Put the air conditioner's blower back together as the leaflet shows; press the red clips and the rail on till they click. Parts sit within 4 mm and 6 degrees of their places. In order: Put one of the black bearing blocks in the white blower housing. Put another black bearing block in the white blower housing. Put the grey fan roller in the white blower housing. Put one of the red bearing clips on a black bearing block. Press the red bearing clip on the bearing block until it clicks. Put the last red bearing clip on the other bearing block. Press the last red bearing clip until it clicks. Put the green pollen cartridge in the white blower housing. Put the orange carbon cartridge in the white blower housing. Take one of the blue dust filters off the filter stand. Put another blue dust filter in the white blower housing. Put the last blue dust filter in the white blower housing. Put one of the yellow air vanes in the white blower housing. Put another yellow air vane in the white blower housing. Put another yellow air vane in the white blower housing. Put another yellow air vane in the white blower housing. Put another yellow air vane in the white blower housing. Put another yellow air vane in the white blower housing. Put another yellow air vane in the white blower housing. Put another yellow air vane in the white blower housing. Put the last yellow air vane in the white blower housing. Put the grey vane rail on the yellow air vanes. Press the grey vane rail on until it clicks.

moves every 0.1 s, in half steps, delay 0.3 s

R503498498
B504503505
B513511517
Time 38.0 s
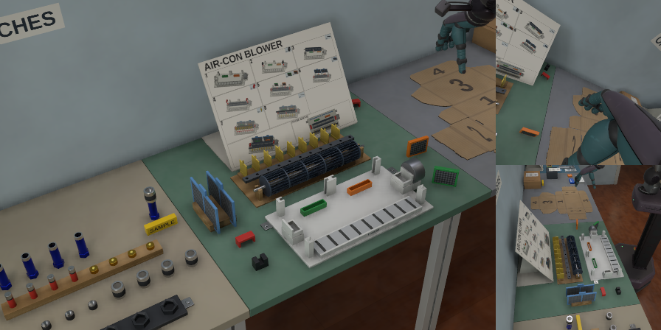C537 R610672575500600500484500599096t515488623i521606624m504606625r487607622l472604602e674579494

B525521533
B535530546
B541536555
B542538558
B540536555
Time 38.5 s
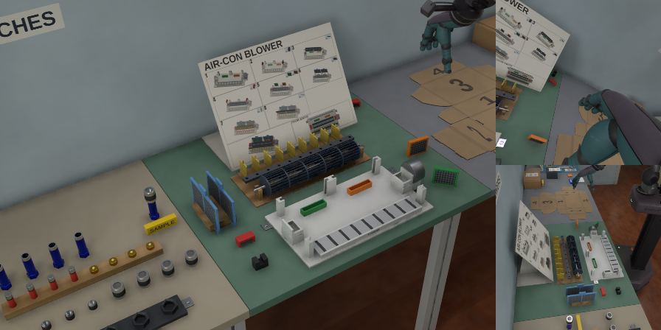C537 R597672575500600500477500597096t515488623i521606624m504606625r487607622l472604602e668579497

B533530545
B523520531
B510509515
hold
hold
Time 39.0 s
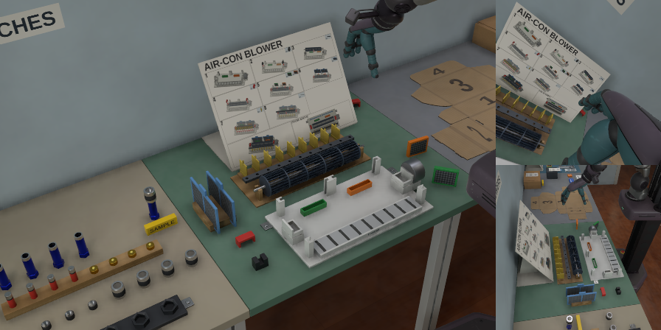C537 R554672574501600500459500591096t515488623i521606624m504606625r487607622l472604602e639579510

hold
hold
hold
hold
hold
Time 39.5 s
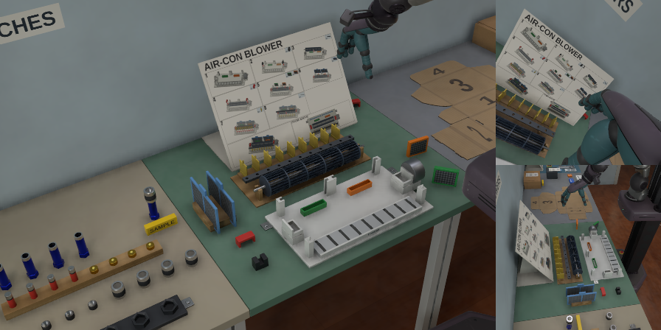C537 R553672573500600500458500591096t515488623i521606624m504606625r487607622l472604602e636579511

hold
Ri499500500m500496500
Ri497500500m500476497r500484501l500495502
Ri496500500m501450480r500456492l502471507
Ri496500500m502447456r502439465l506443491
Ri497500500m502468458r503455448l507443463
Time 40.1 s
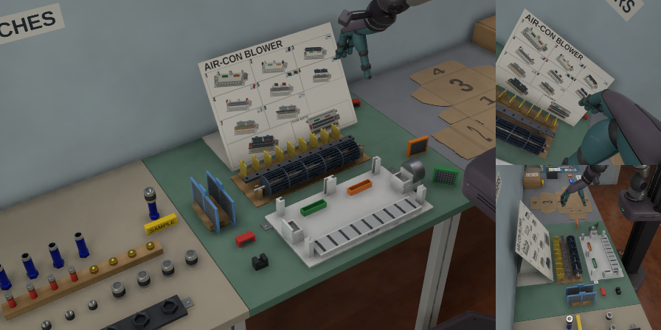C537 R552672573500600500458500591096t515488623i521606624m504605625r487607622l472604602e635579511

Rm501489476l504470455
Rl500494469
Rm500499495l500500491
Rt500503501i500497501r500501496l501501496
R507504507t500512501i500488501
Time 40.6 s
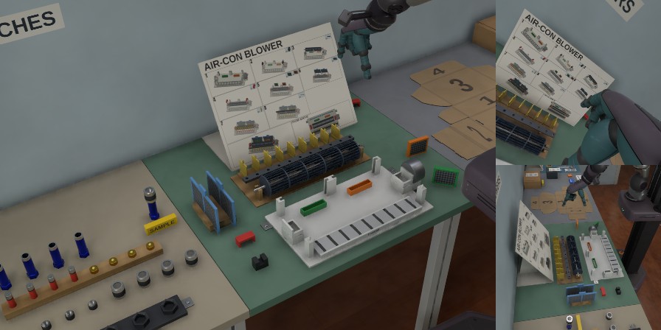C537 R552672573500600500458500591072t515488623i516605624m506544579r490540573l479538572e635579511

R514512517498500504500t500511501i500488501l500501498
R526524533497502507500t500512500i500489500r500500499
R538536549495502511500t500511500i500490500
R550552570495502513500t500512500i500489500
R562566591493502517500t500512500i500490500
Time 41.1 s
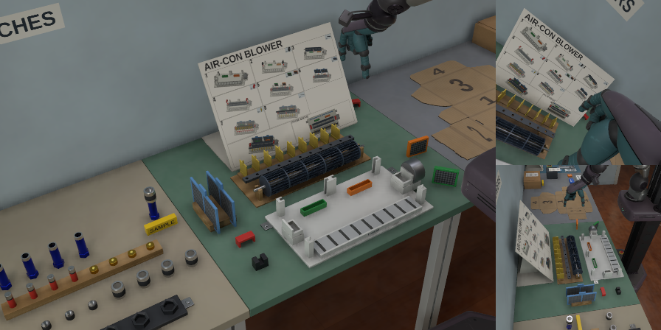C537 R553673574500600500458500591055t515498625i515593626m506543575r490541567l479539560e635579512

R569578603492504520500t500509500i500493500m500500499r500500499l500500499
R571582609491504521500t499500500i500498500r499500500
R566584613492506523500t500502500i500499500r499500500
R561584616492506523500t501514498i501484497m500500499r500500499
R555586618493506525500t500501500i499499500m500500501r501500500l501500500
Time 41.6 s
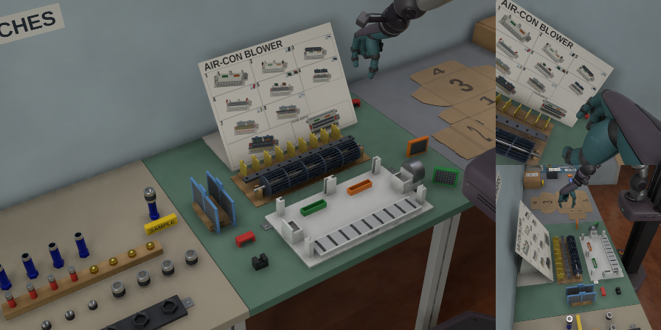C537 R562684589490599495459500591031t515515624i515578626m506544574r490540566l478539560e635581520

R547586621493506525500t500498500i499504500m500500501
R536586622491506526500
R525586625491508526500
R511586625493508525500
R498586624495508523500
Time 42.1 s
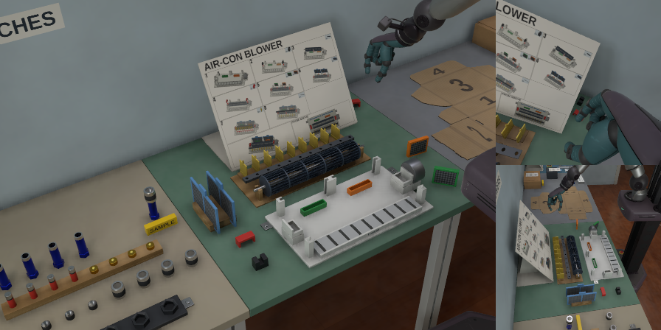C537 R573703614474596489463500593025t515519624i515574625m506543574r490540566l479539559e645593549

R480584620494506519500
R466582613496504515500e510664576
R457572598497504510500e483644559
R453560578499502506500e463620544
R456542556e457586529
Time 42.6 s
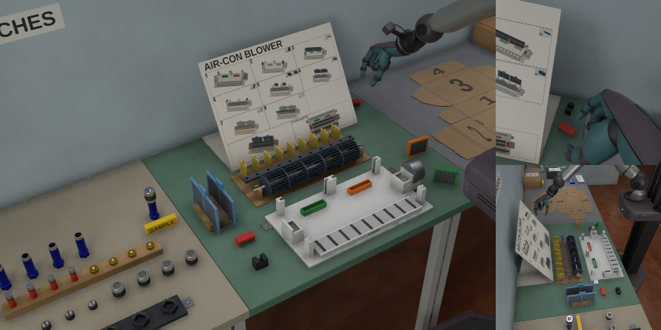C537 R574721640457589485467500594028t515517624i515577625m506543574r491540566l479539559e660624574

R464526536
R478514518
R490504507
hold
hold
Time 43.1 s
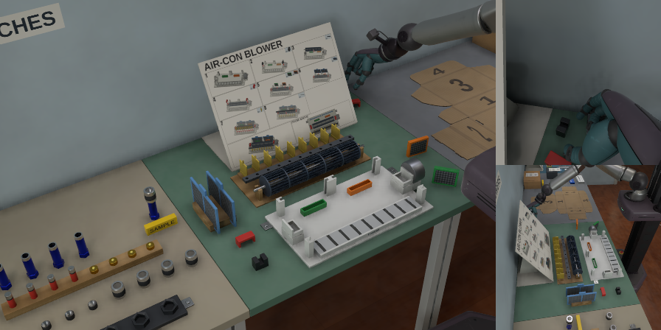C537 R565733657453587484468501595028t515517624i515577625m506543574r491540566l479539559e655648583

hold
hold
hold
R502496496
hold
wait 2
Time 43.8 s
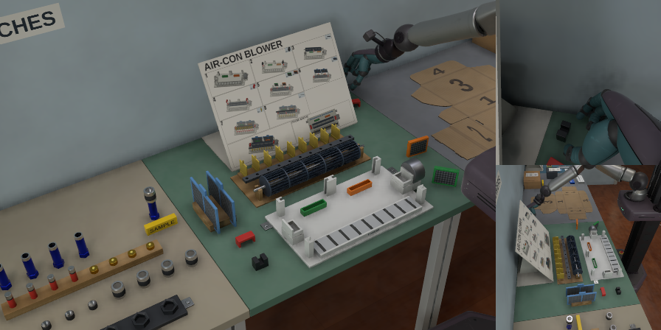C537 R564734658453587484468500595028t515517624i515577625m506543574r491540566l479539559e654650584

R491506504
R481514508500498500500
R475526506
R474534501
R478534496
R482528496
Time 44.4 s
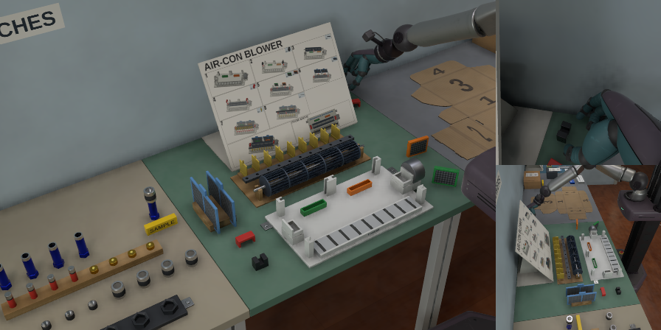C537 R563735659453587484468500595028t515517624i515577625m506543574r491540566l479539559e652651584

R488520494
R492512496
hold
hold
hold
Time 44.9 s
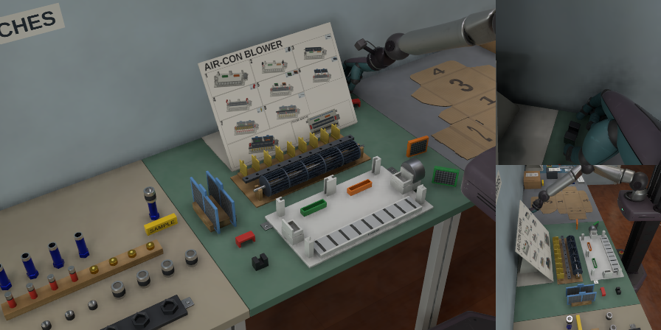C537 R558741659453587484467500595028t515517624i515577625m506543574r491540566l479539559e648657585

Rt500505500i500495500
hold
Rt500505500i500495500
Rt500504500i500495500
Rt500504500i500495500
Rt500504500i500495500
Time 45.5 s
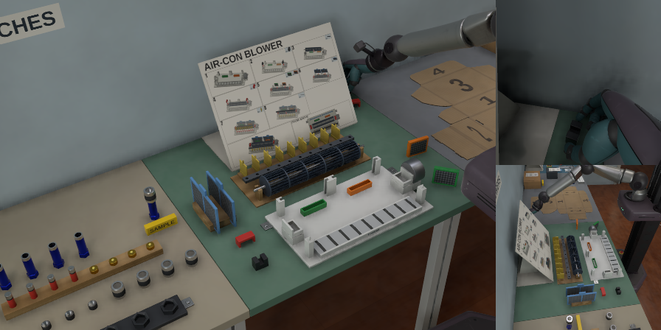C537 R558742658453587484468500595024t515519624i515574625m506543574r491540566l479539559e647657585

Rt500501500i500497500
Rt500508498i501491498m500500499r499500499
Rt501518495i502482494m500500497r500500497l500500497
Rt502525492i504475491m500500497r500500497
R502496499m500500497r500500497
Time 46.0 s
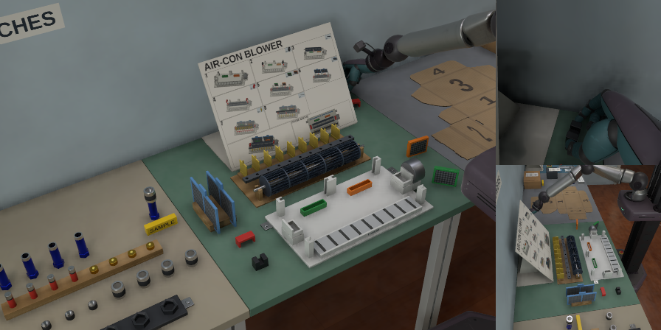C537 R558742658453587484468500595017t515524624i515569626m506543574r491540566l479539559e647657585

R504486499t502525492m500500497r500500497l501501498
R510470497i503476491m500500497r500500497l501501498
R522450489501502502500m500500497r500500497l500501498
R536432479
R557422452t503525492m500500497r500501497l500500498
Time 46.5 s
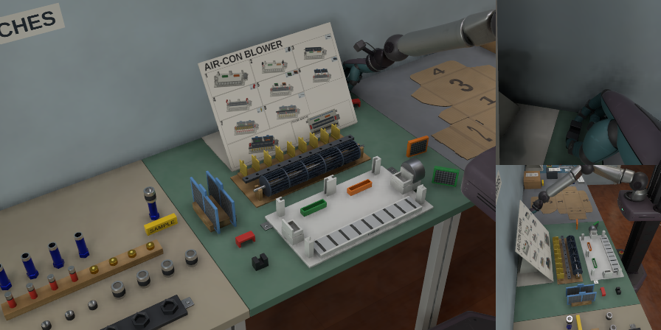C537 R558741659453587484468500595014t515526624i516567625m506544569r490540561l479540555e648657585

R574420425
R579426397500496500500m500500497l500501498
R573434376m500501498r499501499
R557446360497492500500
R540456350497492500500
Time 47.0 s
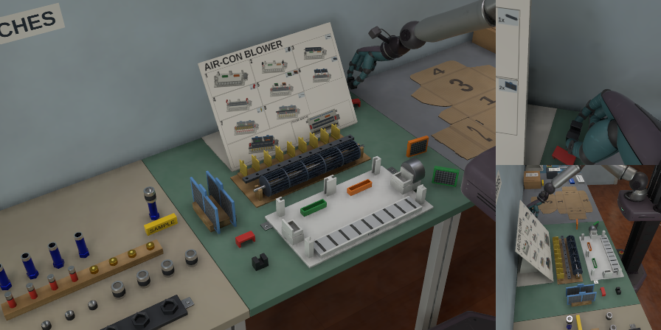C537 R568727650452586485469499595014t515526624i515567625m506544565r491541557l479541552e657640581

R521464344497492500500m500501499r500501499l500500499
R505470342500492500500
R483478340500492500500
R467484341500490500500
R451490346
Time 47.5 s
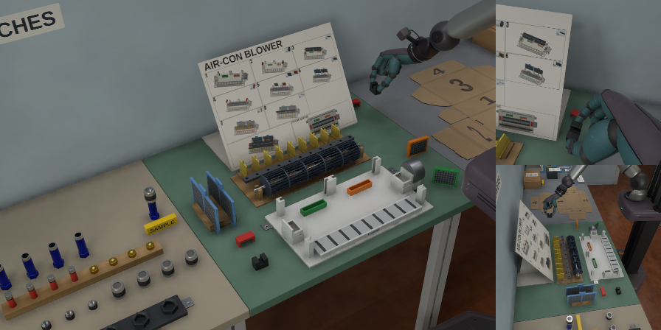C537 R578717621453586483465499594015t515526624i515567625m506545563r490542556l478542551e668616567

R440492351497492500500e393434447
R429496356497492500500e380444446
R421496360500492500500e377456445
R415498364500494500500e379468444
R412498366500494500500
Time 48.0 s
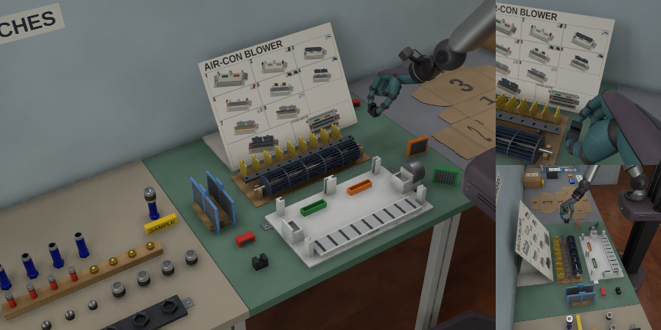C537 R570714588454586480459500591015t515526624i515567625m506545563r490542556l478542551e654599555

R410498368
R410498368500496500500
R408496369500496500500
R407496367500496500500
R406496368500496500500
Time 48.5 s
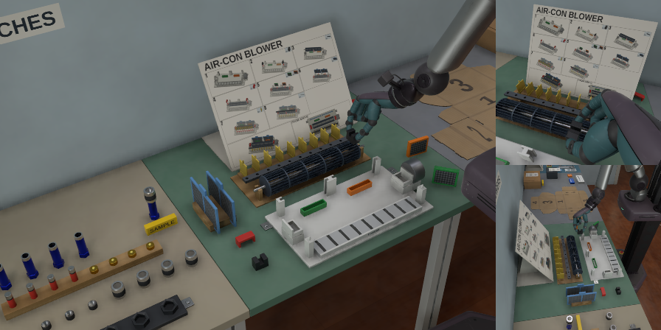C537 R551714559455586478456500590015t515526624i515567625m506545563r490542556l478542551e629591542

R407498367500496500500
R407502370
R410508370500496500500
R411520372
R418532382500496500500
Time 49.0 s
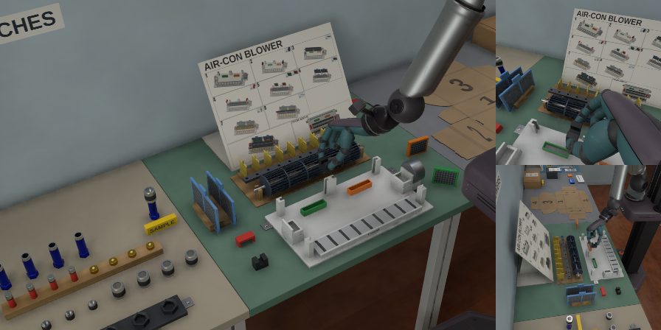C537 R531713531456586477453500588015t515526624i515567625m506545563r490542556l478542551e609591526

R435550409500496500500
R458562441
R480560472
R496548491500498500500
R502526499
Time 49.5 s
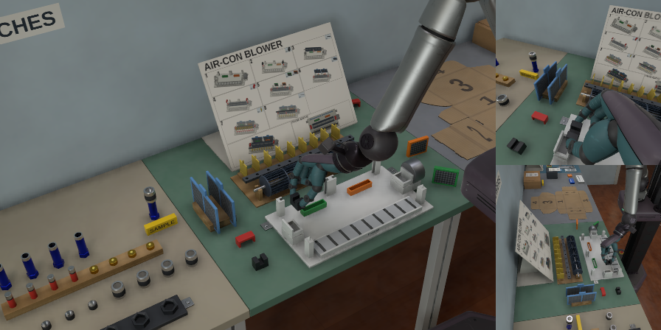C537 R514720507457587476451500587015t515526624i515567625m506545563r490542556l478542551e592598513

hold
hold
hold
hold
hold
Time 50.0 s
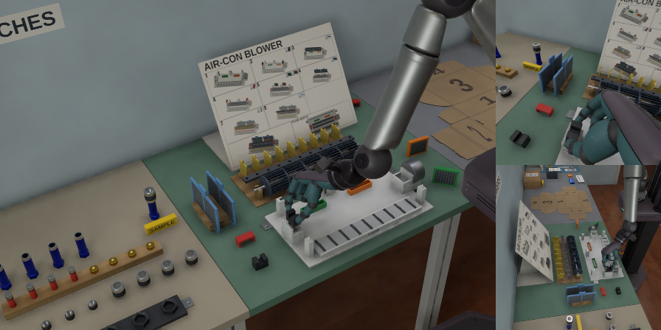C537 R512728505457587475450500587015t515526624i515567625m506545563r490542556l478542551e584605514

R504500502
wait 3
R502498499504500495500
R499498498507498490500
R498496497510498486500
R498494497510498486500
hold
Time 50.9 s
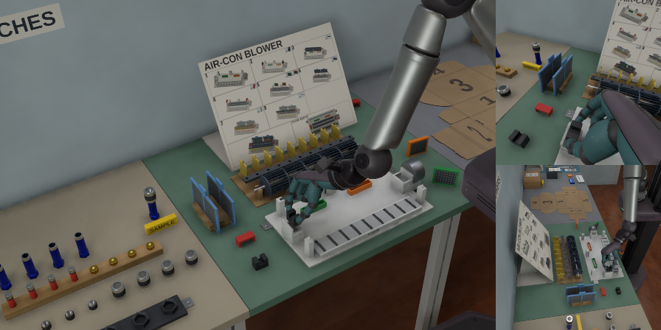C537 R513728506458587475450500587015t515526624i515567625m506545563r490542556l478542551e584605514

hold
R500498500
hold
hold
hold
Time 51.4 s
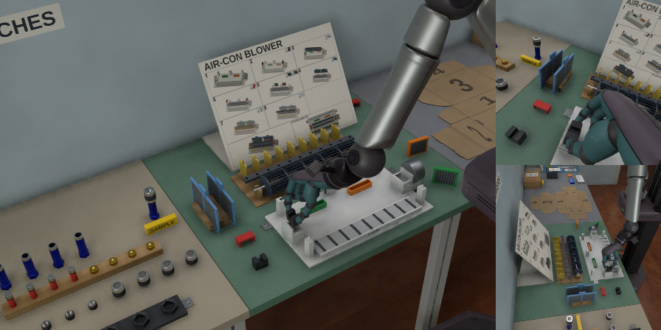C537 R512728505465591480449499586015t515526624i515567625m506545563r490542556l478542551e584604509

R503500500502500499500
R501500502505500497500
R501502502507500495500
R501506502
R502512499
R502512499
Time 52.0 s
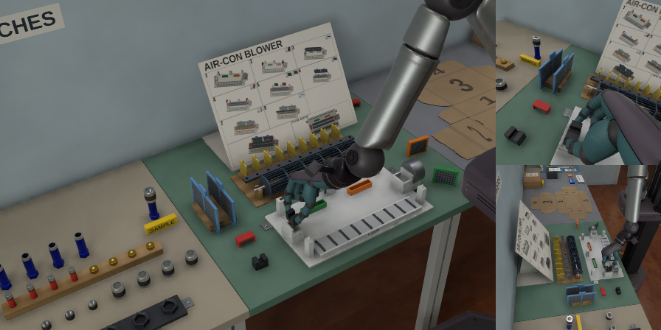C537 R512728505466592481449499586015t515526624i515567625m506545563r490542556l478542551e584604509

R502512499
R502510499
R503510500
R503510500
R503510500
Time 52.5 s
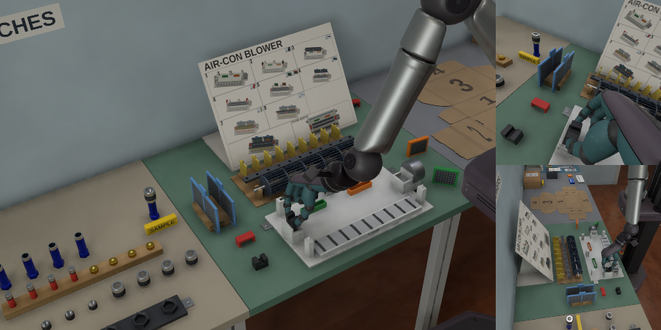C537 R512730506467593483449498586015t515526624i515567625m506545563r490542556l478542551e582605508

R502510499
R502514499
R502498499
R503498500
hold
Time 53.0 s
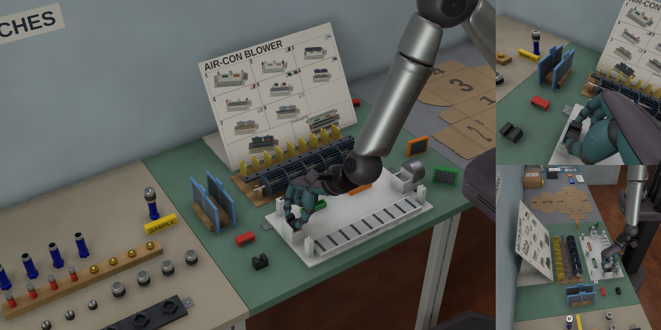C537 R512732506467593483449498586015t516526624i515566625m506545563r490542556l478542551e581607508

hold
hold
hold
R503498500
R502492499
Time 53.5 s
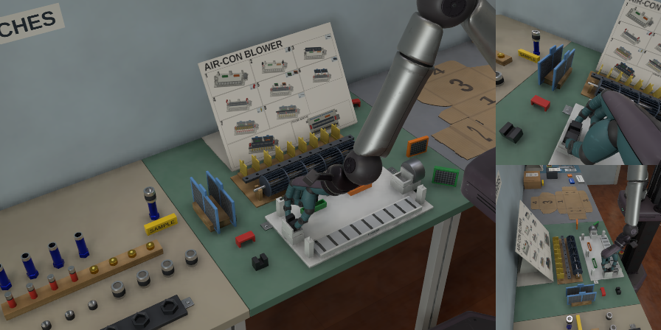C537 R512732506467593483449498586015t516525624i515566625m506545563r490542556l478542551e581607508

R502486499
R502480499
R504482499
R504488499t501526491i504477492r500501500
hold
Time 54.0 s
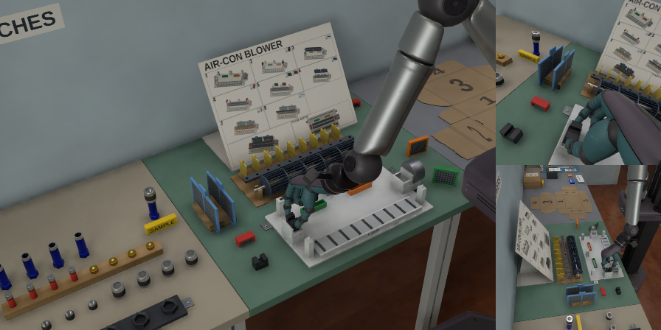C537 R512731506467593483449498586015t516525624i515566625m506545563r490542556l478542551e581606508

R502496499
hold
hold
hold
R503500500500498500500
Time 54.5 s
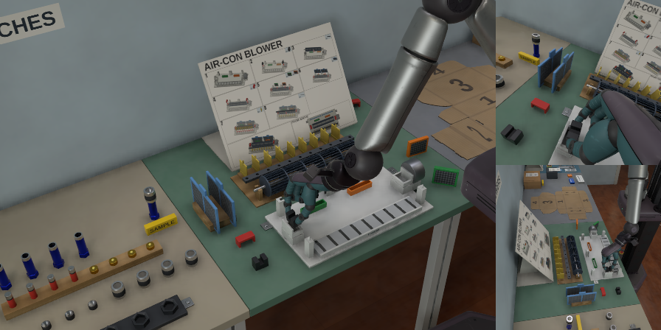C537 R512729506467593483449498586015t515526624i515567625m506545563r490543556l478542551e583605508

R503502500501494502500
R503504500
R503506500501494502500
R503508500
R503508500
R503508500
R502510499
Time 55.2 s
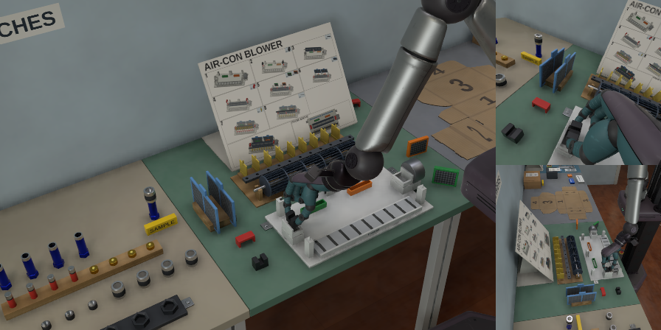C537 R512730506467593482446497584015t515526624i515567625m506545563r490543556l478542551e583605509

R502512499
R502512499
R503514500
R502498499
R503498500
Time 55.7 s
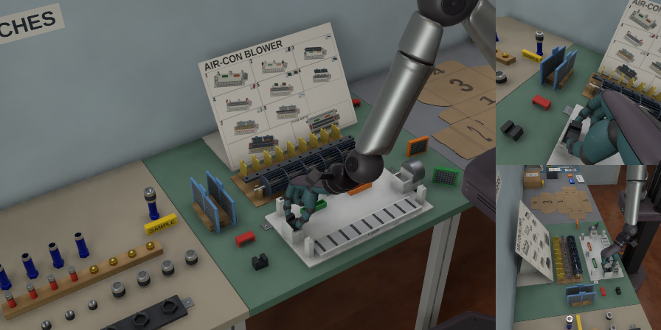C537 R512732506467593482446497584015t515526624i515567625m506545563r490543556l478542551e581607509

hold
hold
hold
hold
R503498500
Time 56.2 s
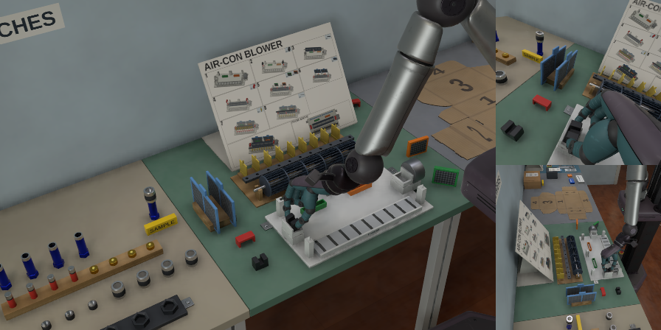C537 R512732506467593482446497584015t515526624i515567625m506545563r490543556l478542551e581607509

R503492500
R503486500
R503480500t503525492
R503482500
R502488499
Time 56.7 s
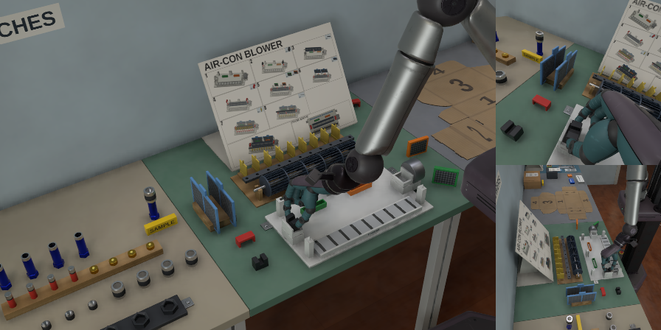C537 R512732506467593482446497584015t515526624i515567625m506545563r490543556l478542551e581607509

R502494499
hold
hold
hold
R502500499503496498500
R502502499507492495500
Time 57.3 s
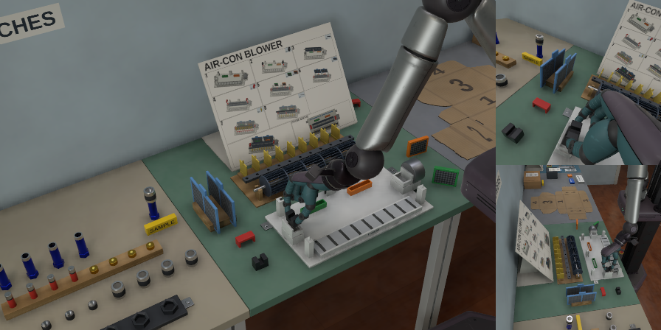C537 R512729506467593482446497584015t515526624i515567625m506545563r490543556l478542551e583605509

R502504499
R502506499
R503508500
R503508500
R503510500
R502512499
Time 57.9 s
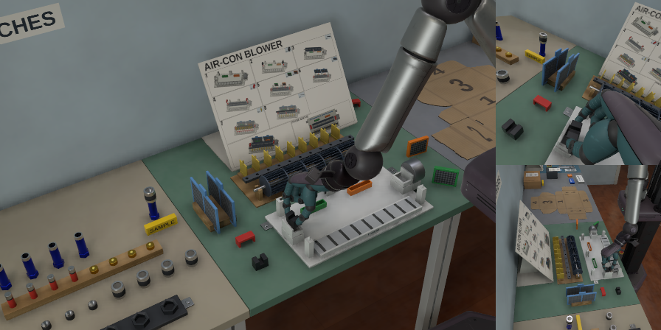C537 R512730506470594483443496582015t515526624i515567625m506545563r490543556l478542551e583605508

R502512499
R502512499
R503516500
R503498500
hold
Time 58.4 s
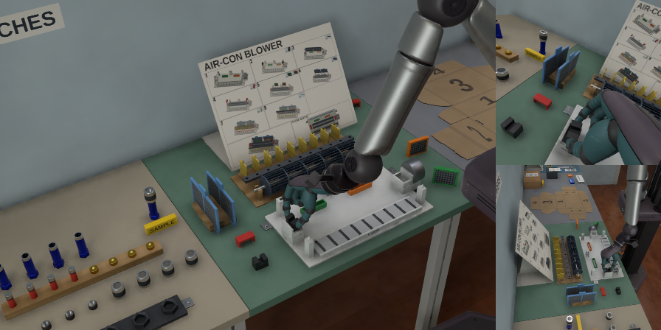C537 R512732506470594484443496582015t515526624i515567625m506545563r490543556l478542551e581607508

hold
hold
hold
hold
R503492500
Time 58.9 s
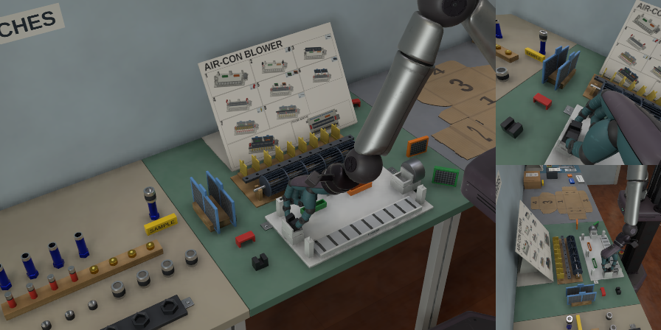C537 R512732506470594483443496582015t516526624i515567625m506545563r490543556l478542551e581607508

R502486499
R502482499
R502482499
hold
hold
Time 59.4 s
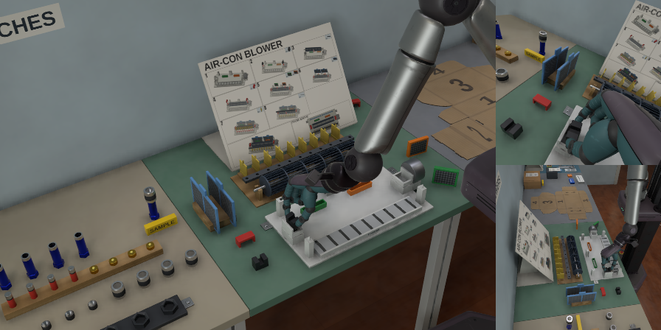C537 R512731506470594483443496582015t516526624i515567625m506545563r490543556l478542551e582606508

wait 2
R503496500497500502500
R503496500493502507500
R504496502486506515500
R506496501482510520500
R506496501482510520500
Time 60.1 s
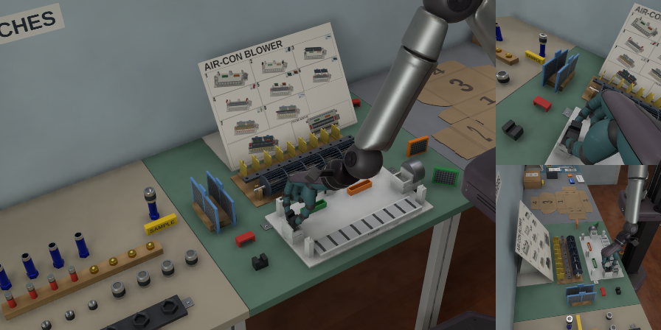C537 R512729506470594483443496582015t516526624i515567625m506545563r490543556l478542551e583604508

R504494499486506515500
R503496500491504509500
hold
hold
hold
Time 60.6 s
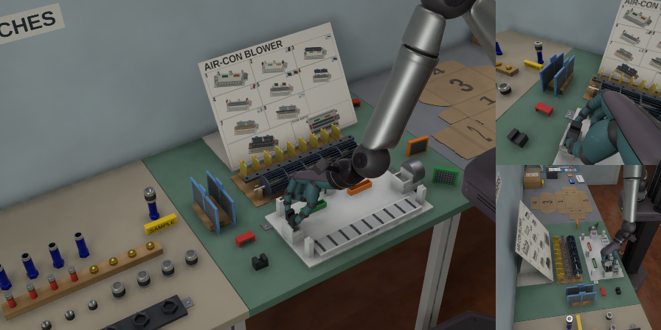C537 R512728506458587475448499585015t516526624i515567625m506545563r490543556l478542551e583606515

hold
R503500498
R503502498500502497500
R503506498
R502508499
R502510499
R502510499
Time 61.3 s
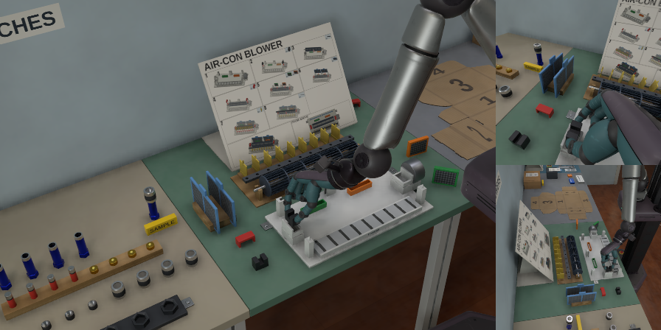C537 R512728506457586474449500586015t516526624i515567625m506545563r490543556l478542551e583606516

R502510499
R502510499
R503510500
R503510500
R503512500
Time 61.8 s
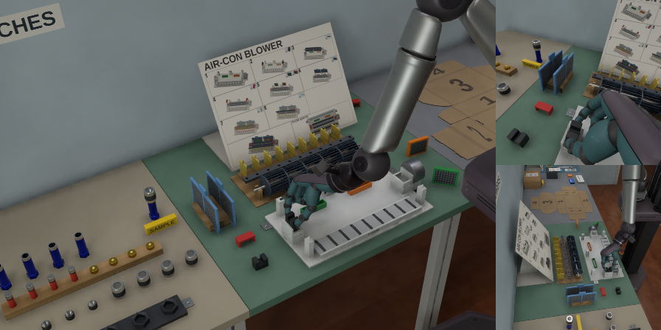C537 R512731506457587475449500586015t516526624i515567625m506545563r490543556l478542551e582607515

R502512499
R502512499
R502512499
hold
hold
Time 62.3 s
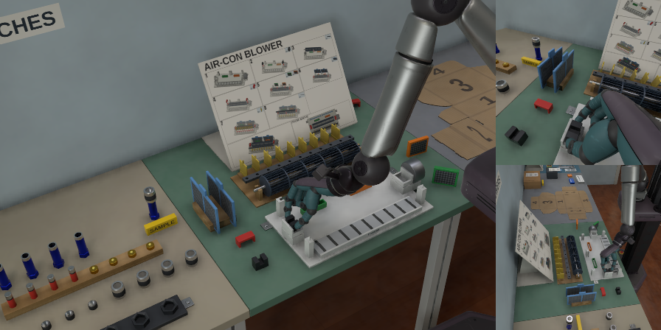C537 R512733506457587475449500586015t516526624i515567625m506545563r490543556l478542551e580610516

hold
Rt501519495i503482495
Rt500507499i501494499
Rt500499500i500501500
Rt500497500i500503500
Rt500495500i500504500
Rt500491500i500509500m500499505r500498503l500499504
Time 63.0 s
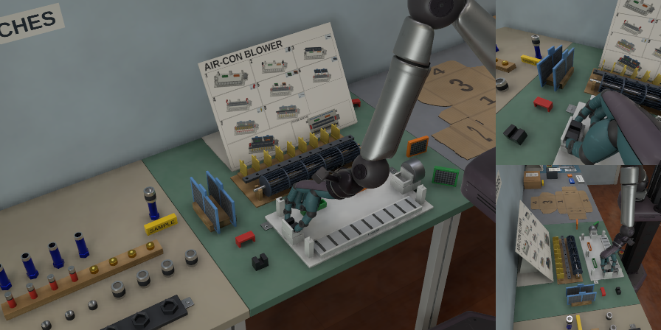C537 R512735506457587475449500586016t516525624i516567625m506545563r490543556l478542551e579611516

R503498500t500493500m500498507r500497504l500499503
Ri500504500m500498507r500498506l501498505
Rm500500506l500500503
Rm500500504l500501503
Rm500500503r500500502l500500502
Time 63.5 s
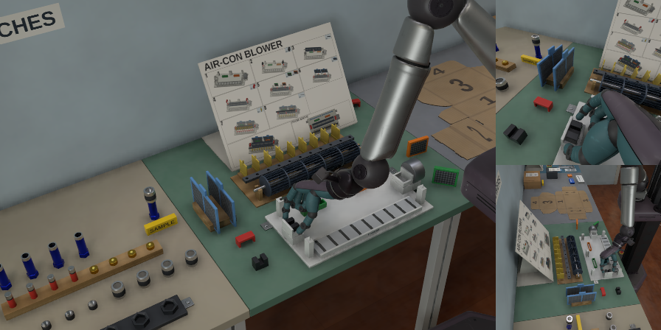C537 R512735506457587475449500586027t515518624i515575625m506544566r490542558l478541553e579611516

R502494499r500500502
R502488499r500500502
R502472499500498500500r500500502l501500501
R499458496502494499500
R491452491504480495500l500500501
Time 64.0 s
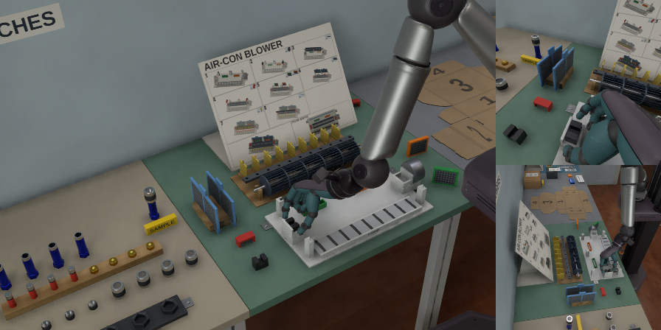C537 R512735506457587475449500586030t515515624i515577625m506543574r490540564l478540558e579611516

R482458481507462490500l500499501
R471476474514444485500
R465494468517432483500
R463506465521424485500
R462512464522422486500
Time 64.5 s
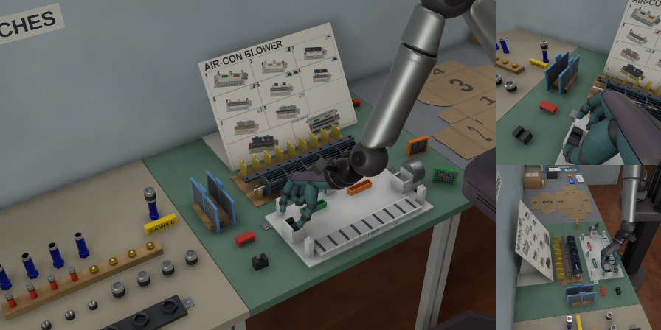C537 R511728504462588472441500581030t515515624i515577625m506543574r490540566l478540559e584605515

R463512462523422488500
R463512462525422490500
R464514460525422494500
R464514460528422497500
R465514461526424501500
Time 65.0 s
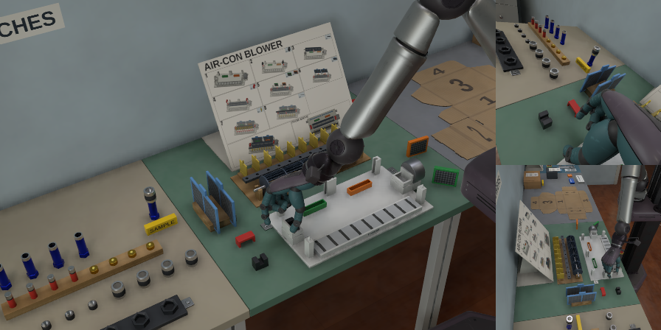C537 R503729497488596473408500539030t515515624i515577625m506543574r490540566l478539560e583606514

R468514462525428504500
R473514465521436505500
R477514472518446504500
R486516480513460505500
R491516487508474504500
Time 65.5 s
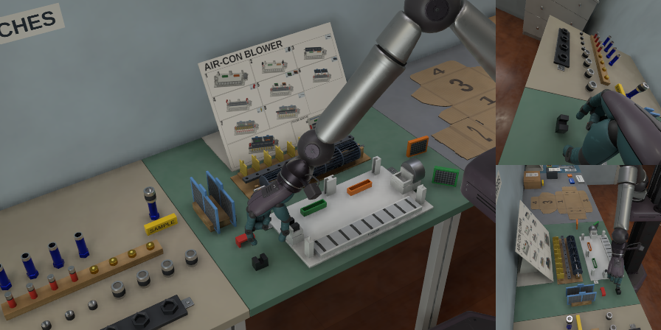C537 R496732489502600490401500483030t515515624i515577625m506543574r490540566l478539560e577614517

hold
R499504496501494502500
hold
hold
hold
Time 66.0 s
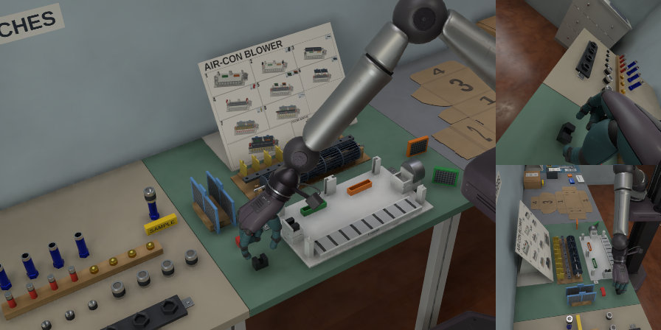C537 R492736486500600500410500456030t515515624i515577625m506543574r490540566l478539560e574620520

R501508502
R501518504
R501526504
R501528502
R500520500
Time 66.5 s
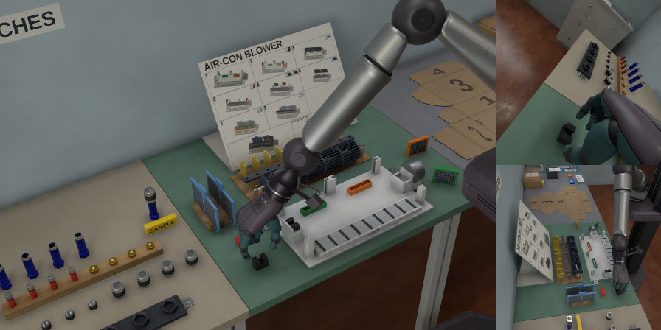C537 R492737485500600500411500455030t515515624i515577625m506543574r490540566l478539560e574621521

R502514499
R502506499
hold
hold
hold
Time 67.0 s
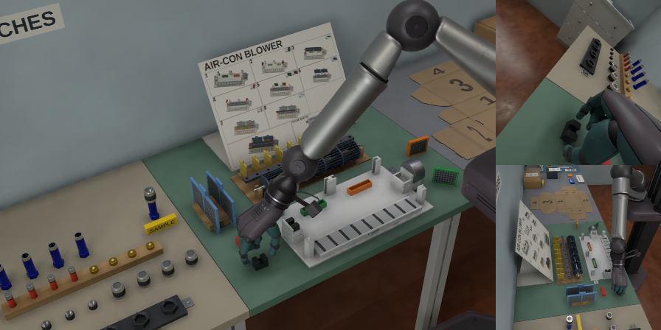C537 R492742486500600500411500455030t515515624i515577625m506543574r490540566l478539560e572625522

Rt500505500i500495500
hold
Rt500505500i500495500
Rt500504500i500495500
Rt500504500i500495500
Rt499504500i499495500
Rt499504500i499495500
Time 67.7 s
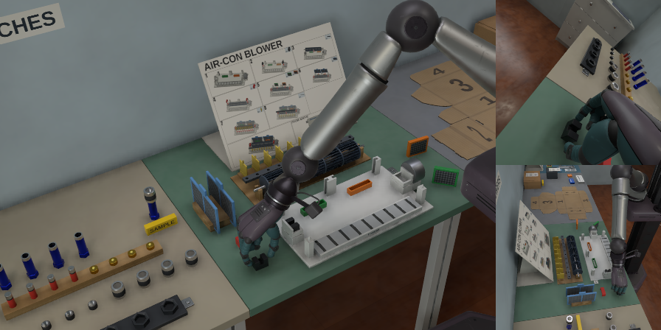C537 R492742486500600500411500455023t516520624i515572625m506543574r490540566l478539560e571625522

Rt500501500i500498500
Rt501509498i502490497m500500499r500500499l500500499
Rt502519495i503481494m500500497r500500497l501500497
R503496500t503525492i504476491
R503484500t502525492m500500497r500500497l501501497
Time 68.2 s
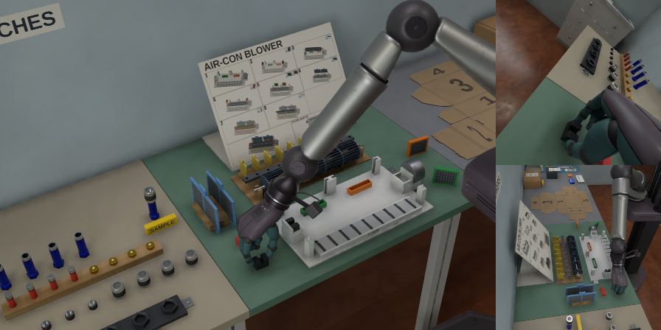C537 R492742486500600500411500455017t515523625i515568626m506543574r490540566l478539560e571625522

R506468501t502525492i504475491m500500497r500500497
R515446507500506500500m500500497r500500497l500500498
R530428518500514500500m500500497r500500497l500500498
R561416537500528500500
R590414556500542500500t503525492m500500497r500501497l500501498
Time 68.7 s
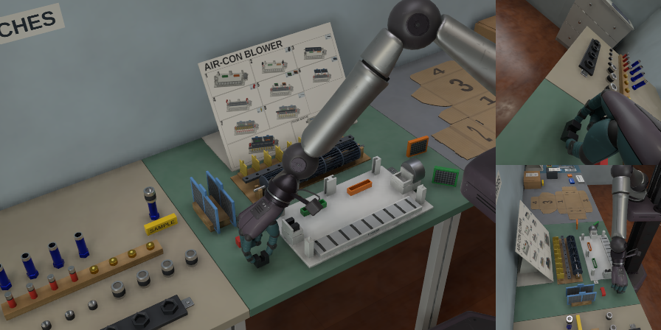C537 R492739486500600500411500455014t515525624i517566625m507543569r490540561l479540555e572624522

R617436574500554500500
R633462582500562500500
R639484587500566500500t504525492m500501498r499501499l500501499
R641494591502568499500
R644498591500568497500e557452469
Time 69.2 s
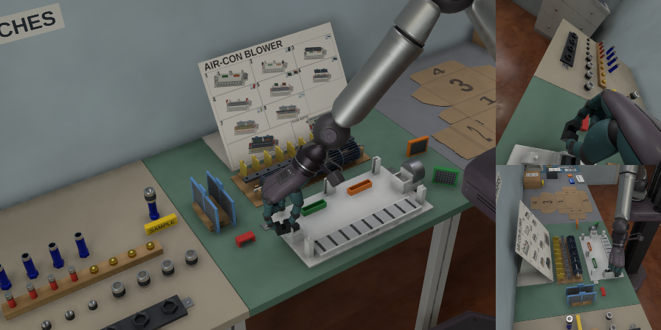C537 R508724496499600500402499480014t515525624i517566625m507543565r490541557l479541552e585604518

R645500593500568497500m500501499r500501499l500500499e554460479
R645500593500568497500e549468487
R645500593502568499500e543472489
R644500591502568499500e540478494
R644502591502568499500e537482500
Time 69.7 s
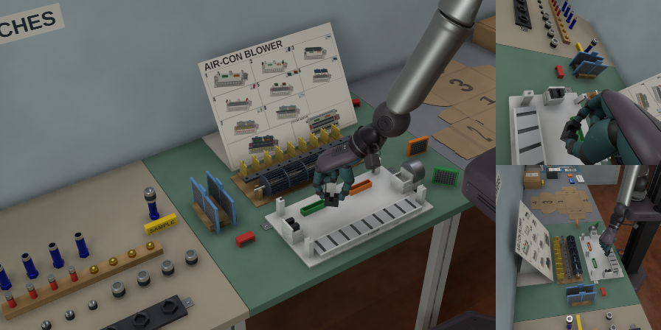C537 R537722516500600499404500528015t516525624i517566625m507545563r490542556l478542551e600591512

R641502591502568499500e533486506
R636504587502564499500e528490512
R618508575502556499500e514496520
R598516560499546498500e497506527
R564524538499530498500t504525492r500501500e479516532
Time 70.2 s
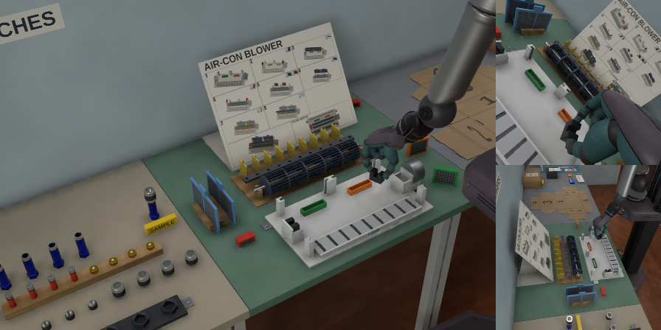C537 R567723535500600500429500571015t516525624i517566625m506545563r490542556l478541551e609586511

R535530522e469522532
R515524507502506499500e473520524
Re484512512
hold
hold
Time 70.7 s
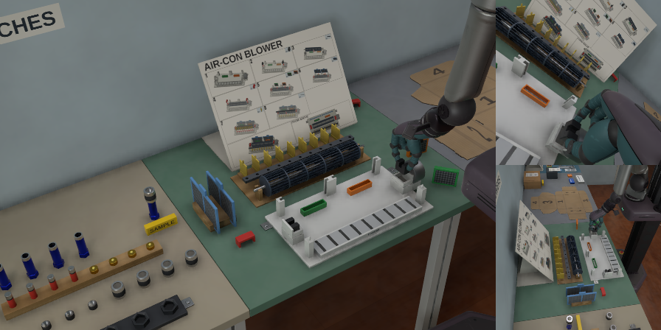C537 R582727545500600499450501587015t517525624i517566625m506545563r490543556l478541551e609587517

hold
R503500500502500499500
R506502501
R506506501
R504510499502500499500
R502512499
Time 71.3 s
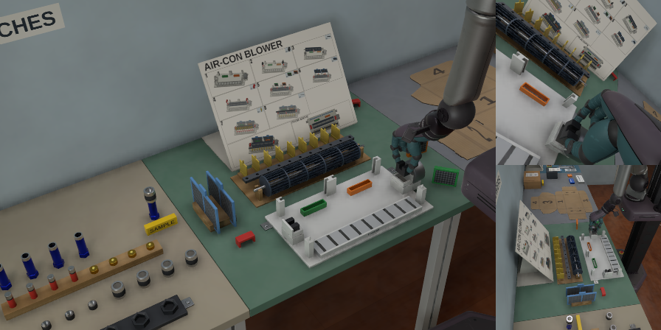C537 R582728546501600500450500587015t517525624i517566625m506545563r490543556l478541551e607589519

R502512499
R502510499
R503510500
R503510500
R503512500
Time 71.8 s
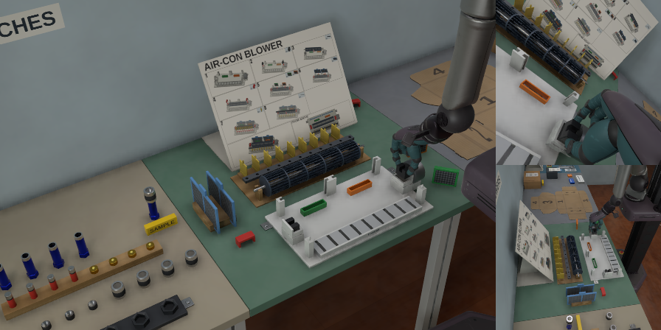C537 R583730546501600501450500587015t517525624i517566625m506545563r490543556l478541551e604591520

R502512499
R502514499
R502512499
R502512499
hold
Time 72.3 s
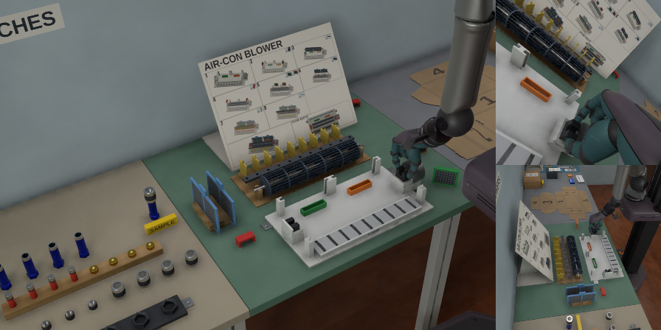C537 R583733546501600501450500587015t517525624i517566625m506545563r490543556l478541551e601593522

hold
Rt504525492
R503500500
hold
hold
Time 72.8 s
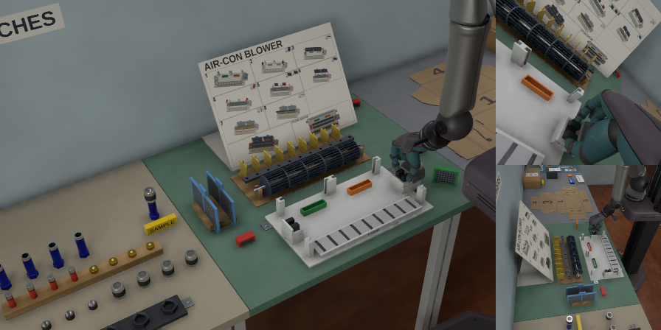C537 R583735546501600501450500587015t517525624i517566625m506545563r490543556l478541551e599595524

Rt501513497i500487497
Rt499500500i500500501
Rt500498500i501502500
Rt500496500i501504500
Rt499491500i500510499m500499503r500499502l500499501
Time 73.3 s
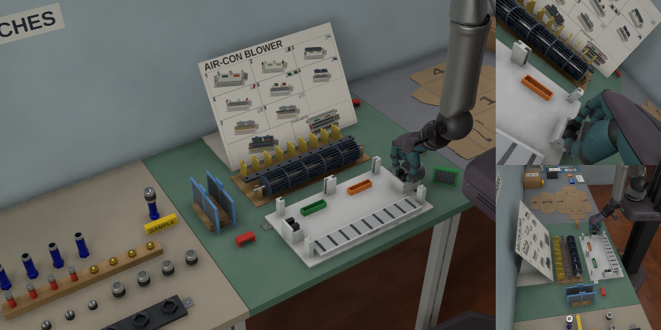C537 R583735546501600501450500587016t518525624i516567626m506545563r490543556l478541551e599596524

R502498499t498482500i499519500m500499506r500500504l501497503
Rt498486500i499515500m500500506r500498505l501498505
Ri499508500m500500506r500499503
Rt499498500m500500505r500497504
Rt499500500i499501500m500499504r500498504l500500502
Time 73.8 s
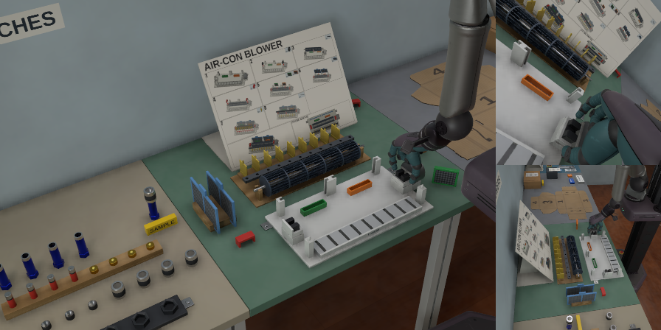C537 R583735546501600501450500587038t516510625i517583626m506544567r490543559l478539553e599596524

hold
R502494499l500500502
R500484500m500500501r500501501
R496468501r500501501l501500502
R479458505501500502500
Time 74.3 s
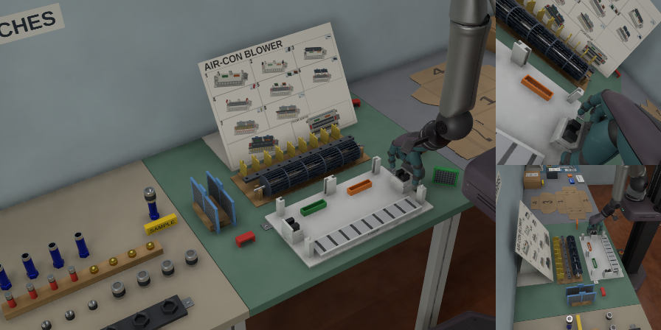C537 R583735546501600501450500587044t515506624i515587626m506543573r490539565l478539557e599595524

R451452511505500504500
R416460521509500506500
R387472527513500508500
R366484532514500510500
R357490534515500511500
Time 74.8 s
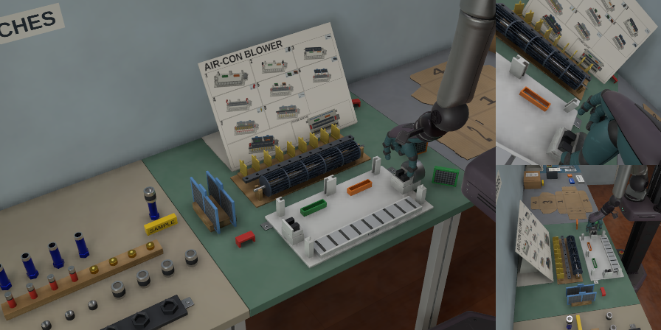C537 R578728547500600503450498587044t515506624i515587626m506543574r490540566l479539559e604590518

R354490533517500513500
R358492533517500513500
R371500529515500511500
R394514524513500508500
R424526518509500506500
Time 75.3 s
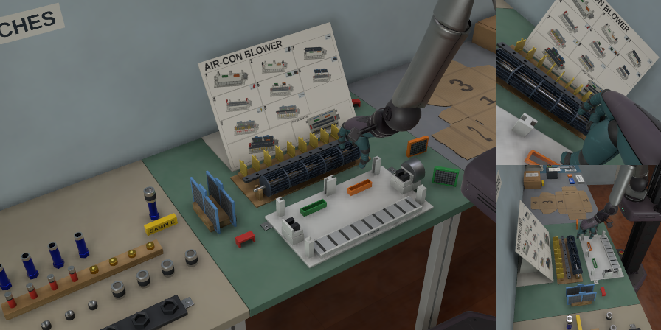C537 R548724554493599513451485586044t515506624i515587626m506543574r490540566l479539559e596594512

R454530511
R476524505502500503500
R491514501
hold
hold
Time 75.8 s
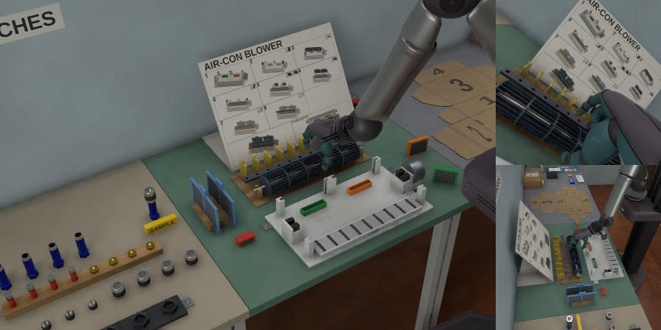C537 R529728559489597520452477585044t515506624i515587626m506543574r490540566l479539559e584604511

hold
R501512502
R499524506
R499536508502500499500
R497536510
R499530506
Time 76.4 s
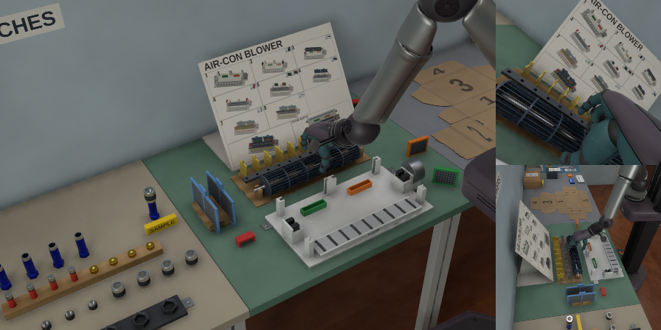C537 R528730559488597520452476585044t515506624i515587626m506543574r490540566l479539559e582606511

R500520503
R500510500501500502500
hold
hold
hold
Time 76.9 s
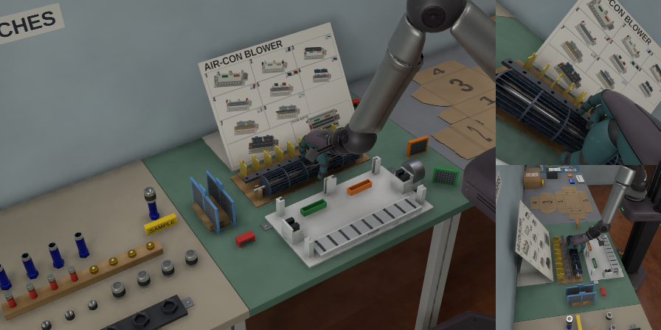C537 R527737561489597521452476584044t515506624i515587626m506543574r490540566l479539559e578612514

Rt500504500i500497500
hold
Rt500504500
Rt500504500i500497500
hold
Rt500503500i500497500
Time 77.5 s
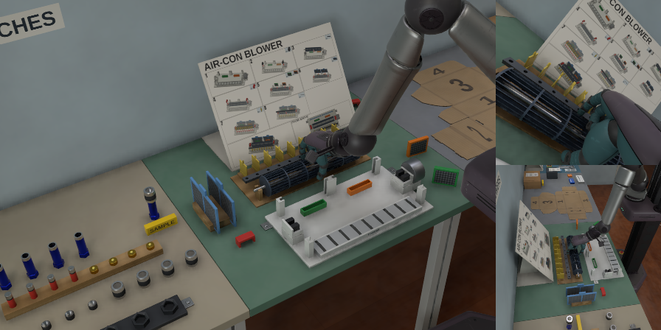C537 R527738561488597521452476584040t515509624i515585626m506543574r490540566l479539559e577612514

Rt500499500i500496500
R503498500t500498500i500496500
Rt500502500i500498500
Rt501512499i501491499m500500498r500500498l500500499
Rt501520497i501483497m500500497r500500497l500500497
Rt502522496i502480496m500500497r500500497l501500497
R502496499t501523496i502477495m500500497r500500497l501501497
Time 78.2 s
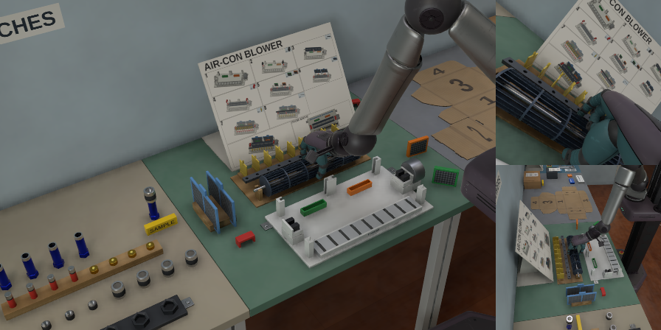C537 R527738561488597521452476584035t515512625i515580626m506543574r490540566l479539559e577612514

R502486499t501523496m500500497r500500497
R502472499m500500497r500500497l500500498
R504450499m500500497r500500497l500500498
R505430494
R517414473496500498500m500500497r500501497l500501498
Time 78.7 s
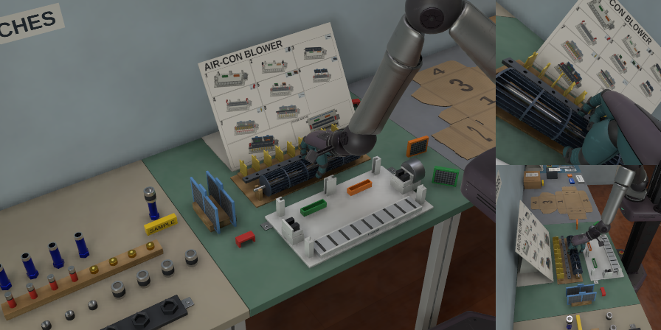C537 R527737561488597521452476584032t515514624i515578625m507544569r490540561l479540555e578612514

R530412446489500495500
R548426419484500492500m500500497l500501498
R558444399481500491500m500501498r499501499l500501499
R564462387480500490500
R566474383479500488500
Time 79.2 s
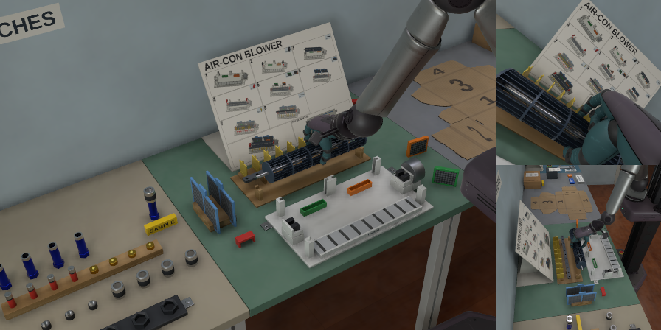C537 R530722555490598518452479585032t515514624i515578625m507544565r490541557l479541552e587601509

R564500390479500488500r500502499e541472471
R556528403483500490500e510492476
R538556433487500492500e472518481
R522568465e449534490
R509562489e446536497
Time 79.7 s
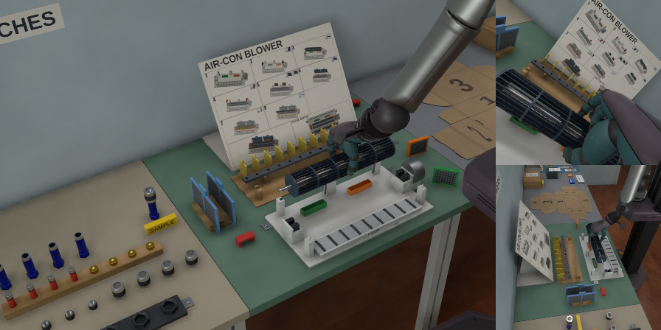C537 R543717532497600504451495587033t515514624i515578625m507545563r490543556l478541551e602589502

R505546497
R503524498
hold
hold
R503498500
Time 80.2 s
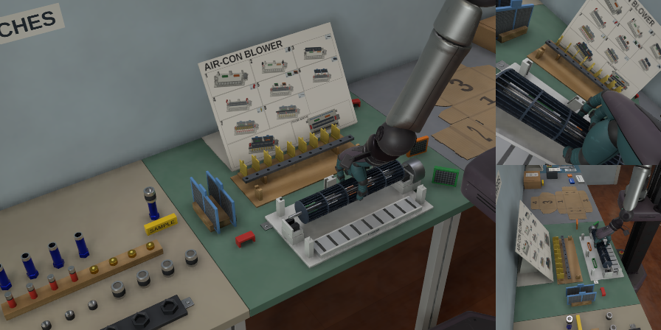C537 R547729525500600500451500587033t515514624i515578625m507545563r490543556l478541551e594594499

hold
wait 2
R502500499500500503500
R500502500
R502504499
R503506500
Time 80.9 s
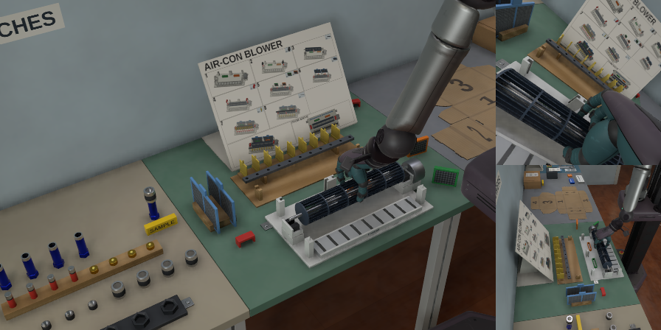C537 R547730525500600500451500587033t515514624i515578625m507545563r490543556l478541551e593595499

R503506500
R503508500
R503508500
R502510499
R502512499
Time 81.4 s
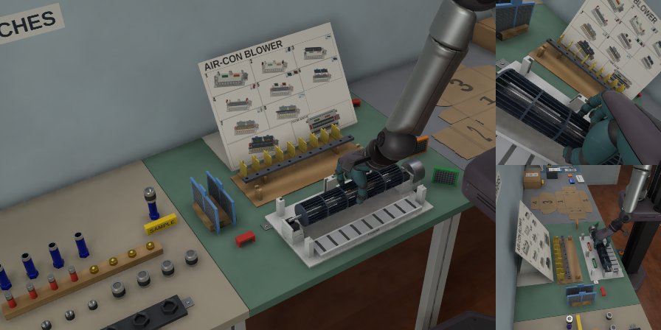C537 R547731525499600500451500587033t515514624i515578625m507545563r490543556l478541551e591596500

R502512499
R503512500
R503510500
hold
hold
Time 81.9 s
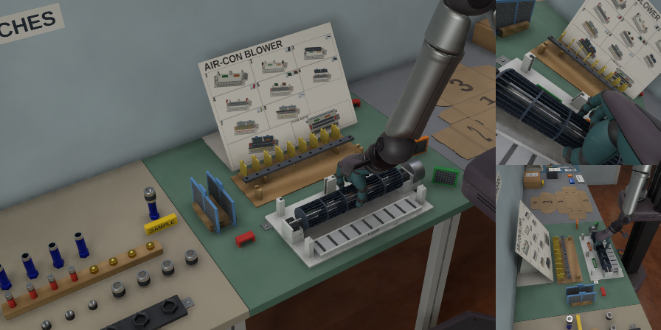C537 R547734525499600500451500587033t515514624i515578625m507545563r490543556l478541551e589598500

hold
R502500499t501518497i502483497
Rt500506500i500494500
Rt500499500i500501500
Rt500497500i500503500
Rt500495500i500505500
Rt500493500i500507500m500499505r500498504l500499502
Rt500495500m500500506r500499503l500498505
R503498500t500498500i500502500m500500506r500498506l500499504
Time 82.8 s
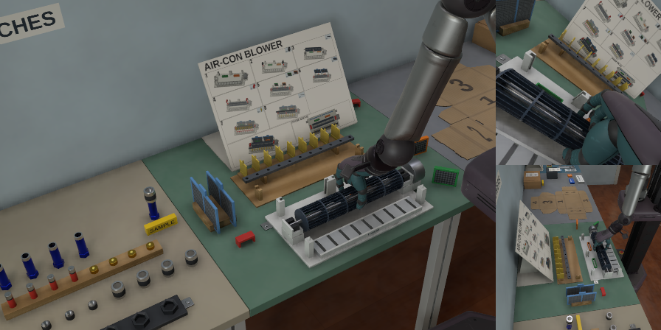C537 R547735525499600500451500587037t514511624i515581625m507545563r490543556l478541551e588599500

Rt501500500m500500506r500499504
R503494500r500500504l501500502
R502490499m500500503r500500502
R500474500500498500500r500500502l500500502
R495460496500494500500r500500502l500500502
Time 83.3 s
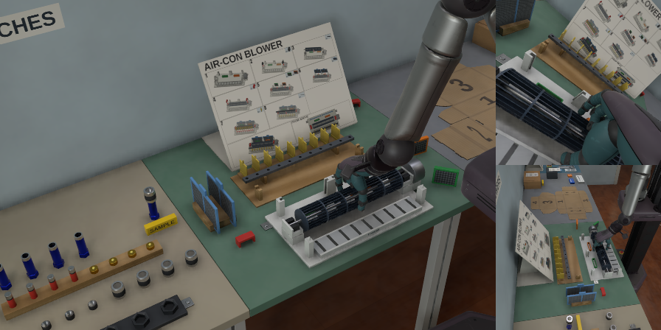C537 R547735525499600500451500587044t515506624i515587625m507544572r490541562l478540556e588599500

R479446491502482499500r500500502
R458440483502468496500r500499501
R433448475504452495500l501499501
R415462467505438494500
R406478464508430494500
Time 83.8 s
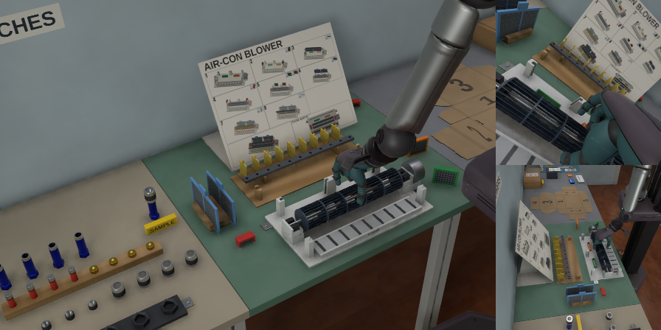C537 R545728525500600500446500584044t515506624i515587625m507544574r490541566l478540559e593595500

R402486462508426494500
R402492462509426496500
R402496462509426496500
R402498462510426497500
R402500462509426499500
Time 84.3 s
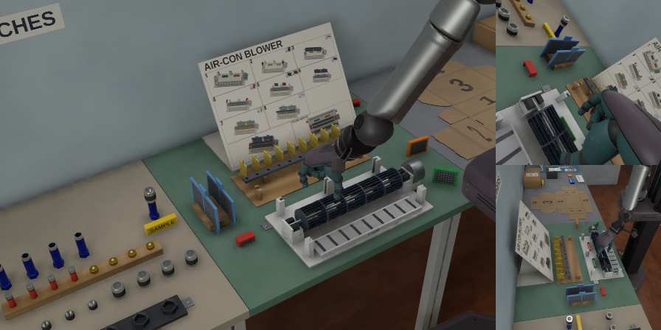C537 R526722518503600506414500551044t515506624i515587625m507544574r490540566l479539560e595593500

R402504462510426500500
R402514462510426500500
R404532463508428501500
R408550465510432503500
R423564472505442504500e440584560
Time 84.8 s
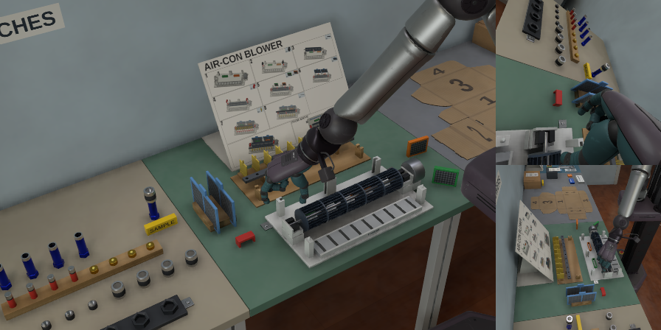C537 R505722510500599514400500498044t515506624i515587625m507544574r490540566l479539560e587599500

R439568477505454504500
R461558484502468503500
R475542489502480503500
R488522494500490503500
hold
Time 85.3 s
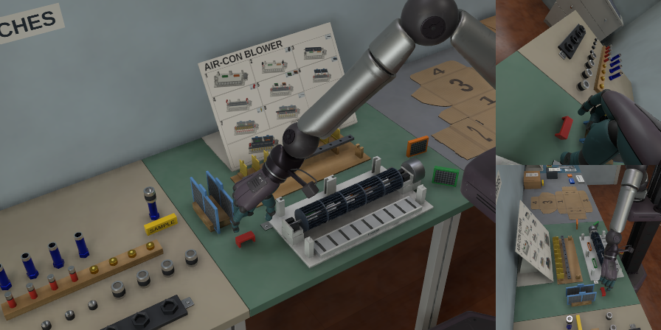C537 R487734503492598518410501456044t515506624i515587625m507544574r490540566l479539560e575614507

R502502499
hold
hold
hold
R500504503500504500500t500504500i500496500
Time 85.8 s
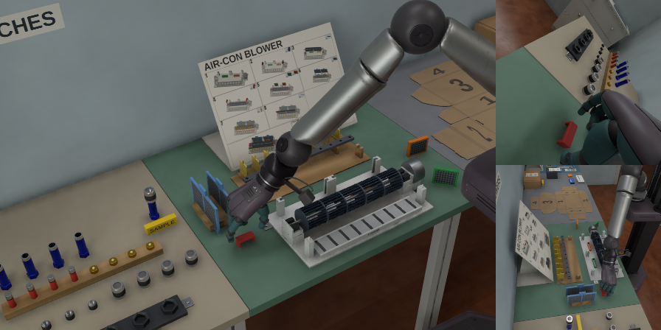C537 R485738502490598518413500450044t515506624i515587625m507544574r490540566l479539560e571621511

R499510506500508500500
R497520510t499500500i500499500
R499524508501506502500t500506500i501494500l500500499
R497524507t500502500i500499500l500501500
R500520503t500507500i500492500l500500499
R501514502t500499500i500502500l500500501
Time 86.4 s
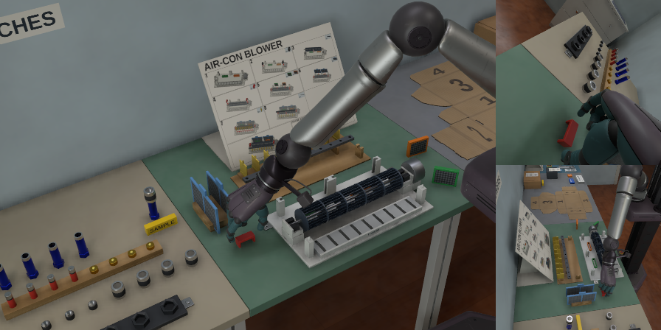C537 R484740503490598518412500453040t515509624i515584625m507544574r490540566l479539560e571622511

R501506502500500500500i500503500
hold
R503500500
hold
hold
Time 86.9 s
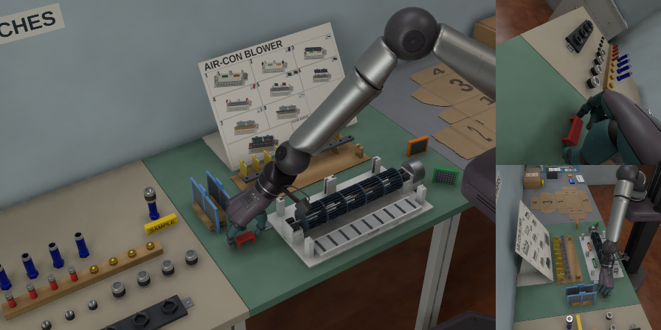C537 R483744504490598519411500454036t515512625i515581626m507544574r490540566l479539560e569626514

Rt500505500i500495500
hold
Rt500505500i500495500
Rt500504500i500495500
Rt500504500i500495500
Rt500504500i500494500
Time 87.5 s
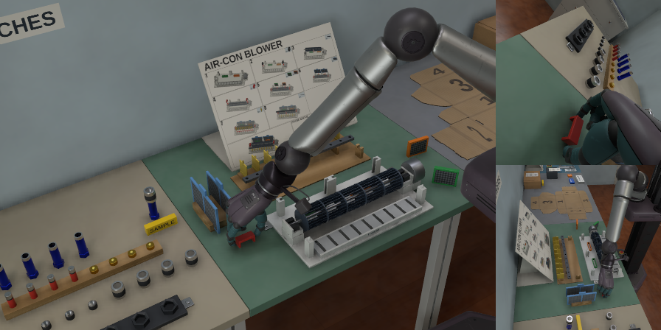C537 R483744504490598518411500454031t515515625i515578626m507544574r490540566l479539560e569626514

Rt500504500i500494500
Rt500504499i500495499l500500499
Rt501513497i502487497m500500498r500501498l500500498
Rt502521495i503480494m500500497r500500497l501500497
Rt502522495i503480494m500500497r500500497
Rt501523495i502479494m500500497r500500497l501501497e500504507
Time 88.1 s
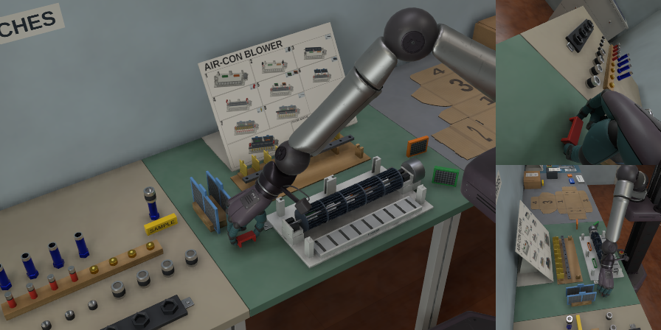C537 R483744504490598518411500454025t515518625i515572626m507544574r490540566l478539559e569626514

Rm500500497r500500497e500506514
Rm500500497r500500497l500500498e501506519
Rm500500497r500500497l500500498
Re500506514
Rm500500497r500501498l500501498
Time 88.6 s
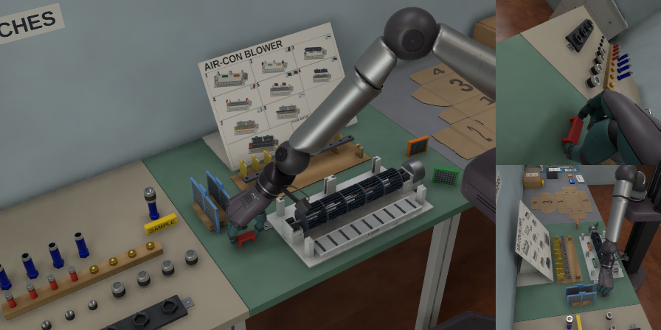C537 R483744505490598519411500454023t515519624i515571625m507544569r490540561l479540555e569626516

Re500506514
hold
Rm500501498r499501499l500501499e501506512
hold
Re501506512
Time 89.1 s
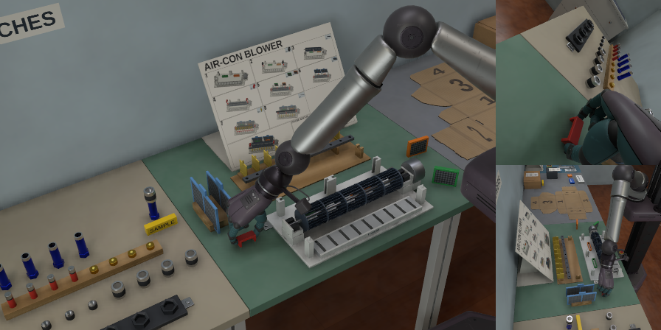C537 R484744504490598518411500454023t515519624i515571625m507544564r490541558l479541552e570627519

Rr500501499
Re501506512
hold
Re502506513
hold
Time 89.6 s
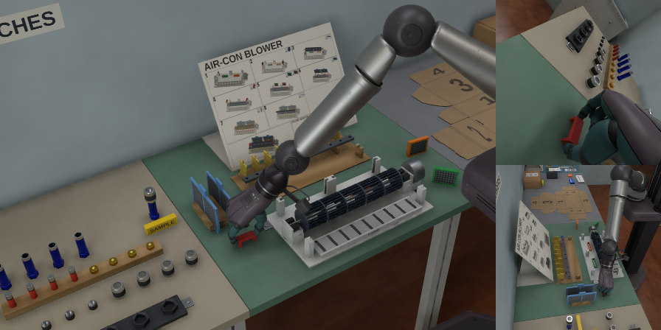C537 R484744504490598518411500454024t515519624i515571625m507545563r490542556l478542552e570627521

Re502508516
hold
Re502512520
R502492499
R502480499
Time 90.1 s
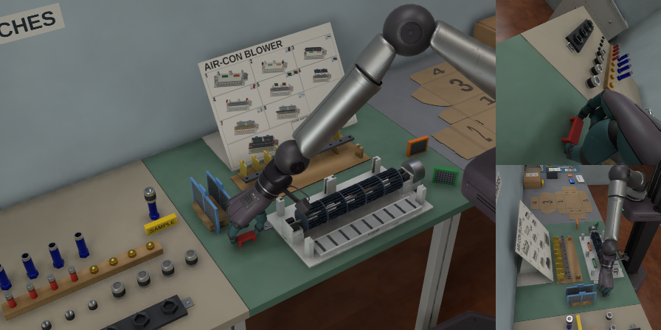C537 R484744504490598518411500454024t515519624i515571625m507545563r490542556l478542551e571628524

R506464498500504500500
R512446499500512500500
R520440498500528500500e513428422
R530442498502546499500
R540448498502562499500
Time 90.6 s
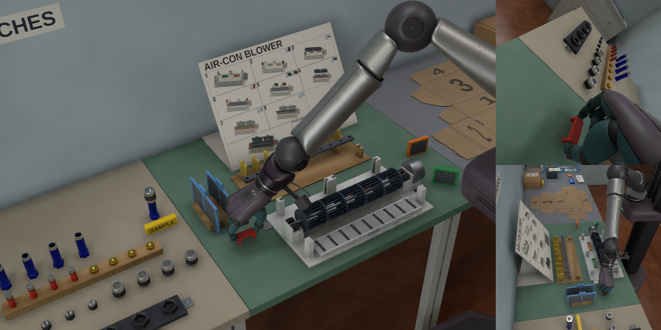C537 R484741504491598518411500455024t515519624i515571625m507545563r490542556l478542551e572628526

R543448499501570502500
R543448501501574502500
R544456503501576502500
R546468502501576502500
R547480501501576502500
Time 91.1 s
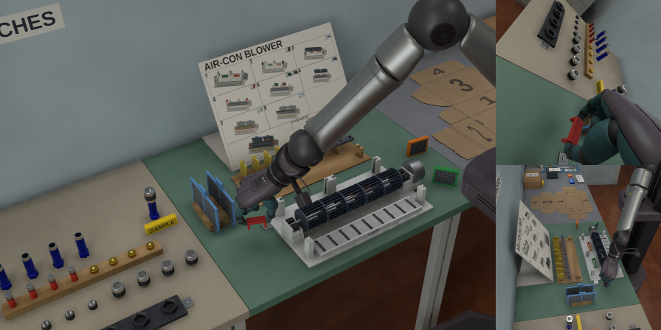C537 R490731504498598521401501485024t515519624i515571625m507545563r490542556l478542551e575612498

R547490501501576502500
R548496502502576499500
R547498503502576499500
R546500502502574499500e504522460
R543502501502568499500e500520473
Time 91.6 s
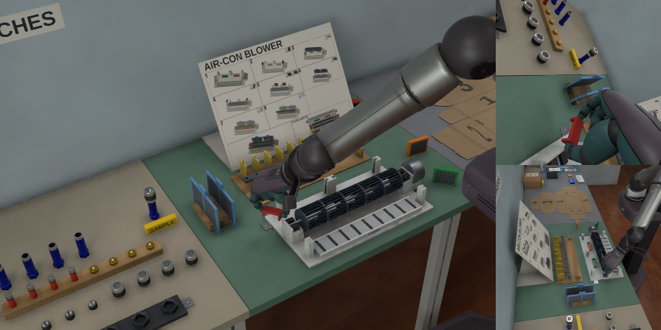C537 R501725505508598518410499544024t515519624i515571625m507545563r490542556l478542551e582611470

R538504502500558500500e494520482
R531510502500546500500
R521518502500530500500
R513520501499518498500
hold
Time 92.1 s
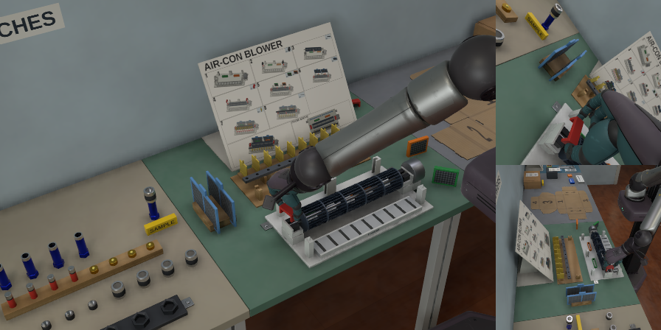C537 R510725505516598512443499582024t515519624i515571625m507545563r490542556l478542551e584615461

R503506500
hold
hold
hold
hold
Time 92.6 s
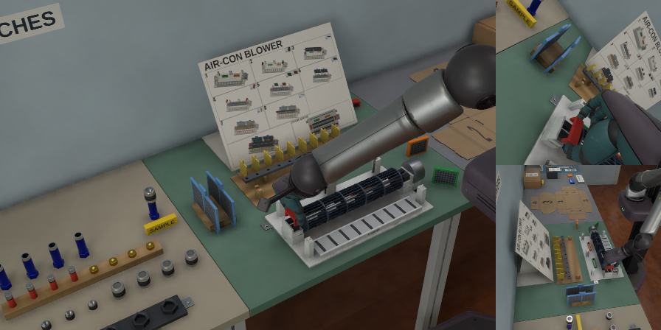C537 R512728505518598510452500588024t515519624i515571625m507545563r490542556l478542551e582618459

hold
R501498502
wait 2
R500500500501498502500
R500500500500496503500
R501502502498494501500
R501502502
R501504502
R501506502
R501508502
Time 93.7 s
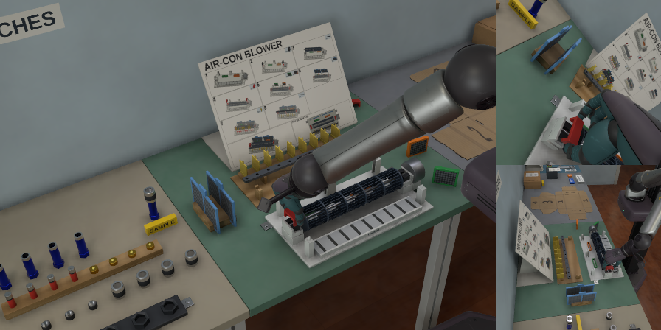C537 R511729505517598510450500587024t515519624i515571625m507545563r490542556l478542551e582618459

R503512500
R502512499
R502514499
R502512499
R503514500
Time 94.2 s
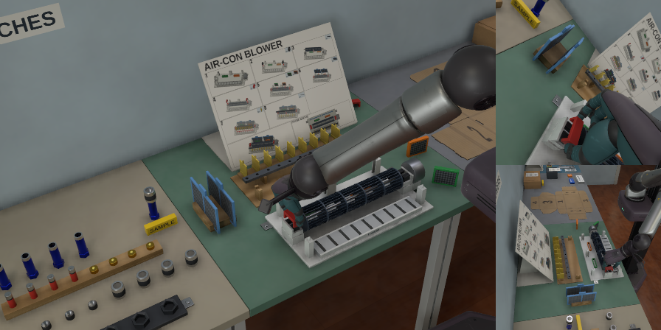C537 R511730506517598509450501586024t515519624i515571625m507545563r490542556l478542551e581619460

R503510500
hold
R500502500
hold
hold
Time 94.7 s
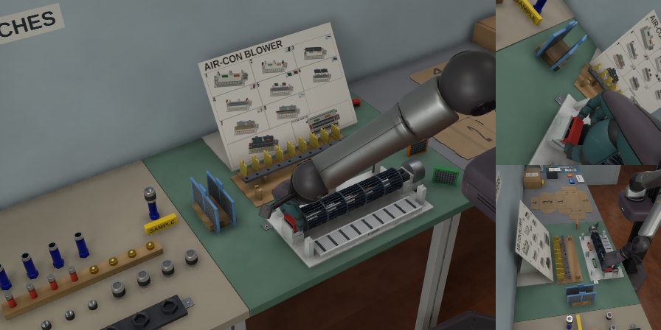C537 R511733505517598509450501586024t515519624i515571625m507545563r490542556l478542551e580621459

hold
Rt501519496i503483496
R503498500t500507499i501494499
Rt500499500i500501500
Rt500497500i499503500
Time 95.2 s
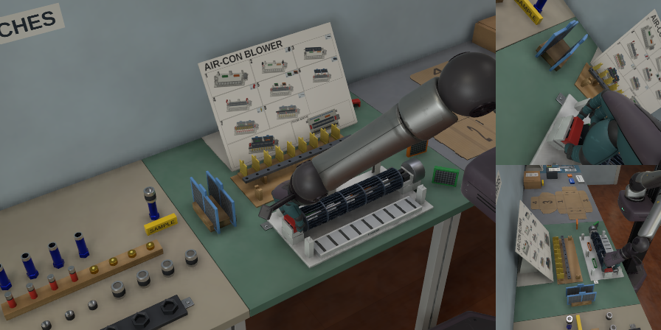C537 R511734505517598509450501586024t514519624i515571625m507545563r490542556l478542551e580621459

Rt501495500i500504500
Rt501491500i500510500m500499505r500498503l500499503
Rt500494500i500508500m500498507r500498506
Rt500497500i500505500m500498507r500500505l501497504
Rm500500506r500500503l501498503
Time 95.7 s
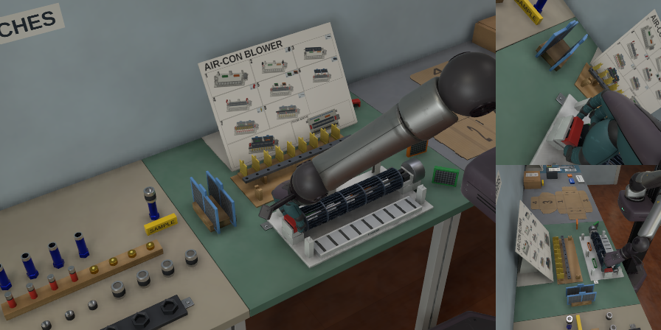C537 R511734505517598509450501586031t515515624i515576625m507545563r490542556l478542552e580621459

Rr500500502l501499503
Rm500501503r500500502
R502492499r500500502l500500502
R503484500500500503500r500500502
R504470502491502519500r500500502l500500501
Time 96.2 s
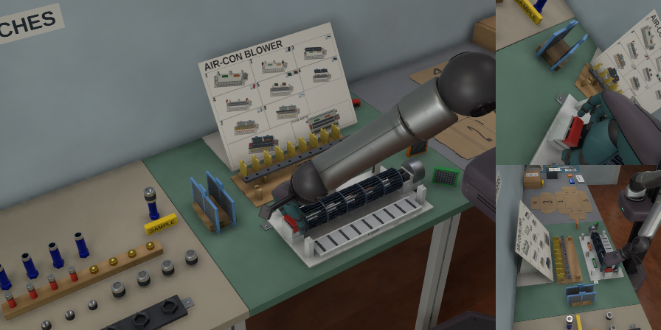C537 R511734505517598509450501586038t515510624i515583625m507543573r490541563l479539557e580621459

R506464505483504534500l500500501
R501468522483504534500
R491482536
R483494549496500508500
R482502547
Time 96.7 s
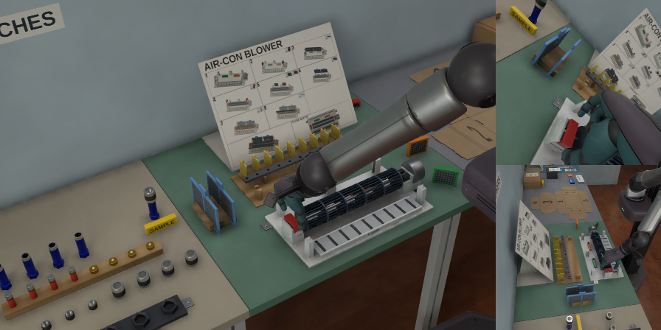C537 R511729506506600504451500587038t515510624i515583625m507544574r490541566l478539559e583617459

R488506535
R496508518
R499512506
R501514502
R503518500
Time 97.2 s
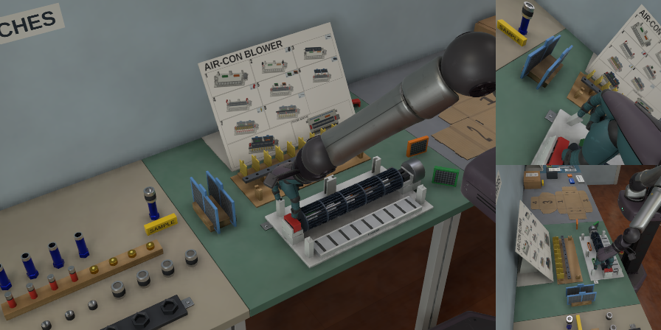C537 R508729514500600500451500587038t515510624i515583625m507544574r490541566l478539559e582615464

R503524500t501501500
R504526499t501502500
R504528499
Rt502504501
R506524498
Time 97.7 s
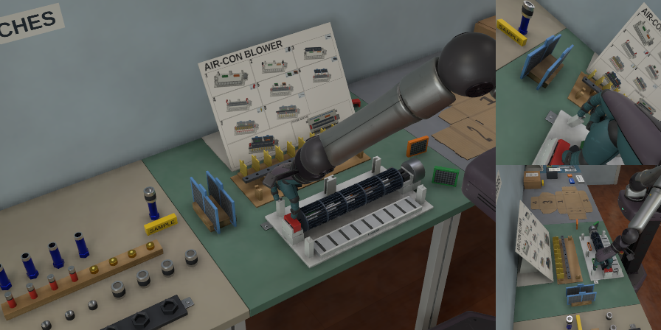C537 R507730514500600499451501587040t514508624i515583625m507544574r490541566l478539559e580616465

R506514498t503505501
R506504498
R506494498t504505501
R504488499
R503486500t503504501
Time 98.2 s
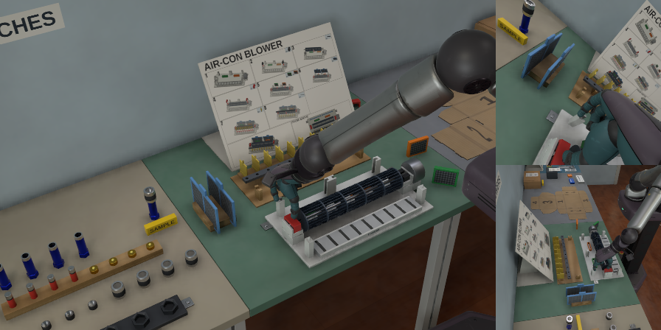C537 R507730514501600498451502587039t513509624i515583625m507544574r490541566l478539559e580615467

Rt500500501
Rt498498500
Rt498497499
Rt499498499
hold
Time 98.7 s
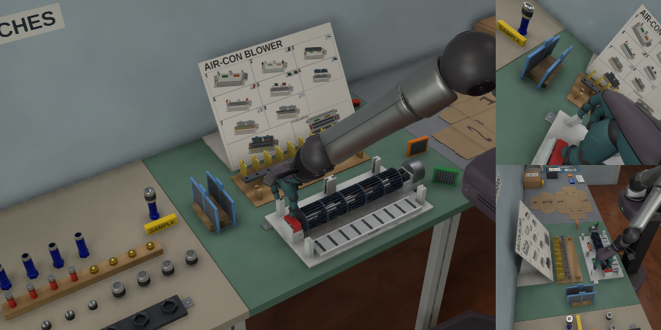C537 R507728514500600500451500587035t517513625i515583625m507544574r490541566l478539559e581615465

R504492502t500502500i501497500
R506476505500498500500t500507500i501492500m500500499r500500499l501501499
R515454514500494500500t500503500i500498500m499500500r500499500l501501500
R527432527498490501500t500499500i500502500
R548424549498482501500m500500501l500500501
R575428574498476501500i500502500
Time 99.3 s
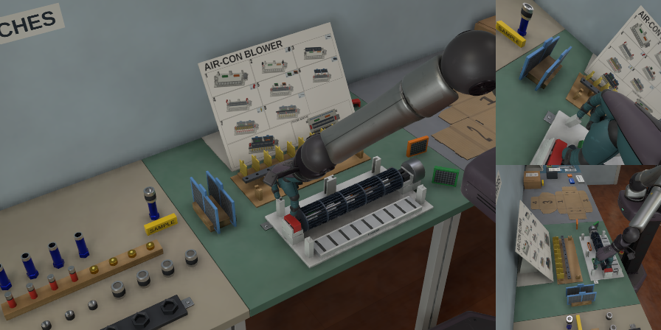C537 R508727514500600500451500587033t515513624i515579625m507544574r490541566l479539559e582614465

R599444597500470500500
R613462609500468500500
R616478614500466500500
R616490614500466500500
R615496612500466500500
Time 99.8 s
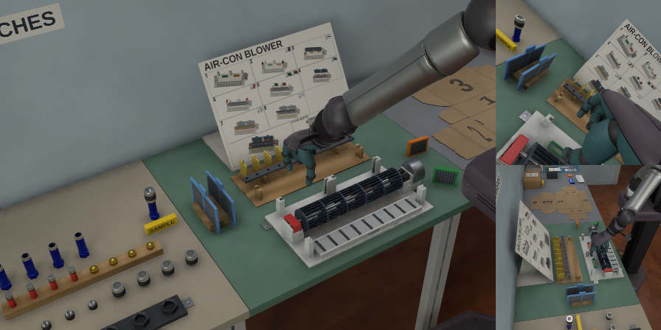C537 R519713526500600500439500580035t515512625i515581625m506544574r490540566l479539560e592599475

R611500610500468500500e561468636
R608500610500468500500e561478626
R610502613500466500500e556490612
R613504616500464500500
R613506623500464500500
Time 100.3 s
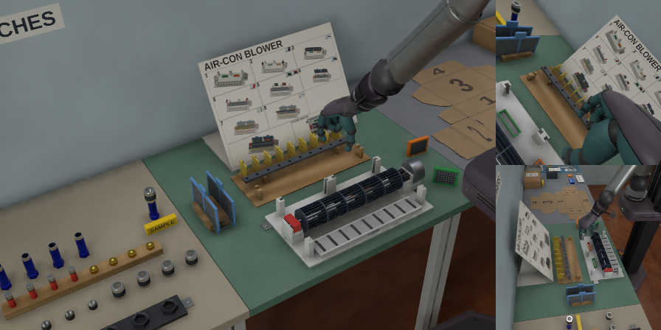C537 R542711551500600500422500562035t515512625i515581625m506544574r490540566l479539560e604587501

R611508627498462501500
R607510632497462500500
R601514634497460500500
R590518640499458498500
R579524645497458500500
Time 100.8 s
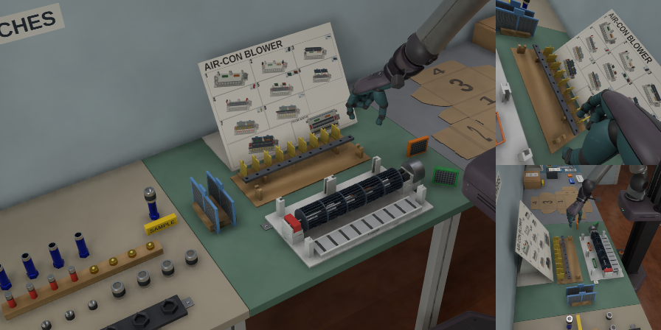C537 R564712576499600500408499540035t515512625i515581625m506544574r490540566l479539560e613588523

R563532649497458500500
R548540653497458500500
R525550652498460501500
R504556647498462501500
R475564634498468501500
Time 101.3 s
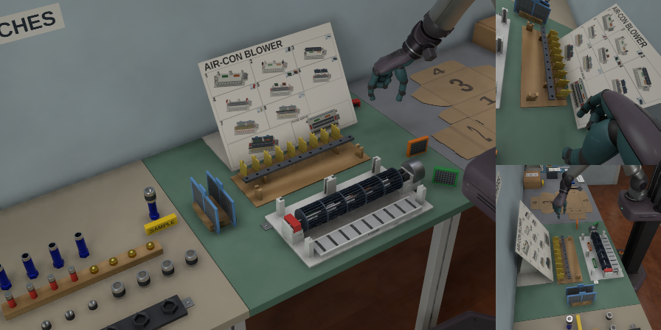C537 R582716607500600498401500511035t515512625i515581625m506544574r490540566l479539560e612601547

R451566617501476502500
R434562587501486502500
R429554559
R437538535
R454526521504500502500
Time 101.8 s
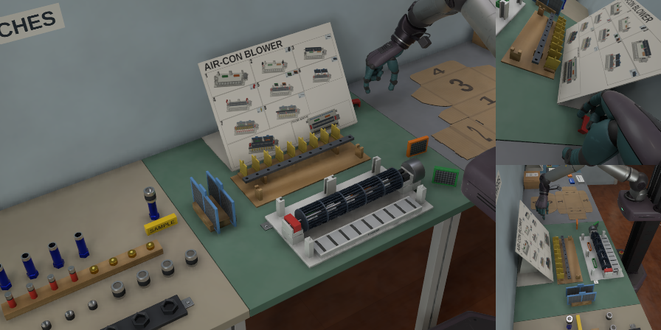C537 R583727635501600495401500486035t515512625i515581625m506544574r490540566l479539560e612632571

R474512511
hold
hold
hold
hold
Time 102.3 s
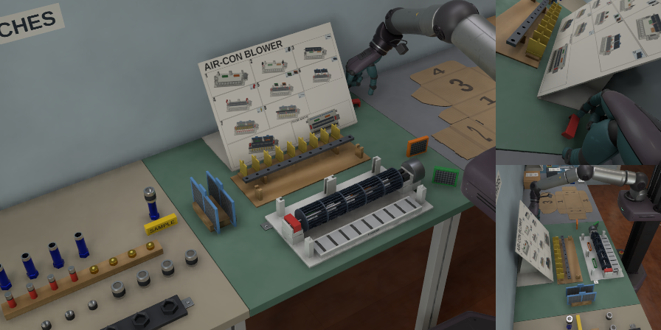C537 R570737645501600496402500481035t515512625i515581625m506544574r490540566l479539560e611651577

hold
R500498497
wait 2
R495502496
R490508497
R486516498
R488520497
R490522497
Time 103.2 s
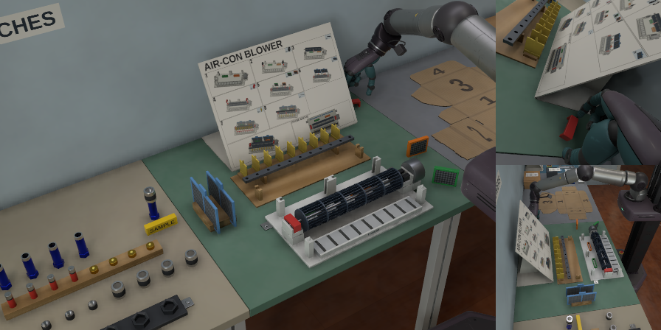C537 R569738646500600497402500482035t515512625i515581625m506544574r490540566l479539560e611651577

R495522496
R498520497
R499516498
R500508500
hold
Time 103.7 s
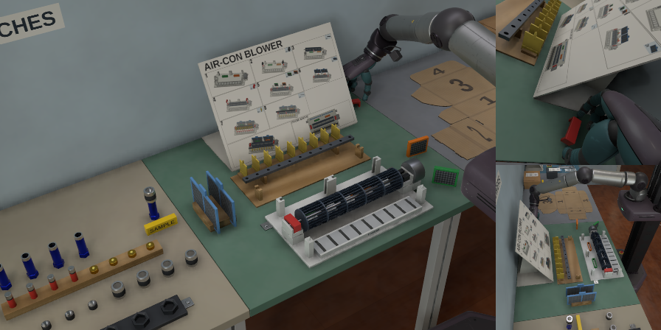C537 R566742645501600497402500482035t515512625i515581625m506544574r490540566l479539560e610655577

hold
hold
Rt500505500i500495500
hold
Rt500505500i500495500
Rt500504500i500495500
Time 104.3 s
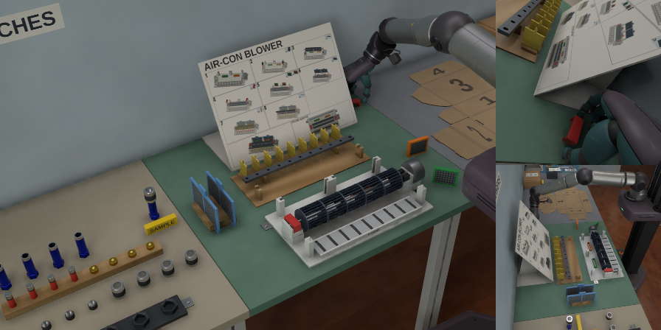C537 R566744645500600497402500482035t515512625i515581625m506544574r490540566l479539560e610657577

Rt500504500i500495500
Rt500504500i500495500
Rt500504499
Rt500512498i501488498m500500497r500501498l500500498
Rt501520495i502481495r500500497
Rt502521495i503479494m500500497r500500497l501500497
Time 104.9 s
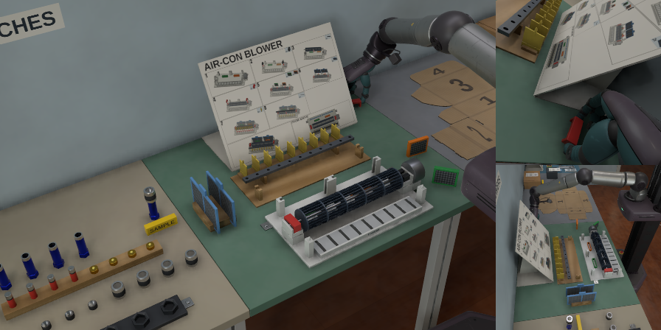C537 R566744645500600497402500482025t515518625i515574626m506544574r490540566l479539560e610657577

R503496498t502523495i503478494m500500497r500500497
R509488499m500500497r500500497l501501498
R516474501m500500497r500500497l500500498
R533456501m500500497r500500497l500500498
R549440499
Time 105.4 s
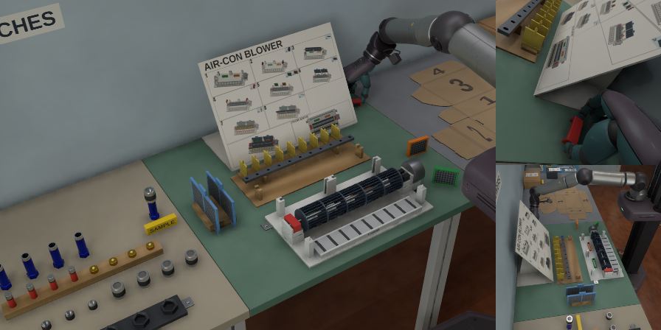C537 R566744645500600497402500482023t515520624i516572625m506544570r490540562l479539557e610657577

R567426477500502500500m500500497r500501497l500501498
R576418448500506500500e508366467
R571420414500516500500m500500497l500501498e503342446
R561430390499524498500e502340427
R544446370499536498500m500501498r499501499l500501499
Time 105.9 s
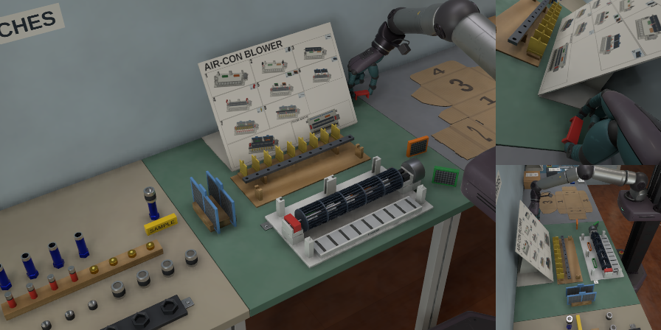C537 R573735645500600497402500482023t515520624i516572625m506544566r490540558l479540554e611647576

R534456355499548498500
R522466346499558498500
R513472340497566500500r500502499
R507478338497568500500
R501482337498566501500
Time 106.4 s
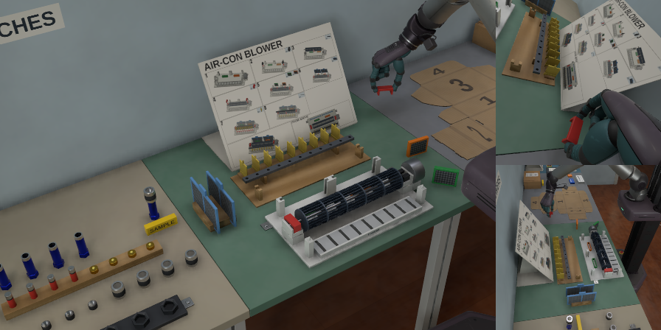C537 R585721623500600497400500502023t515520624i516572625m506545562r490541556l478542551e612614560

R497486342499562498500
R495490349499558498500
R493494360499554498500
R494500371497546500500
R495502383497542500500
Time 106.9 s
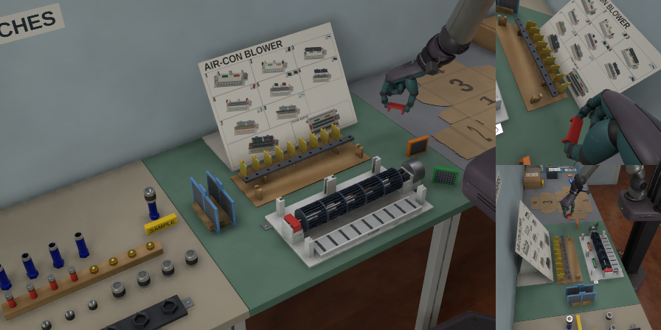C537 R586716590497600498412499548023t515520624i516572625m506545562r490543556l478542551e616591534

R494508391497538500500
R491514395500536500500
R490520397500534500500e453508403
R494532409500530500500e442522419
R496548429500524500500e423538444
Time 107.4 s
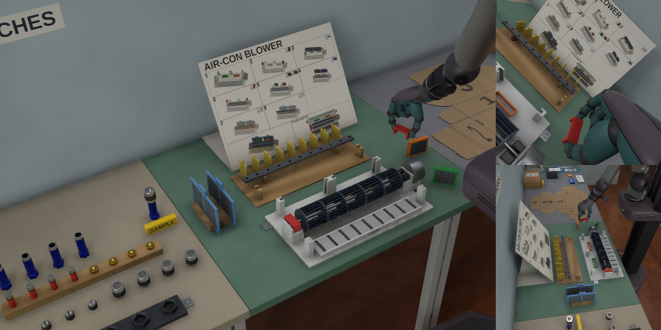C537 R584716563497600498434500575023t515520624i516572625m506545562r490543556l478542551e616584513

R501556457500516500500
R500550483
R502534496
R501518502
hold
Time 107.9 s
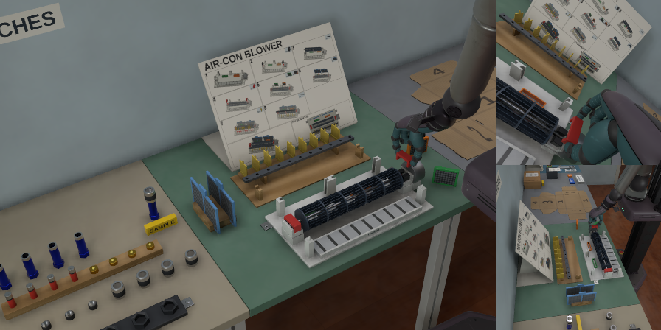C537 R583724546497600499450500586023t515520624i516572625m506545562r490543556l478542551e602589497

hold
hold
hold
hold
hold
R503500500
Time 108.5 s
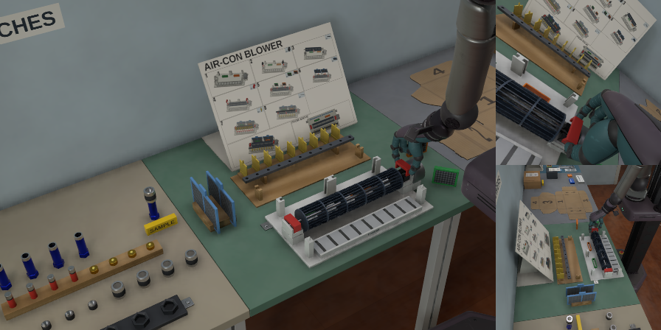C537 R583728545497600498451500587023t515520624i516572625m506545562r490543556l478542551e595593499

Rt503522494
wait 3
R503500500500498503500
R503502500
R503506500500498503500
R503508500
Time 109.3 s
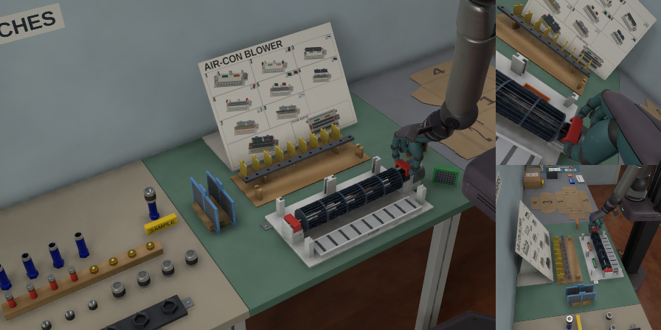C537 R583729545497600498451500587023t516520624i516572625m506545562r490543556l478542551e595593499

R502510499
R502512499
R502514499
R503514500
R503514500
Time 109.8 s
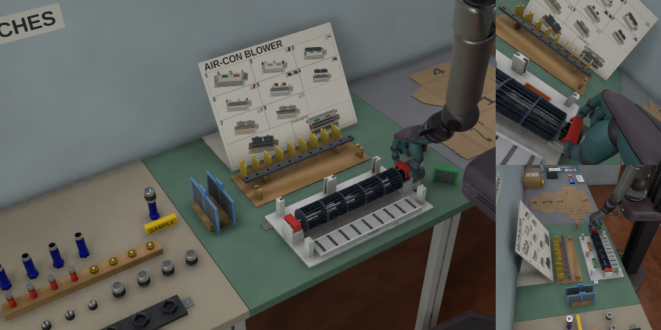C537 R583730545496600498450499587023t516520624i516572625m506545562r490543556l478542551e594594501

R503512500
R502508499
hold
hold
Rt501521495i502479494
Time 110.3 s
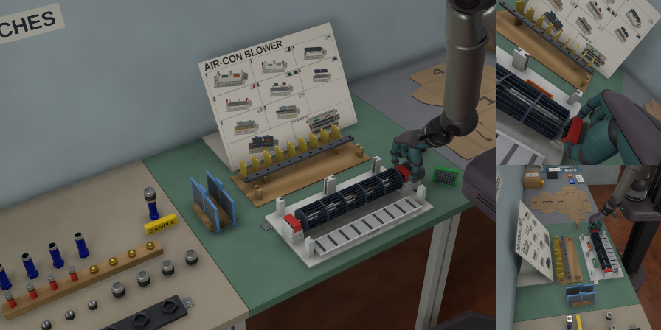C537 R583733545496600498450500587023t516520624i516572625m506545562r490543556l478542551e590598503

Rt500510498i501490498
R503498500t500499500i501500500
Rt500498500i501502500
Rt500496500i500504500
Rt500491500i500509500m500499503r500498502l500499502
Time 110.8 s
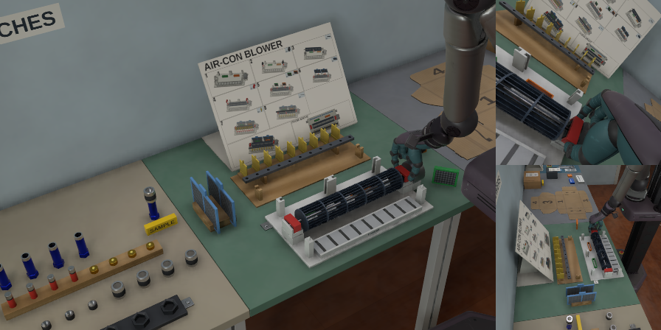C537 R583733545496600498450499587024t516520624i515573625m506545562r490543556l478542551e589598503

Rm500498507r500499504l501498503
Rt499495500m500499509r500497504l501498506
Rt499499500i499501500r500499506
Rm500501504r500500504l500500503
Rm500500503r500500504l500500502
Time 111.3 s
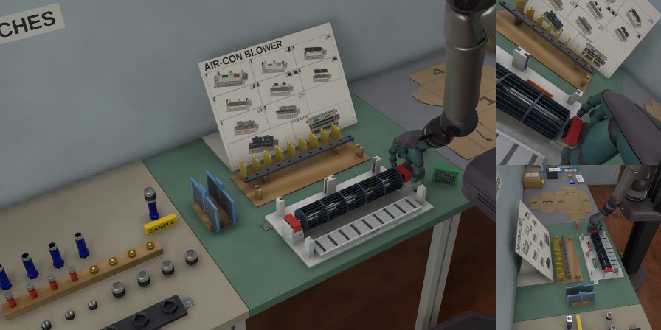C537 R583733545496600498450500587037t516511624i516582625m506543567r490542559l478540554e589598503

R502494499
R502488499r500500502
R502478499502500496500l501500501
R502468499504500492500r500500501
R495470511504502492500
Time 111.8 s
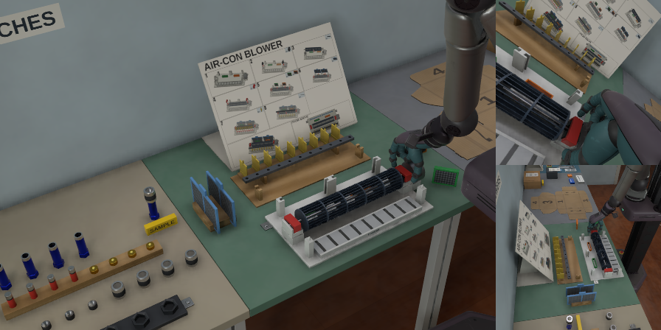C537 R583733545496600498450500587038t515510624i515583625m506543574r490540565l478539559e589598503

R487480529
R480492544
R477500551
R484504539
R492508523
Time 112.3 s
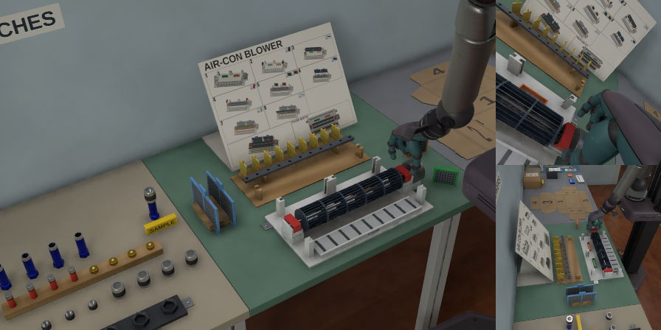C537 R581728548500600500451500587038t515510624i515583625m506543574r490540566l479539560e595593498

R499512508
R501516502
R502518499
R502522499
R503526498
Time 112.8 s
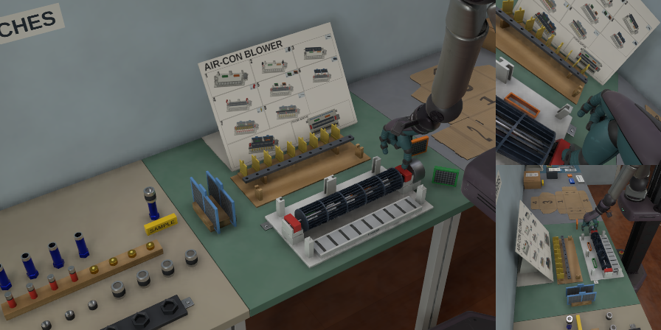C537 R578729554500600500451500587038t515510624i515583625m506543574r490540566l479539560e593595504

R503526498t501502501
R505526497t501503501
hold
R505518497t501503502
R505508497t502504502
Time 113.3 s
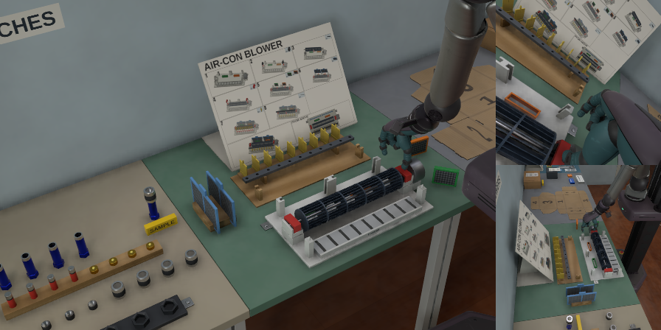C537 R578730555500600498451502587039t514509624i515583625m506543574r490540566l479539560e593595505

R505498497
R505490497
R503488498
Rt501501500
R503494500503500500500t499499499
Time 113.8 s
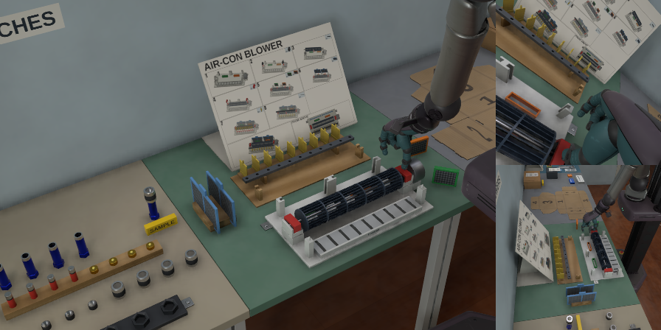C537 R578730554501600498451502587037t515511625i515583625m506543574r490540566l479539560e594594505

Rt499498499
hold
hold
R504486499t500493500i501507500
R509472499500496500500t500491500i501509500
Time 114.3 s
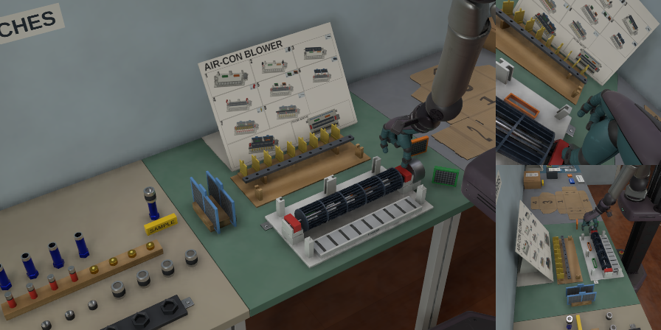C537 R578728554500600500451500587037t515511625i515583625m506543574r490540566l479539560e594594503

R526460496500484500500i500507500
R547458493500472500500
R573468492500458500500e590458556
R591482489500446500500e584470573
R603496485500436500500e571486585
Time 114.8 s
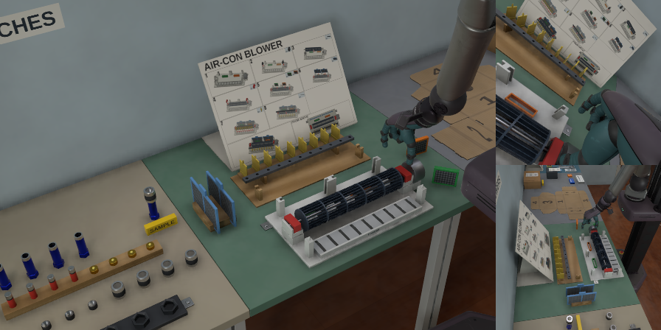C537 R580724554500600500447500585050t515503625i515591626m506543574r490540566l479539560e599590503

R608504482498432501500
R604520480498436501500
R589542480497446502500
R564556483497460500500
R539552489497474500500
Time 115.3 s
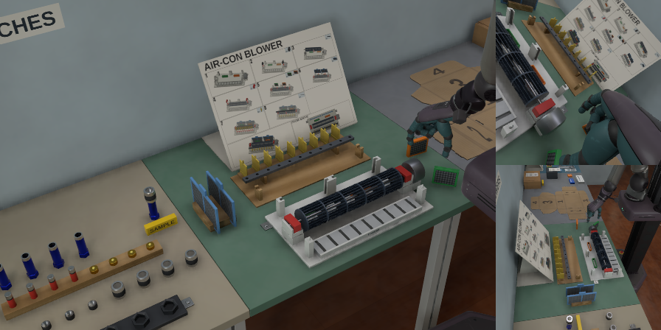C537 R600721552500600501417499556051t515502625i515592625m506543574r490540566l479539560e616584517

R521536495
R510520497500494500500
hold
hold
hold
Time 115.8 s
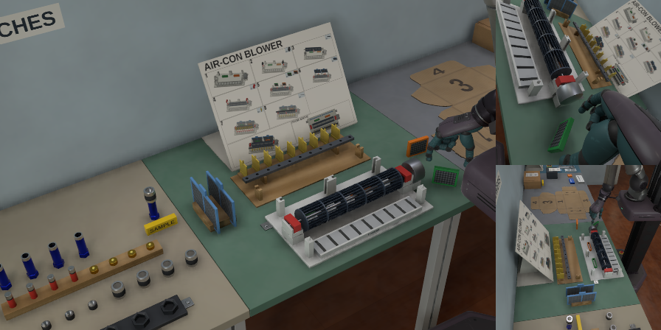C537 R611731550500600500406500535051t515502625i515592625m506543574r490540566l479539560e612595539

hold
R500508497
R500518497
R500526497
R500528497
R500524497
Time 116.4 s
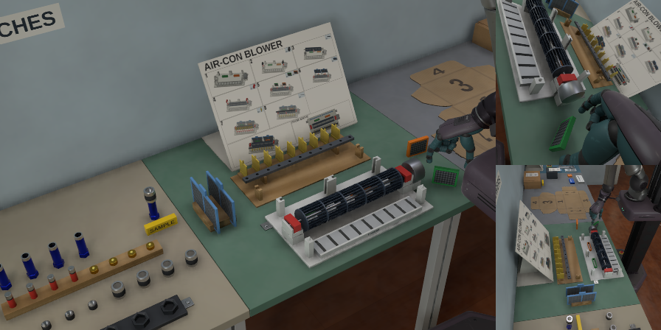C537 R611732550500600500406500534051t515502625i515592625m506543574r490540566l479539560e611597541

R502516499
R502508499
hold
hold
R502500499500498500500
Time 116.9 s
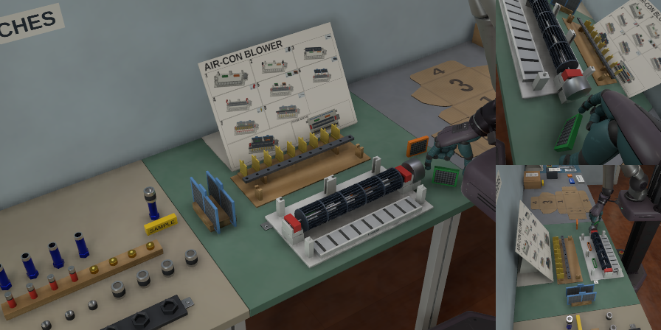C537 R610737550500600500406500534051t515502625i515592625m506543574r490540566l479539560e608603547

hold
hold
hold
Rt500504500i500496500
hold
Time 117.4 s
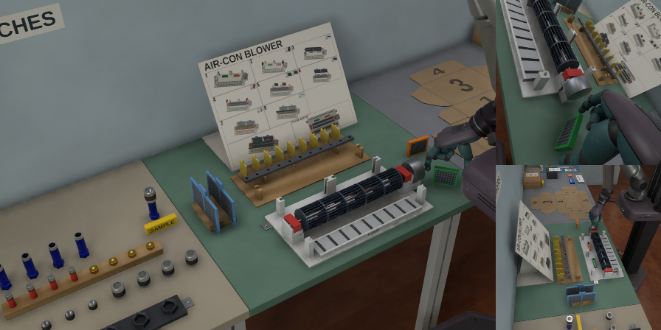C537 R610737550500600500406500533049t515503625i515591626m506543574r490540566l479539560e607604548

Rt500504500i500496500
Rt500504500i500496500
Rt500504500i500496500
Rt500504500i500496500
Rt500504500i500495500
Rt500504500i500495500
Rt500502500i500497500
Rt500511499i501490499m500500498r500500498l500500498
Rt501519498i502482498m500500497r500500497
Rt501521497i502479497m500500497r500500497l500500497
R502492499t502523497i502477496m500500497r500500497
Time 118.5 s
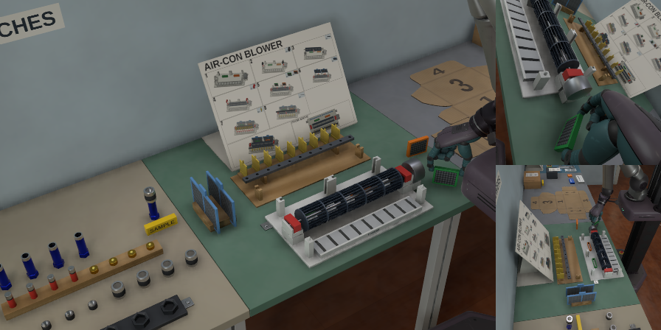C537 R610737550500600500406500533038t515510625i515582626m506543574r490540566l479539559e607604548

R502480499i502477496m500500497r500500497l501501498
R500458497m500500497r500500497l501501498
R496436498m500500497r500500497l500501498
R487412495500496500500e558402372
R471394491498490501500m500500497r500501497l500500498e588394334
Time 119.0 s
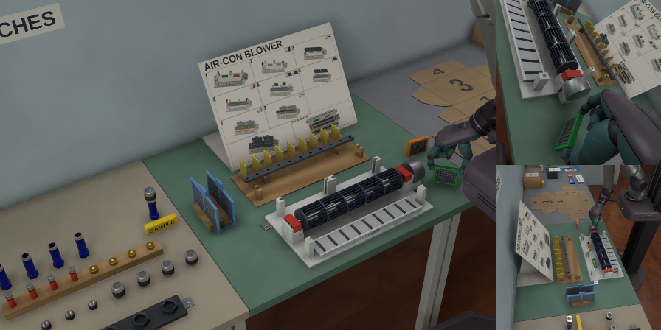C537 R610735550500600500406500533035t515512624i515581625m506543569r490540561l479540555e608602547

R445394485498482501500e598408328
R410420478500474500500m500501497l500501498e576442372
R379454471502466499500e528476426
R360480465500460500500r499501499l500501499
R350494462501456502500
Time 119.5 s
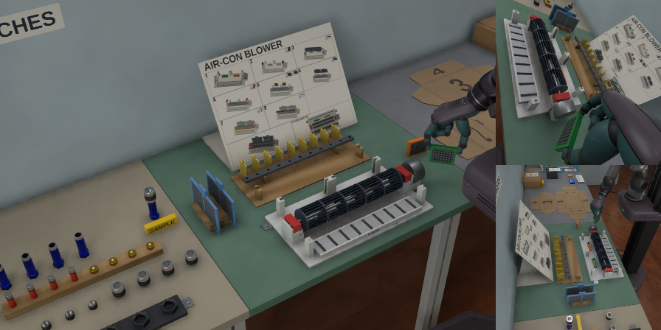C537 R604716548500600500404500527035t515512625i515581625m506544565r490541557l479541552e622583520

R349498461500456503500
R349500461500456503500r500502499
R349498461498456501500
R350500462500456500500
R350502462501456502500e418538502
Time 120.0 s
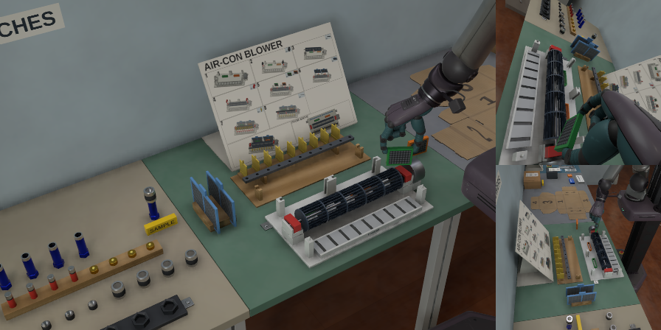C537 R574713540500600500400500497036t515512625i515581625m506544563r490542556l478542551e621581511

R356514463500458503500
R364532465500460503500
R382552469500466503500
R411566475500474503500
R441568483500482503500
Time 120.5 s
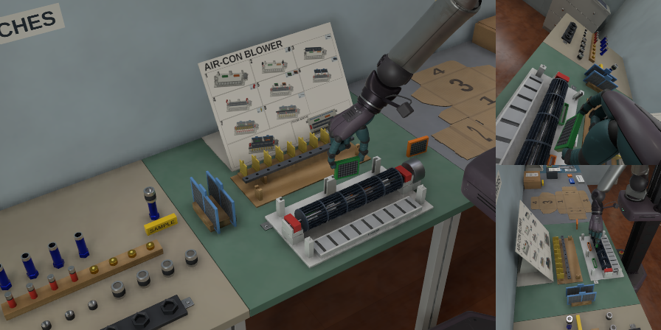C537 R542714532500600500406500466036t515512625i515581625m506544563r490543556l478542551e605588512

R469558491
R488540497500496500500
R497520500
hold
R502500499501500502500
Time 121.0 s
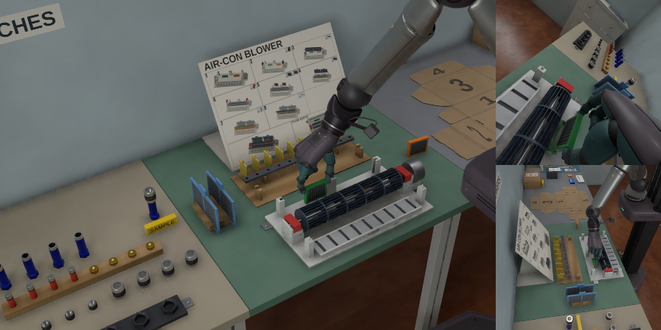C537 R526727528500600500413500451036t515512625i515581625m506544563r490543556l478542551e588601516

hold
hold
hold
hold
R503500500498498501500
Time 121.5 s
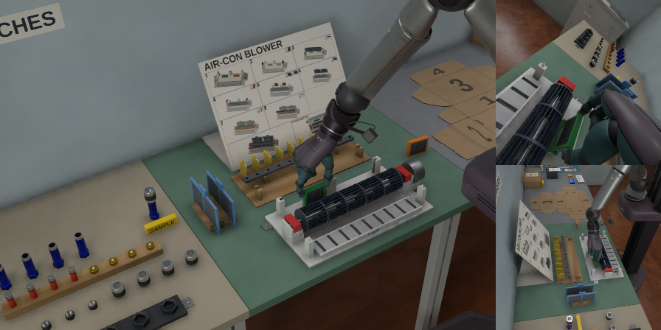C537 R525729528500600500413500451036t515512625i515581625m506544563r490543556l478542551e586603517

R501500502497496500500
R501504502
R500506500
R502508499
R502506499
R502508499
R502510499
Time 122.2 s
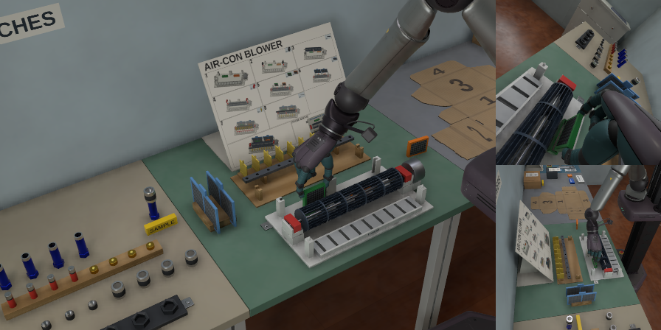C537 R525730528500600499414500449036t515512625i515581625m506544563r490543556l478542551e586604518

R502512499
R502512499
R502512499
R502510499
R503510500
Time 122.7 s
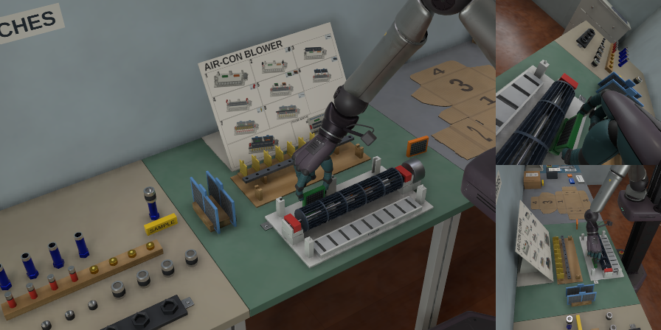C537 R525732528500600499414500449036t515512625i515581625m506544563r490543556l478542551e584606518

R503510500
R503510500
hold
hold
R503500498t501520497i502481497
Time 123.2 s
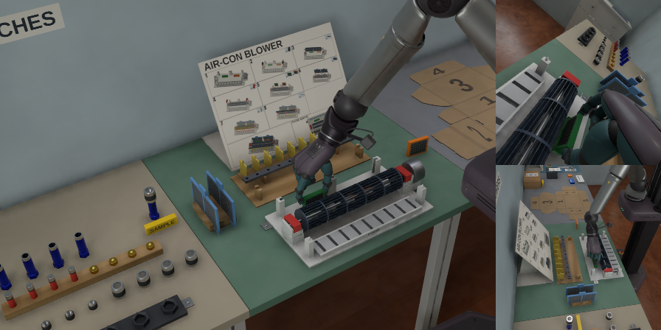C537 R525735528500600499414499449036t516512625i515581625m506544563r490543556l478542551e583607519

Rt500508499i500492499
Rt500499500i500501500
Rt500497500i500503500
Rt500496500i500504500
R503498500t500491500i500510500m500499504r500498504l501498502
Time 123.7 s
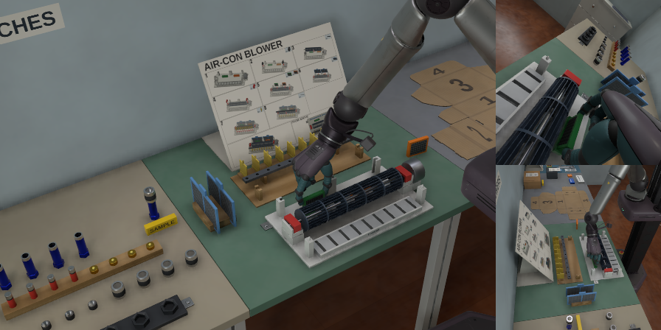C537 R525735528500600499414500449037t515511624i515581625m506544563r490543556l478542551e583608520

Rt500493500i500508500m500500506l500499503
Rm500500506r500498507l500498506
Rm500500506r500500504
R502496499m500499505r500500504l500500503
R502492499l501500502
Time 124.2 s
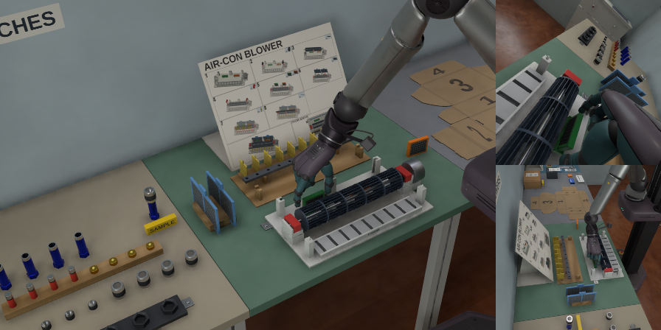C537 R525735528500600499414500449051t515502624i515592625m506544568r490541559l478540554e583608520

R506478501m500500502r500500502
R510464503
R526452516500502500500r500499501l500500501
R545448529r500499501
R576460551500504500500
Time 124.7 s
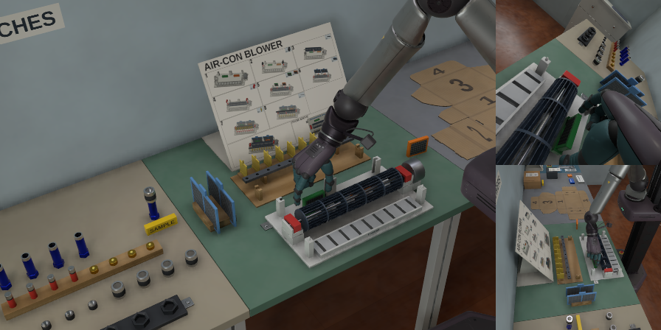C537 R525734528500600499414500449051t515502624i515592625m506543574r490541565l479539559e583607519

R602476570500504500500
R619492580500506500500
R625498585500506500500
R625500585500506500500
R625498585500506500500
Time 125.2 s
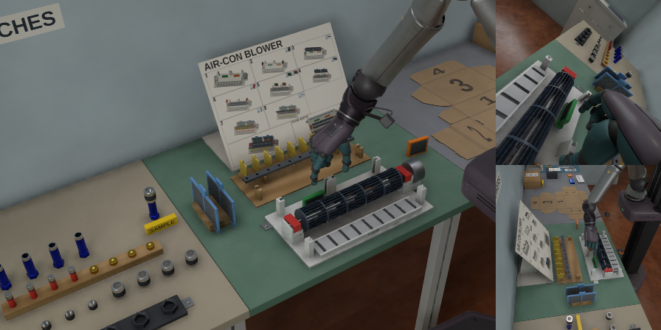C537 R538726538500600499413499451051t515502624i515592625m506543574r490540566l478539560e592600520

R627500584502506499500
R628500586502506499500
R626500587502506499500
R626502587500506500500
R625504585500506500500
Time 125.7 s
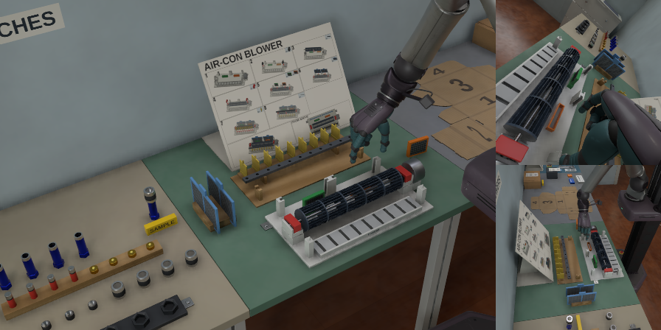C537 R564726556499600500410499456051t515502624i515592625m506543574r490540566l478539560e600597530

R621508583500506500500
R607514571
R589520559499504498500
R564522541
R541524527
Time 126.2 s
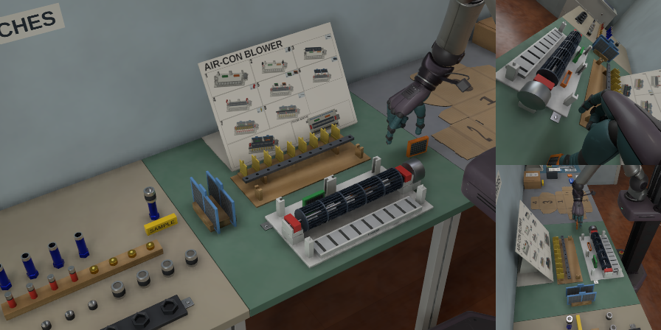C537 R590727575499600500409499460051t515502624i515592625m506543574r490540566l478539560e607600543

R522518514502502499500
hold
hold
R502500499500500500500
hold
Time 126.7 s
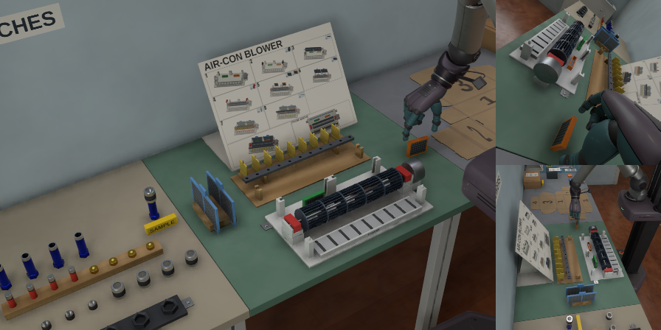C537 R601731583500600500408500461051t515502624i515592625m506543574r490540566l478539560e610606552

hold
R499504496500502500500
R497510495
R497518495
R498524497500502500500
R499524498
R502520499
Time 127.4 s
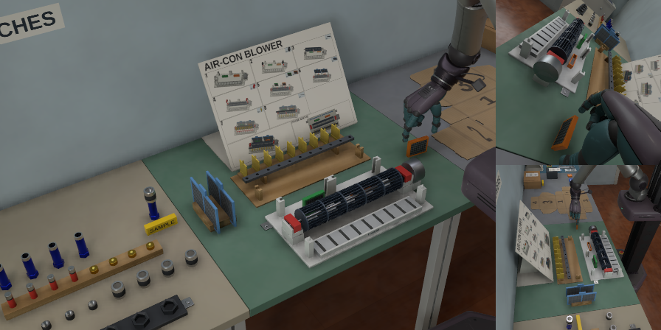C537 R601733582500600500407500462051t515502624i515592625m506543574r490540566l478539560e610606552

R502512499
R502506499
hold
hold
hold
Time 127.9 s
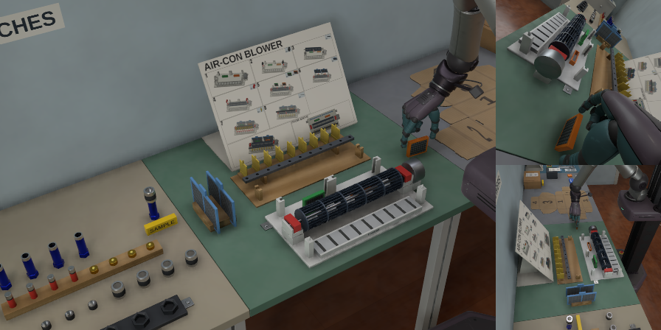C537 R600737582500600500407500463051t515502624i515592625m506543574r490540566l478539560e609609555

Rt500505500i500495500
hold
Rt500505500i500495500
Rt500505500i500495500
Ri500495500
Rt500504500i500495500
Rt500504500i500495500
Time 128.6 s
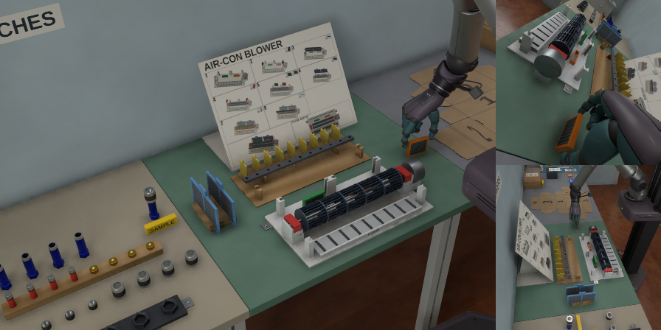C537 R600737582500600500407500463044t515506624i515587625m506543574r490540566l478539560e609609555

Rt500502500i500497500
Rt500511499i501489499m500500498r500500498l501500498
Rt501519498i502481498m500500497r500500497
R502498499t501522497i502479497m500500497r500500497l501500497
R502488499t501523497i502477496m500500497r500500497
R500472497m500500497r500500497l500500498
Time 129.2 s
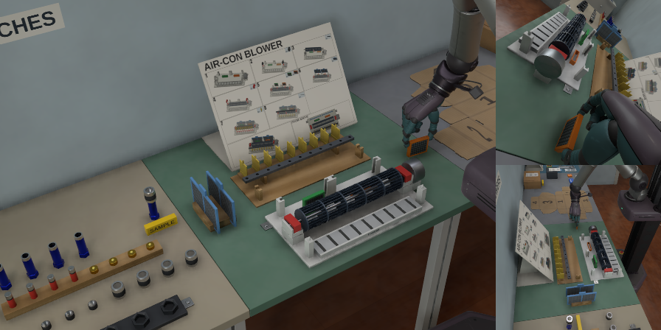C537 R600737582500600500407500463037t515510624i515581625m506543574r490540565l479539559e609609555

R490452490t502523497m500500497r500500497l500500498
R476438477501498502500m500500497r500500497l500501498
R447432454500494500500
R422434433500492500500m500500497r500501498l500501498
R403438417500490500500
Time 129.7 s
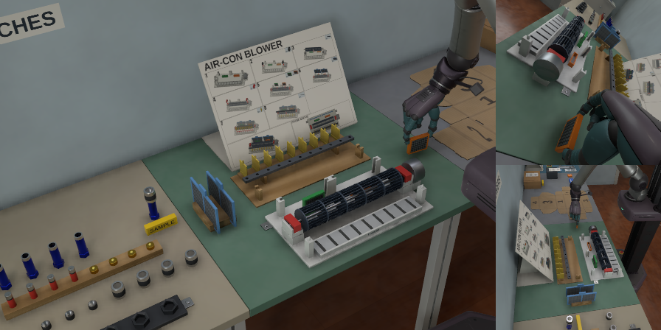C537 R600733582500600500407500463036t515511624i515580625m506544569r490540560l479539555e610607553

R393444409500490500500m500500497r500501498l500501498
R390460404500490500500
R387478404498490501500
R390504404498490501500m500502499r499501499
R397524411498492501500
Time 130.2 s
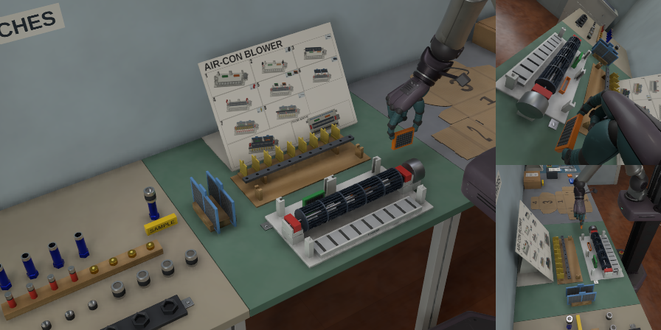C537 R584720568500600500409500458036t515511624i515580625m507544564r490541557l478541552e608595535

R416542427501494502500
R439552445501496502500
R464550467501496502500
R482542481
R494524492
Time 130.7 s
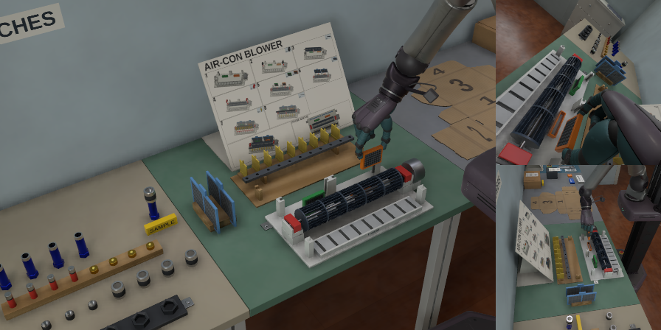C537 R561721549500600500412500452037t515511624i515580625m507545563r490542556l478542551e602594525

hold
hold
hold
hold
R500500500498500501500
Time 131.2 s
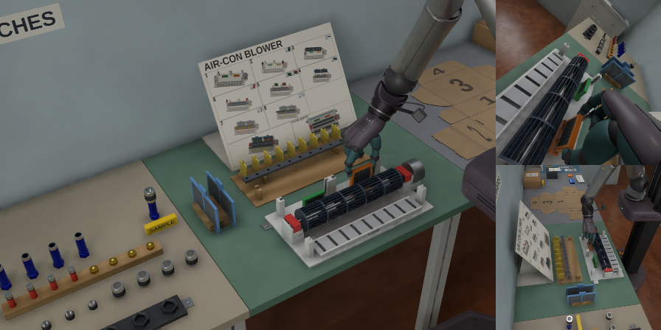C537 R556729545500600500413500451037t515511624i515580625m507545563r490542556l478542551e596599528

R501502502497500500500
R501504502
R501504502
R502506499
R502506499
R502508499
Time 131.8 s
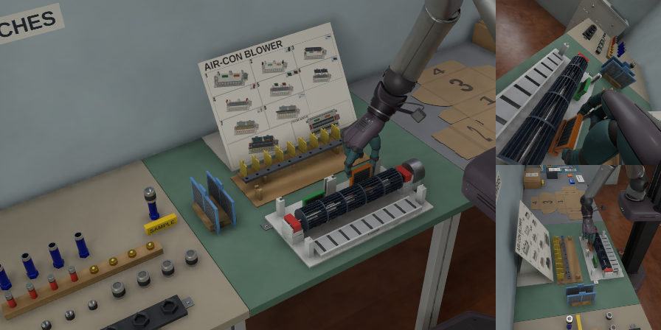C537 R555730545500600499413500451037t515511624i515580625m507545563r490542556l478542551e596599528

R502510499
R502512499
R503512500
R503512500
R503512498
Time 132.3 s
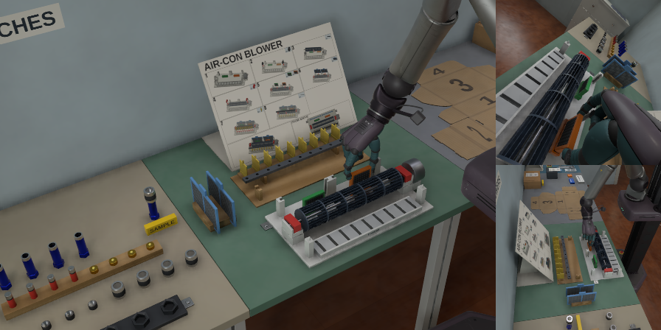C537 R555732545500600499413500450037t515511624i515580625m507545563r490542556l478542551e595601529

R503512498
R502512499
hold
hold
hold
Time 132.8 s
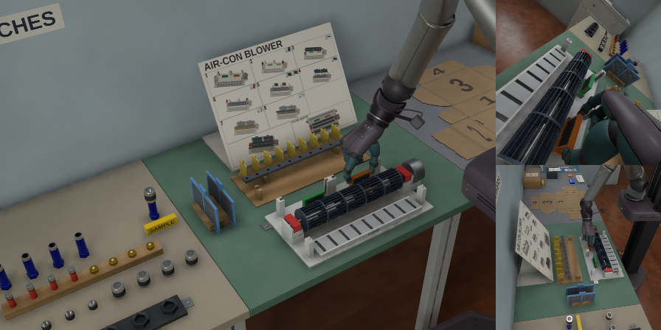C537 R555735545500600499413500450037t515511624i515580625m507545563r490542556l478541551e594603531

Rt501518498i501483498r500501500
Rt500506500i500494500
Rt500499500i500501500r500499500
Rt500497500i500503500r500499500
Rt500495500i500505500
Rt500490500i500511500m500499505r500499504l500499501
Rt500493500i500508500m500498507l501498505
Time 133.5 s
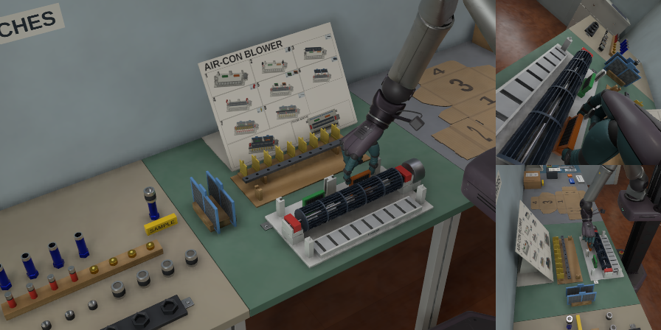C537 R555735545500600499413500451038t515510625i515582625m507545563r490542556l478542551e593603531

Rt500497500m500498507r500499507
Rm500500506l500499503
R503494498m500500504r500500504l500500502
R503488500m500500503l500500502
R502474503500504500500r500500502
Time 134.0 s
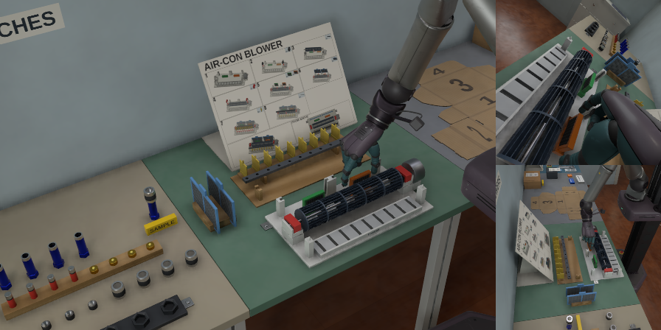C537 R555735545500600499413500451052t515501625i515592625m507543569r490540561l479539555e593603531

R499462508500510500500l500500502
R492450520500522500500
R487446534500536500500
R481450548500552500500
R476458559500564500500l501500500
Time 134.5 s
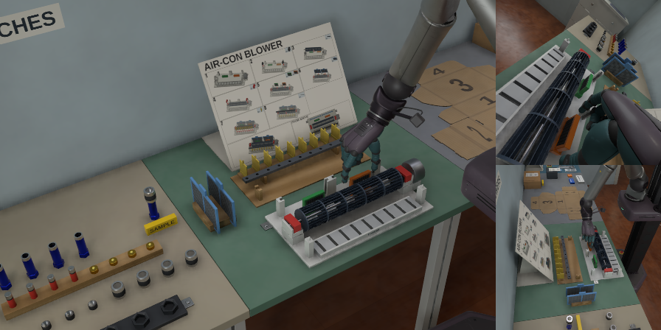C537 R555732545500600499412500452051t515502625i515592625m507543574r490540566l478539558e595601530

R474466563500570500500
R473468566501574502500
R472470567503574500500
R472470567503574500500
R473470566502574499500e496494474
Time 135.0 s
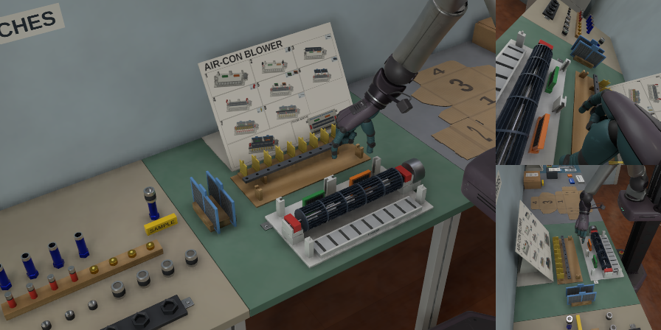C537 R551723555500600498401500487051t515502625i515592625m507543574r490540566l479539559e600595525

R475470565502572499500
R478472558502566499500
R479476550500556500500e491502487
R481478546501550502500e472510468
R481480546501550502500e438526434
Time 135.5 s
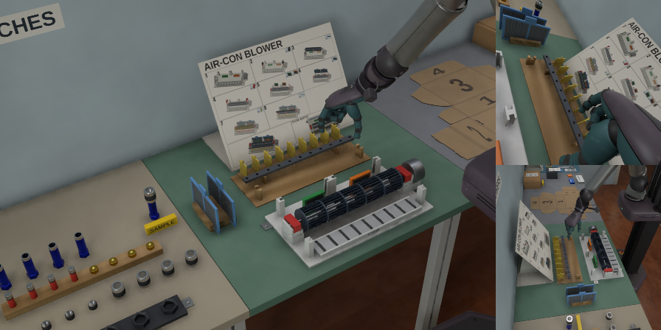C537 R544717570500600499409501541051t515502625i515592625m507543574r490540566l479539559e600593520

R479478547502552499500e409548400
R479478547502552499500e394570384
R481476543502550499500e397588384
R485478538501544502500
R489480530501534502500
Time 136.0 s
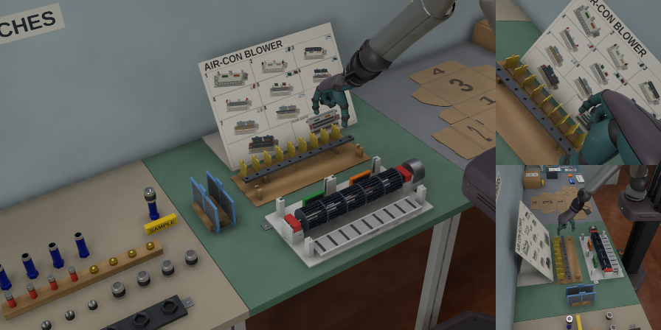C537 R540713580500600499432501573051t515502625i515592625m507543574r490540566l479539559e592597511

R494486519501524502500
hold
R500496503
hold
hold
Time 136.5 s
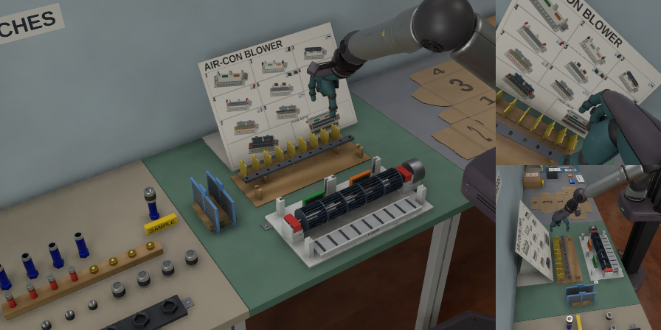C537 R536709588500600499456501590051t515502625i515592625m507543574r490540566l479539559e576612493

hold
hold
B499504501
B496513502
B492525504
B488537506
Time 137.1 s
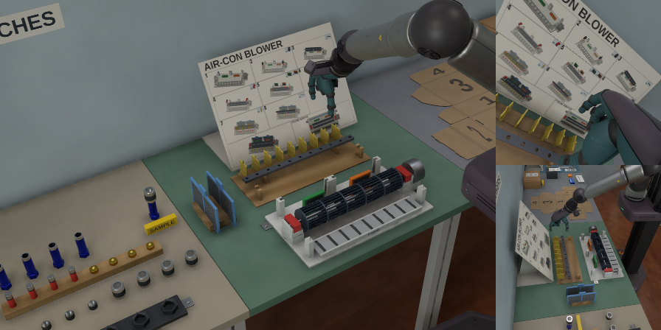C537 R536709588500600500458500591051t515502625i515592625m507543574r490540566l479539559e575613492

B485546508
B483553509
B481558509
B480561510
B479562510
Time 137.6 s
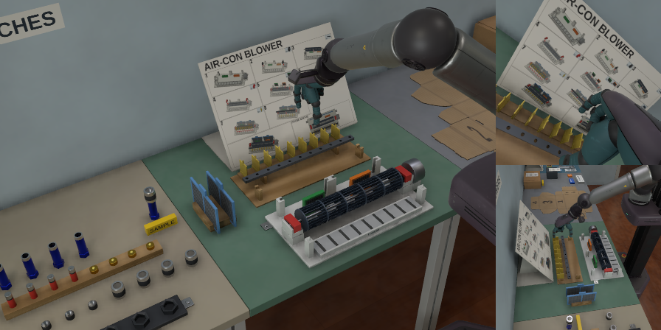C537 R523708576500600500456500590051t515502625i515592625m507543574r490540566l479539559e564613480

B480561510
B481558510
B483553509
B485545508
B488536506
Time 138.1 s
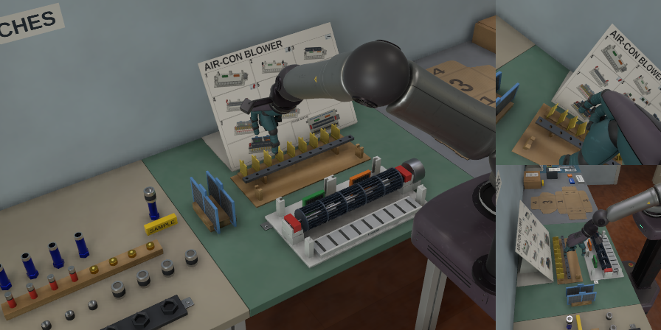C537 R495709548500600500453500588051t515502625i515592625m507543574r490540566l479539559e540613454

R506498501500500500500 B491526505
B495516502
hold
hold
hold
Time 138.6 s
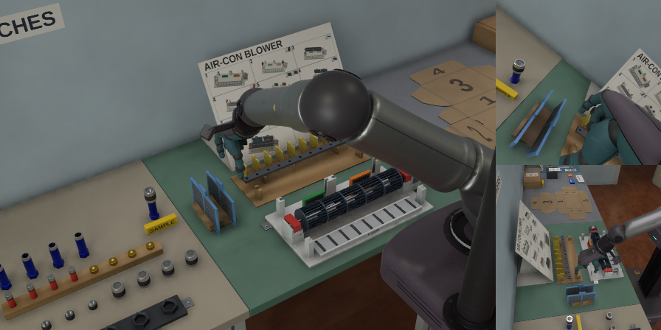C537 R476708528500600500450500587051t515502625i515592625m507543574r490540566l479539559e524613435

hold
hold
hold
hold
hold
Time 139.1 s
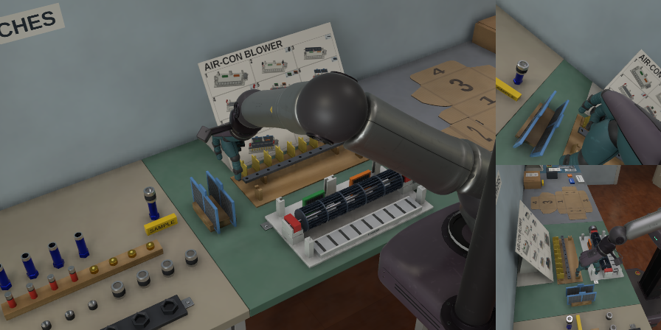C537 R476709527500600500450500587051t515502625i515592625m507543574r490540566l479539559e523613434

R498504504t500508500i500491500
R491512509t500511500i500488500e483526500
R478526518t500510500i500489500e468548503
R470534524t500509500i500496500e461558508
R472532523t500502500i500496500e468548513
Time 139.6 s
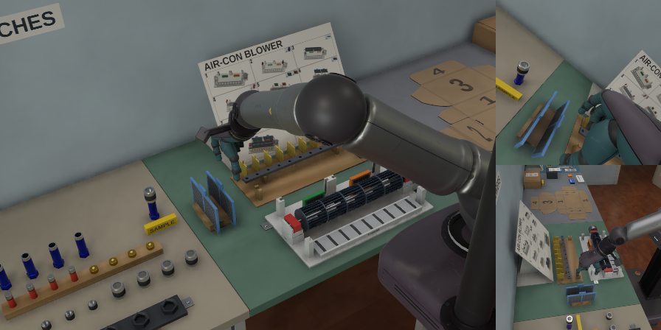C537 R475709527500600500450500587044t515506625i515587626m507543574r490540566l479539559e522613434

R480524517502502499500t500502500e479534512
R490512507t500499500i500498500e490518507
R497504502t500506499i501493499m500500499r500501499e495510503
Rt500502500i500499500m500500501r500501500e498504501
Rt500507499i500494499m500500499r500500499
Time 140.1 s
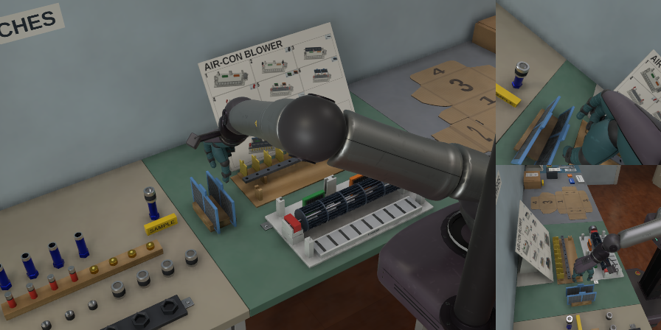C537 R469715531501600500451500587031t515515625i515577626m507543574r490540566l479539559e516623436

Rt500499500i500503500m500500501r500500501
hold
hold
hold
hold
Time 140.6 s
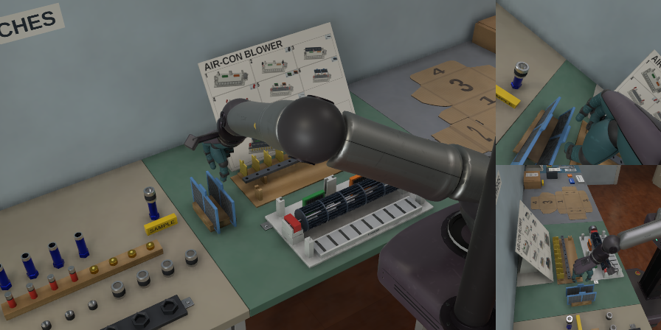C537 R469716531501600500451500587025t515519624i515574625m507543574r490540566l479539559e516623436

R504496499
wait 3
R502512499
R502526499
R503538500
R503538500
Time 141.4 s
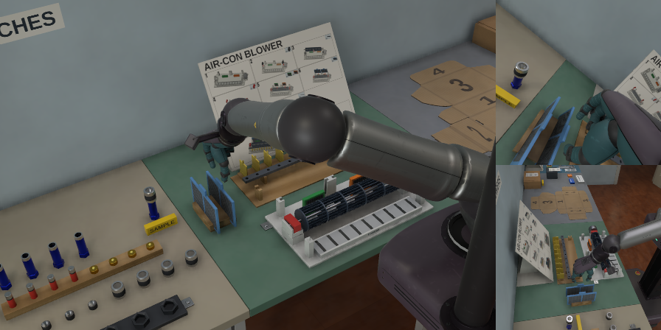C537 R469715531501600500451500587028t515517624i515576625m507543575r490540567l479539559e516623436

R503530500
R502520499
R503510500
hold
hold
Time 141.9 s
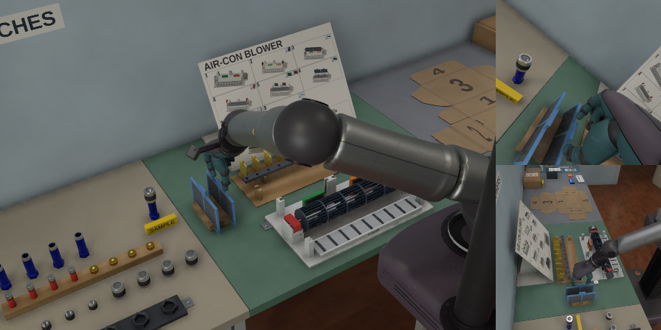C537 R469723531501600500451500587028t515517624i515577625m507543575r490540567l479539559e514626438

hold
Rt500505500i500496500
hold
Rt500505500i500496500
Rt500504500i500496500
Rt500504500
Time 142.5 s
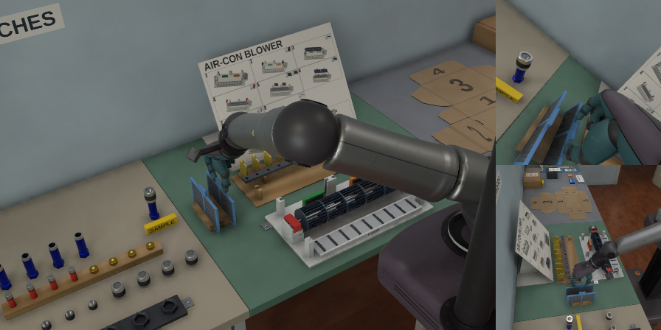C537 R469724532501600500451500587024t515519624i515574625m507543575r490540567l479539559e514626439

Rt500504500i500496500
Rt500504500i500496500
Rt500501500i500499500
Rt501508498i501493498m500500498r500500498l500500499
Rt501516496i502485496m500500497r500500497l500500497
R502496499t502521494i503480494m500500497r500500497
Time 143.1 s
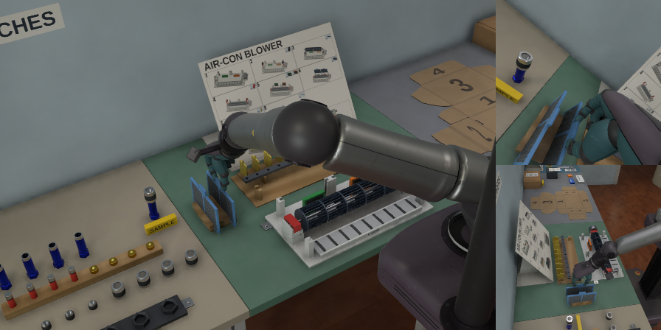C537 R469724532501600500451500587016t515525625i515570625m507543574r490540566l479539559e514626439

R502486499m500500497r500500497l501500497
R504470499500498500500t501521494i502480494m500500497r500500497
R514448502501494502500m500500497r500500497l501501498
R529430506500486500500t502520494m500500497r500500497l500500498
R561426513498470501500
R590430519498454501500m500500497r500501497l500500498
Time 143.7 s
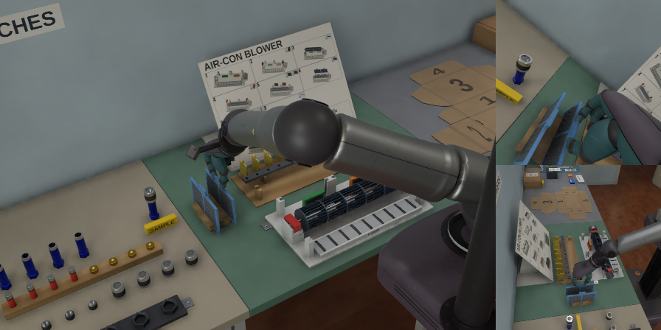C537 R469722531501600500451500587014t515527624i516568625m507543570r490540562l479539555e514626438

R614444524498442501500
R622458526500434500500m500500497
R626474525502430499500m500501498r499501498l500501499
R631486529501426502500
R640492530501424502500
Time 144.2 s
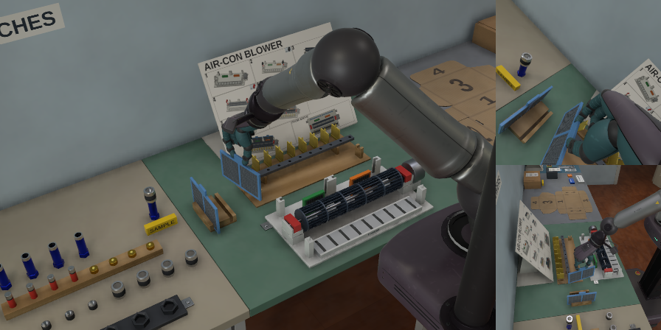C537 R485708535500600499429501571014t515527624i515568625m507543565r490541558l479540552e529604451

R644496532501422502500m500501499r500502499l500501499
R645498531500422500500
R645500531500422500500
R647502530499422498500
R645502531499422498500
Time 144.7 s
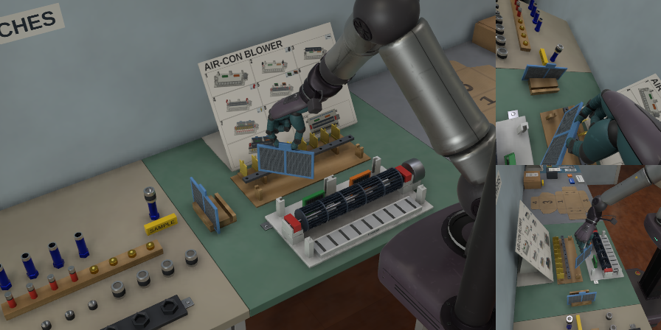C537 R513705542500600501403500524014t515527624i515568625m507545563r490543556l478542551e547595471

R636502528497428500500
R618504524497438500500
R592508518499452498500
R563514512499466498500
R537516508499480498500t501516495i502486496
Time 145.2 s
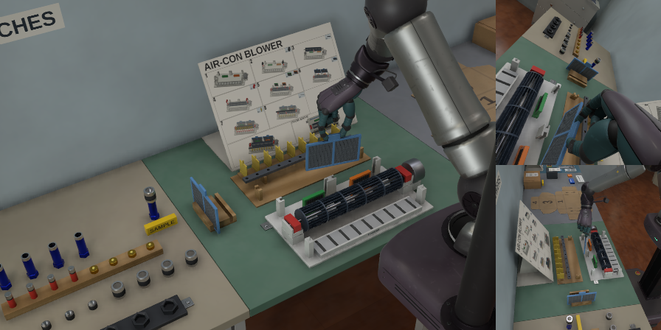C537 R542705549499600501405499469015t515527624i515568625m507545563r490543556l478542551e555600490

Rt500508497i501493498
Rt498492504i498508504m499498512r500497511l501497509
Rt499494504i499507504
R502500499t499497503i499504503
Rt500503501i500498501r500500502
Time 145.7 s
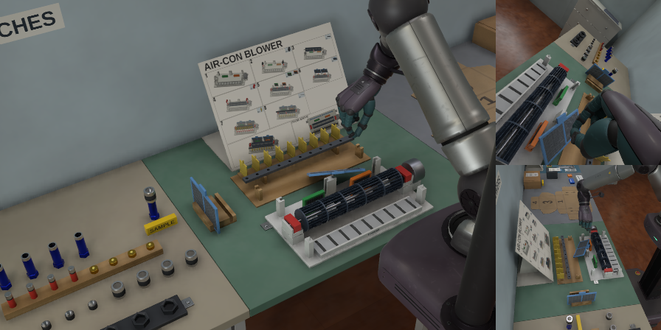C537 R552708551499600500413499451000t516542621i517553622m507545563r490543556l478542551e558605499

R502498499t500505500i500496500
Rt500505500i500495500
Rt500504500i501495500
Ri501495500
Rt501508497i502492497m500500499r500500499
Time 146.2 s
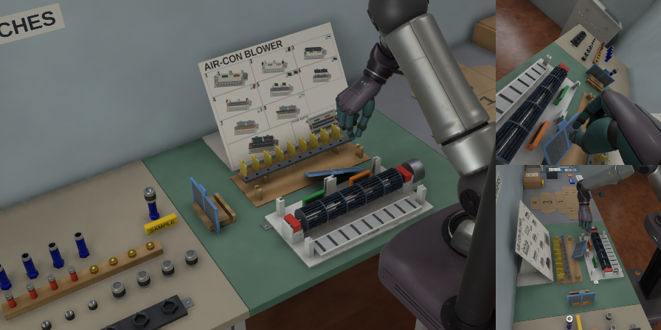C537 R552708551500600500413500451000t515540624i516557626m506543574r490540566l479539559e558605499

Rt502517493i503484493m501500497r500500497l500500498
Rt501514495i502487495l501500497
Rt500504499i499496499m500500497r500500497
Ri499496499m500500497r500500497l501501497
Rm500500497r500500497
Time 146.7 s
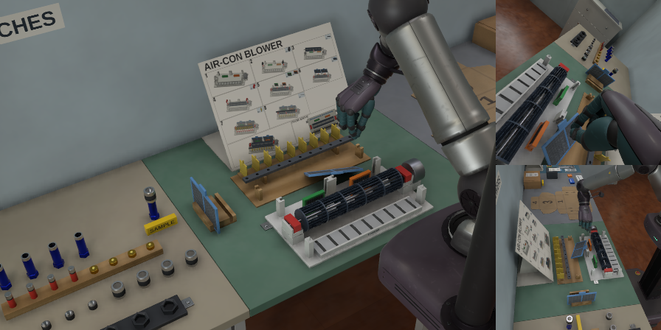C537 R552708551500600500413500451000t515544624i518553626m506543572r490540564l479539558e558605499

Rt501504498i501496498
R500504497501502502500t501500499i501499499r500501500
R495510493504506502500t500489500i499510500m500500502r500500502l500500502
R487522489508514504500t500478500i498520500m500500505r500500504l500499503
R480534485515522507500t500477500i498521500m500500503r500500505
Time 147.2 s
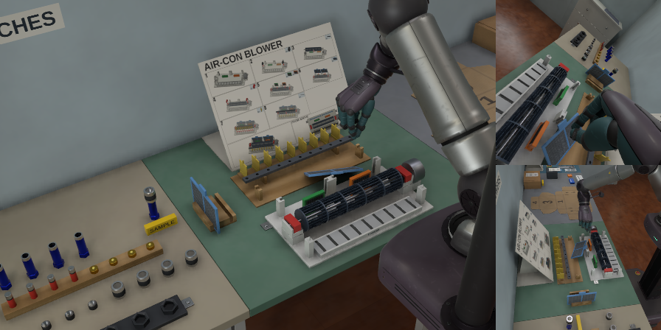C537 R552708551500600500413500451000t514542624i517554626m506543568r490540561l479540555e558605499

R472548481521532509500m500500502r500500502l500500502
R463562475529540509500m500500502r500500502l500500502
R463566472527542507500t500498500i500501500
R466564473526540506500
R476552480520530503500t500501501i500499500
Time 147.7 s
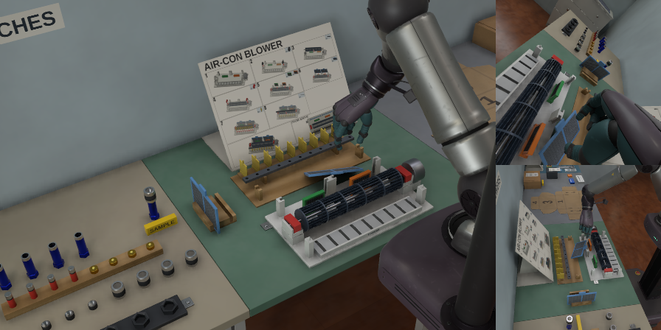C537 R548714549496599509407499464026t515518624i515576626m507543572r490540565l479539558e557604497

R485542486513520501500t500501500
R491526491507512500500
R499514496
R500504497503502500500
R502500499
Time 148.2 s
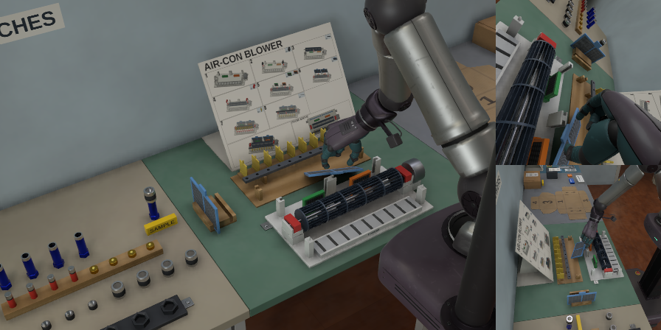C537 R542726546497597525401500487026t515518624i515576626m507543574r490540566l479539559e555602494

hold
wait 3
R502508503
R503518505501498502500
R503526508
R503526508
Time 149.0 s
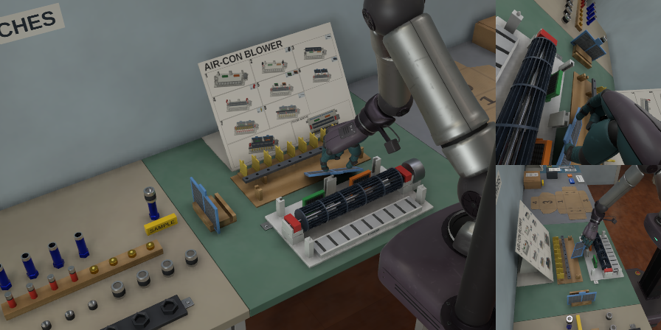C537 R542727545498596527401501489026t515518624i515576626m507543574r490540566l479539559e555603494

R502520506
R502514503
R501508502
hold
hold
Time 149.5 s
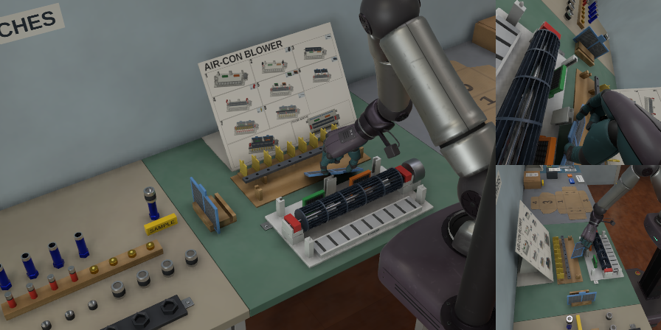C537 R542732547497596527401500488026t515518624i515576626m507543574r490540566l479539559e554606498

hold
R502498499
hold
Rt500504500i500494500
hold
Rt500504500i500494500
Rt500504500i500494500
Ri500494500
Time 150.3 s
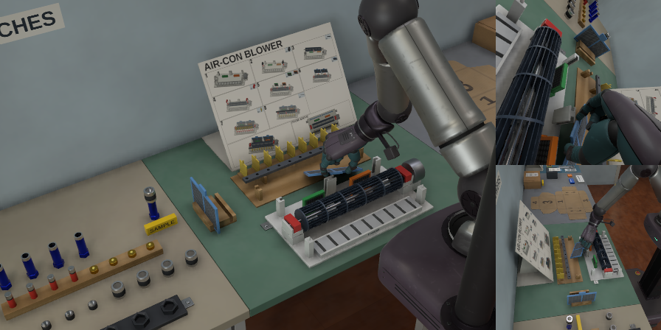C537 R542733547497596527401500488025t515519624i515574626m507543574r490540566l479539559e554607499

Rt500504500i500494500
Rt500504500i500494500
Rt500504500i501494500
Rt500504500i501493500
Rt500504500i501493499
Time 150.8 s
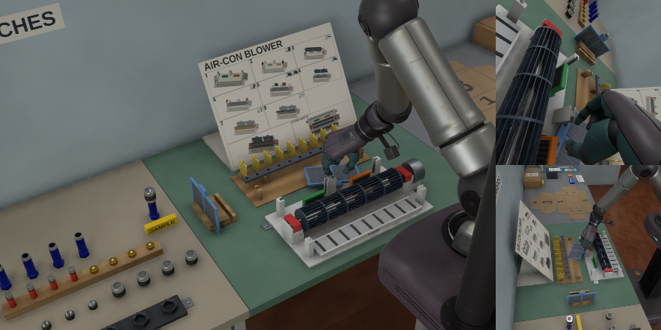C537 R542733547497596527401500488014t515525624i515565626m507543574r490540566l479539559e554607499

Rt500504500i501492499
Rt500504500i501492499
Rt500504500
Rt500504500
Rt500504500
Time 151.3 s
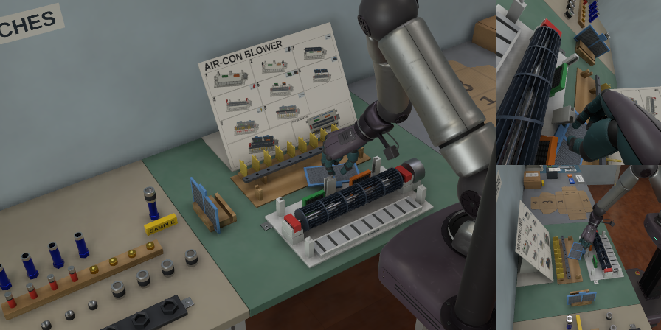C537 R542733548497596527401500488004t515531624i516557626m507543574r490540566l479539559e554607499

Rt500505500
R501492502498500501500t500505500
R502480506493500500500t500505500
R501462512483498500500t500503500
R500448520470494497500t500507498i501493498m500500499r500500499
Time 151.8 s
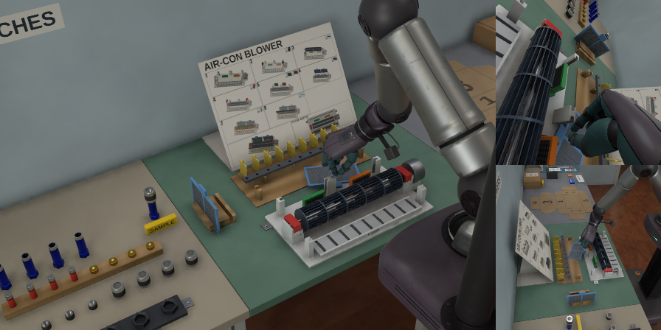C537 R542733547497596527401500488000t515537624i517551625m507543574r490540566l479539559e554607499

R503440528457488494500t500505498i501494498m500500497r500500497l500501498
R504440534441482490500l500500497
R512434533433478486500i501496499m500500497r500500497l500500497
R518424529428474482500t501505499i500500501m500500499r500500499l500500499
R526418523428470478500m500500501r500500501l500500501
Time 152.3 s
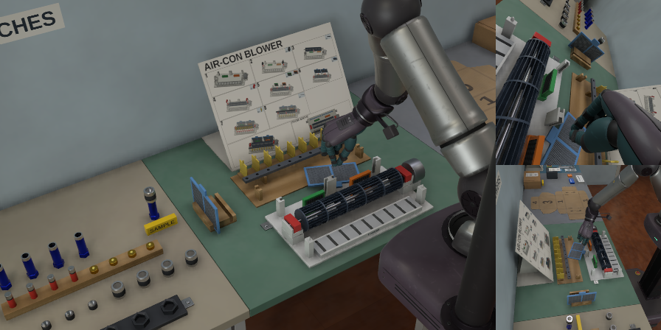C537 R541726550497599513401499485000t515540625i517551625m507543573r490540565l479539559e554606498

R536418516431468476500t500507498i500497499r500500501
R540440508438468475500t500506498m500501500r500501500l501500500
R540476498448470478500i501497499r500501499
R533506491460476485500m500500499
R525522490470482489500t501505498r499500499e513562535
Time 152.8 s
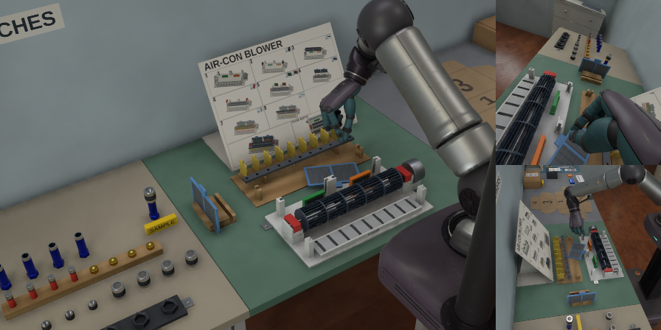C537 R545710554513593465406500466000t515539625i517551625m507543571r490540564l478539557e555619510

R517520493483490493500t501503499i500499500r499500500e515538524
R511512495m500500501r500500501l500500501
R505504497497498500500t500505498
Rt500506498i500497499m500500499r500500499l500500499
Rr500500498l500501498
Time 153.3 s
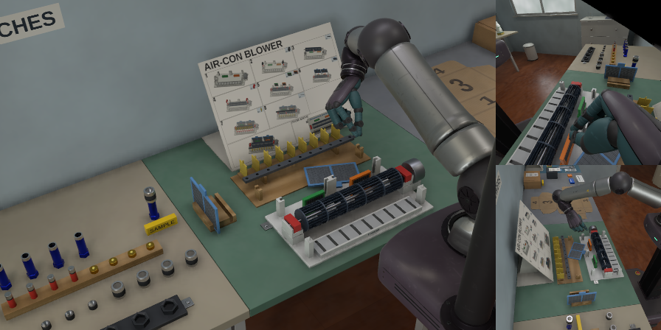C537 R553708553531577444413499451000t515539625i517550625m507543570r490541563l479539557e558633519

Ri501497499m500500498r500500498
hold
Rm500500499r500500499
R500500497t500504499i500499500
R499502496m500500501r499500500
Ri500498499m500500501
Rt501504498m499500500
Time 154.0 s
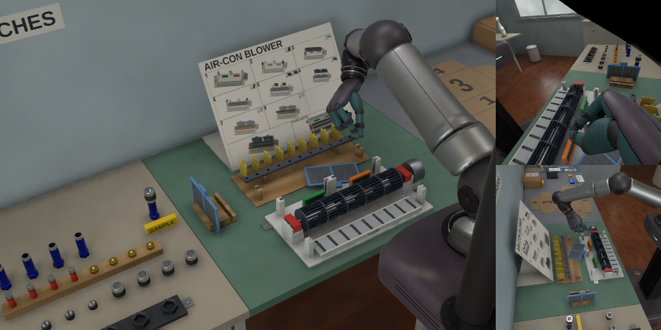C537 R553709553532576443413499450000t514539624i518550625m507544569r490541561l479540556e558634520

Rm500500499
Rr500500499
hold
R499498498t500503499
R489498495501506502500t500496501i500504501m500500501r500500501
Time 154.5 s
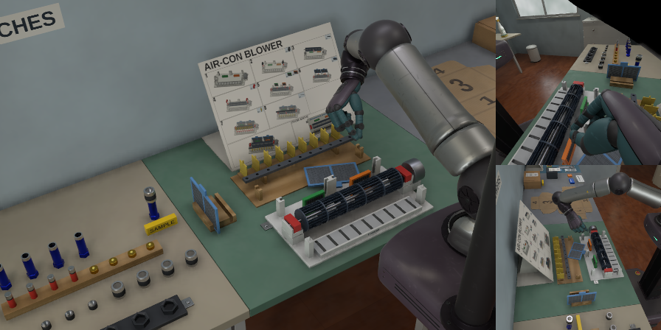C537 R553709552532576443413499450000t515540623i517551625m507544569r490541561l478540555e558634520

R477500492504512502500t500484501i499518502m500500504r500500502l501499502
R455500485511524505500t500476500i498526500m500500505r500500505l501498503
R433502479516536506500m500500504
R406502469522548506500r500500502l500500502
R386504461525558507500t500497500r500500501
R369504458529566506500i499500500
R364504457531570502500i500499500
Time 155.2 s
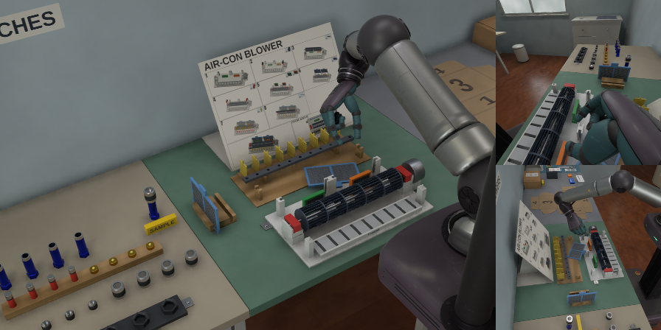C537 R546710551523579443408499460025t514519624i516575626m507543573r490540565l479538558e556629517

R363504456533572498500
R361506454532572497500
R359506454531572492500t501501501i500499500
R357506452532572489500
R357506452529570486500
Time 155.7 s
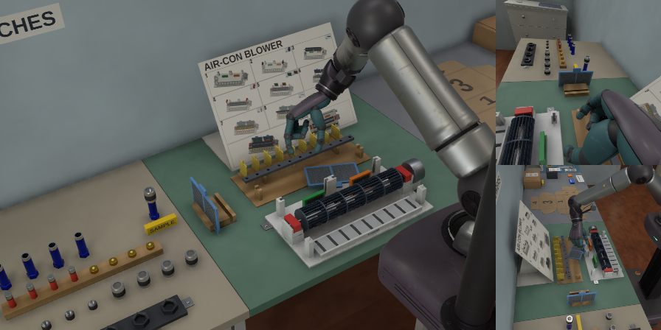C537 R518712543497590456400500506029t514516624i515577626m507543574r490540566l479539559e548611499

R360506453528570485500t500501500
R374506458524562483500
R388506464520554483500e429528384
R400506471517548486500e406564363
R405506474515544487500e392602343
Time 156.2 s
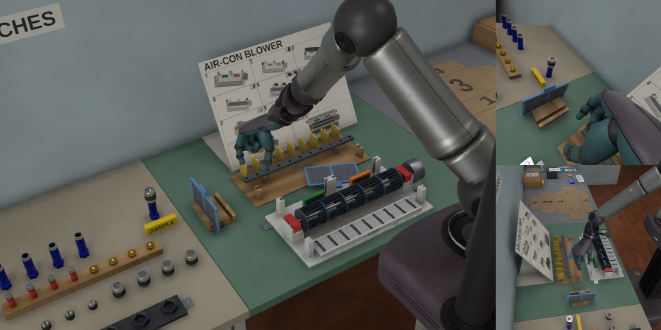C537 R487714534488597481416501555028t515517625i515576626m507543574r490540566l479539559e539601473

R411508475515540487500e395634339
R429510480512532489500e415642364
R452512485509524491500e439630398
R476508490e464590440
Re483546470
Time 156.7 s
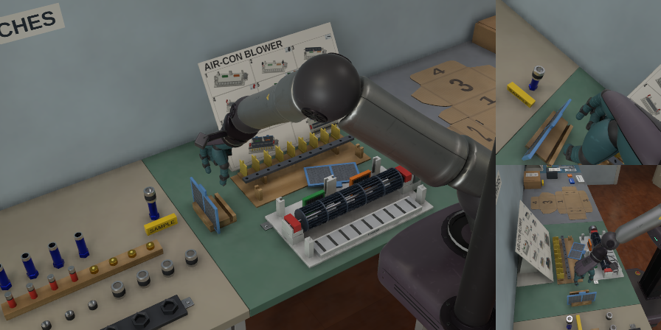C537 R466716528496600495441501581027t515517625i515576626m507543574r490540566l479539559e520615444

hold
hold
hold
hold
hold
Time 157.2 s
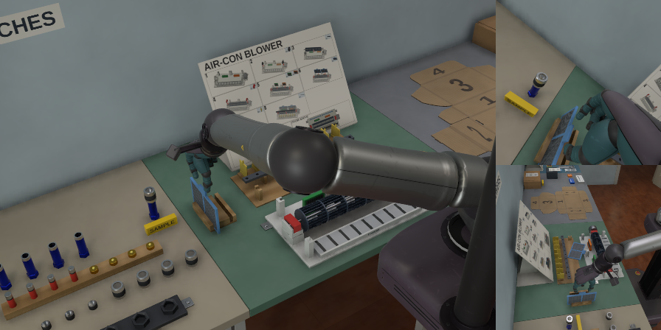C537 R459718526500600499450500587027t515517625i515576626m507543574r490540566l479539559e512632430

R504498502
hold
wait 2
R502506499502500499500
R502516499e492528489
R502524499503502498500e490532490
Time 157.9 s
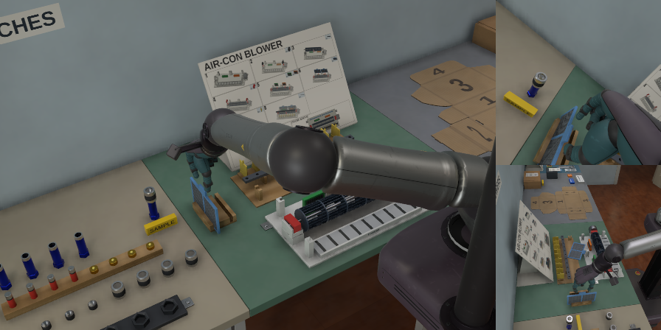C537 R459718526500600499450500587027t515517625i515576626m507543574r490540566l479539559e512632431

R504526499e490532493
R504520499
R504514499
R502506499
R502502499
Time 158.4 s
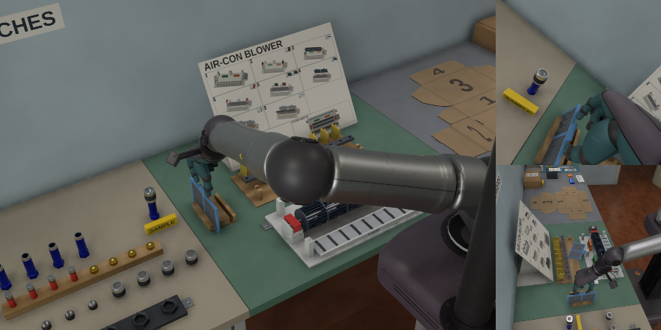C537 R459722526501600501451500587027t515517625i515576626m507543574r490540566l479539559e511636429

hold
hold
Rt500506500i500494500
hold
Rt500505500i500494500
Rt500505500i500494500
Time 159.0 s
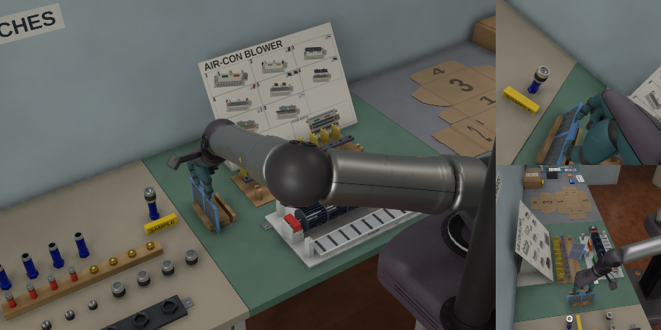C537 R459723526501600501451500587027t515518625i515576626m507543574r490540566l479539559e511638429

Rt500505500i500494500
Rt500501499i500498499
Rt500509498i501491498m500500499r500500499
Rt501517495i502483495m500500497r500500497l501500498
R503496500t502523493i503478493
R503486500m500500497r500500497l501500497
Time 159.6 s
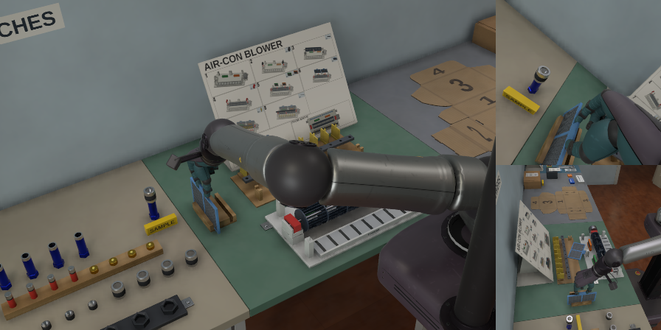C537 R459723526501600501451500587017t515524625i515568626m507543574r490540566l479539559e511638429

R504470499500498500500i503478493m500500497r500500497
R513450501500492500500m500500497l501500497
R526434501500482500500m500500497r500500497
R551438505500466500500m500500497l500500498
R573450509498450501500m500500497r500501497l500501498e568356581
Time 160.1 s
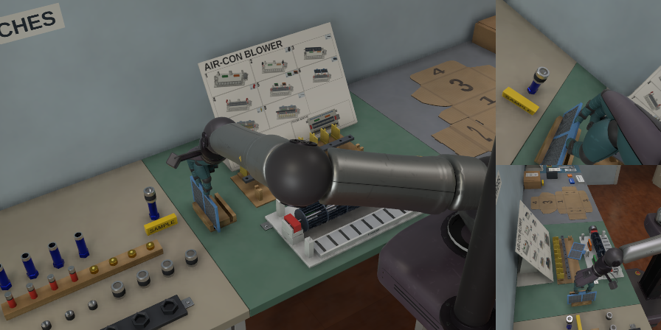C537 R459722526501600501451500587014t515526624i515567625m507544570r490540562l479539556e511637429

R591460511498436501500e599336624
R600460509500428500500m500501497r500501498l500501498e616348638
R602460508500424500500e612384622
R603464507500422500500e589426596
R603476510501420502500r500501499l500501499
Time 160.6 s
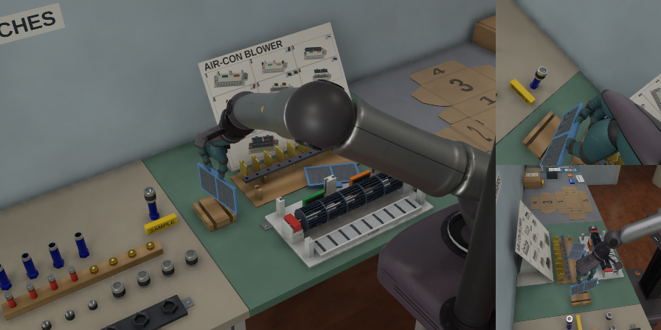C537 R470711528501600500430500572014t515526624i515567625m507544565r490541558l479540553e521614441

R605488509501420502500
R606496510500422500500
R607500512499422498500r499501499l500501500
R607500512499424498500
R604502511497424500500
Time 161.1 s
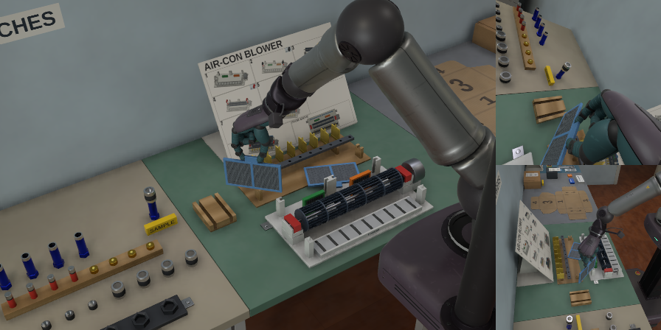C537 R491705530500600501403500523015t515526624i515567625m507545563r490542557l478541551e540597462

R595502508497432500500
R582506508497442500500
R560514504499460498500
R538522502499474498500
R520520500
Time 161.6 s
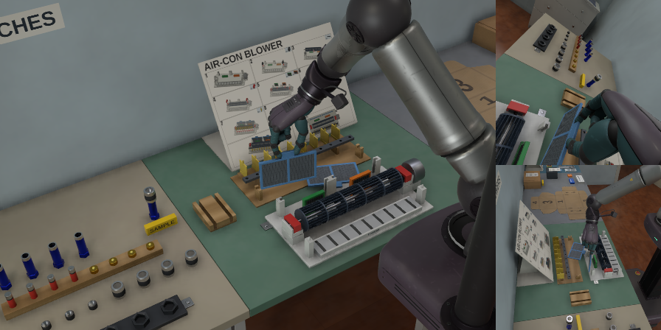C537 R512704533499600501405499469015t515526624i515567625m507545563r489543556l478542551e545598476

R510514500499494498500
hold
hold
R502498499
hold
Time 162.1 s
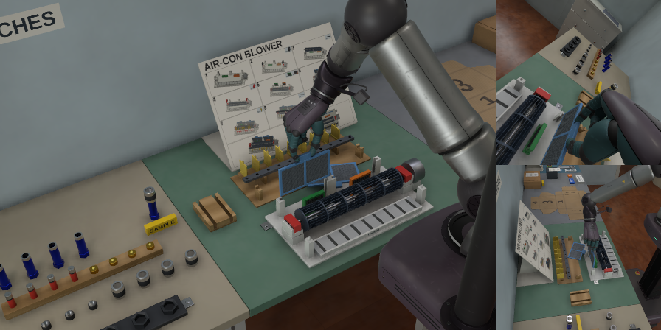C537 R520708533499600500413500451015t515526624i515567625m507545563r489543556l478542551e545601482

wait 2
R503500500500500503500
R504502499500498503500t501521494
R504504499498498504500
R504506499
R503506500
R502508499
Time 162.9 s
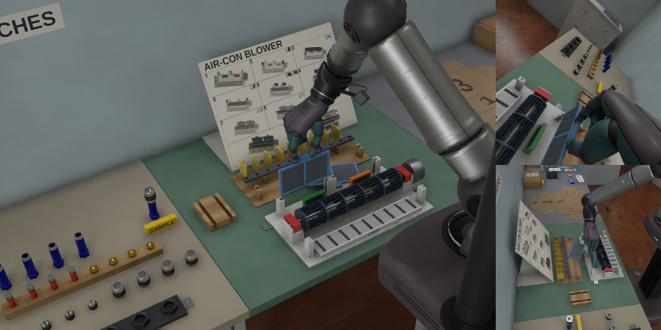C537 R520708533499600500413499451015t515526624i515567625m507545563r489543556l478542551e545601483

R502508499
R502510499
R503512500
R503512500
R502512499
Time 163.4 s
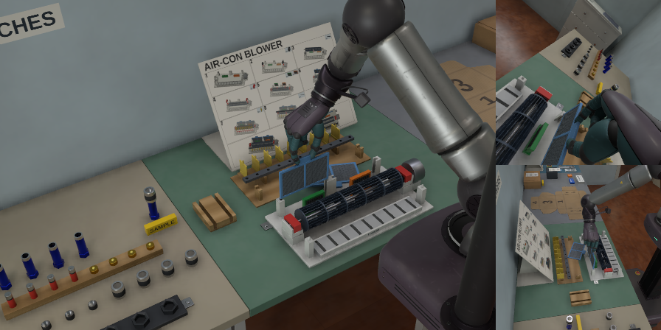C537 R520710533498600499413498450015t515526624i515567625m507545563r489543556l478542551e545603484

R503512498
R503514498
R503514498
R502512499
R502512499
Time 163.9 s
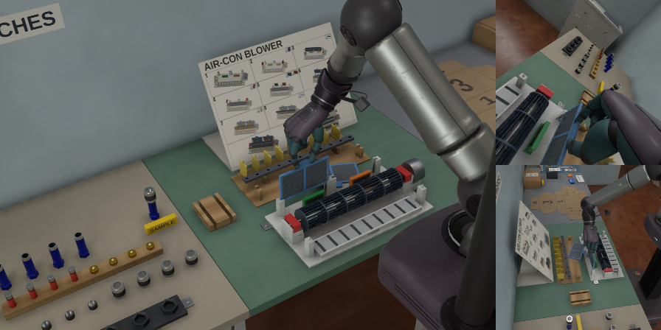C537 R520713533498600499413498450015t515526624i515567625m507545563r489543556l478542551e544604485

R503512500
R503512500
R503512500
R502512499
R502512499
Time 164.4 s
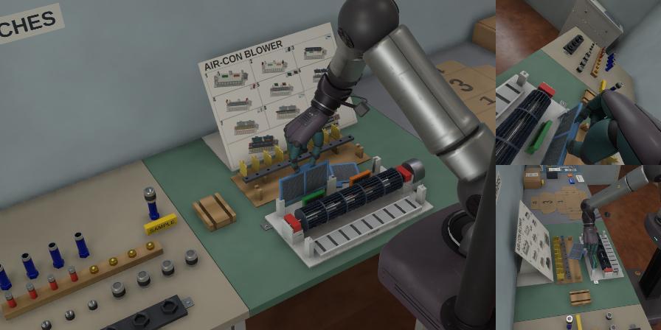C537 R520716533498600499413498450015t515526624i515567625m507545563r489543556l478542551e543605487

R502512499
R503512500
R503512500
R503514498
R503514498
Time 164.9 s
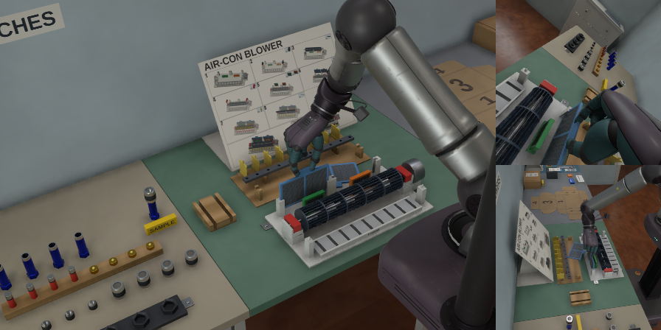C537 R520719533498600499413498450015t515526624i515567625m507545563r489543556l478542551e542607488

R503514498
R502512499
hold
hold
hold
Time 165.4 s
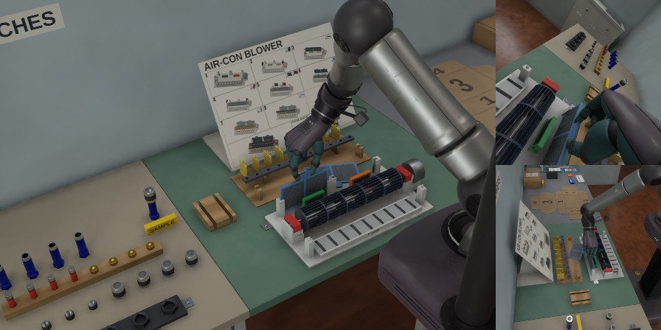C537 R520722533498600499413498450015t515526624i515567625m507545563r489543556l478542551e542609489

Rt500513497i502486496
Rt500502500i500498500
Rt500498500i500502500
Rt500497500i500504500
Rt500493500i500508500m500500502r500499501l500499501
Rt500492500i500508500m500499506r500499502
Ri500505500m500498507r500498506l500499504
Rt501495500m499499507r500499504l501497505
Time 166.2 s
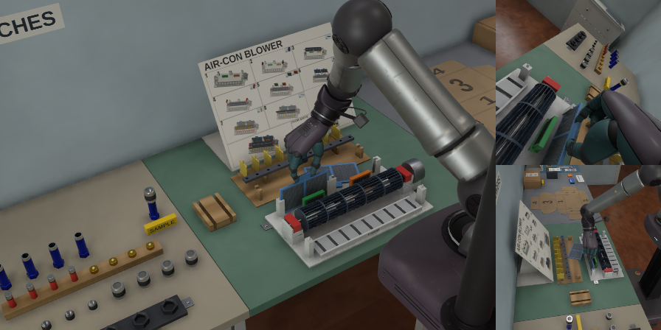C537 R520723533498600499413498450019t515523624i515570626m507545563r489543556l478542551e541609490

Rt501499500m499500505l501498505
Rt500501500i500499500r500500502l501499504
R503498500m500501502
R503494500r500500502
R503488500r500500502l500500501
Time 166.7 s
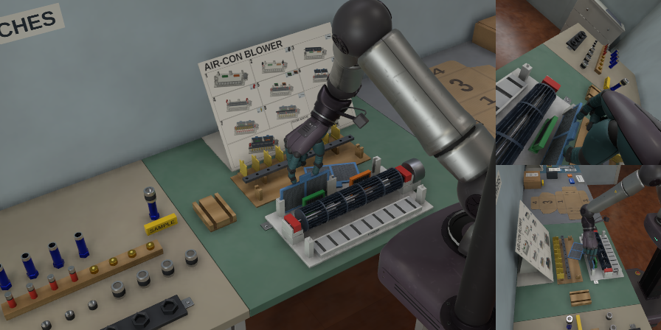C537 R520723533498600499413498450030t515515624i515577626m506543572r490541561l478539556e541609490

R502474499r500500502
R503462498r500500502
R503446498
R503440498
R503448500
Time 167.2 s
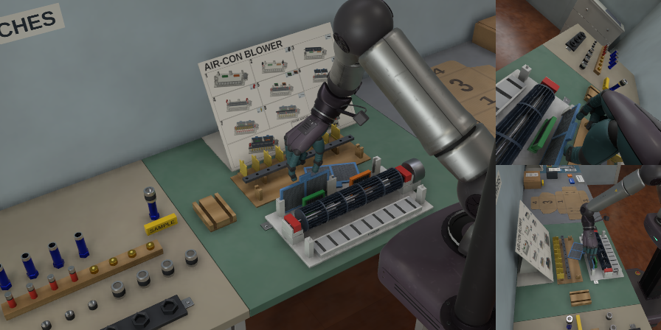C537 R520721533498600499413498450029t515516624i515577626m506544574r490541565l478539559e542609489

R502464499
R502480499
hold
R503496500
hold
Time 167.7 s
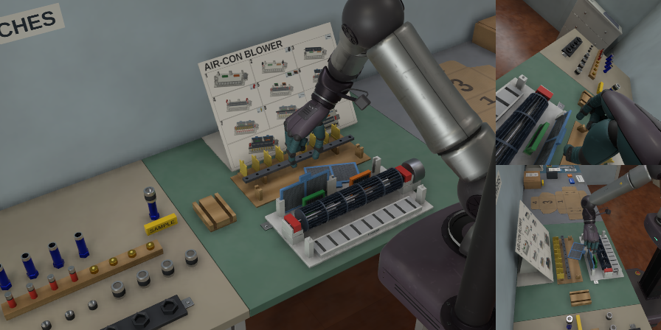C537 R520711533498600499413498450029t515516624i515577626m506544574r490541566l478539559e545603485

hold
Ri500501500
Rt500495501i500507501
Rt500485501i500517501
Rt500477500i500523499
Rt501478498i501520497
hold
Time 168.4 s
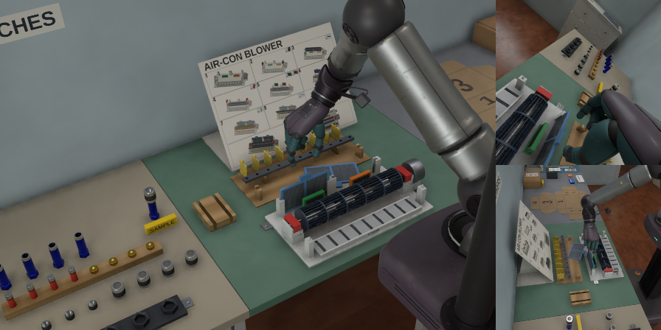C537 R520710533498600499413498450035t515513625i515582626m506544574r490541566l478539559e545602484

Rt500494498
hold
hold
Rt500514501i500491501
Rt500517500i500489502
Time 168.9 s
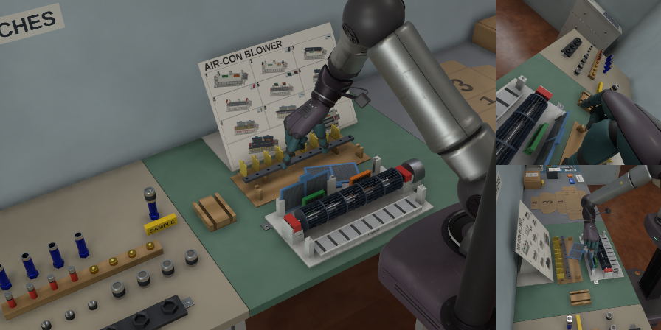C537 R520710533498600499413498450071t515489623i515605624m506544574r490541566l478539559e545603484

Rt500515496i500487499
Rt500511489i500488491
Rt501511484i500488485
Rt501510487i501489485
Ri500496492
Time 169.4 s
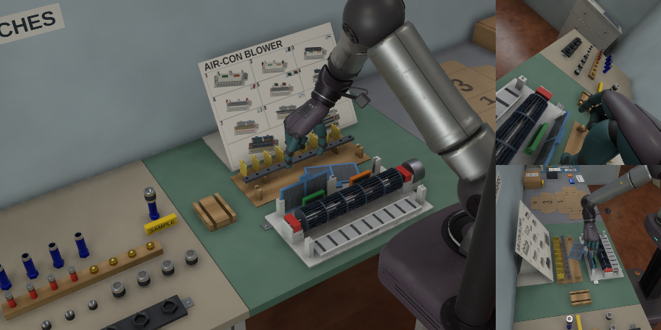C537 R520710533498600499413498450046t515506621i515590625m506544574r490541566l478539559e545603484

Ri500496497
Rt499502500i500498499l501500500
Rt499500500i500499499
Ri500499500
Rt500499500
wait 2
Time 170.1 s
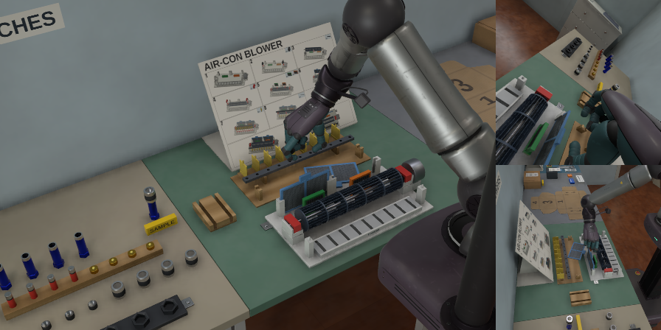C537 R520710533498600499413498450027t516518606i516575608m506544574r490541566l479539559e545603484

R511504505500504500500
R518512512499510498500
R535526524498520497500
R550538535495528496500
R569552549492540496500
R581564558489546495500
R577584556489544495500
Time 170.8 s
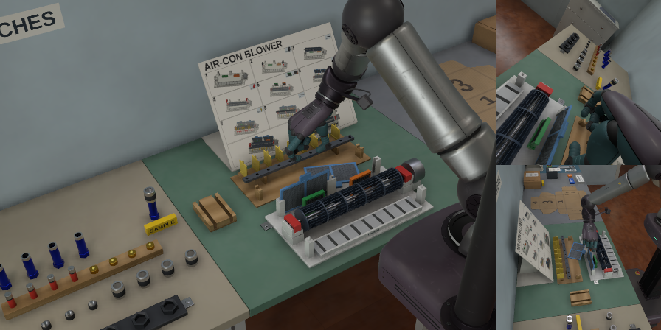C537 R524713536499600498410499456027t516518606i516575608m506544574r490541566l479539559e545604486

R565598547492538496500
R546600533496528498500
R532588521499518498500
R519566513500510500500
R512546506500506500500
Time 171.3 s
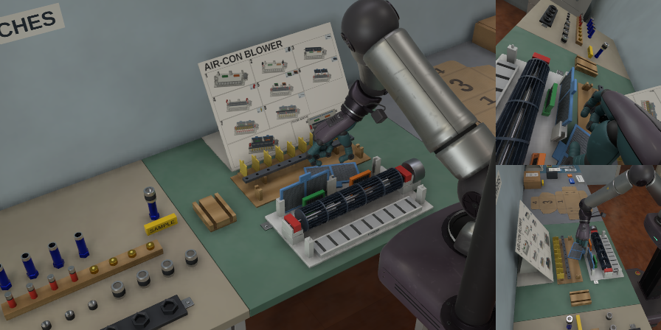C537 R538729547501600491401500485027t516518606i516575608m506544574r490541566l479539559e546614500

R507524503
R503510500
R502502499500500500500
hold
hold
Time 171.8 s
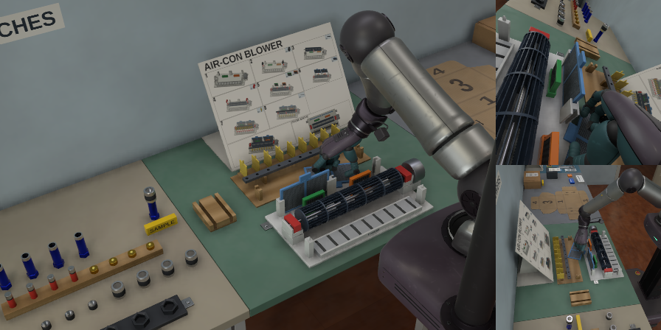C537 R541741549501600490400500492027t516518606i516575608m506544574r490541566l479539559e547623508

R502506499
R502516499
R502524499
R500526497
R502520496
R502514496
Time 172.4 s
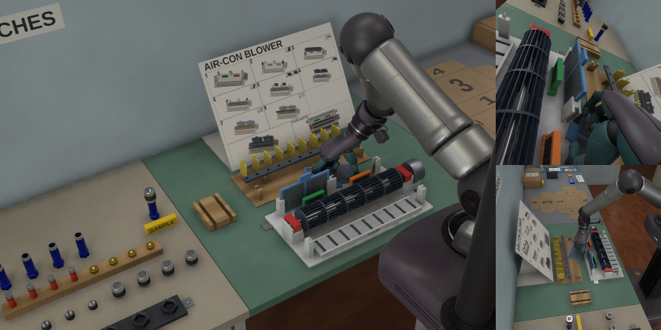C537 R541743549501599490400500492027t516518606i516575608m506544574r490541566l479539559e547625508

hold
hold
hold
hold
R502500499
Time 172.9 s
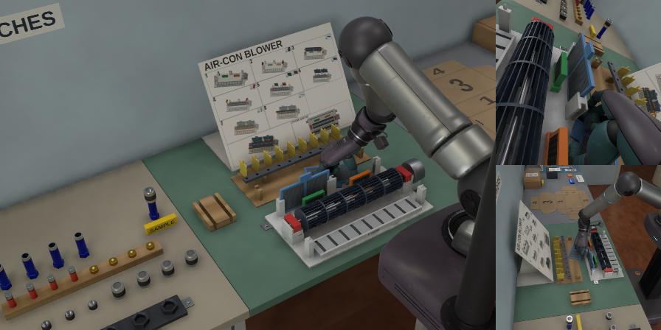C537 R541747549501600490400500492027t516518606i516575608m506544574r490541566l479539559e547627510

R502502499498500501500
R502504499
R503504500
R502504499
R502504499
hold
R502504499
hold
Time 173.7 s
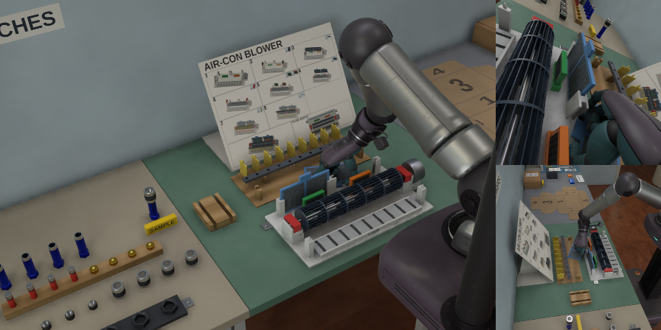C537 R541748549500599489400500492027t516518606i516575608m506544574r490541566l479539559e547628511

R502498499
hold
hold
Rt501500500
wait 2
Rt500505500i500495500
Ri501495500
Ri501495500
Ri501495500
Rt500501500i500495500
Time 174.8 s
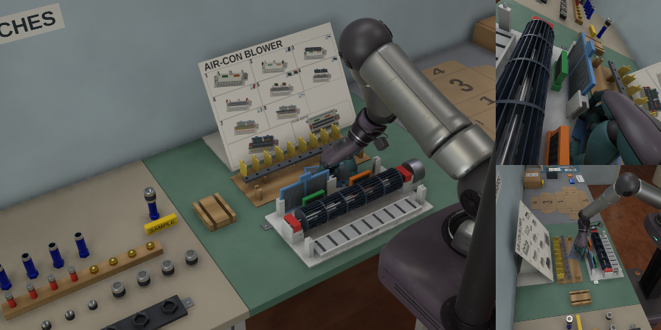C537 R541748549500599489400500492026t517518606i516575608m506544574r490541566l479539559e547628511

Rt500503500i500495500
R502500499t500500499i500499499
Rt501502499i501497498m500500499r500500499l500500499
R502502499t501505498i501495497m500500497r500500497l501500497
R502502499
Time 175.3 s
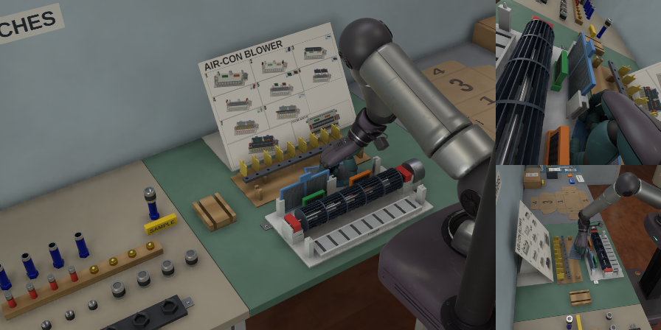C537 R541748549500599489400500492017t516523606i517567608m506544574r490541566l479539559e547628511

Rm500500497r500500497l501501497
Ri501494498m500500497r500500497
Rm500500497l500500498
Rt499503499m500500497r500501497l500500498
hold
Rm500500497r500501497l500501498
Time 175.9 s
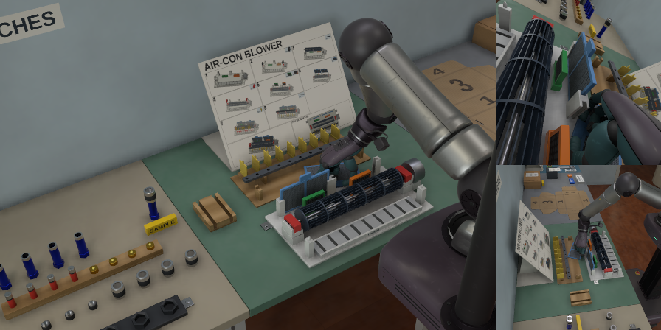C537 R542748549500599489400499492016t518525606i517567607m506544570r490541561l479540555e547629511

hold
Rm500500497r500501498l500501498
hold
hold
Rm500501499r500501499l500501500
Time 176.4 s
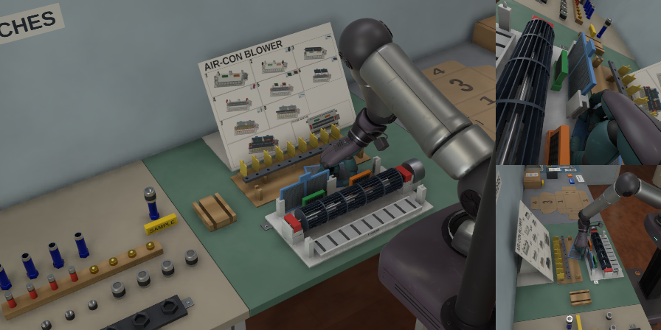C537 R542748549500599489400500492016t517525607i518567607m506544565r490542557l478541552e547629511

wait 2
R502496499
R502492499
R502486499
R500480497
R500472497
R499462498
R496440501500498500500
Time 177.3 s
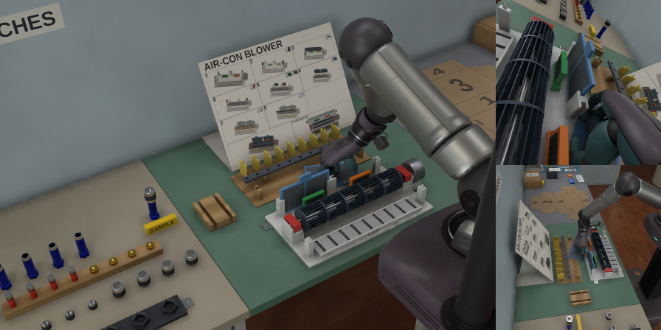C537 R542747549501599489400500492016t517525607i518567608m506545563r490543556l478542551e547628510

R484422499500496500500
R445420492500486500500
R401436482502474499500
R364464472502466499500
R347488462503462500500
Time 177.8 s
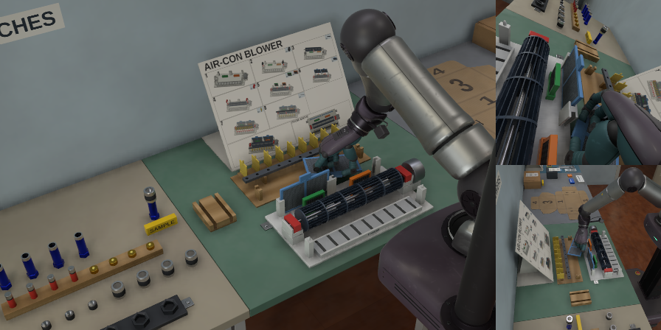C537 R540738549501599489400500491016t517525607i518567608m506545563r490543556l478542551e547621506

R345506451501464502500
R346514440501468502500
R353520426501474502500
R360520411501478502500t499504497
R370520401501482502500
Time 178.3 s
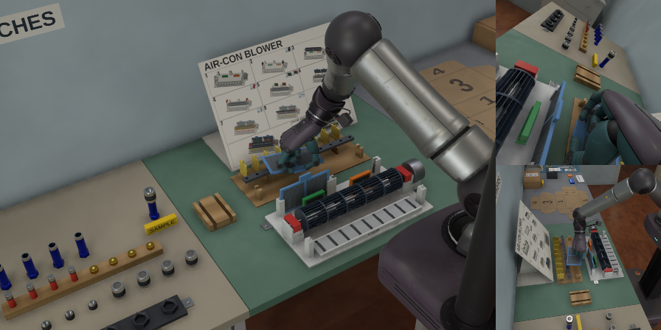C537 R514730543503600491405500469016t517525607i518567608m506545563r490543556l478542551e538619496

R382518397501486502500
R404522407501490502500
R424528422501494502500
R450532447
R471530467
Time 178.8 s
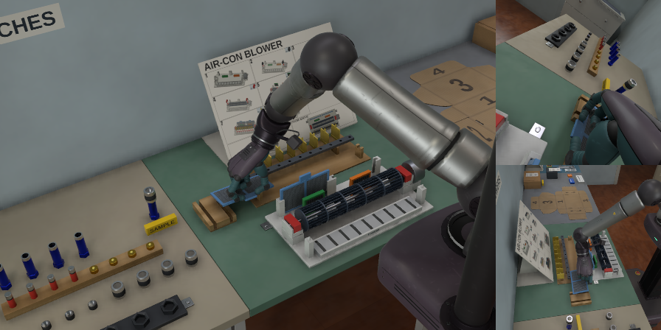C537 R485735525504600492411500454016t517525606i517568608m506545563r490543556l478542551e527623485

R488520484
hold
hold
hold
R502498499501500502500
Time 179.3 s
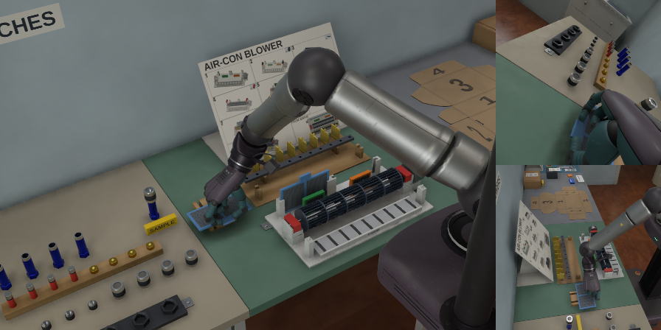C537 R473741513504600493413500451016t517525606i517568608m506545563r490543556l478542551e522626480

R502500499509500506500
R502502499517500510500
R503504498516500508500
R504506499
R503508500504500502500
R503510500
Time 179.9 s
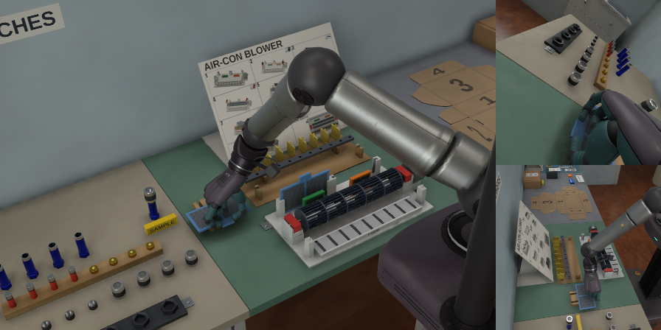C537 R473742513501600497413500451016t517525606i517568608m506545563r490543556l478542551e522625479

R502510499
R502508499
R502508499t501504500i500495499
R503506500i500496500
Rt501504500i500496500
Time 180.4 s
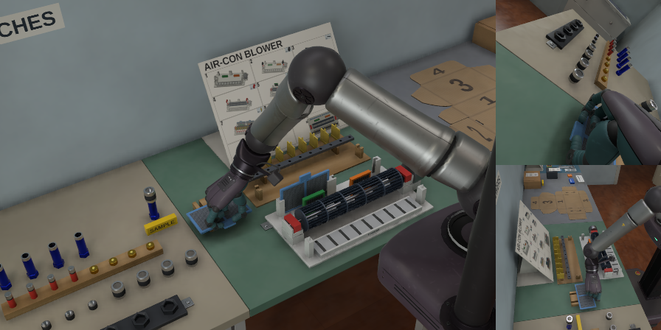C537 R473744513499600501413500451011t516528605i518563606m506545563r490543556l478542551e522625479

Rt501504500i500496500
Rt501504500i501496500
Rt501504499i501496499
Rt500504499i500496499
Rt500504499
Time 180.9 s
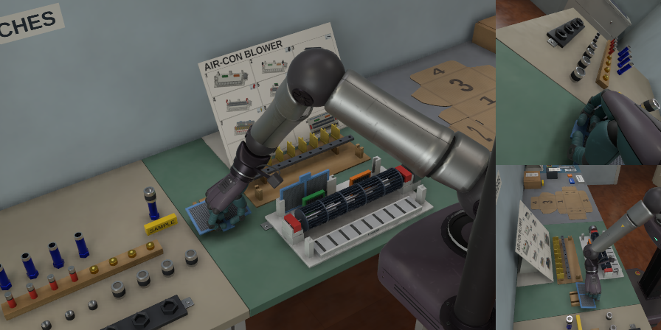C537 R473745513499600501413500451002t517533604i519556606m506545563r490543556l478542551e522626479

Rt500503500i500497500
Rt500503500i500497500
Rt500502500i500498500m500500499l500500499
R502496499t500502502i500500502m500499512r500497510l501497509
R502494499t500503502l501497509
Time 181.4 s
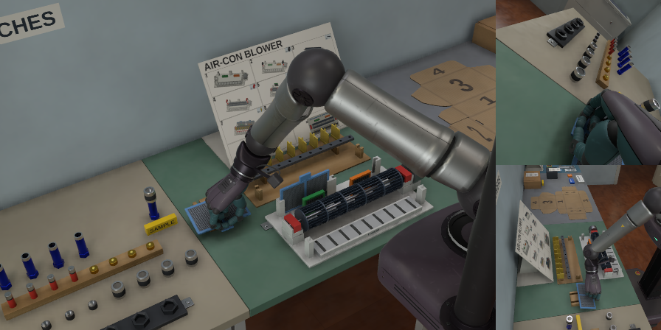C537 R473745513499600501413500451000t518539604i519552605m506545563r490543556l478542551e522626479

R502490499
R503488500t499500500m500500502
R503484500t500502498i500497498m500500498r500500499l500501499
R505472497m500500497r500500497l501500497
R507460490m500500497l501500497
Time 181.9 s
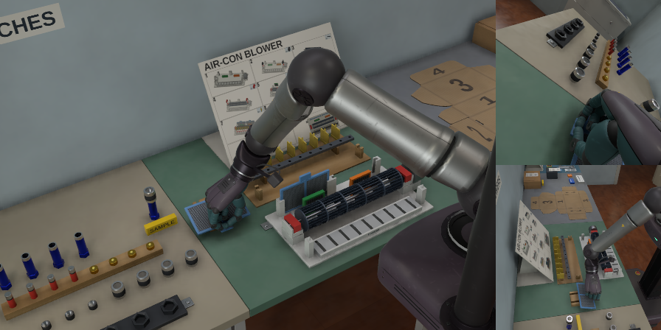C537 R473744513499600501413500451000t518540607i519552608m506544574r490540566l479539559e522626479

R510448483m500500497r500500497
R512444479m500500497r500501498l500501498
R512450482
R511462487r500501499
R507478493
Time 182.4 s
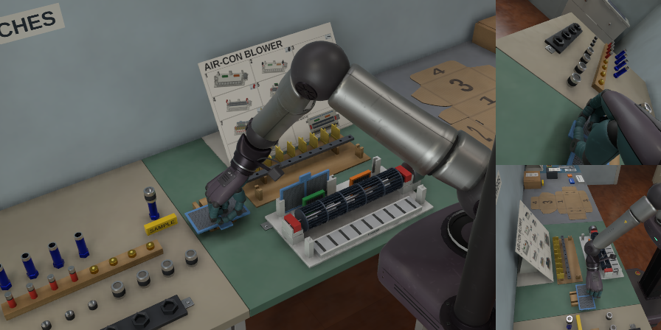C537 R474738512499600501413500451000t517540606i519552607m506544570r490540563l479539557e523621476

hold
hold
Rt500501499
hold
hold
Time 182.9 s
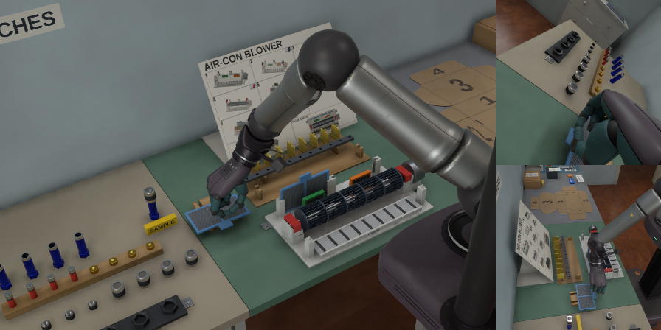C537 R475731510499600501413500451000t518540606i519552607m506544569r490541561l479540555e526615473

Rt500501500i500500501
Rt500496506i498508510
Rt500479517i496528518m500500502r500500501
Rt499459517i495541515r500500502l500500502
Rt499457509i498542504m500500505r500499503l500499503
Rt500473501r500499503l500499504
Rt499488499i501511498l500500502
Rt499494499i501503499r500500502l500500501
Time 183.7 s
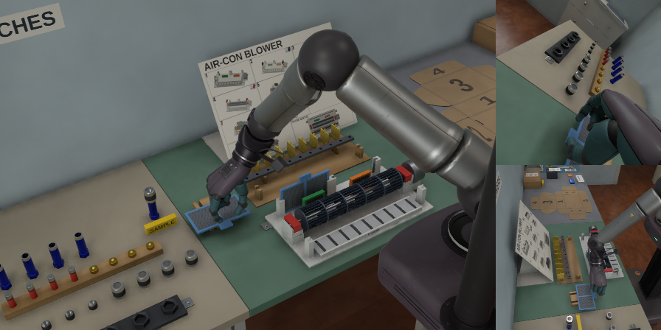C537 R475731510499600501413500451029t517518623i515580626m506544570r490541562l479540556e526615473

hold
R502498499501500502500t499513501i500493501
R502500499508500504500t500513501i500488500
R502502496516500508500t500513501i500491500
R503506493525500514500i500494498
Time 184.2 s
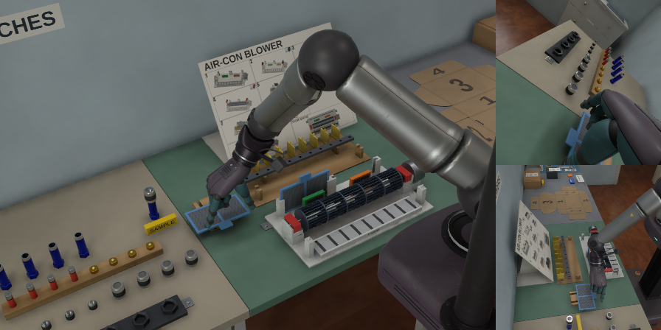C537 R475731510499600501413500451070t516488623i515602625m506544574r490540566l479539559e526615473

R504510492537502520500i500491499
R505516489547502525500t500503498i500488500
R507520485555502529500t500508499i500489500e499486468
R508522484558502530500t500510500i500495500e478506449
R508522487558502530500t500506500i500499500e456528428
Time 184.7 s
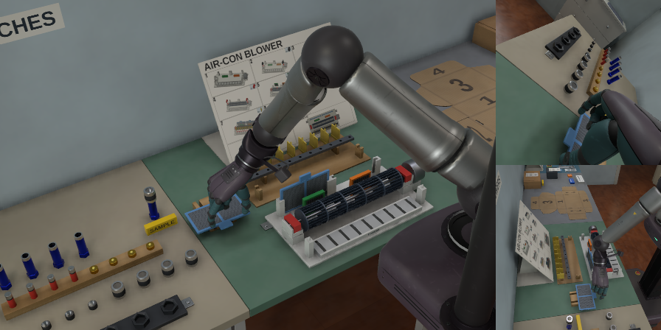C537 R474732509492599514413499451046t516504625i515587625m506544574r490540566l479539559e528612471

R507520493556504526500i500495500r500500499
R505516497548502522500t500502500i500498500r499500500
R504510499537502518500t500504500
R506506501527502513500t500501500i500499500
Rt500505499i500495499m500500499r500500499l500500499
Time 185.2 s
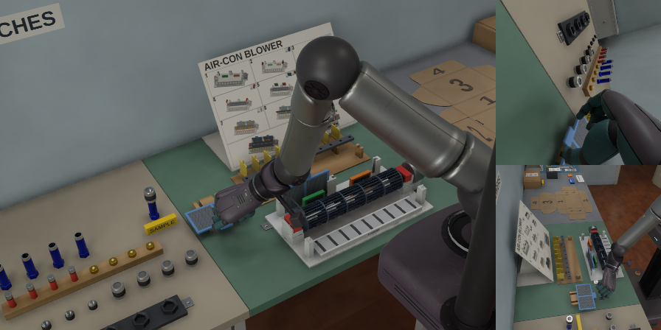C537 R474736508473582550412499453031t515513624i515576625m506544574r490540566l479539559e523614460

Rt500502500i500499500m500500501r501500500l501500500
Ri500503500m500500501
Rr500500501l500500501
hold
hold
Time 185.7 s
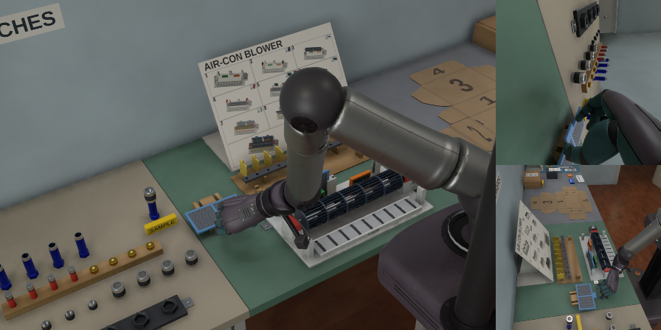C537 R475738508467569564411500454024t516518624i515572625m506544574r490540565l479539559e517620452

hold
R496504505
R494510512
R493516517
R494518519
R493514515
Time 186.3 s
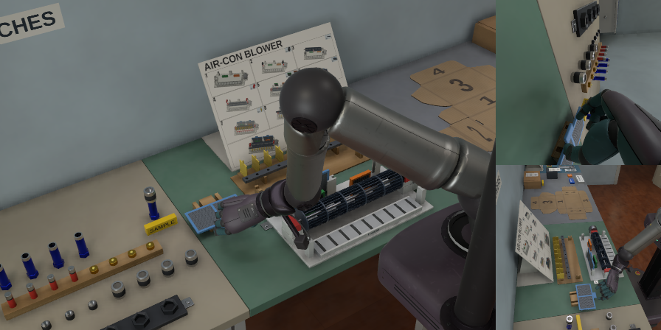C537 R475738508467569564411500454027t516518624i515576625m506544575r490540566l478539560e517621452

R497508510
hold
R501500502
hold
hold
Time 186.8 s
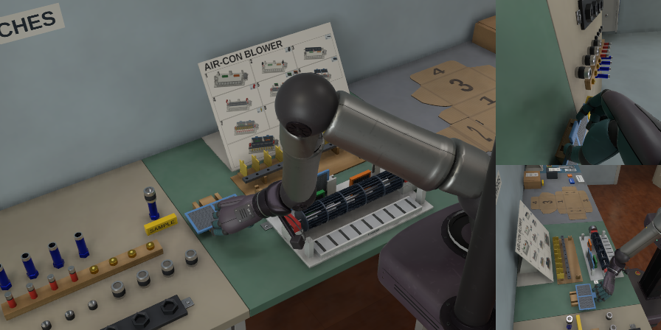C537 R473741512467569564411500454027t516518624i515576625m506544575r490540566l478539560e515624455

R501498502
hold
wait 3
Rt500506500i500496500
hold
Ri500496500
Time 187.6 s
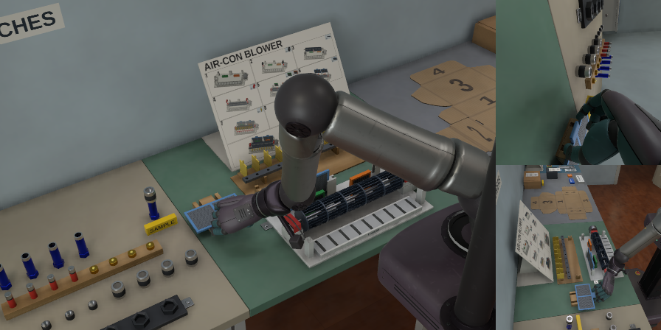C537 R472741512467569564411500454027t516518624i515576625m506544575r490540566l478539560e515625455

Rt500504500i500496500
Rt499504500
Rt499504500i499496500
Ri500498499
Rt501510497i501490497m500500498r500501498l501500498
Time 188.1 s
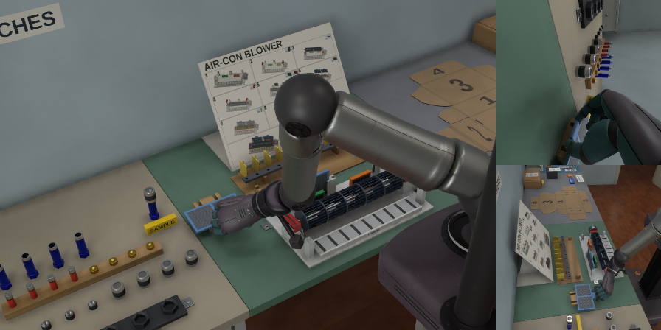C537 R472741512467569564411500454017t516524625i515570625m506544575r490540566l478539560e515625455

Rt502518494i503482495m500500497r500500497
Rt502520494i503480495m500500497r500500497l501500497
R503490500497500500500m500500497r500500497
R504478502493498497500m500500497r500500497l501500497
R505460504484498494500t502520494m500500497r500500497
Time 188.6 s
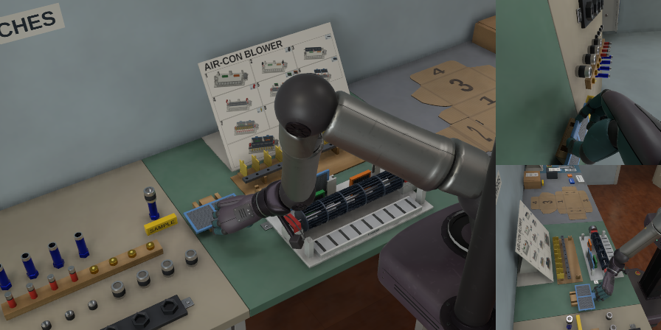C537 R472741512467569564411500454014t515527624i515569625m507544572r490540564l479539558e515625455

R508442504472498488500i502481494m500500497r500500497l500500498
R511430509463498482500m500500497r500500497l500500498
R516426518454498477500e580418561
R520428528450498475500m500500497r500501498l500501498e570438553
R528430536447498471500e553460546
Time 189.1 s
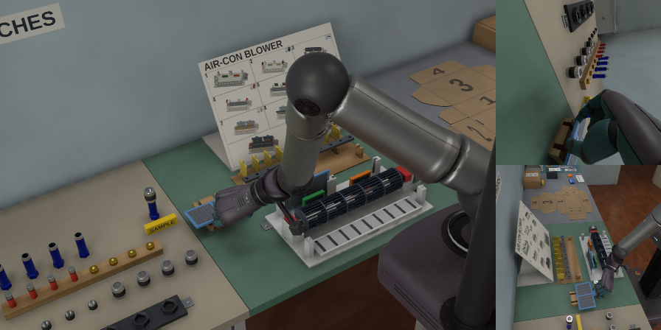C537 R473735512469577556412499453014t515527624i515568625m507544567r490540560l479539554e520617459

R541430544445498468500e535482542
R561428555440498464500m500501498r499501499l500501499e518502546
R580424563435498461500
R600424574433498462500
R614430580433498462500r500502499l500501499
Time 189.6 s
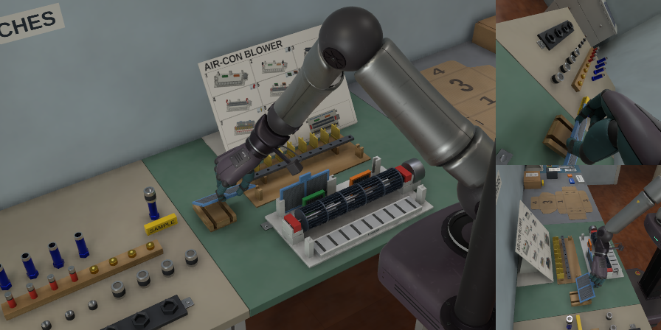C537 R478721518485596523413498451014t515527624i515568625m507544564r490541557l479540552e534605470

R625442585438498465500
R631454586445498468500
R633466586451498473500
R637476584458500476500
R639484580462500478500
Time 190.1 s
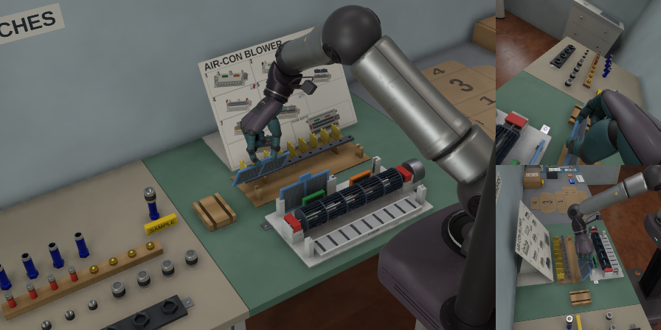C537 R500706533512597478413499451014t515527624i515568625m507545562r490543556l478542551e537611486

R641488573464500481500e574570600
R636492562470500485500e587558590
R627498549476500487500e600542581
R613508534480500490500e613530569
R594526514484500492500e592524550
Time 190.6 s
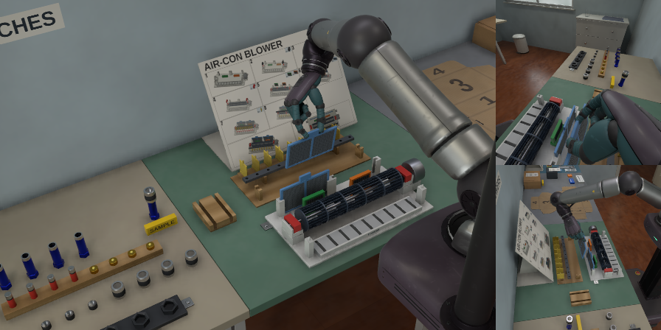C537 R529701550527583451413500451014t515527624i515568625m507545562r490543556l478542551e546626508

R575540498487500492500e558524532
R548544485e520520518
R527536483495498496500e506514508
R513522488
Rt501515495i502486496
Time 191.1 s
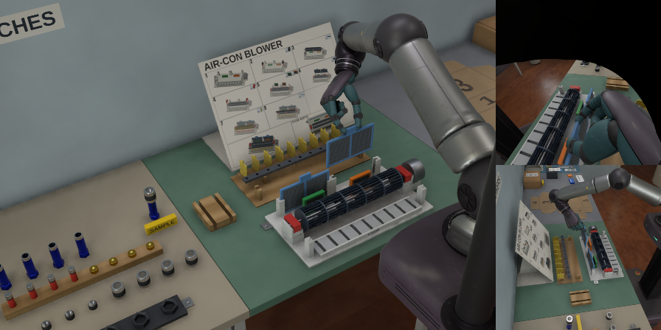C537 R551705555533573441413499451014t515527624i515568625m507545562r490543556l478542550e566632522

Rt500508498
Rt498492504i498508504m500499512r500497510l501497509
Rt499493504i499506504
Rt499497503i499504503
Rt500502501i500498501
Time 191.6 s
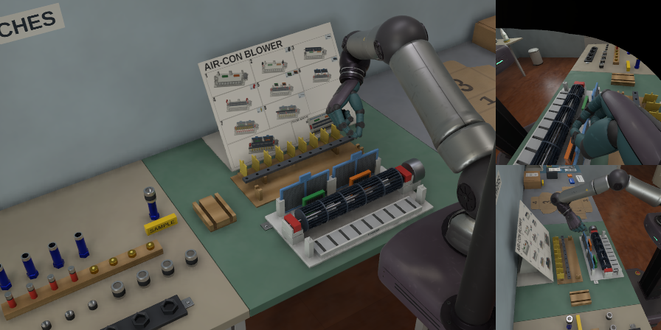C537 R553709553534572440413500450000t516542621i517554622m507544563r490543556l478542551e567634523

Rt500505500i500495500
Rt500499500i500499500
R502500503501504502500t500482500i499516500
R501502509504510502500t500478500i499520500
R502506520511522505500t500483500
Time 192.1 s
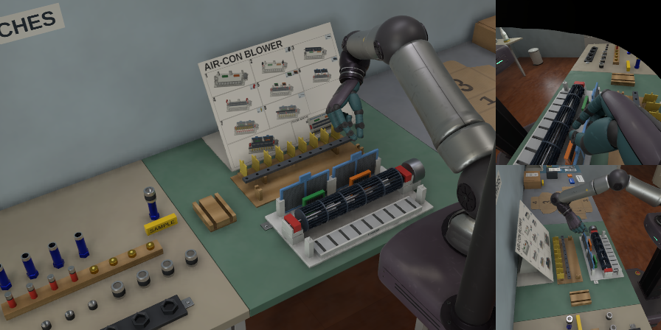C537 R553709553534572440413500450000t515540624i516556626m507544574r490540566l479539559e567634523

R501510532515532507500
R501514546522546506500t500497500
R501518556527558507500
R501520563532566507500
R501522566533568506500
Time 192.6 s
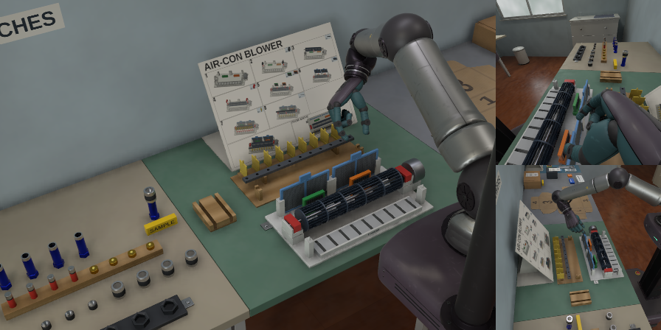C537 R553711557524577440407500462027t515518624i515576626m507544574r490540566l479539559e569633523

R499522567534570500500
R496524567535570497500e514452478
R495522565536572492500e503450473
R493524566535570490500e493454470
R493524566534570486500e479460471
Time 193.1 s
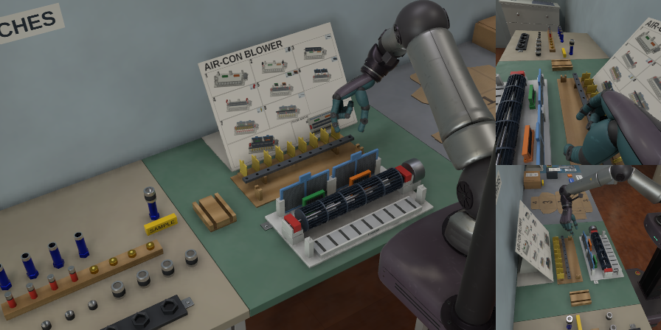C537 R551716571496589455400500509028t515517624i515576626m507544574r490540566l479539559e575626522

R491524566532570482500e469466471
R489524564529570479500
R490524561525568477500
R491526556521562478500
R491526549518552480500
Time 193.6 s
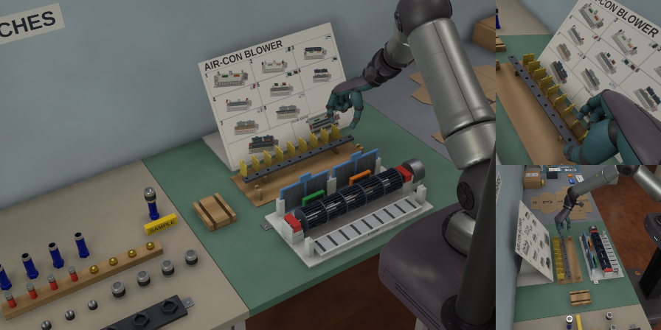C537 R549722587488598482418500558028t515517624i515576626m507544574r490540566l479539559e574617516

R491528536514538485500
R495528523511526487500
R497522512507516493500
hold
hold
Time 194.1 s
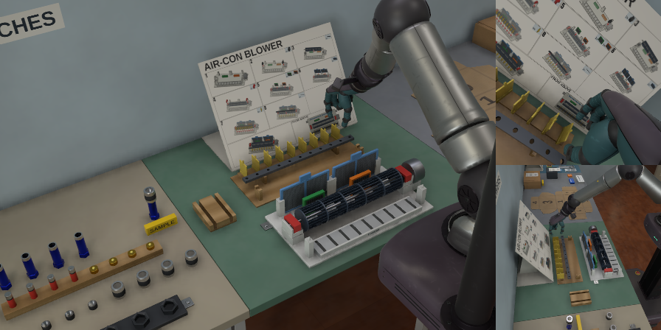C537 R547728599497600498447500585028t515517624i515576626m507544574r490540566l479539559e563617512

hold
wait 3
R499500498
hold
hold
hold
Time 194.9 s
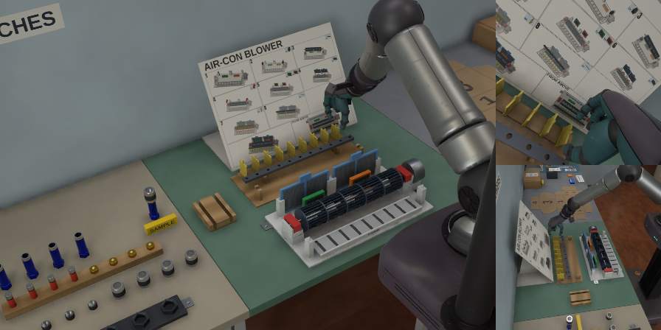C537 R547730600500600500451500587028t515517624i515576626m507544574r490540566l479539559e560619512

R502508499
R503518498
R503526498500498497500
R503526498
R502520499
R502514499
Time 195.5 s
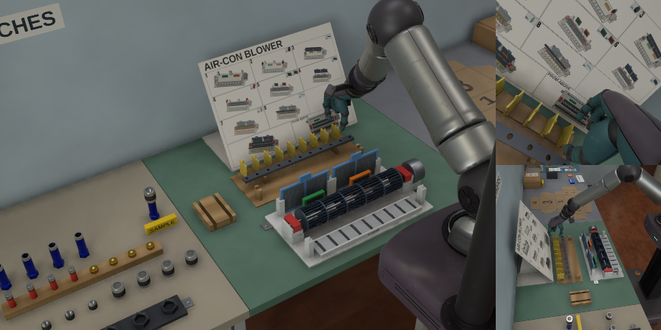C537 R547732600500600500451500587028t515517624i515576626m507544574r490540566l479539559e561619513

hold
hold
hold
hold
R502498499
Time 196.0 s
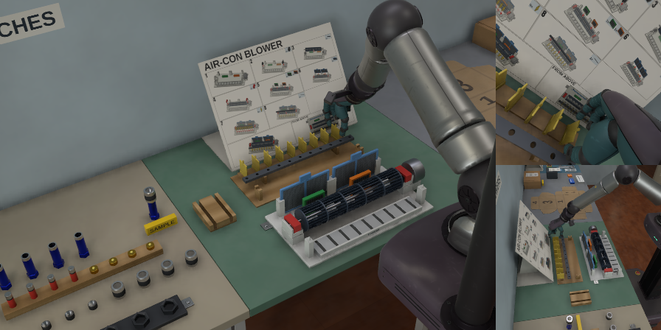C537 R547736600501600501450500587028t515517624i515576626m507544574r490540566l479539559e561622515

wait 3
Rt500506500i500494500
hold
Rt500505500i500494500
Rt500501500
Rt501507499i501491498m500500499r500500499l500500499
Rt501514497i502485496m500500497r500500497l500500497
Rt501518495i502483495l501500497
Rm500500497r500500497
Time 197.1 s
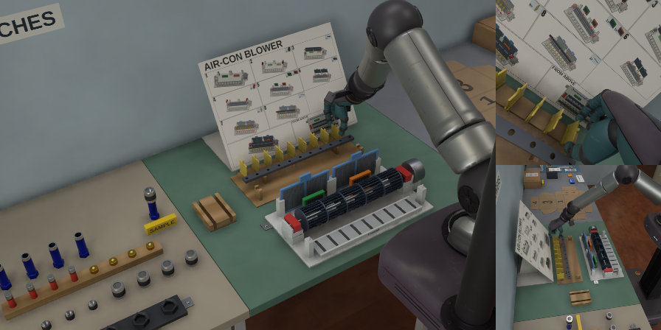C537 R547736600501600501450500587021t515521625i515571626m507544574r490540566l479539559e561622515

R503492498t501519496i502483496m500500497r500500497l501501498
R503480498m500500497l501501498
R505458494m500500497r500500497l500500498
R507434485i503482495m500500497l500500498
R519420462m500500497r500501497l500500498e511434457
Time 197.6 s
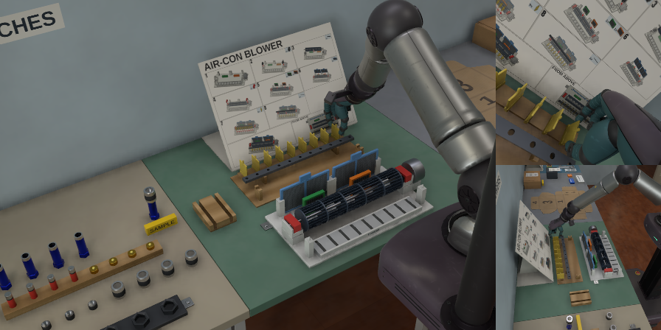C537 R547735600501600501450500587019t515522624i515570625m507544569r490540561l479540555e561622515

R537418424
R553424393498502501500m500500497r500501498l500501498
R563434371
R566442362
R571450358498500501500m500501499r499501499l500501499
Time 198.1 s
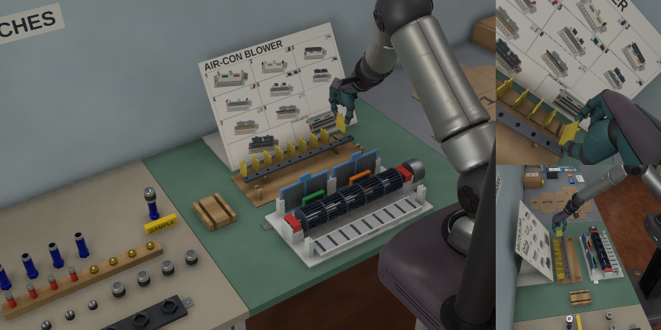C537 R551721592501600501451500587019t515523624i516570625m507544565r490541558l479540552e562611508

R571464355
R572482353
R572500350t502518495r500502500
R572514350497500500500
R569534357
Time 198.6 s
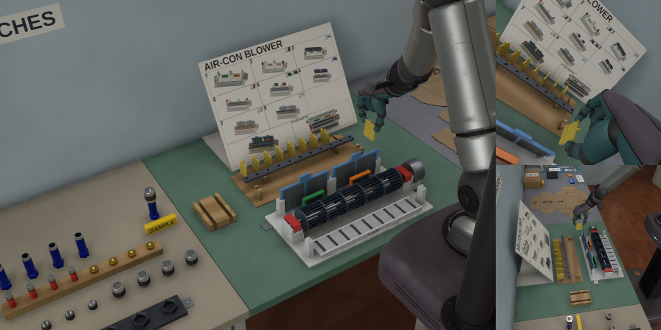C537 R565710564500600501451499587020t515523624i516570625m507545563r490542556l478542551e574591489

R563556371
R549574396498500501500
R535584428
R523580456
R512564479
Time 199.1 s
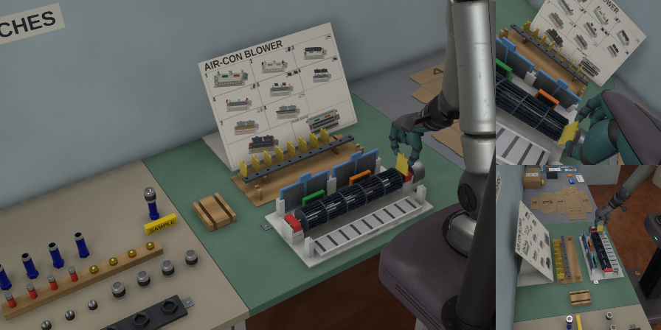C537 R580716534500600500451500587020t515523624i516570625m507545562r490543556l478542551e582584478

R507542490
hold
hold
R502500499500502500500
hold
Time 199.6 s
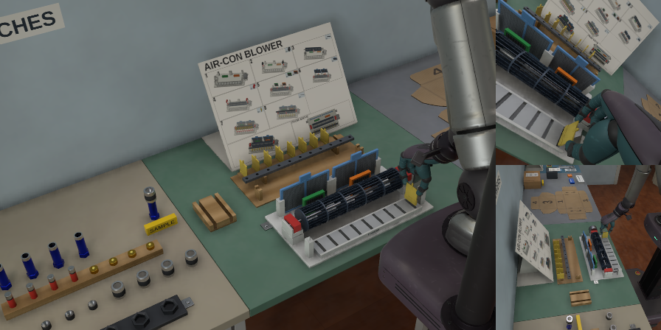C537 R584730527500600499451500587020t515523624i516570625m507545562r490543556l478542551e578594495

hold
hold
R502500499503500500500
R502502499508500501500
R503504498
R503506498
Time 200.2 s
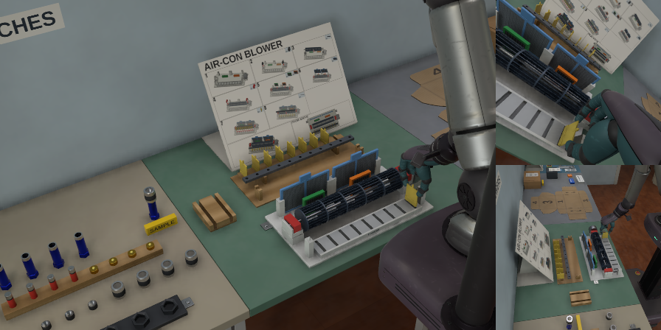C537 R584731527500600499452500588020t515523624i516570625m507545562r490543556l478542551e578595496

R502510499
R502512499
R500512500
R502514499
R502514499
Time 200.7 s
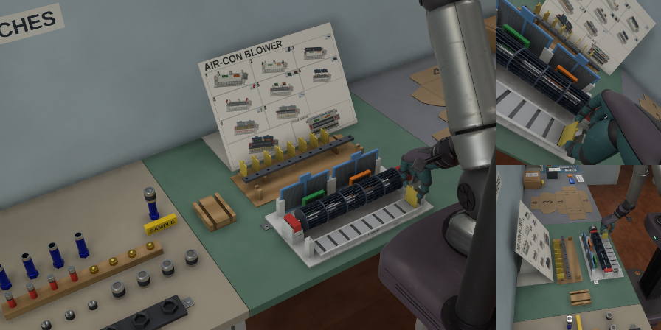C537 R584732527499600503452497588020t515523624i516570625m507545562r490543556l478542551e577597499

R502512499t503518496
R502508499
hold
hold
hold
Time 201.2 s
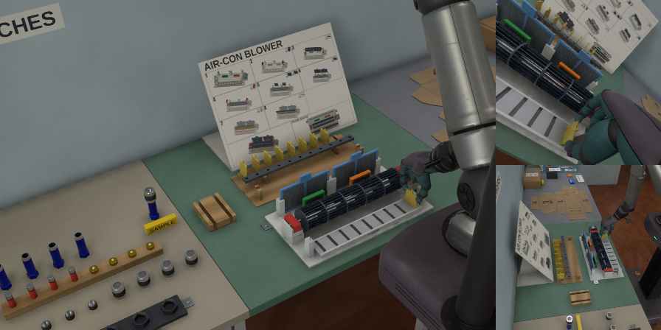C537 R584735527499600503452497588020t516523624i516570625m507545562r490543556l478542551e576600502

R502500499
hold
hold
hold
R502500499
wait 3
Rt501513497i501488497
Rt500504499i500496499
R500502497t500499500i500501500
Rt500497500i500503500
Rt500495500i500505500m500500501
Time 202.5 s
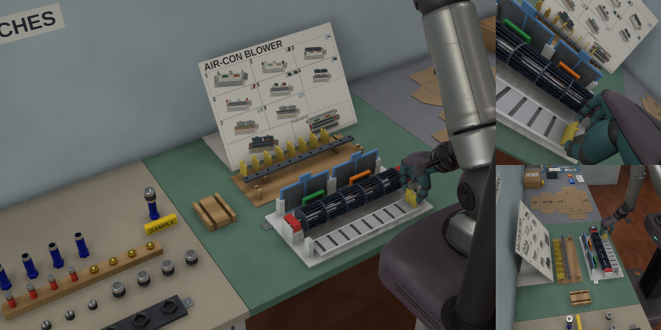C537 R584735527499600503452497588020t516522624i515570625m507545562r490543556l478542551e576600502

Rt500495500i500505500m500499505r500500503l500499501
Rt500498500m500498507r500498506l501498505
Ri500501500m500499507r500496505l500499504
Rm499500506r500498505l501499506
R502496499r500498503
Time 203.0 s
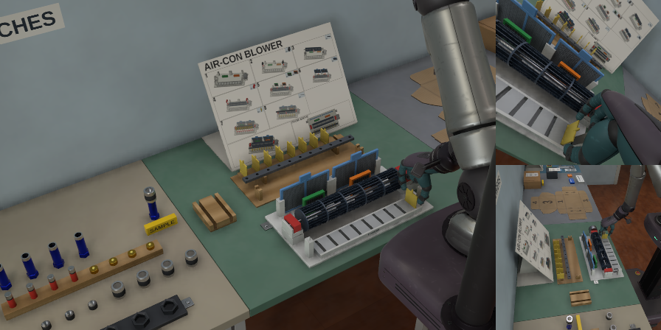C537 R584735527499600503452497588028t515516624i515576625m507544566r490543558l478541551e576601503

R502488499m500500503r500500502l501499504
R502472499r500500502l500500502
R498454504
R488436518
R473428541
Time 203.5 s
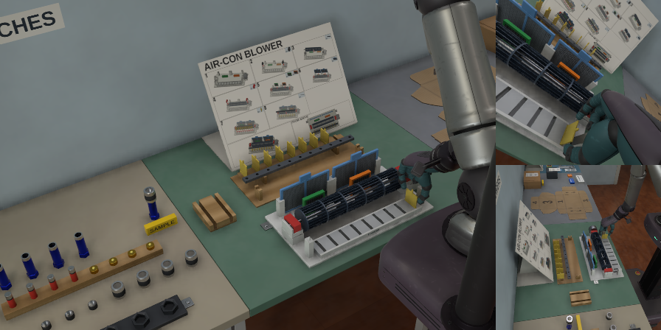C537 R584734527499600503452497588028t516517624i515576625m506543574r490540565l479539559e576600502

R452436577
R432452608
R419468627497498500500
R413478636
R413488636e485528540
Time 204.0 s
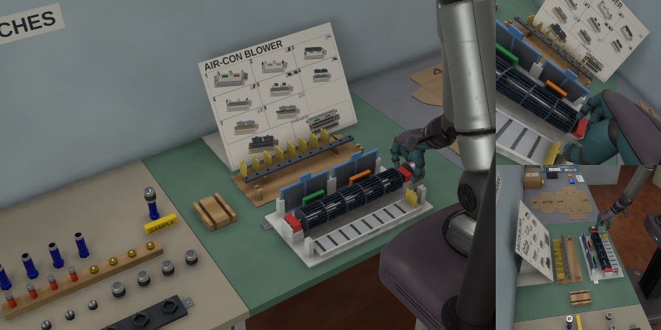C537 R579722535499600503452497588028t516517624i515576625m507543574r490540566l479539560e579589488

R413496636500500500500e484538556
R415508635e482550567
R416518634e475562575
R418528630500500500500e451576572
R421532623e428584564
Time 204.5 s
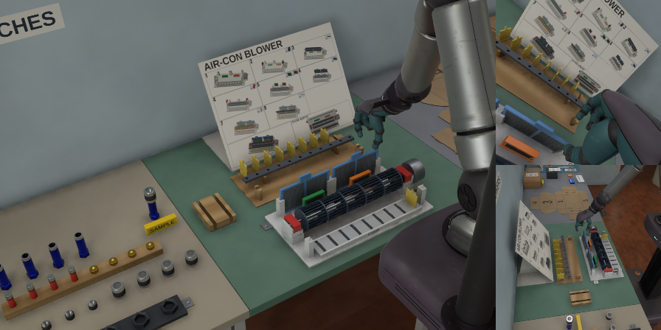C537 R560719564500600501451499587028t516517624i515576625m507543574r490540566l479539560e577592492

R431536606e425586554
R446538583500500500500e438578544
R465538554
R481532531
R492520513
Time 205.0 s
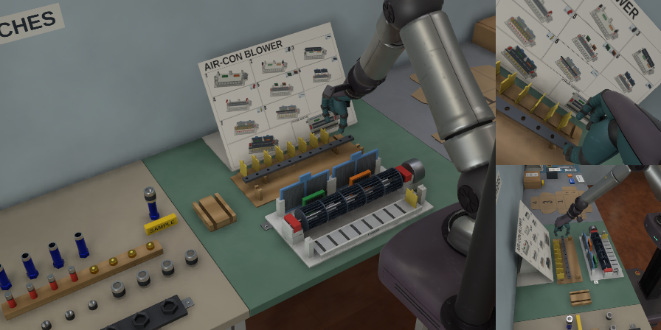C537 R543725590500600500451500587028t516517624i515576625m507543574r490540566l479539560e566607506

hold
hold
hold
R500508497
R500516497
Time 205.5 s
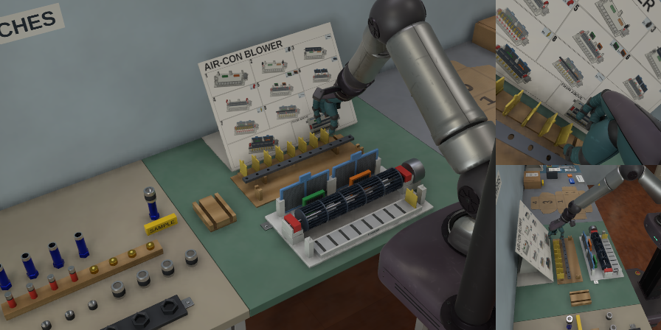C537 R539730596500600500451500587028t516517624i515576625m507543574r490540566l479539560e561616511

R500524497502500499500
R502526499
R502520499
R502514499
hold
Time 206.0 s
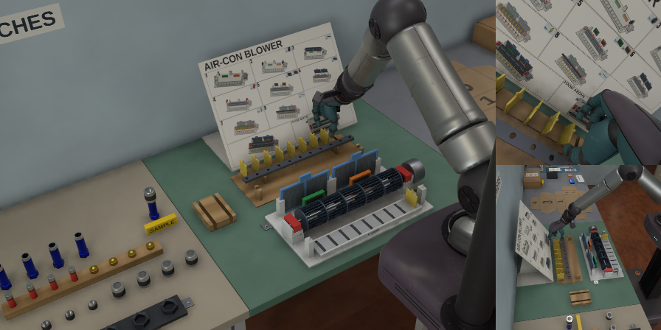C537 R539733595500600501451500587028t516517624i515576625m507543574r490540566l479539560e561617512

hold
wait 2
Rt500505500i500495500
hold
Ri500495500
Rt500504500i500495500
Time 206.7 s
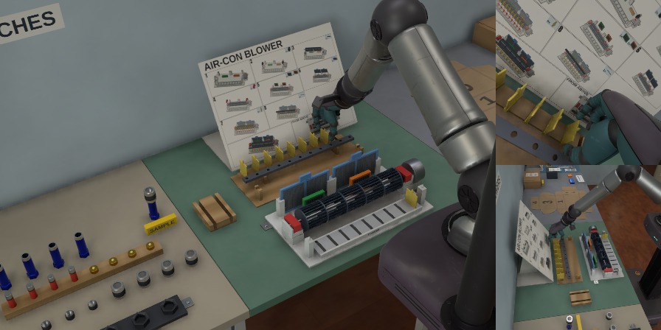C537 R539736595501600501451500587028t516517624i515576625m507543574r490540566l479539560e562619514

Rt500501500i500497500
Rt500508498i501492498m500500498r500500499l500500499
Rt501515497i502486496m500500497r500500497l501500497
Rt501517496i502484496m500500497
R503492498t501517496i502484496m500500497r500500497l501501497
R503480498m500500497r500500497
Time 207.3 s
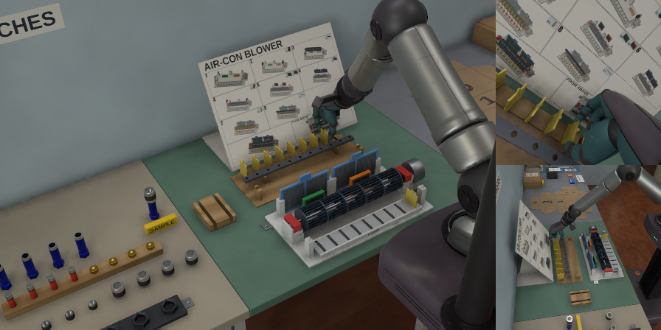C537 R539736595501600501451500587020t516522624i515570625m507543573r490540565l478539559e562619513

R504458492m500500497l500500498
R507434485m500500497r500500497l500500498
R521416460
R538412426m500500497r500501497l500501498e535410436
R556418393e561396424
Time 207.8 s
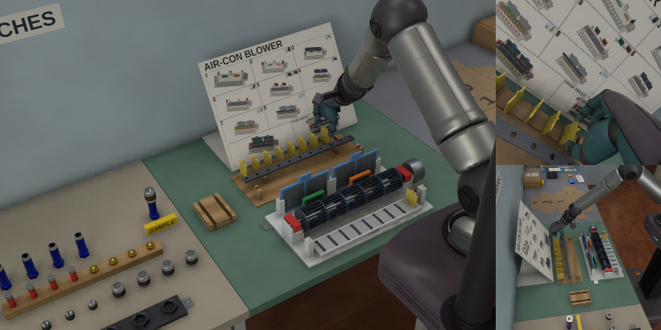C537 R539732595501600501451500587019t515522624i516570625m507543568r490540561l479540555e562617512

R567424373
R570430364498500501500m500501498r500501499l500501498
R569434359
R572452357
R573476352t502517496m500501499r499501499
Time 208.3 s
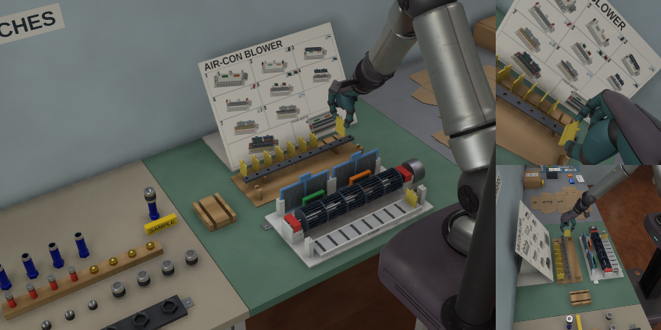C537 R549714577500600502451499587019t515522624i516570625m507543565r490541557l478541552e570599498

R575508350
R575532350
R571554358
R566572372
R551584397
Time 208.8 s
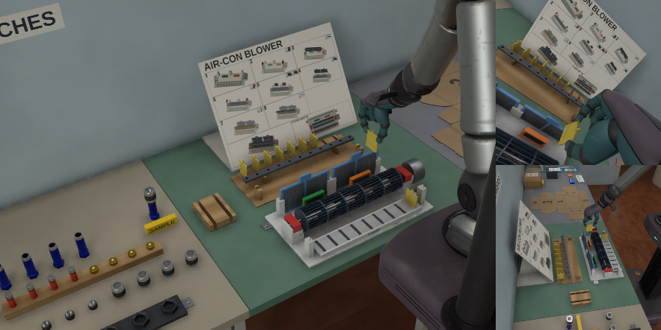C537 R564708547500600501451499587020t516522624i516570625m507545563r490542556l478542551e582583477

R536590430
R522582459
R513566481
R507542490
R504520495
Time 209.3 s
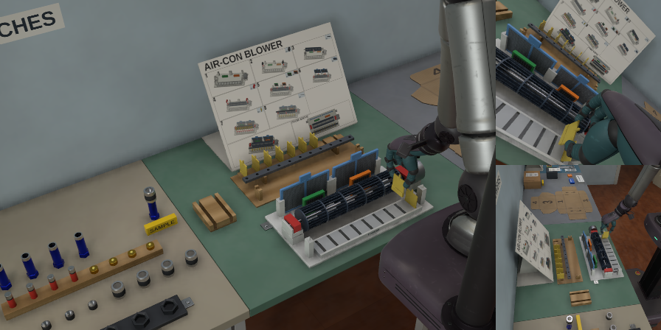C537 R575724524500600501451499587020t516522624i516570625m507545562r490542556l478542551e580586482

hold
hold
R502500499
hold
hold
R502500499502502499500
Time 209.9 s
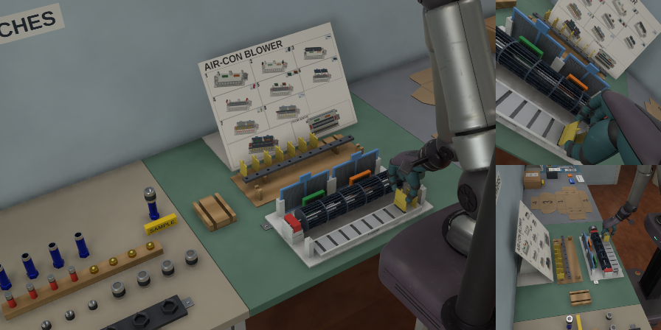C537 R576731522500600501451500587020t516522624i516570625m507545562r490542556l478542551e575594494

R502502499503502498500
R502504499
R502506499503500500500
R502510499e486514515
R502512499e486516518
R502512499
R502512499
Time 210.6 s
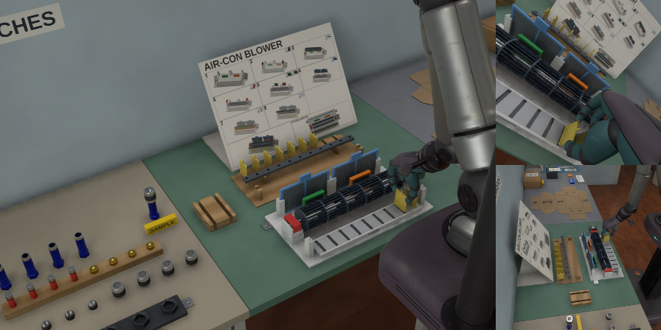C537 R576732523501600502452499588020t516522624i516570625m507545562r490542556l478542551e574595495

R502514499
R500514497
hold
hold
hold
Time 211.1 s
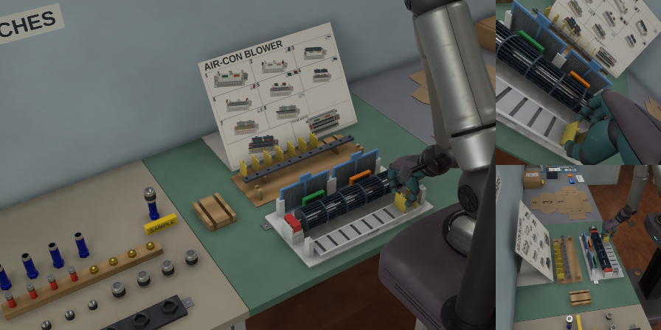C537 R577734523501600502452498587020t516522624i516570625m507545562r490542556l478542551e571598499

Rt502513497i501488497r500501500
Rt500504499i500496499
Rt500499500i500501500r500499500
R502500499t500497500i500503500r500499500
Rt500496500i500503500
hold
Ri500502500m500499503r500499502l500499502
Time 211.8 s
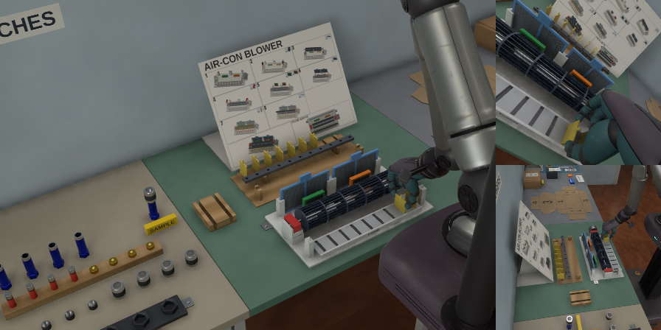C537 R576735522501600502451498587022t516522624i515572625m507545562r490542556l478542551e571600500

Rm500498507r500499504l500499503
R502498499i500501500m500498507l501497504
R502496499i500501500m500500506r500499506l501499505
R502490499m500500504
R502474499r500501503l500501503
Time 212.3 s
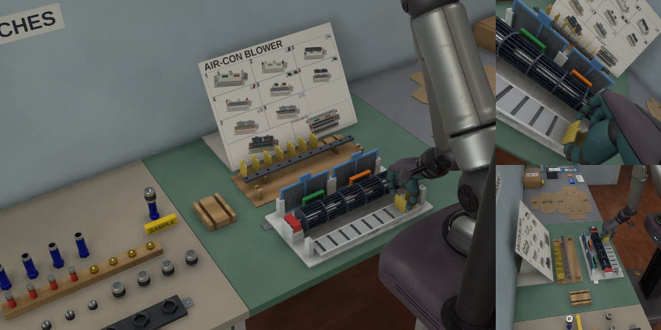C537 R576736522501600502452498587026t516518624i515575625m507544566r490541558l478541553e571600500

R500456503m500500502r500500502l500500502
R490434517
R475420537
R454420573r500500501l501500501
R435430601
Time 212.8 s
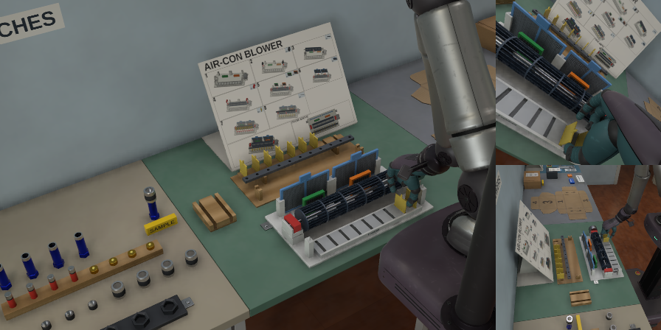C537 R576732523501600502452498587027t516518624i515576625m507543573r490540565l478540558e573596496

R421446626497500500500m500500501
R415460635
R413476639
R413492636500500500500e518536573
R421508623e525548586
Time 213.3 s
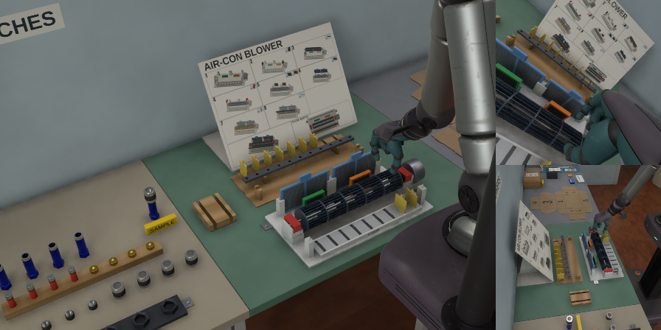C537 R566717538501600502451499587027t516518624i515576625m507543574r490540566l479539560e578585480

R430522609
R438530599
R434538604500500503500
R432542611
R437546601
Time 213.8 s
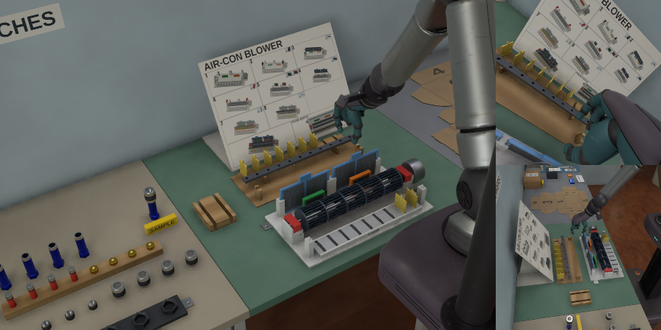C537 R548717565502600501451500587027t516518624i515576625m507543574r490540566l479539560e584593495

R448548582e509596575
R464544553e496572552
R478534531e492550533
R488520514e489526515
Re492512506
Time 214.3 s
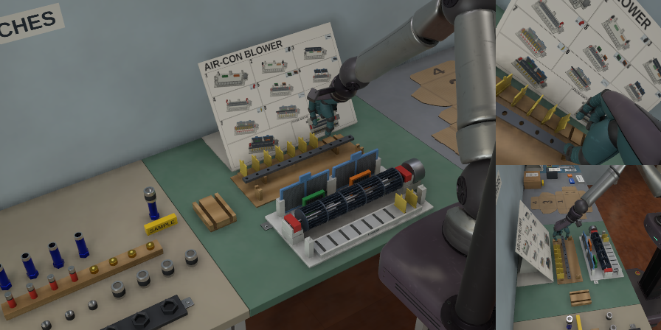C537 R534726587501600500452501587027t516518624i515576625m507543574r490540566l479539560e594614516

Re495504503
Re498500501
Re498502501
Re498502501
hold
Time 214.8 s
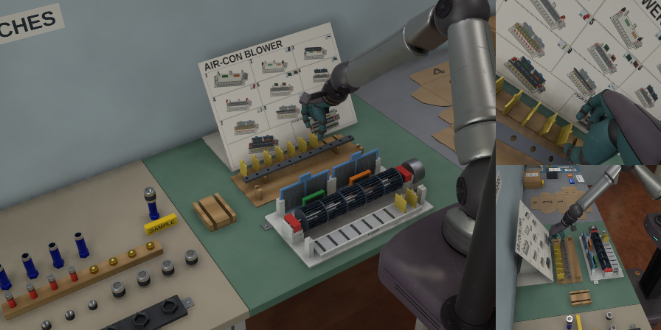C537 R531730591500600500451500587027t516518624i515576625m507543574r490540566l479539560e593620520

R502498499
hold
R502504499
R502512499500498500500
R500520497501498502500
R502526499
R500522497
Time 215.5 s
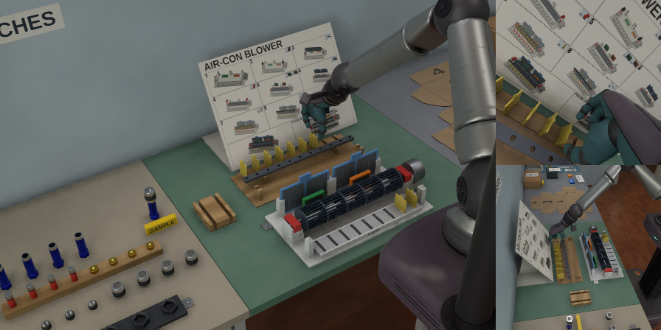C537 R531731591500600500451500587027t516518624i515576625m507543574r490540566l479539560e593620521

R500516497
R502508499
hold
hold
hold
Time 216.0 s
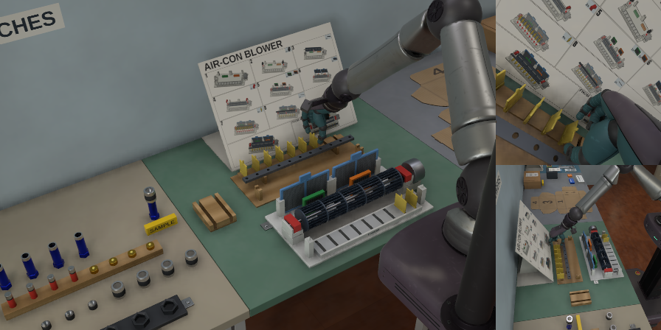C537 R531735591500600501450499587027t516518624i515576625m507543574r490540566l479539560e590622521

hold
R500498497
hold
hold
R500500497
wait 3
Rt500504500i500496500
hold
Ri500496500
Rt500503500i500496500
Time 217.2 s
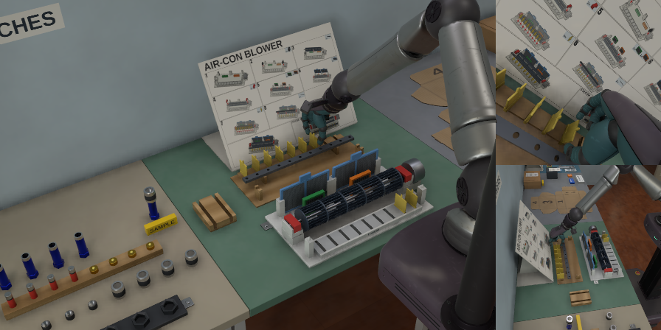C537 R531736591500600501451499587027t516518624i515576625m507543574r490540566l479539560e589622521

Rt499499500i499499500
Rt500505499i501495499m500500499r500500499l500500499
Rt500511498i501489498m500500497r500500497l500500497
Rt501517496i502484496
R500496497t501516497m500500497r500500497l501500497
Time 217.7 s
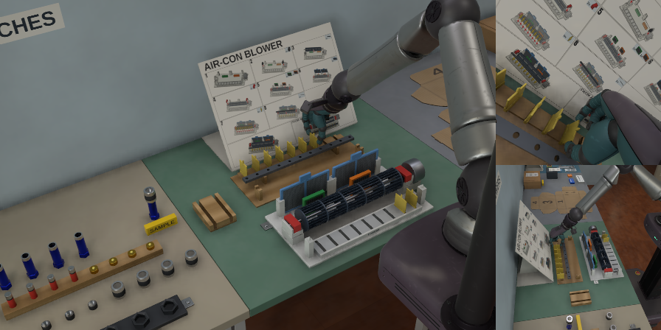C537 R531736591500600501450499587022t515521624i515572625m507543574r490540566l479539560e589622521

R500484497t502517497i502484496m500500497r500500497
R500468497m500500497r500500497l501501498
R506444491m500500497r500500497l500500498
R513424476t501516496m500500497r500500497l500500498
R531412443
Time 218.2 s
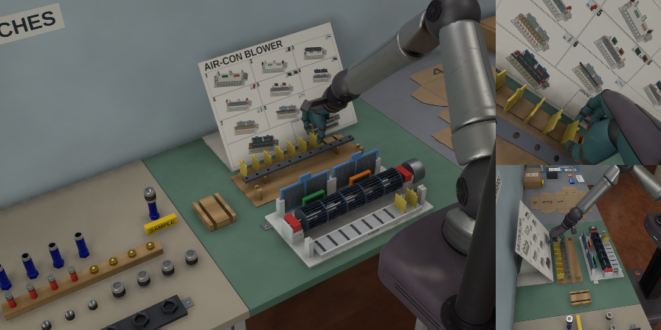C537 R531735591500600501450499587019t515523624i515570625m507543570r490540561l479540555e590621521

R546412410m500500497r500501498l500501498
R560418381
R568424368
R570432361497500500500m500501498r500501499l500501499e529402379
R572442360e531416375
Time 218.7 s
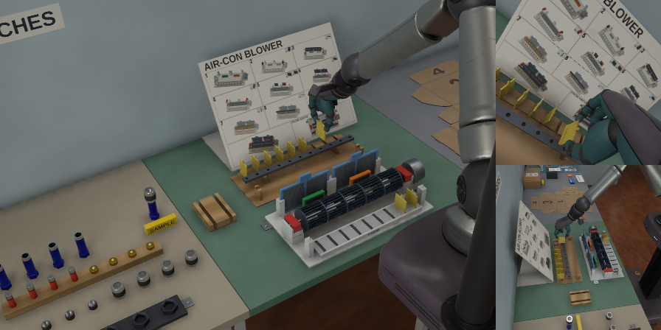C537 R536719581500600501450499587019t516523624i515570625m507543565r490540558l479540552e596609513

R570466364
R566488369497500500500m500501500r499501499
R563512369
R566530366
R568552368498502501500
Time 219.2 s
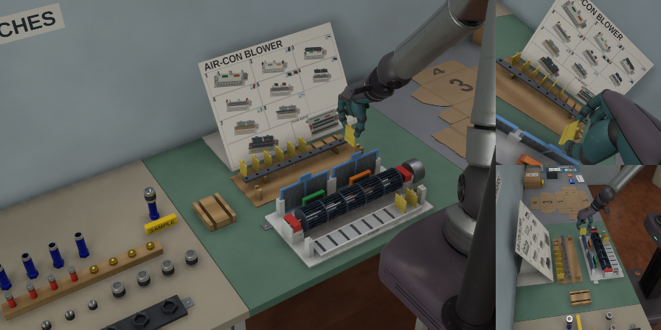C537 R552706553500600501451499587019t516523624i515570625m507544563r490541557l478542551e598587486

R565570377
R554584400
R539590430
R525582460
R515564480
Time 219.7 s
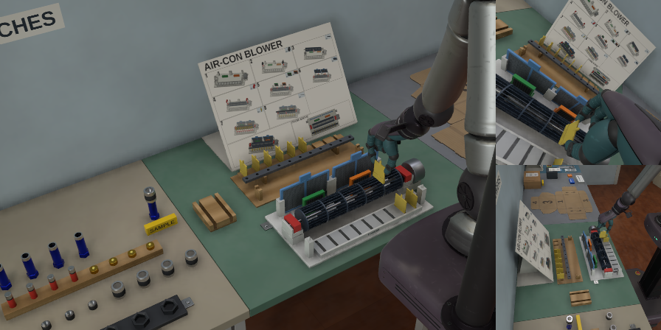C537 R565715526499600499451500587020t516523624i515570625m507545563r490542556l478542551e586581472

R509540489
R504520495
hold
hold
hold
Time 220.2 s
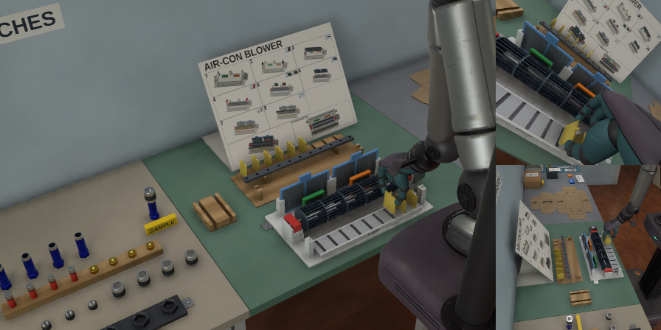C537 R569730519499600499451500587020t516523624i515570625m507545563r490542556l478542551e578591490

hold
R503500498500498500500
R503502498501496502500
R503504498
R503506498
R503506500
R502508499
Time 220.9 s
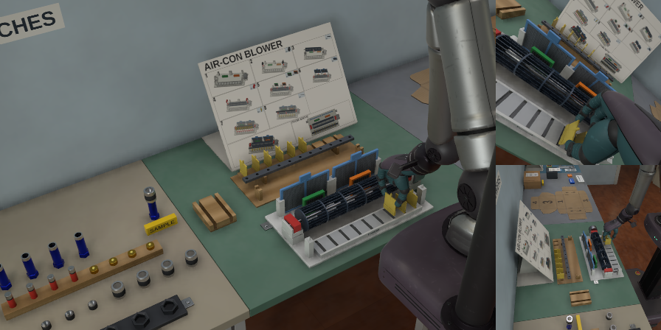C537 R570730518499600500450500587020t516523624i515570625m507545563r490542556l478542551e577592492

R502510499
R502510499
R502512499
R502512499
R502514499
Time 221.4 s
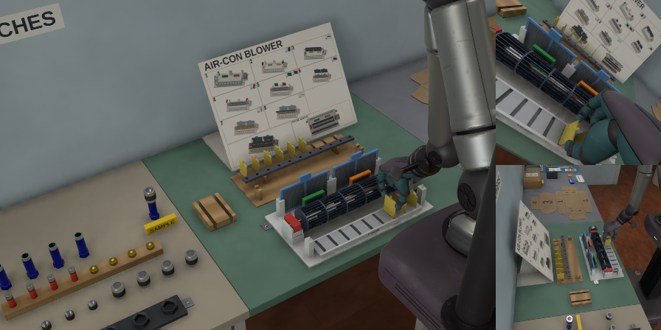C537 R570732519499600500450500586020t516523624i515570625m507545563r490542556l478542551e577594494

R502512499
hold
R502504499
hold
hold
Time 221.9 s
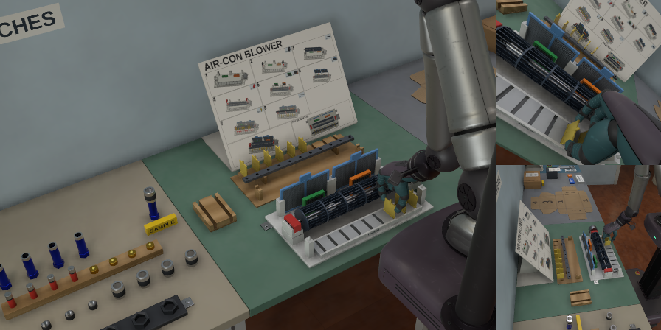C537 R570735519499600500450500586020t516523624i515570625m507545563r490542556l478542551e576597498

Rt500513497i501488497r500501500
Rt500504499i500496499
Rt500499500i500501500r500499500
Rt500497500i500503500r500499500
Rt500496500i500504500
R502498499
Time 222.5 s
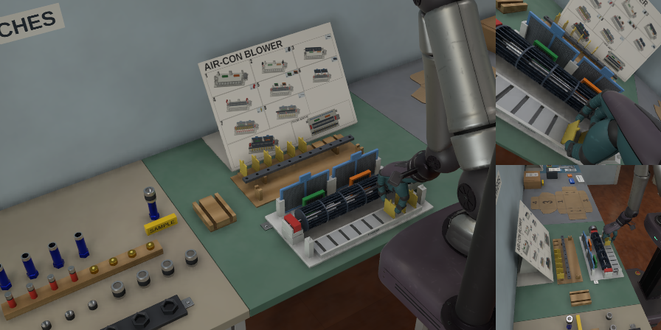C537 R570735519499600500450500586021t515522624i515571625m507545563r490542556l478542551e575597499

Rm500499503r500499502l500499502
Rm500499506r500499504l500499503
Rt500499500m500500506l501497504
R502496499i500501500m500500506r500500506l501499505
R502490499m499499505
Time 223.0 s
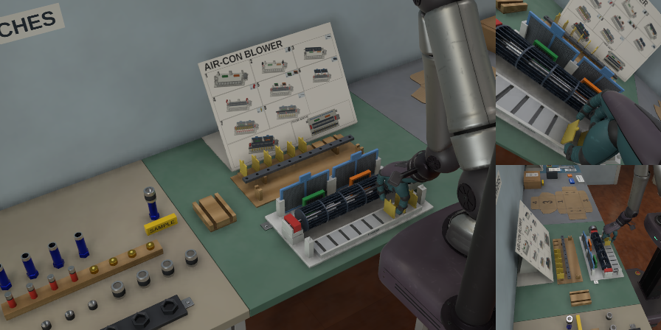C537 R570735519499600500450500586027t515518624i515575625m507545564r490541557l478541552e575597499

R502474499r500500504l500500503
R498456501m500500502
R487434517r500500502l500500501
R474420536r500500501
R452420571l501500501
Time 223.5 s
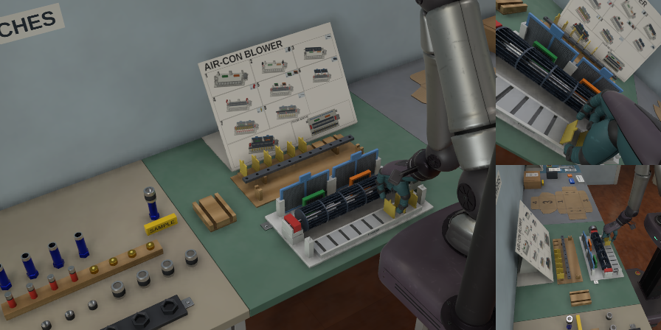C537 R570734519499600500450500586027t515517624i515576625m506543573r490540564l479539558e576596497

R433430602
R419446624
R412460635500502497500
R410478636
R409492637
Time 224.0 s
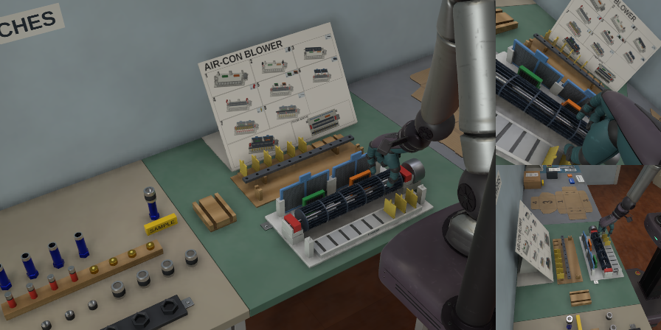C537 R563719529499600500450500586028t515517624i515576625m506544574r490540566l479539560e582584479

R409514634
R411532633
R413546629
R418550623
R430552605503502500500
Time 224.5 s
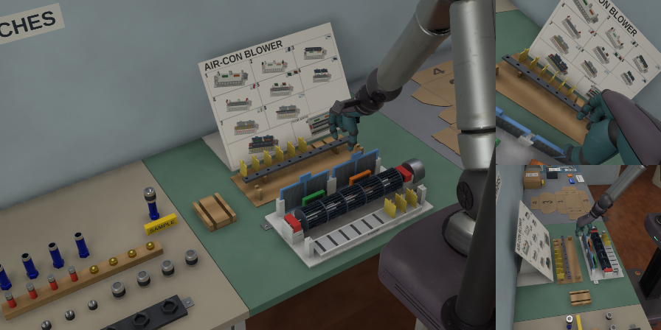C537 R543715557500600499450501587028t515517624i515576625m506544574r490540566l479539560e582591491

R446550583
R464544556
R477536534
R490522517
hold
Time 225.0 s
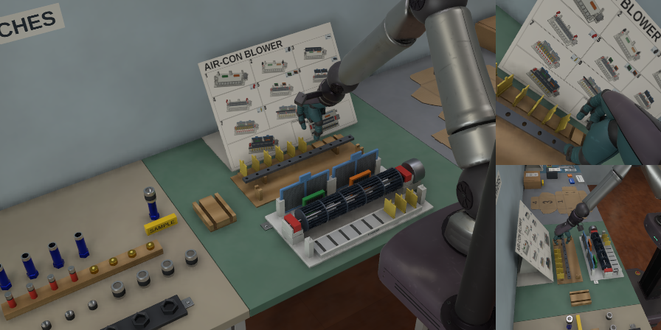C537 R526725582500600499451501587028t515517624i515576625m506544574r490540566l479539560e577608510

R500502500
hold
hold
R500508497
R502516496503498500500
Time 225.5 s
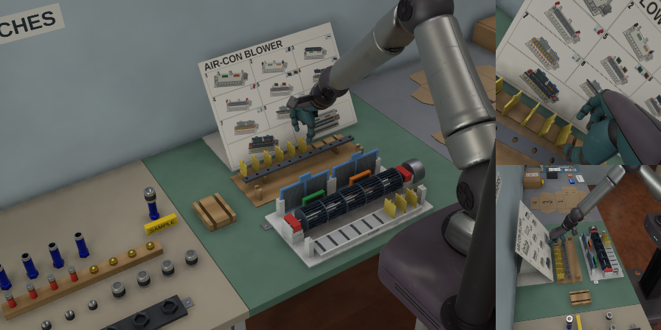C537 R523730587500600500451500587028t515517624i515576625m506544574r490540566l479539560e574614514

R502524496
R503526498
R500520497
R502514499
hold
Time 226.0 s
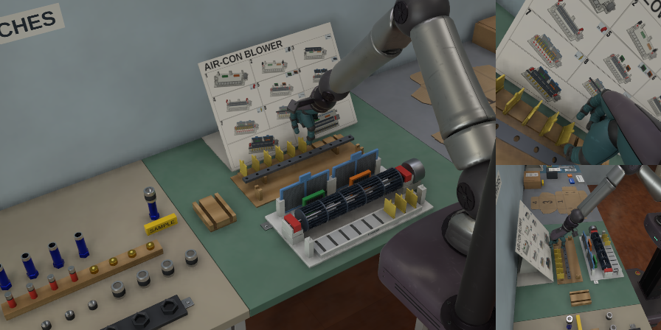C537 R523733586500600501451499587028t515517624i515576625m506544574r490540566l479539560e572615514

hold
R500500500
hold
hold
hold
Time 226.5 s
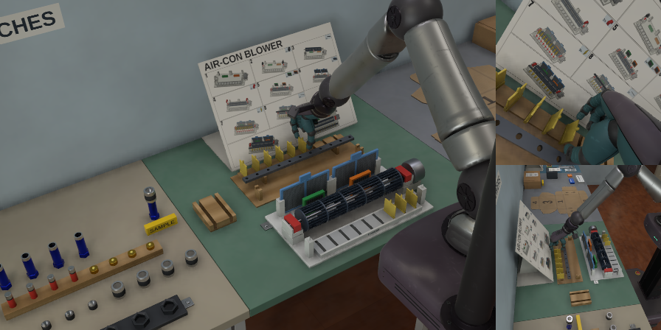C537 R523736586500600501450499587028t515517624i515576625m506544574r490540566l479539560e570617515

Rt500505500i500496500
hold
Ri500496500
Rt500503500i500496500
Rt500503500
Rt500504499i501496499r500500499l500500499
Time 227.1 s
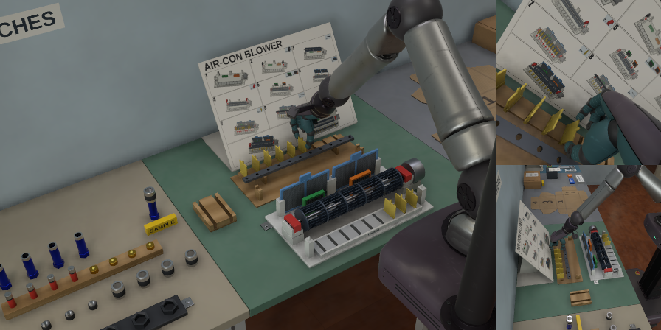C537 R523736586500600501450499587022t515521624i515573625m506544574r490540566l479539560e570617515

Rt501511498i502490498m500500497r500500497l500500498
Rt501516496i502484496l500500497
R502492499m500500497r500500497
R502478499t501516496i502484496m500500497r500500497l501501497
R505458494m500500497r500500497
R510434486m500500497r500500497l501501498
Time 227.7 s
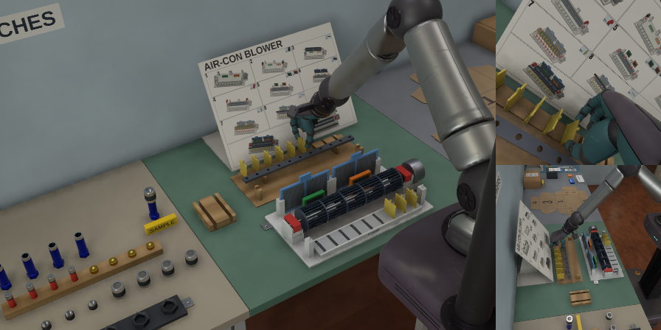C537 R523736586500600501450499587019t515523624i515571625m507544571r490540563l479539557e570617515

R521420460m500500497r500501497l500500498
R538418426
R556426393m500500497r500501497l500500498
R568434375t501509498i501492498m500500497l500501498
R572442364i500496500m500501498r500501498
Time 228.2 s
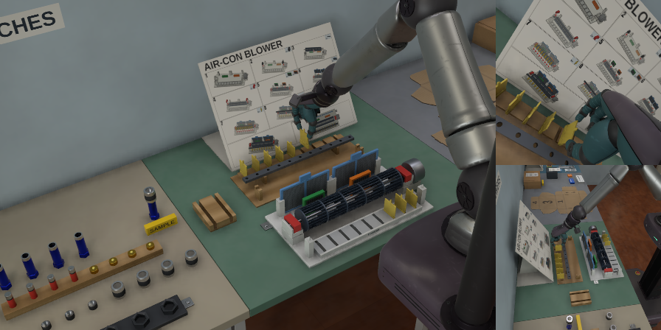C537 R525725583500600502450499587015t515526623i516568624m507544566r490541559l479540553e574610511

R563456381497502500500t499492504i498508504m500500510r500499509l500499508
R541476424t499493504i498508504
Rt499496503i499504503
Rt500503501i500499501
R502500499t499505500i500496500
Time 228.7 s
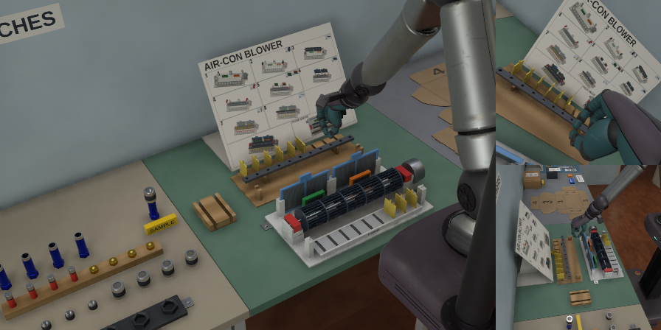C537 R537712560500600502451498587000t516539621i517556623m507544566r490541559l479540553e578591490

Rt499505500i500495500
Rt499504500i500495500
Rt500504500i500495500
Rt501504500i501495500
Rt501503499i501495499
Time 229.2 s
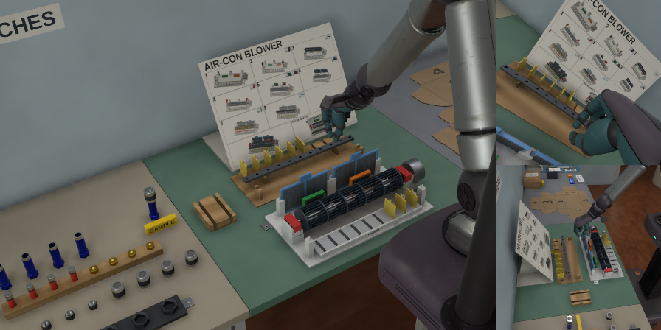C537 R540712556500600501451499587000t515539624i516557626m507544574r490540566l478539560e580589487

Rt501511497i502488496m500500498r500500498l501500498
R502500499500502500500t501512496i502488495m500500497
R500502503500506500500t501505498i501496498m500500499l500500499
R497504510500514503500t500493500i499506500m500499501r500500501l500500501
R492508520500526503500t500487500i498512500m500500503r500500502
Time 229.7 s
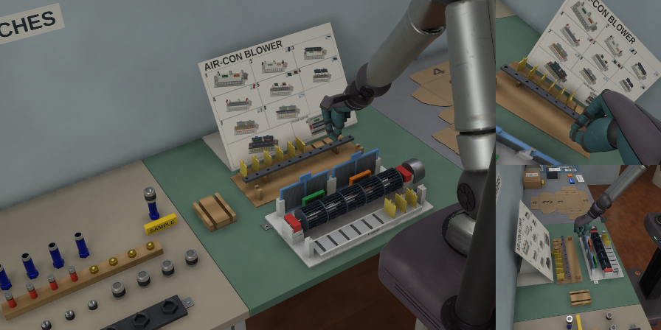C537 R540712556500600501451499587000t515542624i517552626m507544573r490540565l479539559e580589487

R488512528499540506500
R481516538497552507500
R478520545499562508500
R475522550499570508500
R473522551501572509500
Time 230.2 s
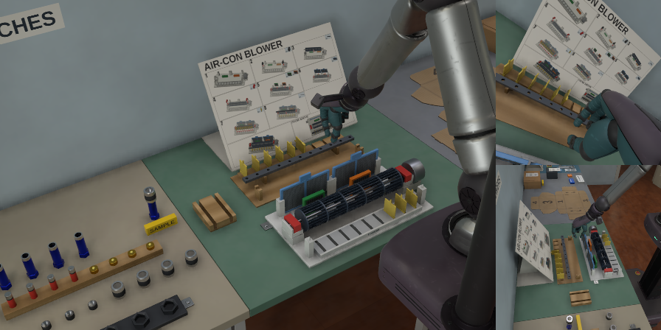C537 R538714560498600500467500594008t515531624i515563625m507544574r490540566l479539559e571590486

R473520551501574509500
R473522551503574508500
R473522551503574508500
R473524551506572508500
R475524550506572508500e426594504
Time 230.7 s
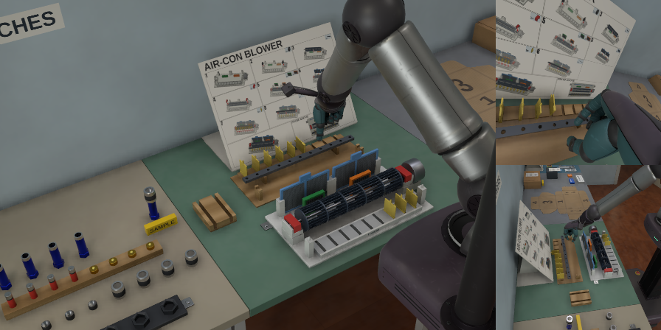C537 R532718571491600501517500598010t515529624i515564625m507544575r490540566l479539559e544601482

R475526550506572508500
R475526550506572508500
R475528547507568507500
R478534541506558505500
R483538532505548504500
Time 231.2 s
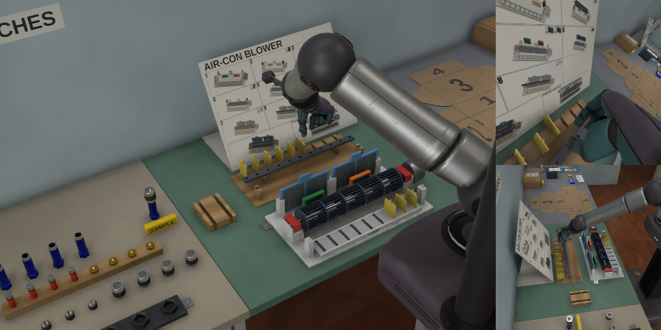C537 R526724582488599510565500576010t515529624i515564625m507544575r490540566l479539559e526621481

R489534523504534502500
R495526513503524500500
R497514507
hold
hold
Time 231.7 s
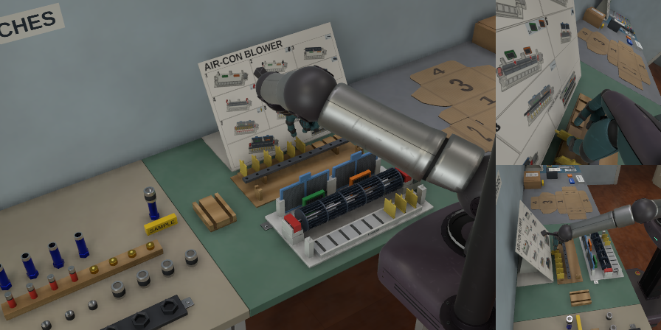C537 R521731590491598518589500546010t515529624i515564625m507544575r490540566l479539559e520640488

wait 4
R504498499
hold
hold
hold
R500508500504502502500
R498518501
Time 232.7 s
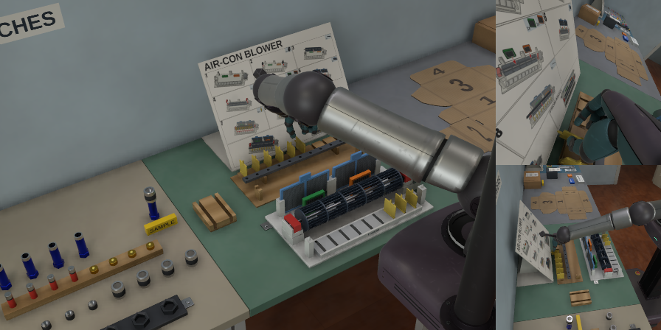C537 R521732591491598519590500543010t515529624i515564625m507544575r490540566l479539559e520643489

R497528502505502504500
R496530505
R499524506
R501516504
hold
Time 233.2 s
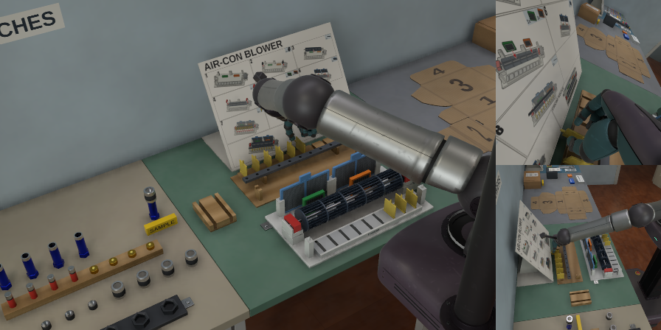C537 R520736591490597521591500542010t515529624i515564625m507544575r490540566l479539559e520645489

R502502499
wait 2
Rt500505500i501495500
hold
Rt500505500i501494500
Rt500504500i500495500
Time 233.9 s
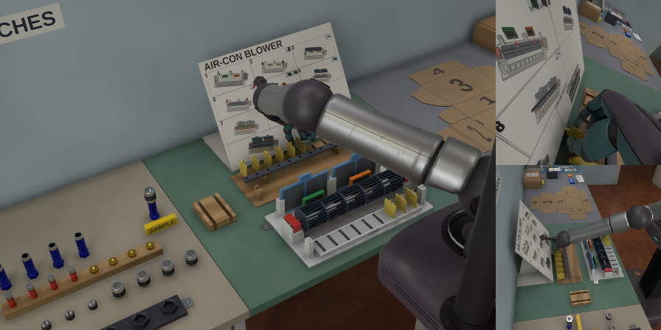C537 R520739592490597521591500542010t515529624i515564625m507544575r490540566l479539559e519648490

Rt500504500i500495500
Rt500504500i501494500
Rt500504500i501494500
Rt500504500
Rt500504499i500495498
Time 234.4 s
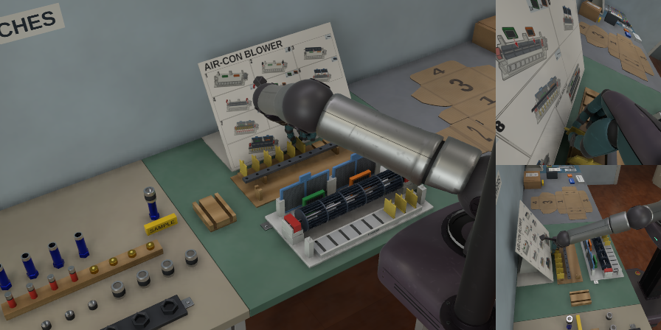C537 R520739592490597521591500542000t515536624i516556626m507544575r490540566l479539559e519648490

Rt501511496i501490496m500499497r500500498l500500498
Rt502518493i503485494r500500497
Rt502520492m500500497l501500497
R502492499m500500497r500500497
R503478500t501518493i499487494m500500497r500500497l501501498
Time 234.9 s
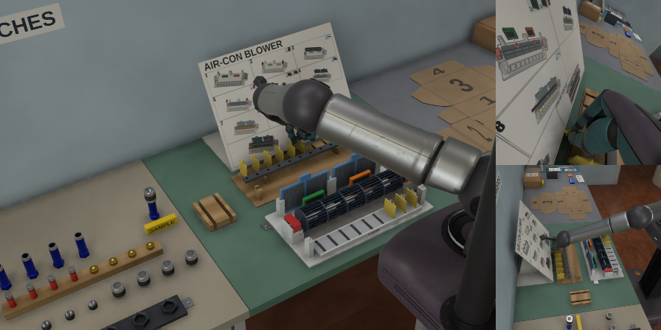C537 R520738592490597521591500542000t515537625i517550625m507544574r490540565l479539559e519648490

R509456499502496499500t501517493i499484492m500500497l500500498
R522434496500490500500i502484493m500500497r500500497l500500498
R552430490500474500500
R593444485500452500500t504516494m500500497r499501497l500501498
R628468480500434500500
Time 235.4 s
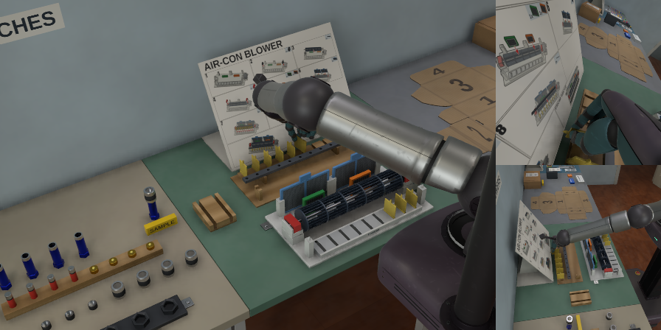C537 R520736592490597521591500542000t514540624i517552626m507544569r491540561l479540555e520646490

R646484474500424500500m500500497l500501498
R645494472500424500500
R632496472500428500500m500501498r500501499l500501499
R619498477501434502500
R611502480501438502500
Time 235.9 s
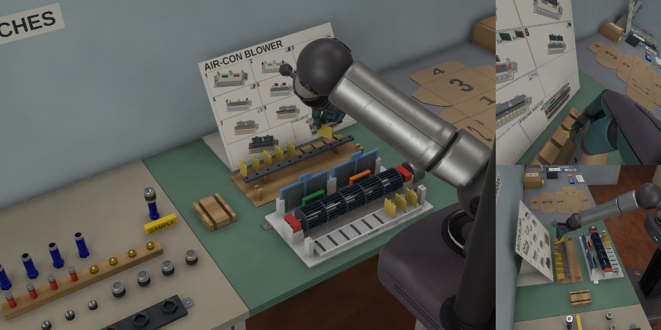C537 R539726589483597516571500570000t515540624i517552626m507544564r490541557l479541552e529623488

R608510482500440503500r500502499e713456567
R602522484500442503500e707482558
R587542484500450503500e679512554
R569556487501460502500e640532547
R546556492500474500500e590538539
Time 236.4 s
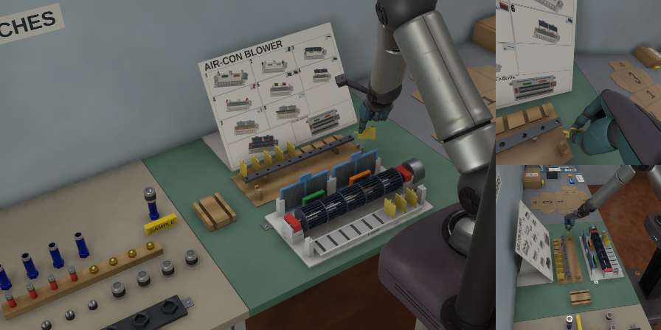C537 R564727584478597506530500596000t515540624i517552626m507545563r490542556l478542551e566605503

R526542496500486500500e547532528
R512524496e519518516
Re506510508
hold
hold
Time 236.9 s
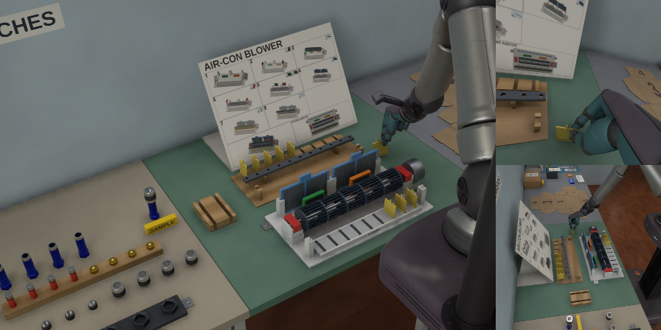C537 R578736582476597500502501600000t515540624i517552626m507545563r490543556l478542551e593609513

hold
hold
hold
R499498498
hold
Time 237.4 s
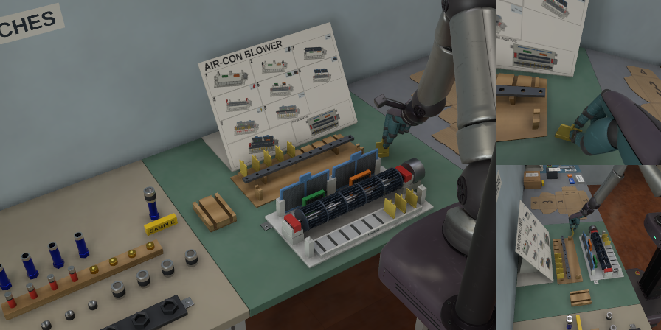C537 R579738582476597500502501600000t515540624i517552626m507545563r490543556l478542551e594610514

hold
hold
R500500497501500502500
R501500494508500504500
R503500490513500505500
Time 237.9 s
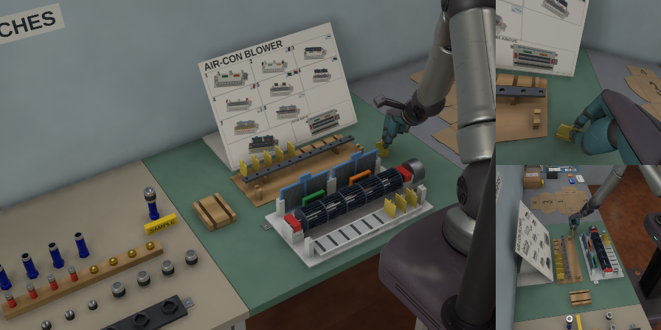C537 R578738582476597500502501600000t515540624i517552626m507545563r490543556l478542551e594610514

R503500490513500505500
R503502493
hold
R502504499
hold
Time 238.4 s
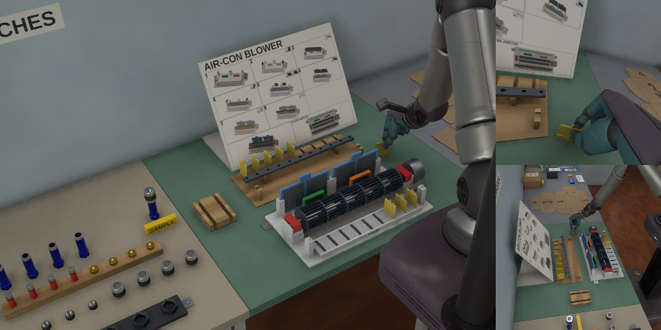C537 R578738581474596505502495600000t515540624i517552626m507545563r490543556l478542551e591610514

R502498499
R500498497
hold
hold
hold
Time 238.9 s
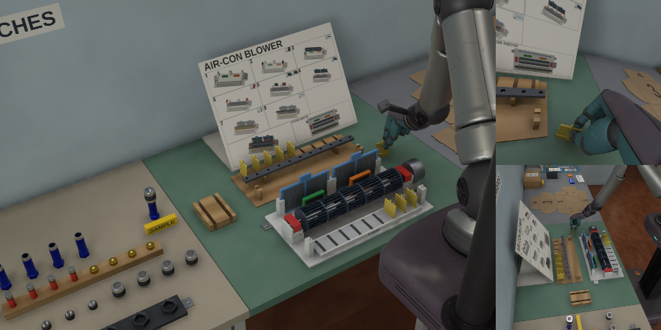C537 R579738581473596507502494600000t515540624i517552626m507545563r490543556l478542551e590611514

hold
Rt503514495i502485494
Rt501506498i501493498
Rt500499500i500501500
Rt500497500i500502500
Rt501496500i500504500
Rt501487500i499515499m500500502r500499502l500499501
Rt500479500i499523499m500499507r500498506l501498505
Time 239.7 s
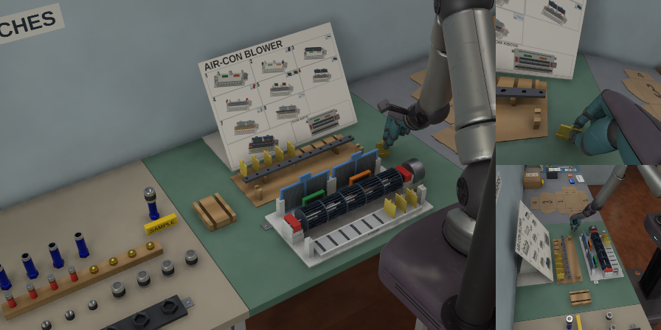C537 R579738581473596506502494600000t515538624i516553626m507545563r490543556l478542551e590611514

Rt500484500i499518499m500499505r500499504l500499504
Rt499491500i499509500m500499507r500497504l501498504
Rm499500506r500498504l501498503
Rl501499503
hold
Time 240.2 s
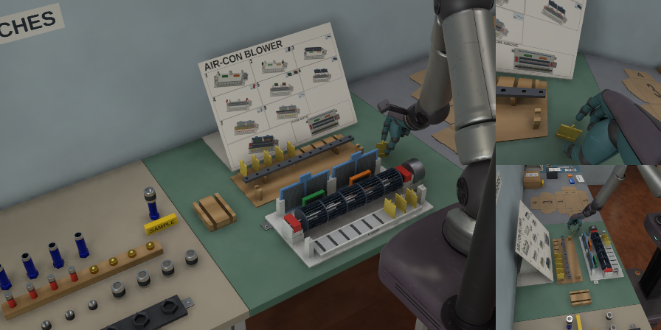C537 R579738581473596506502494600026t515518624i515575625m507544568r490541561l478540555e590611514

Rm500500501r500500502
Rl500500501
R500496497r500501501
R499490498502496499500
R499484498500490497500
R499478498502480496500
R500470500502468496500
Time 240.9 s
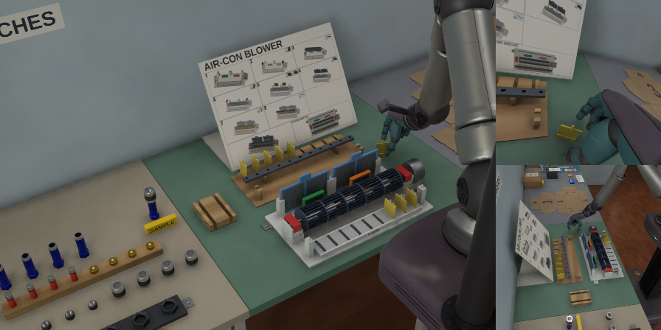C537 R579738581473596506502494600028t515517624i515577625m506543574r490540566l479539559e590611514

R497466500505454494500
R498466501507442493500e577496487
R497476500507432490500e554504496
R497488500507426490500
R495498496507422490500
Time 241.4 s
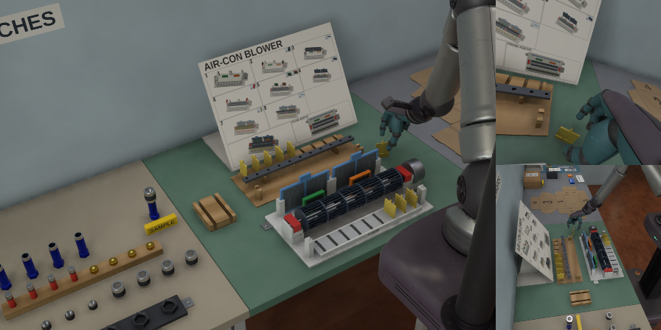C537 R578733581475597503485493599028t515517624i515577625m506543574r490540566l479539559e599608512

R497502495506422488500
R495504493508420487500
R495504496508422487500
R495504496509422489500
R495502496507422490500
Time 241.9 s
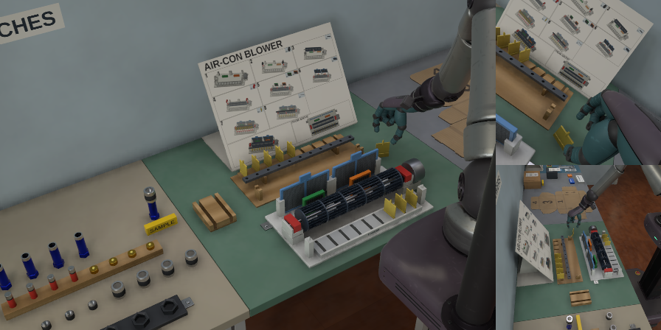C537 R578730581482598498437490577028t515517624i515577625m506543574r490540566l479539559e605610513

R495502496507422490500e486536525
R495500496506424488500
R496498498507432490500
R498498497506442491500
R498498497505458494500
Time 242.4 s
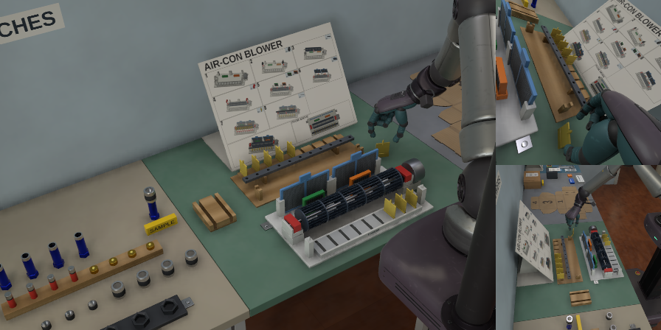C537 R577731581493600497404494529028t515517624i515577625m506543574r490540566l479539559e600617518

R498498497504470495500
hold
R499498498502492499500
R499498498500498500500
hold
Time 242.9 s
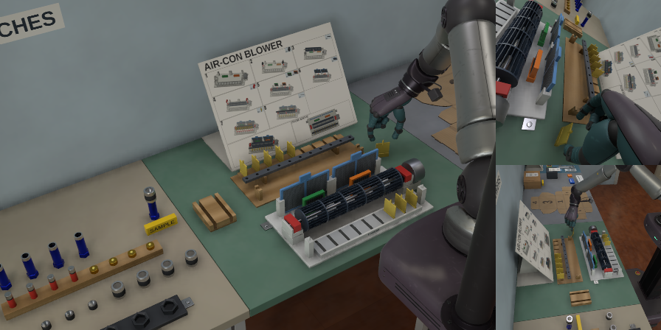C537 R576731580500600500401500489028t515517624i515577625m506543574r490540566l479539559e597622522

hold
R502508499
R502518499503502500500
R502526499
R499526498e509516509
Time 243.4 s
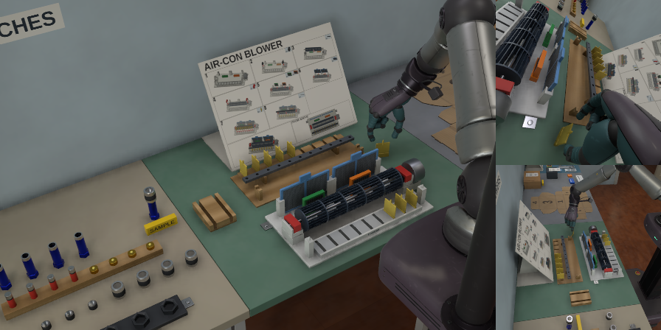C537 R576731580500600500401500486028t515517624i515577625m506543574r490540566l479539559e596622522

R499522498
R499514498
hold
R502502499
hold
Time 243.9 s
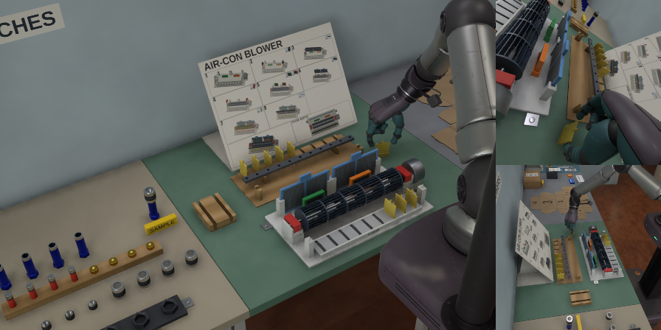C537 R576736581500600501401500486028t515517624i515577625m506543574r490540566l479539559e597625523

hold
hold
Rt500505500i500495500
hold
Rt500505500i500495500
Rt500504500i500495500
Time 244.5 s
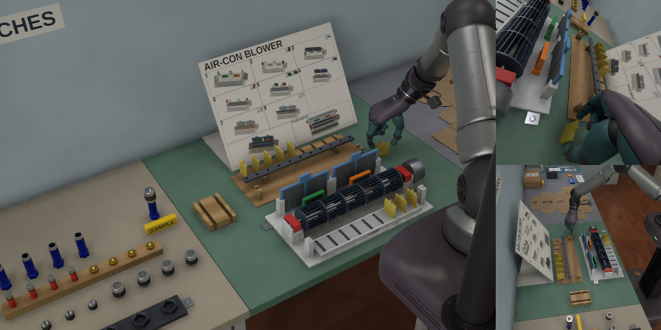C537 R576737581500600501401500486028t515517624i515577625m506543574r490540566l479539559e598626523

Rt500501500i500498500
Rt501505499i501494499m500500499
Rt501512497i502488497m500500497r500500497l500501498
Rt501517496i502483496m500500497l501500497
R500496497m500500497r500500497l501501497
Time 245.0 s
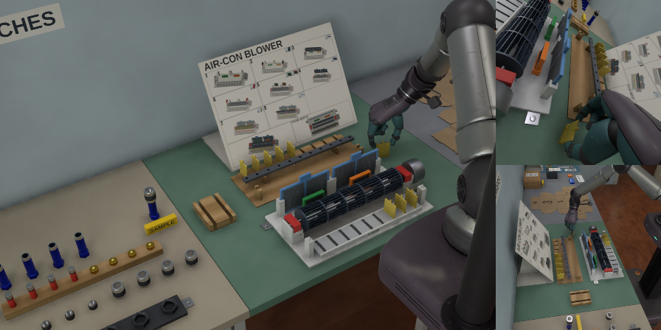C537 R576737581500600501401500486021t515521624i515572626m506543574r490540566l479539559e598626523

R500486497t501510498i501490498m500500497r500500497l501501498
R499470496500502500500t499493503i498506503m500500504r500500503l500500503
R499458491500504500500t499493504i498507504
R499466491t499496503i499504503
Rt500503501i500497501
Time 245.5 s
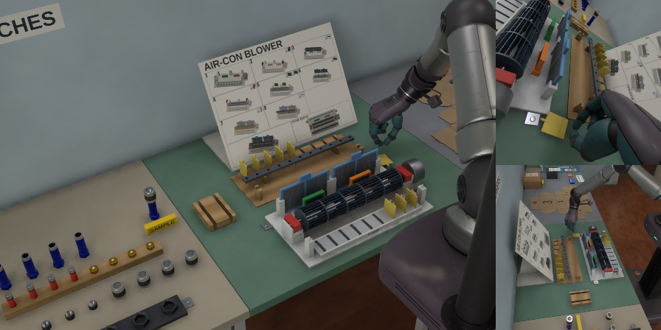C537 R576736581500600501401500486000t516539621i517554622m506543569r490540562l479540556e598625523

Rt500506500i501494500
R499498498t500506500i501494500
Rt500505500i501494500
R500500497t500491500i499506500
R501502494500496500500t500478500i499522499
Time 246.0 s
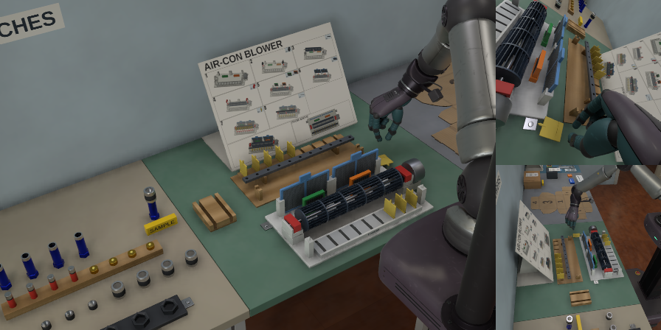C537 R576731580500600501401500488000t515536625i516557626m506543574r490540566l479539559e597621521

R501508492500494500500i499523499
R502512486500490500500i499515499
R502518482500486503500
R501522477500484503500
R501524477500482503500t500499500
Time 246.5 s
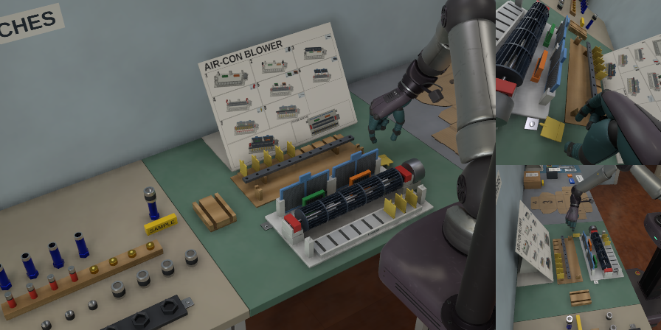C537 R576732579500600501401500486025t515519625i516575625m506543575r490540566l479539559e597621521

R501524477498480501500
R501524477498480501500
R500520480498484501500
R502518482498488501500
R500512486498490501500
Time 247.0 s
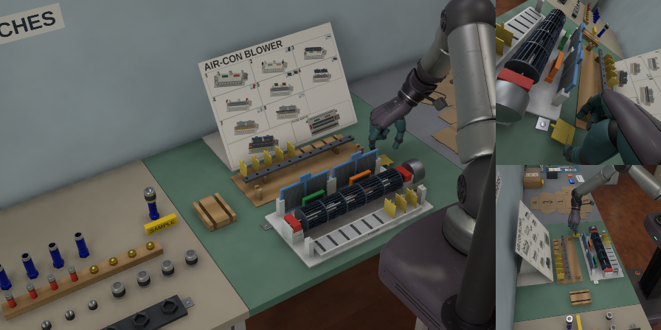C537 R576737575498600500404499474029t515516625i515577625m506543575r490540566l479539559e597624523

R500508490
R499502496
hold
hold
hold
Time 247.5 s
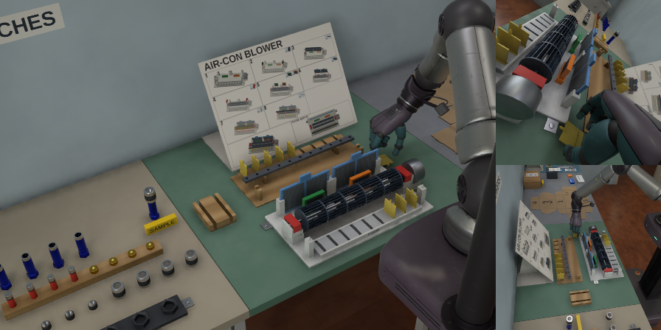C537 R577740572498600499406497466029t515516625i515577625m506543575r490540566l479539559e597627524

R500504500
R500508500502502499500
R500512500
R499514498
R500514497
R500512497
R502510499
R500508500
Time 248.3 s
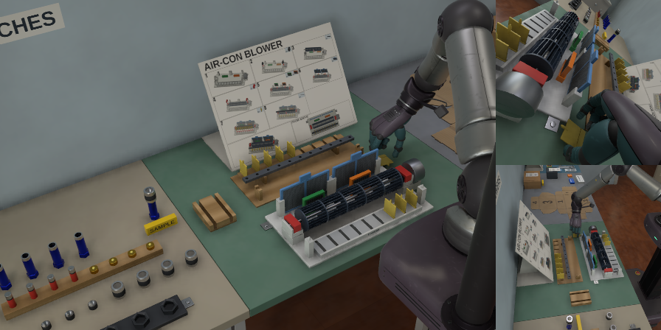C537 R577742572498600500406498466029t515516625i515577625m506543575r490540566l479539559e597628525

hold
R499504498
hold
R500502497
R500502497
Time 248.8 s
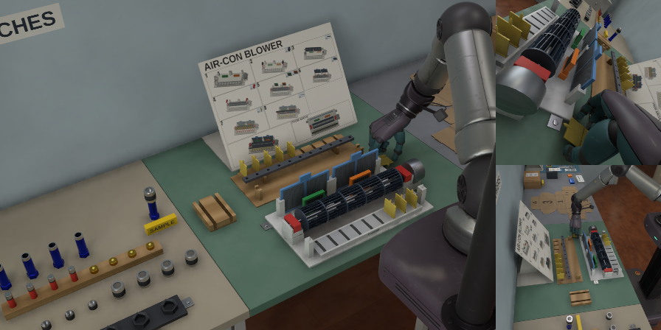C537 R577745572498600499406498467029t515516625i515577625m506543575r490540566l479539559e597630525

R500504497
R500498497
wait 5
Rt500505500i500495500
hold
Rt500505500i500495500
Rt500505500i500496500
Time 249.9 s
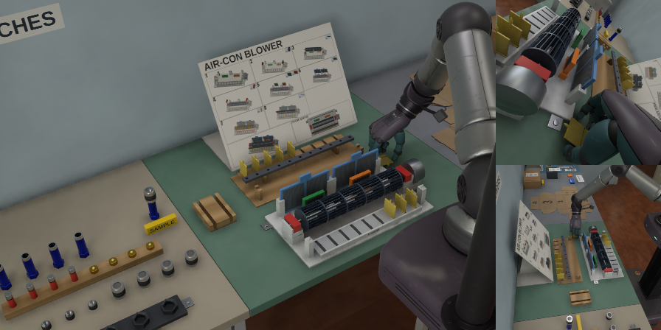C537 R576745572498600500406498466029t515516625i515577625m506543575r490540566l479539559e597630525

Rt500505500i500496500
Rt500501500i500499500
Rt500505499i500495499m500500499r500500499l500500499
Rt500509498i501490498m500500497r500500497l500500497
hold
R500494500t501511498i502489498m500500497r500500497l501500497
R500490500m500500497r500500497
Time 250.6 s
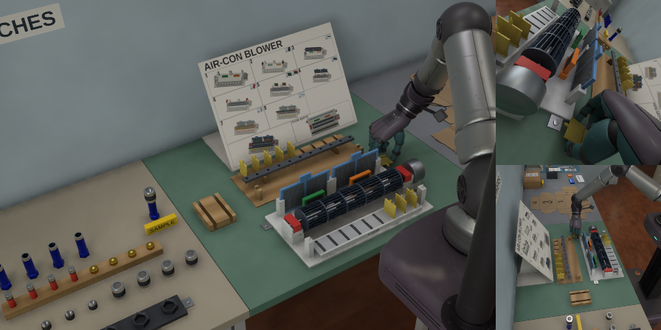C537 R577745572498600500406498466021t515522625i515572625m506543574r490540565l479539559e597630525

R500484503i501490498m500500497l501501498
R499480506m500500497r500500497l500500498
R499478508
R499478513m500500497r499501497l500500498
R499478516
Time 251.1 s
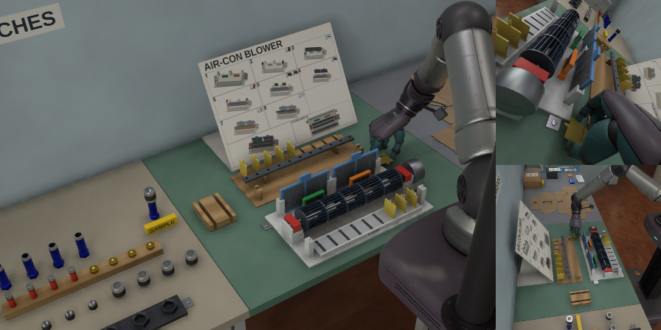C537 R576744573498600500406498466019t515523625i515571625m506543569r491540560l479540555e597629525

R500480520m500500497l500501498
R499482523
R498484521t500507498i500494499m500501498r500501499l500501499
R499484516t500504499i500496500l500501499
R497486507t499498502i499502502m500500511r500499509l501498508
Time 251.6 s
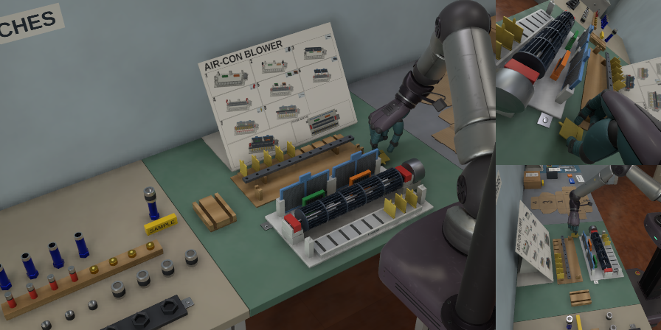C537 R576739576498600500406498466007t516531623i516563624m506543564r490541557l479540552e596628525

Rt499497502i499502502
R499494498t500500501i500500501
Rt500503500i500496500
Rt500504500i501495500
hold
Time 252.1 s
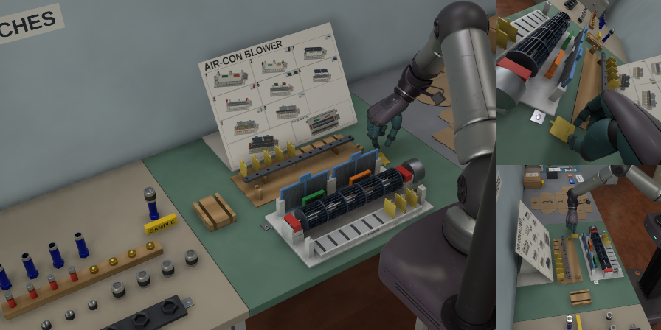C537 R576737579498600500406498466006t515532624i515562625m506543573r490540565l479539559e595629525

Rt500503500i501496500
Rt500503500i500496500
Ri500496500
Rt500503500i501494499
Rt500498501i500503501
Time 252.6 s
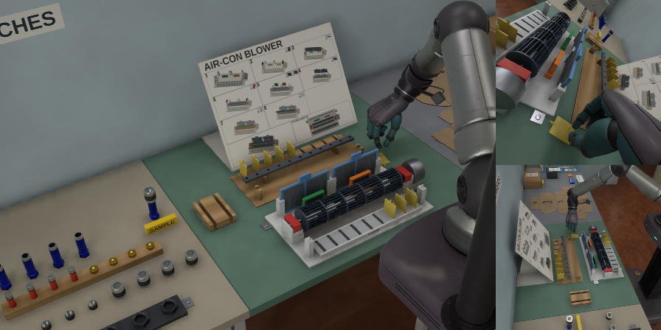C537 R576737579498600500406498466000t515537624i516556625m506543574r490540566l479539559e595629525

Rt499486503i498521503
Rt499466502i498535502
Rt500460500i499543498
Rt501467497i500527497
Rt501480496i501517496
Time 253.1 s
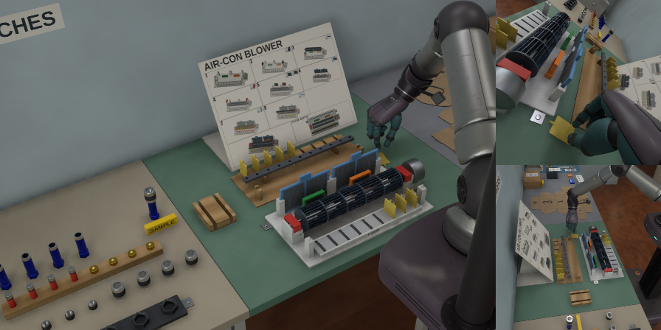C537 R576737579498600500406498466010t515530626i515566628m506543574r490540566l479539559e595629525

hold
Ri500506498
hold
hold
hold
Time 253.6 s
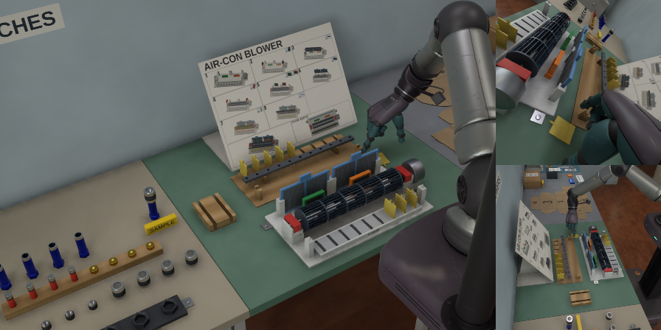C537 R576737579498600500406498466069t516489623i516603625m506544574r490540566l479539559e595629525

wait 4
R500506493t500504501i500498501
R498512487t500515501i500488501
R498524477500500497500t500516498
R496532471500502497500t500513495i500489496
R498532470t500511488i500490488
R498524477t500510487i500489486
R500512486t500504499i500496498m500500499r500500499l500501499
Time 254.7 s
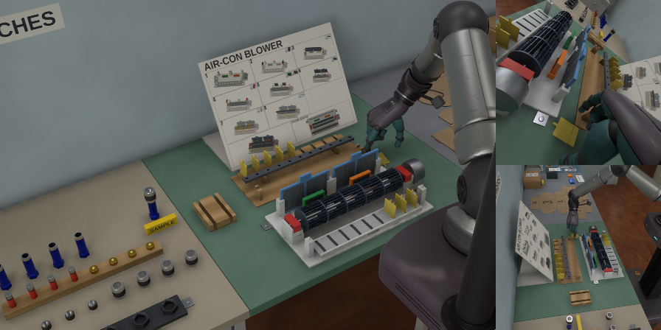C537 R576739577499600500406499467049t516504623i515591625m506544574r490540566l479539559e595629525

Rt500500498i500499495m499500500r500500501l500501500
Rt500503495i500500499m499500500r500500501
R499498498502500499500t500506492i500497497m500500498r500500499l500500499
Rt500501496i501499496m501500500r501500500l500499500
Rt499498501i500498497r500500499
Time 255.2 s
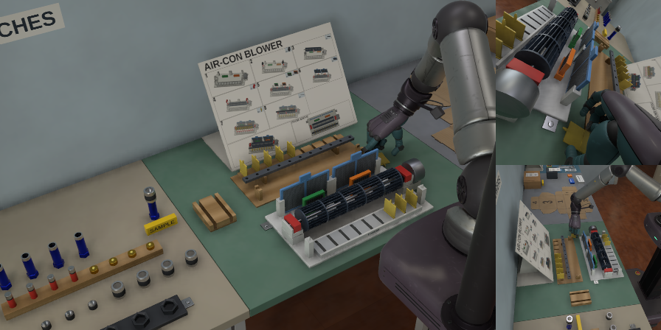C537 R575743573499600500405499467033t516514613i515580613m506543574r490540566l479539559e595629525

Rt500497500i500501497r500500501l500500501
R502504499t501502498i499500500
R502512499t501506498i500497500m500500498r500500499l500501499
R500520500498500501500t500501500i500498499m499500500r499500500l501500500
R500524500t500499500m500500501r500500501
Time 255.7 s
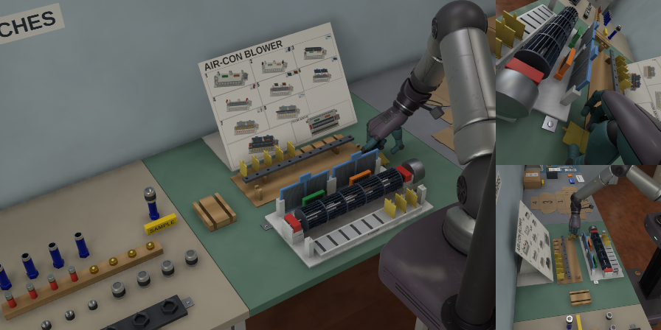C537 R575743573500600500405500467030t516516608i516578609m507543574r490540566l478539559e594628525

R500524500i500501499r500500501l500500501
R502518499t500499500
R502510499
hold
hold
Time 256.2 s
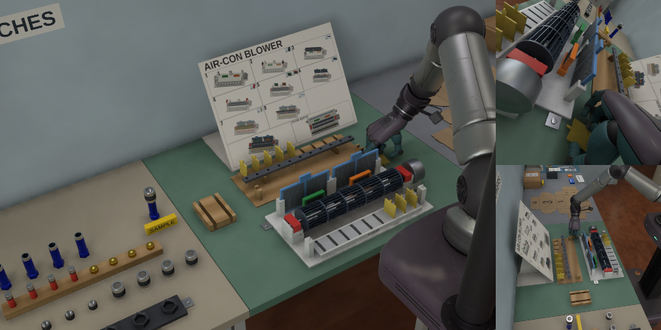C537 R575748573500600499405499467027t516518607i516577608m506543574r490540566l479539560e595632526

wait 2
R499500498
hold
R499502498
R499502498
R499504498
hold
R500504497
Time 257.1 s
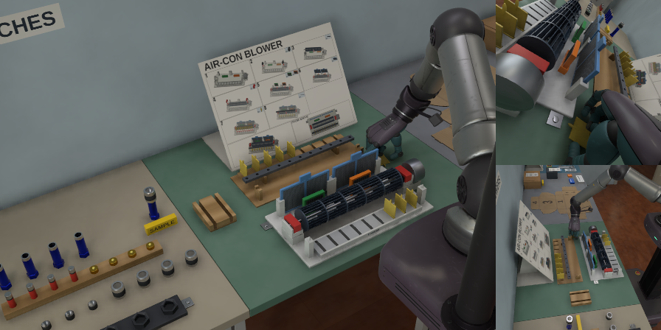C537 R575749574500600499405499467028t516517607i516577608m507543574r490540566l478539560e595633527

hold
R500504497
R500498497
Rt499499500
hold
Rt500499500
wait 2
Rt501505500i500495500
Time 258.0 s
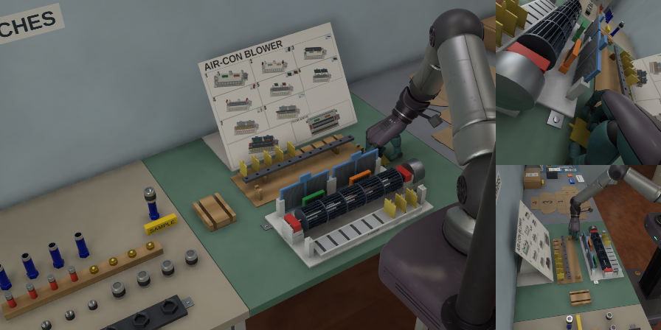C537 R575750573500600499405499467029t515517607i516577608m507543574r490540566l478539560e594634527

Ri501495500
Ri501495500
Rt501503500i501495500
Ri500495500
Rt500498500i500499500
R502500499t499500499i500498499m500500499r500500499l501500499
Rt500502499i501497499m500500497r500500497l501500497
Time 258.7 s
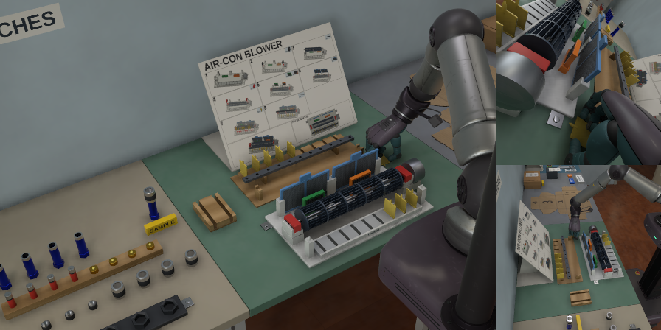C537 R575750573500600499405499467020t517522607i517570608m507543574r490540566l478539560e594634527

R502502499
Rt500504499i500496499m500500497r500500497l500500497
Ri500495499m500500497r500500497
Rm500500497r500500497l500500498
Rm500500497r500500497l501501498
R499500498
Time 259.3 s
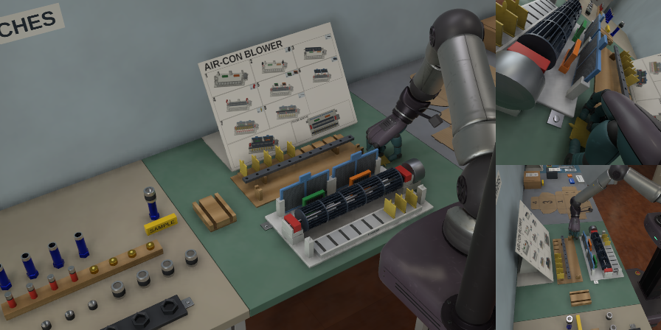C537 R575750574499600500405499467020t517522607i517570608m507544571r490540563l479539557e595634527

Rm500500497r500501498l500501498
hold
hold
Rm500501499r500501499
hold
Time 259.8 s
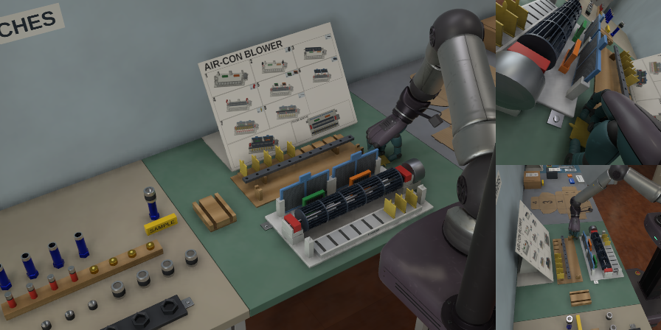C537 R575750574499600499405499467020t517522607i517570608m507544566r490540559l479541553e595634527

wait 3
R500498497
R500494497
R499488498
R499482498
R499478498
R500476497
R500478497
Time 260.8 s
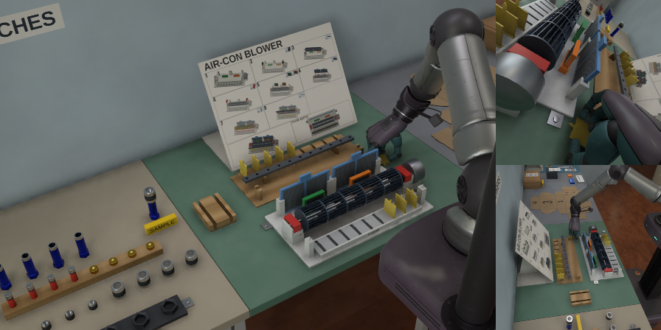C537 R575749573500600499405499467020t517522607i517570608m507545565r490541558l479541553e594633527

R502480499
hold
hold
hold
hold
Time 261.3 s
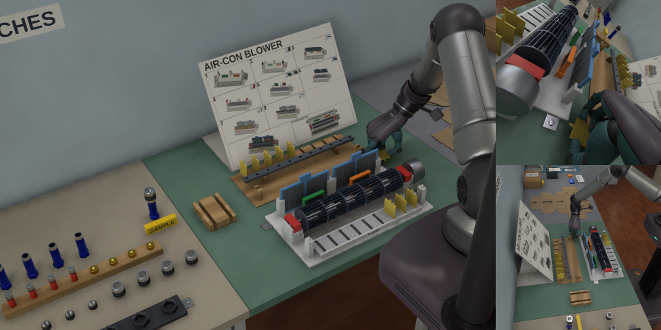C537 R575745573500600500405499467020t517522607i517570608m507545565r490541558l479541553e594630526

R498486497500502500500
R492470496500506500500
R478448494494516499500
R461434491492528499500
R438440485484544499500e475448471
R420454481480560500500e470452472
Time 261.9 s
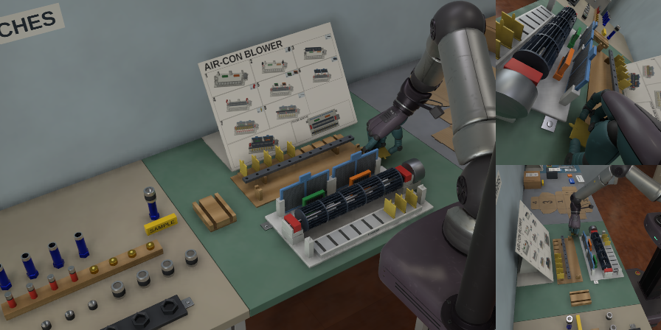C537 R575742573500600499405499469020t517522607i517570608m507545565r490541558l479541553e594628525

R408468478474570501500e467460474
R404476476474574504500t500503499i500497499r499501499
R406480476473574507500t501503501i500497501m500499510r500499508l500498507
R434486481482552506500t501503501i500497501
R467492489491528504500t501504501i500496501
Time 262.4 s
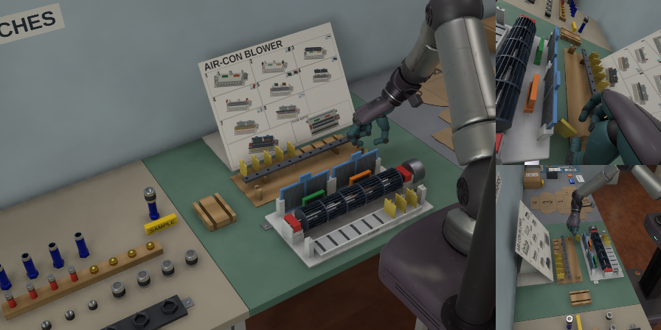C537 R562732570498599488400498501015t516525606i518565607m507545565r490541558l479541553e588618519

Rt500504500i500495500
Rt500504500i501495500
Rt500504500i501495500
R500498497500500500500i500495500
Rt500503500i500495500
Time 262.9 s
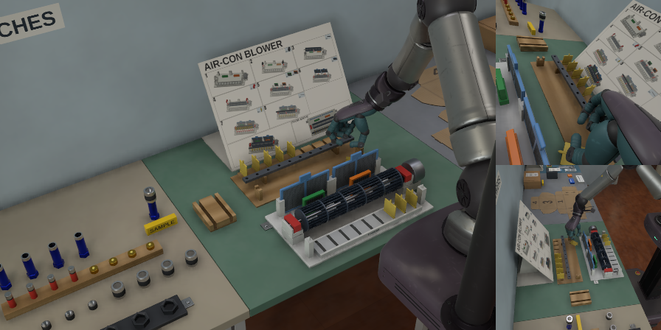C537 R549729567489597478406498535006t517530607i518560608m507543574r490540566l478539560e584613515

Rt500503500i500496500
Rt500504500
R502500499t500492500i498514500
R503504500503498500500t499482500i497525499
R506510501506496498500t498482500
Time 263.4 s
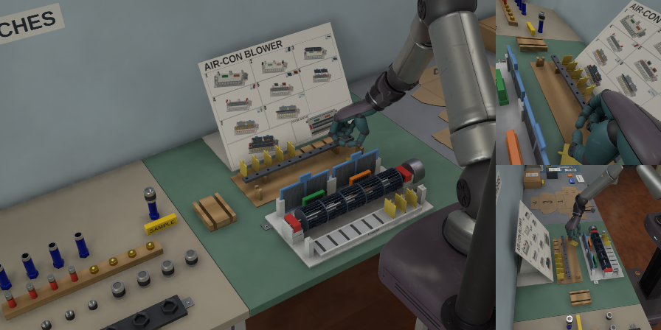C537 R549729566489597478407498535000t517535607i519552608m507544574r490540566l478539560e584613515

R510516500510494497500
R512522499515492497500t500496500
R514528500516490496500
R516532501519488496500
R517534503521486495500
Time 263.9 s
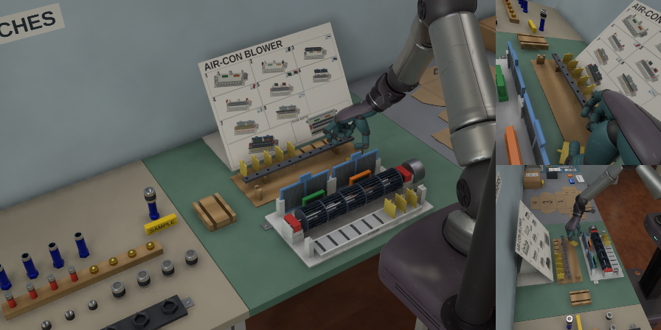C537 R550730567490598480406497533027t516518607i516576607m507544575r490540566l478539560e584613516

R516534501521486495500
R516528501518488494500
R513524501515492497500
R508516501510494497500
R506510501
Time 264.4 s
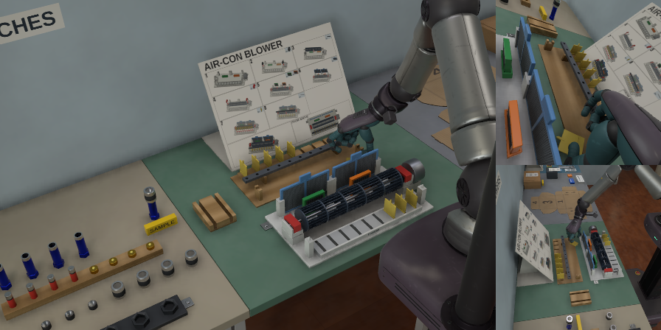C537 R553737568495600493403496525028t516517607i516577607m507544575r490540566l478539560e586615517

R503504500504498499500
hold
hold
hold
hold
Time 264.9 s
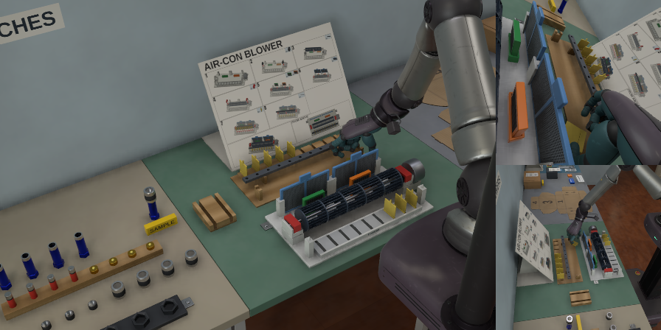C537 R555741569497600500402497520028t516517607i516577607m507544575r490540566l478539560e588617519

R500502497
R500508497
R500512497
R502514499500498500500
R502514499
R500514497
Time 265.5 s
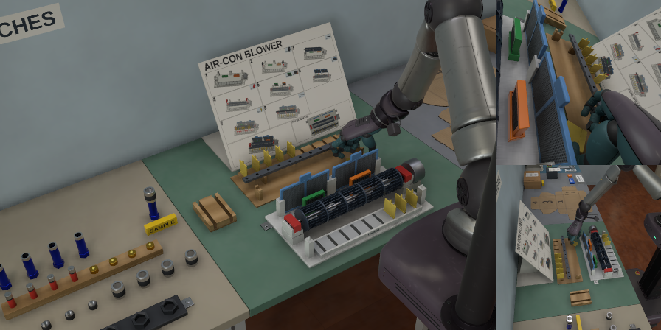C537 R555742569497600501402496520028t516517607i516577607m507544575r490540566l478539560e588617519

R500514497
R499512498
R500512500
R500512500
R502512499
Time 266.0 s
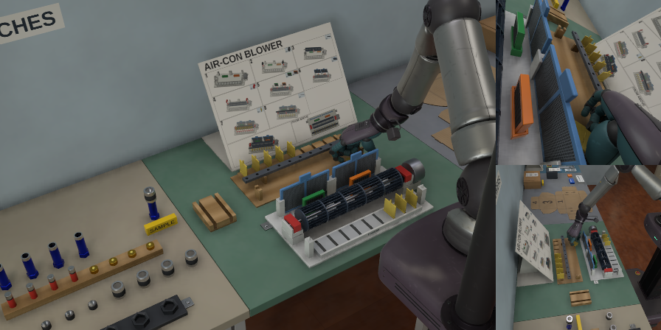C537 R555745569497600501402496519028t516517607i516577607m507544575r490540566l478539560e588620520

R500510497
R500506497
hold
R502502499e507504503
R502502499e507504503
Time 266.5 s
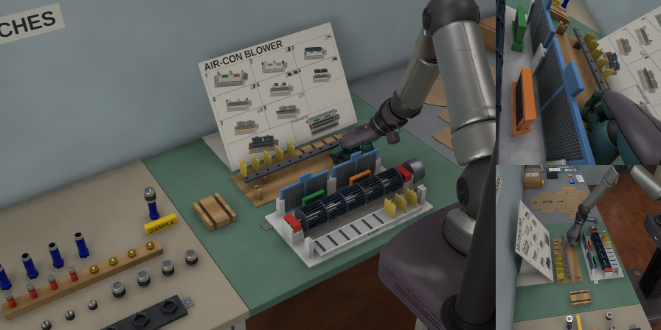C537 R555748569497600501402496519028t516517607i516577607m507544575r490540566l478539560e588622522

R502504499e505506504
R499504498e500506503
R499504498e500506503
R500504497i500500501
hold
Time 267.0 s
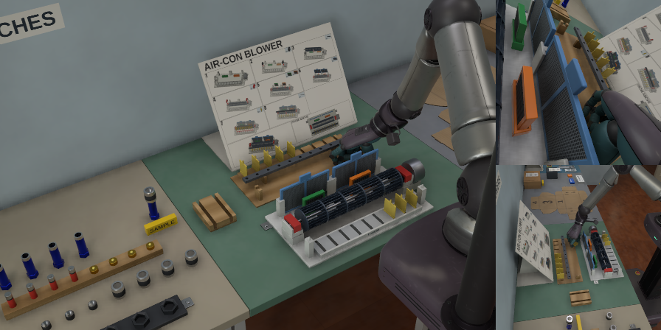C537 R555749569496600501402496519028t516517607i516577607m507544575r490540566l478539560e589622522

R500498497
hold
hold
Ri500501501
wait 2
Rt500506500i500496501
Ri500495500
hold
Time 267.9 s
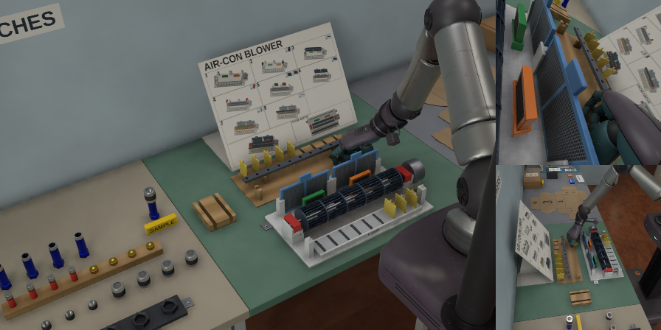C537 R555749569496600501402496519028t517517607i516576607m507544575r490540566l478539560e590623522

Ri500495500
Rt500498500i500499500
Rt500499499i500498499m500500499r500500499l501500499
R502502499t500501499i500497499m500500497r500500497l501500497
hold
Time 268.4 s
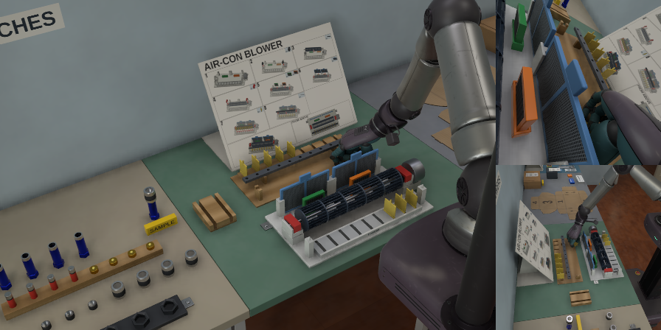C537 R554749569496600501402496519020t516522607i517571608m507544575r490540566l478539560e589623522

R502500499t500503499i500496499m500500497r500500497l501500497
Rt500503499m500500497r500500497l501500497
Rm500500497
Rm500500497r500500497l500501498
Rm500500497
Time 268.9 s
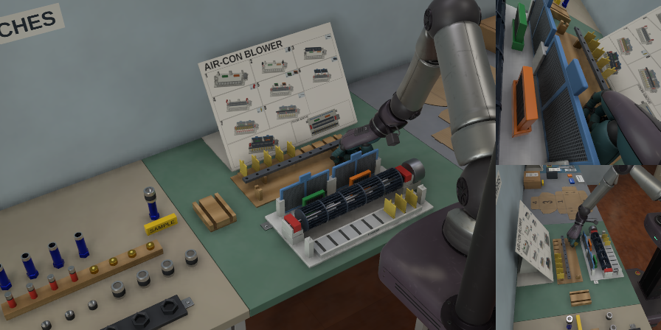C537 R555749569496600501402496519020t517522606i517570607m507544571r490540562l479539556e589623522

hold
Ri501495499m500500497r499501499l500501499
hold
hold
R502498499m500501500r500501499l500501499
R502494499
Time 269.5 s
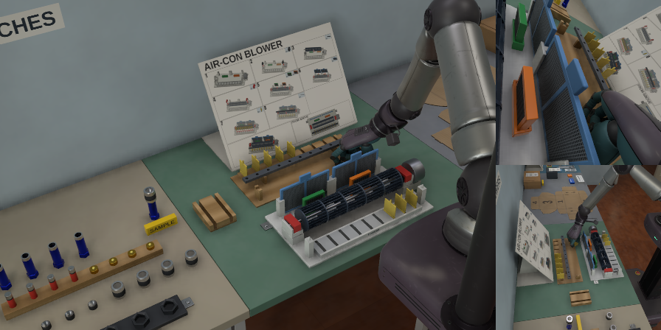C537 R555749569496600501402496519020t517522606i517571607m507544566r490540559l479540553e589623522

R502486499
R499482498
R497476500
R494476502
R491476504
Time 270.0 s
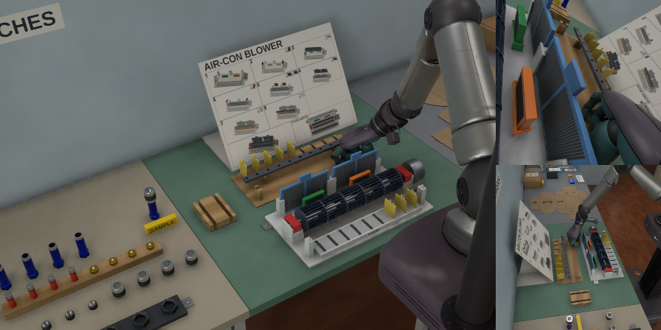C537 R555748569497600501402496519020t517522606i517570607m507545565r490542557l478541552e589622522

R487478507
R489480508
R490484507
R493490505
hold
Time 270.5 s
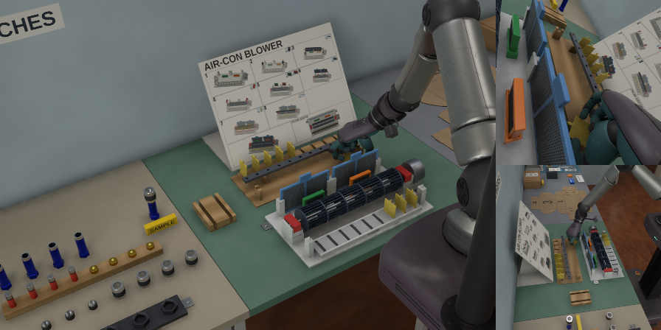C537 R553743570497600501402496519020t517522606i517570607m507545565r490542557l478541552e588619520

hold
hold
R498496497497504500500
R492494496496508501500
R487490495493512500500
R479486495491518501500
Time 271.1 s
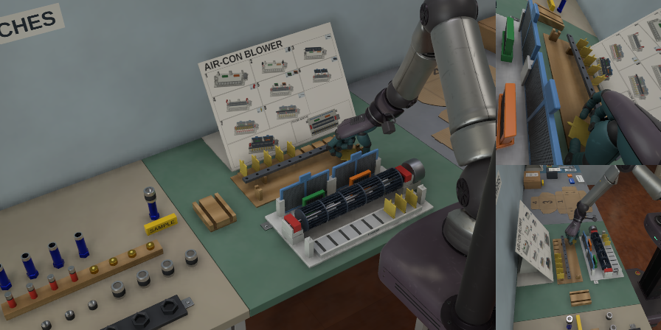C537 R552742571497600501402496519020t517522606i517570607m507545565r490542557l478541552e586618519

R471482491488524501500
R463478490487530502500
R455476485482534503500
R450474485481538504500
R444476481479540508500
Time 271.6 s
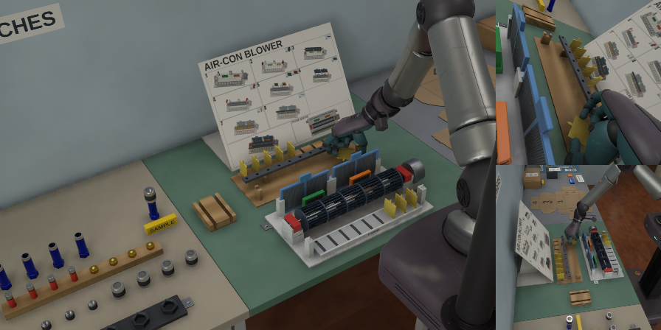C537 R549740570496600496404497529020t517522606i517570607m507545565r490542557l478541552e584617518

R442480478478542511500e481484484
R437484474479542512500e486488488
R436488472480540514500e491490491
R435492468482540516500
R434494466481540518500
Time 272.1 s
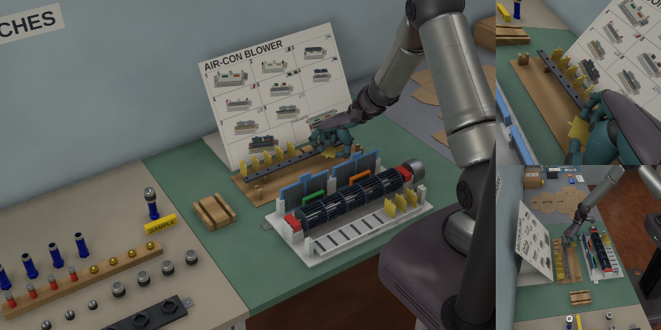C537 R538735566489598483416500554020t517522606i517570607m507545565r490542557l478541552e578612514

R433494465485540520500
R431494466485540520500
R432494463488542521500
R430494461488542518500
R432492460491544519500
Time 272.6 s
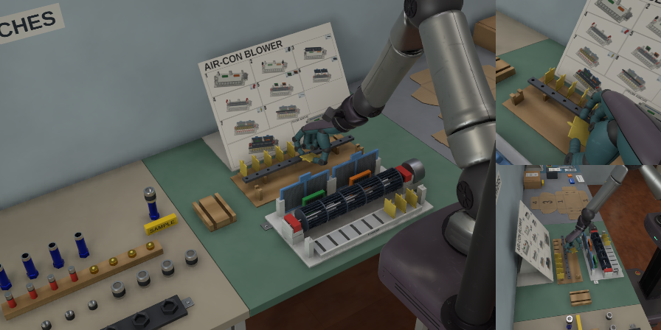C537 R523733559471593476436500577020t517522606i517570607m507545565r490542557l478541552e577610512

R434492463493544517500
R436490465494546516500
R437490467496546515500
R438488465498548514500e388494426
R443488465498548514500e391498416
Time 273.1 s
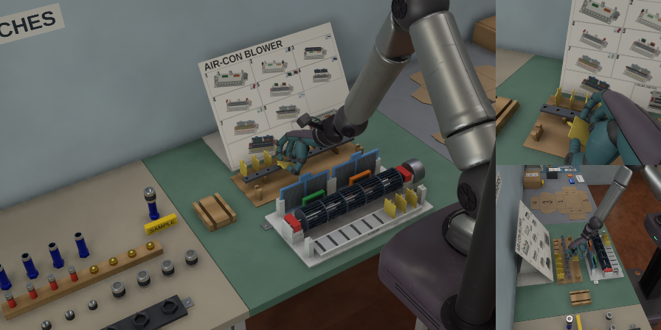C537 R507732551452585480462500592020t517522606i517570607m507545565r490542557l478541552e568609509

R446488465500548514500e395502413
R447488464500546514500e406506410
R450490465502546516500
R452492463502546516500
R456494463503546518500
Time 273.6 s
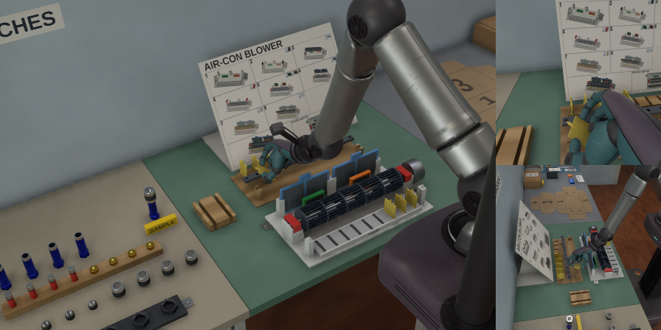C537 R493729544439579497495500600020t517522606i517570607m507545565r490542557l478541552e546608493

R459496463504546516500
R464500464504546516500
R466502463506546515500
R473508463508546514500
R475512461510546515500
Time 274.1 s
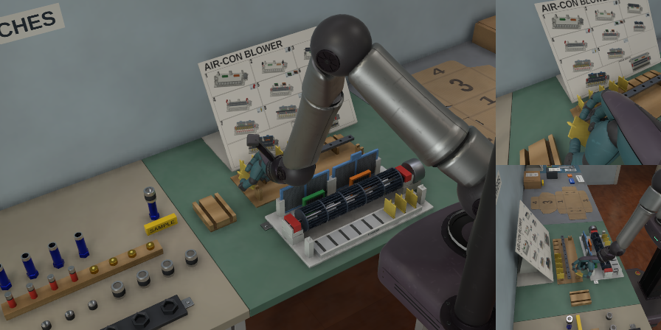C537 R482728538433571519528500596020t517522606i517570607m507545565r490542557l478541552e530611475

R479518461511546512500
R484524460511546512500
R489528461513546511500
R492532461513546508500
R494532465513544505500
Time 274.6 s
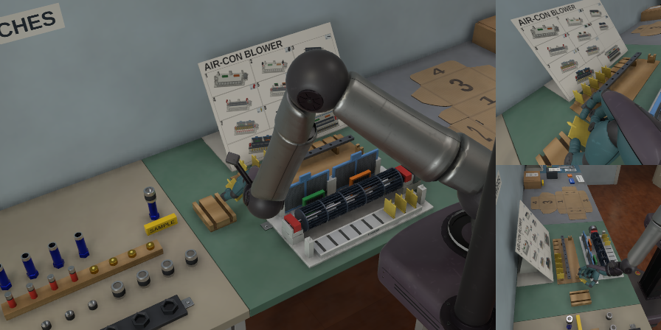C537 R476729531436562545557500582020t517522606i517570607m507545565r490542557l478541552e519619461

R497530468513540505500
R500528473511532505500
R501524477510526503500
R501518484507520503500
R500512490504514502500
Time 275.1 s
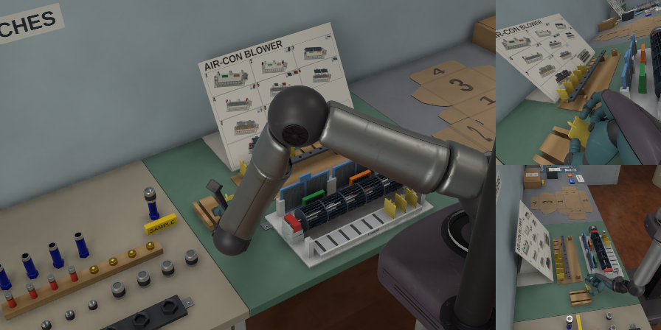C537 R474735524452553569581497559020t517522606i517570607m507545565r490542557l478541552e512632457

R501504494
hold
hold
hold
hold
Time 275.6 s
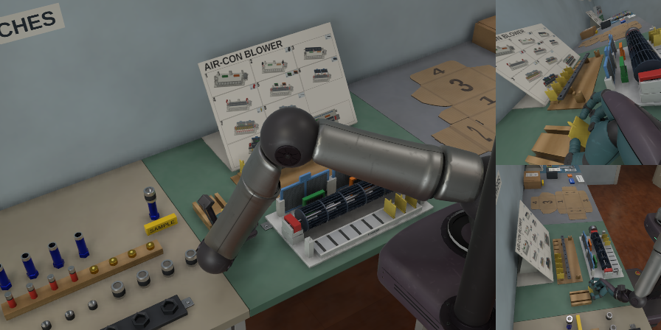C537 R474739521461549578588496547020t517522606i517570607m507545565r490542557l478541552e509640456

hold
R503498500
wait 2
R502498503502500499500
R499502506502500496500
R499506508
R499508508501500494500
R500508507
R501508504
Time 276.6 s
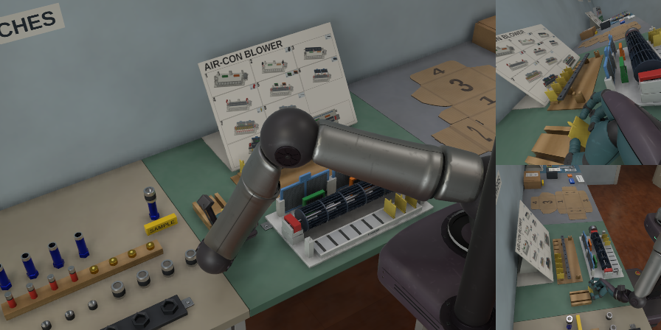C537 R474739521462549578588495547020t517522606i517570607m507545565r490542557l478541552e509641456

R501506502
R502504499
R502504499
hold
R502502499
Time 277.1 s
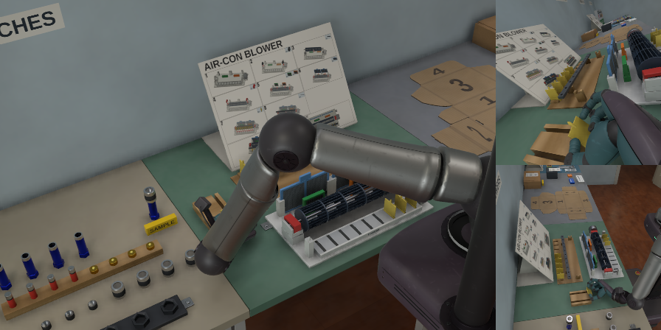C537 R473741523463550578588493546020t517522606i517570607m507545565r490542557l478541552e508643457

hold
R503500500
hold
hold
hold
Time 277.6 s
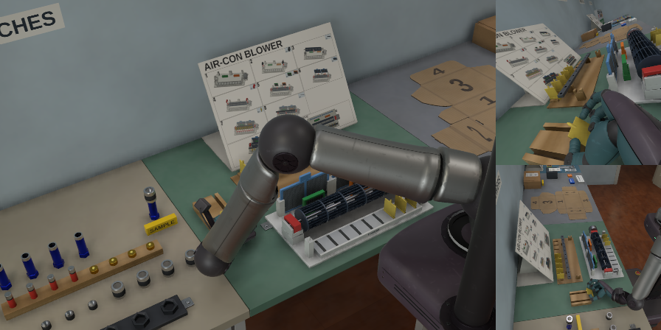C537 R473742523463550578588493546020t517522606i517570607m507545565r490542557l478541552e508644457

hold
R503498498503500500500
R503498498507500503500
R505498497508500504500
R504496495511500505500
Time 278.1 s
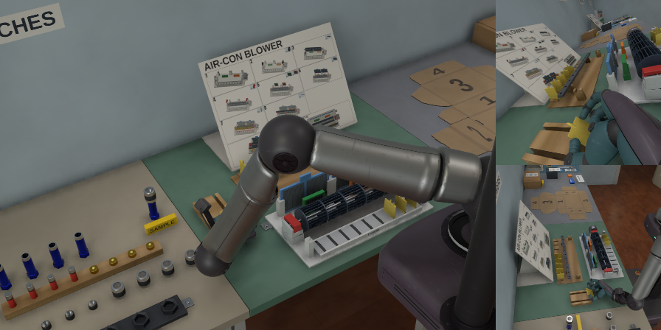C537 R473742523463550578588493546020t517522606i517570607m507545565r490542557l478541552e508644457

R504496495511500505500
R504496495511498505500
R504496495508498504500
R503498498
hold
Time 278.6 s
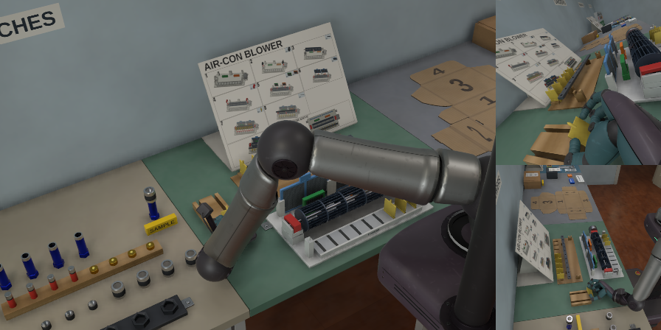C537 R474742522462544581588492546020t517522606i517570607m507545565r490542557l478541552e507646455

hold
R502496499501500502500
R503494498502500503500
R505494497504500502500
R505494497504500502500
hold
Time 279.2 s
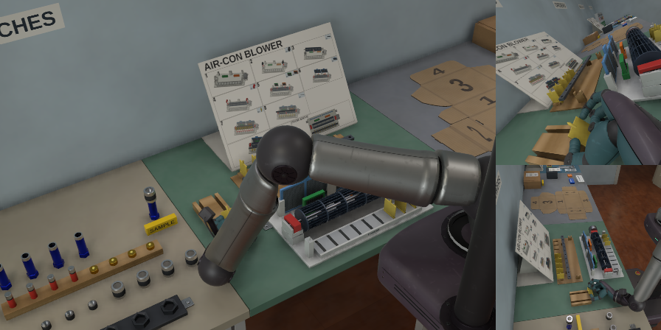C537 R474741522460541582588492546020t517522606i517570607m507545565r490542557l478541552e507647453

R502496499
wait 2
R503498500
R502498503501500502500
R503498508
R503498510501498502500
R504498509501498502500
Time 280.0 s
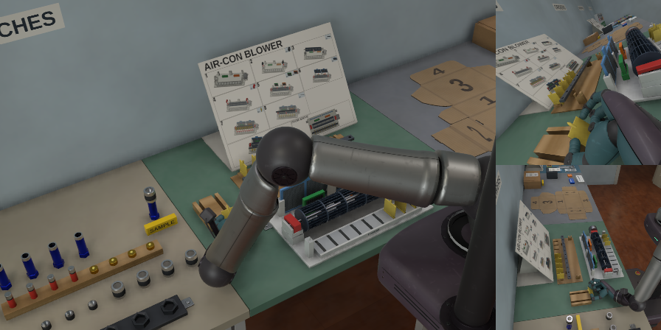C537 R474741521460539583588492546020t517522606i517570607m507545565r490542557l478541552e507647453

R503496508
R502496503501500502500
hold
R503498500
hold
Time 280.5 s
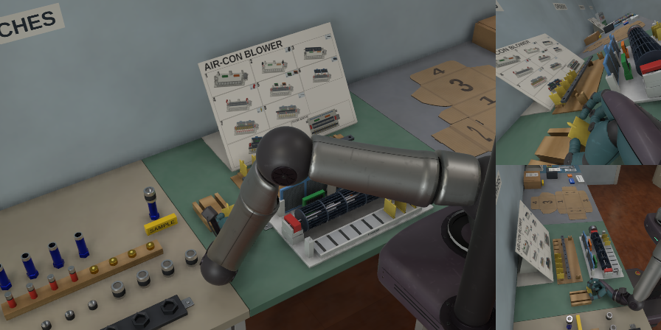C537 R474741523459538583588492547020t517522606i517570607m507545565r490542557l478541552e507647453

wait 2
Rt500501500
Ri500499500
Rt500499500i500501500
Rt500497500i500504500
Rt499495500i500506500
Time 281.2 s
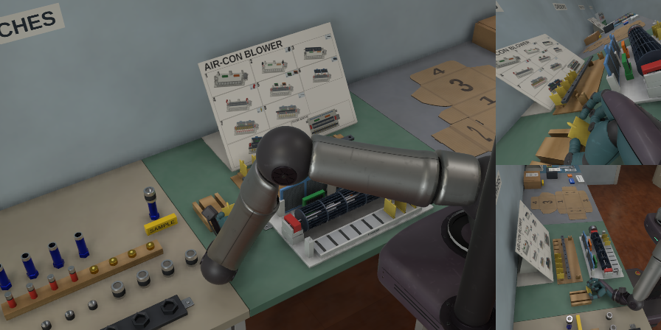C537 R474740524459537583588493547020t517522606i517570607m507545565r490542557l478541552e507647453

Rt499495500i499506500m500499504r500500503l500500502
Rm500499507r500500504l500500503
Rm500499507r500499503l500498505
Rm500500505r500500502l500499503
R504496495r500500502
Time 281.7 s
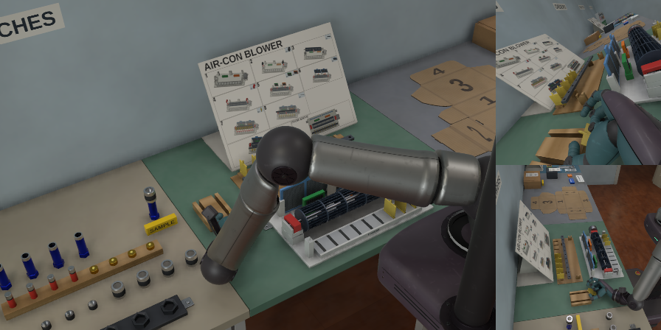C537 R474740524459537583588493547028t516518607i517576608m507544566r490542558l478541552e507647453

R506492491r500500502l500500502e501492487
R510484483r500500502
R512478479r500500502
R516470474r500500502l501500501
R516462474
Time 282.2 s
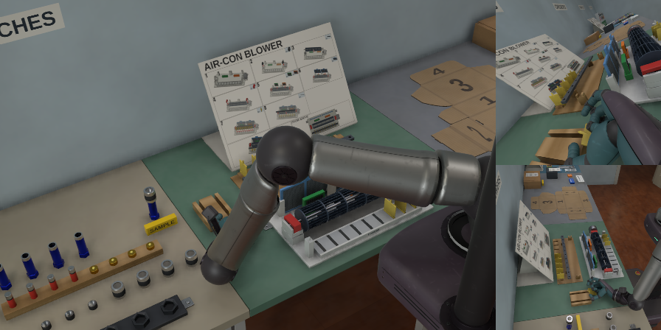C537 R474740523459537583588493547029t516516607i516578608m507544574r490541563l478540557e507647453

R514458475r500499501l501499501
R512462479r500499501
R508474487
R505486494
hold
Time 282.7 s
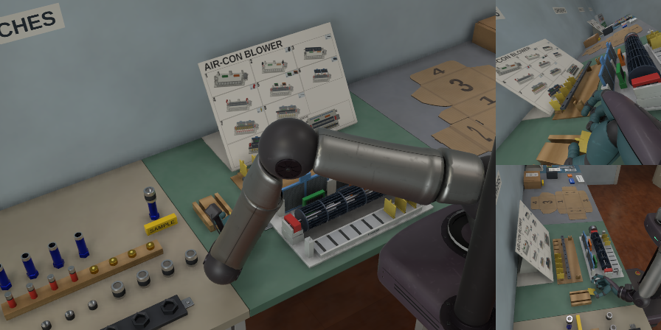C537 R477734518459537583588493547029t516516607i516578608m507544574r490541565l479540559e508640449

hold
hold
R503502498496500501500t501512500i501488500
R505506497492500499500
R507512493485498496500i501488500
R509516491479498495500t501505499i501495500
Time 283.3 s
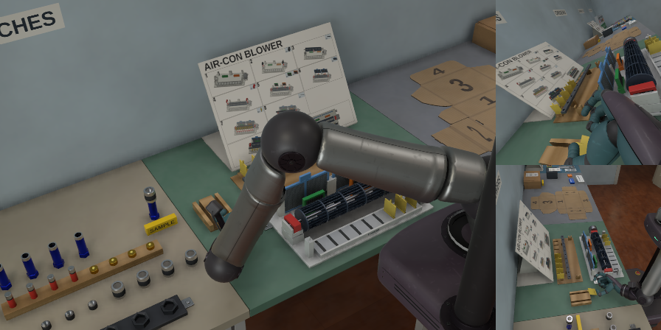C537 R477731517459537583588493547029t516516607i516578608m507544574r490540566l479539560e509637448

R512524489471498494500i501495500
R511528487464498491500t500502500i500499500
R513532488459498488500t499497500i500496499m500500499r500500499l500500499
R511534485458498486500t499500500i500499500m500500501r499500500l500500499
R510534486460500482500t500500499i500499499m500500501r499500500
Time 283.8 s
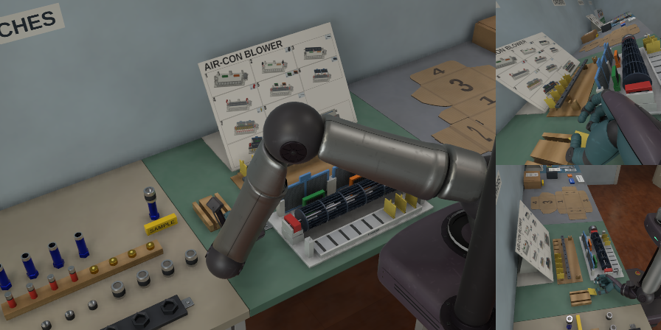C537 R478734515459548578587496548008t518530606i518563608m507544574r490540566l479539560e511634451

R508532487462500481500t501504499i501497499m500500498r500500498l500500498
R507528490467500482500t501500500i500499500m499500500r501500500l500500501
R507522493472500485500t500502500i500498500m500500499r500500499l501500500
R505518494479500488500i499502501m500500502r500500502l500500501
R504512495484500492500r500500501
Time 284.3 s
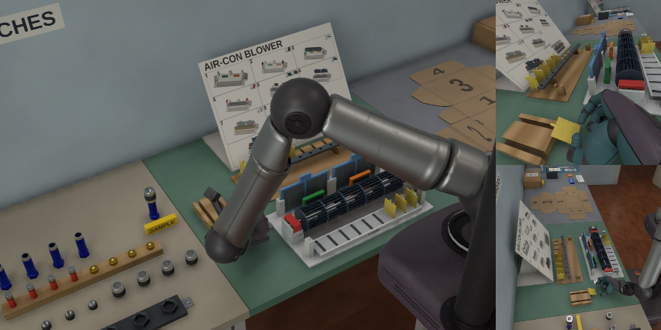C537 R481743512466572560587500549006t517531606i518560607m507544573r490540565l479539558e514629462

R503506498t500501501e501502504
R503502498496500498500
hold
hold
hold
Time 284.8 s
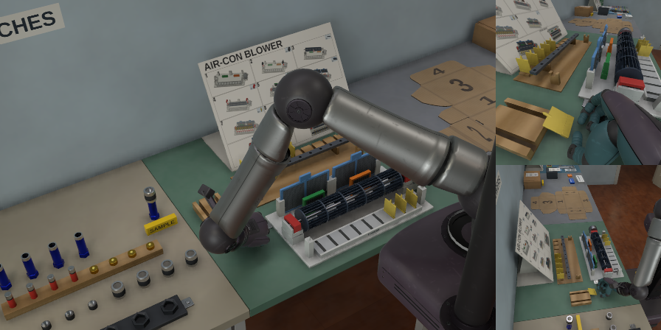C537 R482747510473583548587500549005t517533606i518561608m506543574r490540566l478539559e516629468

R503500500
R502504503
R503508505
R503510508
R501508509
R498504511
R495502511
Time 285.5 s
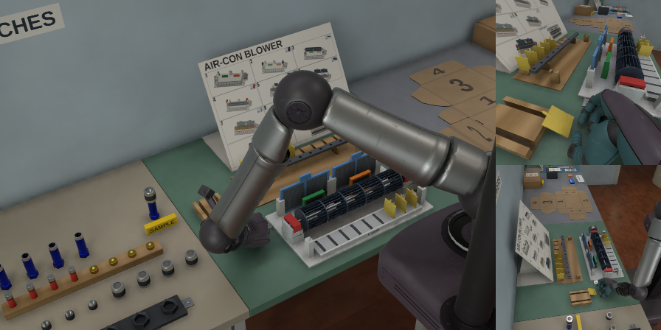C537 R482748510473584548587500549004t517533607i518561608m506543575r490540566l478539559e515630467

R495500511
R495498511
R497498512
R495498513
R495498513
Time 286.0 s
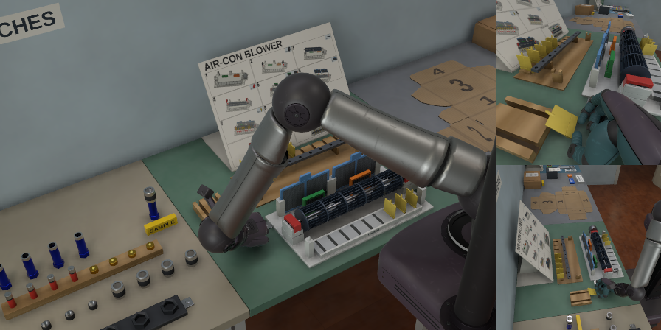C537 R481749512473584548587500549004t517533607i518561608m506543575r490540566l478539559e515632468

R494498512
R495498511
R495498511
R495498511
R497498510
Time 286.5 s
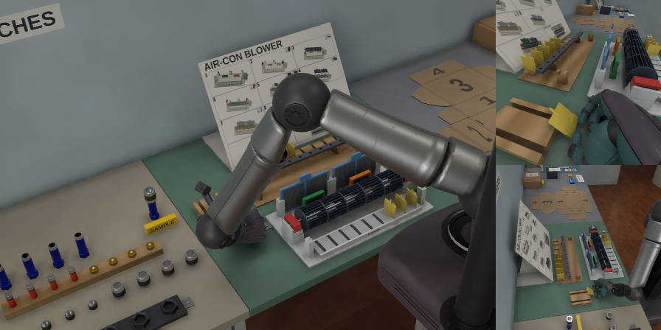C537 R479749515473584548587500549004t517533607i518561608m506543575r490540566l478539559e515632470

R499498508
hold
R501498504
hold
hold
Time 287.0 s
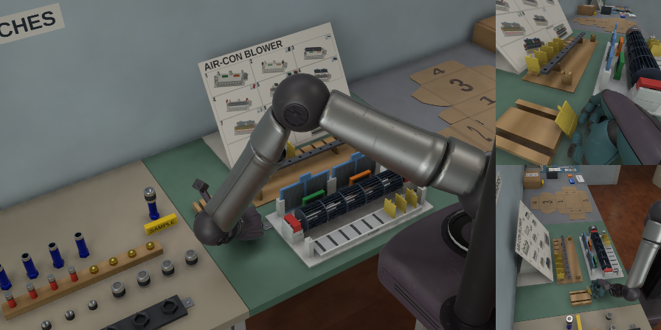C537 R478749517473584548587500549004t517533607i518561608m506543575r490540566l478539559e515633471

hold
R503498498
R504498495
R506496491
R510488486
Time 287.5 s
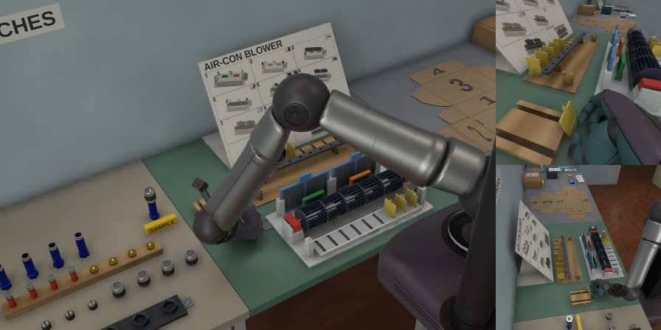C537 R478749518473584548587500549004t517533607i518561608m506543575r490540566l478539559e515633471

R512478482
R513466481
R513456481
R512450482
R510452486
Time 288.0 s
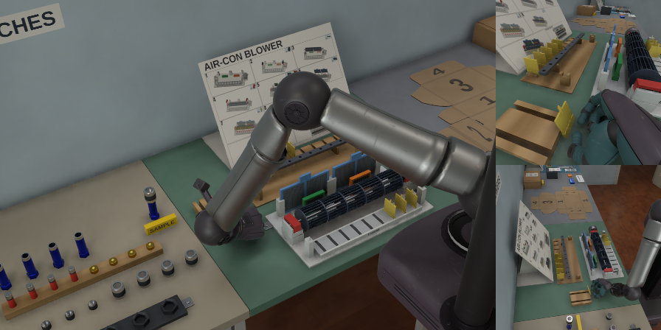C537 R479748516473584548587500549004t517533607i518561608m506543575r490540566l478539559e515632470

R506466491
hold
hold
hold
hold
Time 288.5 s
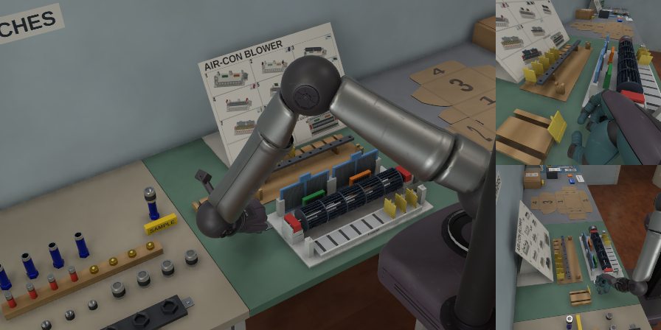C537 R481739513473584548587500550004t517533607i518561608m506543575r490540566l478539559e519624469

hold
hold
hold
R503498498
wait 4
Rt500496504i499504506
Rt500486513i497518515
Rt501470517i496534516
Rt499463511i499534508
Rt500474504i501523500
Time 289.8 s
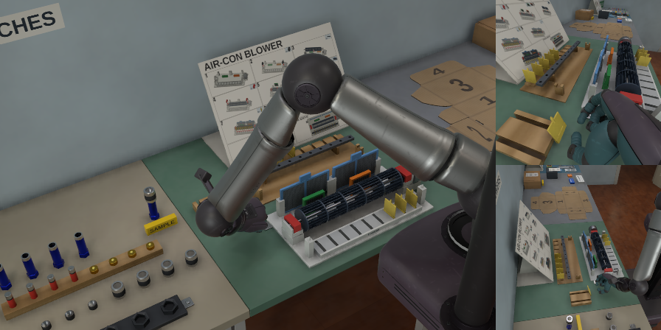C537 R481738513473584548587500549008t517530610i517564613m506543575r490540566l478539559e519623469

Rt497486499i501510498
Rt498494498
hold
R503498500t500507501i500494502
R503494500499496498500t500515502i500489502
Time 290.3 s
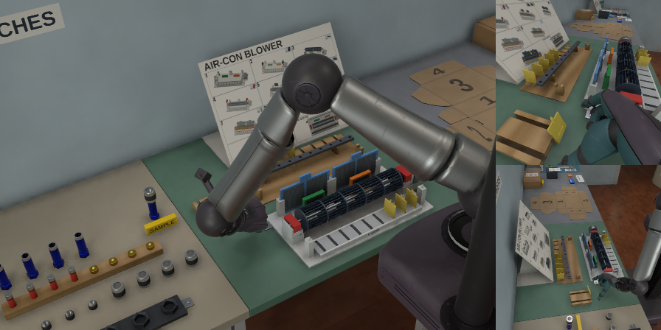C537 R481738513473584548587500549069t516490624i515605624m506543575r490540566l478539559e519623469

R502490503497490495500i500488501
R501482504494480492500i500490499
R499474508495470489500i500491500
R498466511493460487500i500488500
R498462514493454483500t500502498i500488500e530456501
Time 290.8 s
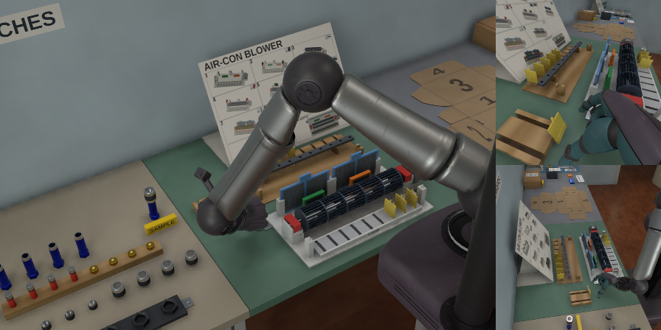C537 R481738513473585546585499552051t515501625i515592626m506543575r490540566l478539559e519622469

R498462514492450481500t500507499i500489500
R496462515490448480500t500509500i500488500
R496466515490448480500t500511500i500489500
R496470515489448481500t500510500i500494500
R498474514489448481500t500510500i500496500
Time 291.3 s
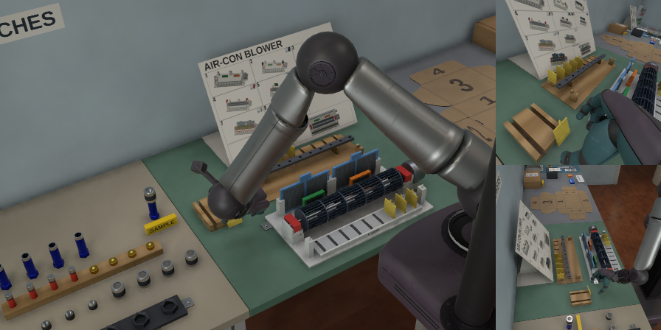C537 R480731515471590532565494576036t515508625i515575626m506543575r490540566l478539559e525614470

R495478513490448483500t500511500
R495484513492448481500t500502499i500496499m500500499
R495492513492448481500t500505498i501493498m500500497r500501498l501500498
R495498513490448480500t500502500i500499500m499500500r500501500l501500500
R495502513489448481500t500506499i500497499m500500499r500500499l500500499
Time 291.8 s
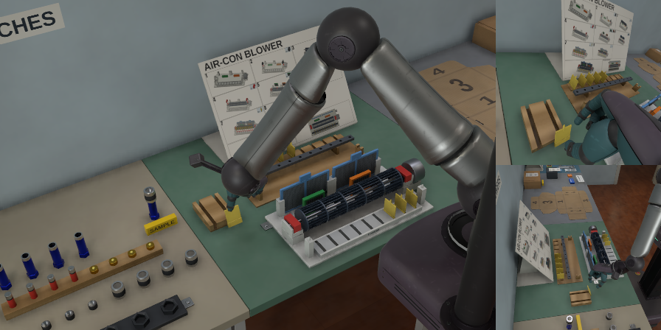C537 R478726517475596515530493595015t515524625i515565626m506543575r490540566l478539559e533606474

R493504515490448483500t500506499i500497499m500500497r500500497l500500498
R492508513490448483500t499501501i499504501m500500501r500500501l500500501
R492512513492448481500
R494516512492448481500
R495516511491452484500r500500501
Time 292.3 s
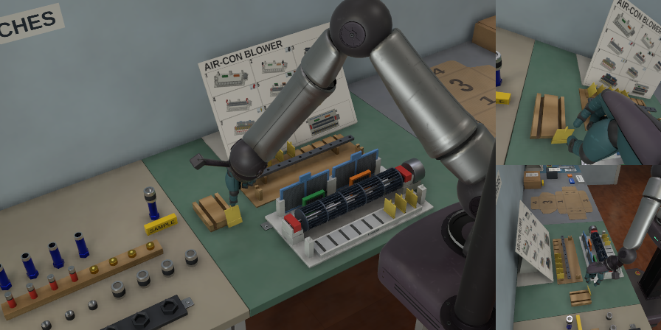C537 R477726520487599500492499600006t516530623i516560624m506543571r490541563l479539557e539604480

R497516510492460486500
R497512507493468487500
R496508505496478491500
R500504503497486495500
hold
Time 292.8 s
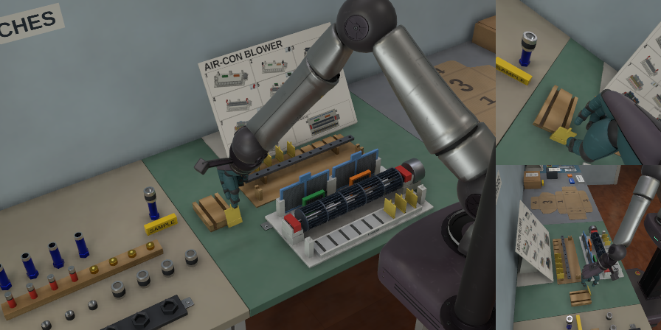C537 R476730522501600492459508591011t515528625i515565626m506543574r490541566l479539560e543607488

hold
hold
hold
R503504500e490502493
R501512502503500500500e484506492
R503520500
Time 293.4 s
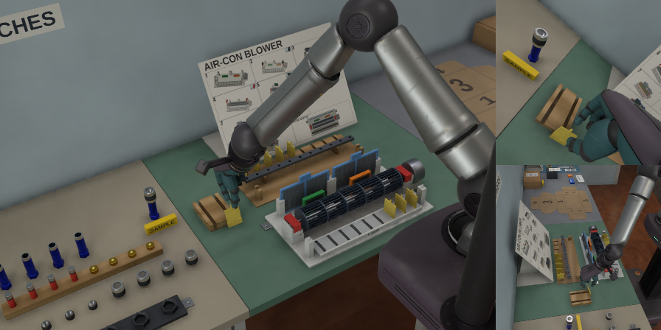C537 R476731523505599490452511587011t515528625i515565626m506543574r490541566l479539560e544608492

R505526497
R507526495
R507524493
R505518494
R504514495
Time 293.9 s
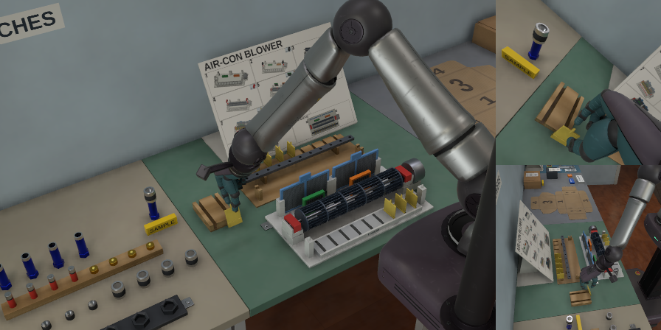C537 R476734523505599491452510587011t515528625i515565626m506543574r490541566l479539560e542610491

hold
hold
hold
hold
Rt501507500i501494500
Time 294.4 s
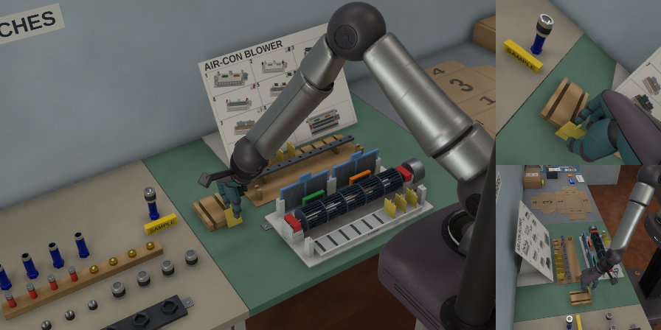C537 R476738522505599491452510587011t515528625i515565626m506543574r490541566l479539560e539612491

hold
Rt500507500i501493500
Rt500506500i501493500
Rt499506500i500494500
Rt500506499i501493499
R503496498
R505492497501502502500t501509496i502490496m500500498r500500498l500500499
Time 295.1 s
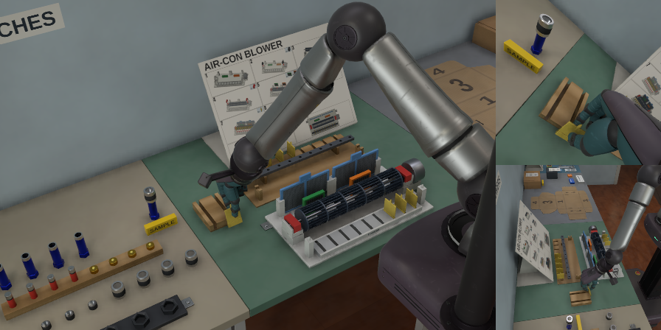C537 R476738522505599491452510587000t515537625i516557626m506543574r490541566l479539560e539612491

R505484494505502504500t501514494i502485494m500500497r500500497l501500497
R507476493508500504500t502515494m500500497
R509470489509500506500m500500497r500500497l501501497
R509468489509500506500m500500497r500500497
R509470489509500506500m500500497r500500497l500500498
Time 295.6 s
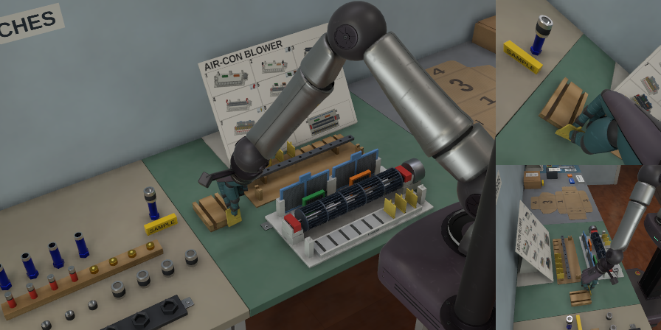C537 R476737521504600492452509587000t515540624i516553625m506543572r490541564l479539558e539611490

R507474493508500504500m500500497r500500497l500500498
R505482494507500503500
R502488496m500500497r500501497l500501498
hold
Rm500500497l500501498
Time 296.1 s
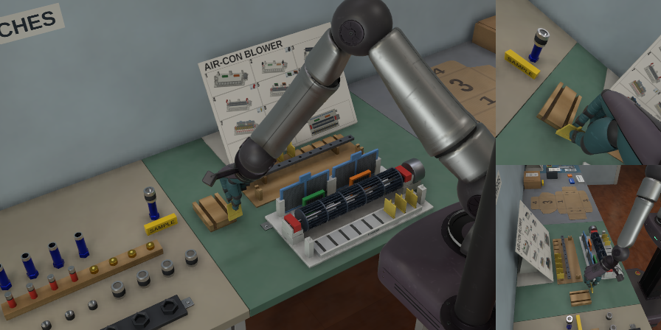C537 R478731520500600499452501588000t515540624i516553625m506544568r491540560l479540554e541606484

Rm500501498r499501499
hold
R504496499
R512488499500504500500r500501499l500501499
R522478499500510500500
R545468497501524502500
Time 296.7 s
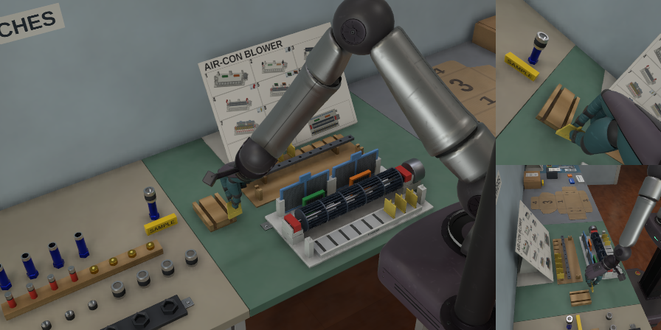C537 R477730519500600500452500588000t515540624i516553625m506544563r490542557l478541551e541605483

R568462495501538502500
R600458492501554502500
R623454490503566500500e541452458
R638450490503576500500
R644450488503580500500
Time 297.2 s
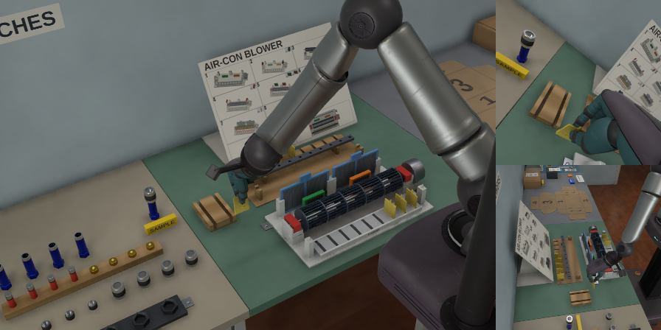C537 R483726519499600501462499593000t515540624i516553625m506545563r490543556l478542550e544601481

R647458488503582500500
R649472489503582498500
R648484490503582498500
R647494488503582498500
R647498488503582498500
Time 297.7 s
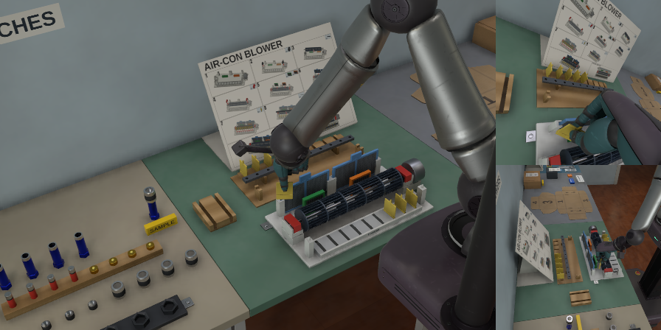C537 R511716517499600503514497599000t515540624i516553625m506545563r490543556l478542550e555590473

R645506489502580496500
R641528490502578496500
R628554490500572497500
R602574491500556497500e457540553
R573580495500540497500t504514495
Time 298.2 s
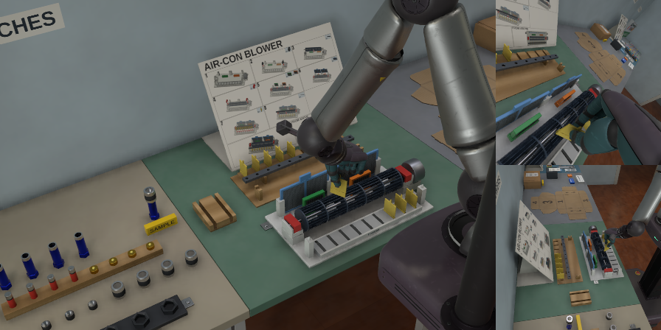C537 R541714516502600505567495574000t515540624i516553625m506545563r490543556l478542550e561587471

R542568497502524499500
R523550498
R512528499
hold
hold
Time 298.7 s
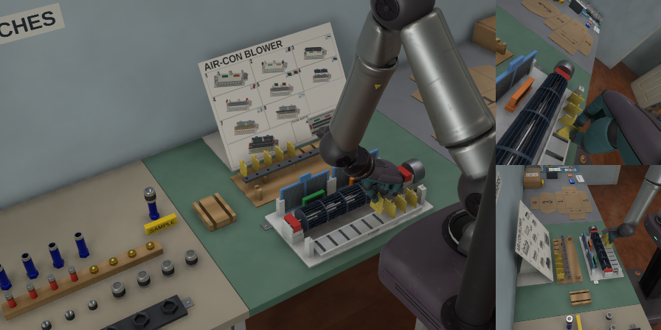C537 R561728514506600504590493542000t515540624i516553625m506545563r490543556l478542550e554595481

hold
R502502499499498498500
R500504497497498495500
R500506497497496495500
R499506498497496495500
hold
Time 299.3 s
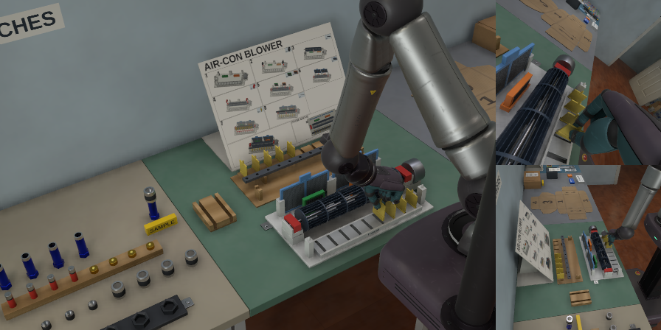C537 R563732514506600505591493541000t516540624i516553625m506545563r490543556l478542550e551597484

hold
R502500499
hold
hold
hold
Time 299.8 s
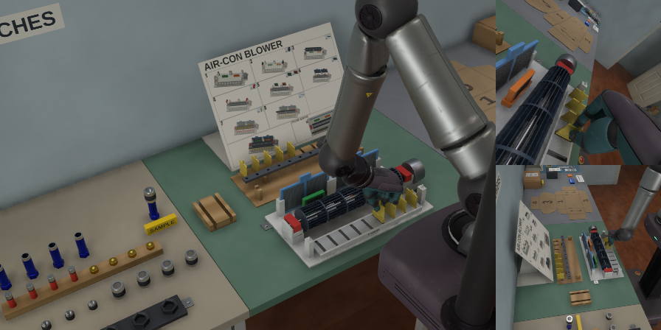C537 R562733514509600503590491543000t516540624i516553625m506545563r490543556l478542550e550599485

R502502499499500498500
R502504499
R502506499500500497500
R503508500
R503510500
R503510500
R502510499
R502508499
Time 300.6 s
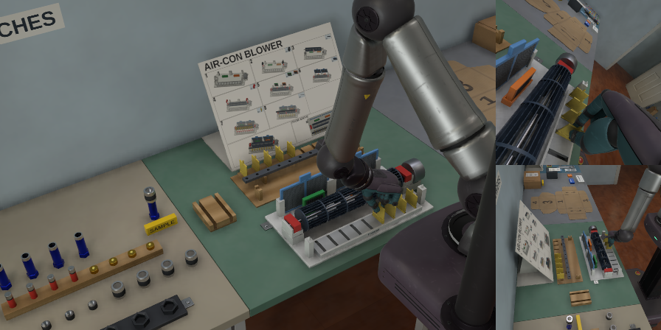C537 R562734514510599503590490543000t516540624i516553625m506545563r490543556l478542550e548600485

R502506499
R503504500
hold
hold
Rt502511496i502490496
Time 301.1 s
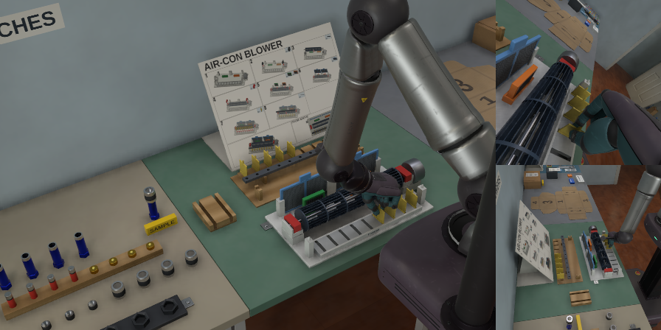C537 R562736514511599503590489543000t516540624i516553625m506545563r490543556l478542550e547602486

Rt501504499i501496499
Rt500499500i500501500
Rt500497500i499503500
Rt500495500i499505500
Rt500493500i499507500m500500502r500500503l500498504
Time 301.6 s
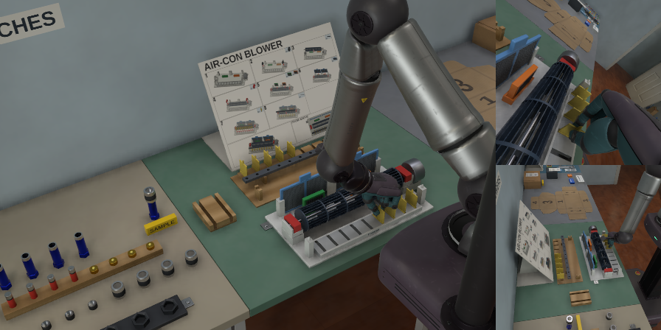C537 R562736514511599503590489543000t515540624i517554626m506545563r490543556l478542550e547602486

Rt500496500m500499507r500499504l500499503
Rm500499505r500498507l501498505
Ri500501500r500499504l500499502
R502494499m500499504r500501503l500500502
R502486499r500500502l500500502
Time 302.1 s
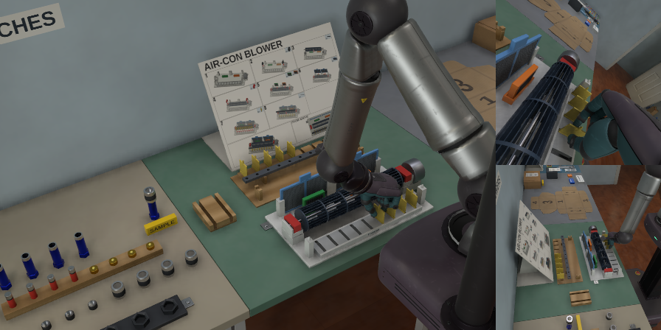C537 R562737514510599503590489543005t515533624i516561626m506544568r490542559l478541554e546602486

R502470499r500500502
R500456503m500501502
R490440520r500499501l500500502
R474432543502500503500m500501502r500499501
R453434575505500504500r500499501l501500501
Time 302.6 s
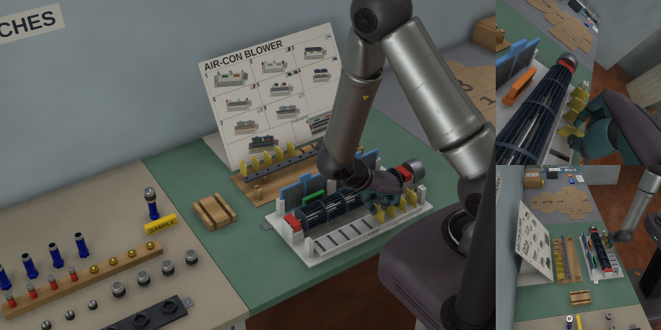C537 R562734514510599503590489543004t515533624i516561626m506543572r490541564l478540557e548601485

R435444601508500504500l501500501e511496502
R420458619511502505500
R416472627511500505500
R414488628510500507500
R416502629510500507500
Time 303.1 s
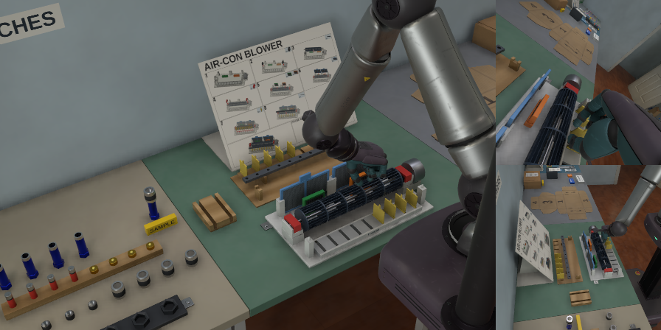C537 R553721528509599506590490542005t515533624i516561626m506544574r490540566l479540559e556594483

R414518628512500506500
R416530627512500506500e450584558
R417536624512500506500e451592555
R422536618512500506500e454598553
R431534603509500506500e465594547
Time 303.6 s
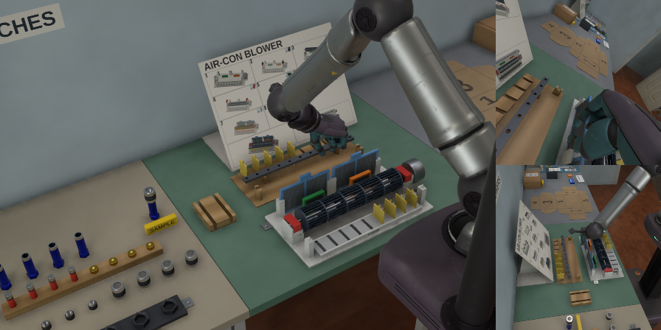C537 R534720555505599513591491541005t515533624i516561626m506544575r490540566l479540560e550604492

R446532586508498504500
R462528560
R475524537505500504500
R487516519504500502500
hold
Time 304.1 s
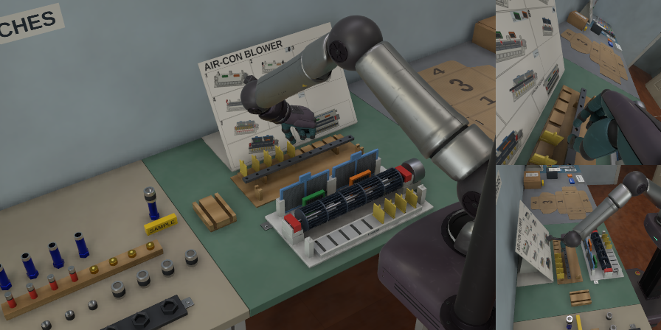C537 R518728578501598518591491541005t515533624i516561626m506544575r490540566l479540560e541623503

hold
hold
hold
R502506499
R500516497
R500528497
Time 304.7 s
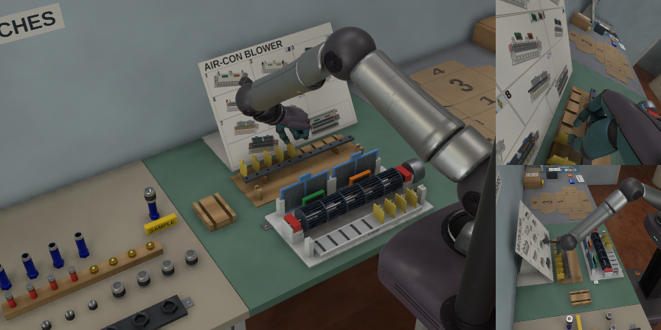C537 R515730582501598520591491540005t515533624i516561626m506544575r490540566l479540560e539630505

R500532497
R500526497
R502518499
hold
hold
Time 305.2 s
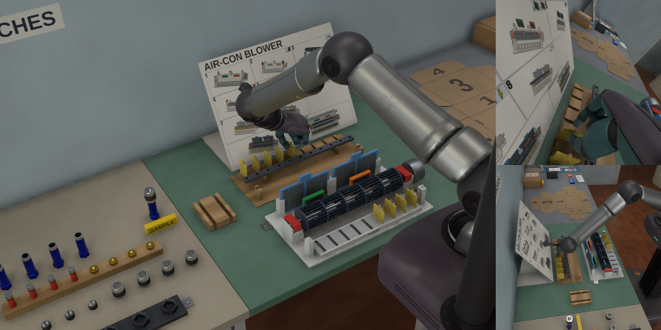C537 R515735581501598520591491540005t515533624i516561626m506544575r490540566l479540560e538632506

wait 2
Rt500504500i501495500
hold
Rt500504500i500494500
Rt500504500i500494500
Rt500504500i501494499
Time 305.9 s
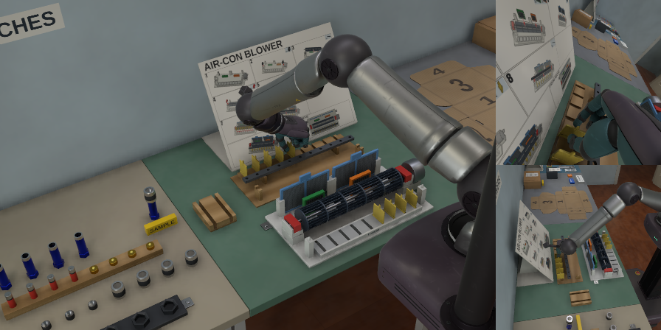C537 R515737581501598520591491540003t515534624i516560626m506544575r490540566l479540560e538634507

Rt500504500i501496499
Rt500504498i501495498m500500499
Rt501509496i502490496m500500497r500501498l500500498
Rt501514494i502485494r500500497
Rm500500497r500500497l501500497
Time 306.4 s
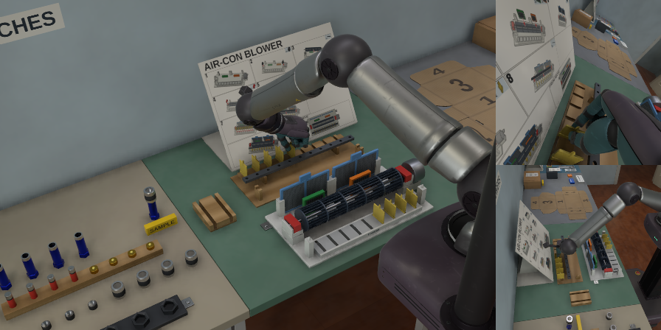C537 R515737581501598520591491541000t515538625i517553626m506544575r490540566l479540560e538634507

R502492499m500500497r500500497
R502478499m500500497r500500497l501500498
R505456494t502513496m500500497r500500497l500500498
R511434487
R525420463m500500497r500500497l500500498e520420466
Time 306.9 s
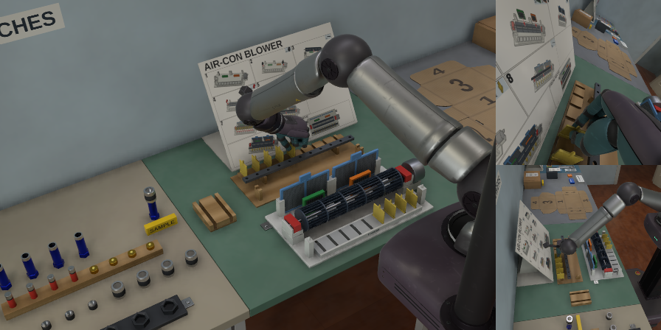C537 R515737581501598520591491540000t515539624i517552625m506544570r490540562l479540557e538634507

R542416428e527394449
R559422394t502513495m500500497r500501498l500501498e534380431
R572432374e543380422
R578442365
R580450361m500501498r499501499l500501499
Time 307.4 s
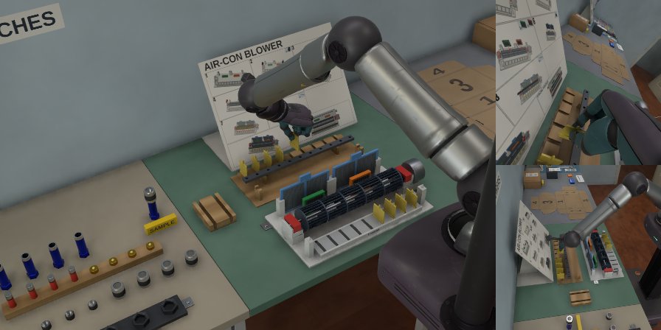C537 R518724576500598521591491541000t515539624i517552625m506544566r491540558l479540553e542621502

R581462358
R582480357
R584498356r500502499
R584512356
R579532362e511474450
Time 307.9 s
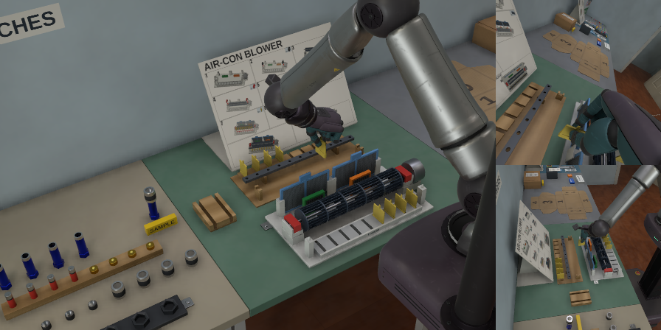C537 R534712548500598521591491541000t515539624i517552625m506545563r490541557l478541552e552598485

R571556375
R557576400
R540588432
R524582461
R513564481
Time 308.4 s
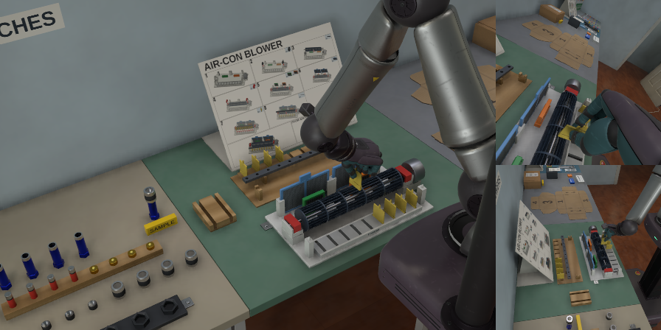C537 R550716519500598521591491541000t515539624i517552625m506545562r490543556l478542551e557589473

R507540493
R505520497
hold
hold
hold
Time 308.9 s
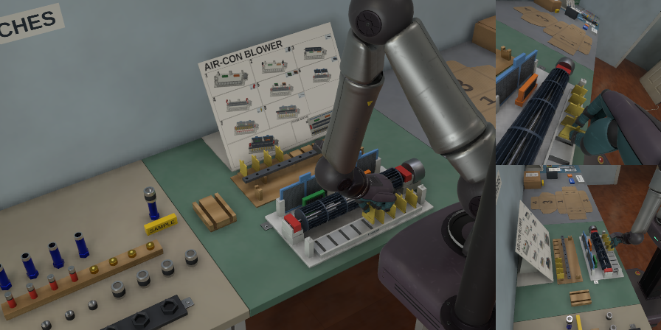C537 R556731510501598521591491540000t515539624i517552625m506545562r490543556l478542551e545598476

Rt503513495l500500499
R500500500
R497502502500500503500
hold
R500504500
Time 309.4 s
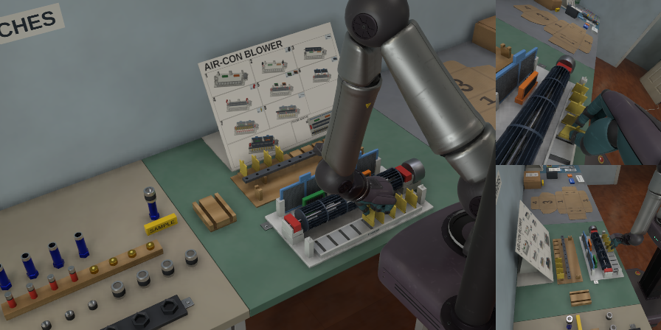C537 R556732510501598520591491541000t515539624i517552625m506545562r490543556l478542551e545598477

R502504499
R502506499
R502506499
R503506498
R503508498
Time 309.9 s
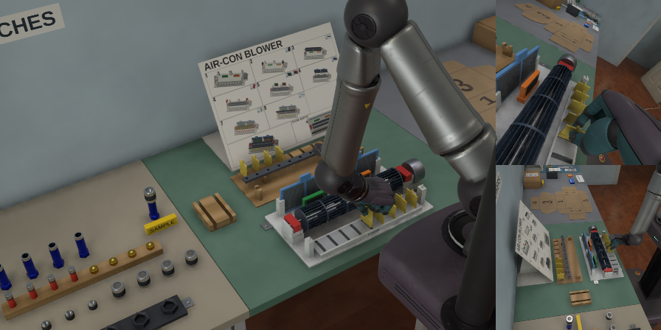C537 R555733510500598520591492541000t516539624i517552625m506545562r490543556l478542551e544599477

R504510499
R504510499
R503498500
hold
R502492499
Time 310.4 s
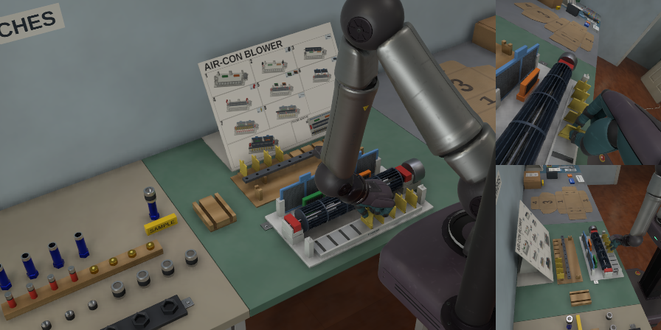C537 R555734510500598520591492540000t515540624i517552625m506545562r490543556l478542551e543600478

hold
hold
hold
hold
R503498498501500502500
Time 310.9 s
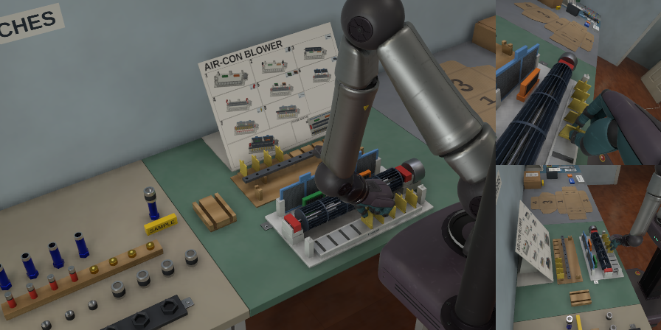C537 R555734510500598520591492541000t516539624i517552625m506545562r490543556l478542551e543600478

R505498497502498503500
R505500497503496505500
R503504498
R502506499
R503508500500500500500
R503506500
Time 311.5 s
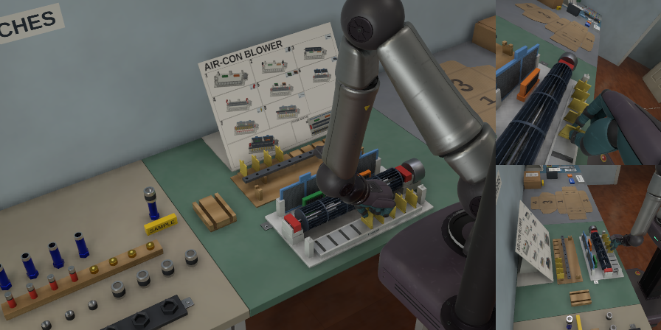C537 R555734510498598521591493541000t516539624i517552625m506545562r490543556l478542551e543600477

R503506500
R502506499
R502506499
hold
hold
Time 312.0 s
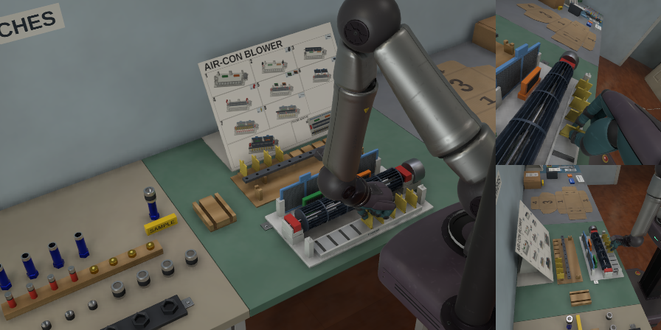C537 R555736510498598522591493542000t516539624i517552625m506545562r490543556l478542551e541601477

hold
Rt502511496i502489496
Rt501505499i501495499
Rt500499500i500501500
Rt500497500i500502500
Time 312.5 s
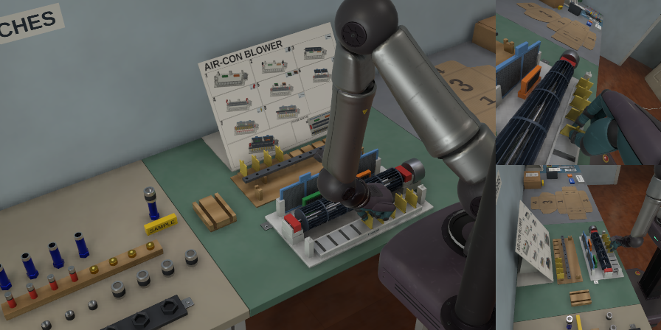C537 R555736510498598522591493542000t516539624i517552625m506545562r490543556l478542551e541602478

Rt500496499i499504499
Rt500495500i498512500m500499504r500498503l500499503
Rt500495500i499509498m500499506r500497504
Rt500499501i500505500m500497506r500498507l501498506
Rm500500506l501499503
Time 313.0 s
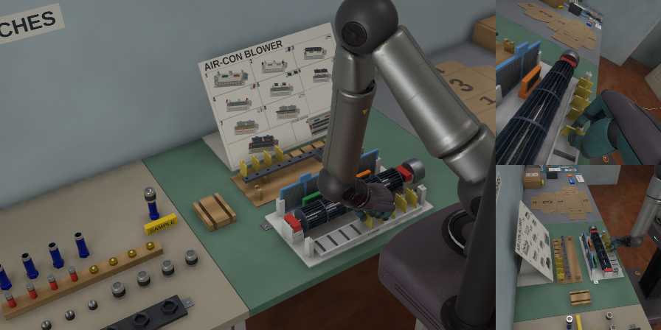C537 R555736510498598522591493542000t515535624i516554626m506545563r490543556l478541551e541602478

R504494499m500500505r500499503
R504488499m500501504r500500502l500500502
R503474500r500500502
R501460502r500500502
R490442517l501500502
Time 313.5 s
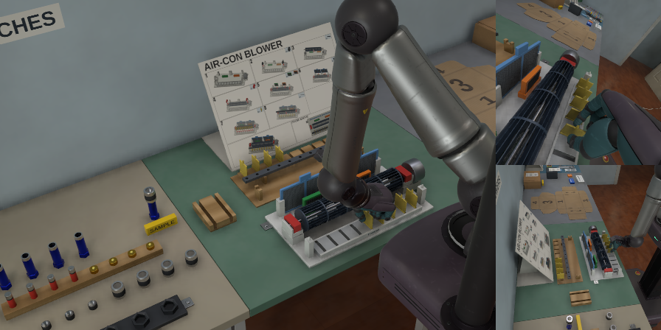C537 R555736510498598522591493542004t515533625i516562626m507543572r490540563l478539556e541602478

R477432536r500500501
R453434568
R434444597
R419456617499502498500
R413468626
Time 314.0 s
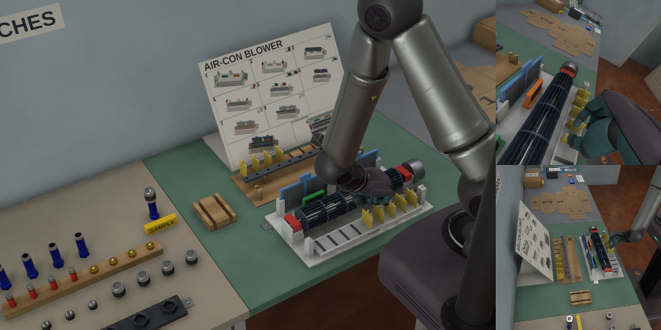C537 R553726513497598522591493542004t515533625i516561625m507543574r490540566l479539559e549595475

R411482630e472544550
R411498630
R413514629502500499500
R413526626
R414534623
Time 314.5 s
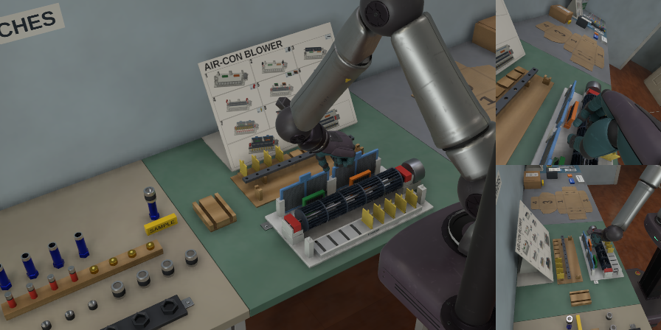C537 R535718538499598521591493541004t515533625i516561625m507544574r490540566l479539559e551597482

R417536621500500500500
R425534608e458606555
R438532591
R455528564
R471524543
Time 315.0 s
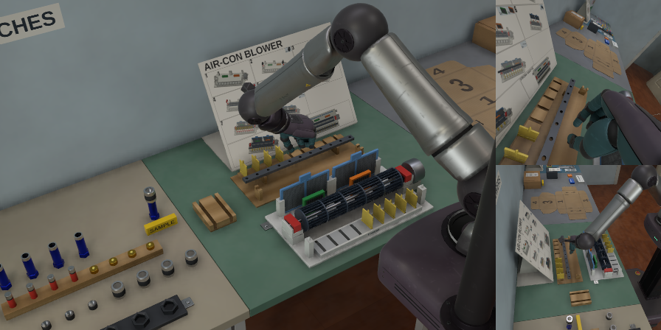C537 R517724562500598520591492541004t515533625i516561625m507544574r490540566l479539559e542615496

R486516522
hold
hold
hold
R503508500
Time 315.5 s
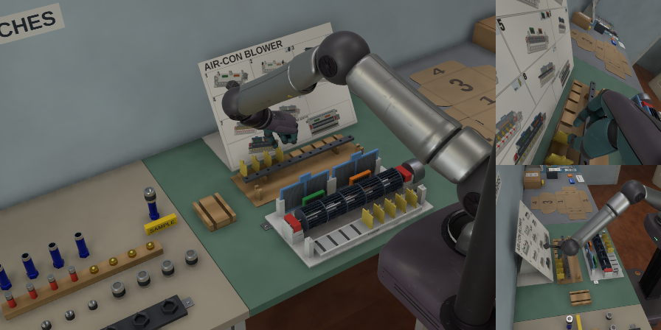C537 R507730577500598520591492541004t515533625i516561625m507544574r490540566l479539559e536631503

R501518502502500499500
R501530502
R500532500
R502528499500500500500
R502518499
hold
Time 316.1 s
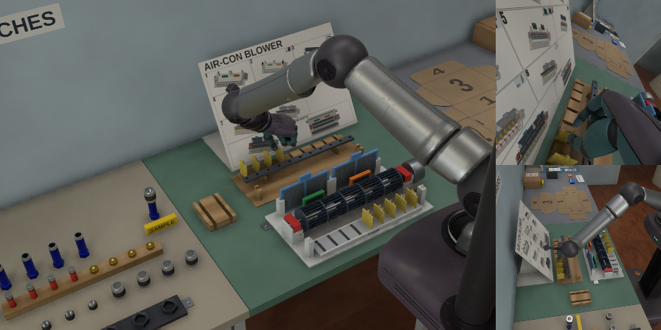C537 R507732577500598521591491541004t515533625i516561625m507544574r490540566l479539559e535633504

hold
R504500499
hold
hold
hold
R502498499t500506500i500495500
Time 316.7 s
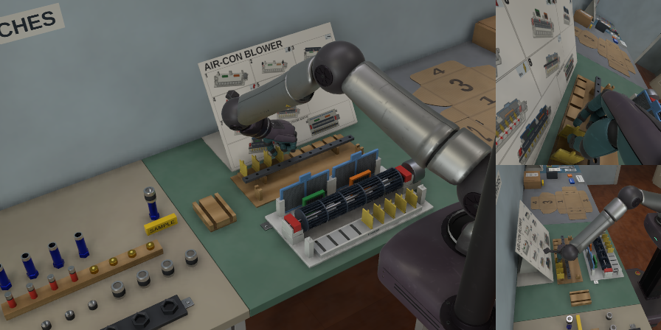C537 R507737577501598521591491541004t515533625i516561625m507544574r490540566l479539559e535636504

hold
Rt499506500i500495500
Rt500505500i501495500
Rt500505500i501495500
Rt500504499i500496499
Rt501509496i501492496m500500499r500500498l500500499
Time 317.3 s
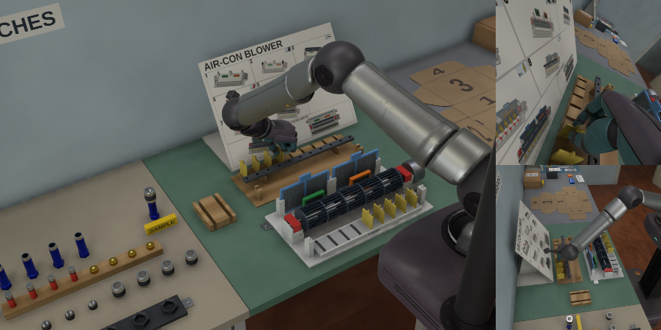C537 R507737577501598521591491541000t515539625i516557626m507544574r490540566l479539559e535636504

Rt501514494i502487494m500500497r500500497l500500497
R503492500t502515494i503486494r500500497
R503478500m500500497r500500497l501500497
R507456495m500500497r500500497
R511432487m500500497r500500497l501501498
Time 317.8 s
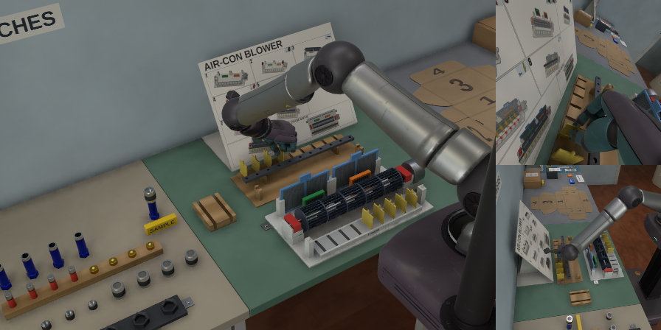C537 R507737577501598521591491541000t515541624i516555625m507544572r490540564l479539558e535636504

R522418462t501513495m500500497r500500497l500500498e518420470
R542416428e527394451
R560422395m500500497r500501497l500500498
R573430376
R578440365
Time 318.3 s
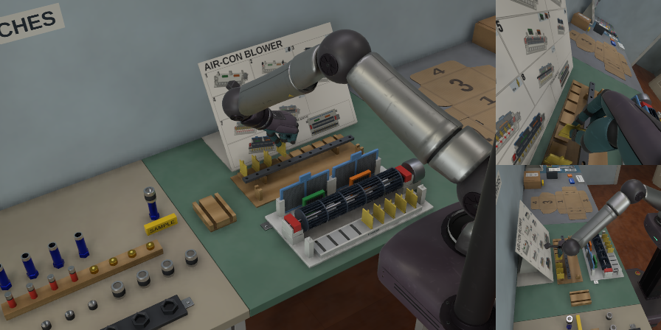C537 R508727575500598521591491541000t515542624i518554625m507544567r490540560l479540554e537628502

R579448362t502513495m500501498r499501499l500501499
R582462360e550412422
R582480357e544428424
R584498353r500502499l500501499
R583512355
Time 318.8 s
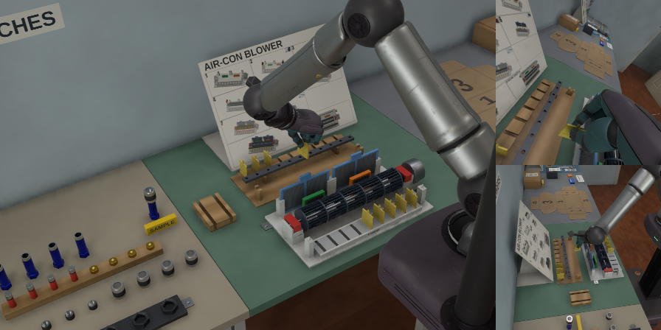C537 R522713550500598521591491541000t515542624i518554625m507544564r490541557l479540552e547603487

R580532361
R573556376
R559576401
R540588432
R524580461
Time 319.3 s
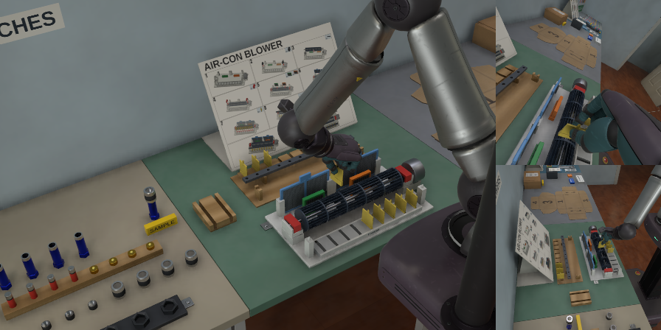C537 R540713520500598521591491541000t515542624i518554625m507545563r490543556l478542551e555590473

R512564482
R507540493e461528508
R505520497t503513495e478516501
hold
hold
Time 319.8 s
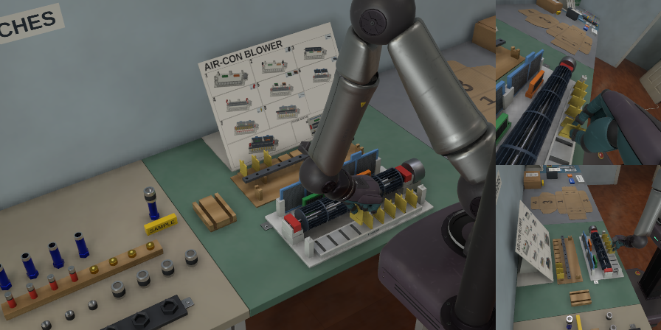C537 R548729506501598521591491541000t515542624i518554625m507545563r490543556l478542551e545597475

hold
hold
R499500498497508500500
R498504497497514500500
R498506497497514500500
R499508498
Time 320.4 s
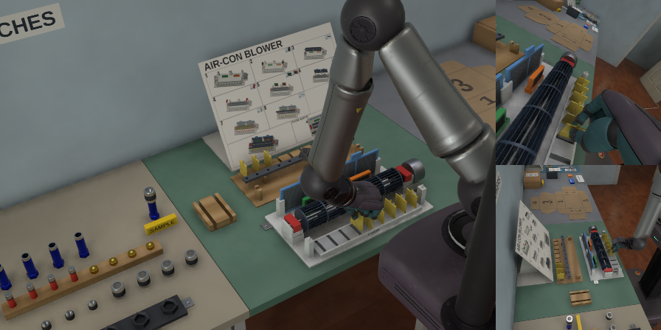C537 R548732506501598521591491541000t516542624i518554625m507545563r490543556l478542551e543599475

R502506499
R503506500
R503506500
R503508500
R502508499
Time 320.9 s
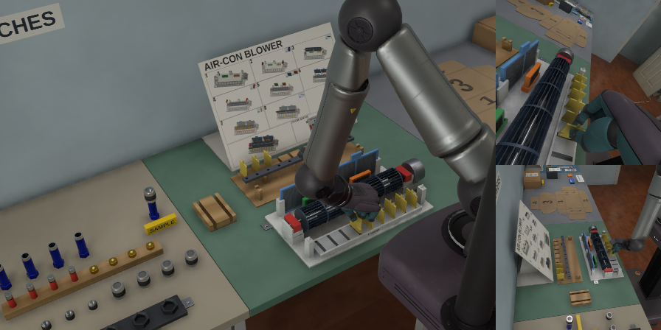C537 R547733505502598519593491534000t516542624i518554625m507545563r490543556l478542551e542600477

R502510499
R502510499
R503510500
R503508500
R503506500t504513495
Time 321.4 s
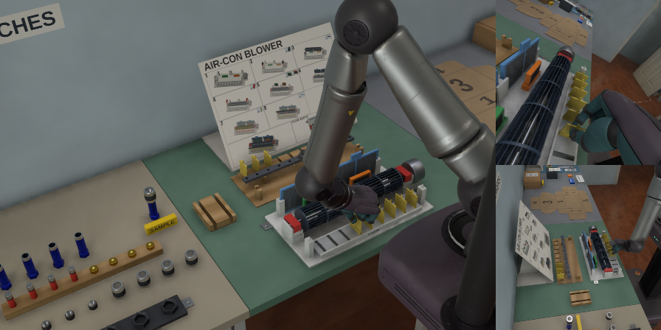C537 R547735505502598519594491534000t516542624i518554625m507545563r490543556l478542551e540602477

R502504499
hold
hold
Rt502510497i500489496
Rt501503499i500496499
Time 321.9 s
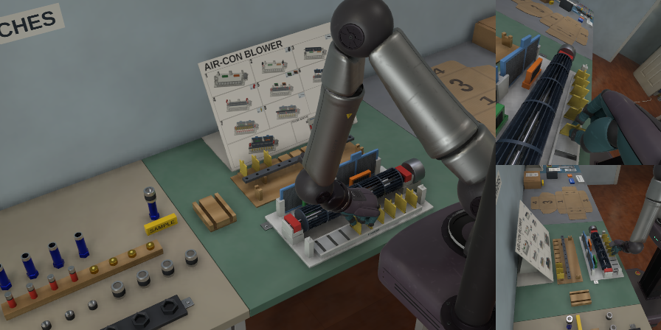C537 R547737506502598519594491534000t517542624i518554625m507545563r490543556l478542551e539603478

Rt500499500i500501500
Rt501497500i501503500
Rt500495500i500505500
Rt500493500i499506500m500499505r500498504l500498504
Rt499494500i499503500m500498507r500499503l500499503
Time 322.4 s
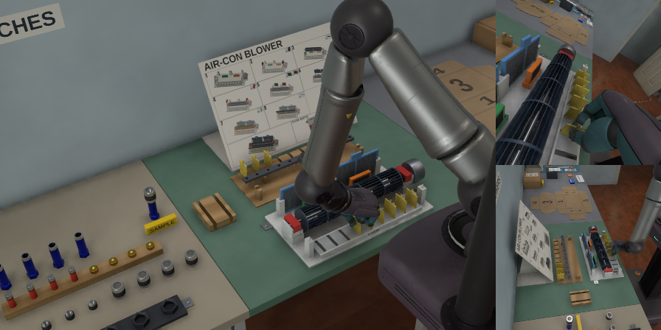C537 R547736506502598519593491534000t516541624i517555626m507545563r490543556l478542551e539603478

Rt499497500i499501500m500499507r500498506l501498506
R503498500m500500505r500500504
R503492500i499500500m500501503r500500504l500500503
R503484500m500500502r500500502l500500502
R502470499m499500502r500500502
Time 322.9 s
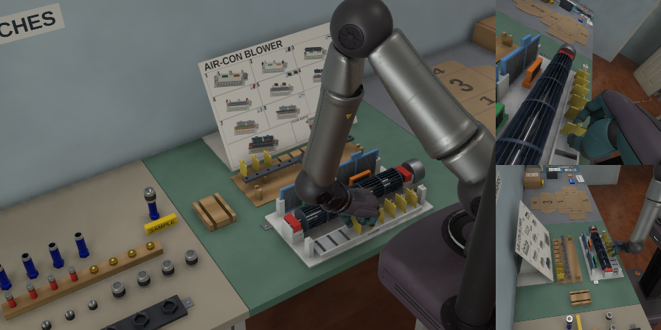C537 R547737506502598519593491534004t516533624i517561626m507543570r490541560l478540555e539603478

R498456504
R488438521r500500501l501500501
R471428543r500499501
R449428576500498500500
R429434600500496500500
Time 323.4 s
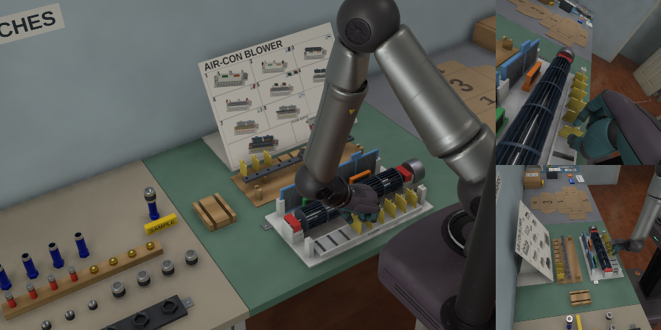C537 R547733506502598519593491534004t515533624i516561626m506543574r490541565l478539559e542600477

R417442618
R413450626503496500500e491520529
R413472629503496500500e474540539
R411496630e459558549
R412522627501496502500
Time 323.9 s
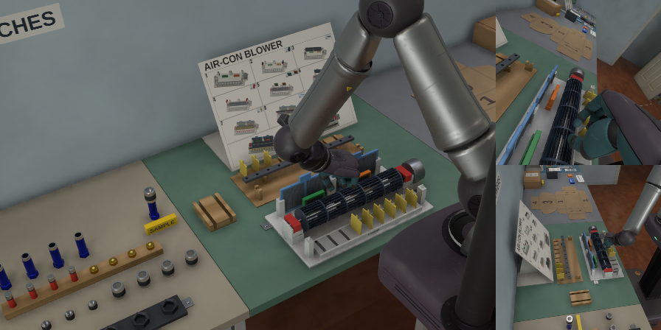C537 R536718521502598519593491536004t515533624i516561626m506543574r490540566l479539559e550595479

R412540627501496502500
R414550623501494502500
R417552618
R429548603504496502500
R442544584
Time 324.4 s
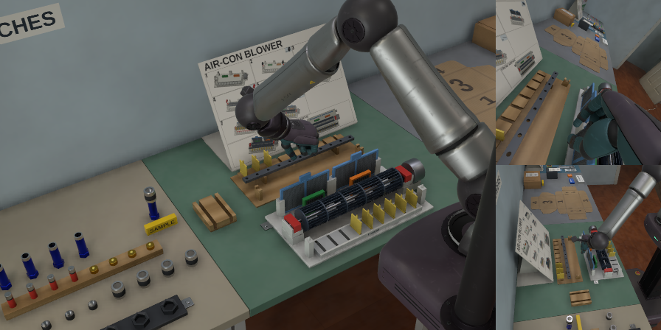C537 R518717546502598519592491538004t515533624i516561626m506543574r490540566l479539559e542608490

R459536559
R475528537501498502500
R487516519
R496508508
hold
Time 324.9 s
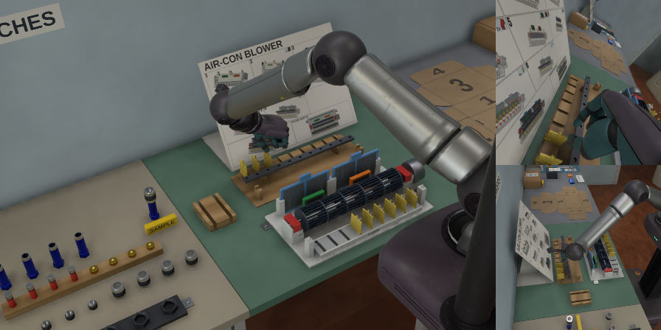C537 R501728570501598520591491540004t515533624i516561626m506543574r490540566l479539559e534631501

hold
hold
R502506499e494506495
R502516499
R502528499
R503532500
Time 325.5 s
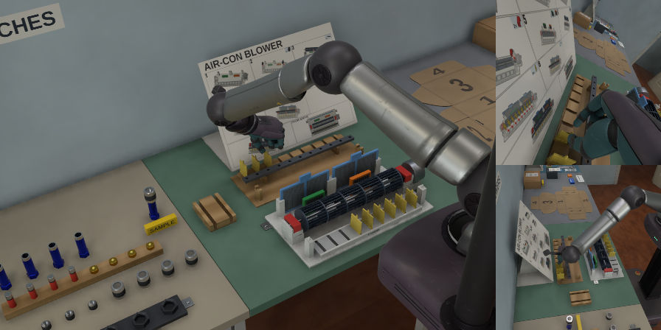C537 R499730572501598520591491540004t515533624i516561626m506543574r490540566l479539559e533635502

R504528499
R503518500
hold
R502502499
hold
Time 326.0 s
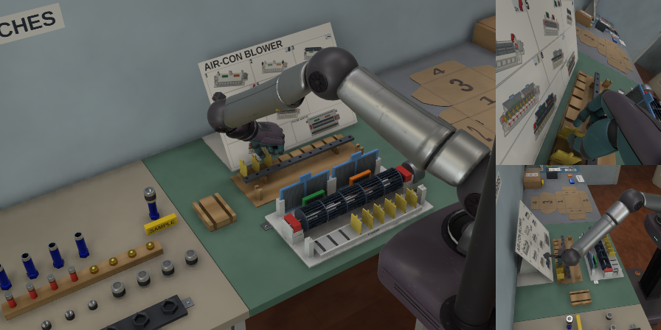C537 R499735572501598520591491540004t515533624i516561626m506543574r490540566l479539559e531638502

hold
Rt499505500i500495500
hold
Rt500505500i501494500
Rt501505500i501494500
Ri501494500
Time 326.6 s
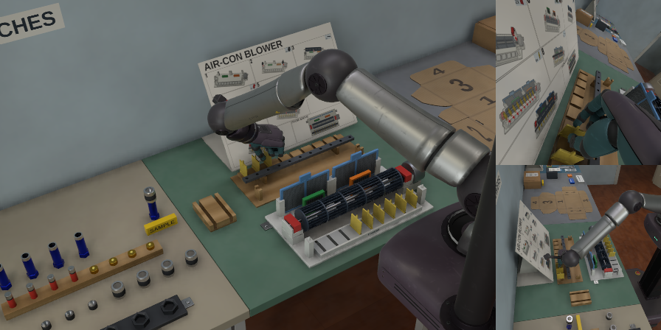C537 R499737572500598520591491540001t515535624i516559626m506543574r490540566l479539559e531639502

Rt500501500i500497499
Rt500506498i501492497m500500499r500500499l500500499
Rt501514495i501490496m501500497r500500497l500500497
Rt502518493i502489495
Ri502491496m500500497r500500497l501500497
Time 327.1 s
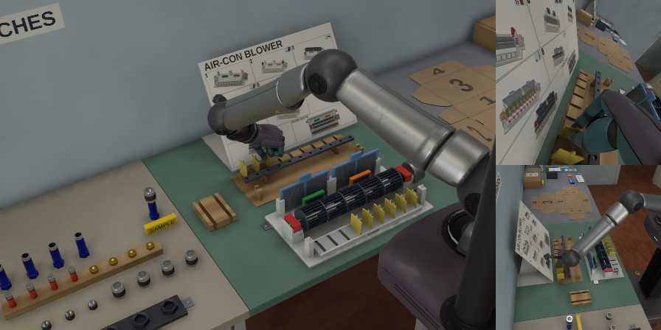C537 R499737572500598520591491540000t515537625i517552626m506543574r490540566l479539559e531639502

R503492498t502516494i502491496m500500497r500500497
R503478498i501491496m500500497l501501498
R505456494i501491496m500500497r500500497l500500498
R511432487
R523414464i502492496m500500497r500501497l500500498
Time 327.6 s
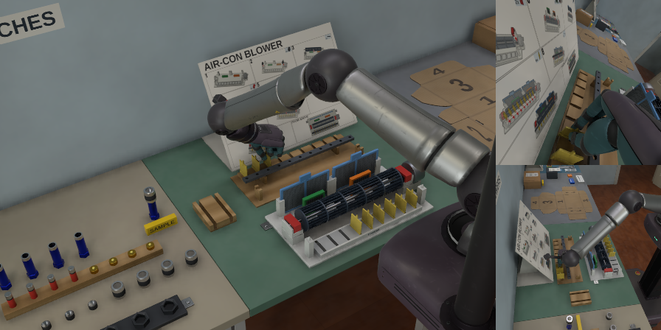C537 R499736572500598520591491540000t515537625i517550625m506543569r490540561l479539555e531639502

R543408430e533384454
R561412397500498500500t503516494i501492496m500500497l500501498
R575418378i501492496m500501498r499501499
R580426368500500500500
R582434365
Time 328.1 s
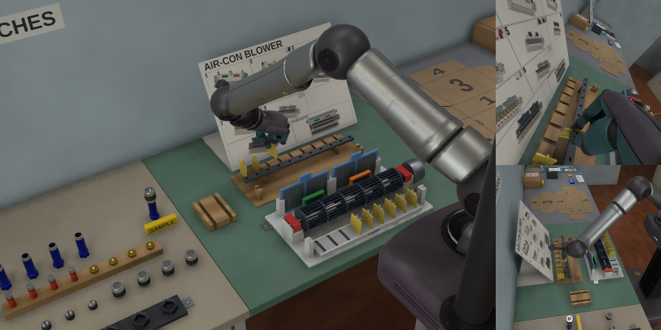C537 R503721565500598521591491541000t514537625i518550625m506543565r490541557l479540552e535625498

R585452361i501492496m500501499r500501499l500501499e559406421
R587476357e551424424
R587504357e538444433
R587530357
R581554366
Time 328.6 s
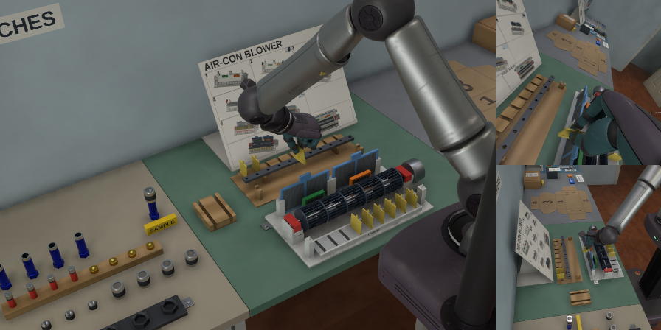C537 R520707537500598521591491541000t514537624i517550625m506545563r490542556l478541551e548599482

R575574378
R560586402t504517494i501492496r500501500
R544592431
R526582461
R513566481
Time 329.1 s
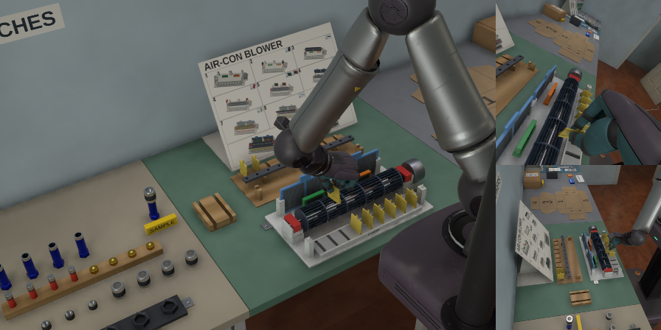C537 R537717509500598521591491541000t514537624i517550625m506545562r490542556l478541551e552591472

R507542493
hold
R503506498t504517494i501493497
hold
hold
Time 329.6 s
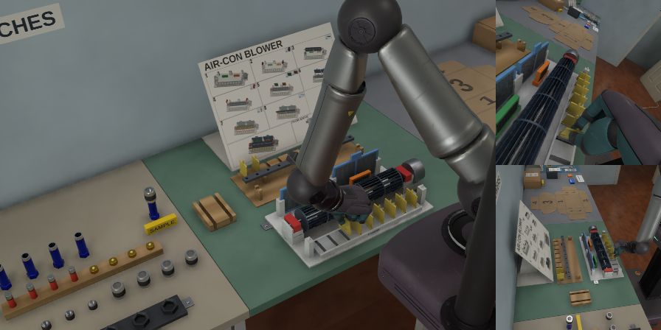C537 R541731502500598521591491541000t515537625i517550625m506545562r490543556l478541551e541599474

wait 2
R503500500
R504500502499502498500
hold
R504500502
R503502500
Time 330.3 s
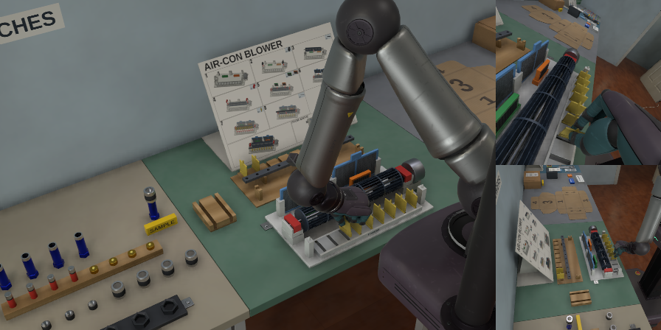C537 R541732502500598521591491541000t515537625i517550625m506545562r490543556l478541551e541600474

R502504499
R502506499
R502508499
R503508500
R503510500
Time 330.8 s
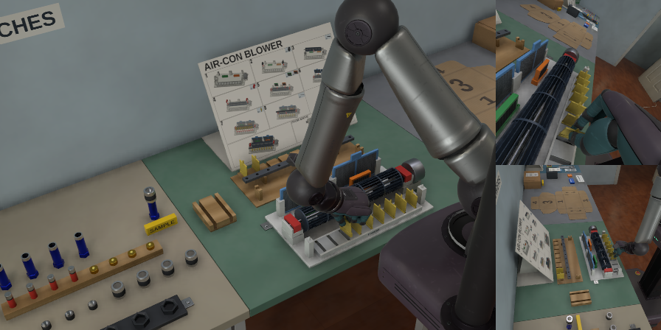C537 R541732502501598520591491540000t515537625i517550625m506545562r490543556l478541551e540601475

R503510500
R503498500
R503498500
hold
hold
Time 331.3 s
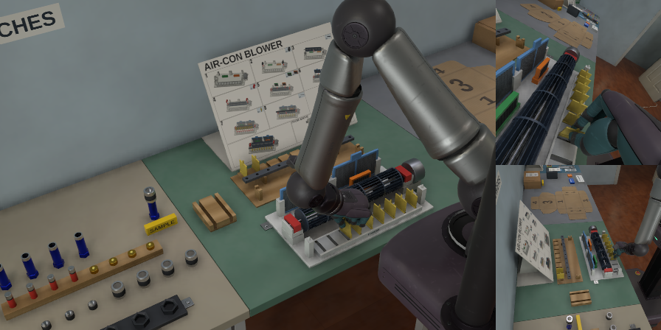C537 R541734502501598520591491540000t515538624i517550625m506545562r490543556l478541551e539602475

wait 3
Rt504518494i501494497
R503498498500500503500
R503500498
R503504498
R502506499
R502510499
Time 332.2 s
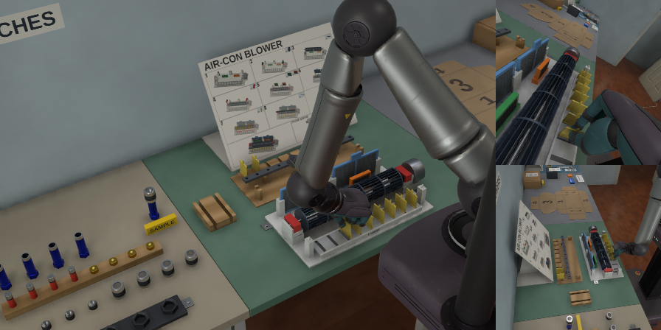C537 R541733502501598520591491540000t515538625i517550625m506545562r490543556l478541551e540601475

R502512499
R503498500
hold
hold
R503498498
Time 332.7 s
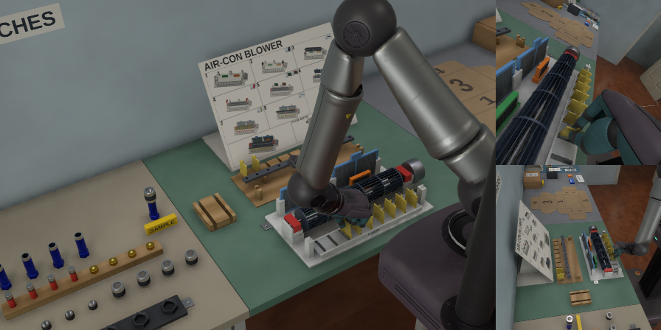C537 R541734502500598520591492540000t516538625i517550625m506545562r490543556l478541551e539602476

hold
hold
R502494499
R502490499
R503488500
R503490500
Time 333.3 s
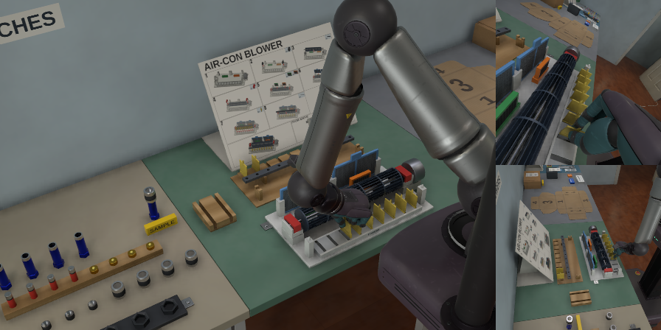C537 R541734502500598520591492540000t516538625i517551625m506545562r490543556l478541551e540601476

hold
R502496499
hold
hold
R503500500497500507500
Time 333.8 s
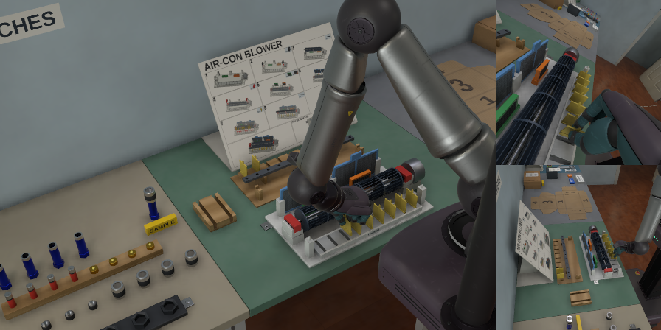C537 R541732502500598520591492540000t516538625i517551625m506545562r490543556l478541551e541600475

R503504500494500512500
R503504500493500515500
R503506500493500515500
R503504500494500512500
R503502500494500509500
hold
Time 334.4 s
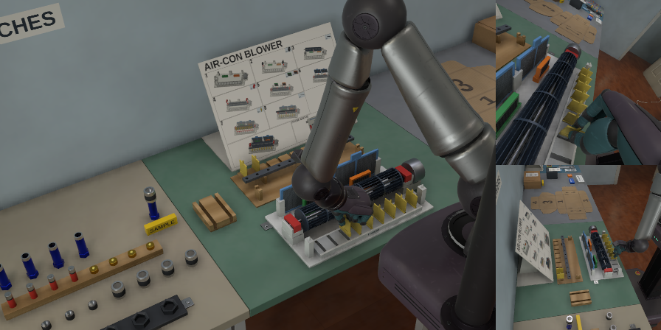C537 R541733502494598517591498540000t516538625i517551625m506545562r490543556l478541551e543599476

R502500499500500503500
Rt502518493i501493496
hold
Ri502490495
hold
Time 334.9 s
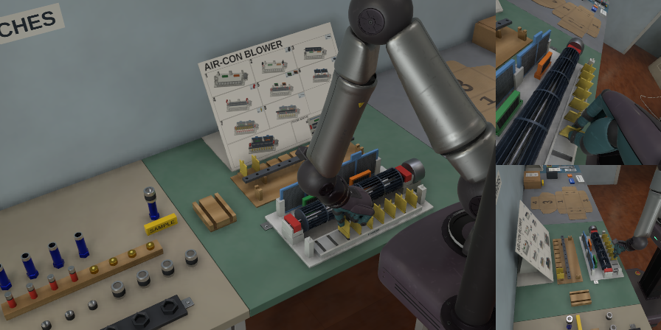C537 R541733502489598514591504540000t516538625i517551625m506545562r490543556l478541551e546597477

R502500499502500499500t502512495i503486495
R499500498504498492500
R498500497508498487500
R495500496509496481500
R497500495510496480500
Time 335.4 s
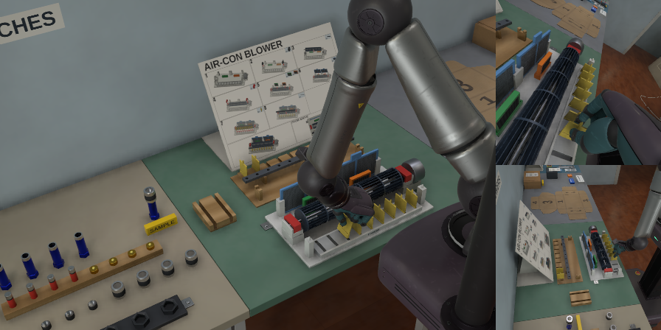C537 R541733502490598515591503540000t516542623i517555626m506545562r490543556l478541551e546597477

R498500497510496480500
R498500497510498486500
R499500498504498492500
hold
hold
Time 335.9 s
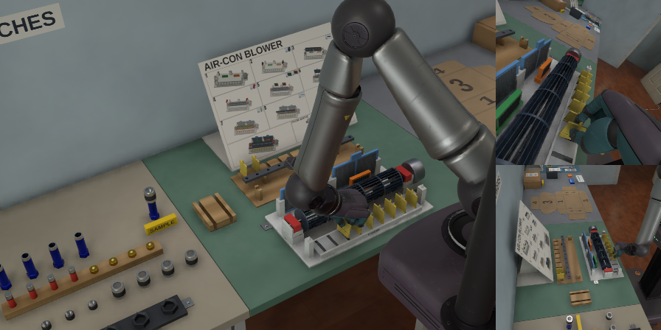C537 R540733502502598521590489543000t516542623i518555626m506545562r490543556l478541551e539602475

hold
R502500499500504497500
R502502499498508494500
R502504499497512492500
R500504500497512492500
R502502499498510494500
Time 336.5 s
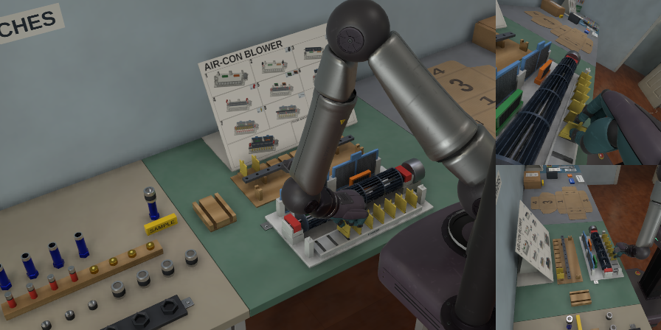C537 R540734502505597523590485542000t516542623i518555626m506545562r490543556l478541551e537603475

hold
hold
hold
hold
hold
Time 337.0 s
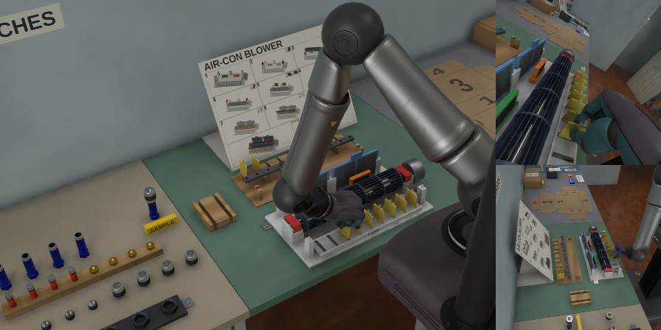C537 R540734502512597520591482536000t516542623i518555626m506545562r490543556l478541551e536606477

R503502500
R503504500
R503506500
R502506499
R502508499
R502510499
R503510500
R503510500
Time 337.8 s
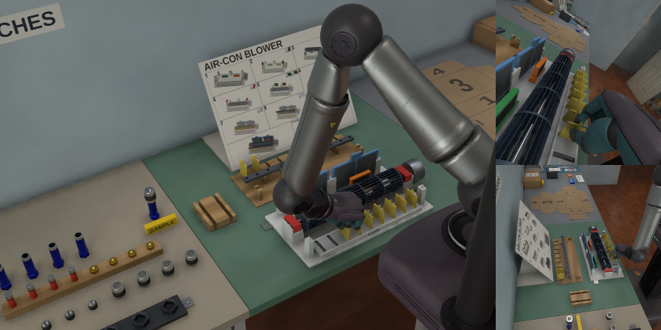C537 R540735502511597520592482536000t516542623i518555626m506545562r490543556l478541551e535607477

R503508500
hold
hold
hold
Rt501506498i500492497
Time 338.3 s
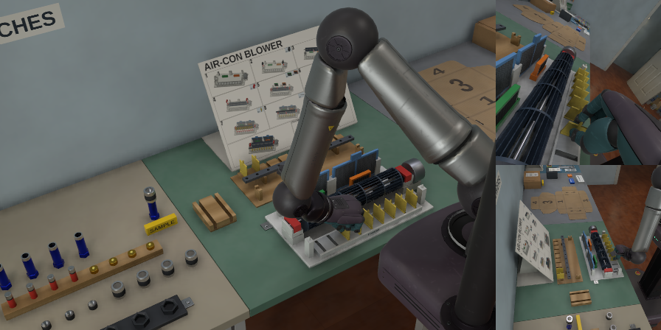C537 R540738502511597520591482536000t516542623i518555626m506545562r490543556l478541551e534609478

Rt499500500i500499500
Rt500498500i500502500
Rt500496500i500504500
Rt500494500i499506499m500499503r500499502l500499501
Rt499493500i498505499m500499506r500500504l500499503
Rt499496501i498502500r500499504l501498506
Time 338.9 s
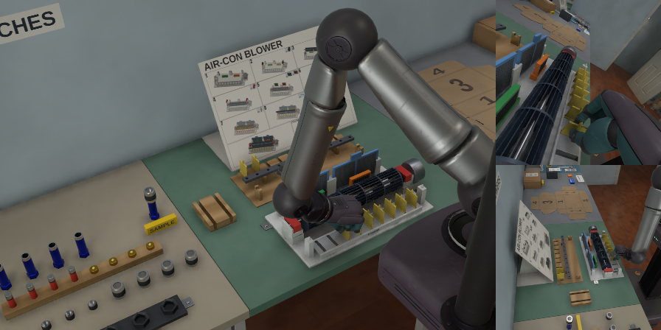C537 R540738502511597520591482536000t516541624i518556626m506545562r490543556l478541551e533609478

Rm500500504r500497504l500500504
R502496499t500499501m500501504r500498504l500500502
R502490499r500499505l500500502
R502478499m500500502r500501503
R503462500m500500502r500500502
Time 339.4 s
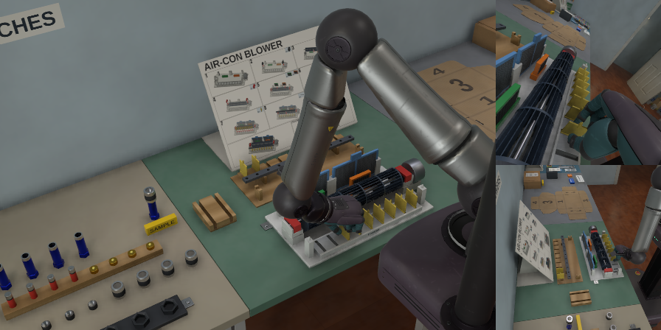C537 R540738502511597520591482536004t515533624i516561626m506544568r490541561l478540556e533609478

R495444511r500500501l501500502
R483428527m500500502
R462422554500498503500m500499501e546458492
R440426585501498504500
R423434609502498506500m500499501
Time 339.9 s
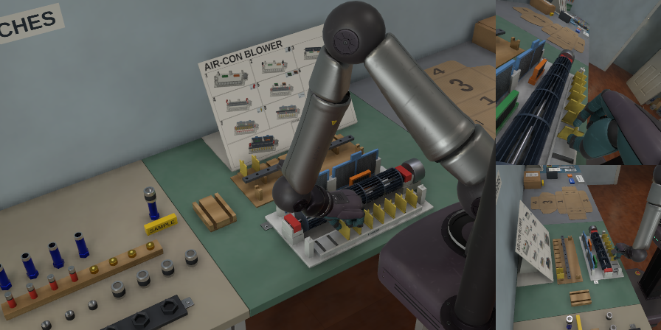C537 R540732502511597520591482536005t515533625i516561626m506545573r490540566l478539558e537604477

R413440622502498506500
R412458627500498507500
R410482629499496506500
R410510629502496506500e461568552
R408530630502496506500e451586555
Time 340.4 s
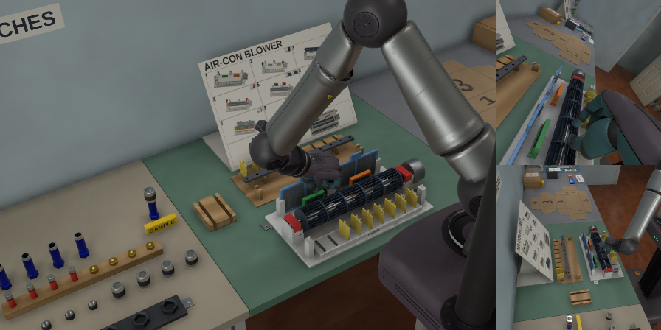C537 R527718520508597521592484537004t515533625i516561626m507543574r490540566l479540559e544599479

R411542626502496506500e448600557
R412548625500496507500e452612557
R420548612
R433546595502498506500
R450540571502498506500
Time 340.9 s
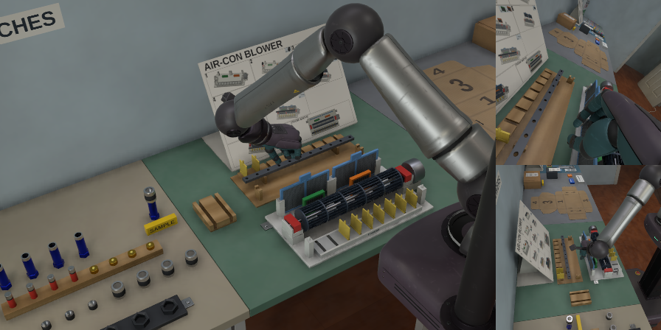C537 R506719547505598520591488539004t515533625i516561626m507543575r490540566l479540559e537614490

R468534548
R481526526
hold
hold
hold
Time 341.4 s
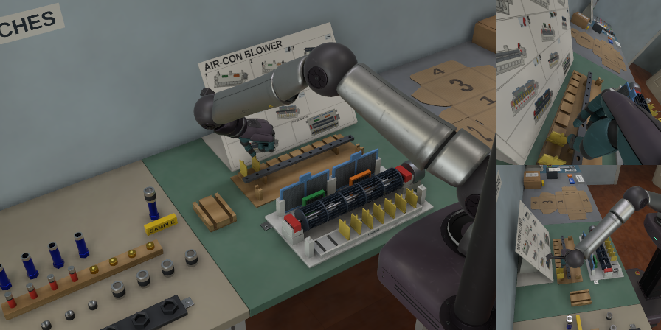C537 R492728566501598520591491540004t515533625i516561626m507543575r490540566l479540559e530635499

hold
R503508500
R501516502
R501528502
R503532500
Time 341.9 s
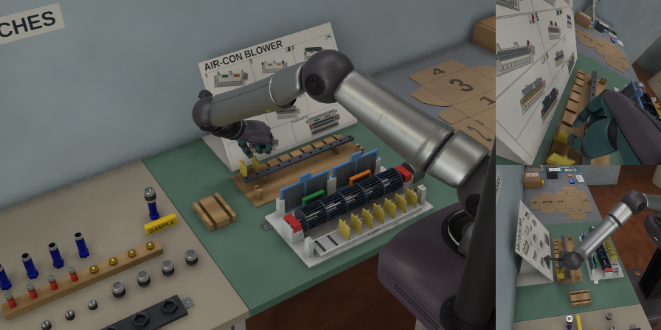C537 R491730567500598520591491540004t515533625i516561626m507543575r490540566l479540559e529638499

R502528499
R503518498
R502510499500498500500
hold
hold
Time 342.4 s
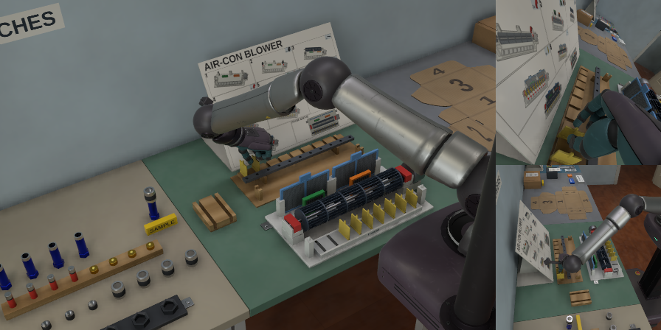C537 R491736568500598521591491540004t515533625i516561626m507543575r490540566l479540559e528642500

hold
Rt500506500i501494500
hold
Rt500506500i501493500
Rt500506499i501494499
R504496499t500503499i500496499
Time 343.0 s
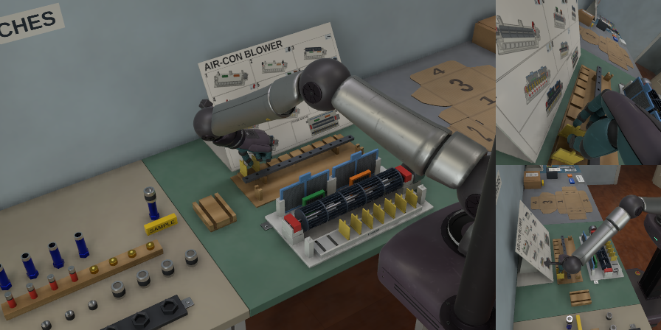C537 R491737568500598521591491541002t515534625i516560626m507543575r490540566l479540559e528643500

R504484499t501508497i501492497m500500498r500500499l500500499
R503468498t501513495i502487495m500500497r500500497l500500497
R507442490t501515494i502486494m500500497
R514422478i502486494m500500497r500500497l501500498
R533410447t502514495m500500497r500500497l501501498e526394467
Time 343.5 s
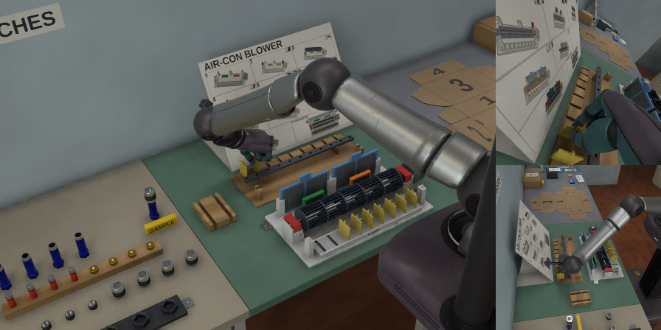C537 R491736568500598520591491541000t515539624i517553626m507543574r490540566l479540559e528642500

R553412413m500500497l501501498
R572418384m500500497r500500497l500500498
R580424371m500500497l500500498
R584430366m500500497r500501497l500500498
R584438363e560394425
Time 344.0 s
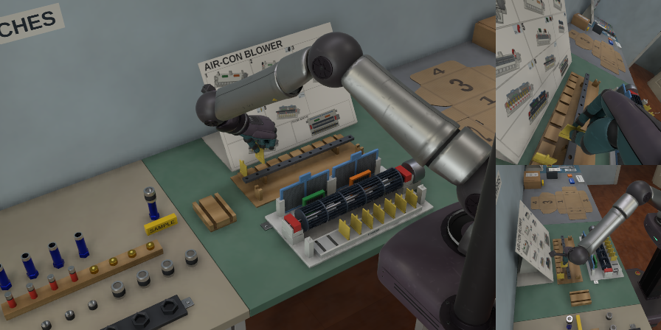C537 R495721561500598521591491541000t515540624i516553625m507543569r490540561l479540555e533625496

R586462359m500500497r500501498l500501498e555412426
R587488357e544432431
R588518358
R587540361m500501499r499501499
R580564371
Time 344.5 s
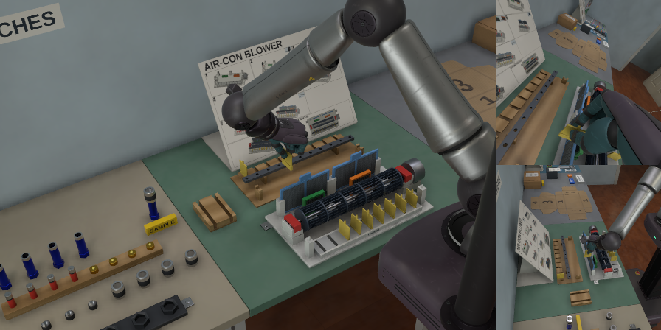C537 R512707533500598521591491541000t515540624i516553625m507544565r490541557l479541552e546599481

R569580387
R551590417
R535590446
R520574473
R511554487
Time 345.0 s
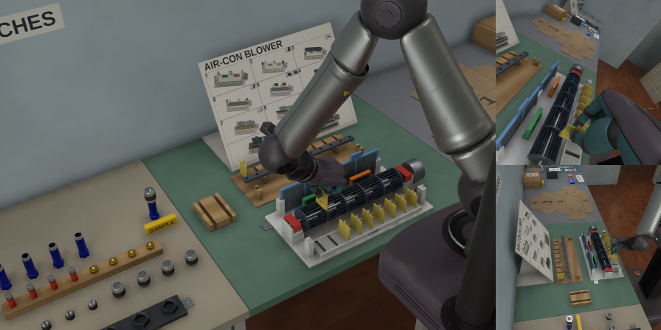C537 R529717505500598521591491541000t515540624i516553625m507545563r490542556l478541551e549593472

R504530495
hold
hold
hold
hold
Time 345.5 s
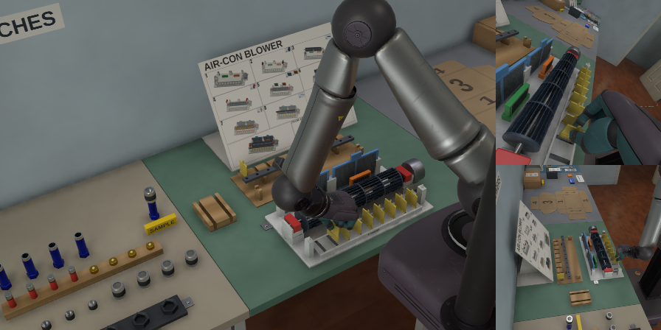C537 R534731498500598521591491541000t515540624i516553625m507545563r490542556l478541551e539601474

R503500500
R501502502
R500504503501500502500
R500506503
R500506500
R502506499
R502504499
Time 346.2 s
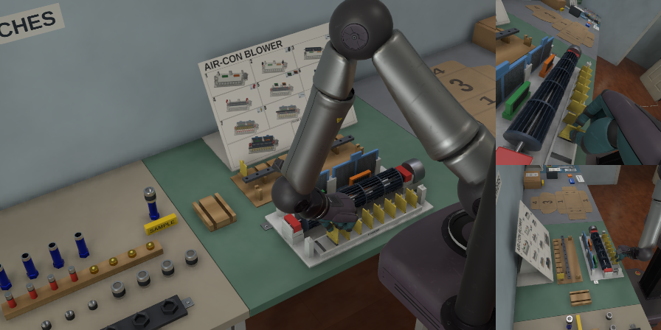C537 R533732498500598521591491541000t515540624i516553625m507545563r490542556l478541551e538602474

R503506500
R503508500
R503510500
R502510499
R502498499
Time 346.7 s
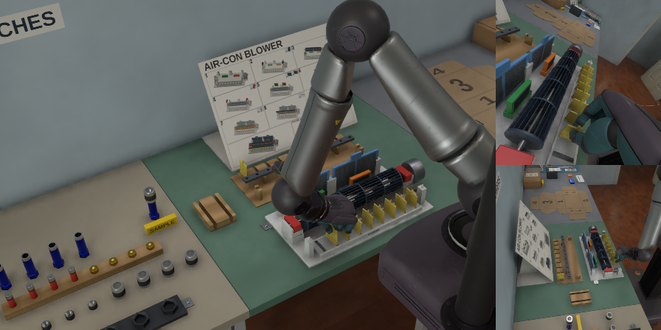C537 R533734498500598521591491541000t515540624i516553625m507545563r490542556l478541551e537603474

R503496500
hold
hold
hold
hold
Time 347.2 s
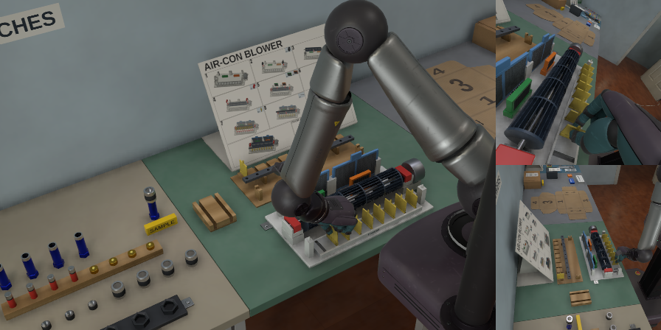C537 R533734498500598521591491541000t515540624i516553625m507545563r490542556l478541551e536604474

hold
R502500499
R502504499
R502508499
R503510500
R503508500
R503506500
R502504499
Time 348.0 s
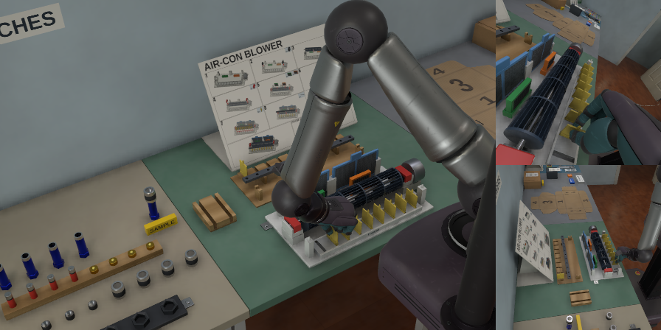C537 R533735498500598521591491541000t515540624i516553625m507545563r490542556l478541551e536604475

hold
hold
hold
Rt502509497i502491497r500501500
Rt500502499i500498499r500501500
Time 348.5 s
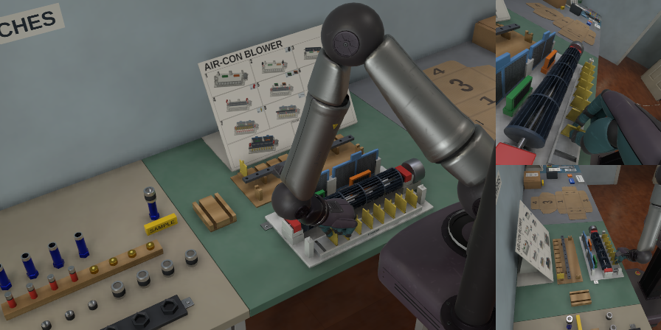C537 R533736498500598521591491541000t515540624i516553625m507545563r490542556l478541551e535605475

Rt500498500i500501500r500499500
Rt500496500i499503500r500499500
Rt500494500i499506500m500500501r500499501l500500501
Rt500494500i499507500m500499505r500500503l500499503
Rt500497500i499505500m500499504r500499503
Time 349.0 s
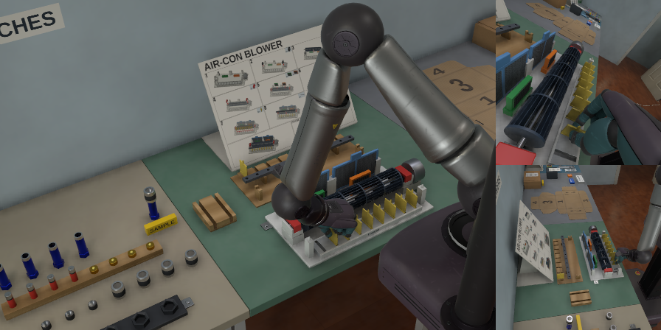C537 R533736498500598521591491541000t515538624i516555626m507545563r490542556l478541551e535605475

Ri500502500m500499507r500499507l501498505
R503498500m500500504l500500504
R503492500m499501504l500500503
R503482500m499500502r500500502l500500502
R503468500m500500502l501499502
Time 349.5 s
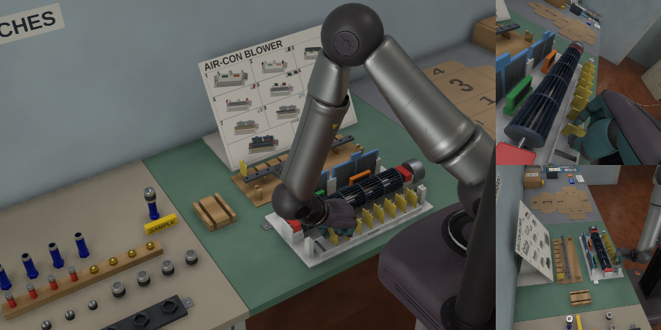C537 R533736498500598521591491541004t515533624i516561626m507543570r490540562l479539556e535605475

R497454507m500500502r500500501
R483438524m500500502
R463430548
R440432578
R425440601
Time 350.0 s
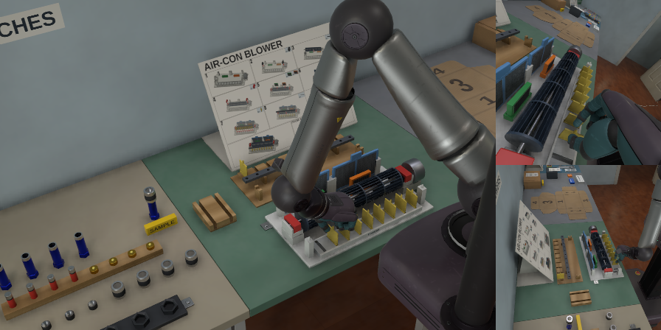C537 R533731499500598521591491541004t515533624i516561626m506544573r490540566l479539559e538602474

R415448615503500500500
R411460620e483530532
R410480621e468548538
R410502621e455566547
R410524621503500500500e447586553
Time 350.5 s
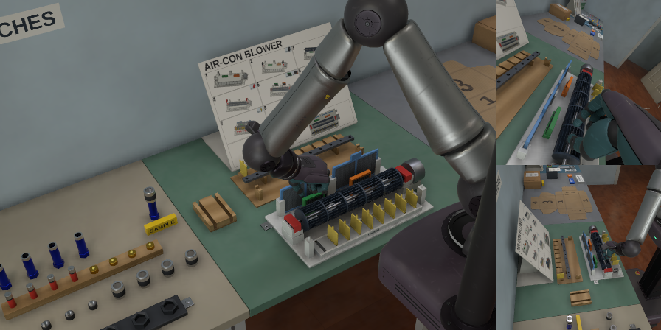C537 R518718517500598521591491541004t515533624i516561626m506543574r490540566l479539559e544599478

R411538620504500502500
R414546616
R419546610
R431542596
R443536578
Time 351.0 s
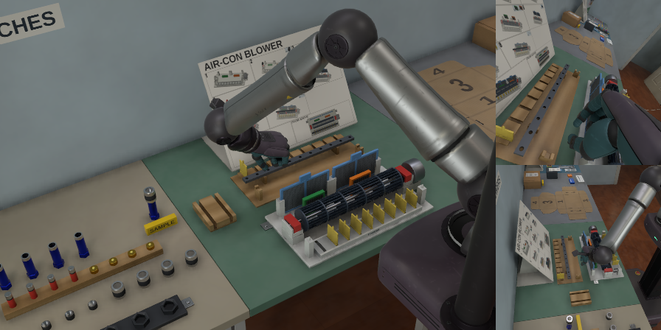C537 R498720543500598522591491541004t515533624i516561626m506543574r490540566l479539559e535613488

R460528554
R474522533
R489512515
hold
hold
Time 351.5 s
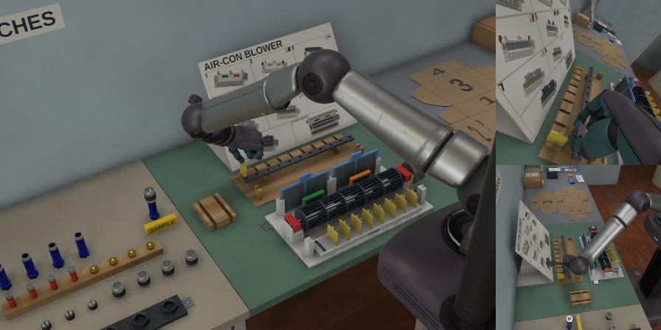C537 R485728561500597523591491541004t515533624i516561626m506543574r490540566l479539559e527636496

hold
R500508500503500500500
R500518500
R500528500
R503530500
R504526499
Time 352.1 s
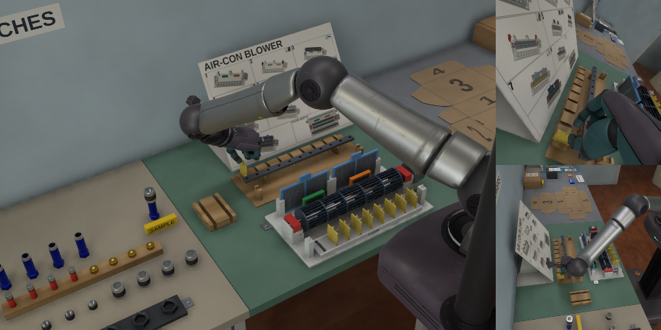C537 R483730562499597523591491541004t515533624i516561626m506543574r490540566l479539559e526640497

R502518499
R502508499
hold
hold
hold
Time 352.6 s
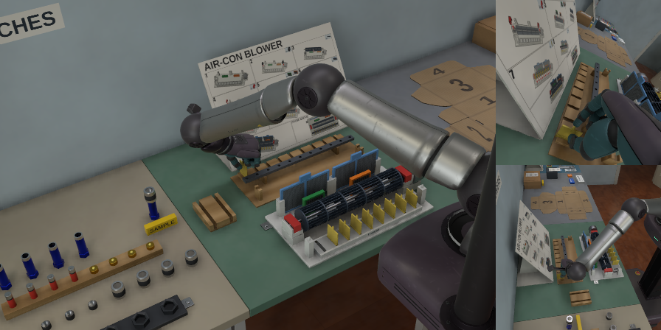C537 R483736562499597524591491541004t515533624i516561626m506543574r490540566l479539559e525644497

Rt500504500i500495500
hold
Rt500504500i500494500
Rt500504500i501494500
Ri501494499
Rt500504500i501496499
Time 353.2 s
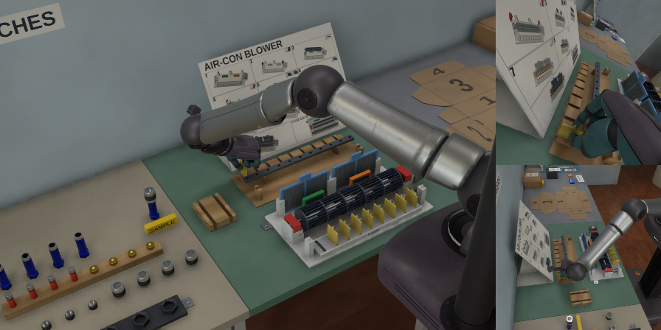C537 R483736562499597524591491541000t515536624i516557626m506543574r490540566l479539559e525644497

Rt501503499i501495499
Rt501509497i501490497m500500498r500500498l500500498
Rt501513495i502484494m500500497r500500497
Rm500500497r500500497l501500497
R504492499t502515495i503484494m500500497r500500497
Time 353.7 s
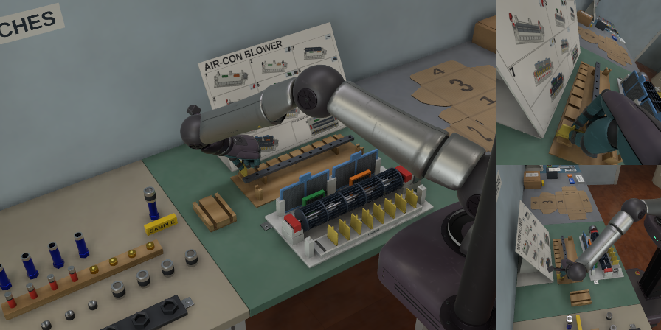C537 R483736562499597524591491541000t515539624i517553626m506543574r490540566l479539559e525644497

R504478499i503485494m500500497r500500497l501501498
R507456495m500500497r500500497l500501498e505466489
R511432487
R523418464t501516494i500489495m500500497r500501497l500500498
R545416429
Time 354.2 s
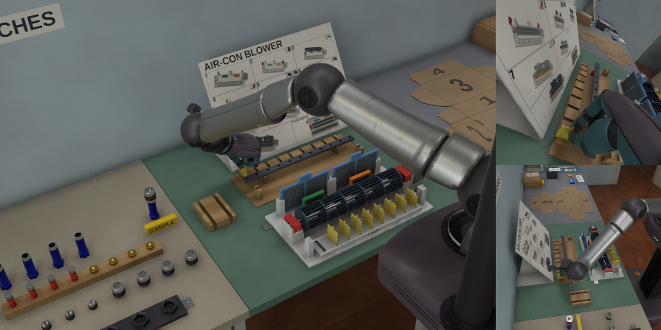C537 R483734562499597524591491541000t516538625i519550625m506544569r490540561l479540555e525643497

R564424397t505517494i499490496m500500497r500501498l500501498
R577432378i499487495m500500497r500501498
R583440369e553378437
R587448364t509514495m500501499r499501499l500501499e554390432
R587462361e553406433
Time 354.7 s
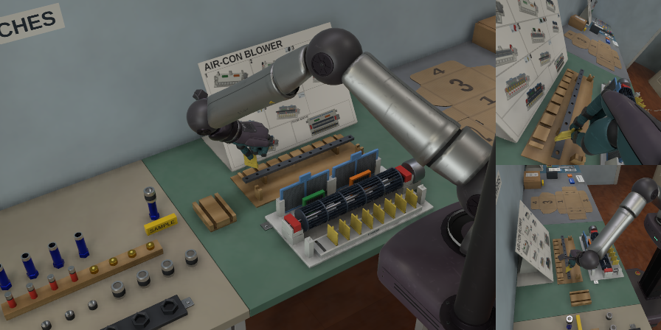C537 R491719550499597524591491541000t512541624i518551626m506544565r490541557l479541552e531624492

R589480360e549424438
R591498359e540440442
R589512357t511515495i502488496r500501499
R585532365498502501500
R577556378
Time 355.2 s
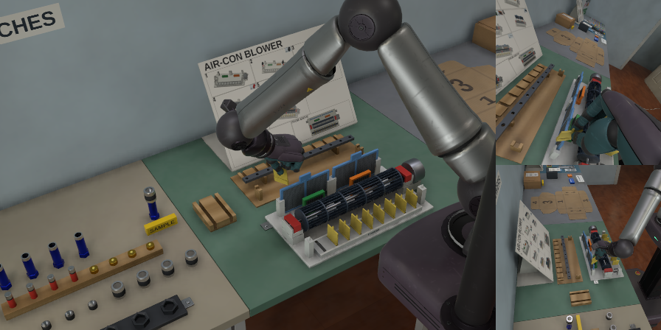C537 R509710521498597524591491541000t511540624i517550625m506545563r490542556l478542551e542601478

R560576402
R541588434499500498500
R525580463
R513564481t510513496i502491497
R507540493t509512496i501492497
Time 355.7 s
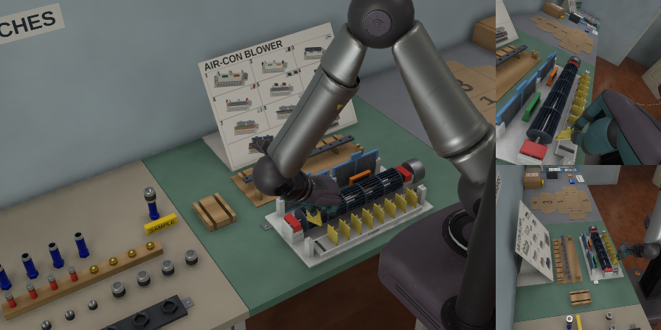C537 R525720496498597524591492540000t512539624i517550625m506545563r490543556l478542551e544595470

R505520497t506507498i500496499
Rt506507498m500500501r500500501l500500501
Rt507508498
Rm500500501r500500502l501499501
hold
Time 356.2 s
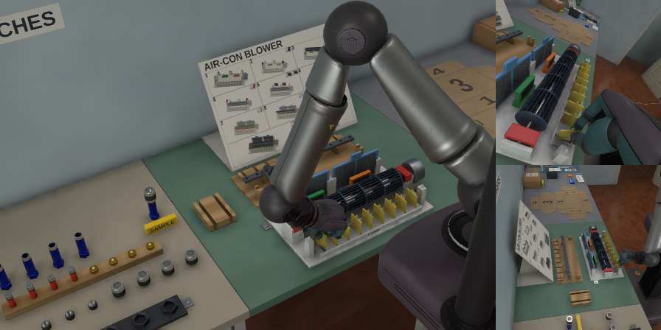C537 R527731492499597524591491540000t512538624i517550625m506545563r490543556l478542551e536603471

hold
R502500499501506504500
R504500499499512508500
R504500499498520511500
R507500500498522514500
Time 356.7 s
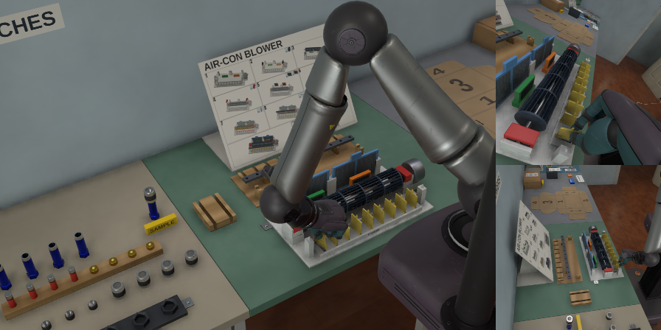C537 R527731492499597524591491540000t513538624i517550625m506545564r490543558l479541552e536603471

R506500501499522513500
R504500499498518511500
R504500499497512507500
hold
hold
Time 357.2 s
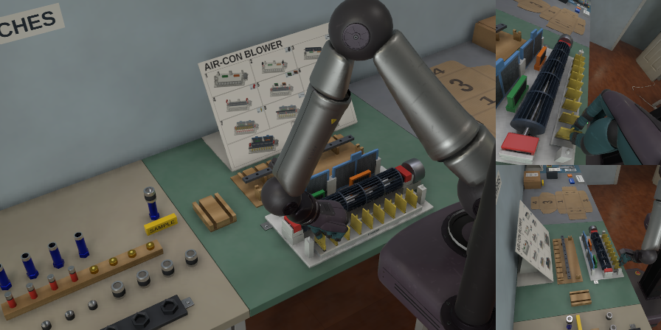C537 R527732492494597524596499528000t513538625i517550625m506545564r490543558l479541552e538602473

hold
hold
R502500499501496502500e495498489
R503500500501490502500e496498488
R503500500
R503500500
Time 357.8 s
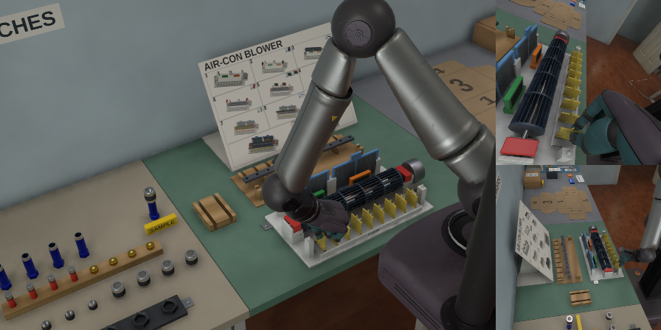C537 R528732492493597523597502524000t513538625i517550625m506545564r490543558l479541552e539601474

R502502499
R502504499
R502504499
R502506499
R502508499
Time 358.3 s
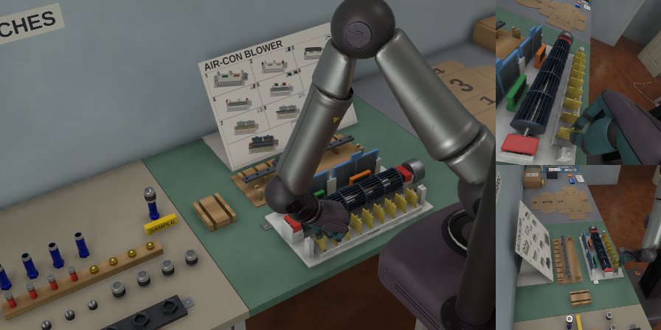C537 R527732492491597523596502528000t513538625i517550625m506545564r490543558l479541552e539601473

R503510500
R503510500
R503508500
R502508499
R502506499
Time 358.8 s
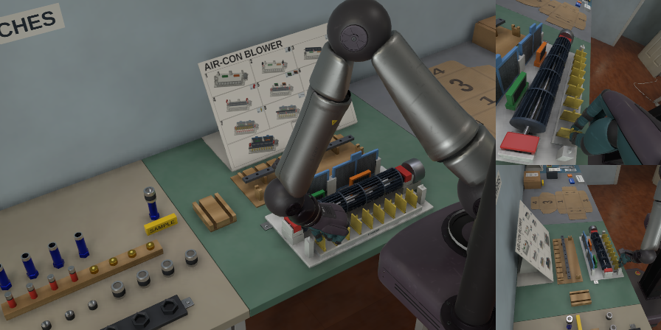C537 R527734492491597523596502528000t513538625i517550625m506545564r490543558l479541552e537602473

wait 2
Rt504507498i500497499m500500501
Rt501502500i500499500m500500501
Rt500499500i500501500m500500499
Rt501497500i500503501m500500499
Rt500495500i499505501
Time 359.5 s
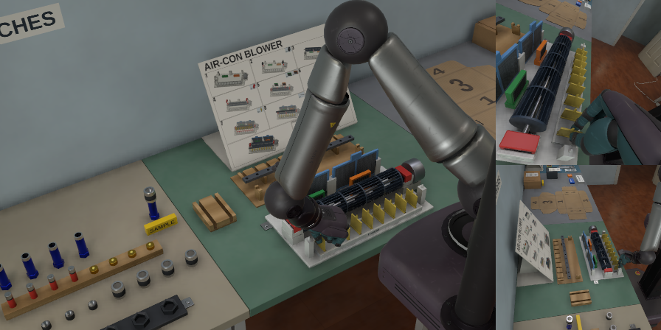C537 R527735492491597523596502528000t513538624i517551625m506545564r490543558l479541552e536603473

Rt501492500i498511500m500499505r500498503l500499503
Rt502495500i499507499m500500506r500498504l500499504
R502498499r500500502l500499503
Rm500501503r500500502l500500502
Rt501496500m500500502r500500502l500500502
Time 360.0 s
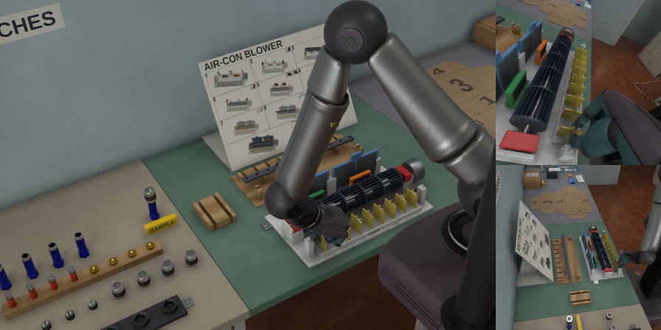C537 R528736493491597523596502528001t513534624i516556627m506544565r490542559l479540553e536604473

Rt501495500m500500502
R502496499t500495501m500500502r500500502l501500502
R502490499t500494501r500500502
R502480499i500499500m500499501r500500502
R502466499t499495501m500499501l500500501
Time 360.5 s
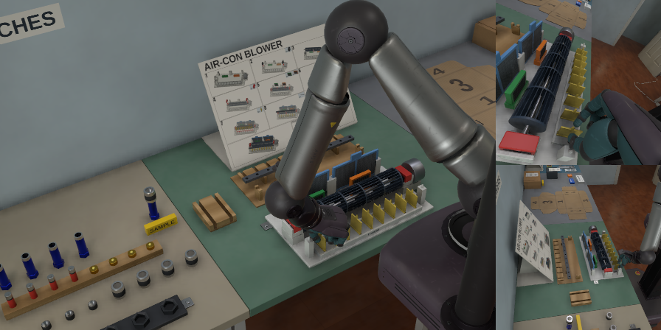C537 R528735493491597523596502528004t516533623i515561625m506545572r490541563l478540557e536603473

R502450499r500499501
R503440500t499499501m500500501
R503446500t500504500
R503460500t500505500
R502476499
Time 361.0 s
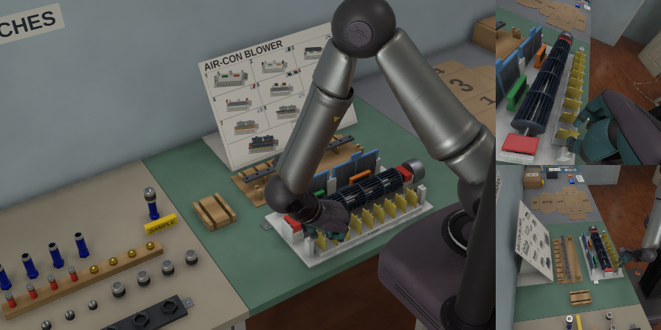C537 R527731492491597523596502528009t515528624i516561625m506544574r490541565l478540559e540600472

hold
hold
hold
hold
hold
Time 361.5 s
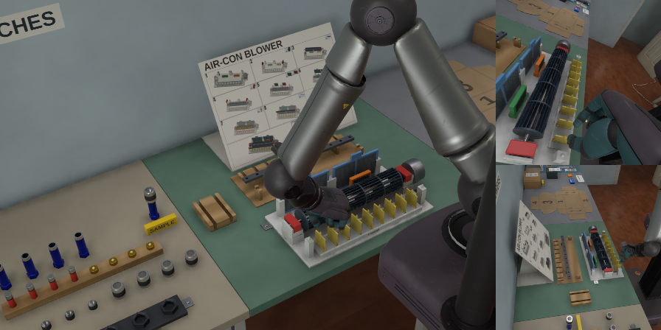C537 R527723492491597523596502528005t515532625i516561625m506544574r490540566l478540559e546595471

hold
hold
Rt500498500i500503501m500500501
Rt499488502i500515503m499501514
Rt499473502i501529502m498515536
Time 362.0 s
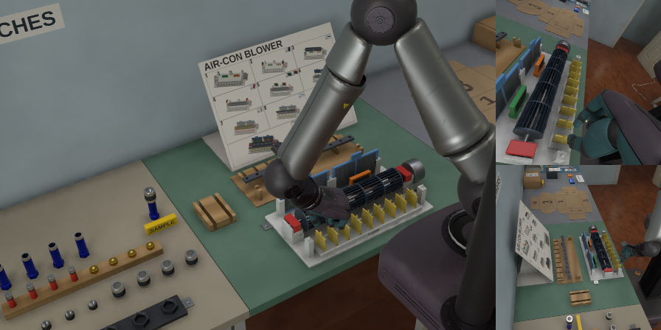C537 R527723492491597523596502528005t515532625i516561625m506544574r490540566l478540559e546595471

Rt500463499i505534499m498544546
Rt501468496i506529495m500554532
Ri507516496m502544512
Ri504507498m502523501
hold
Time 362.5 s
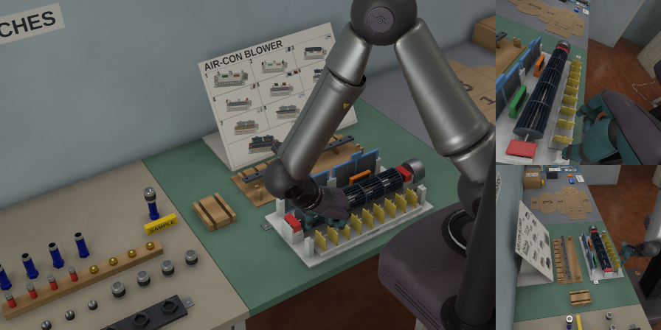C537 R527723492491597523596502528054t514506627i517590628m504560613r490540566l478540559e546595471

hold
hold
hold
hold
hold
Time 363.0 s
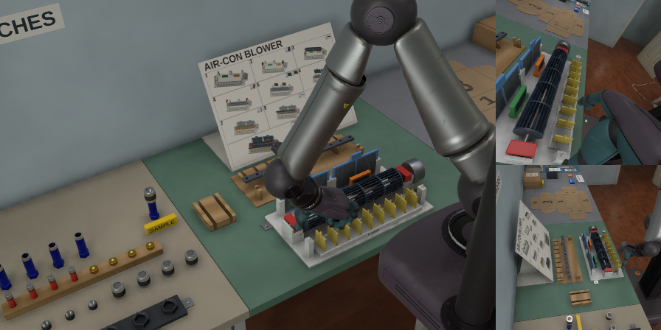C537 R527723492491597523596502528096t515488623i524606624m506606625r490540566l478540559e546595471

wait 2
R501498509499494498500t500509501i500496501m500495500
R501496522499486498500t500517501i500488501m500488500
R499492543496472498500t499516501i500487501m500488500
R497488561496460498500t499513500i500489500m500488500
R493484583493444497500t500514500i500489500m500488500
R492480602494432495500t500514500i500489500m500488500
R490478616493424493500t500512500i500489500m500488500e543482516
R489478621494420492500t500503500i500489500m500488500
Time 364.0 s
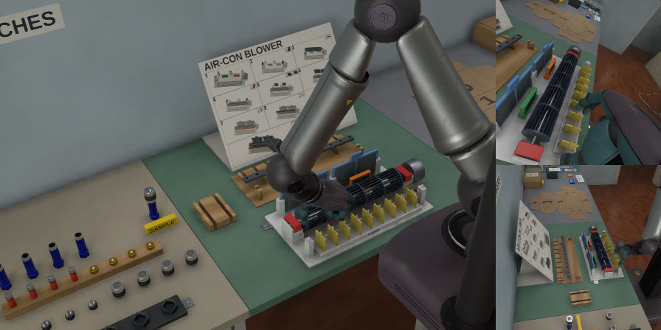C537 R527722498490598520591502541071t515506624i523591626m506592625r490540566l478540559e548594472

R487476623494418492500t500501500i500495500m500495500
R487476623496418491500t500502500i500495500m500495500
R488476624496418491500
R488480624499418491500i500496499
R487488623500418490500t500499500i500499500
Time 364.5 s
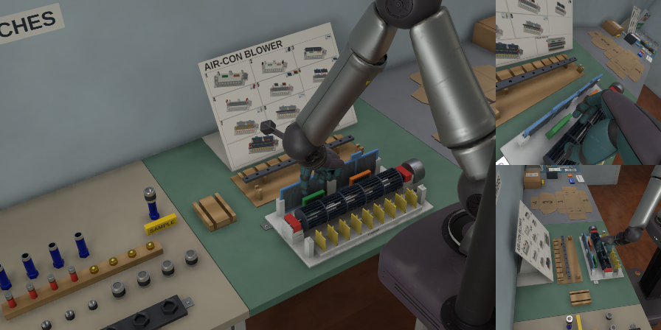C537 R523718522487599507558501582040t515519624i523575626m506574625r490540566l478540559e557590476

R486502621500418490500t500501500
R485536619503420490500
R487568615504424492500t500501500
R490586599503434493500
R493582579503446493500
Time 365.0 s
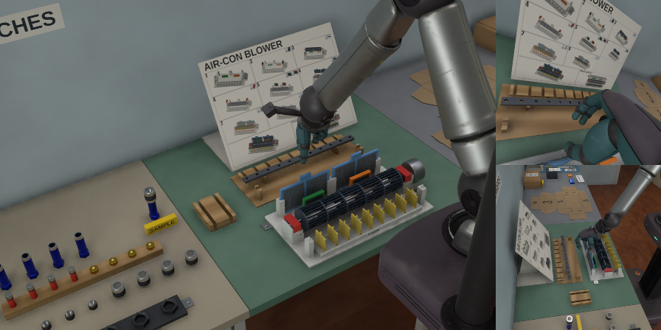C537 R520715547494600499501501600035t515521624i524572626m506571625r490540566l478540559e565592486

R494562556502460496500
R495542538502474499500
R497522520501486502500
R500508510501494502500
hold
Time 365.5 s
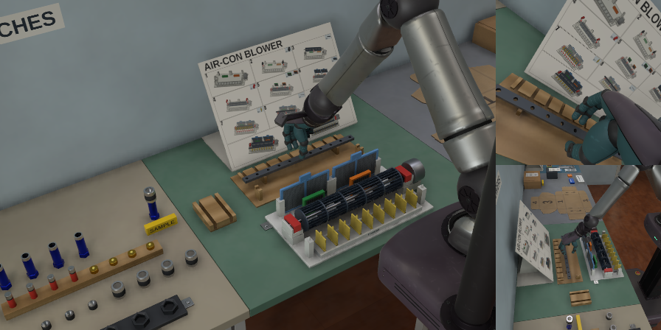C537 R518730567501600499456501590034t515522624i524572626m506571625r490540566l478540559e564606504

hold
R500500497
hold
hold
hold
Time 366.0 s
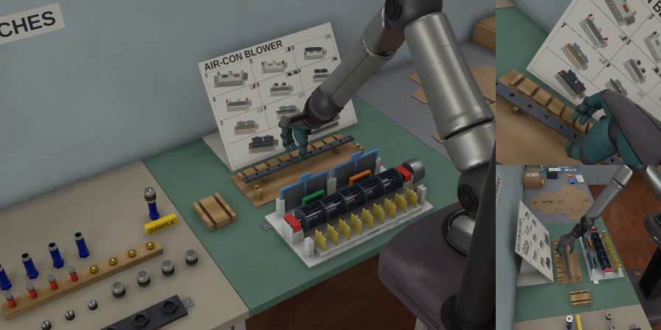C537 R517733570500600500451500587034t515522624i524572626m506571625r490540566l478540559e567609508

R500508500
R499518498
R499526498
R500526500
R500522500
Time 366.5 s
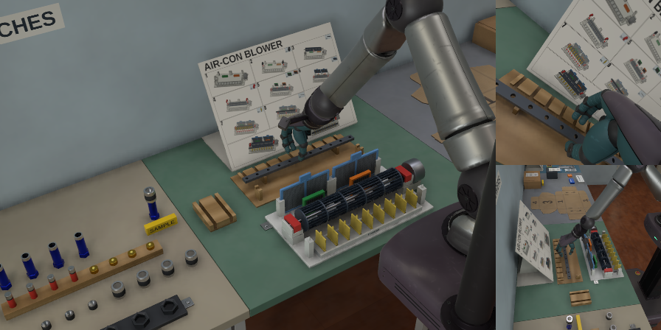C537 R517734570500600500451500587034t515522624i524572626m506571625r490540566l478540559e567610509

R502516499
hold
hold
hold
hold
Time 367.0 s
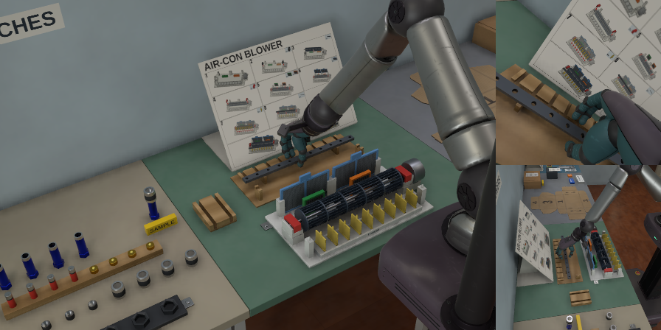C537 R517739570500600500451500587034t515522624i524572626m506571625r490540566l478540559e570614513

Rt500505500i500494500m500495500
hold
Rt500505500i500494500m500495500
Rt500504500i500494500m500495500
Rt500504500i500494500m500495500
Rt500504500i500493500m500495500
Rt500504500i500493499m500495500
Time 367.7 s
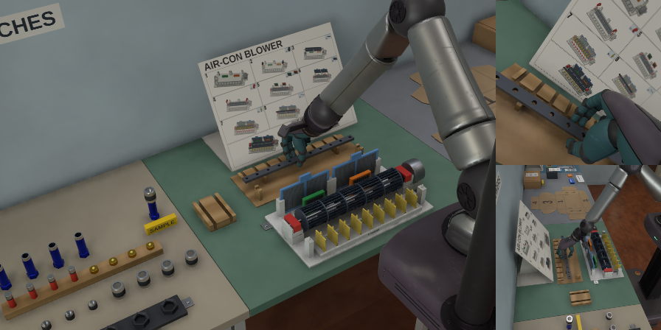C537 R517739570500600500451500587024t515527624i524566626m506566625r490540566l478540559e570614514

Rt500499500i500498499m500495500
Rt500503499i500497499m500499499
Rt501512497i499494498m500497498r500500499l501500499
Rt502520494i498490497m500494497r500500497l501500497
Rt502524492i497488496m500491496
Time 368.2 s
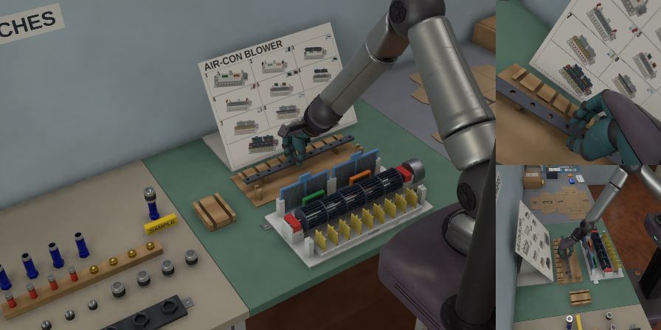C537 R517739570500600500451500587015t515529625i524559626m506559626r490540566l478540559e570614514

R502492499r500500497l500500497
R502480499i498487495m499490495r500500497
R504462492t503522492l500500498
R510442480r500500497l501501498
R524428458
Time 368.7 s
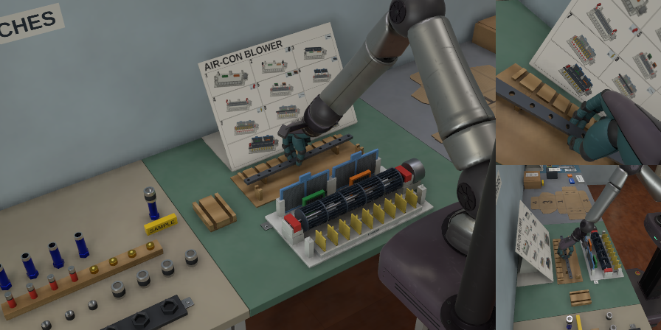C537 R517739570500600500451500587013t514531624i523558626m507559625r490540563l479540556e570614513

R541424426i497488496r500501497l500501498
R555426402
R564426387
R569438379t504522492r500501499l500501498
R571458373
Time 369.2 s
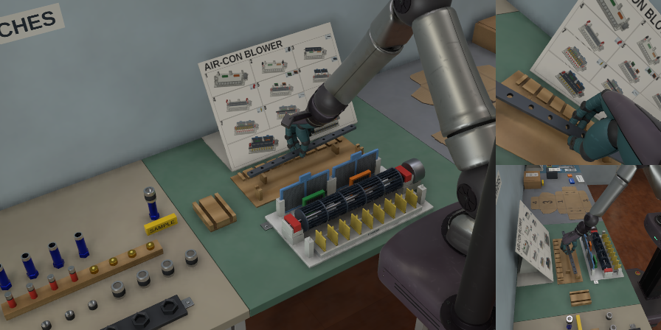C537 R520727564500600500451500587012t514531624i525558626m506559625r490540559l479541553e571603504

R575484368e583462451
R575508368i497487495r499501499e579480473
R573522369e571494489
R570530371e559504500
R564536383e547516518
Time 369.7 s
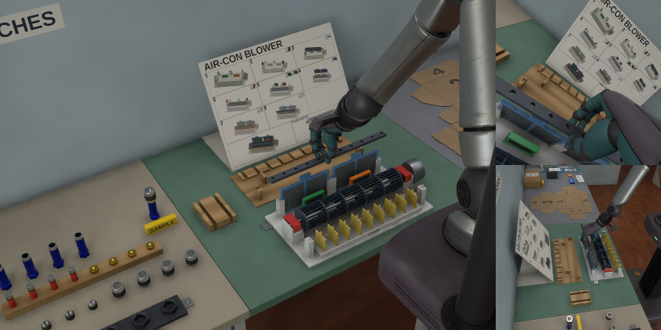C537 R534716539500600500451500587012t515531624i524558626m506559625r490542557l478542551e588589490

R553542403e536532543
R538542433e525542559
R522540459e514546561
R512530479e507536547
Re500522527
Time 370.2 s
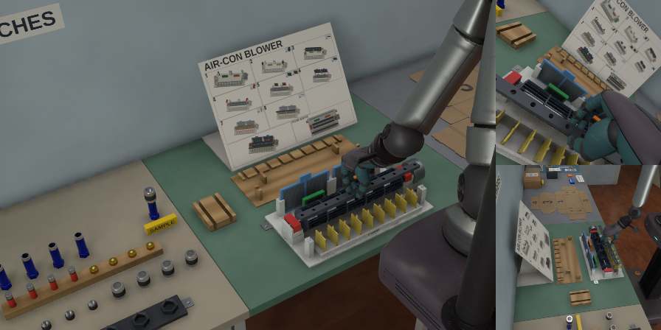C537 R549722514500600500451500587012t515531624i524558626m506559625r490542556l478542551e601590492

hold
hold
hold
hold
R500500500502502499500
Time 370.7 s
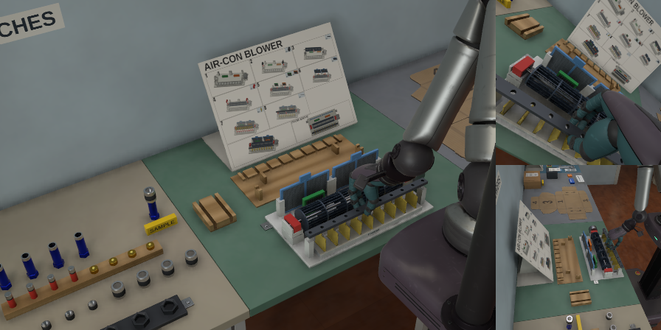C537 R552728508500600500451500587012t515531624i524558626m506559625r490542556l478542551e602597501

R501502502504504499500
R501504502
R500504500
R500504500
R500506500
R502510499
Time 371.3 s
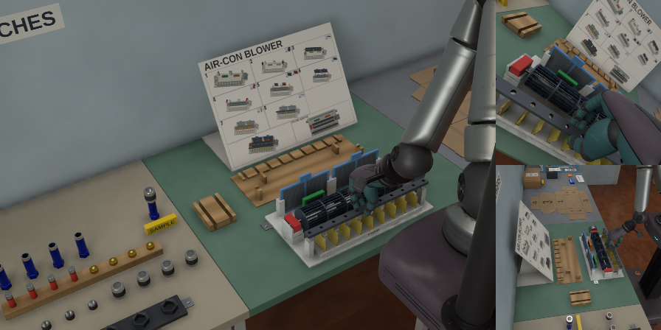C537 R551729509501600501452499588012t515531624i524558626m506559625r490542556l478542551e601598502

R500512497
R502512499
R502512499
hold
Rm499491497r500501500
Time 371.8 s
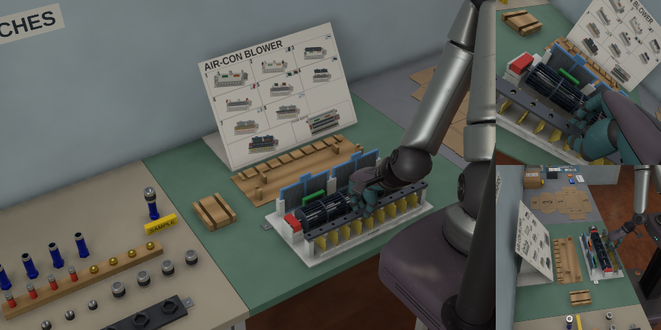C537 R551731509500600501452499588012t515531624i524558626m506559625r490542556l478542551e601600505

hold
hold
R502498499
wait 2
R502500499
Rt502514496i499492497m500495498
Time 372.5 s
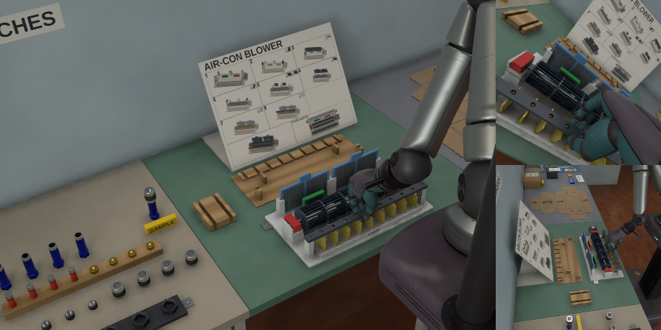C537 R551732509500600502452499588012t515531624i524558626m505559625r490543556l478542551e601602507

R502502499t500502500i500499500m500499500
Rt500498500i500502500m500502500
Rt500497500i499504500m500504500
Rt500495500i500509500m500506500r500499501l500499501
Ri500507499m500505500r500500503
Rt501500500i500503499r500499504l500499504
Rt500502500m501501500r500497505l501497505
R502496499r500498506l501498506
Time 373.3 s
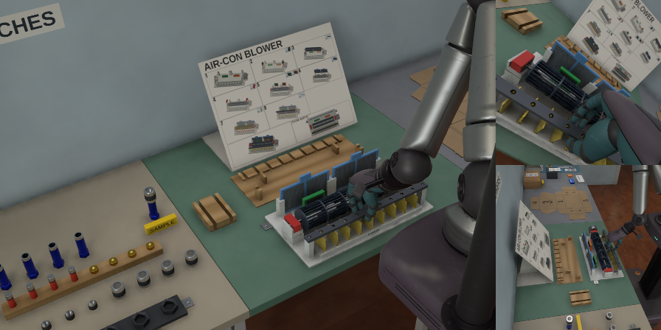C537 R551732509501600502452499588024t515526625i523565626m505564625r490542557l478541551e601603507

R502490499t500501500r500499505
R502482499l500501503
R502476499498498501500l500500501
R502478499497496502500r500500501l500500501
R502484499
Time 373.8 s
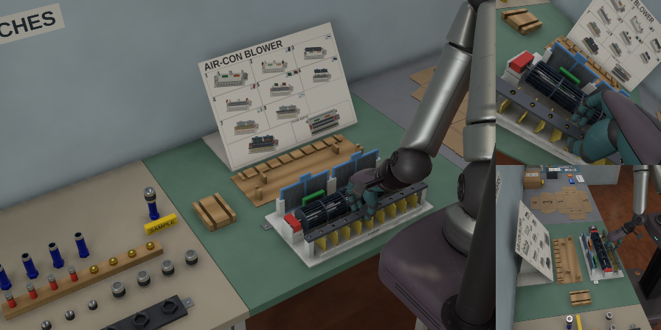C537 R551731509501600502452499588024t515527625i523567625m506566625r490540565l479539558e601602506

Ri500499500
hold
hold
R504500499t500505500i500497500m500496500
R508498501t500506500i500496500m500495500
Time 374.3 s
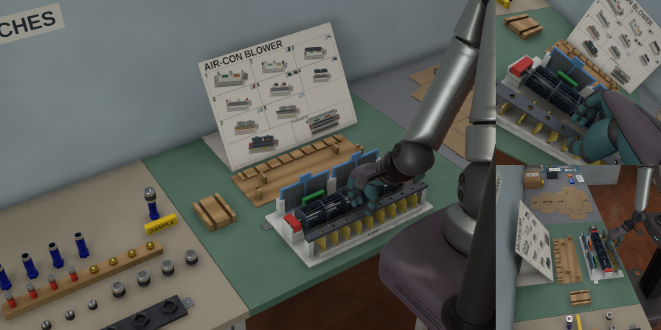C537 R551728509500600500451500587024t515527625i523566625m506566625r490540566l478539559e602597500

R514498502t500506500i500495500m500495500
R518498504t500506500i500495500m500495500
R518498504t500505500i500495500m500495500
R515498504502500499500t500505500i500495500m500495500
R510502503t500505500i500495500m500494500
R506508501t500506500i500495500m500494500
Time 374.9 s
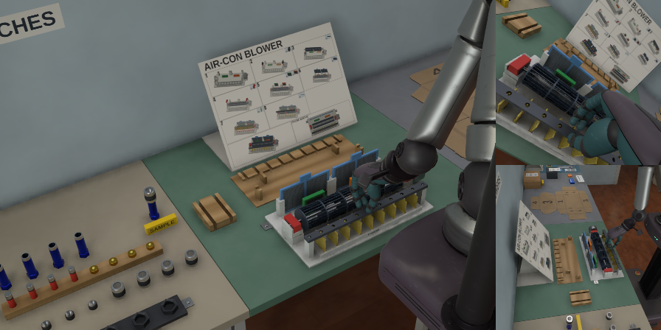C537 R554728510500600500451500587009t515535625i523559625m506559626r490540566l478539559e604596499

R502512499i500495500
R502514499t501508497i499496499m500497498r500500499
R502514499t501515494i499494497m499494496r500500497l501501498
R502520499t501509497i499497498m499497498
R502520499l501500498
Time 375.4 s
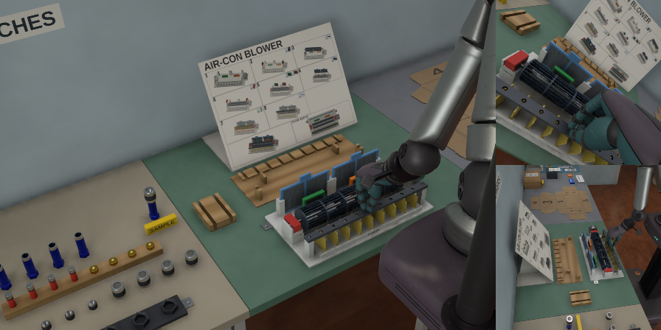C537 R555729510500600501451499587000t515541625i524552626m506551626r490540566l478539559e605597500

R501520502r500501499
Rr500501499l500500499
hold
R501512502
R501502502
R501494502
R501488502
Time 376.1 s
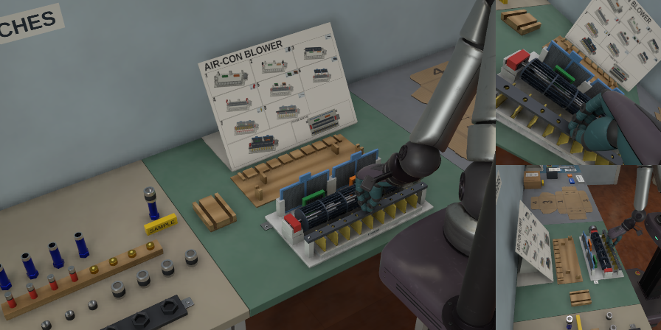C537 R555729510500600501451499587000t515543624i523552625m506551625r490541563l479540557e605598502

hold
Rt501508497m500497499
R502496499t501509497i499496499m500496499r500500499
Rt501510496m500496498l500500499
Rt501511496i499495498m500495497r500500499
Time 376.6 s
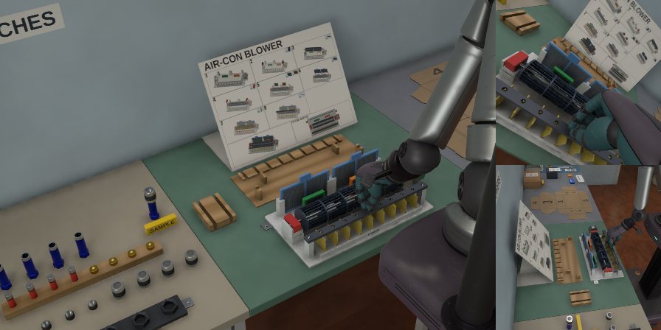C537 R555728510500600501451500587000t515543624i523552625m506551625r490541563l479540557e605596499

Rt501512496i499494498m500495497r500501499
Rt501509497i499496498m500496498r500500497l501501498e490496497
Rt500503499i500499500m500499500r500500497e467486489
Rr500501498l500501498e444478481
Rr500501500l499500500e433474475
Rr500500501l500500501e430476474
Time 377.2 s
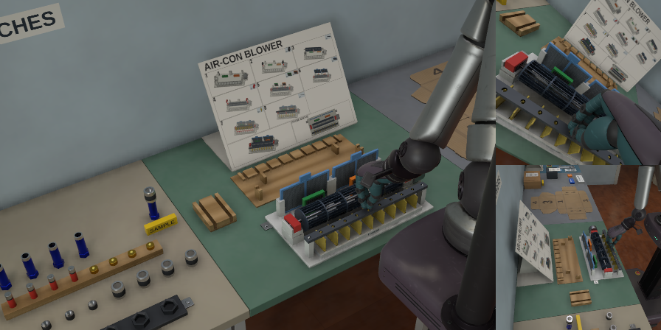C537 R555728510500600501451499587000t515544624i524552625m506551625r490541561l479540555e605596498

Re431480473
Ri499498499e434482473
Re436486472
Re436488472
Re437490471
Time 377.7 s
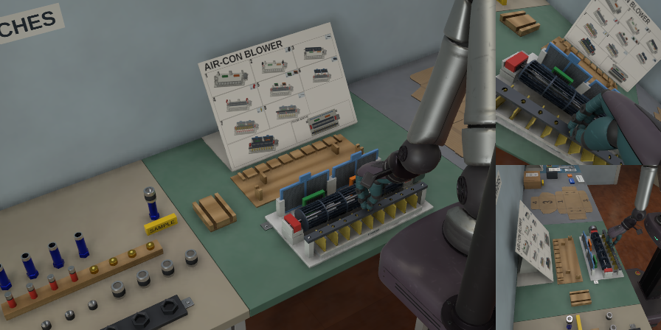C537 R555728510500600501451500587000t515543624i524552626m506551625r490541560l478541554e592591494

Re439494473
Rl500499500e439496473
Rr500500501e440498472
R502494499t500501499i500500499m500501500e452494468
R502482499t500488501i501512502m500514502r500500502l501500502e481484460
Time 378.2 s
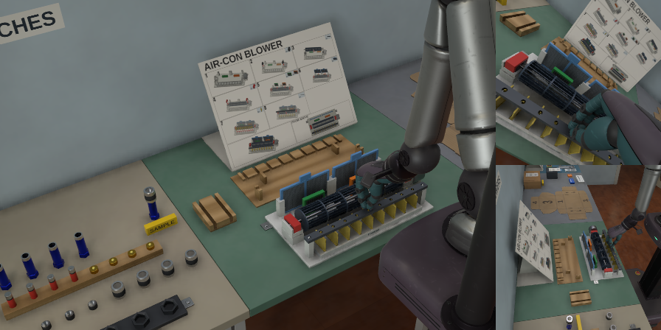C537 R555728510500600501451499587000t515543624i523552625m506551625r490541560l478541554e579589488

R507464500500498500500t500469501i502523502m501530502r500498503l500500502
R520442503500494500500t500463500i500529501m500530500r500498504
R531430505498488501500i499525498m500523498l500500502
R537432508498486501500r500500502
R540442508500484500500r500501501l501499503
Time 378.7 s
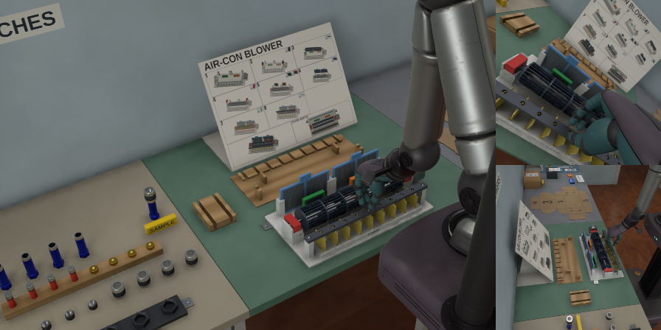C537 R555725510500600501451500587020t515530626i525564627m507566627r490541562l479540556e572586480

R540450508500484500500i500502500l500500501
R540452508500484500500l500500501
R540450508499484498500
R542450507499484498500
R542448507499484498500
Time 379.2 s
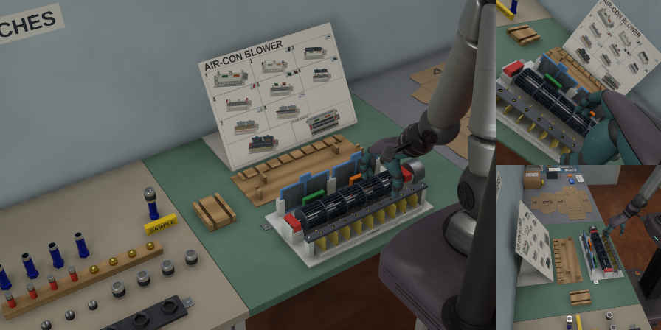C537 R562712512499600500442499582070t515504624i524589625m507589625r490540566l479539559e589578462

R538454505499484498500
R532462504499486498500
R523476501
R514488500
hold
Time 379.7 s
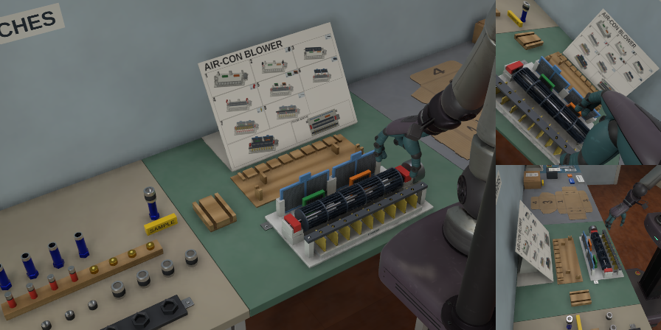C537 R570701514500600500433500575071t515504624i524590625m507589625r490540566l479539559e593576447

hold
hold
R500500500
hold
hold
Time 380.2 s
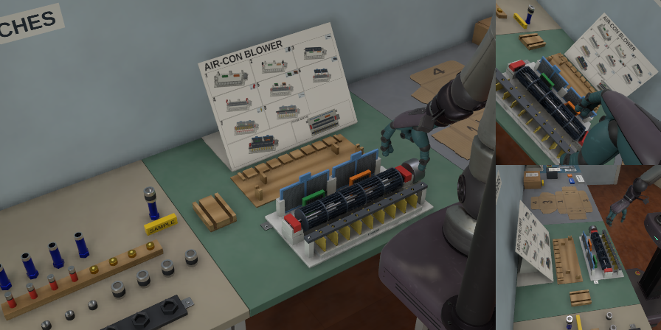C537 R573698514500600500431500572071t515504624i524590625m507589625r490540566l479539559e592576444

hold
hold
hold
hold
hold
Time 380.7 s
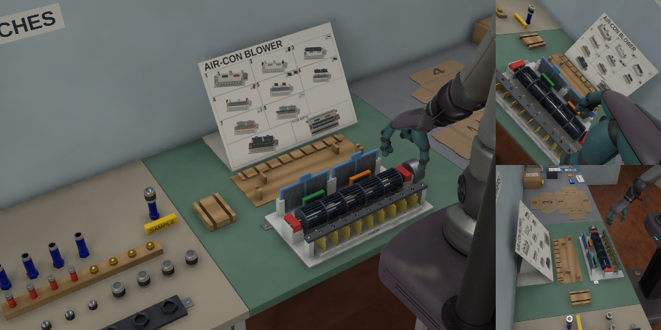C537 R573698514500600500431500572071t515504624i524590625m507589625r490540566l479539559e592576444

done
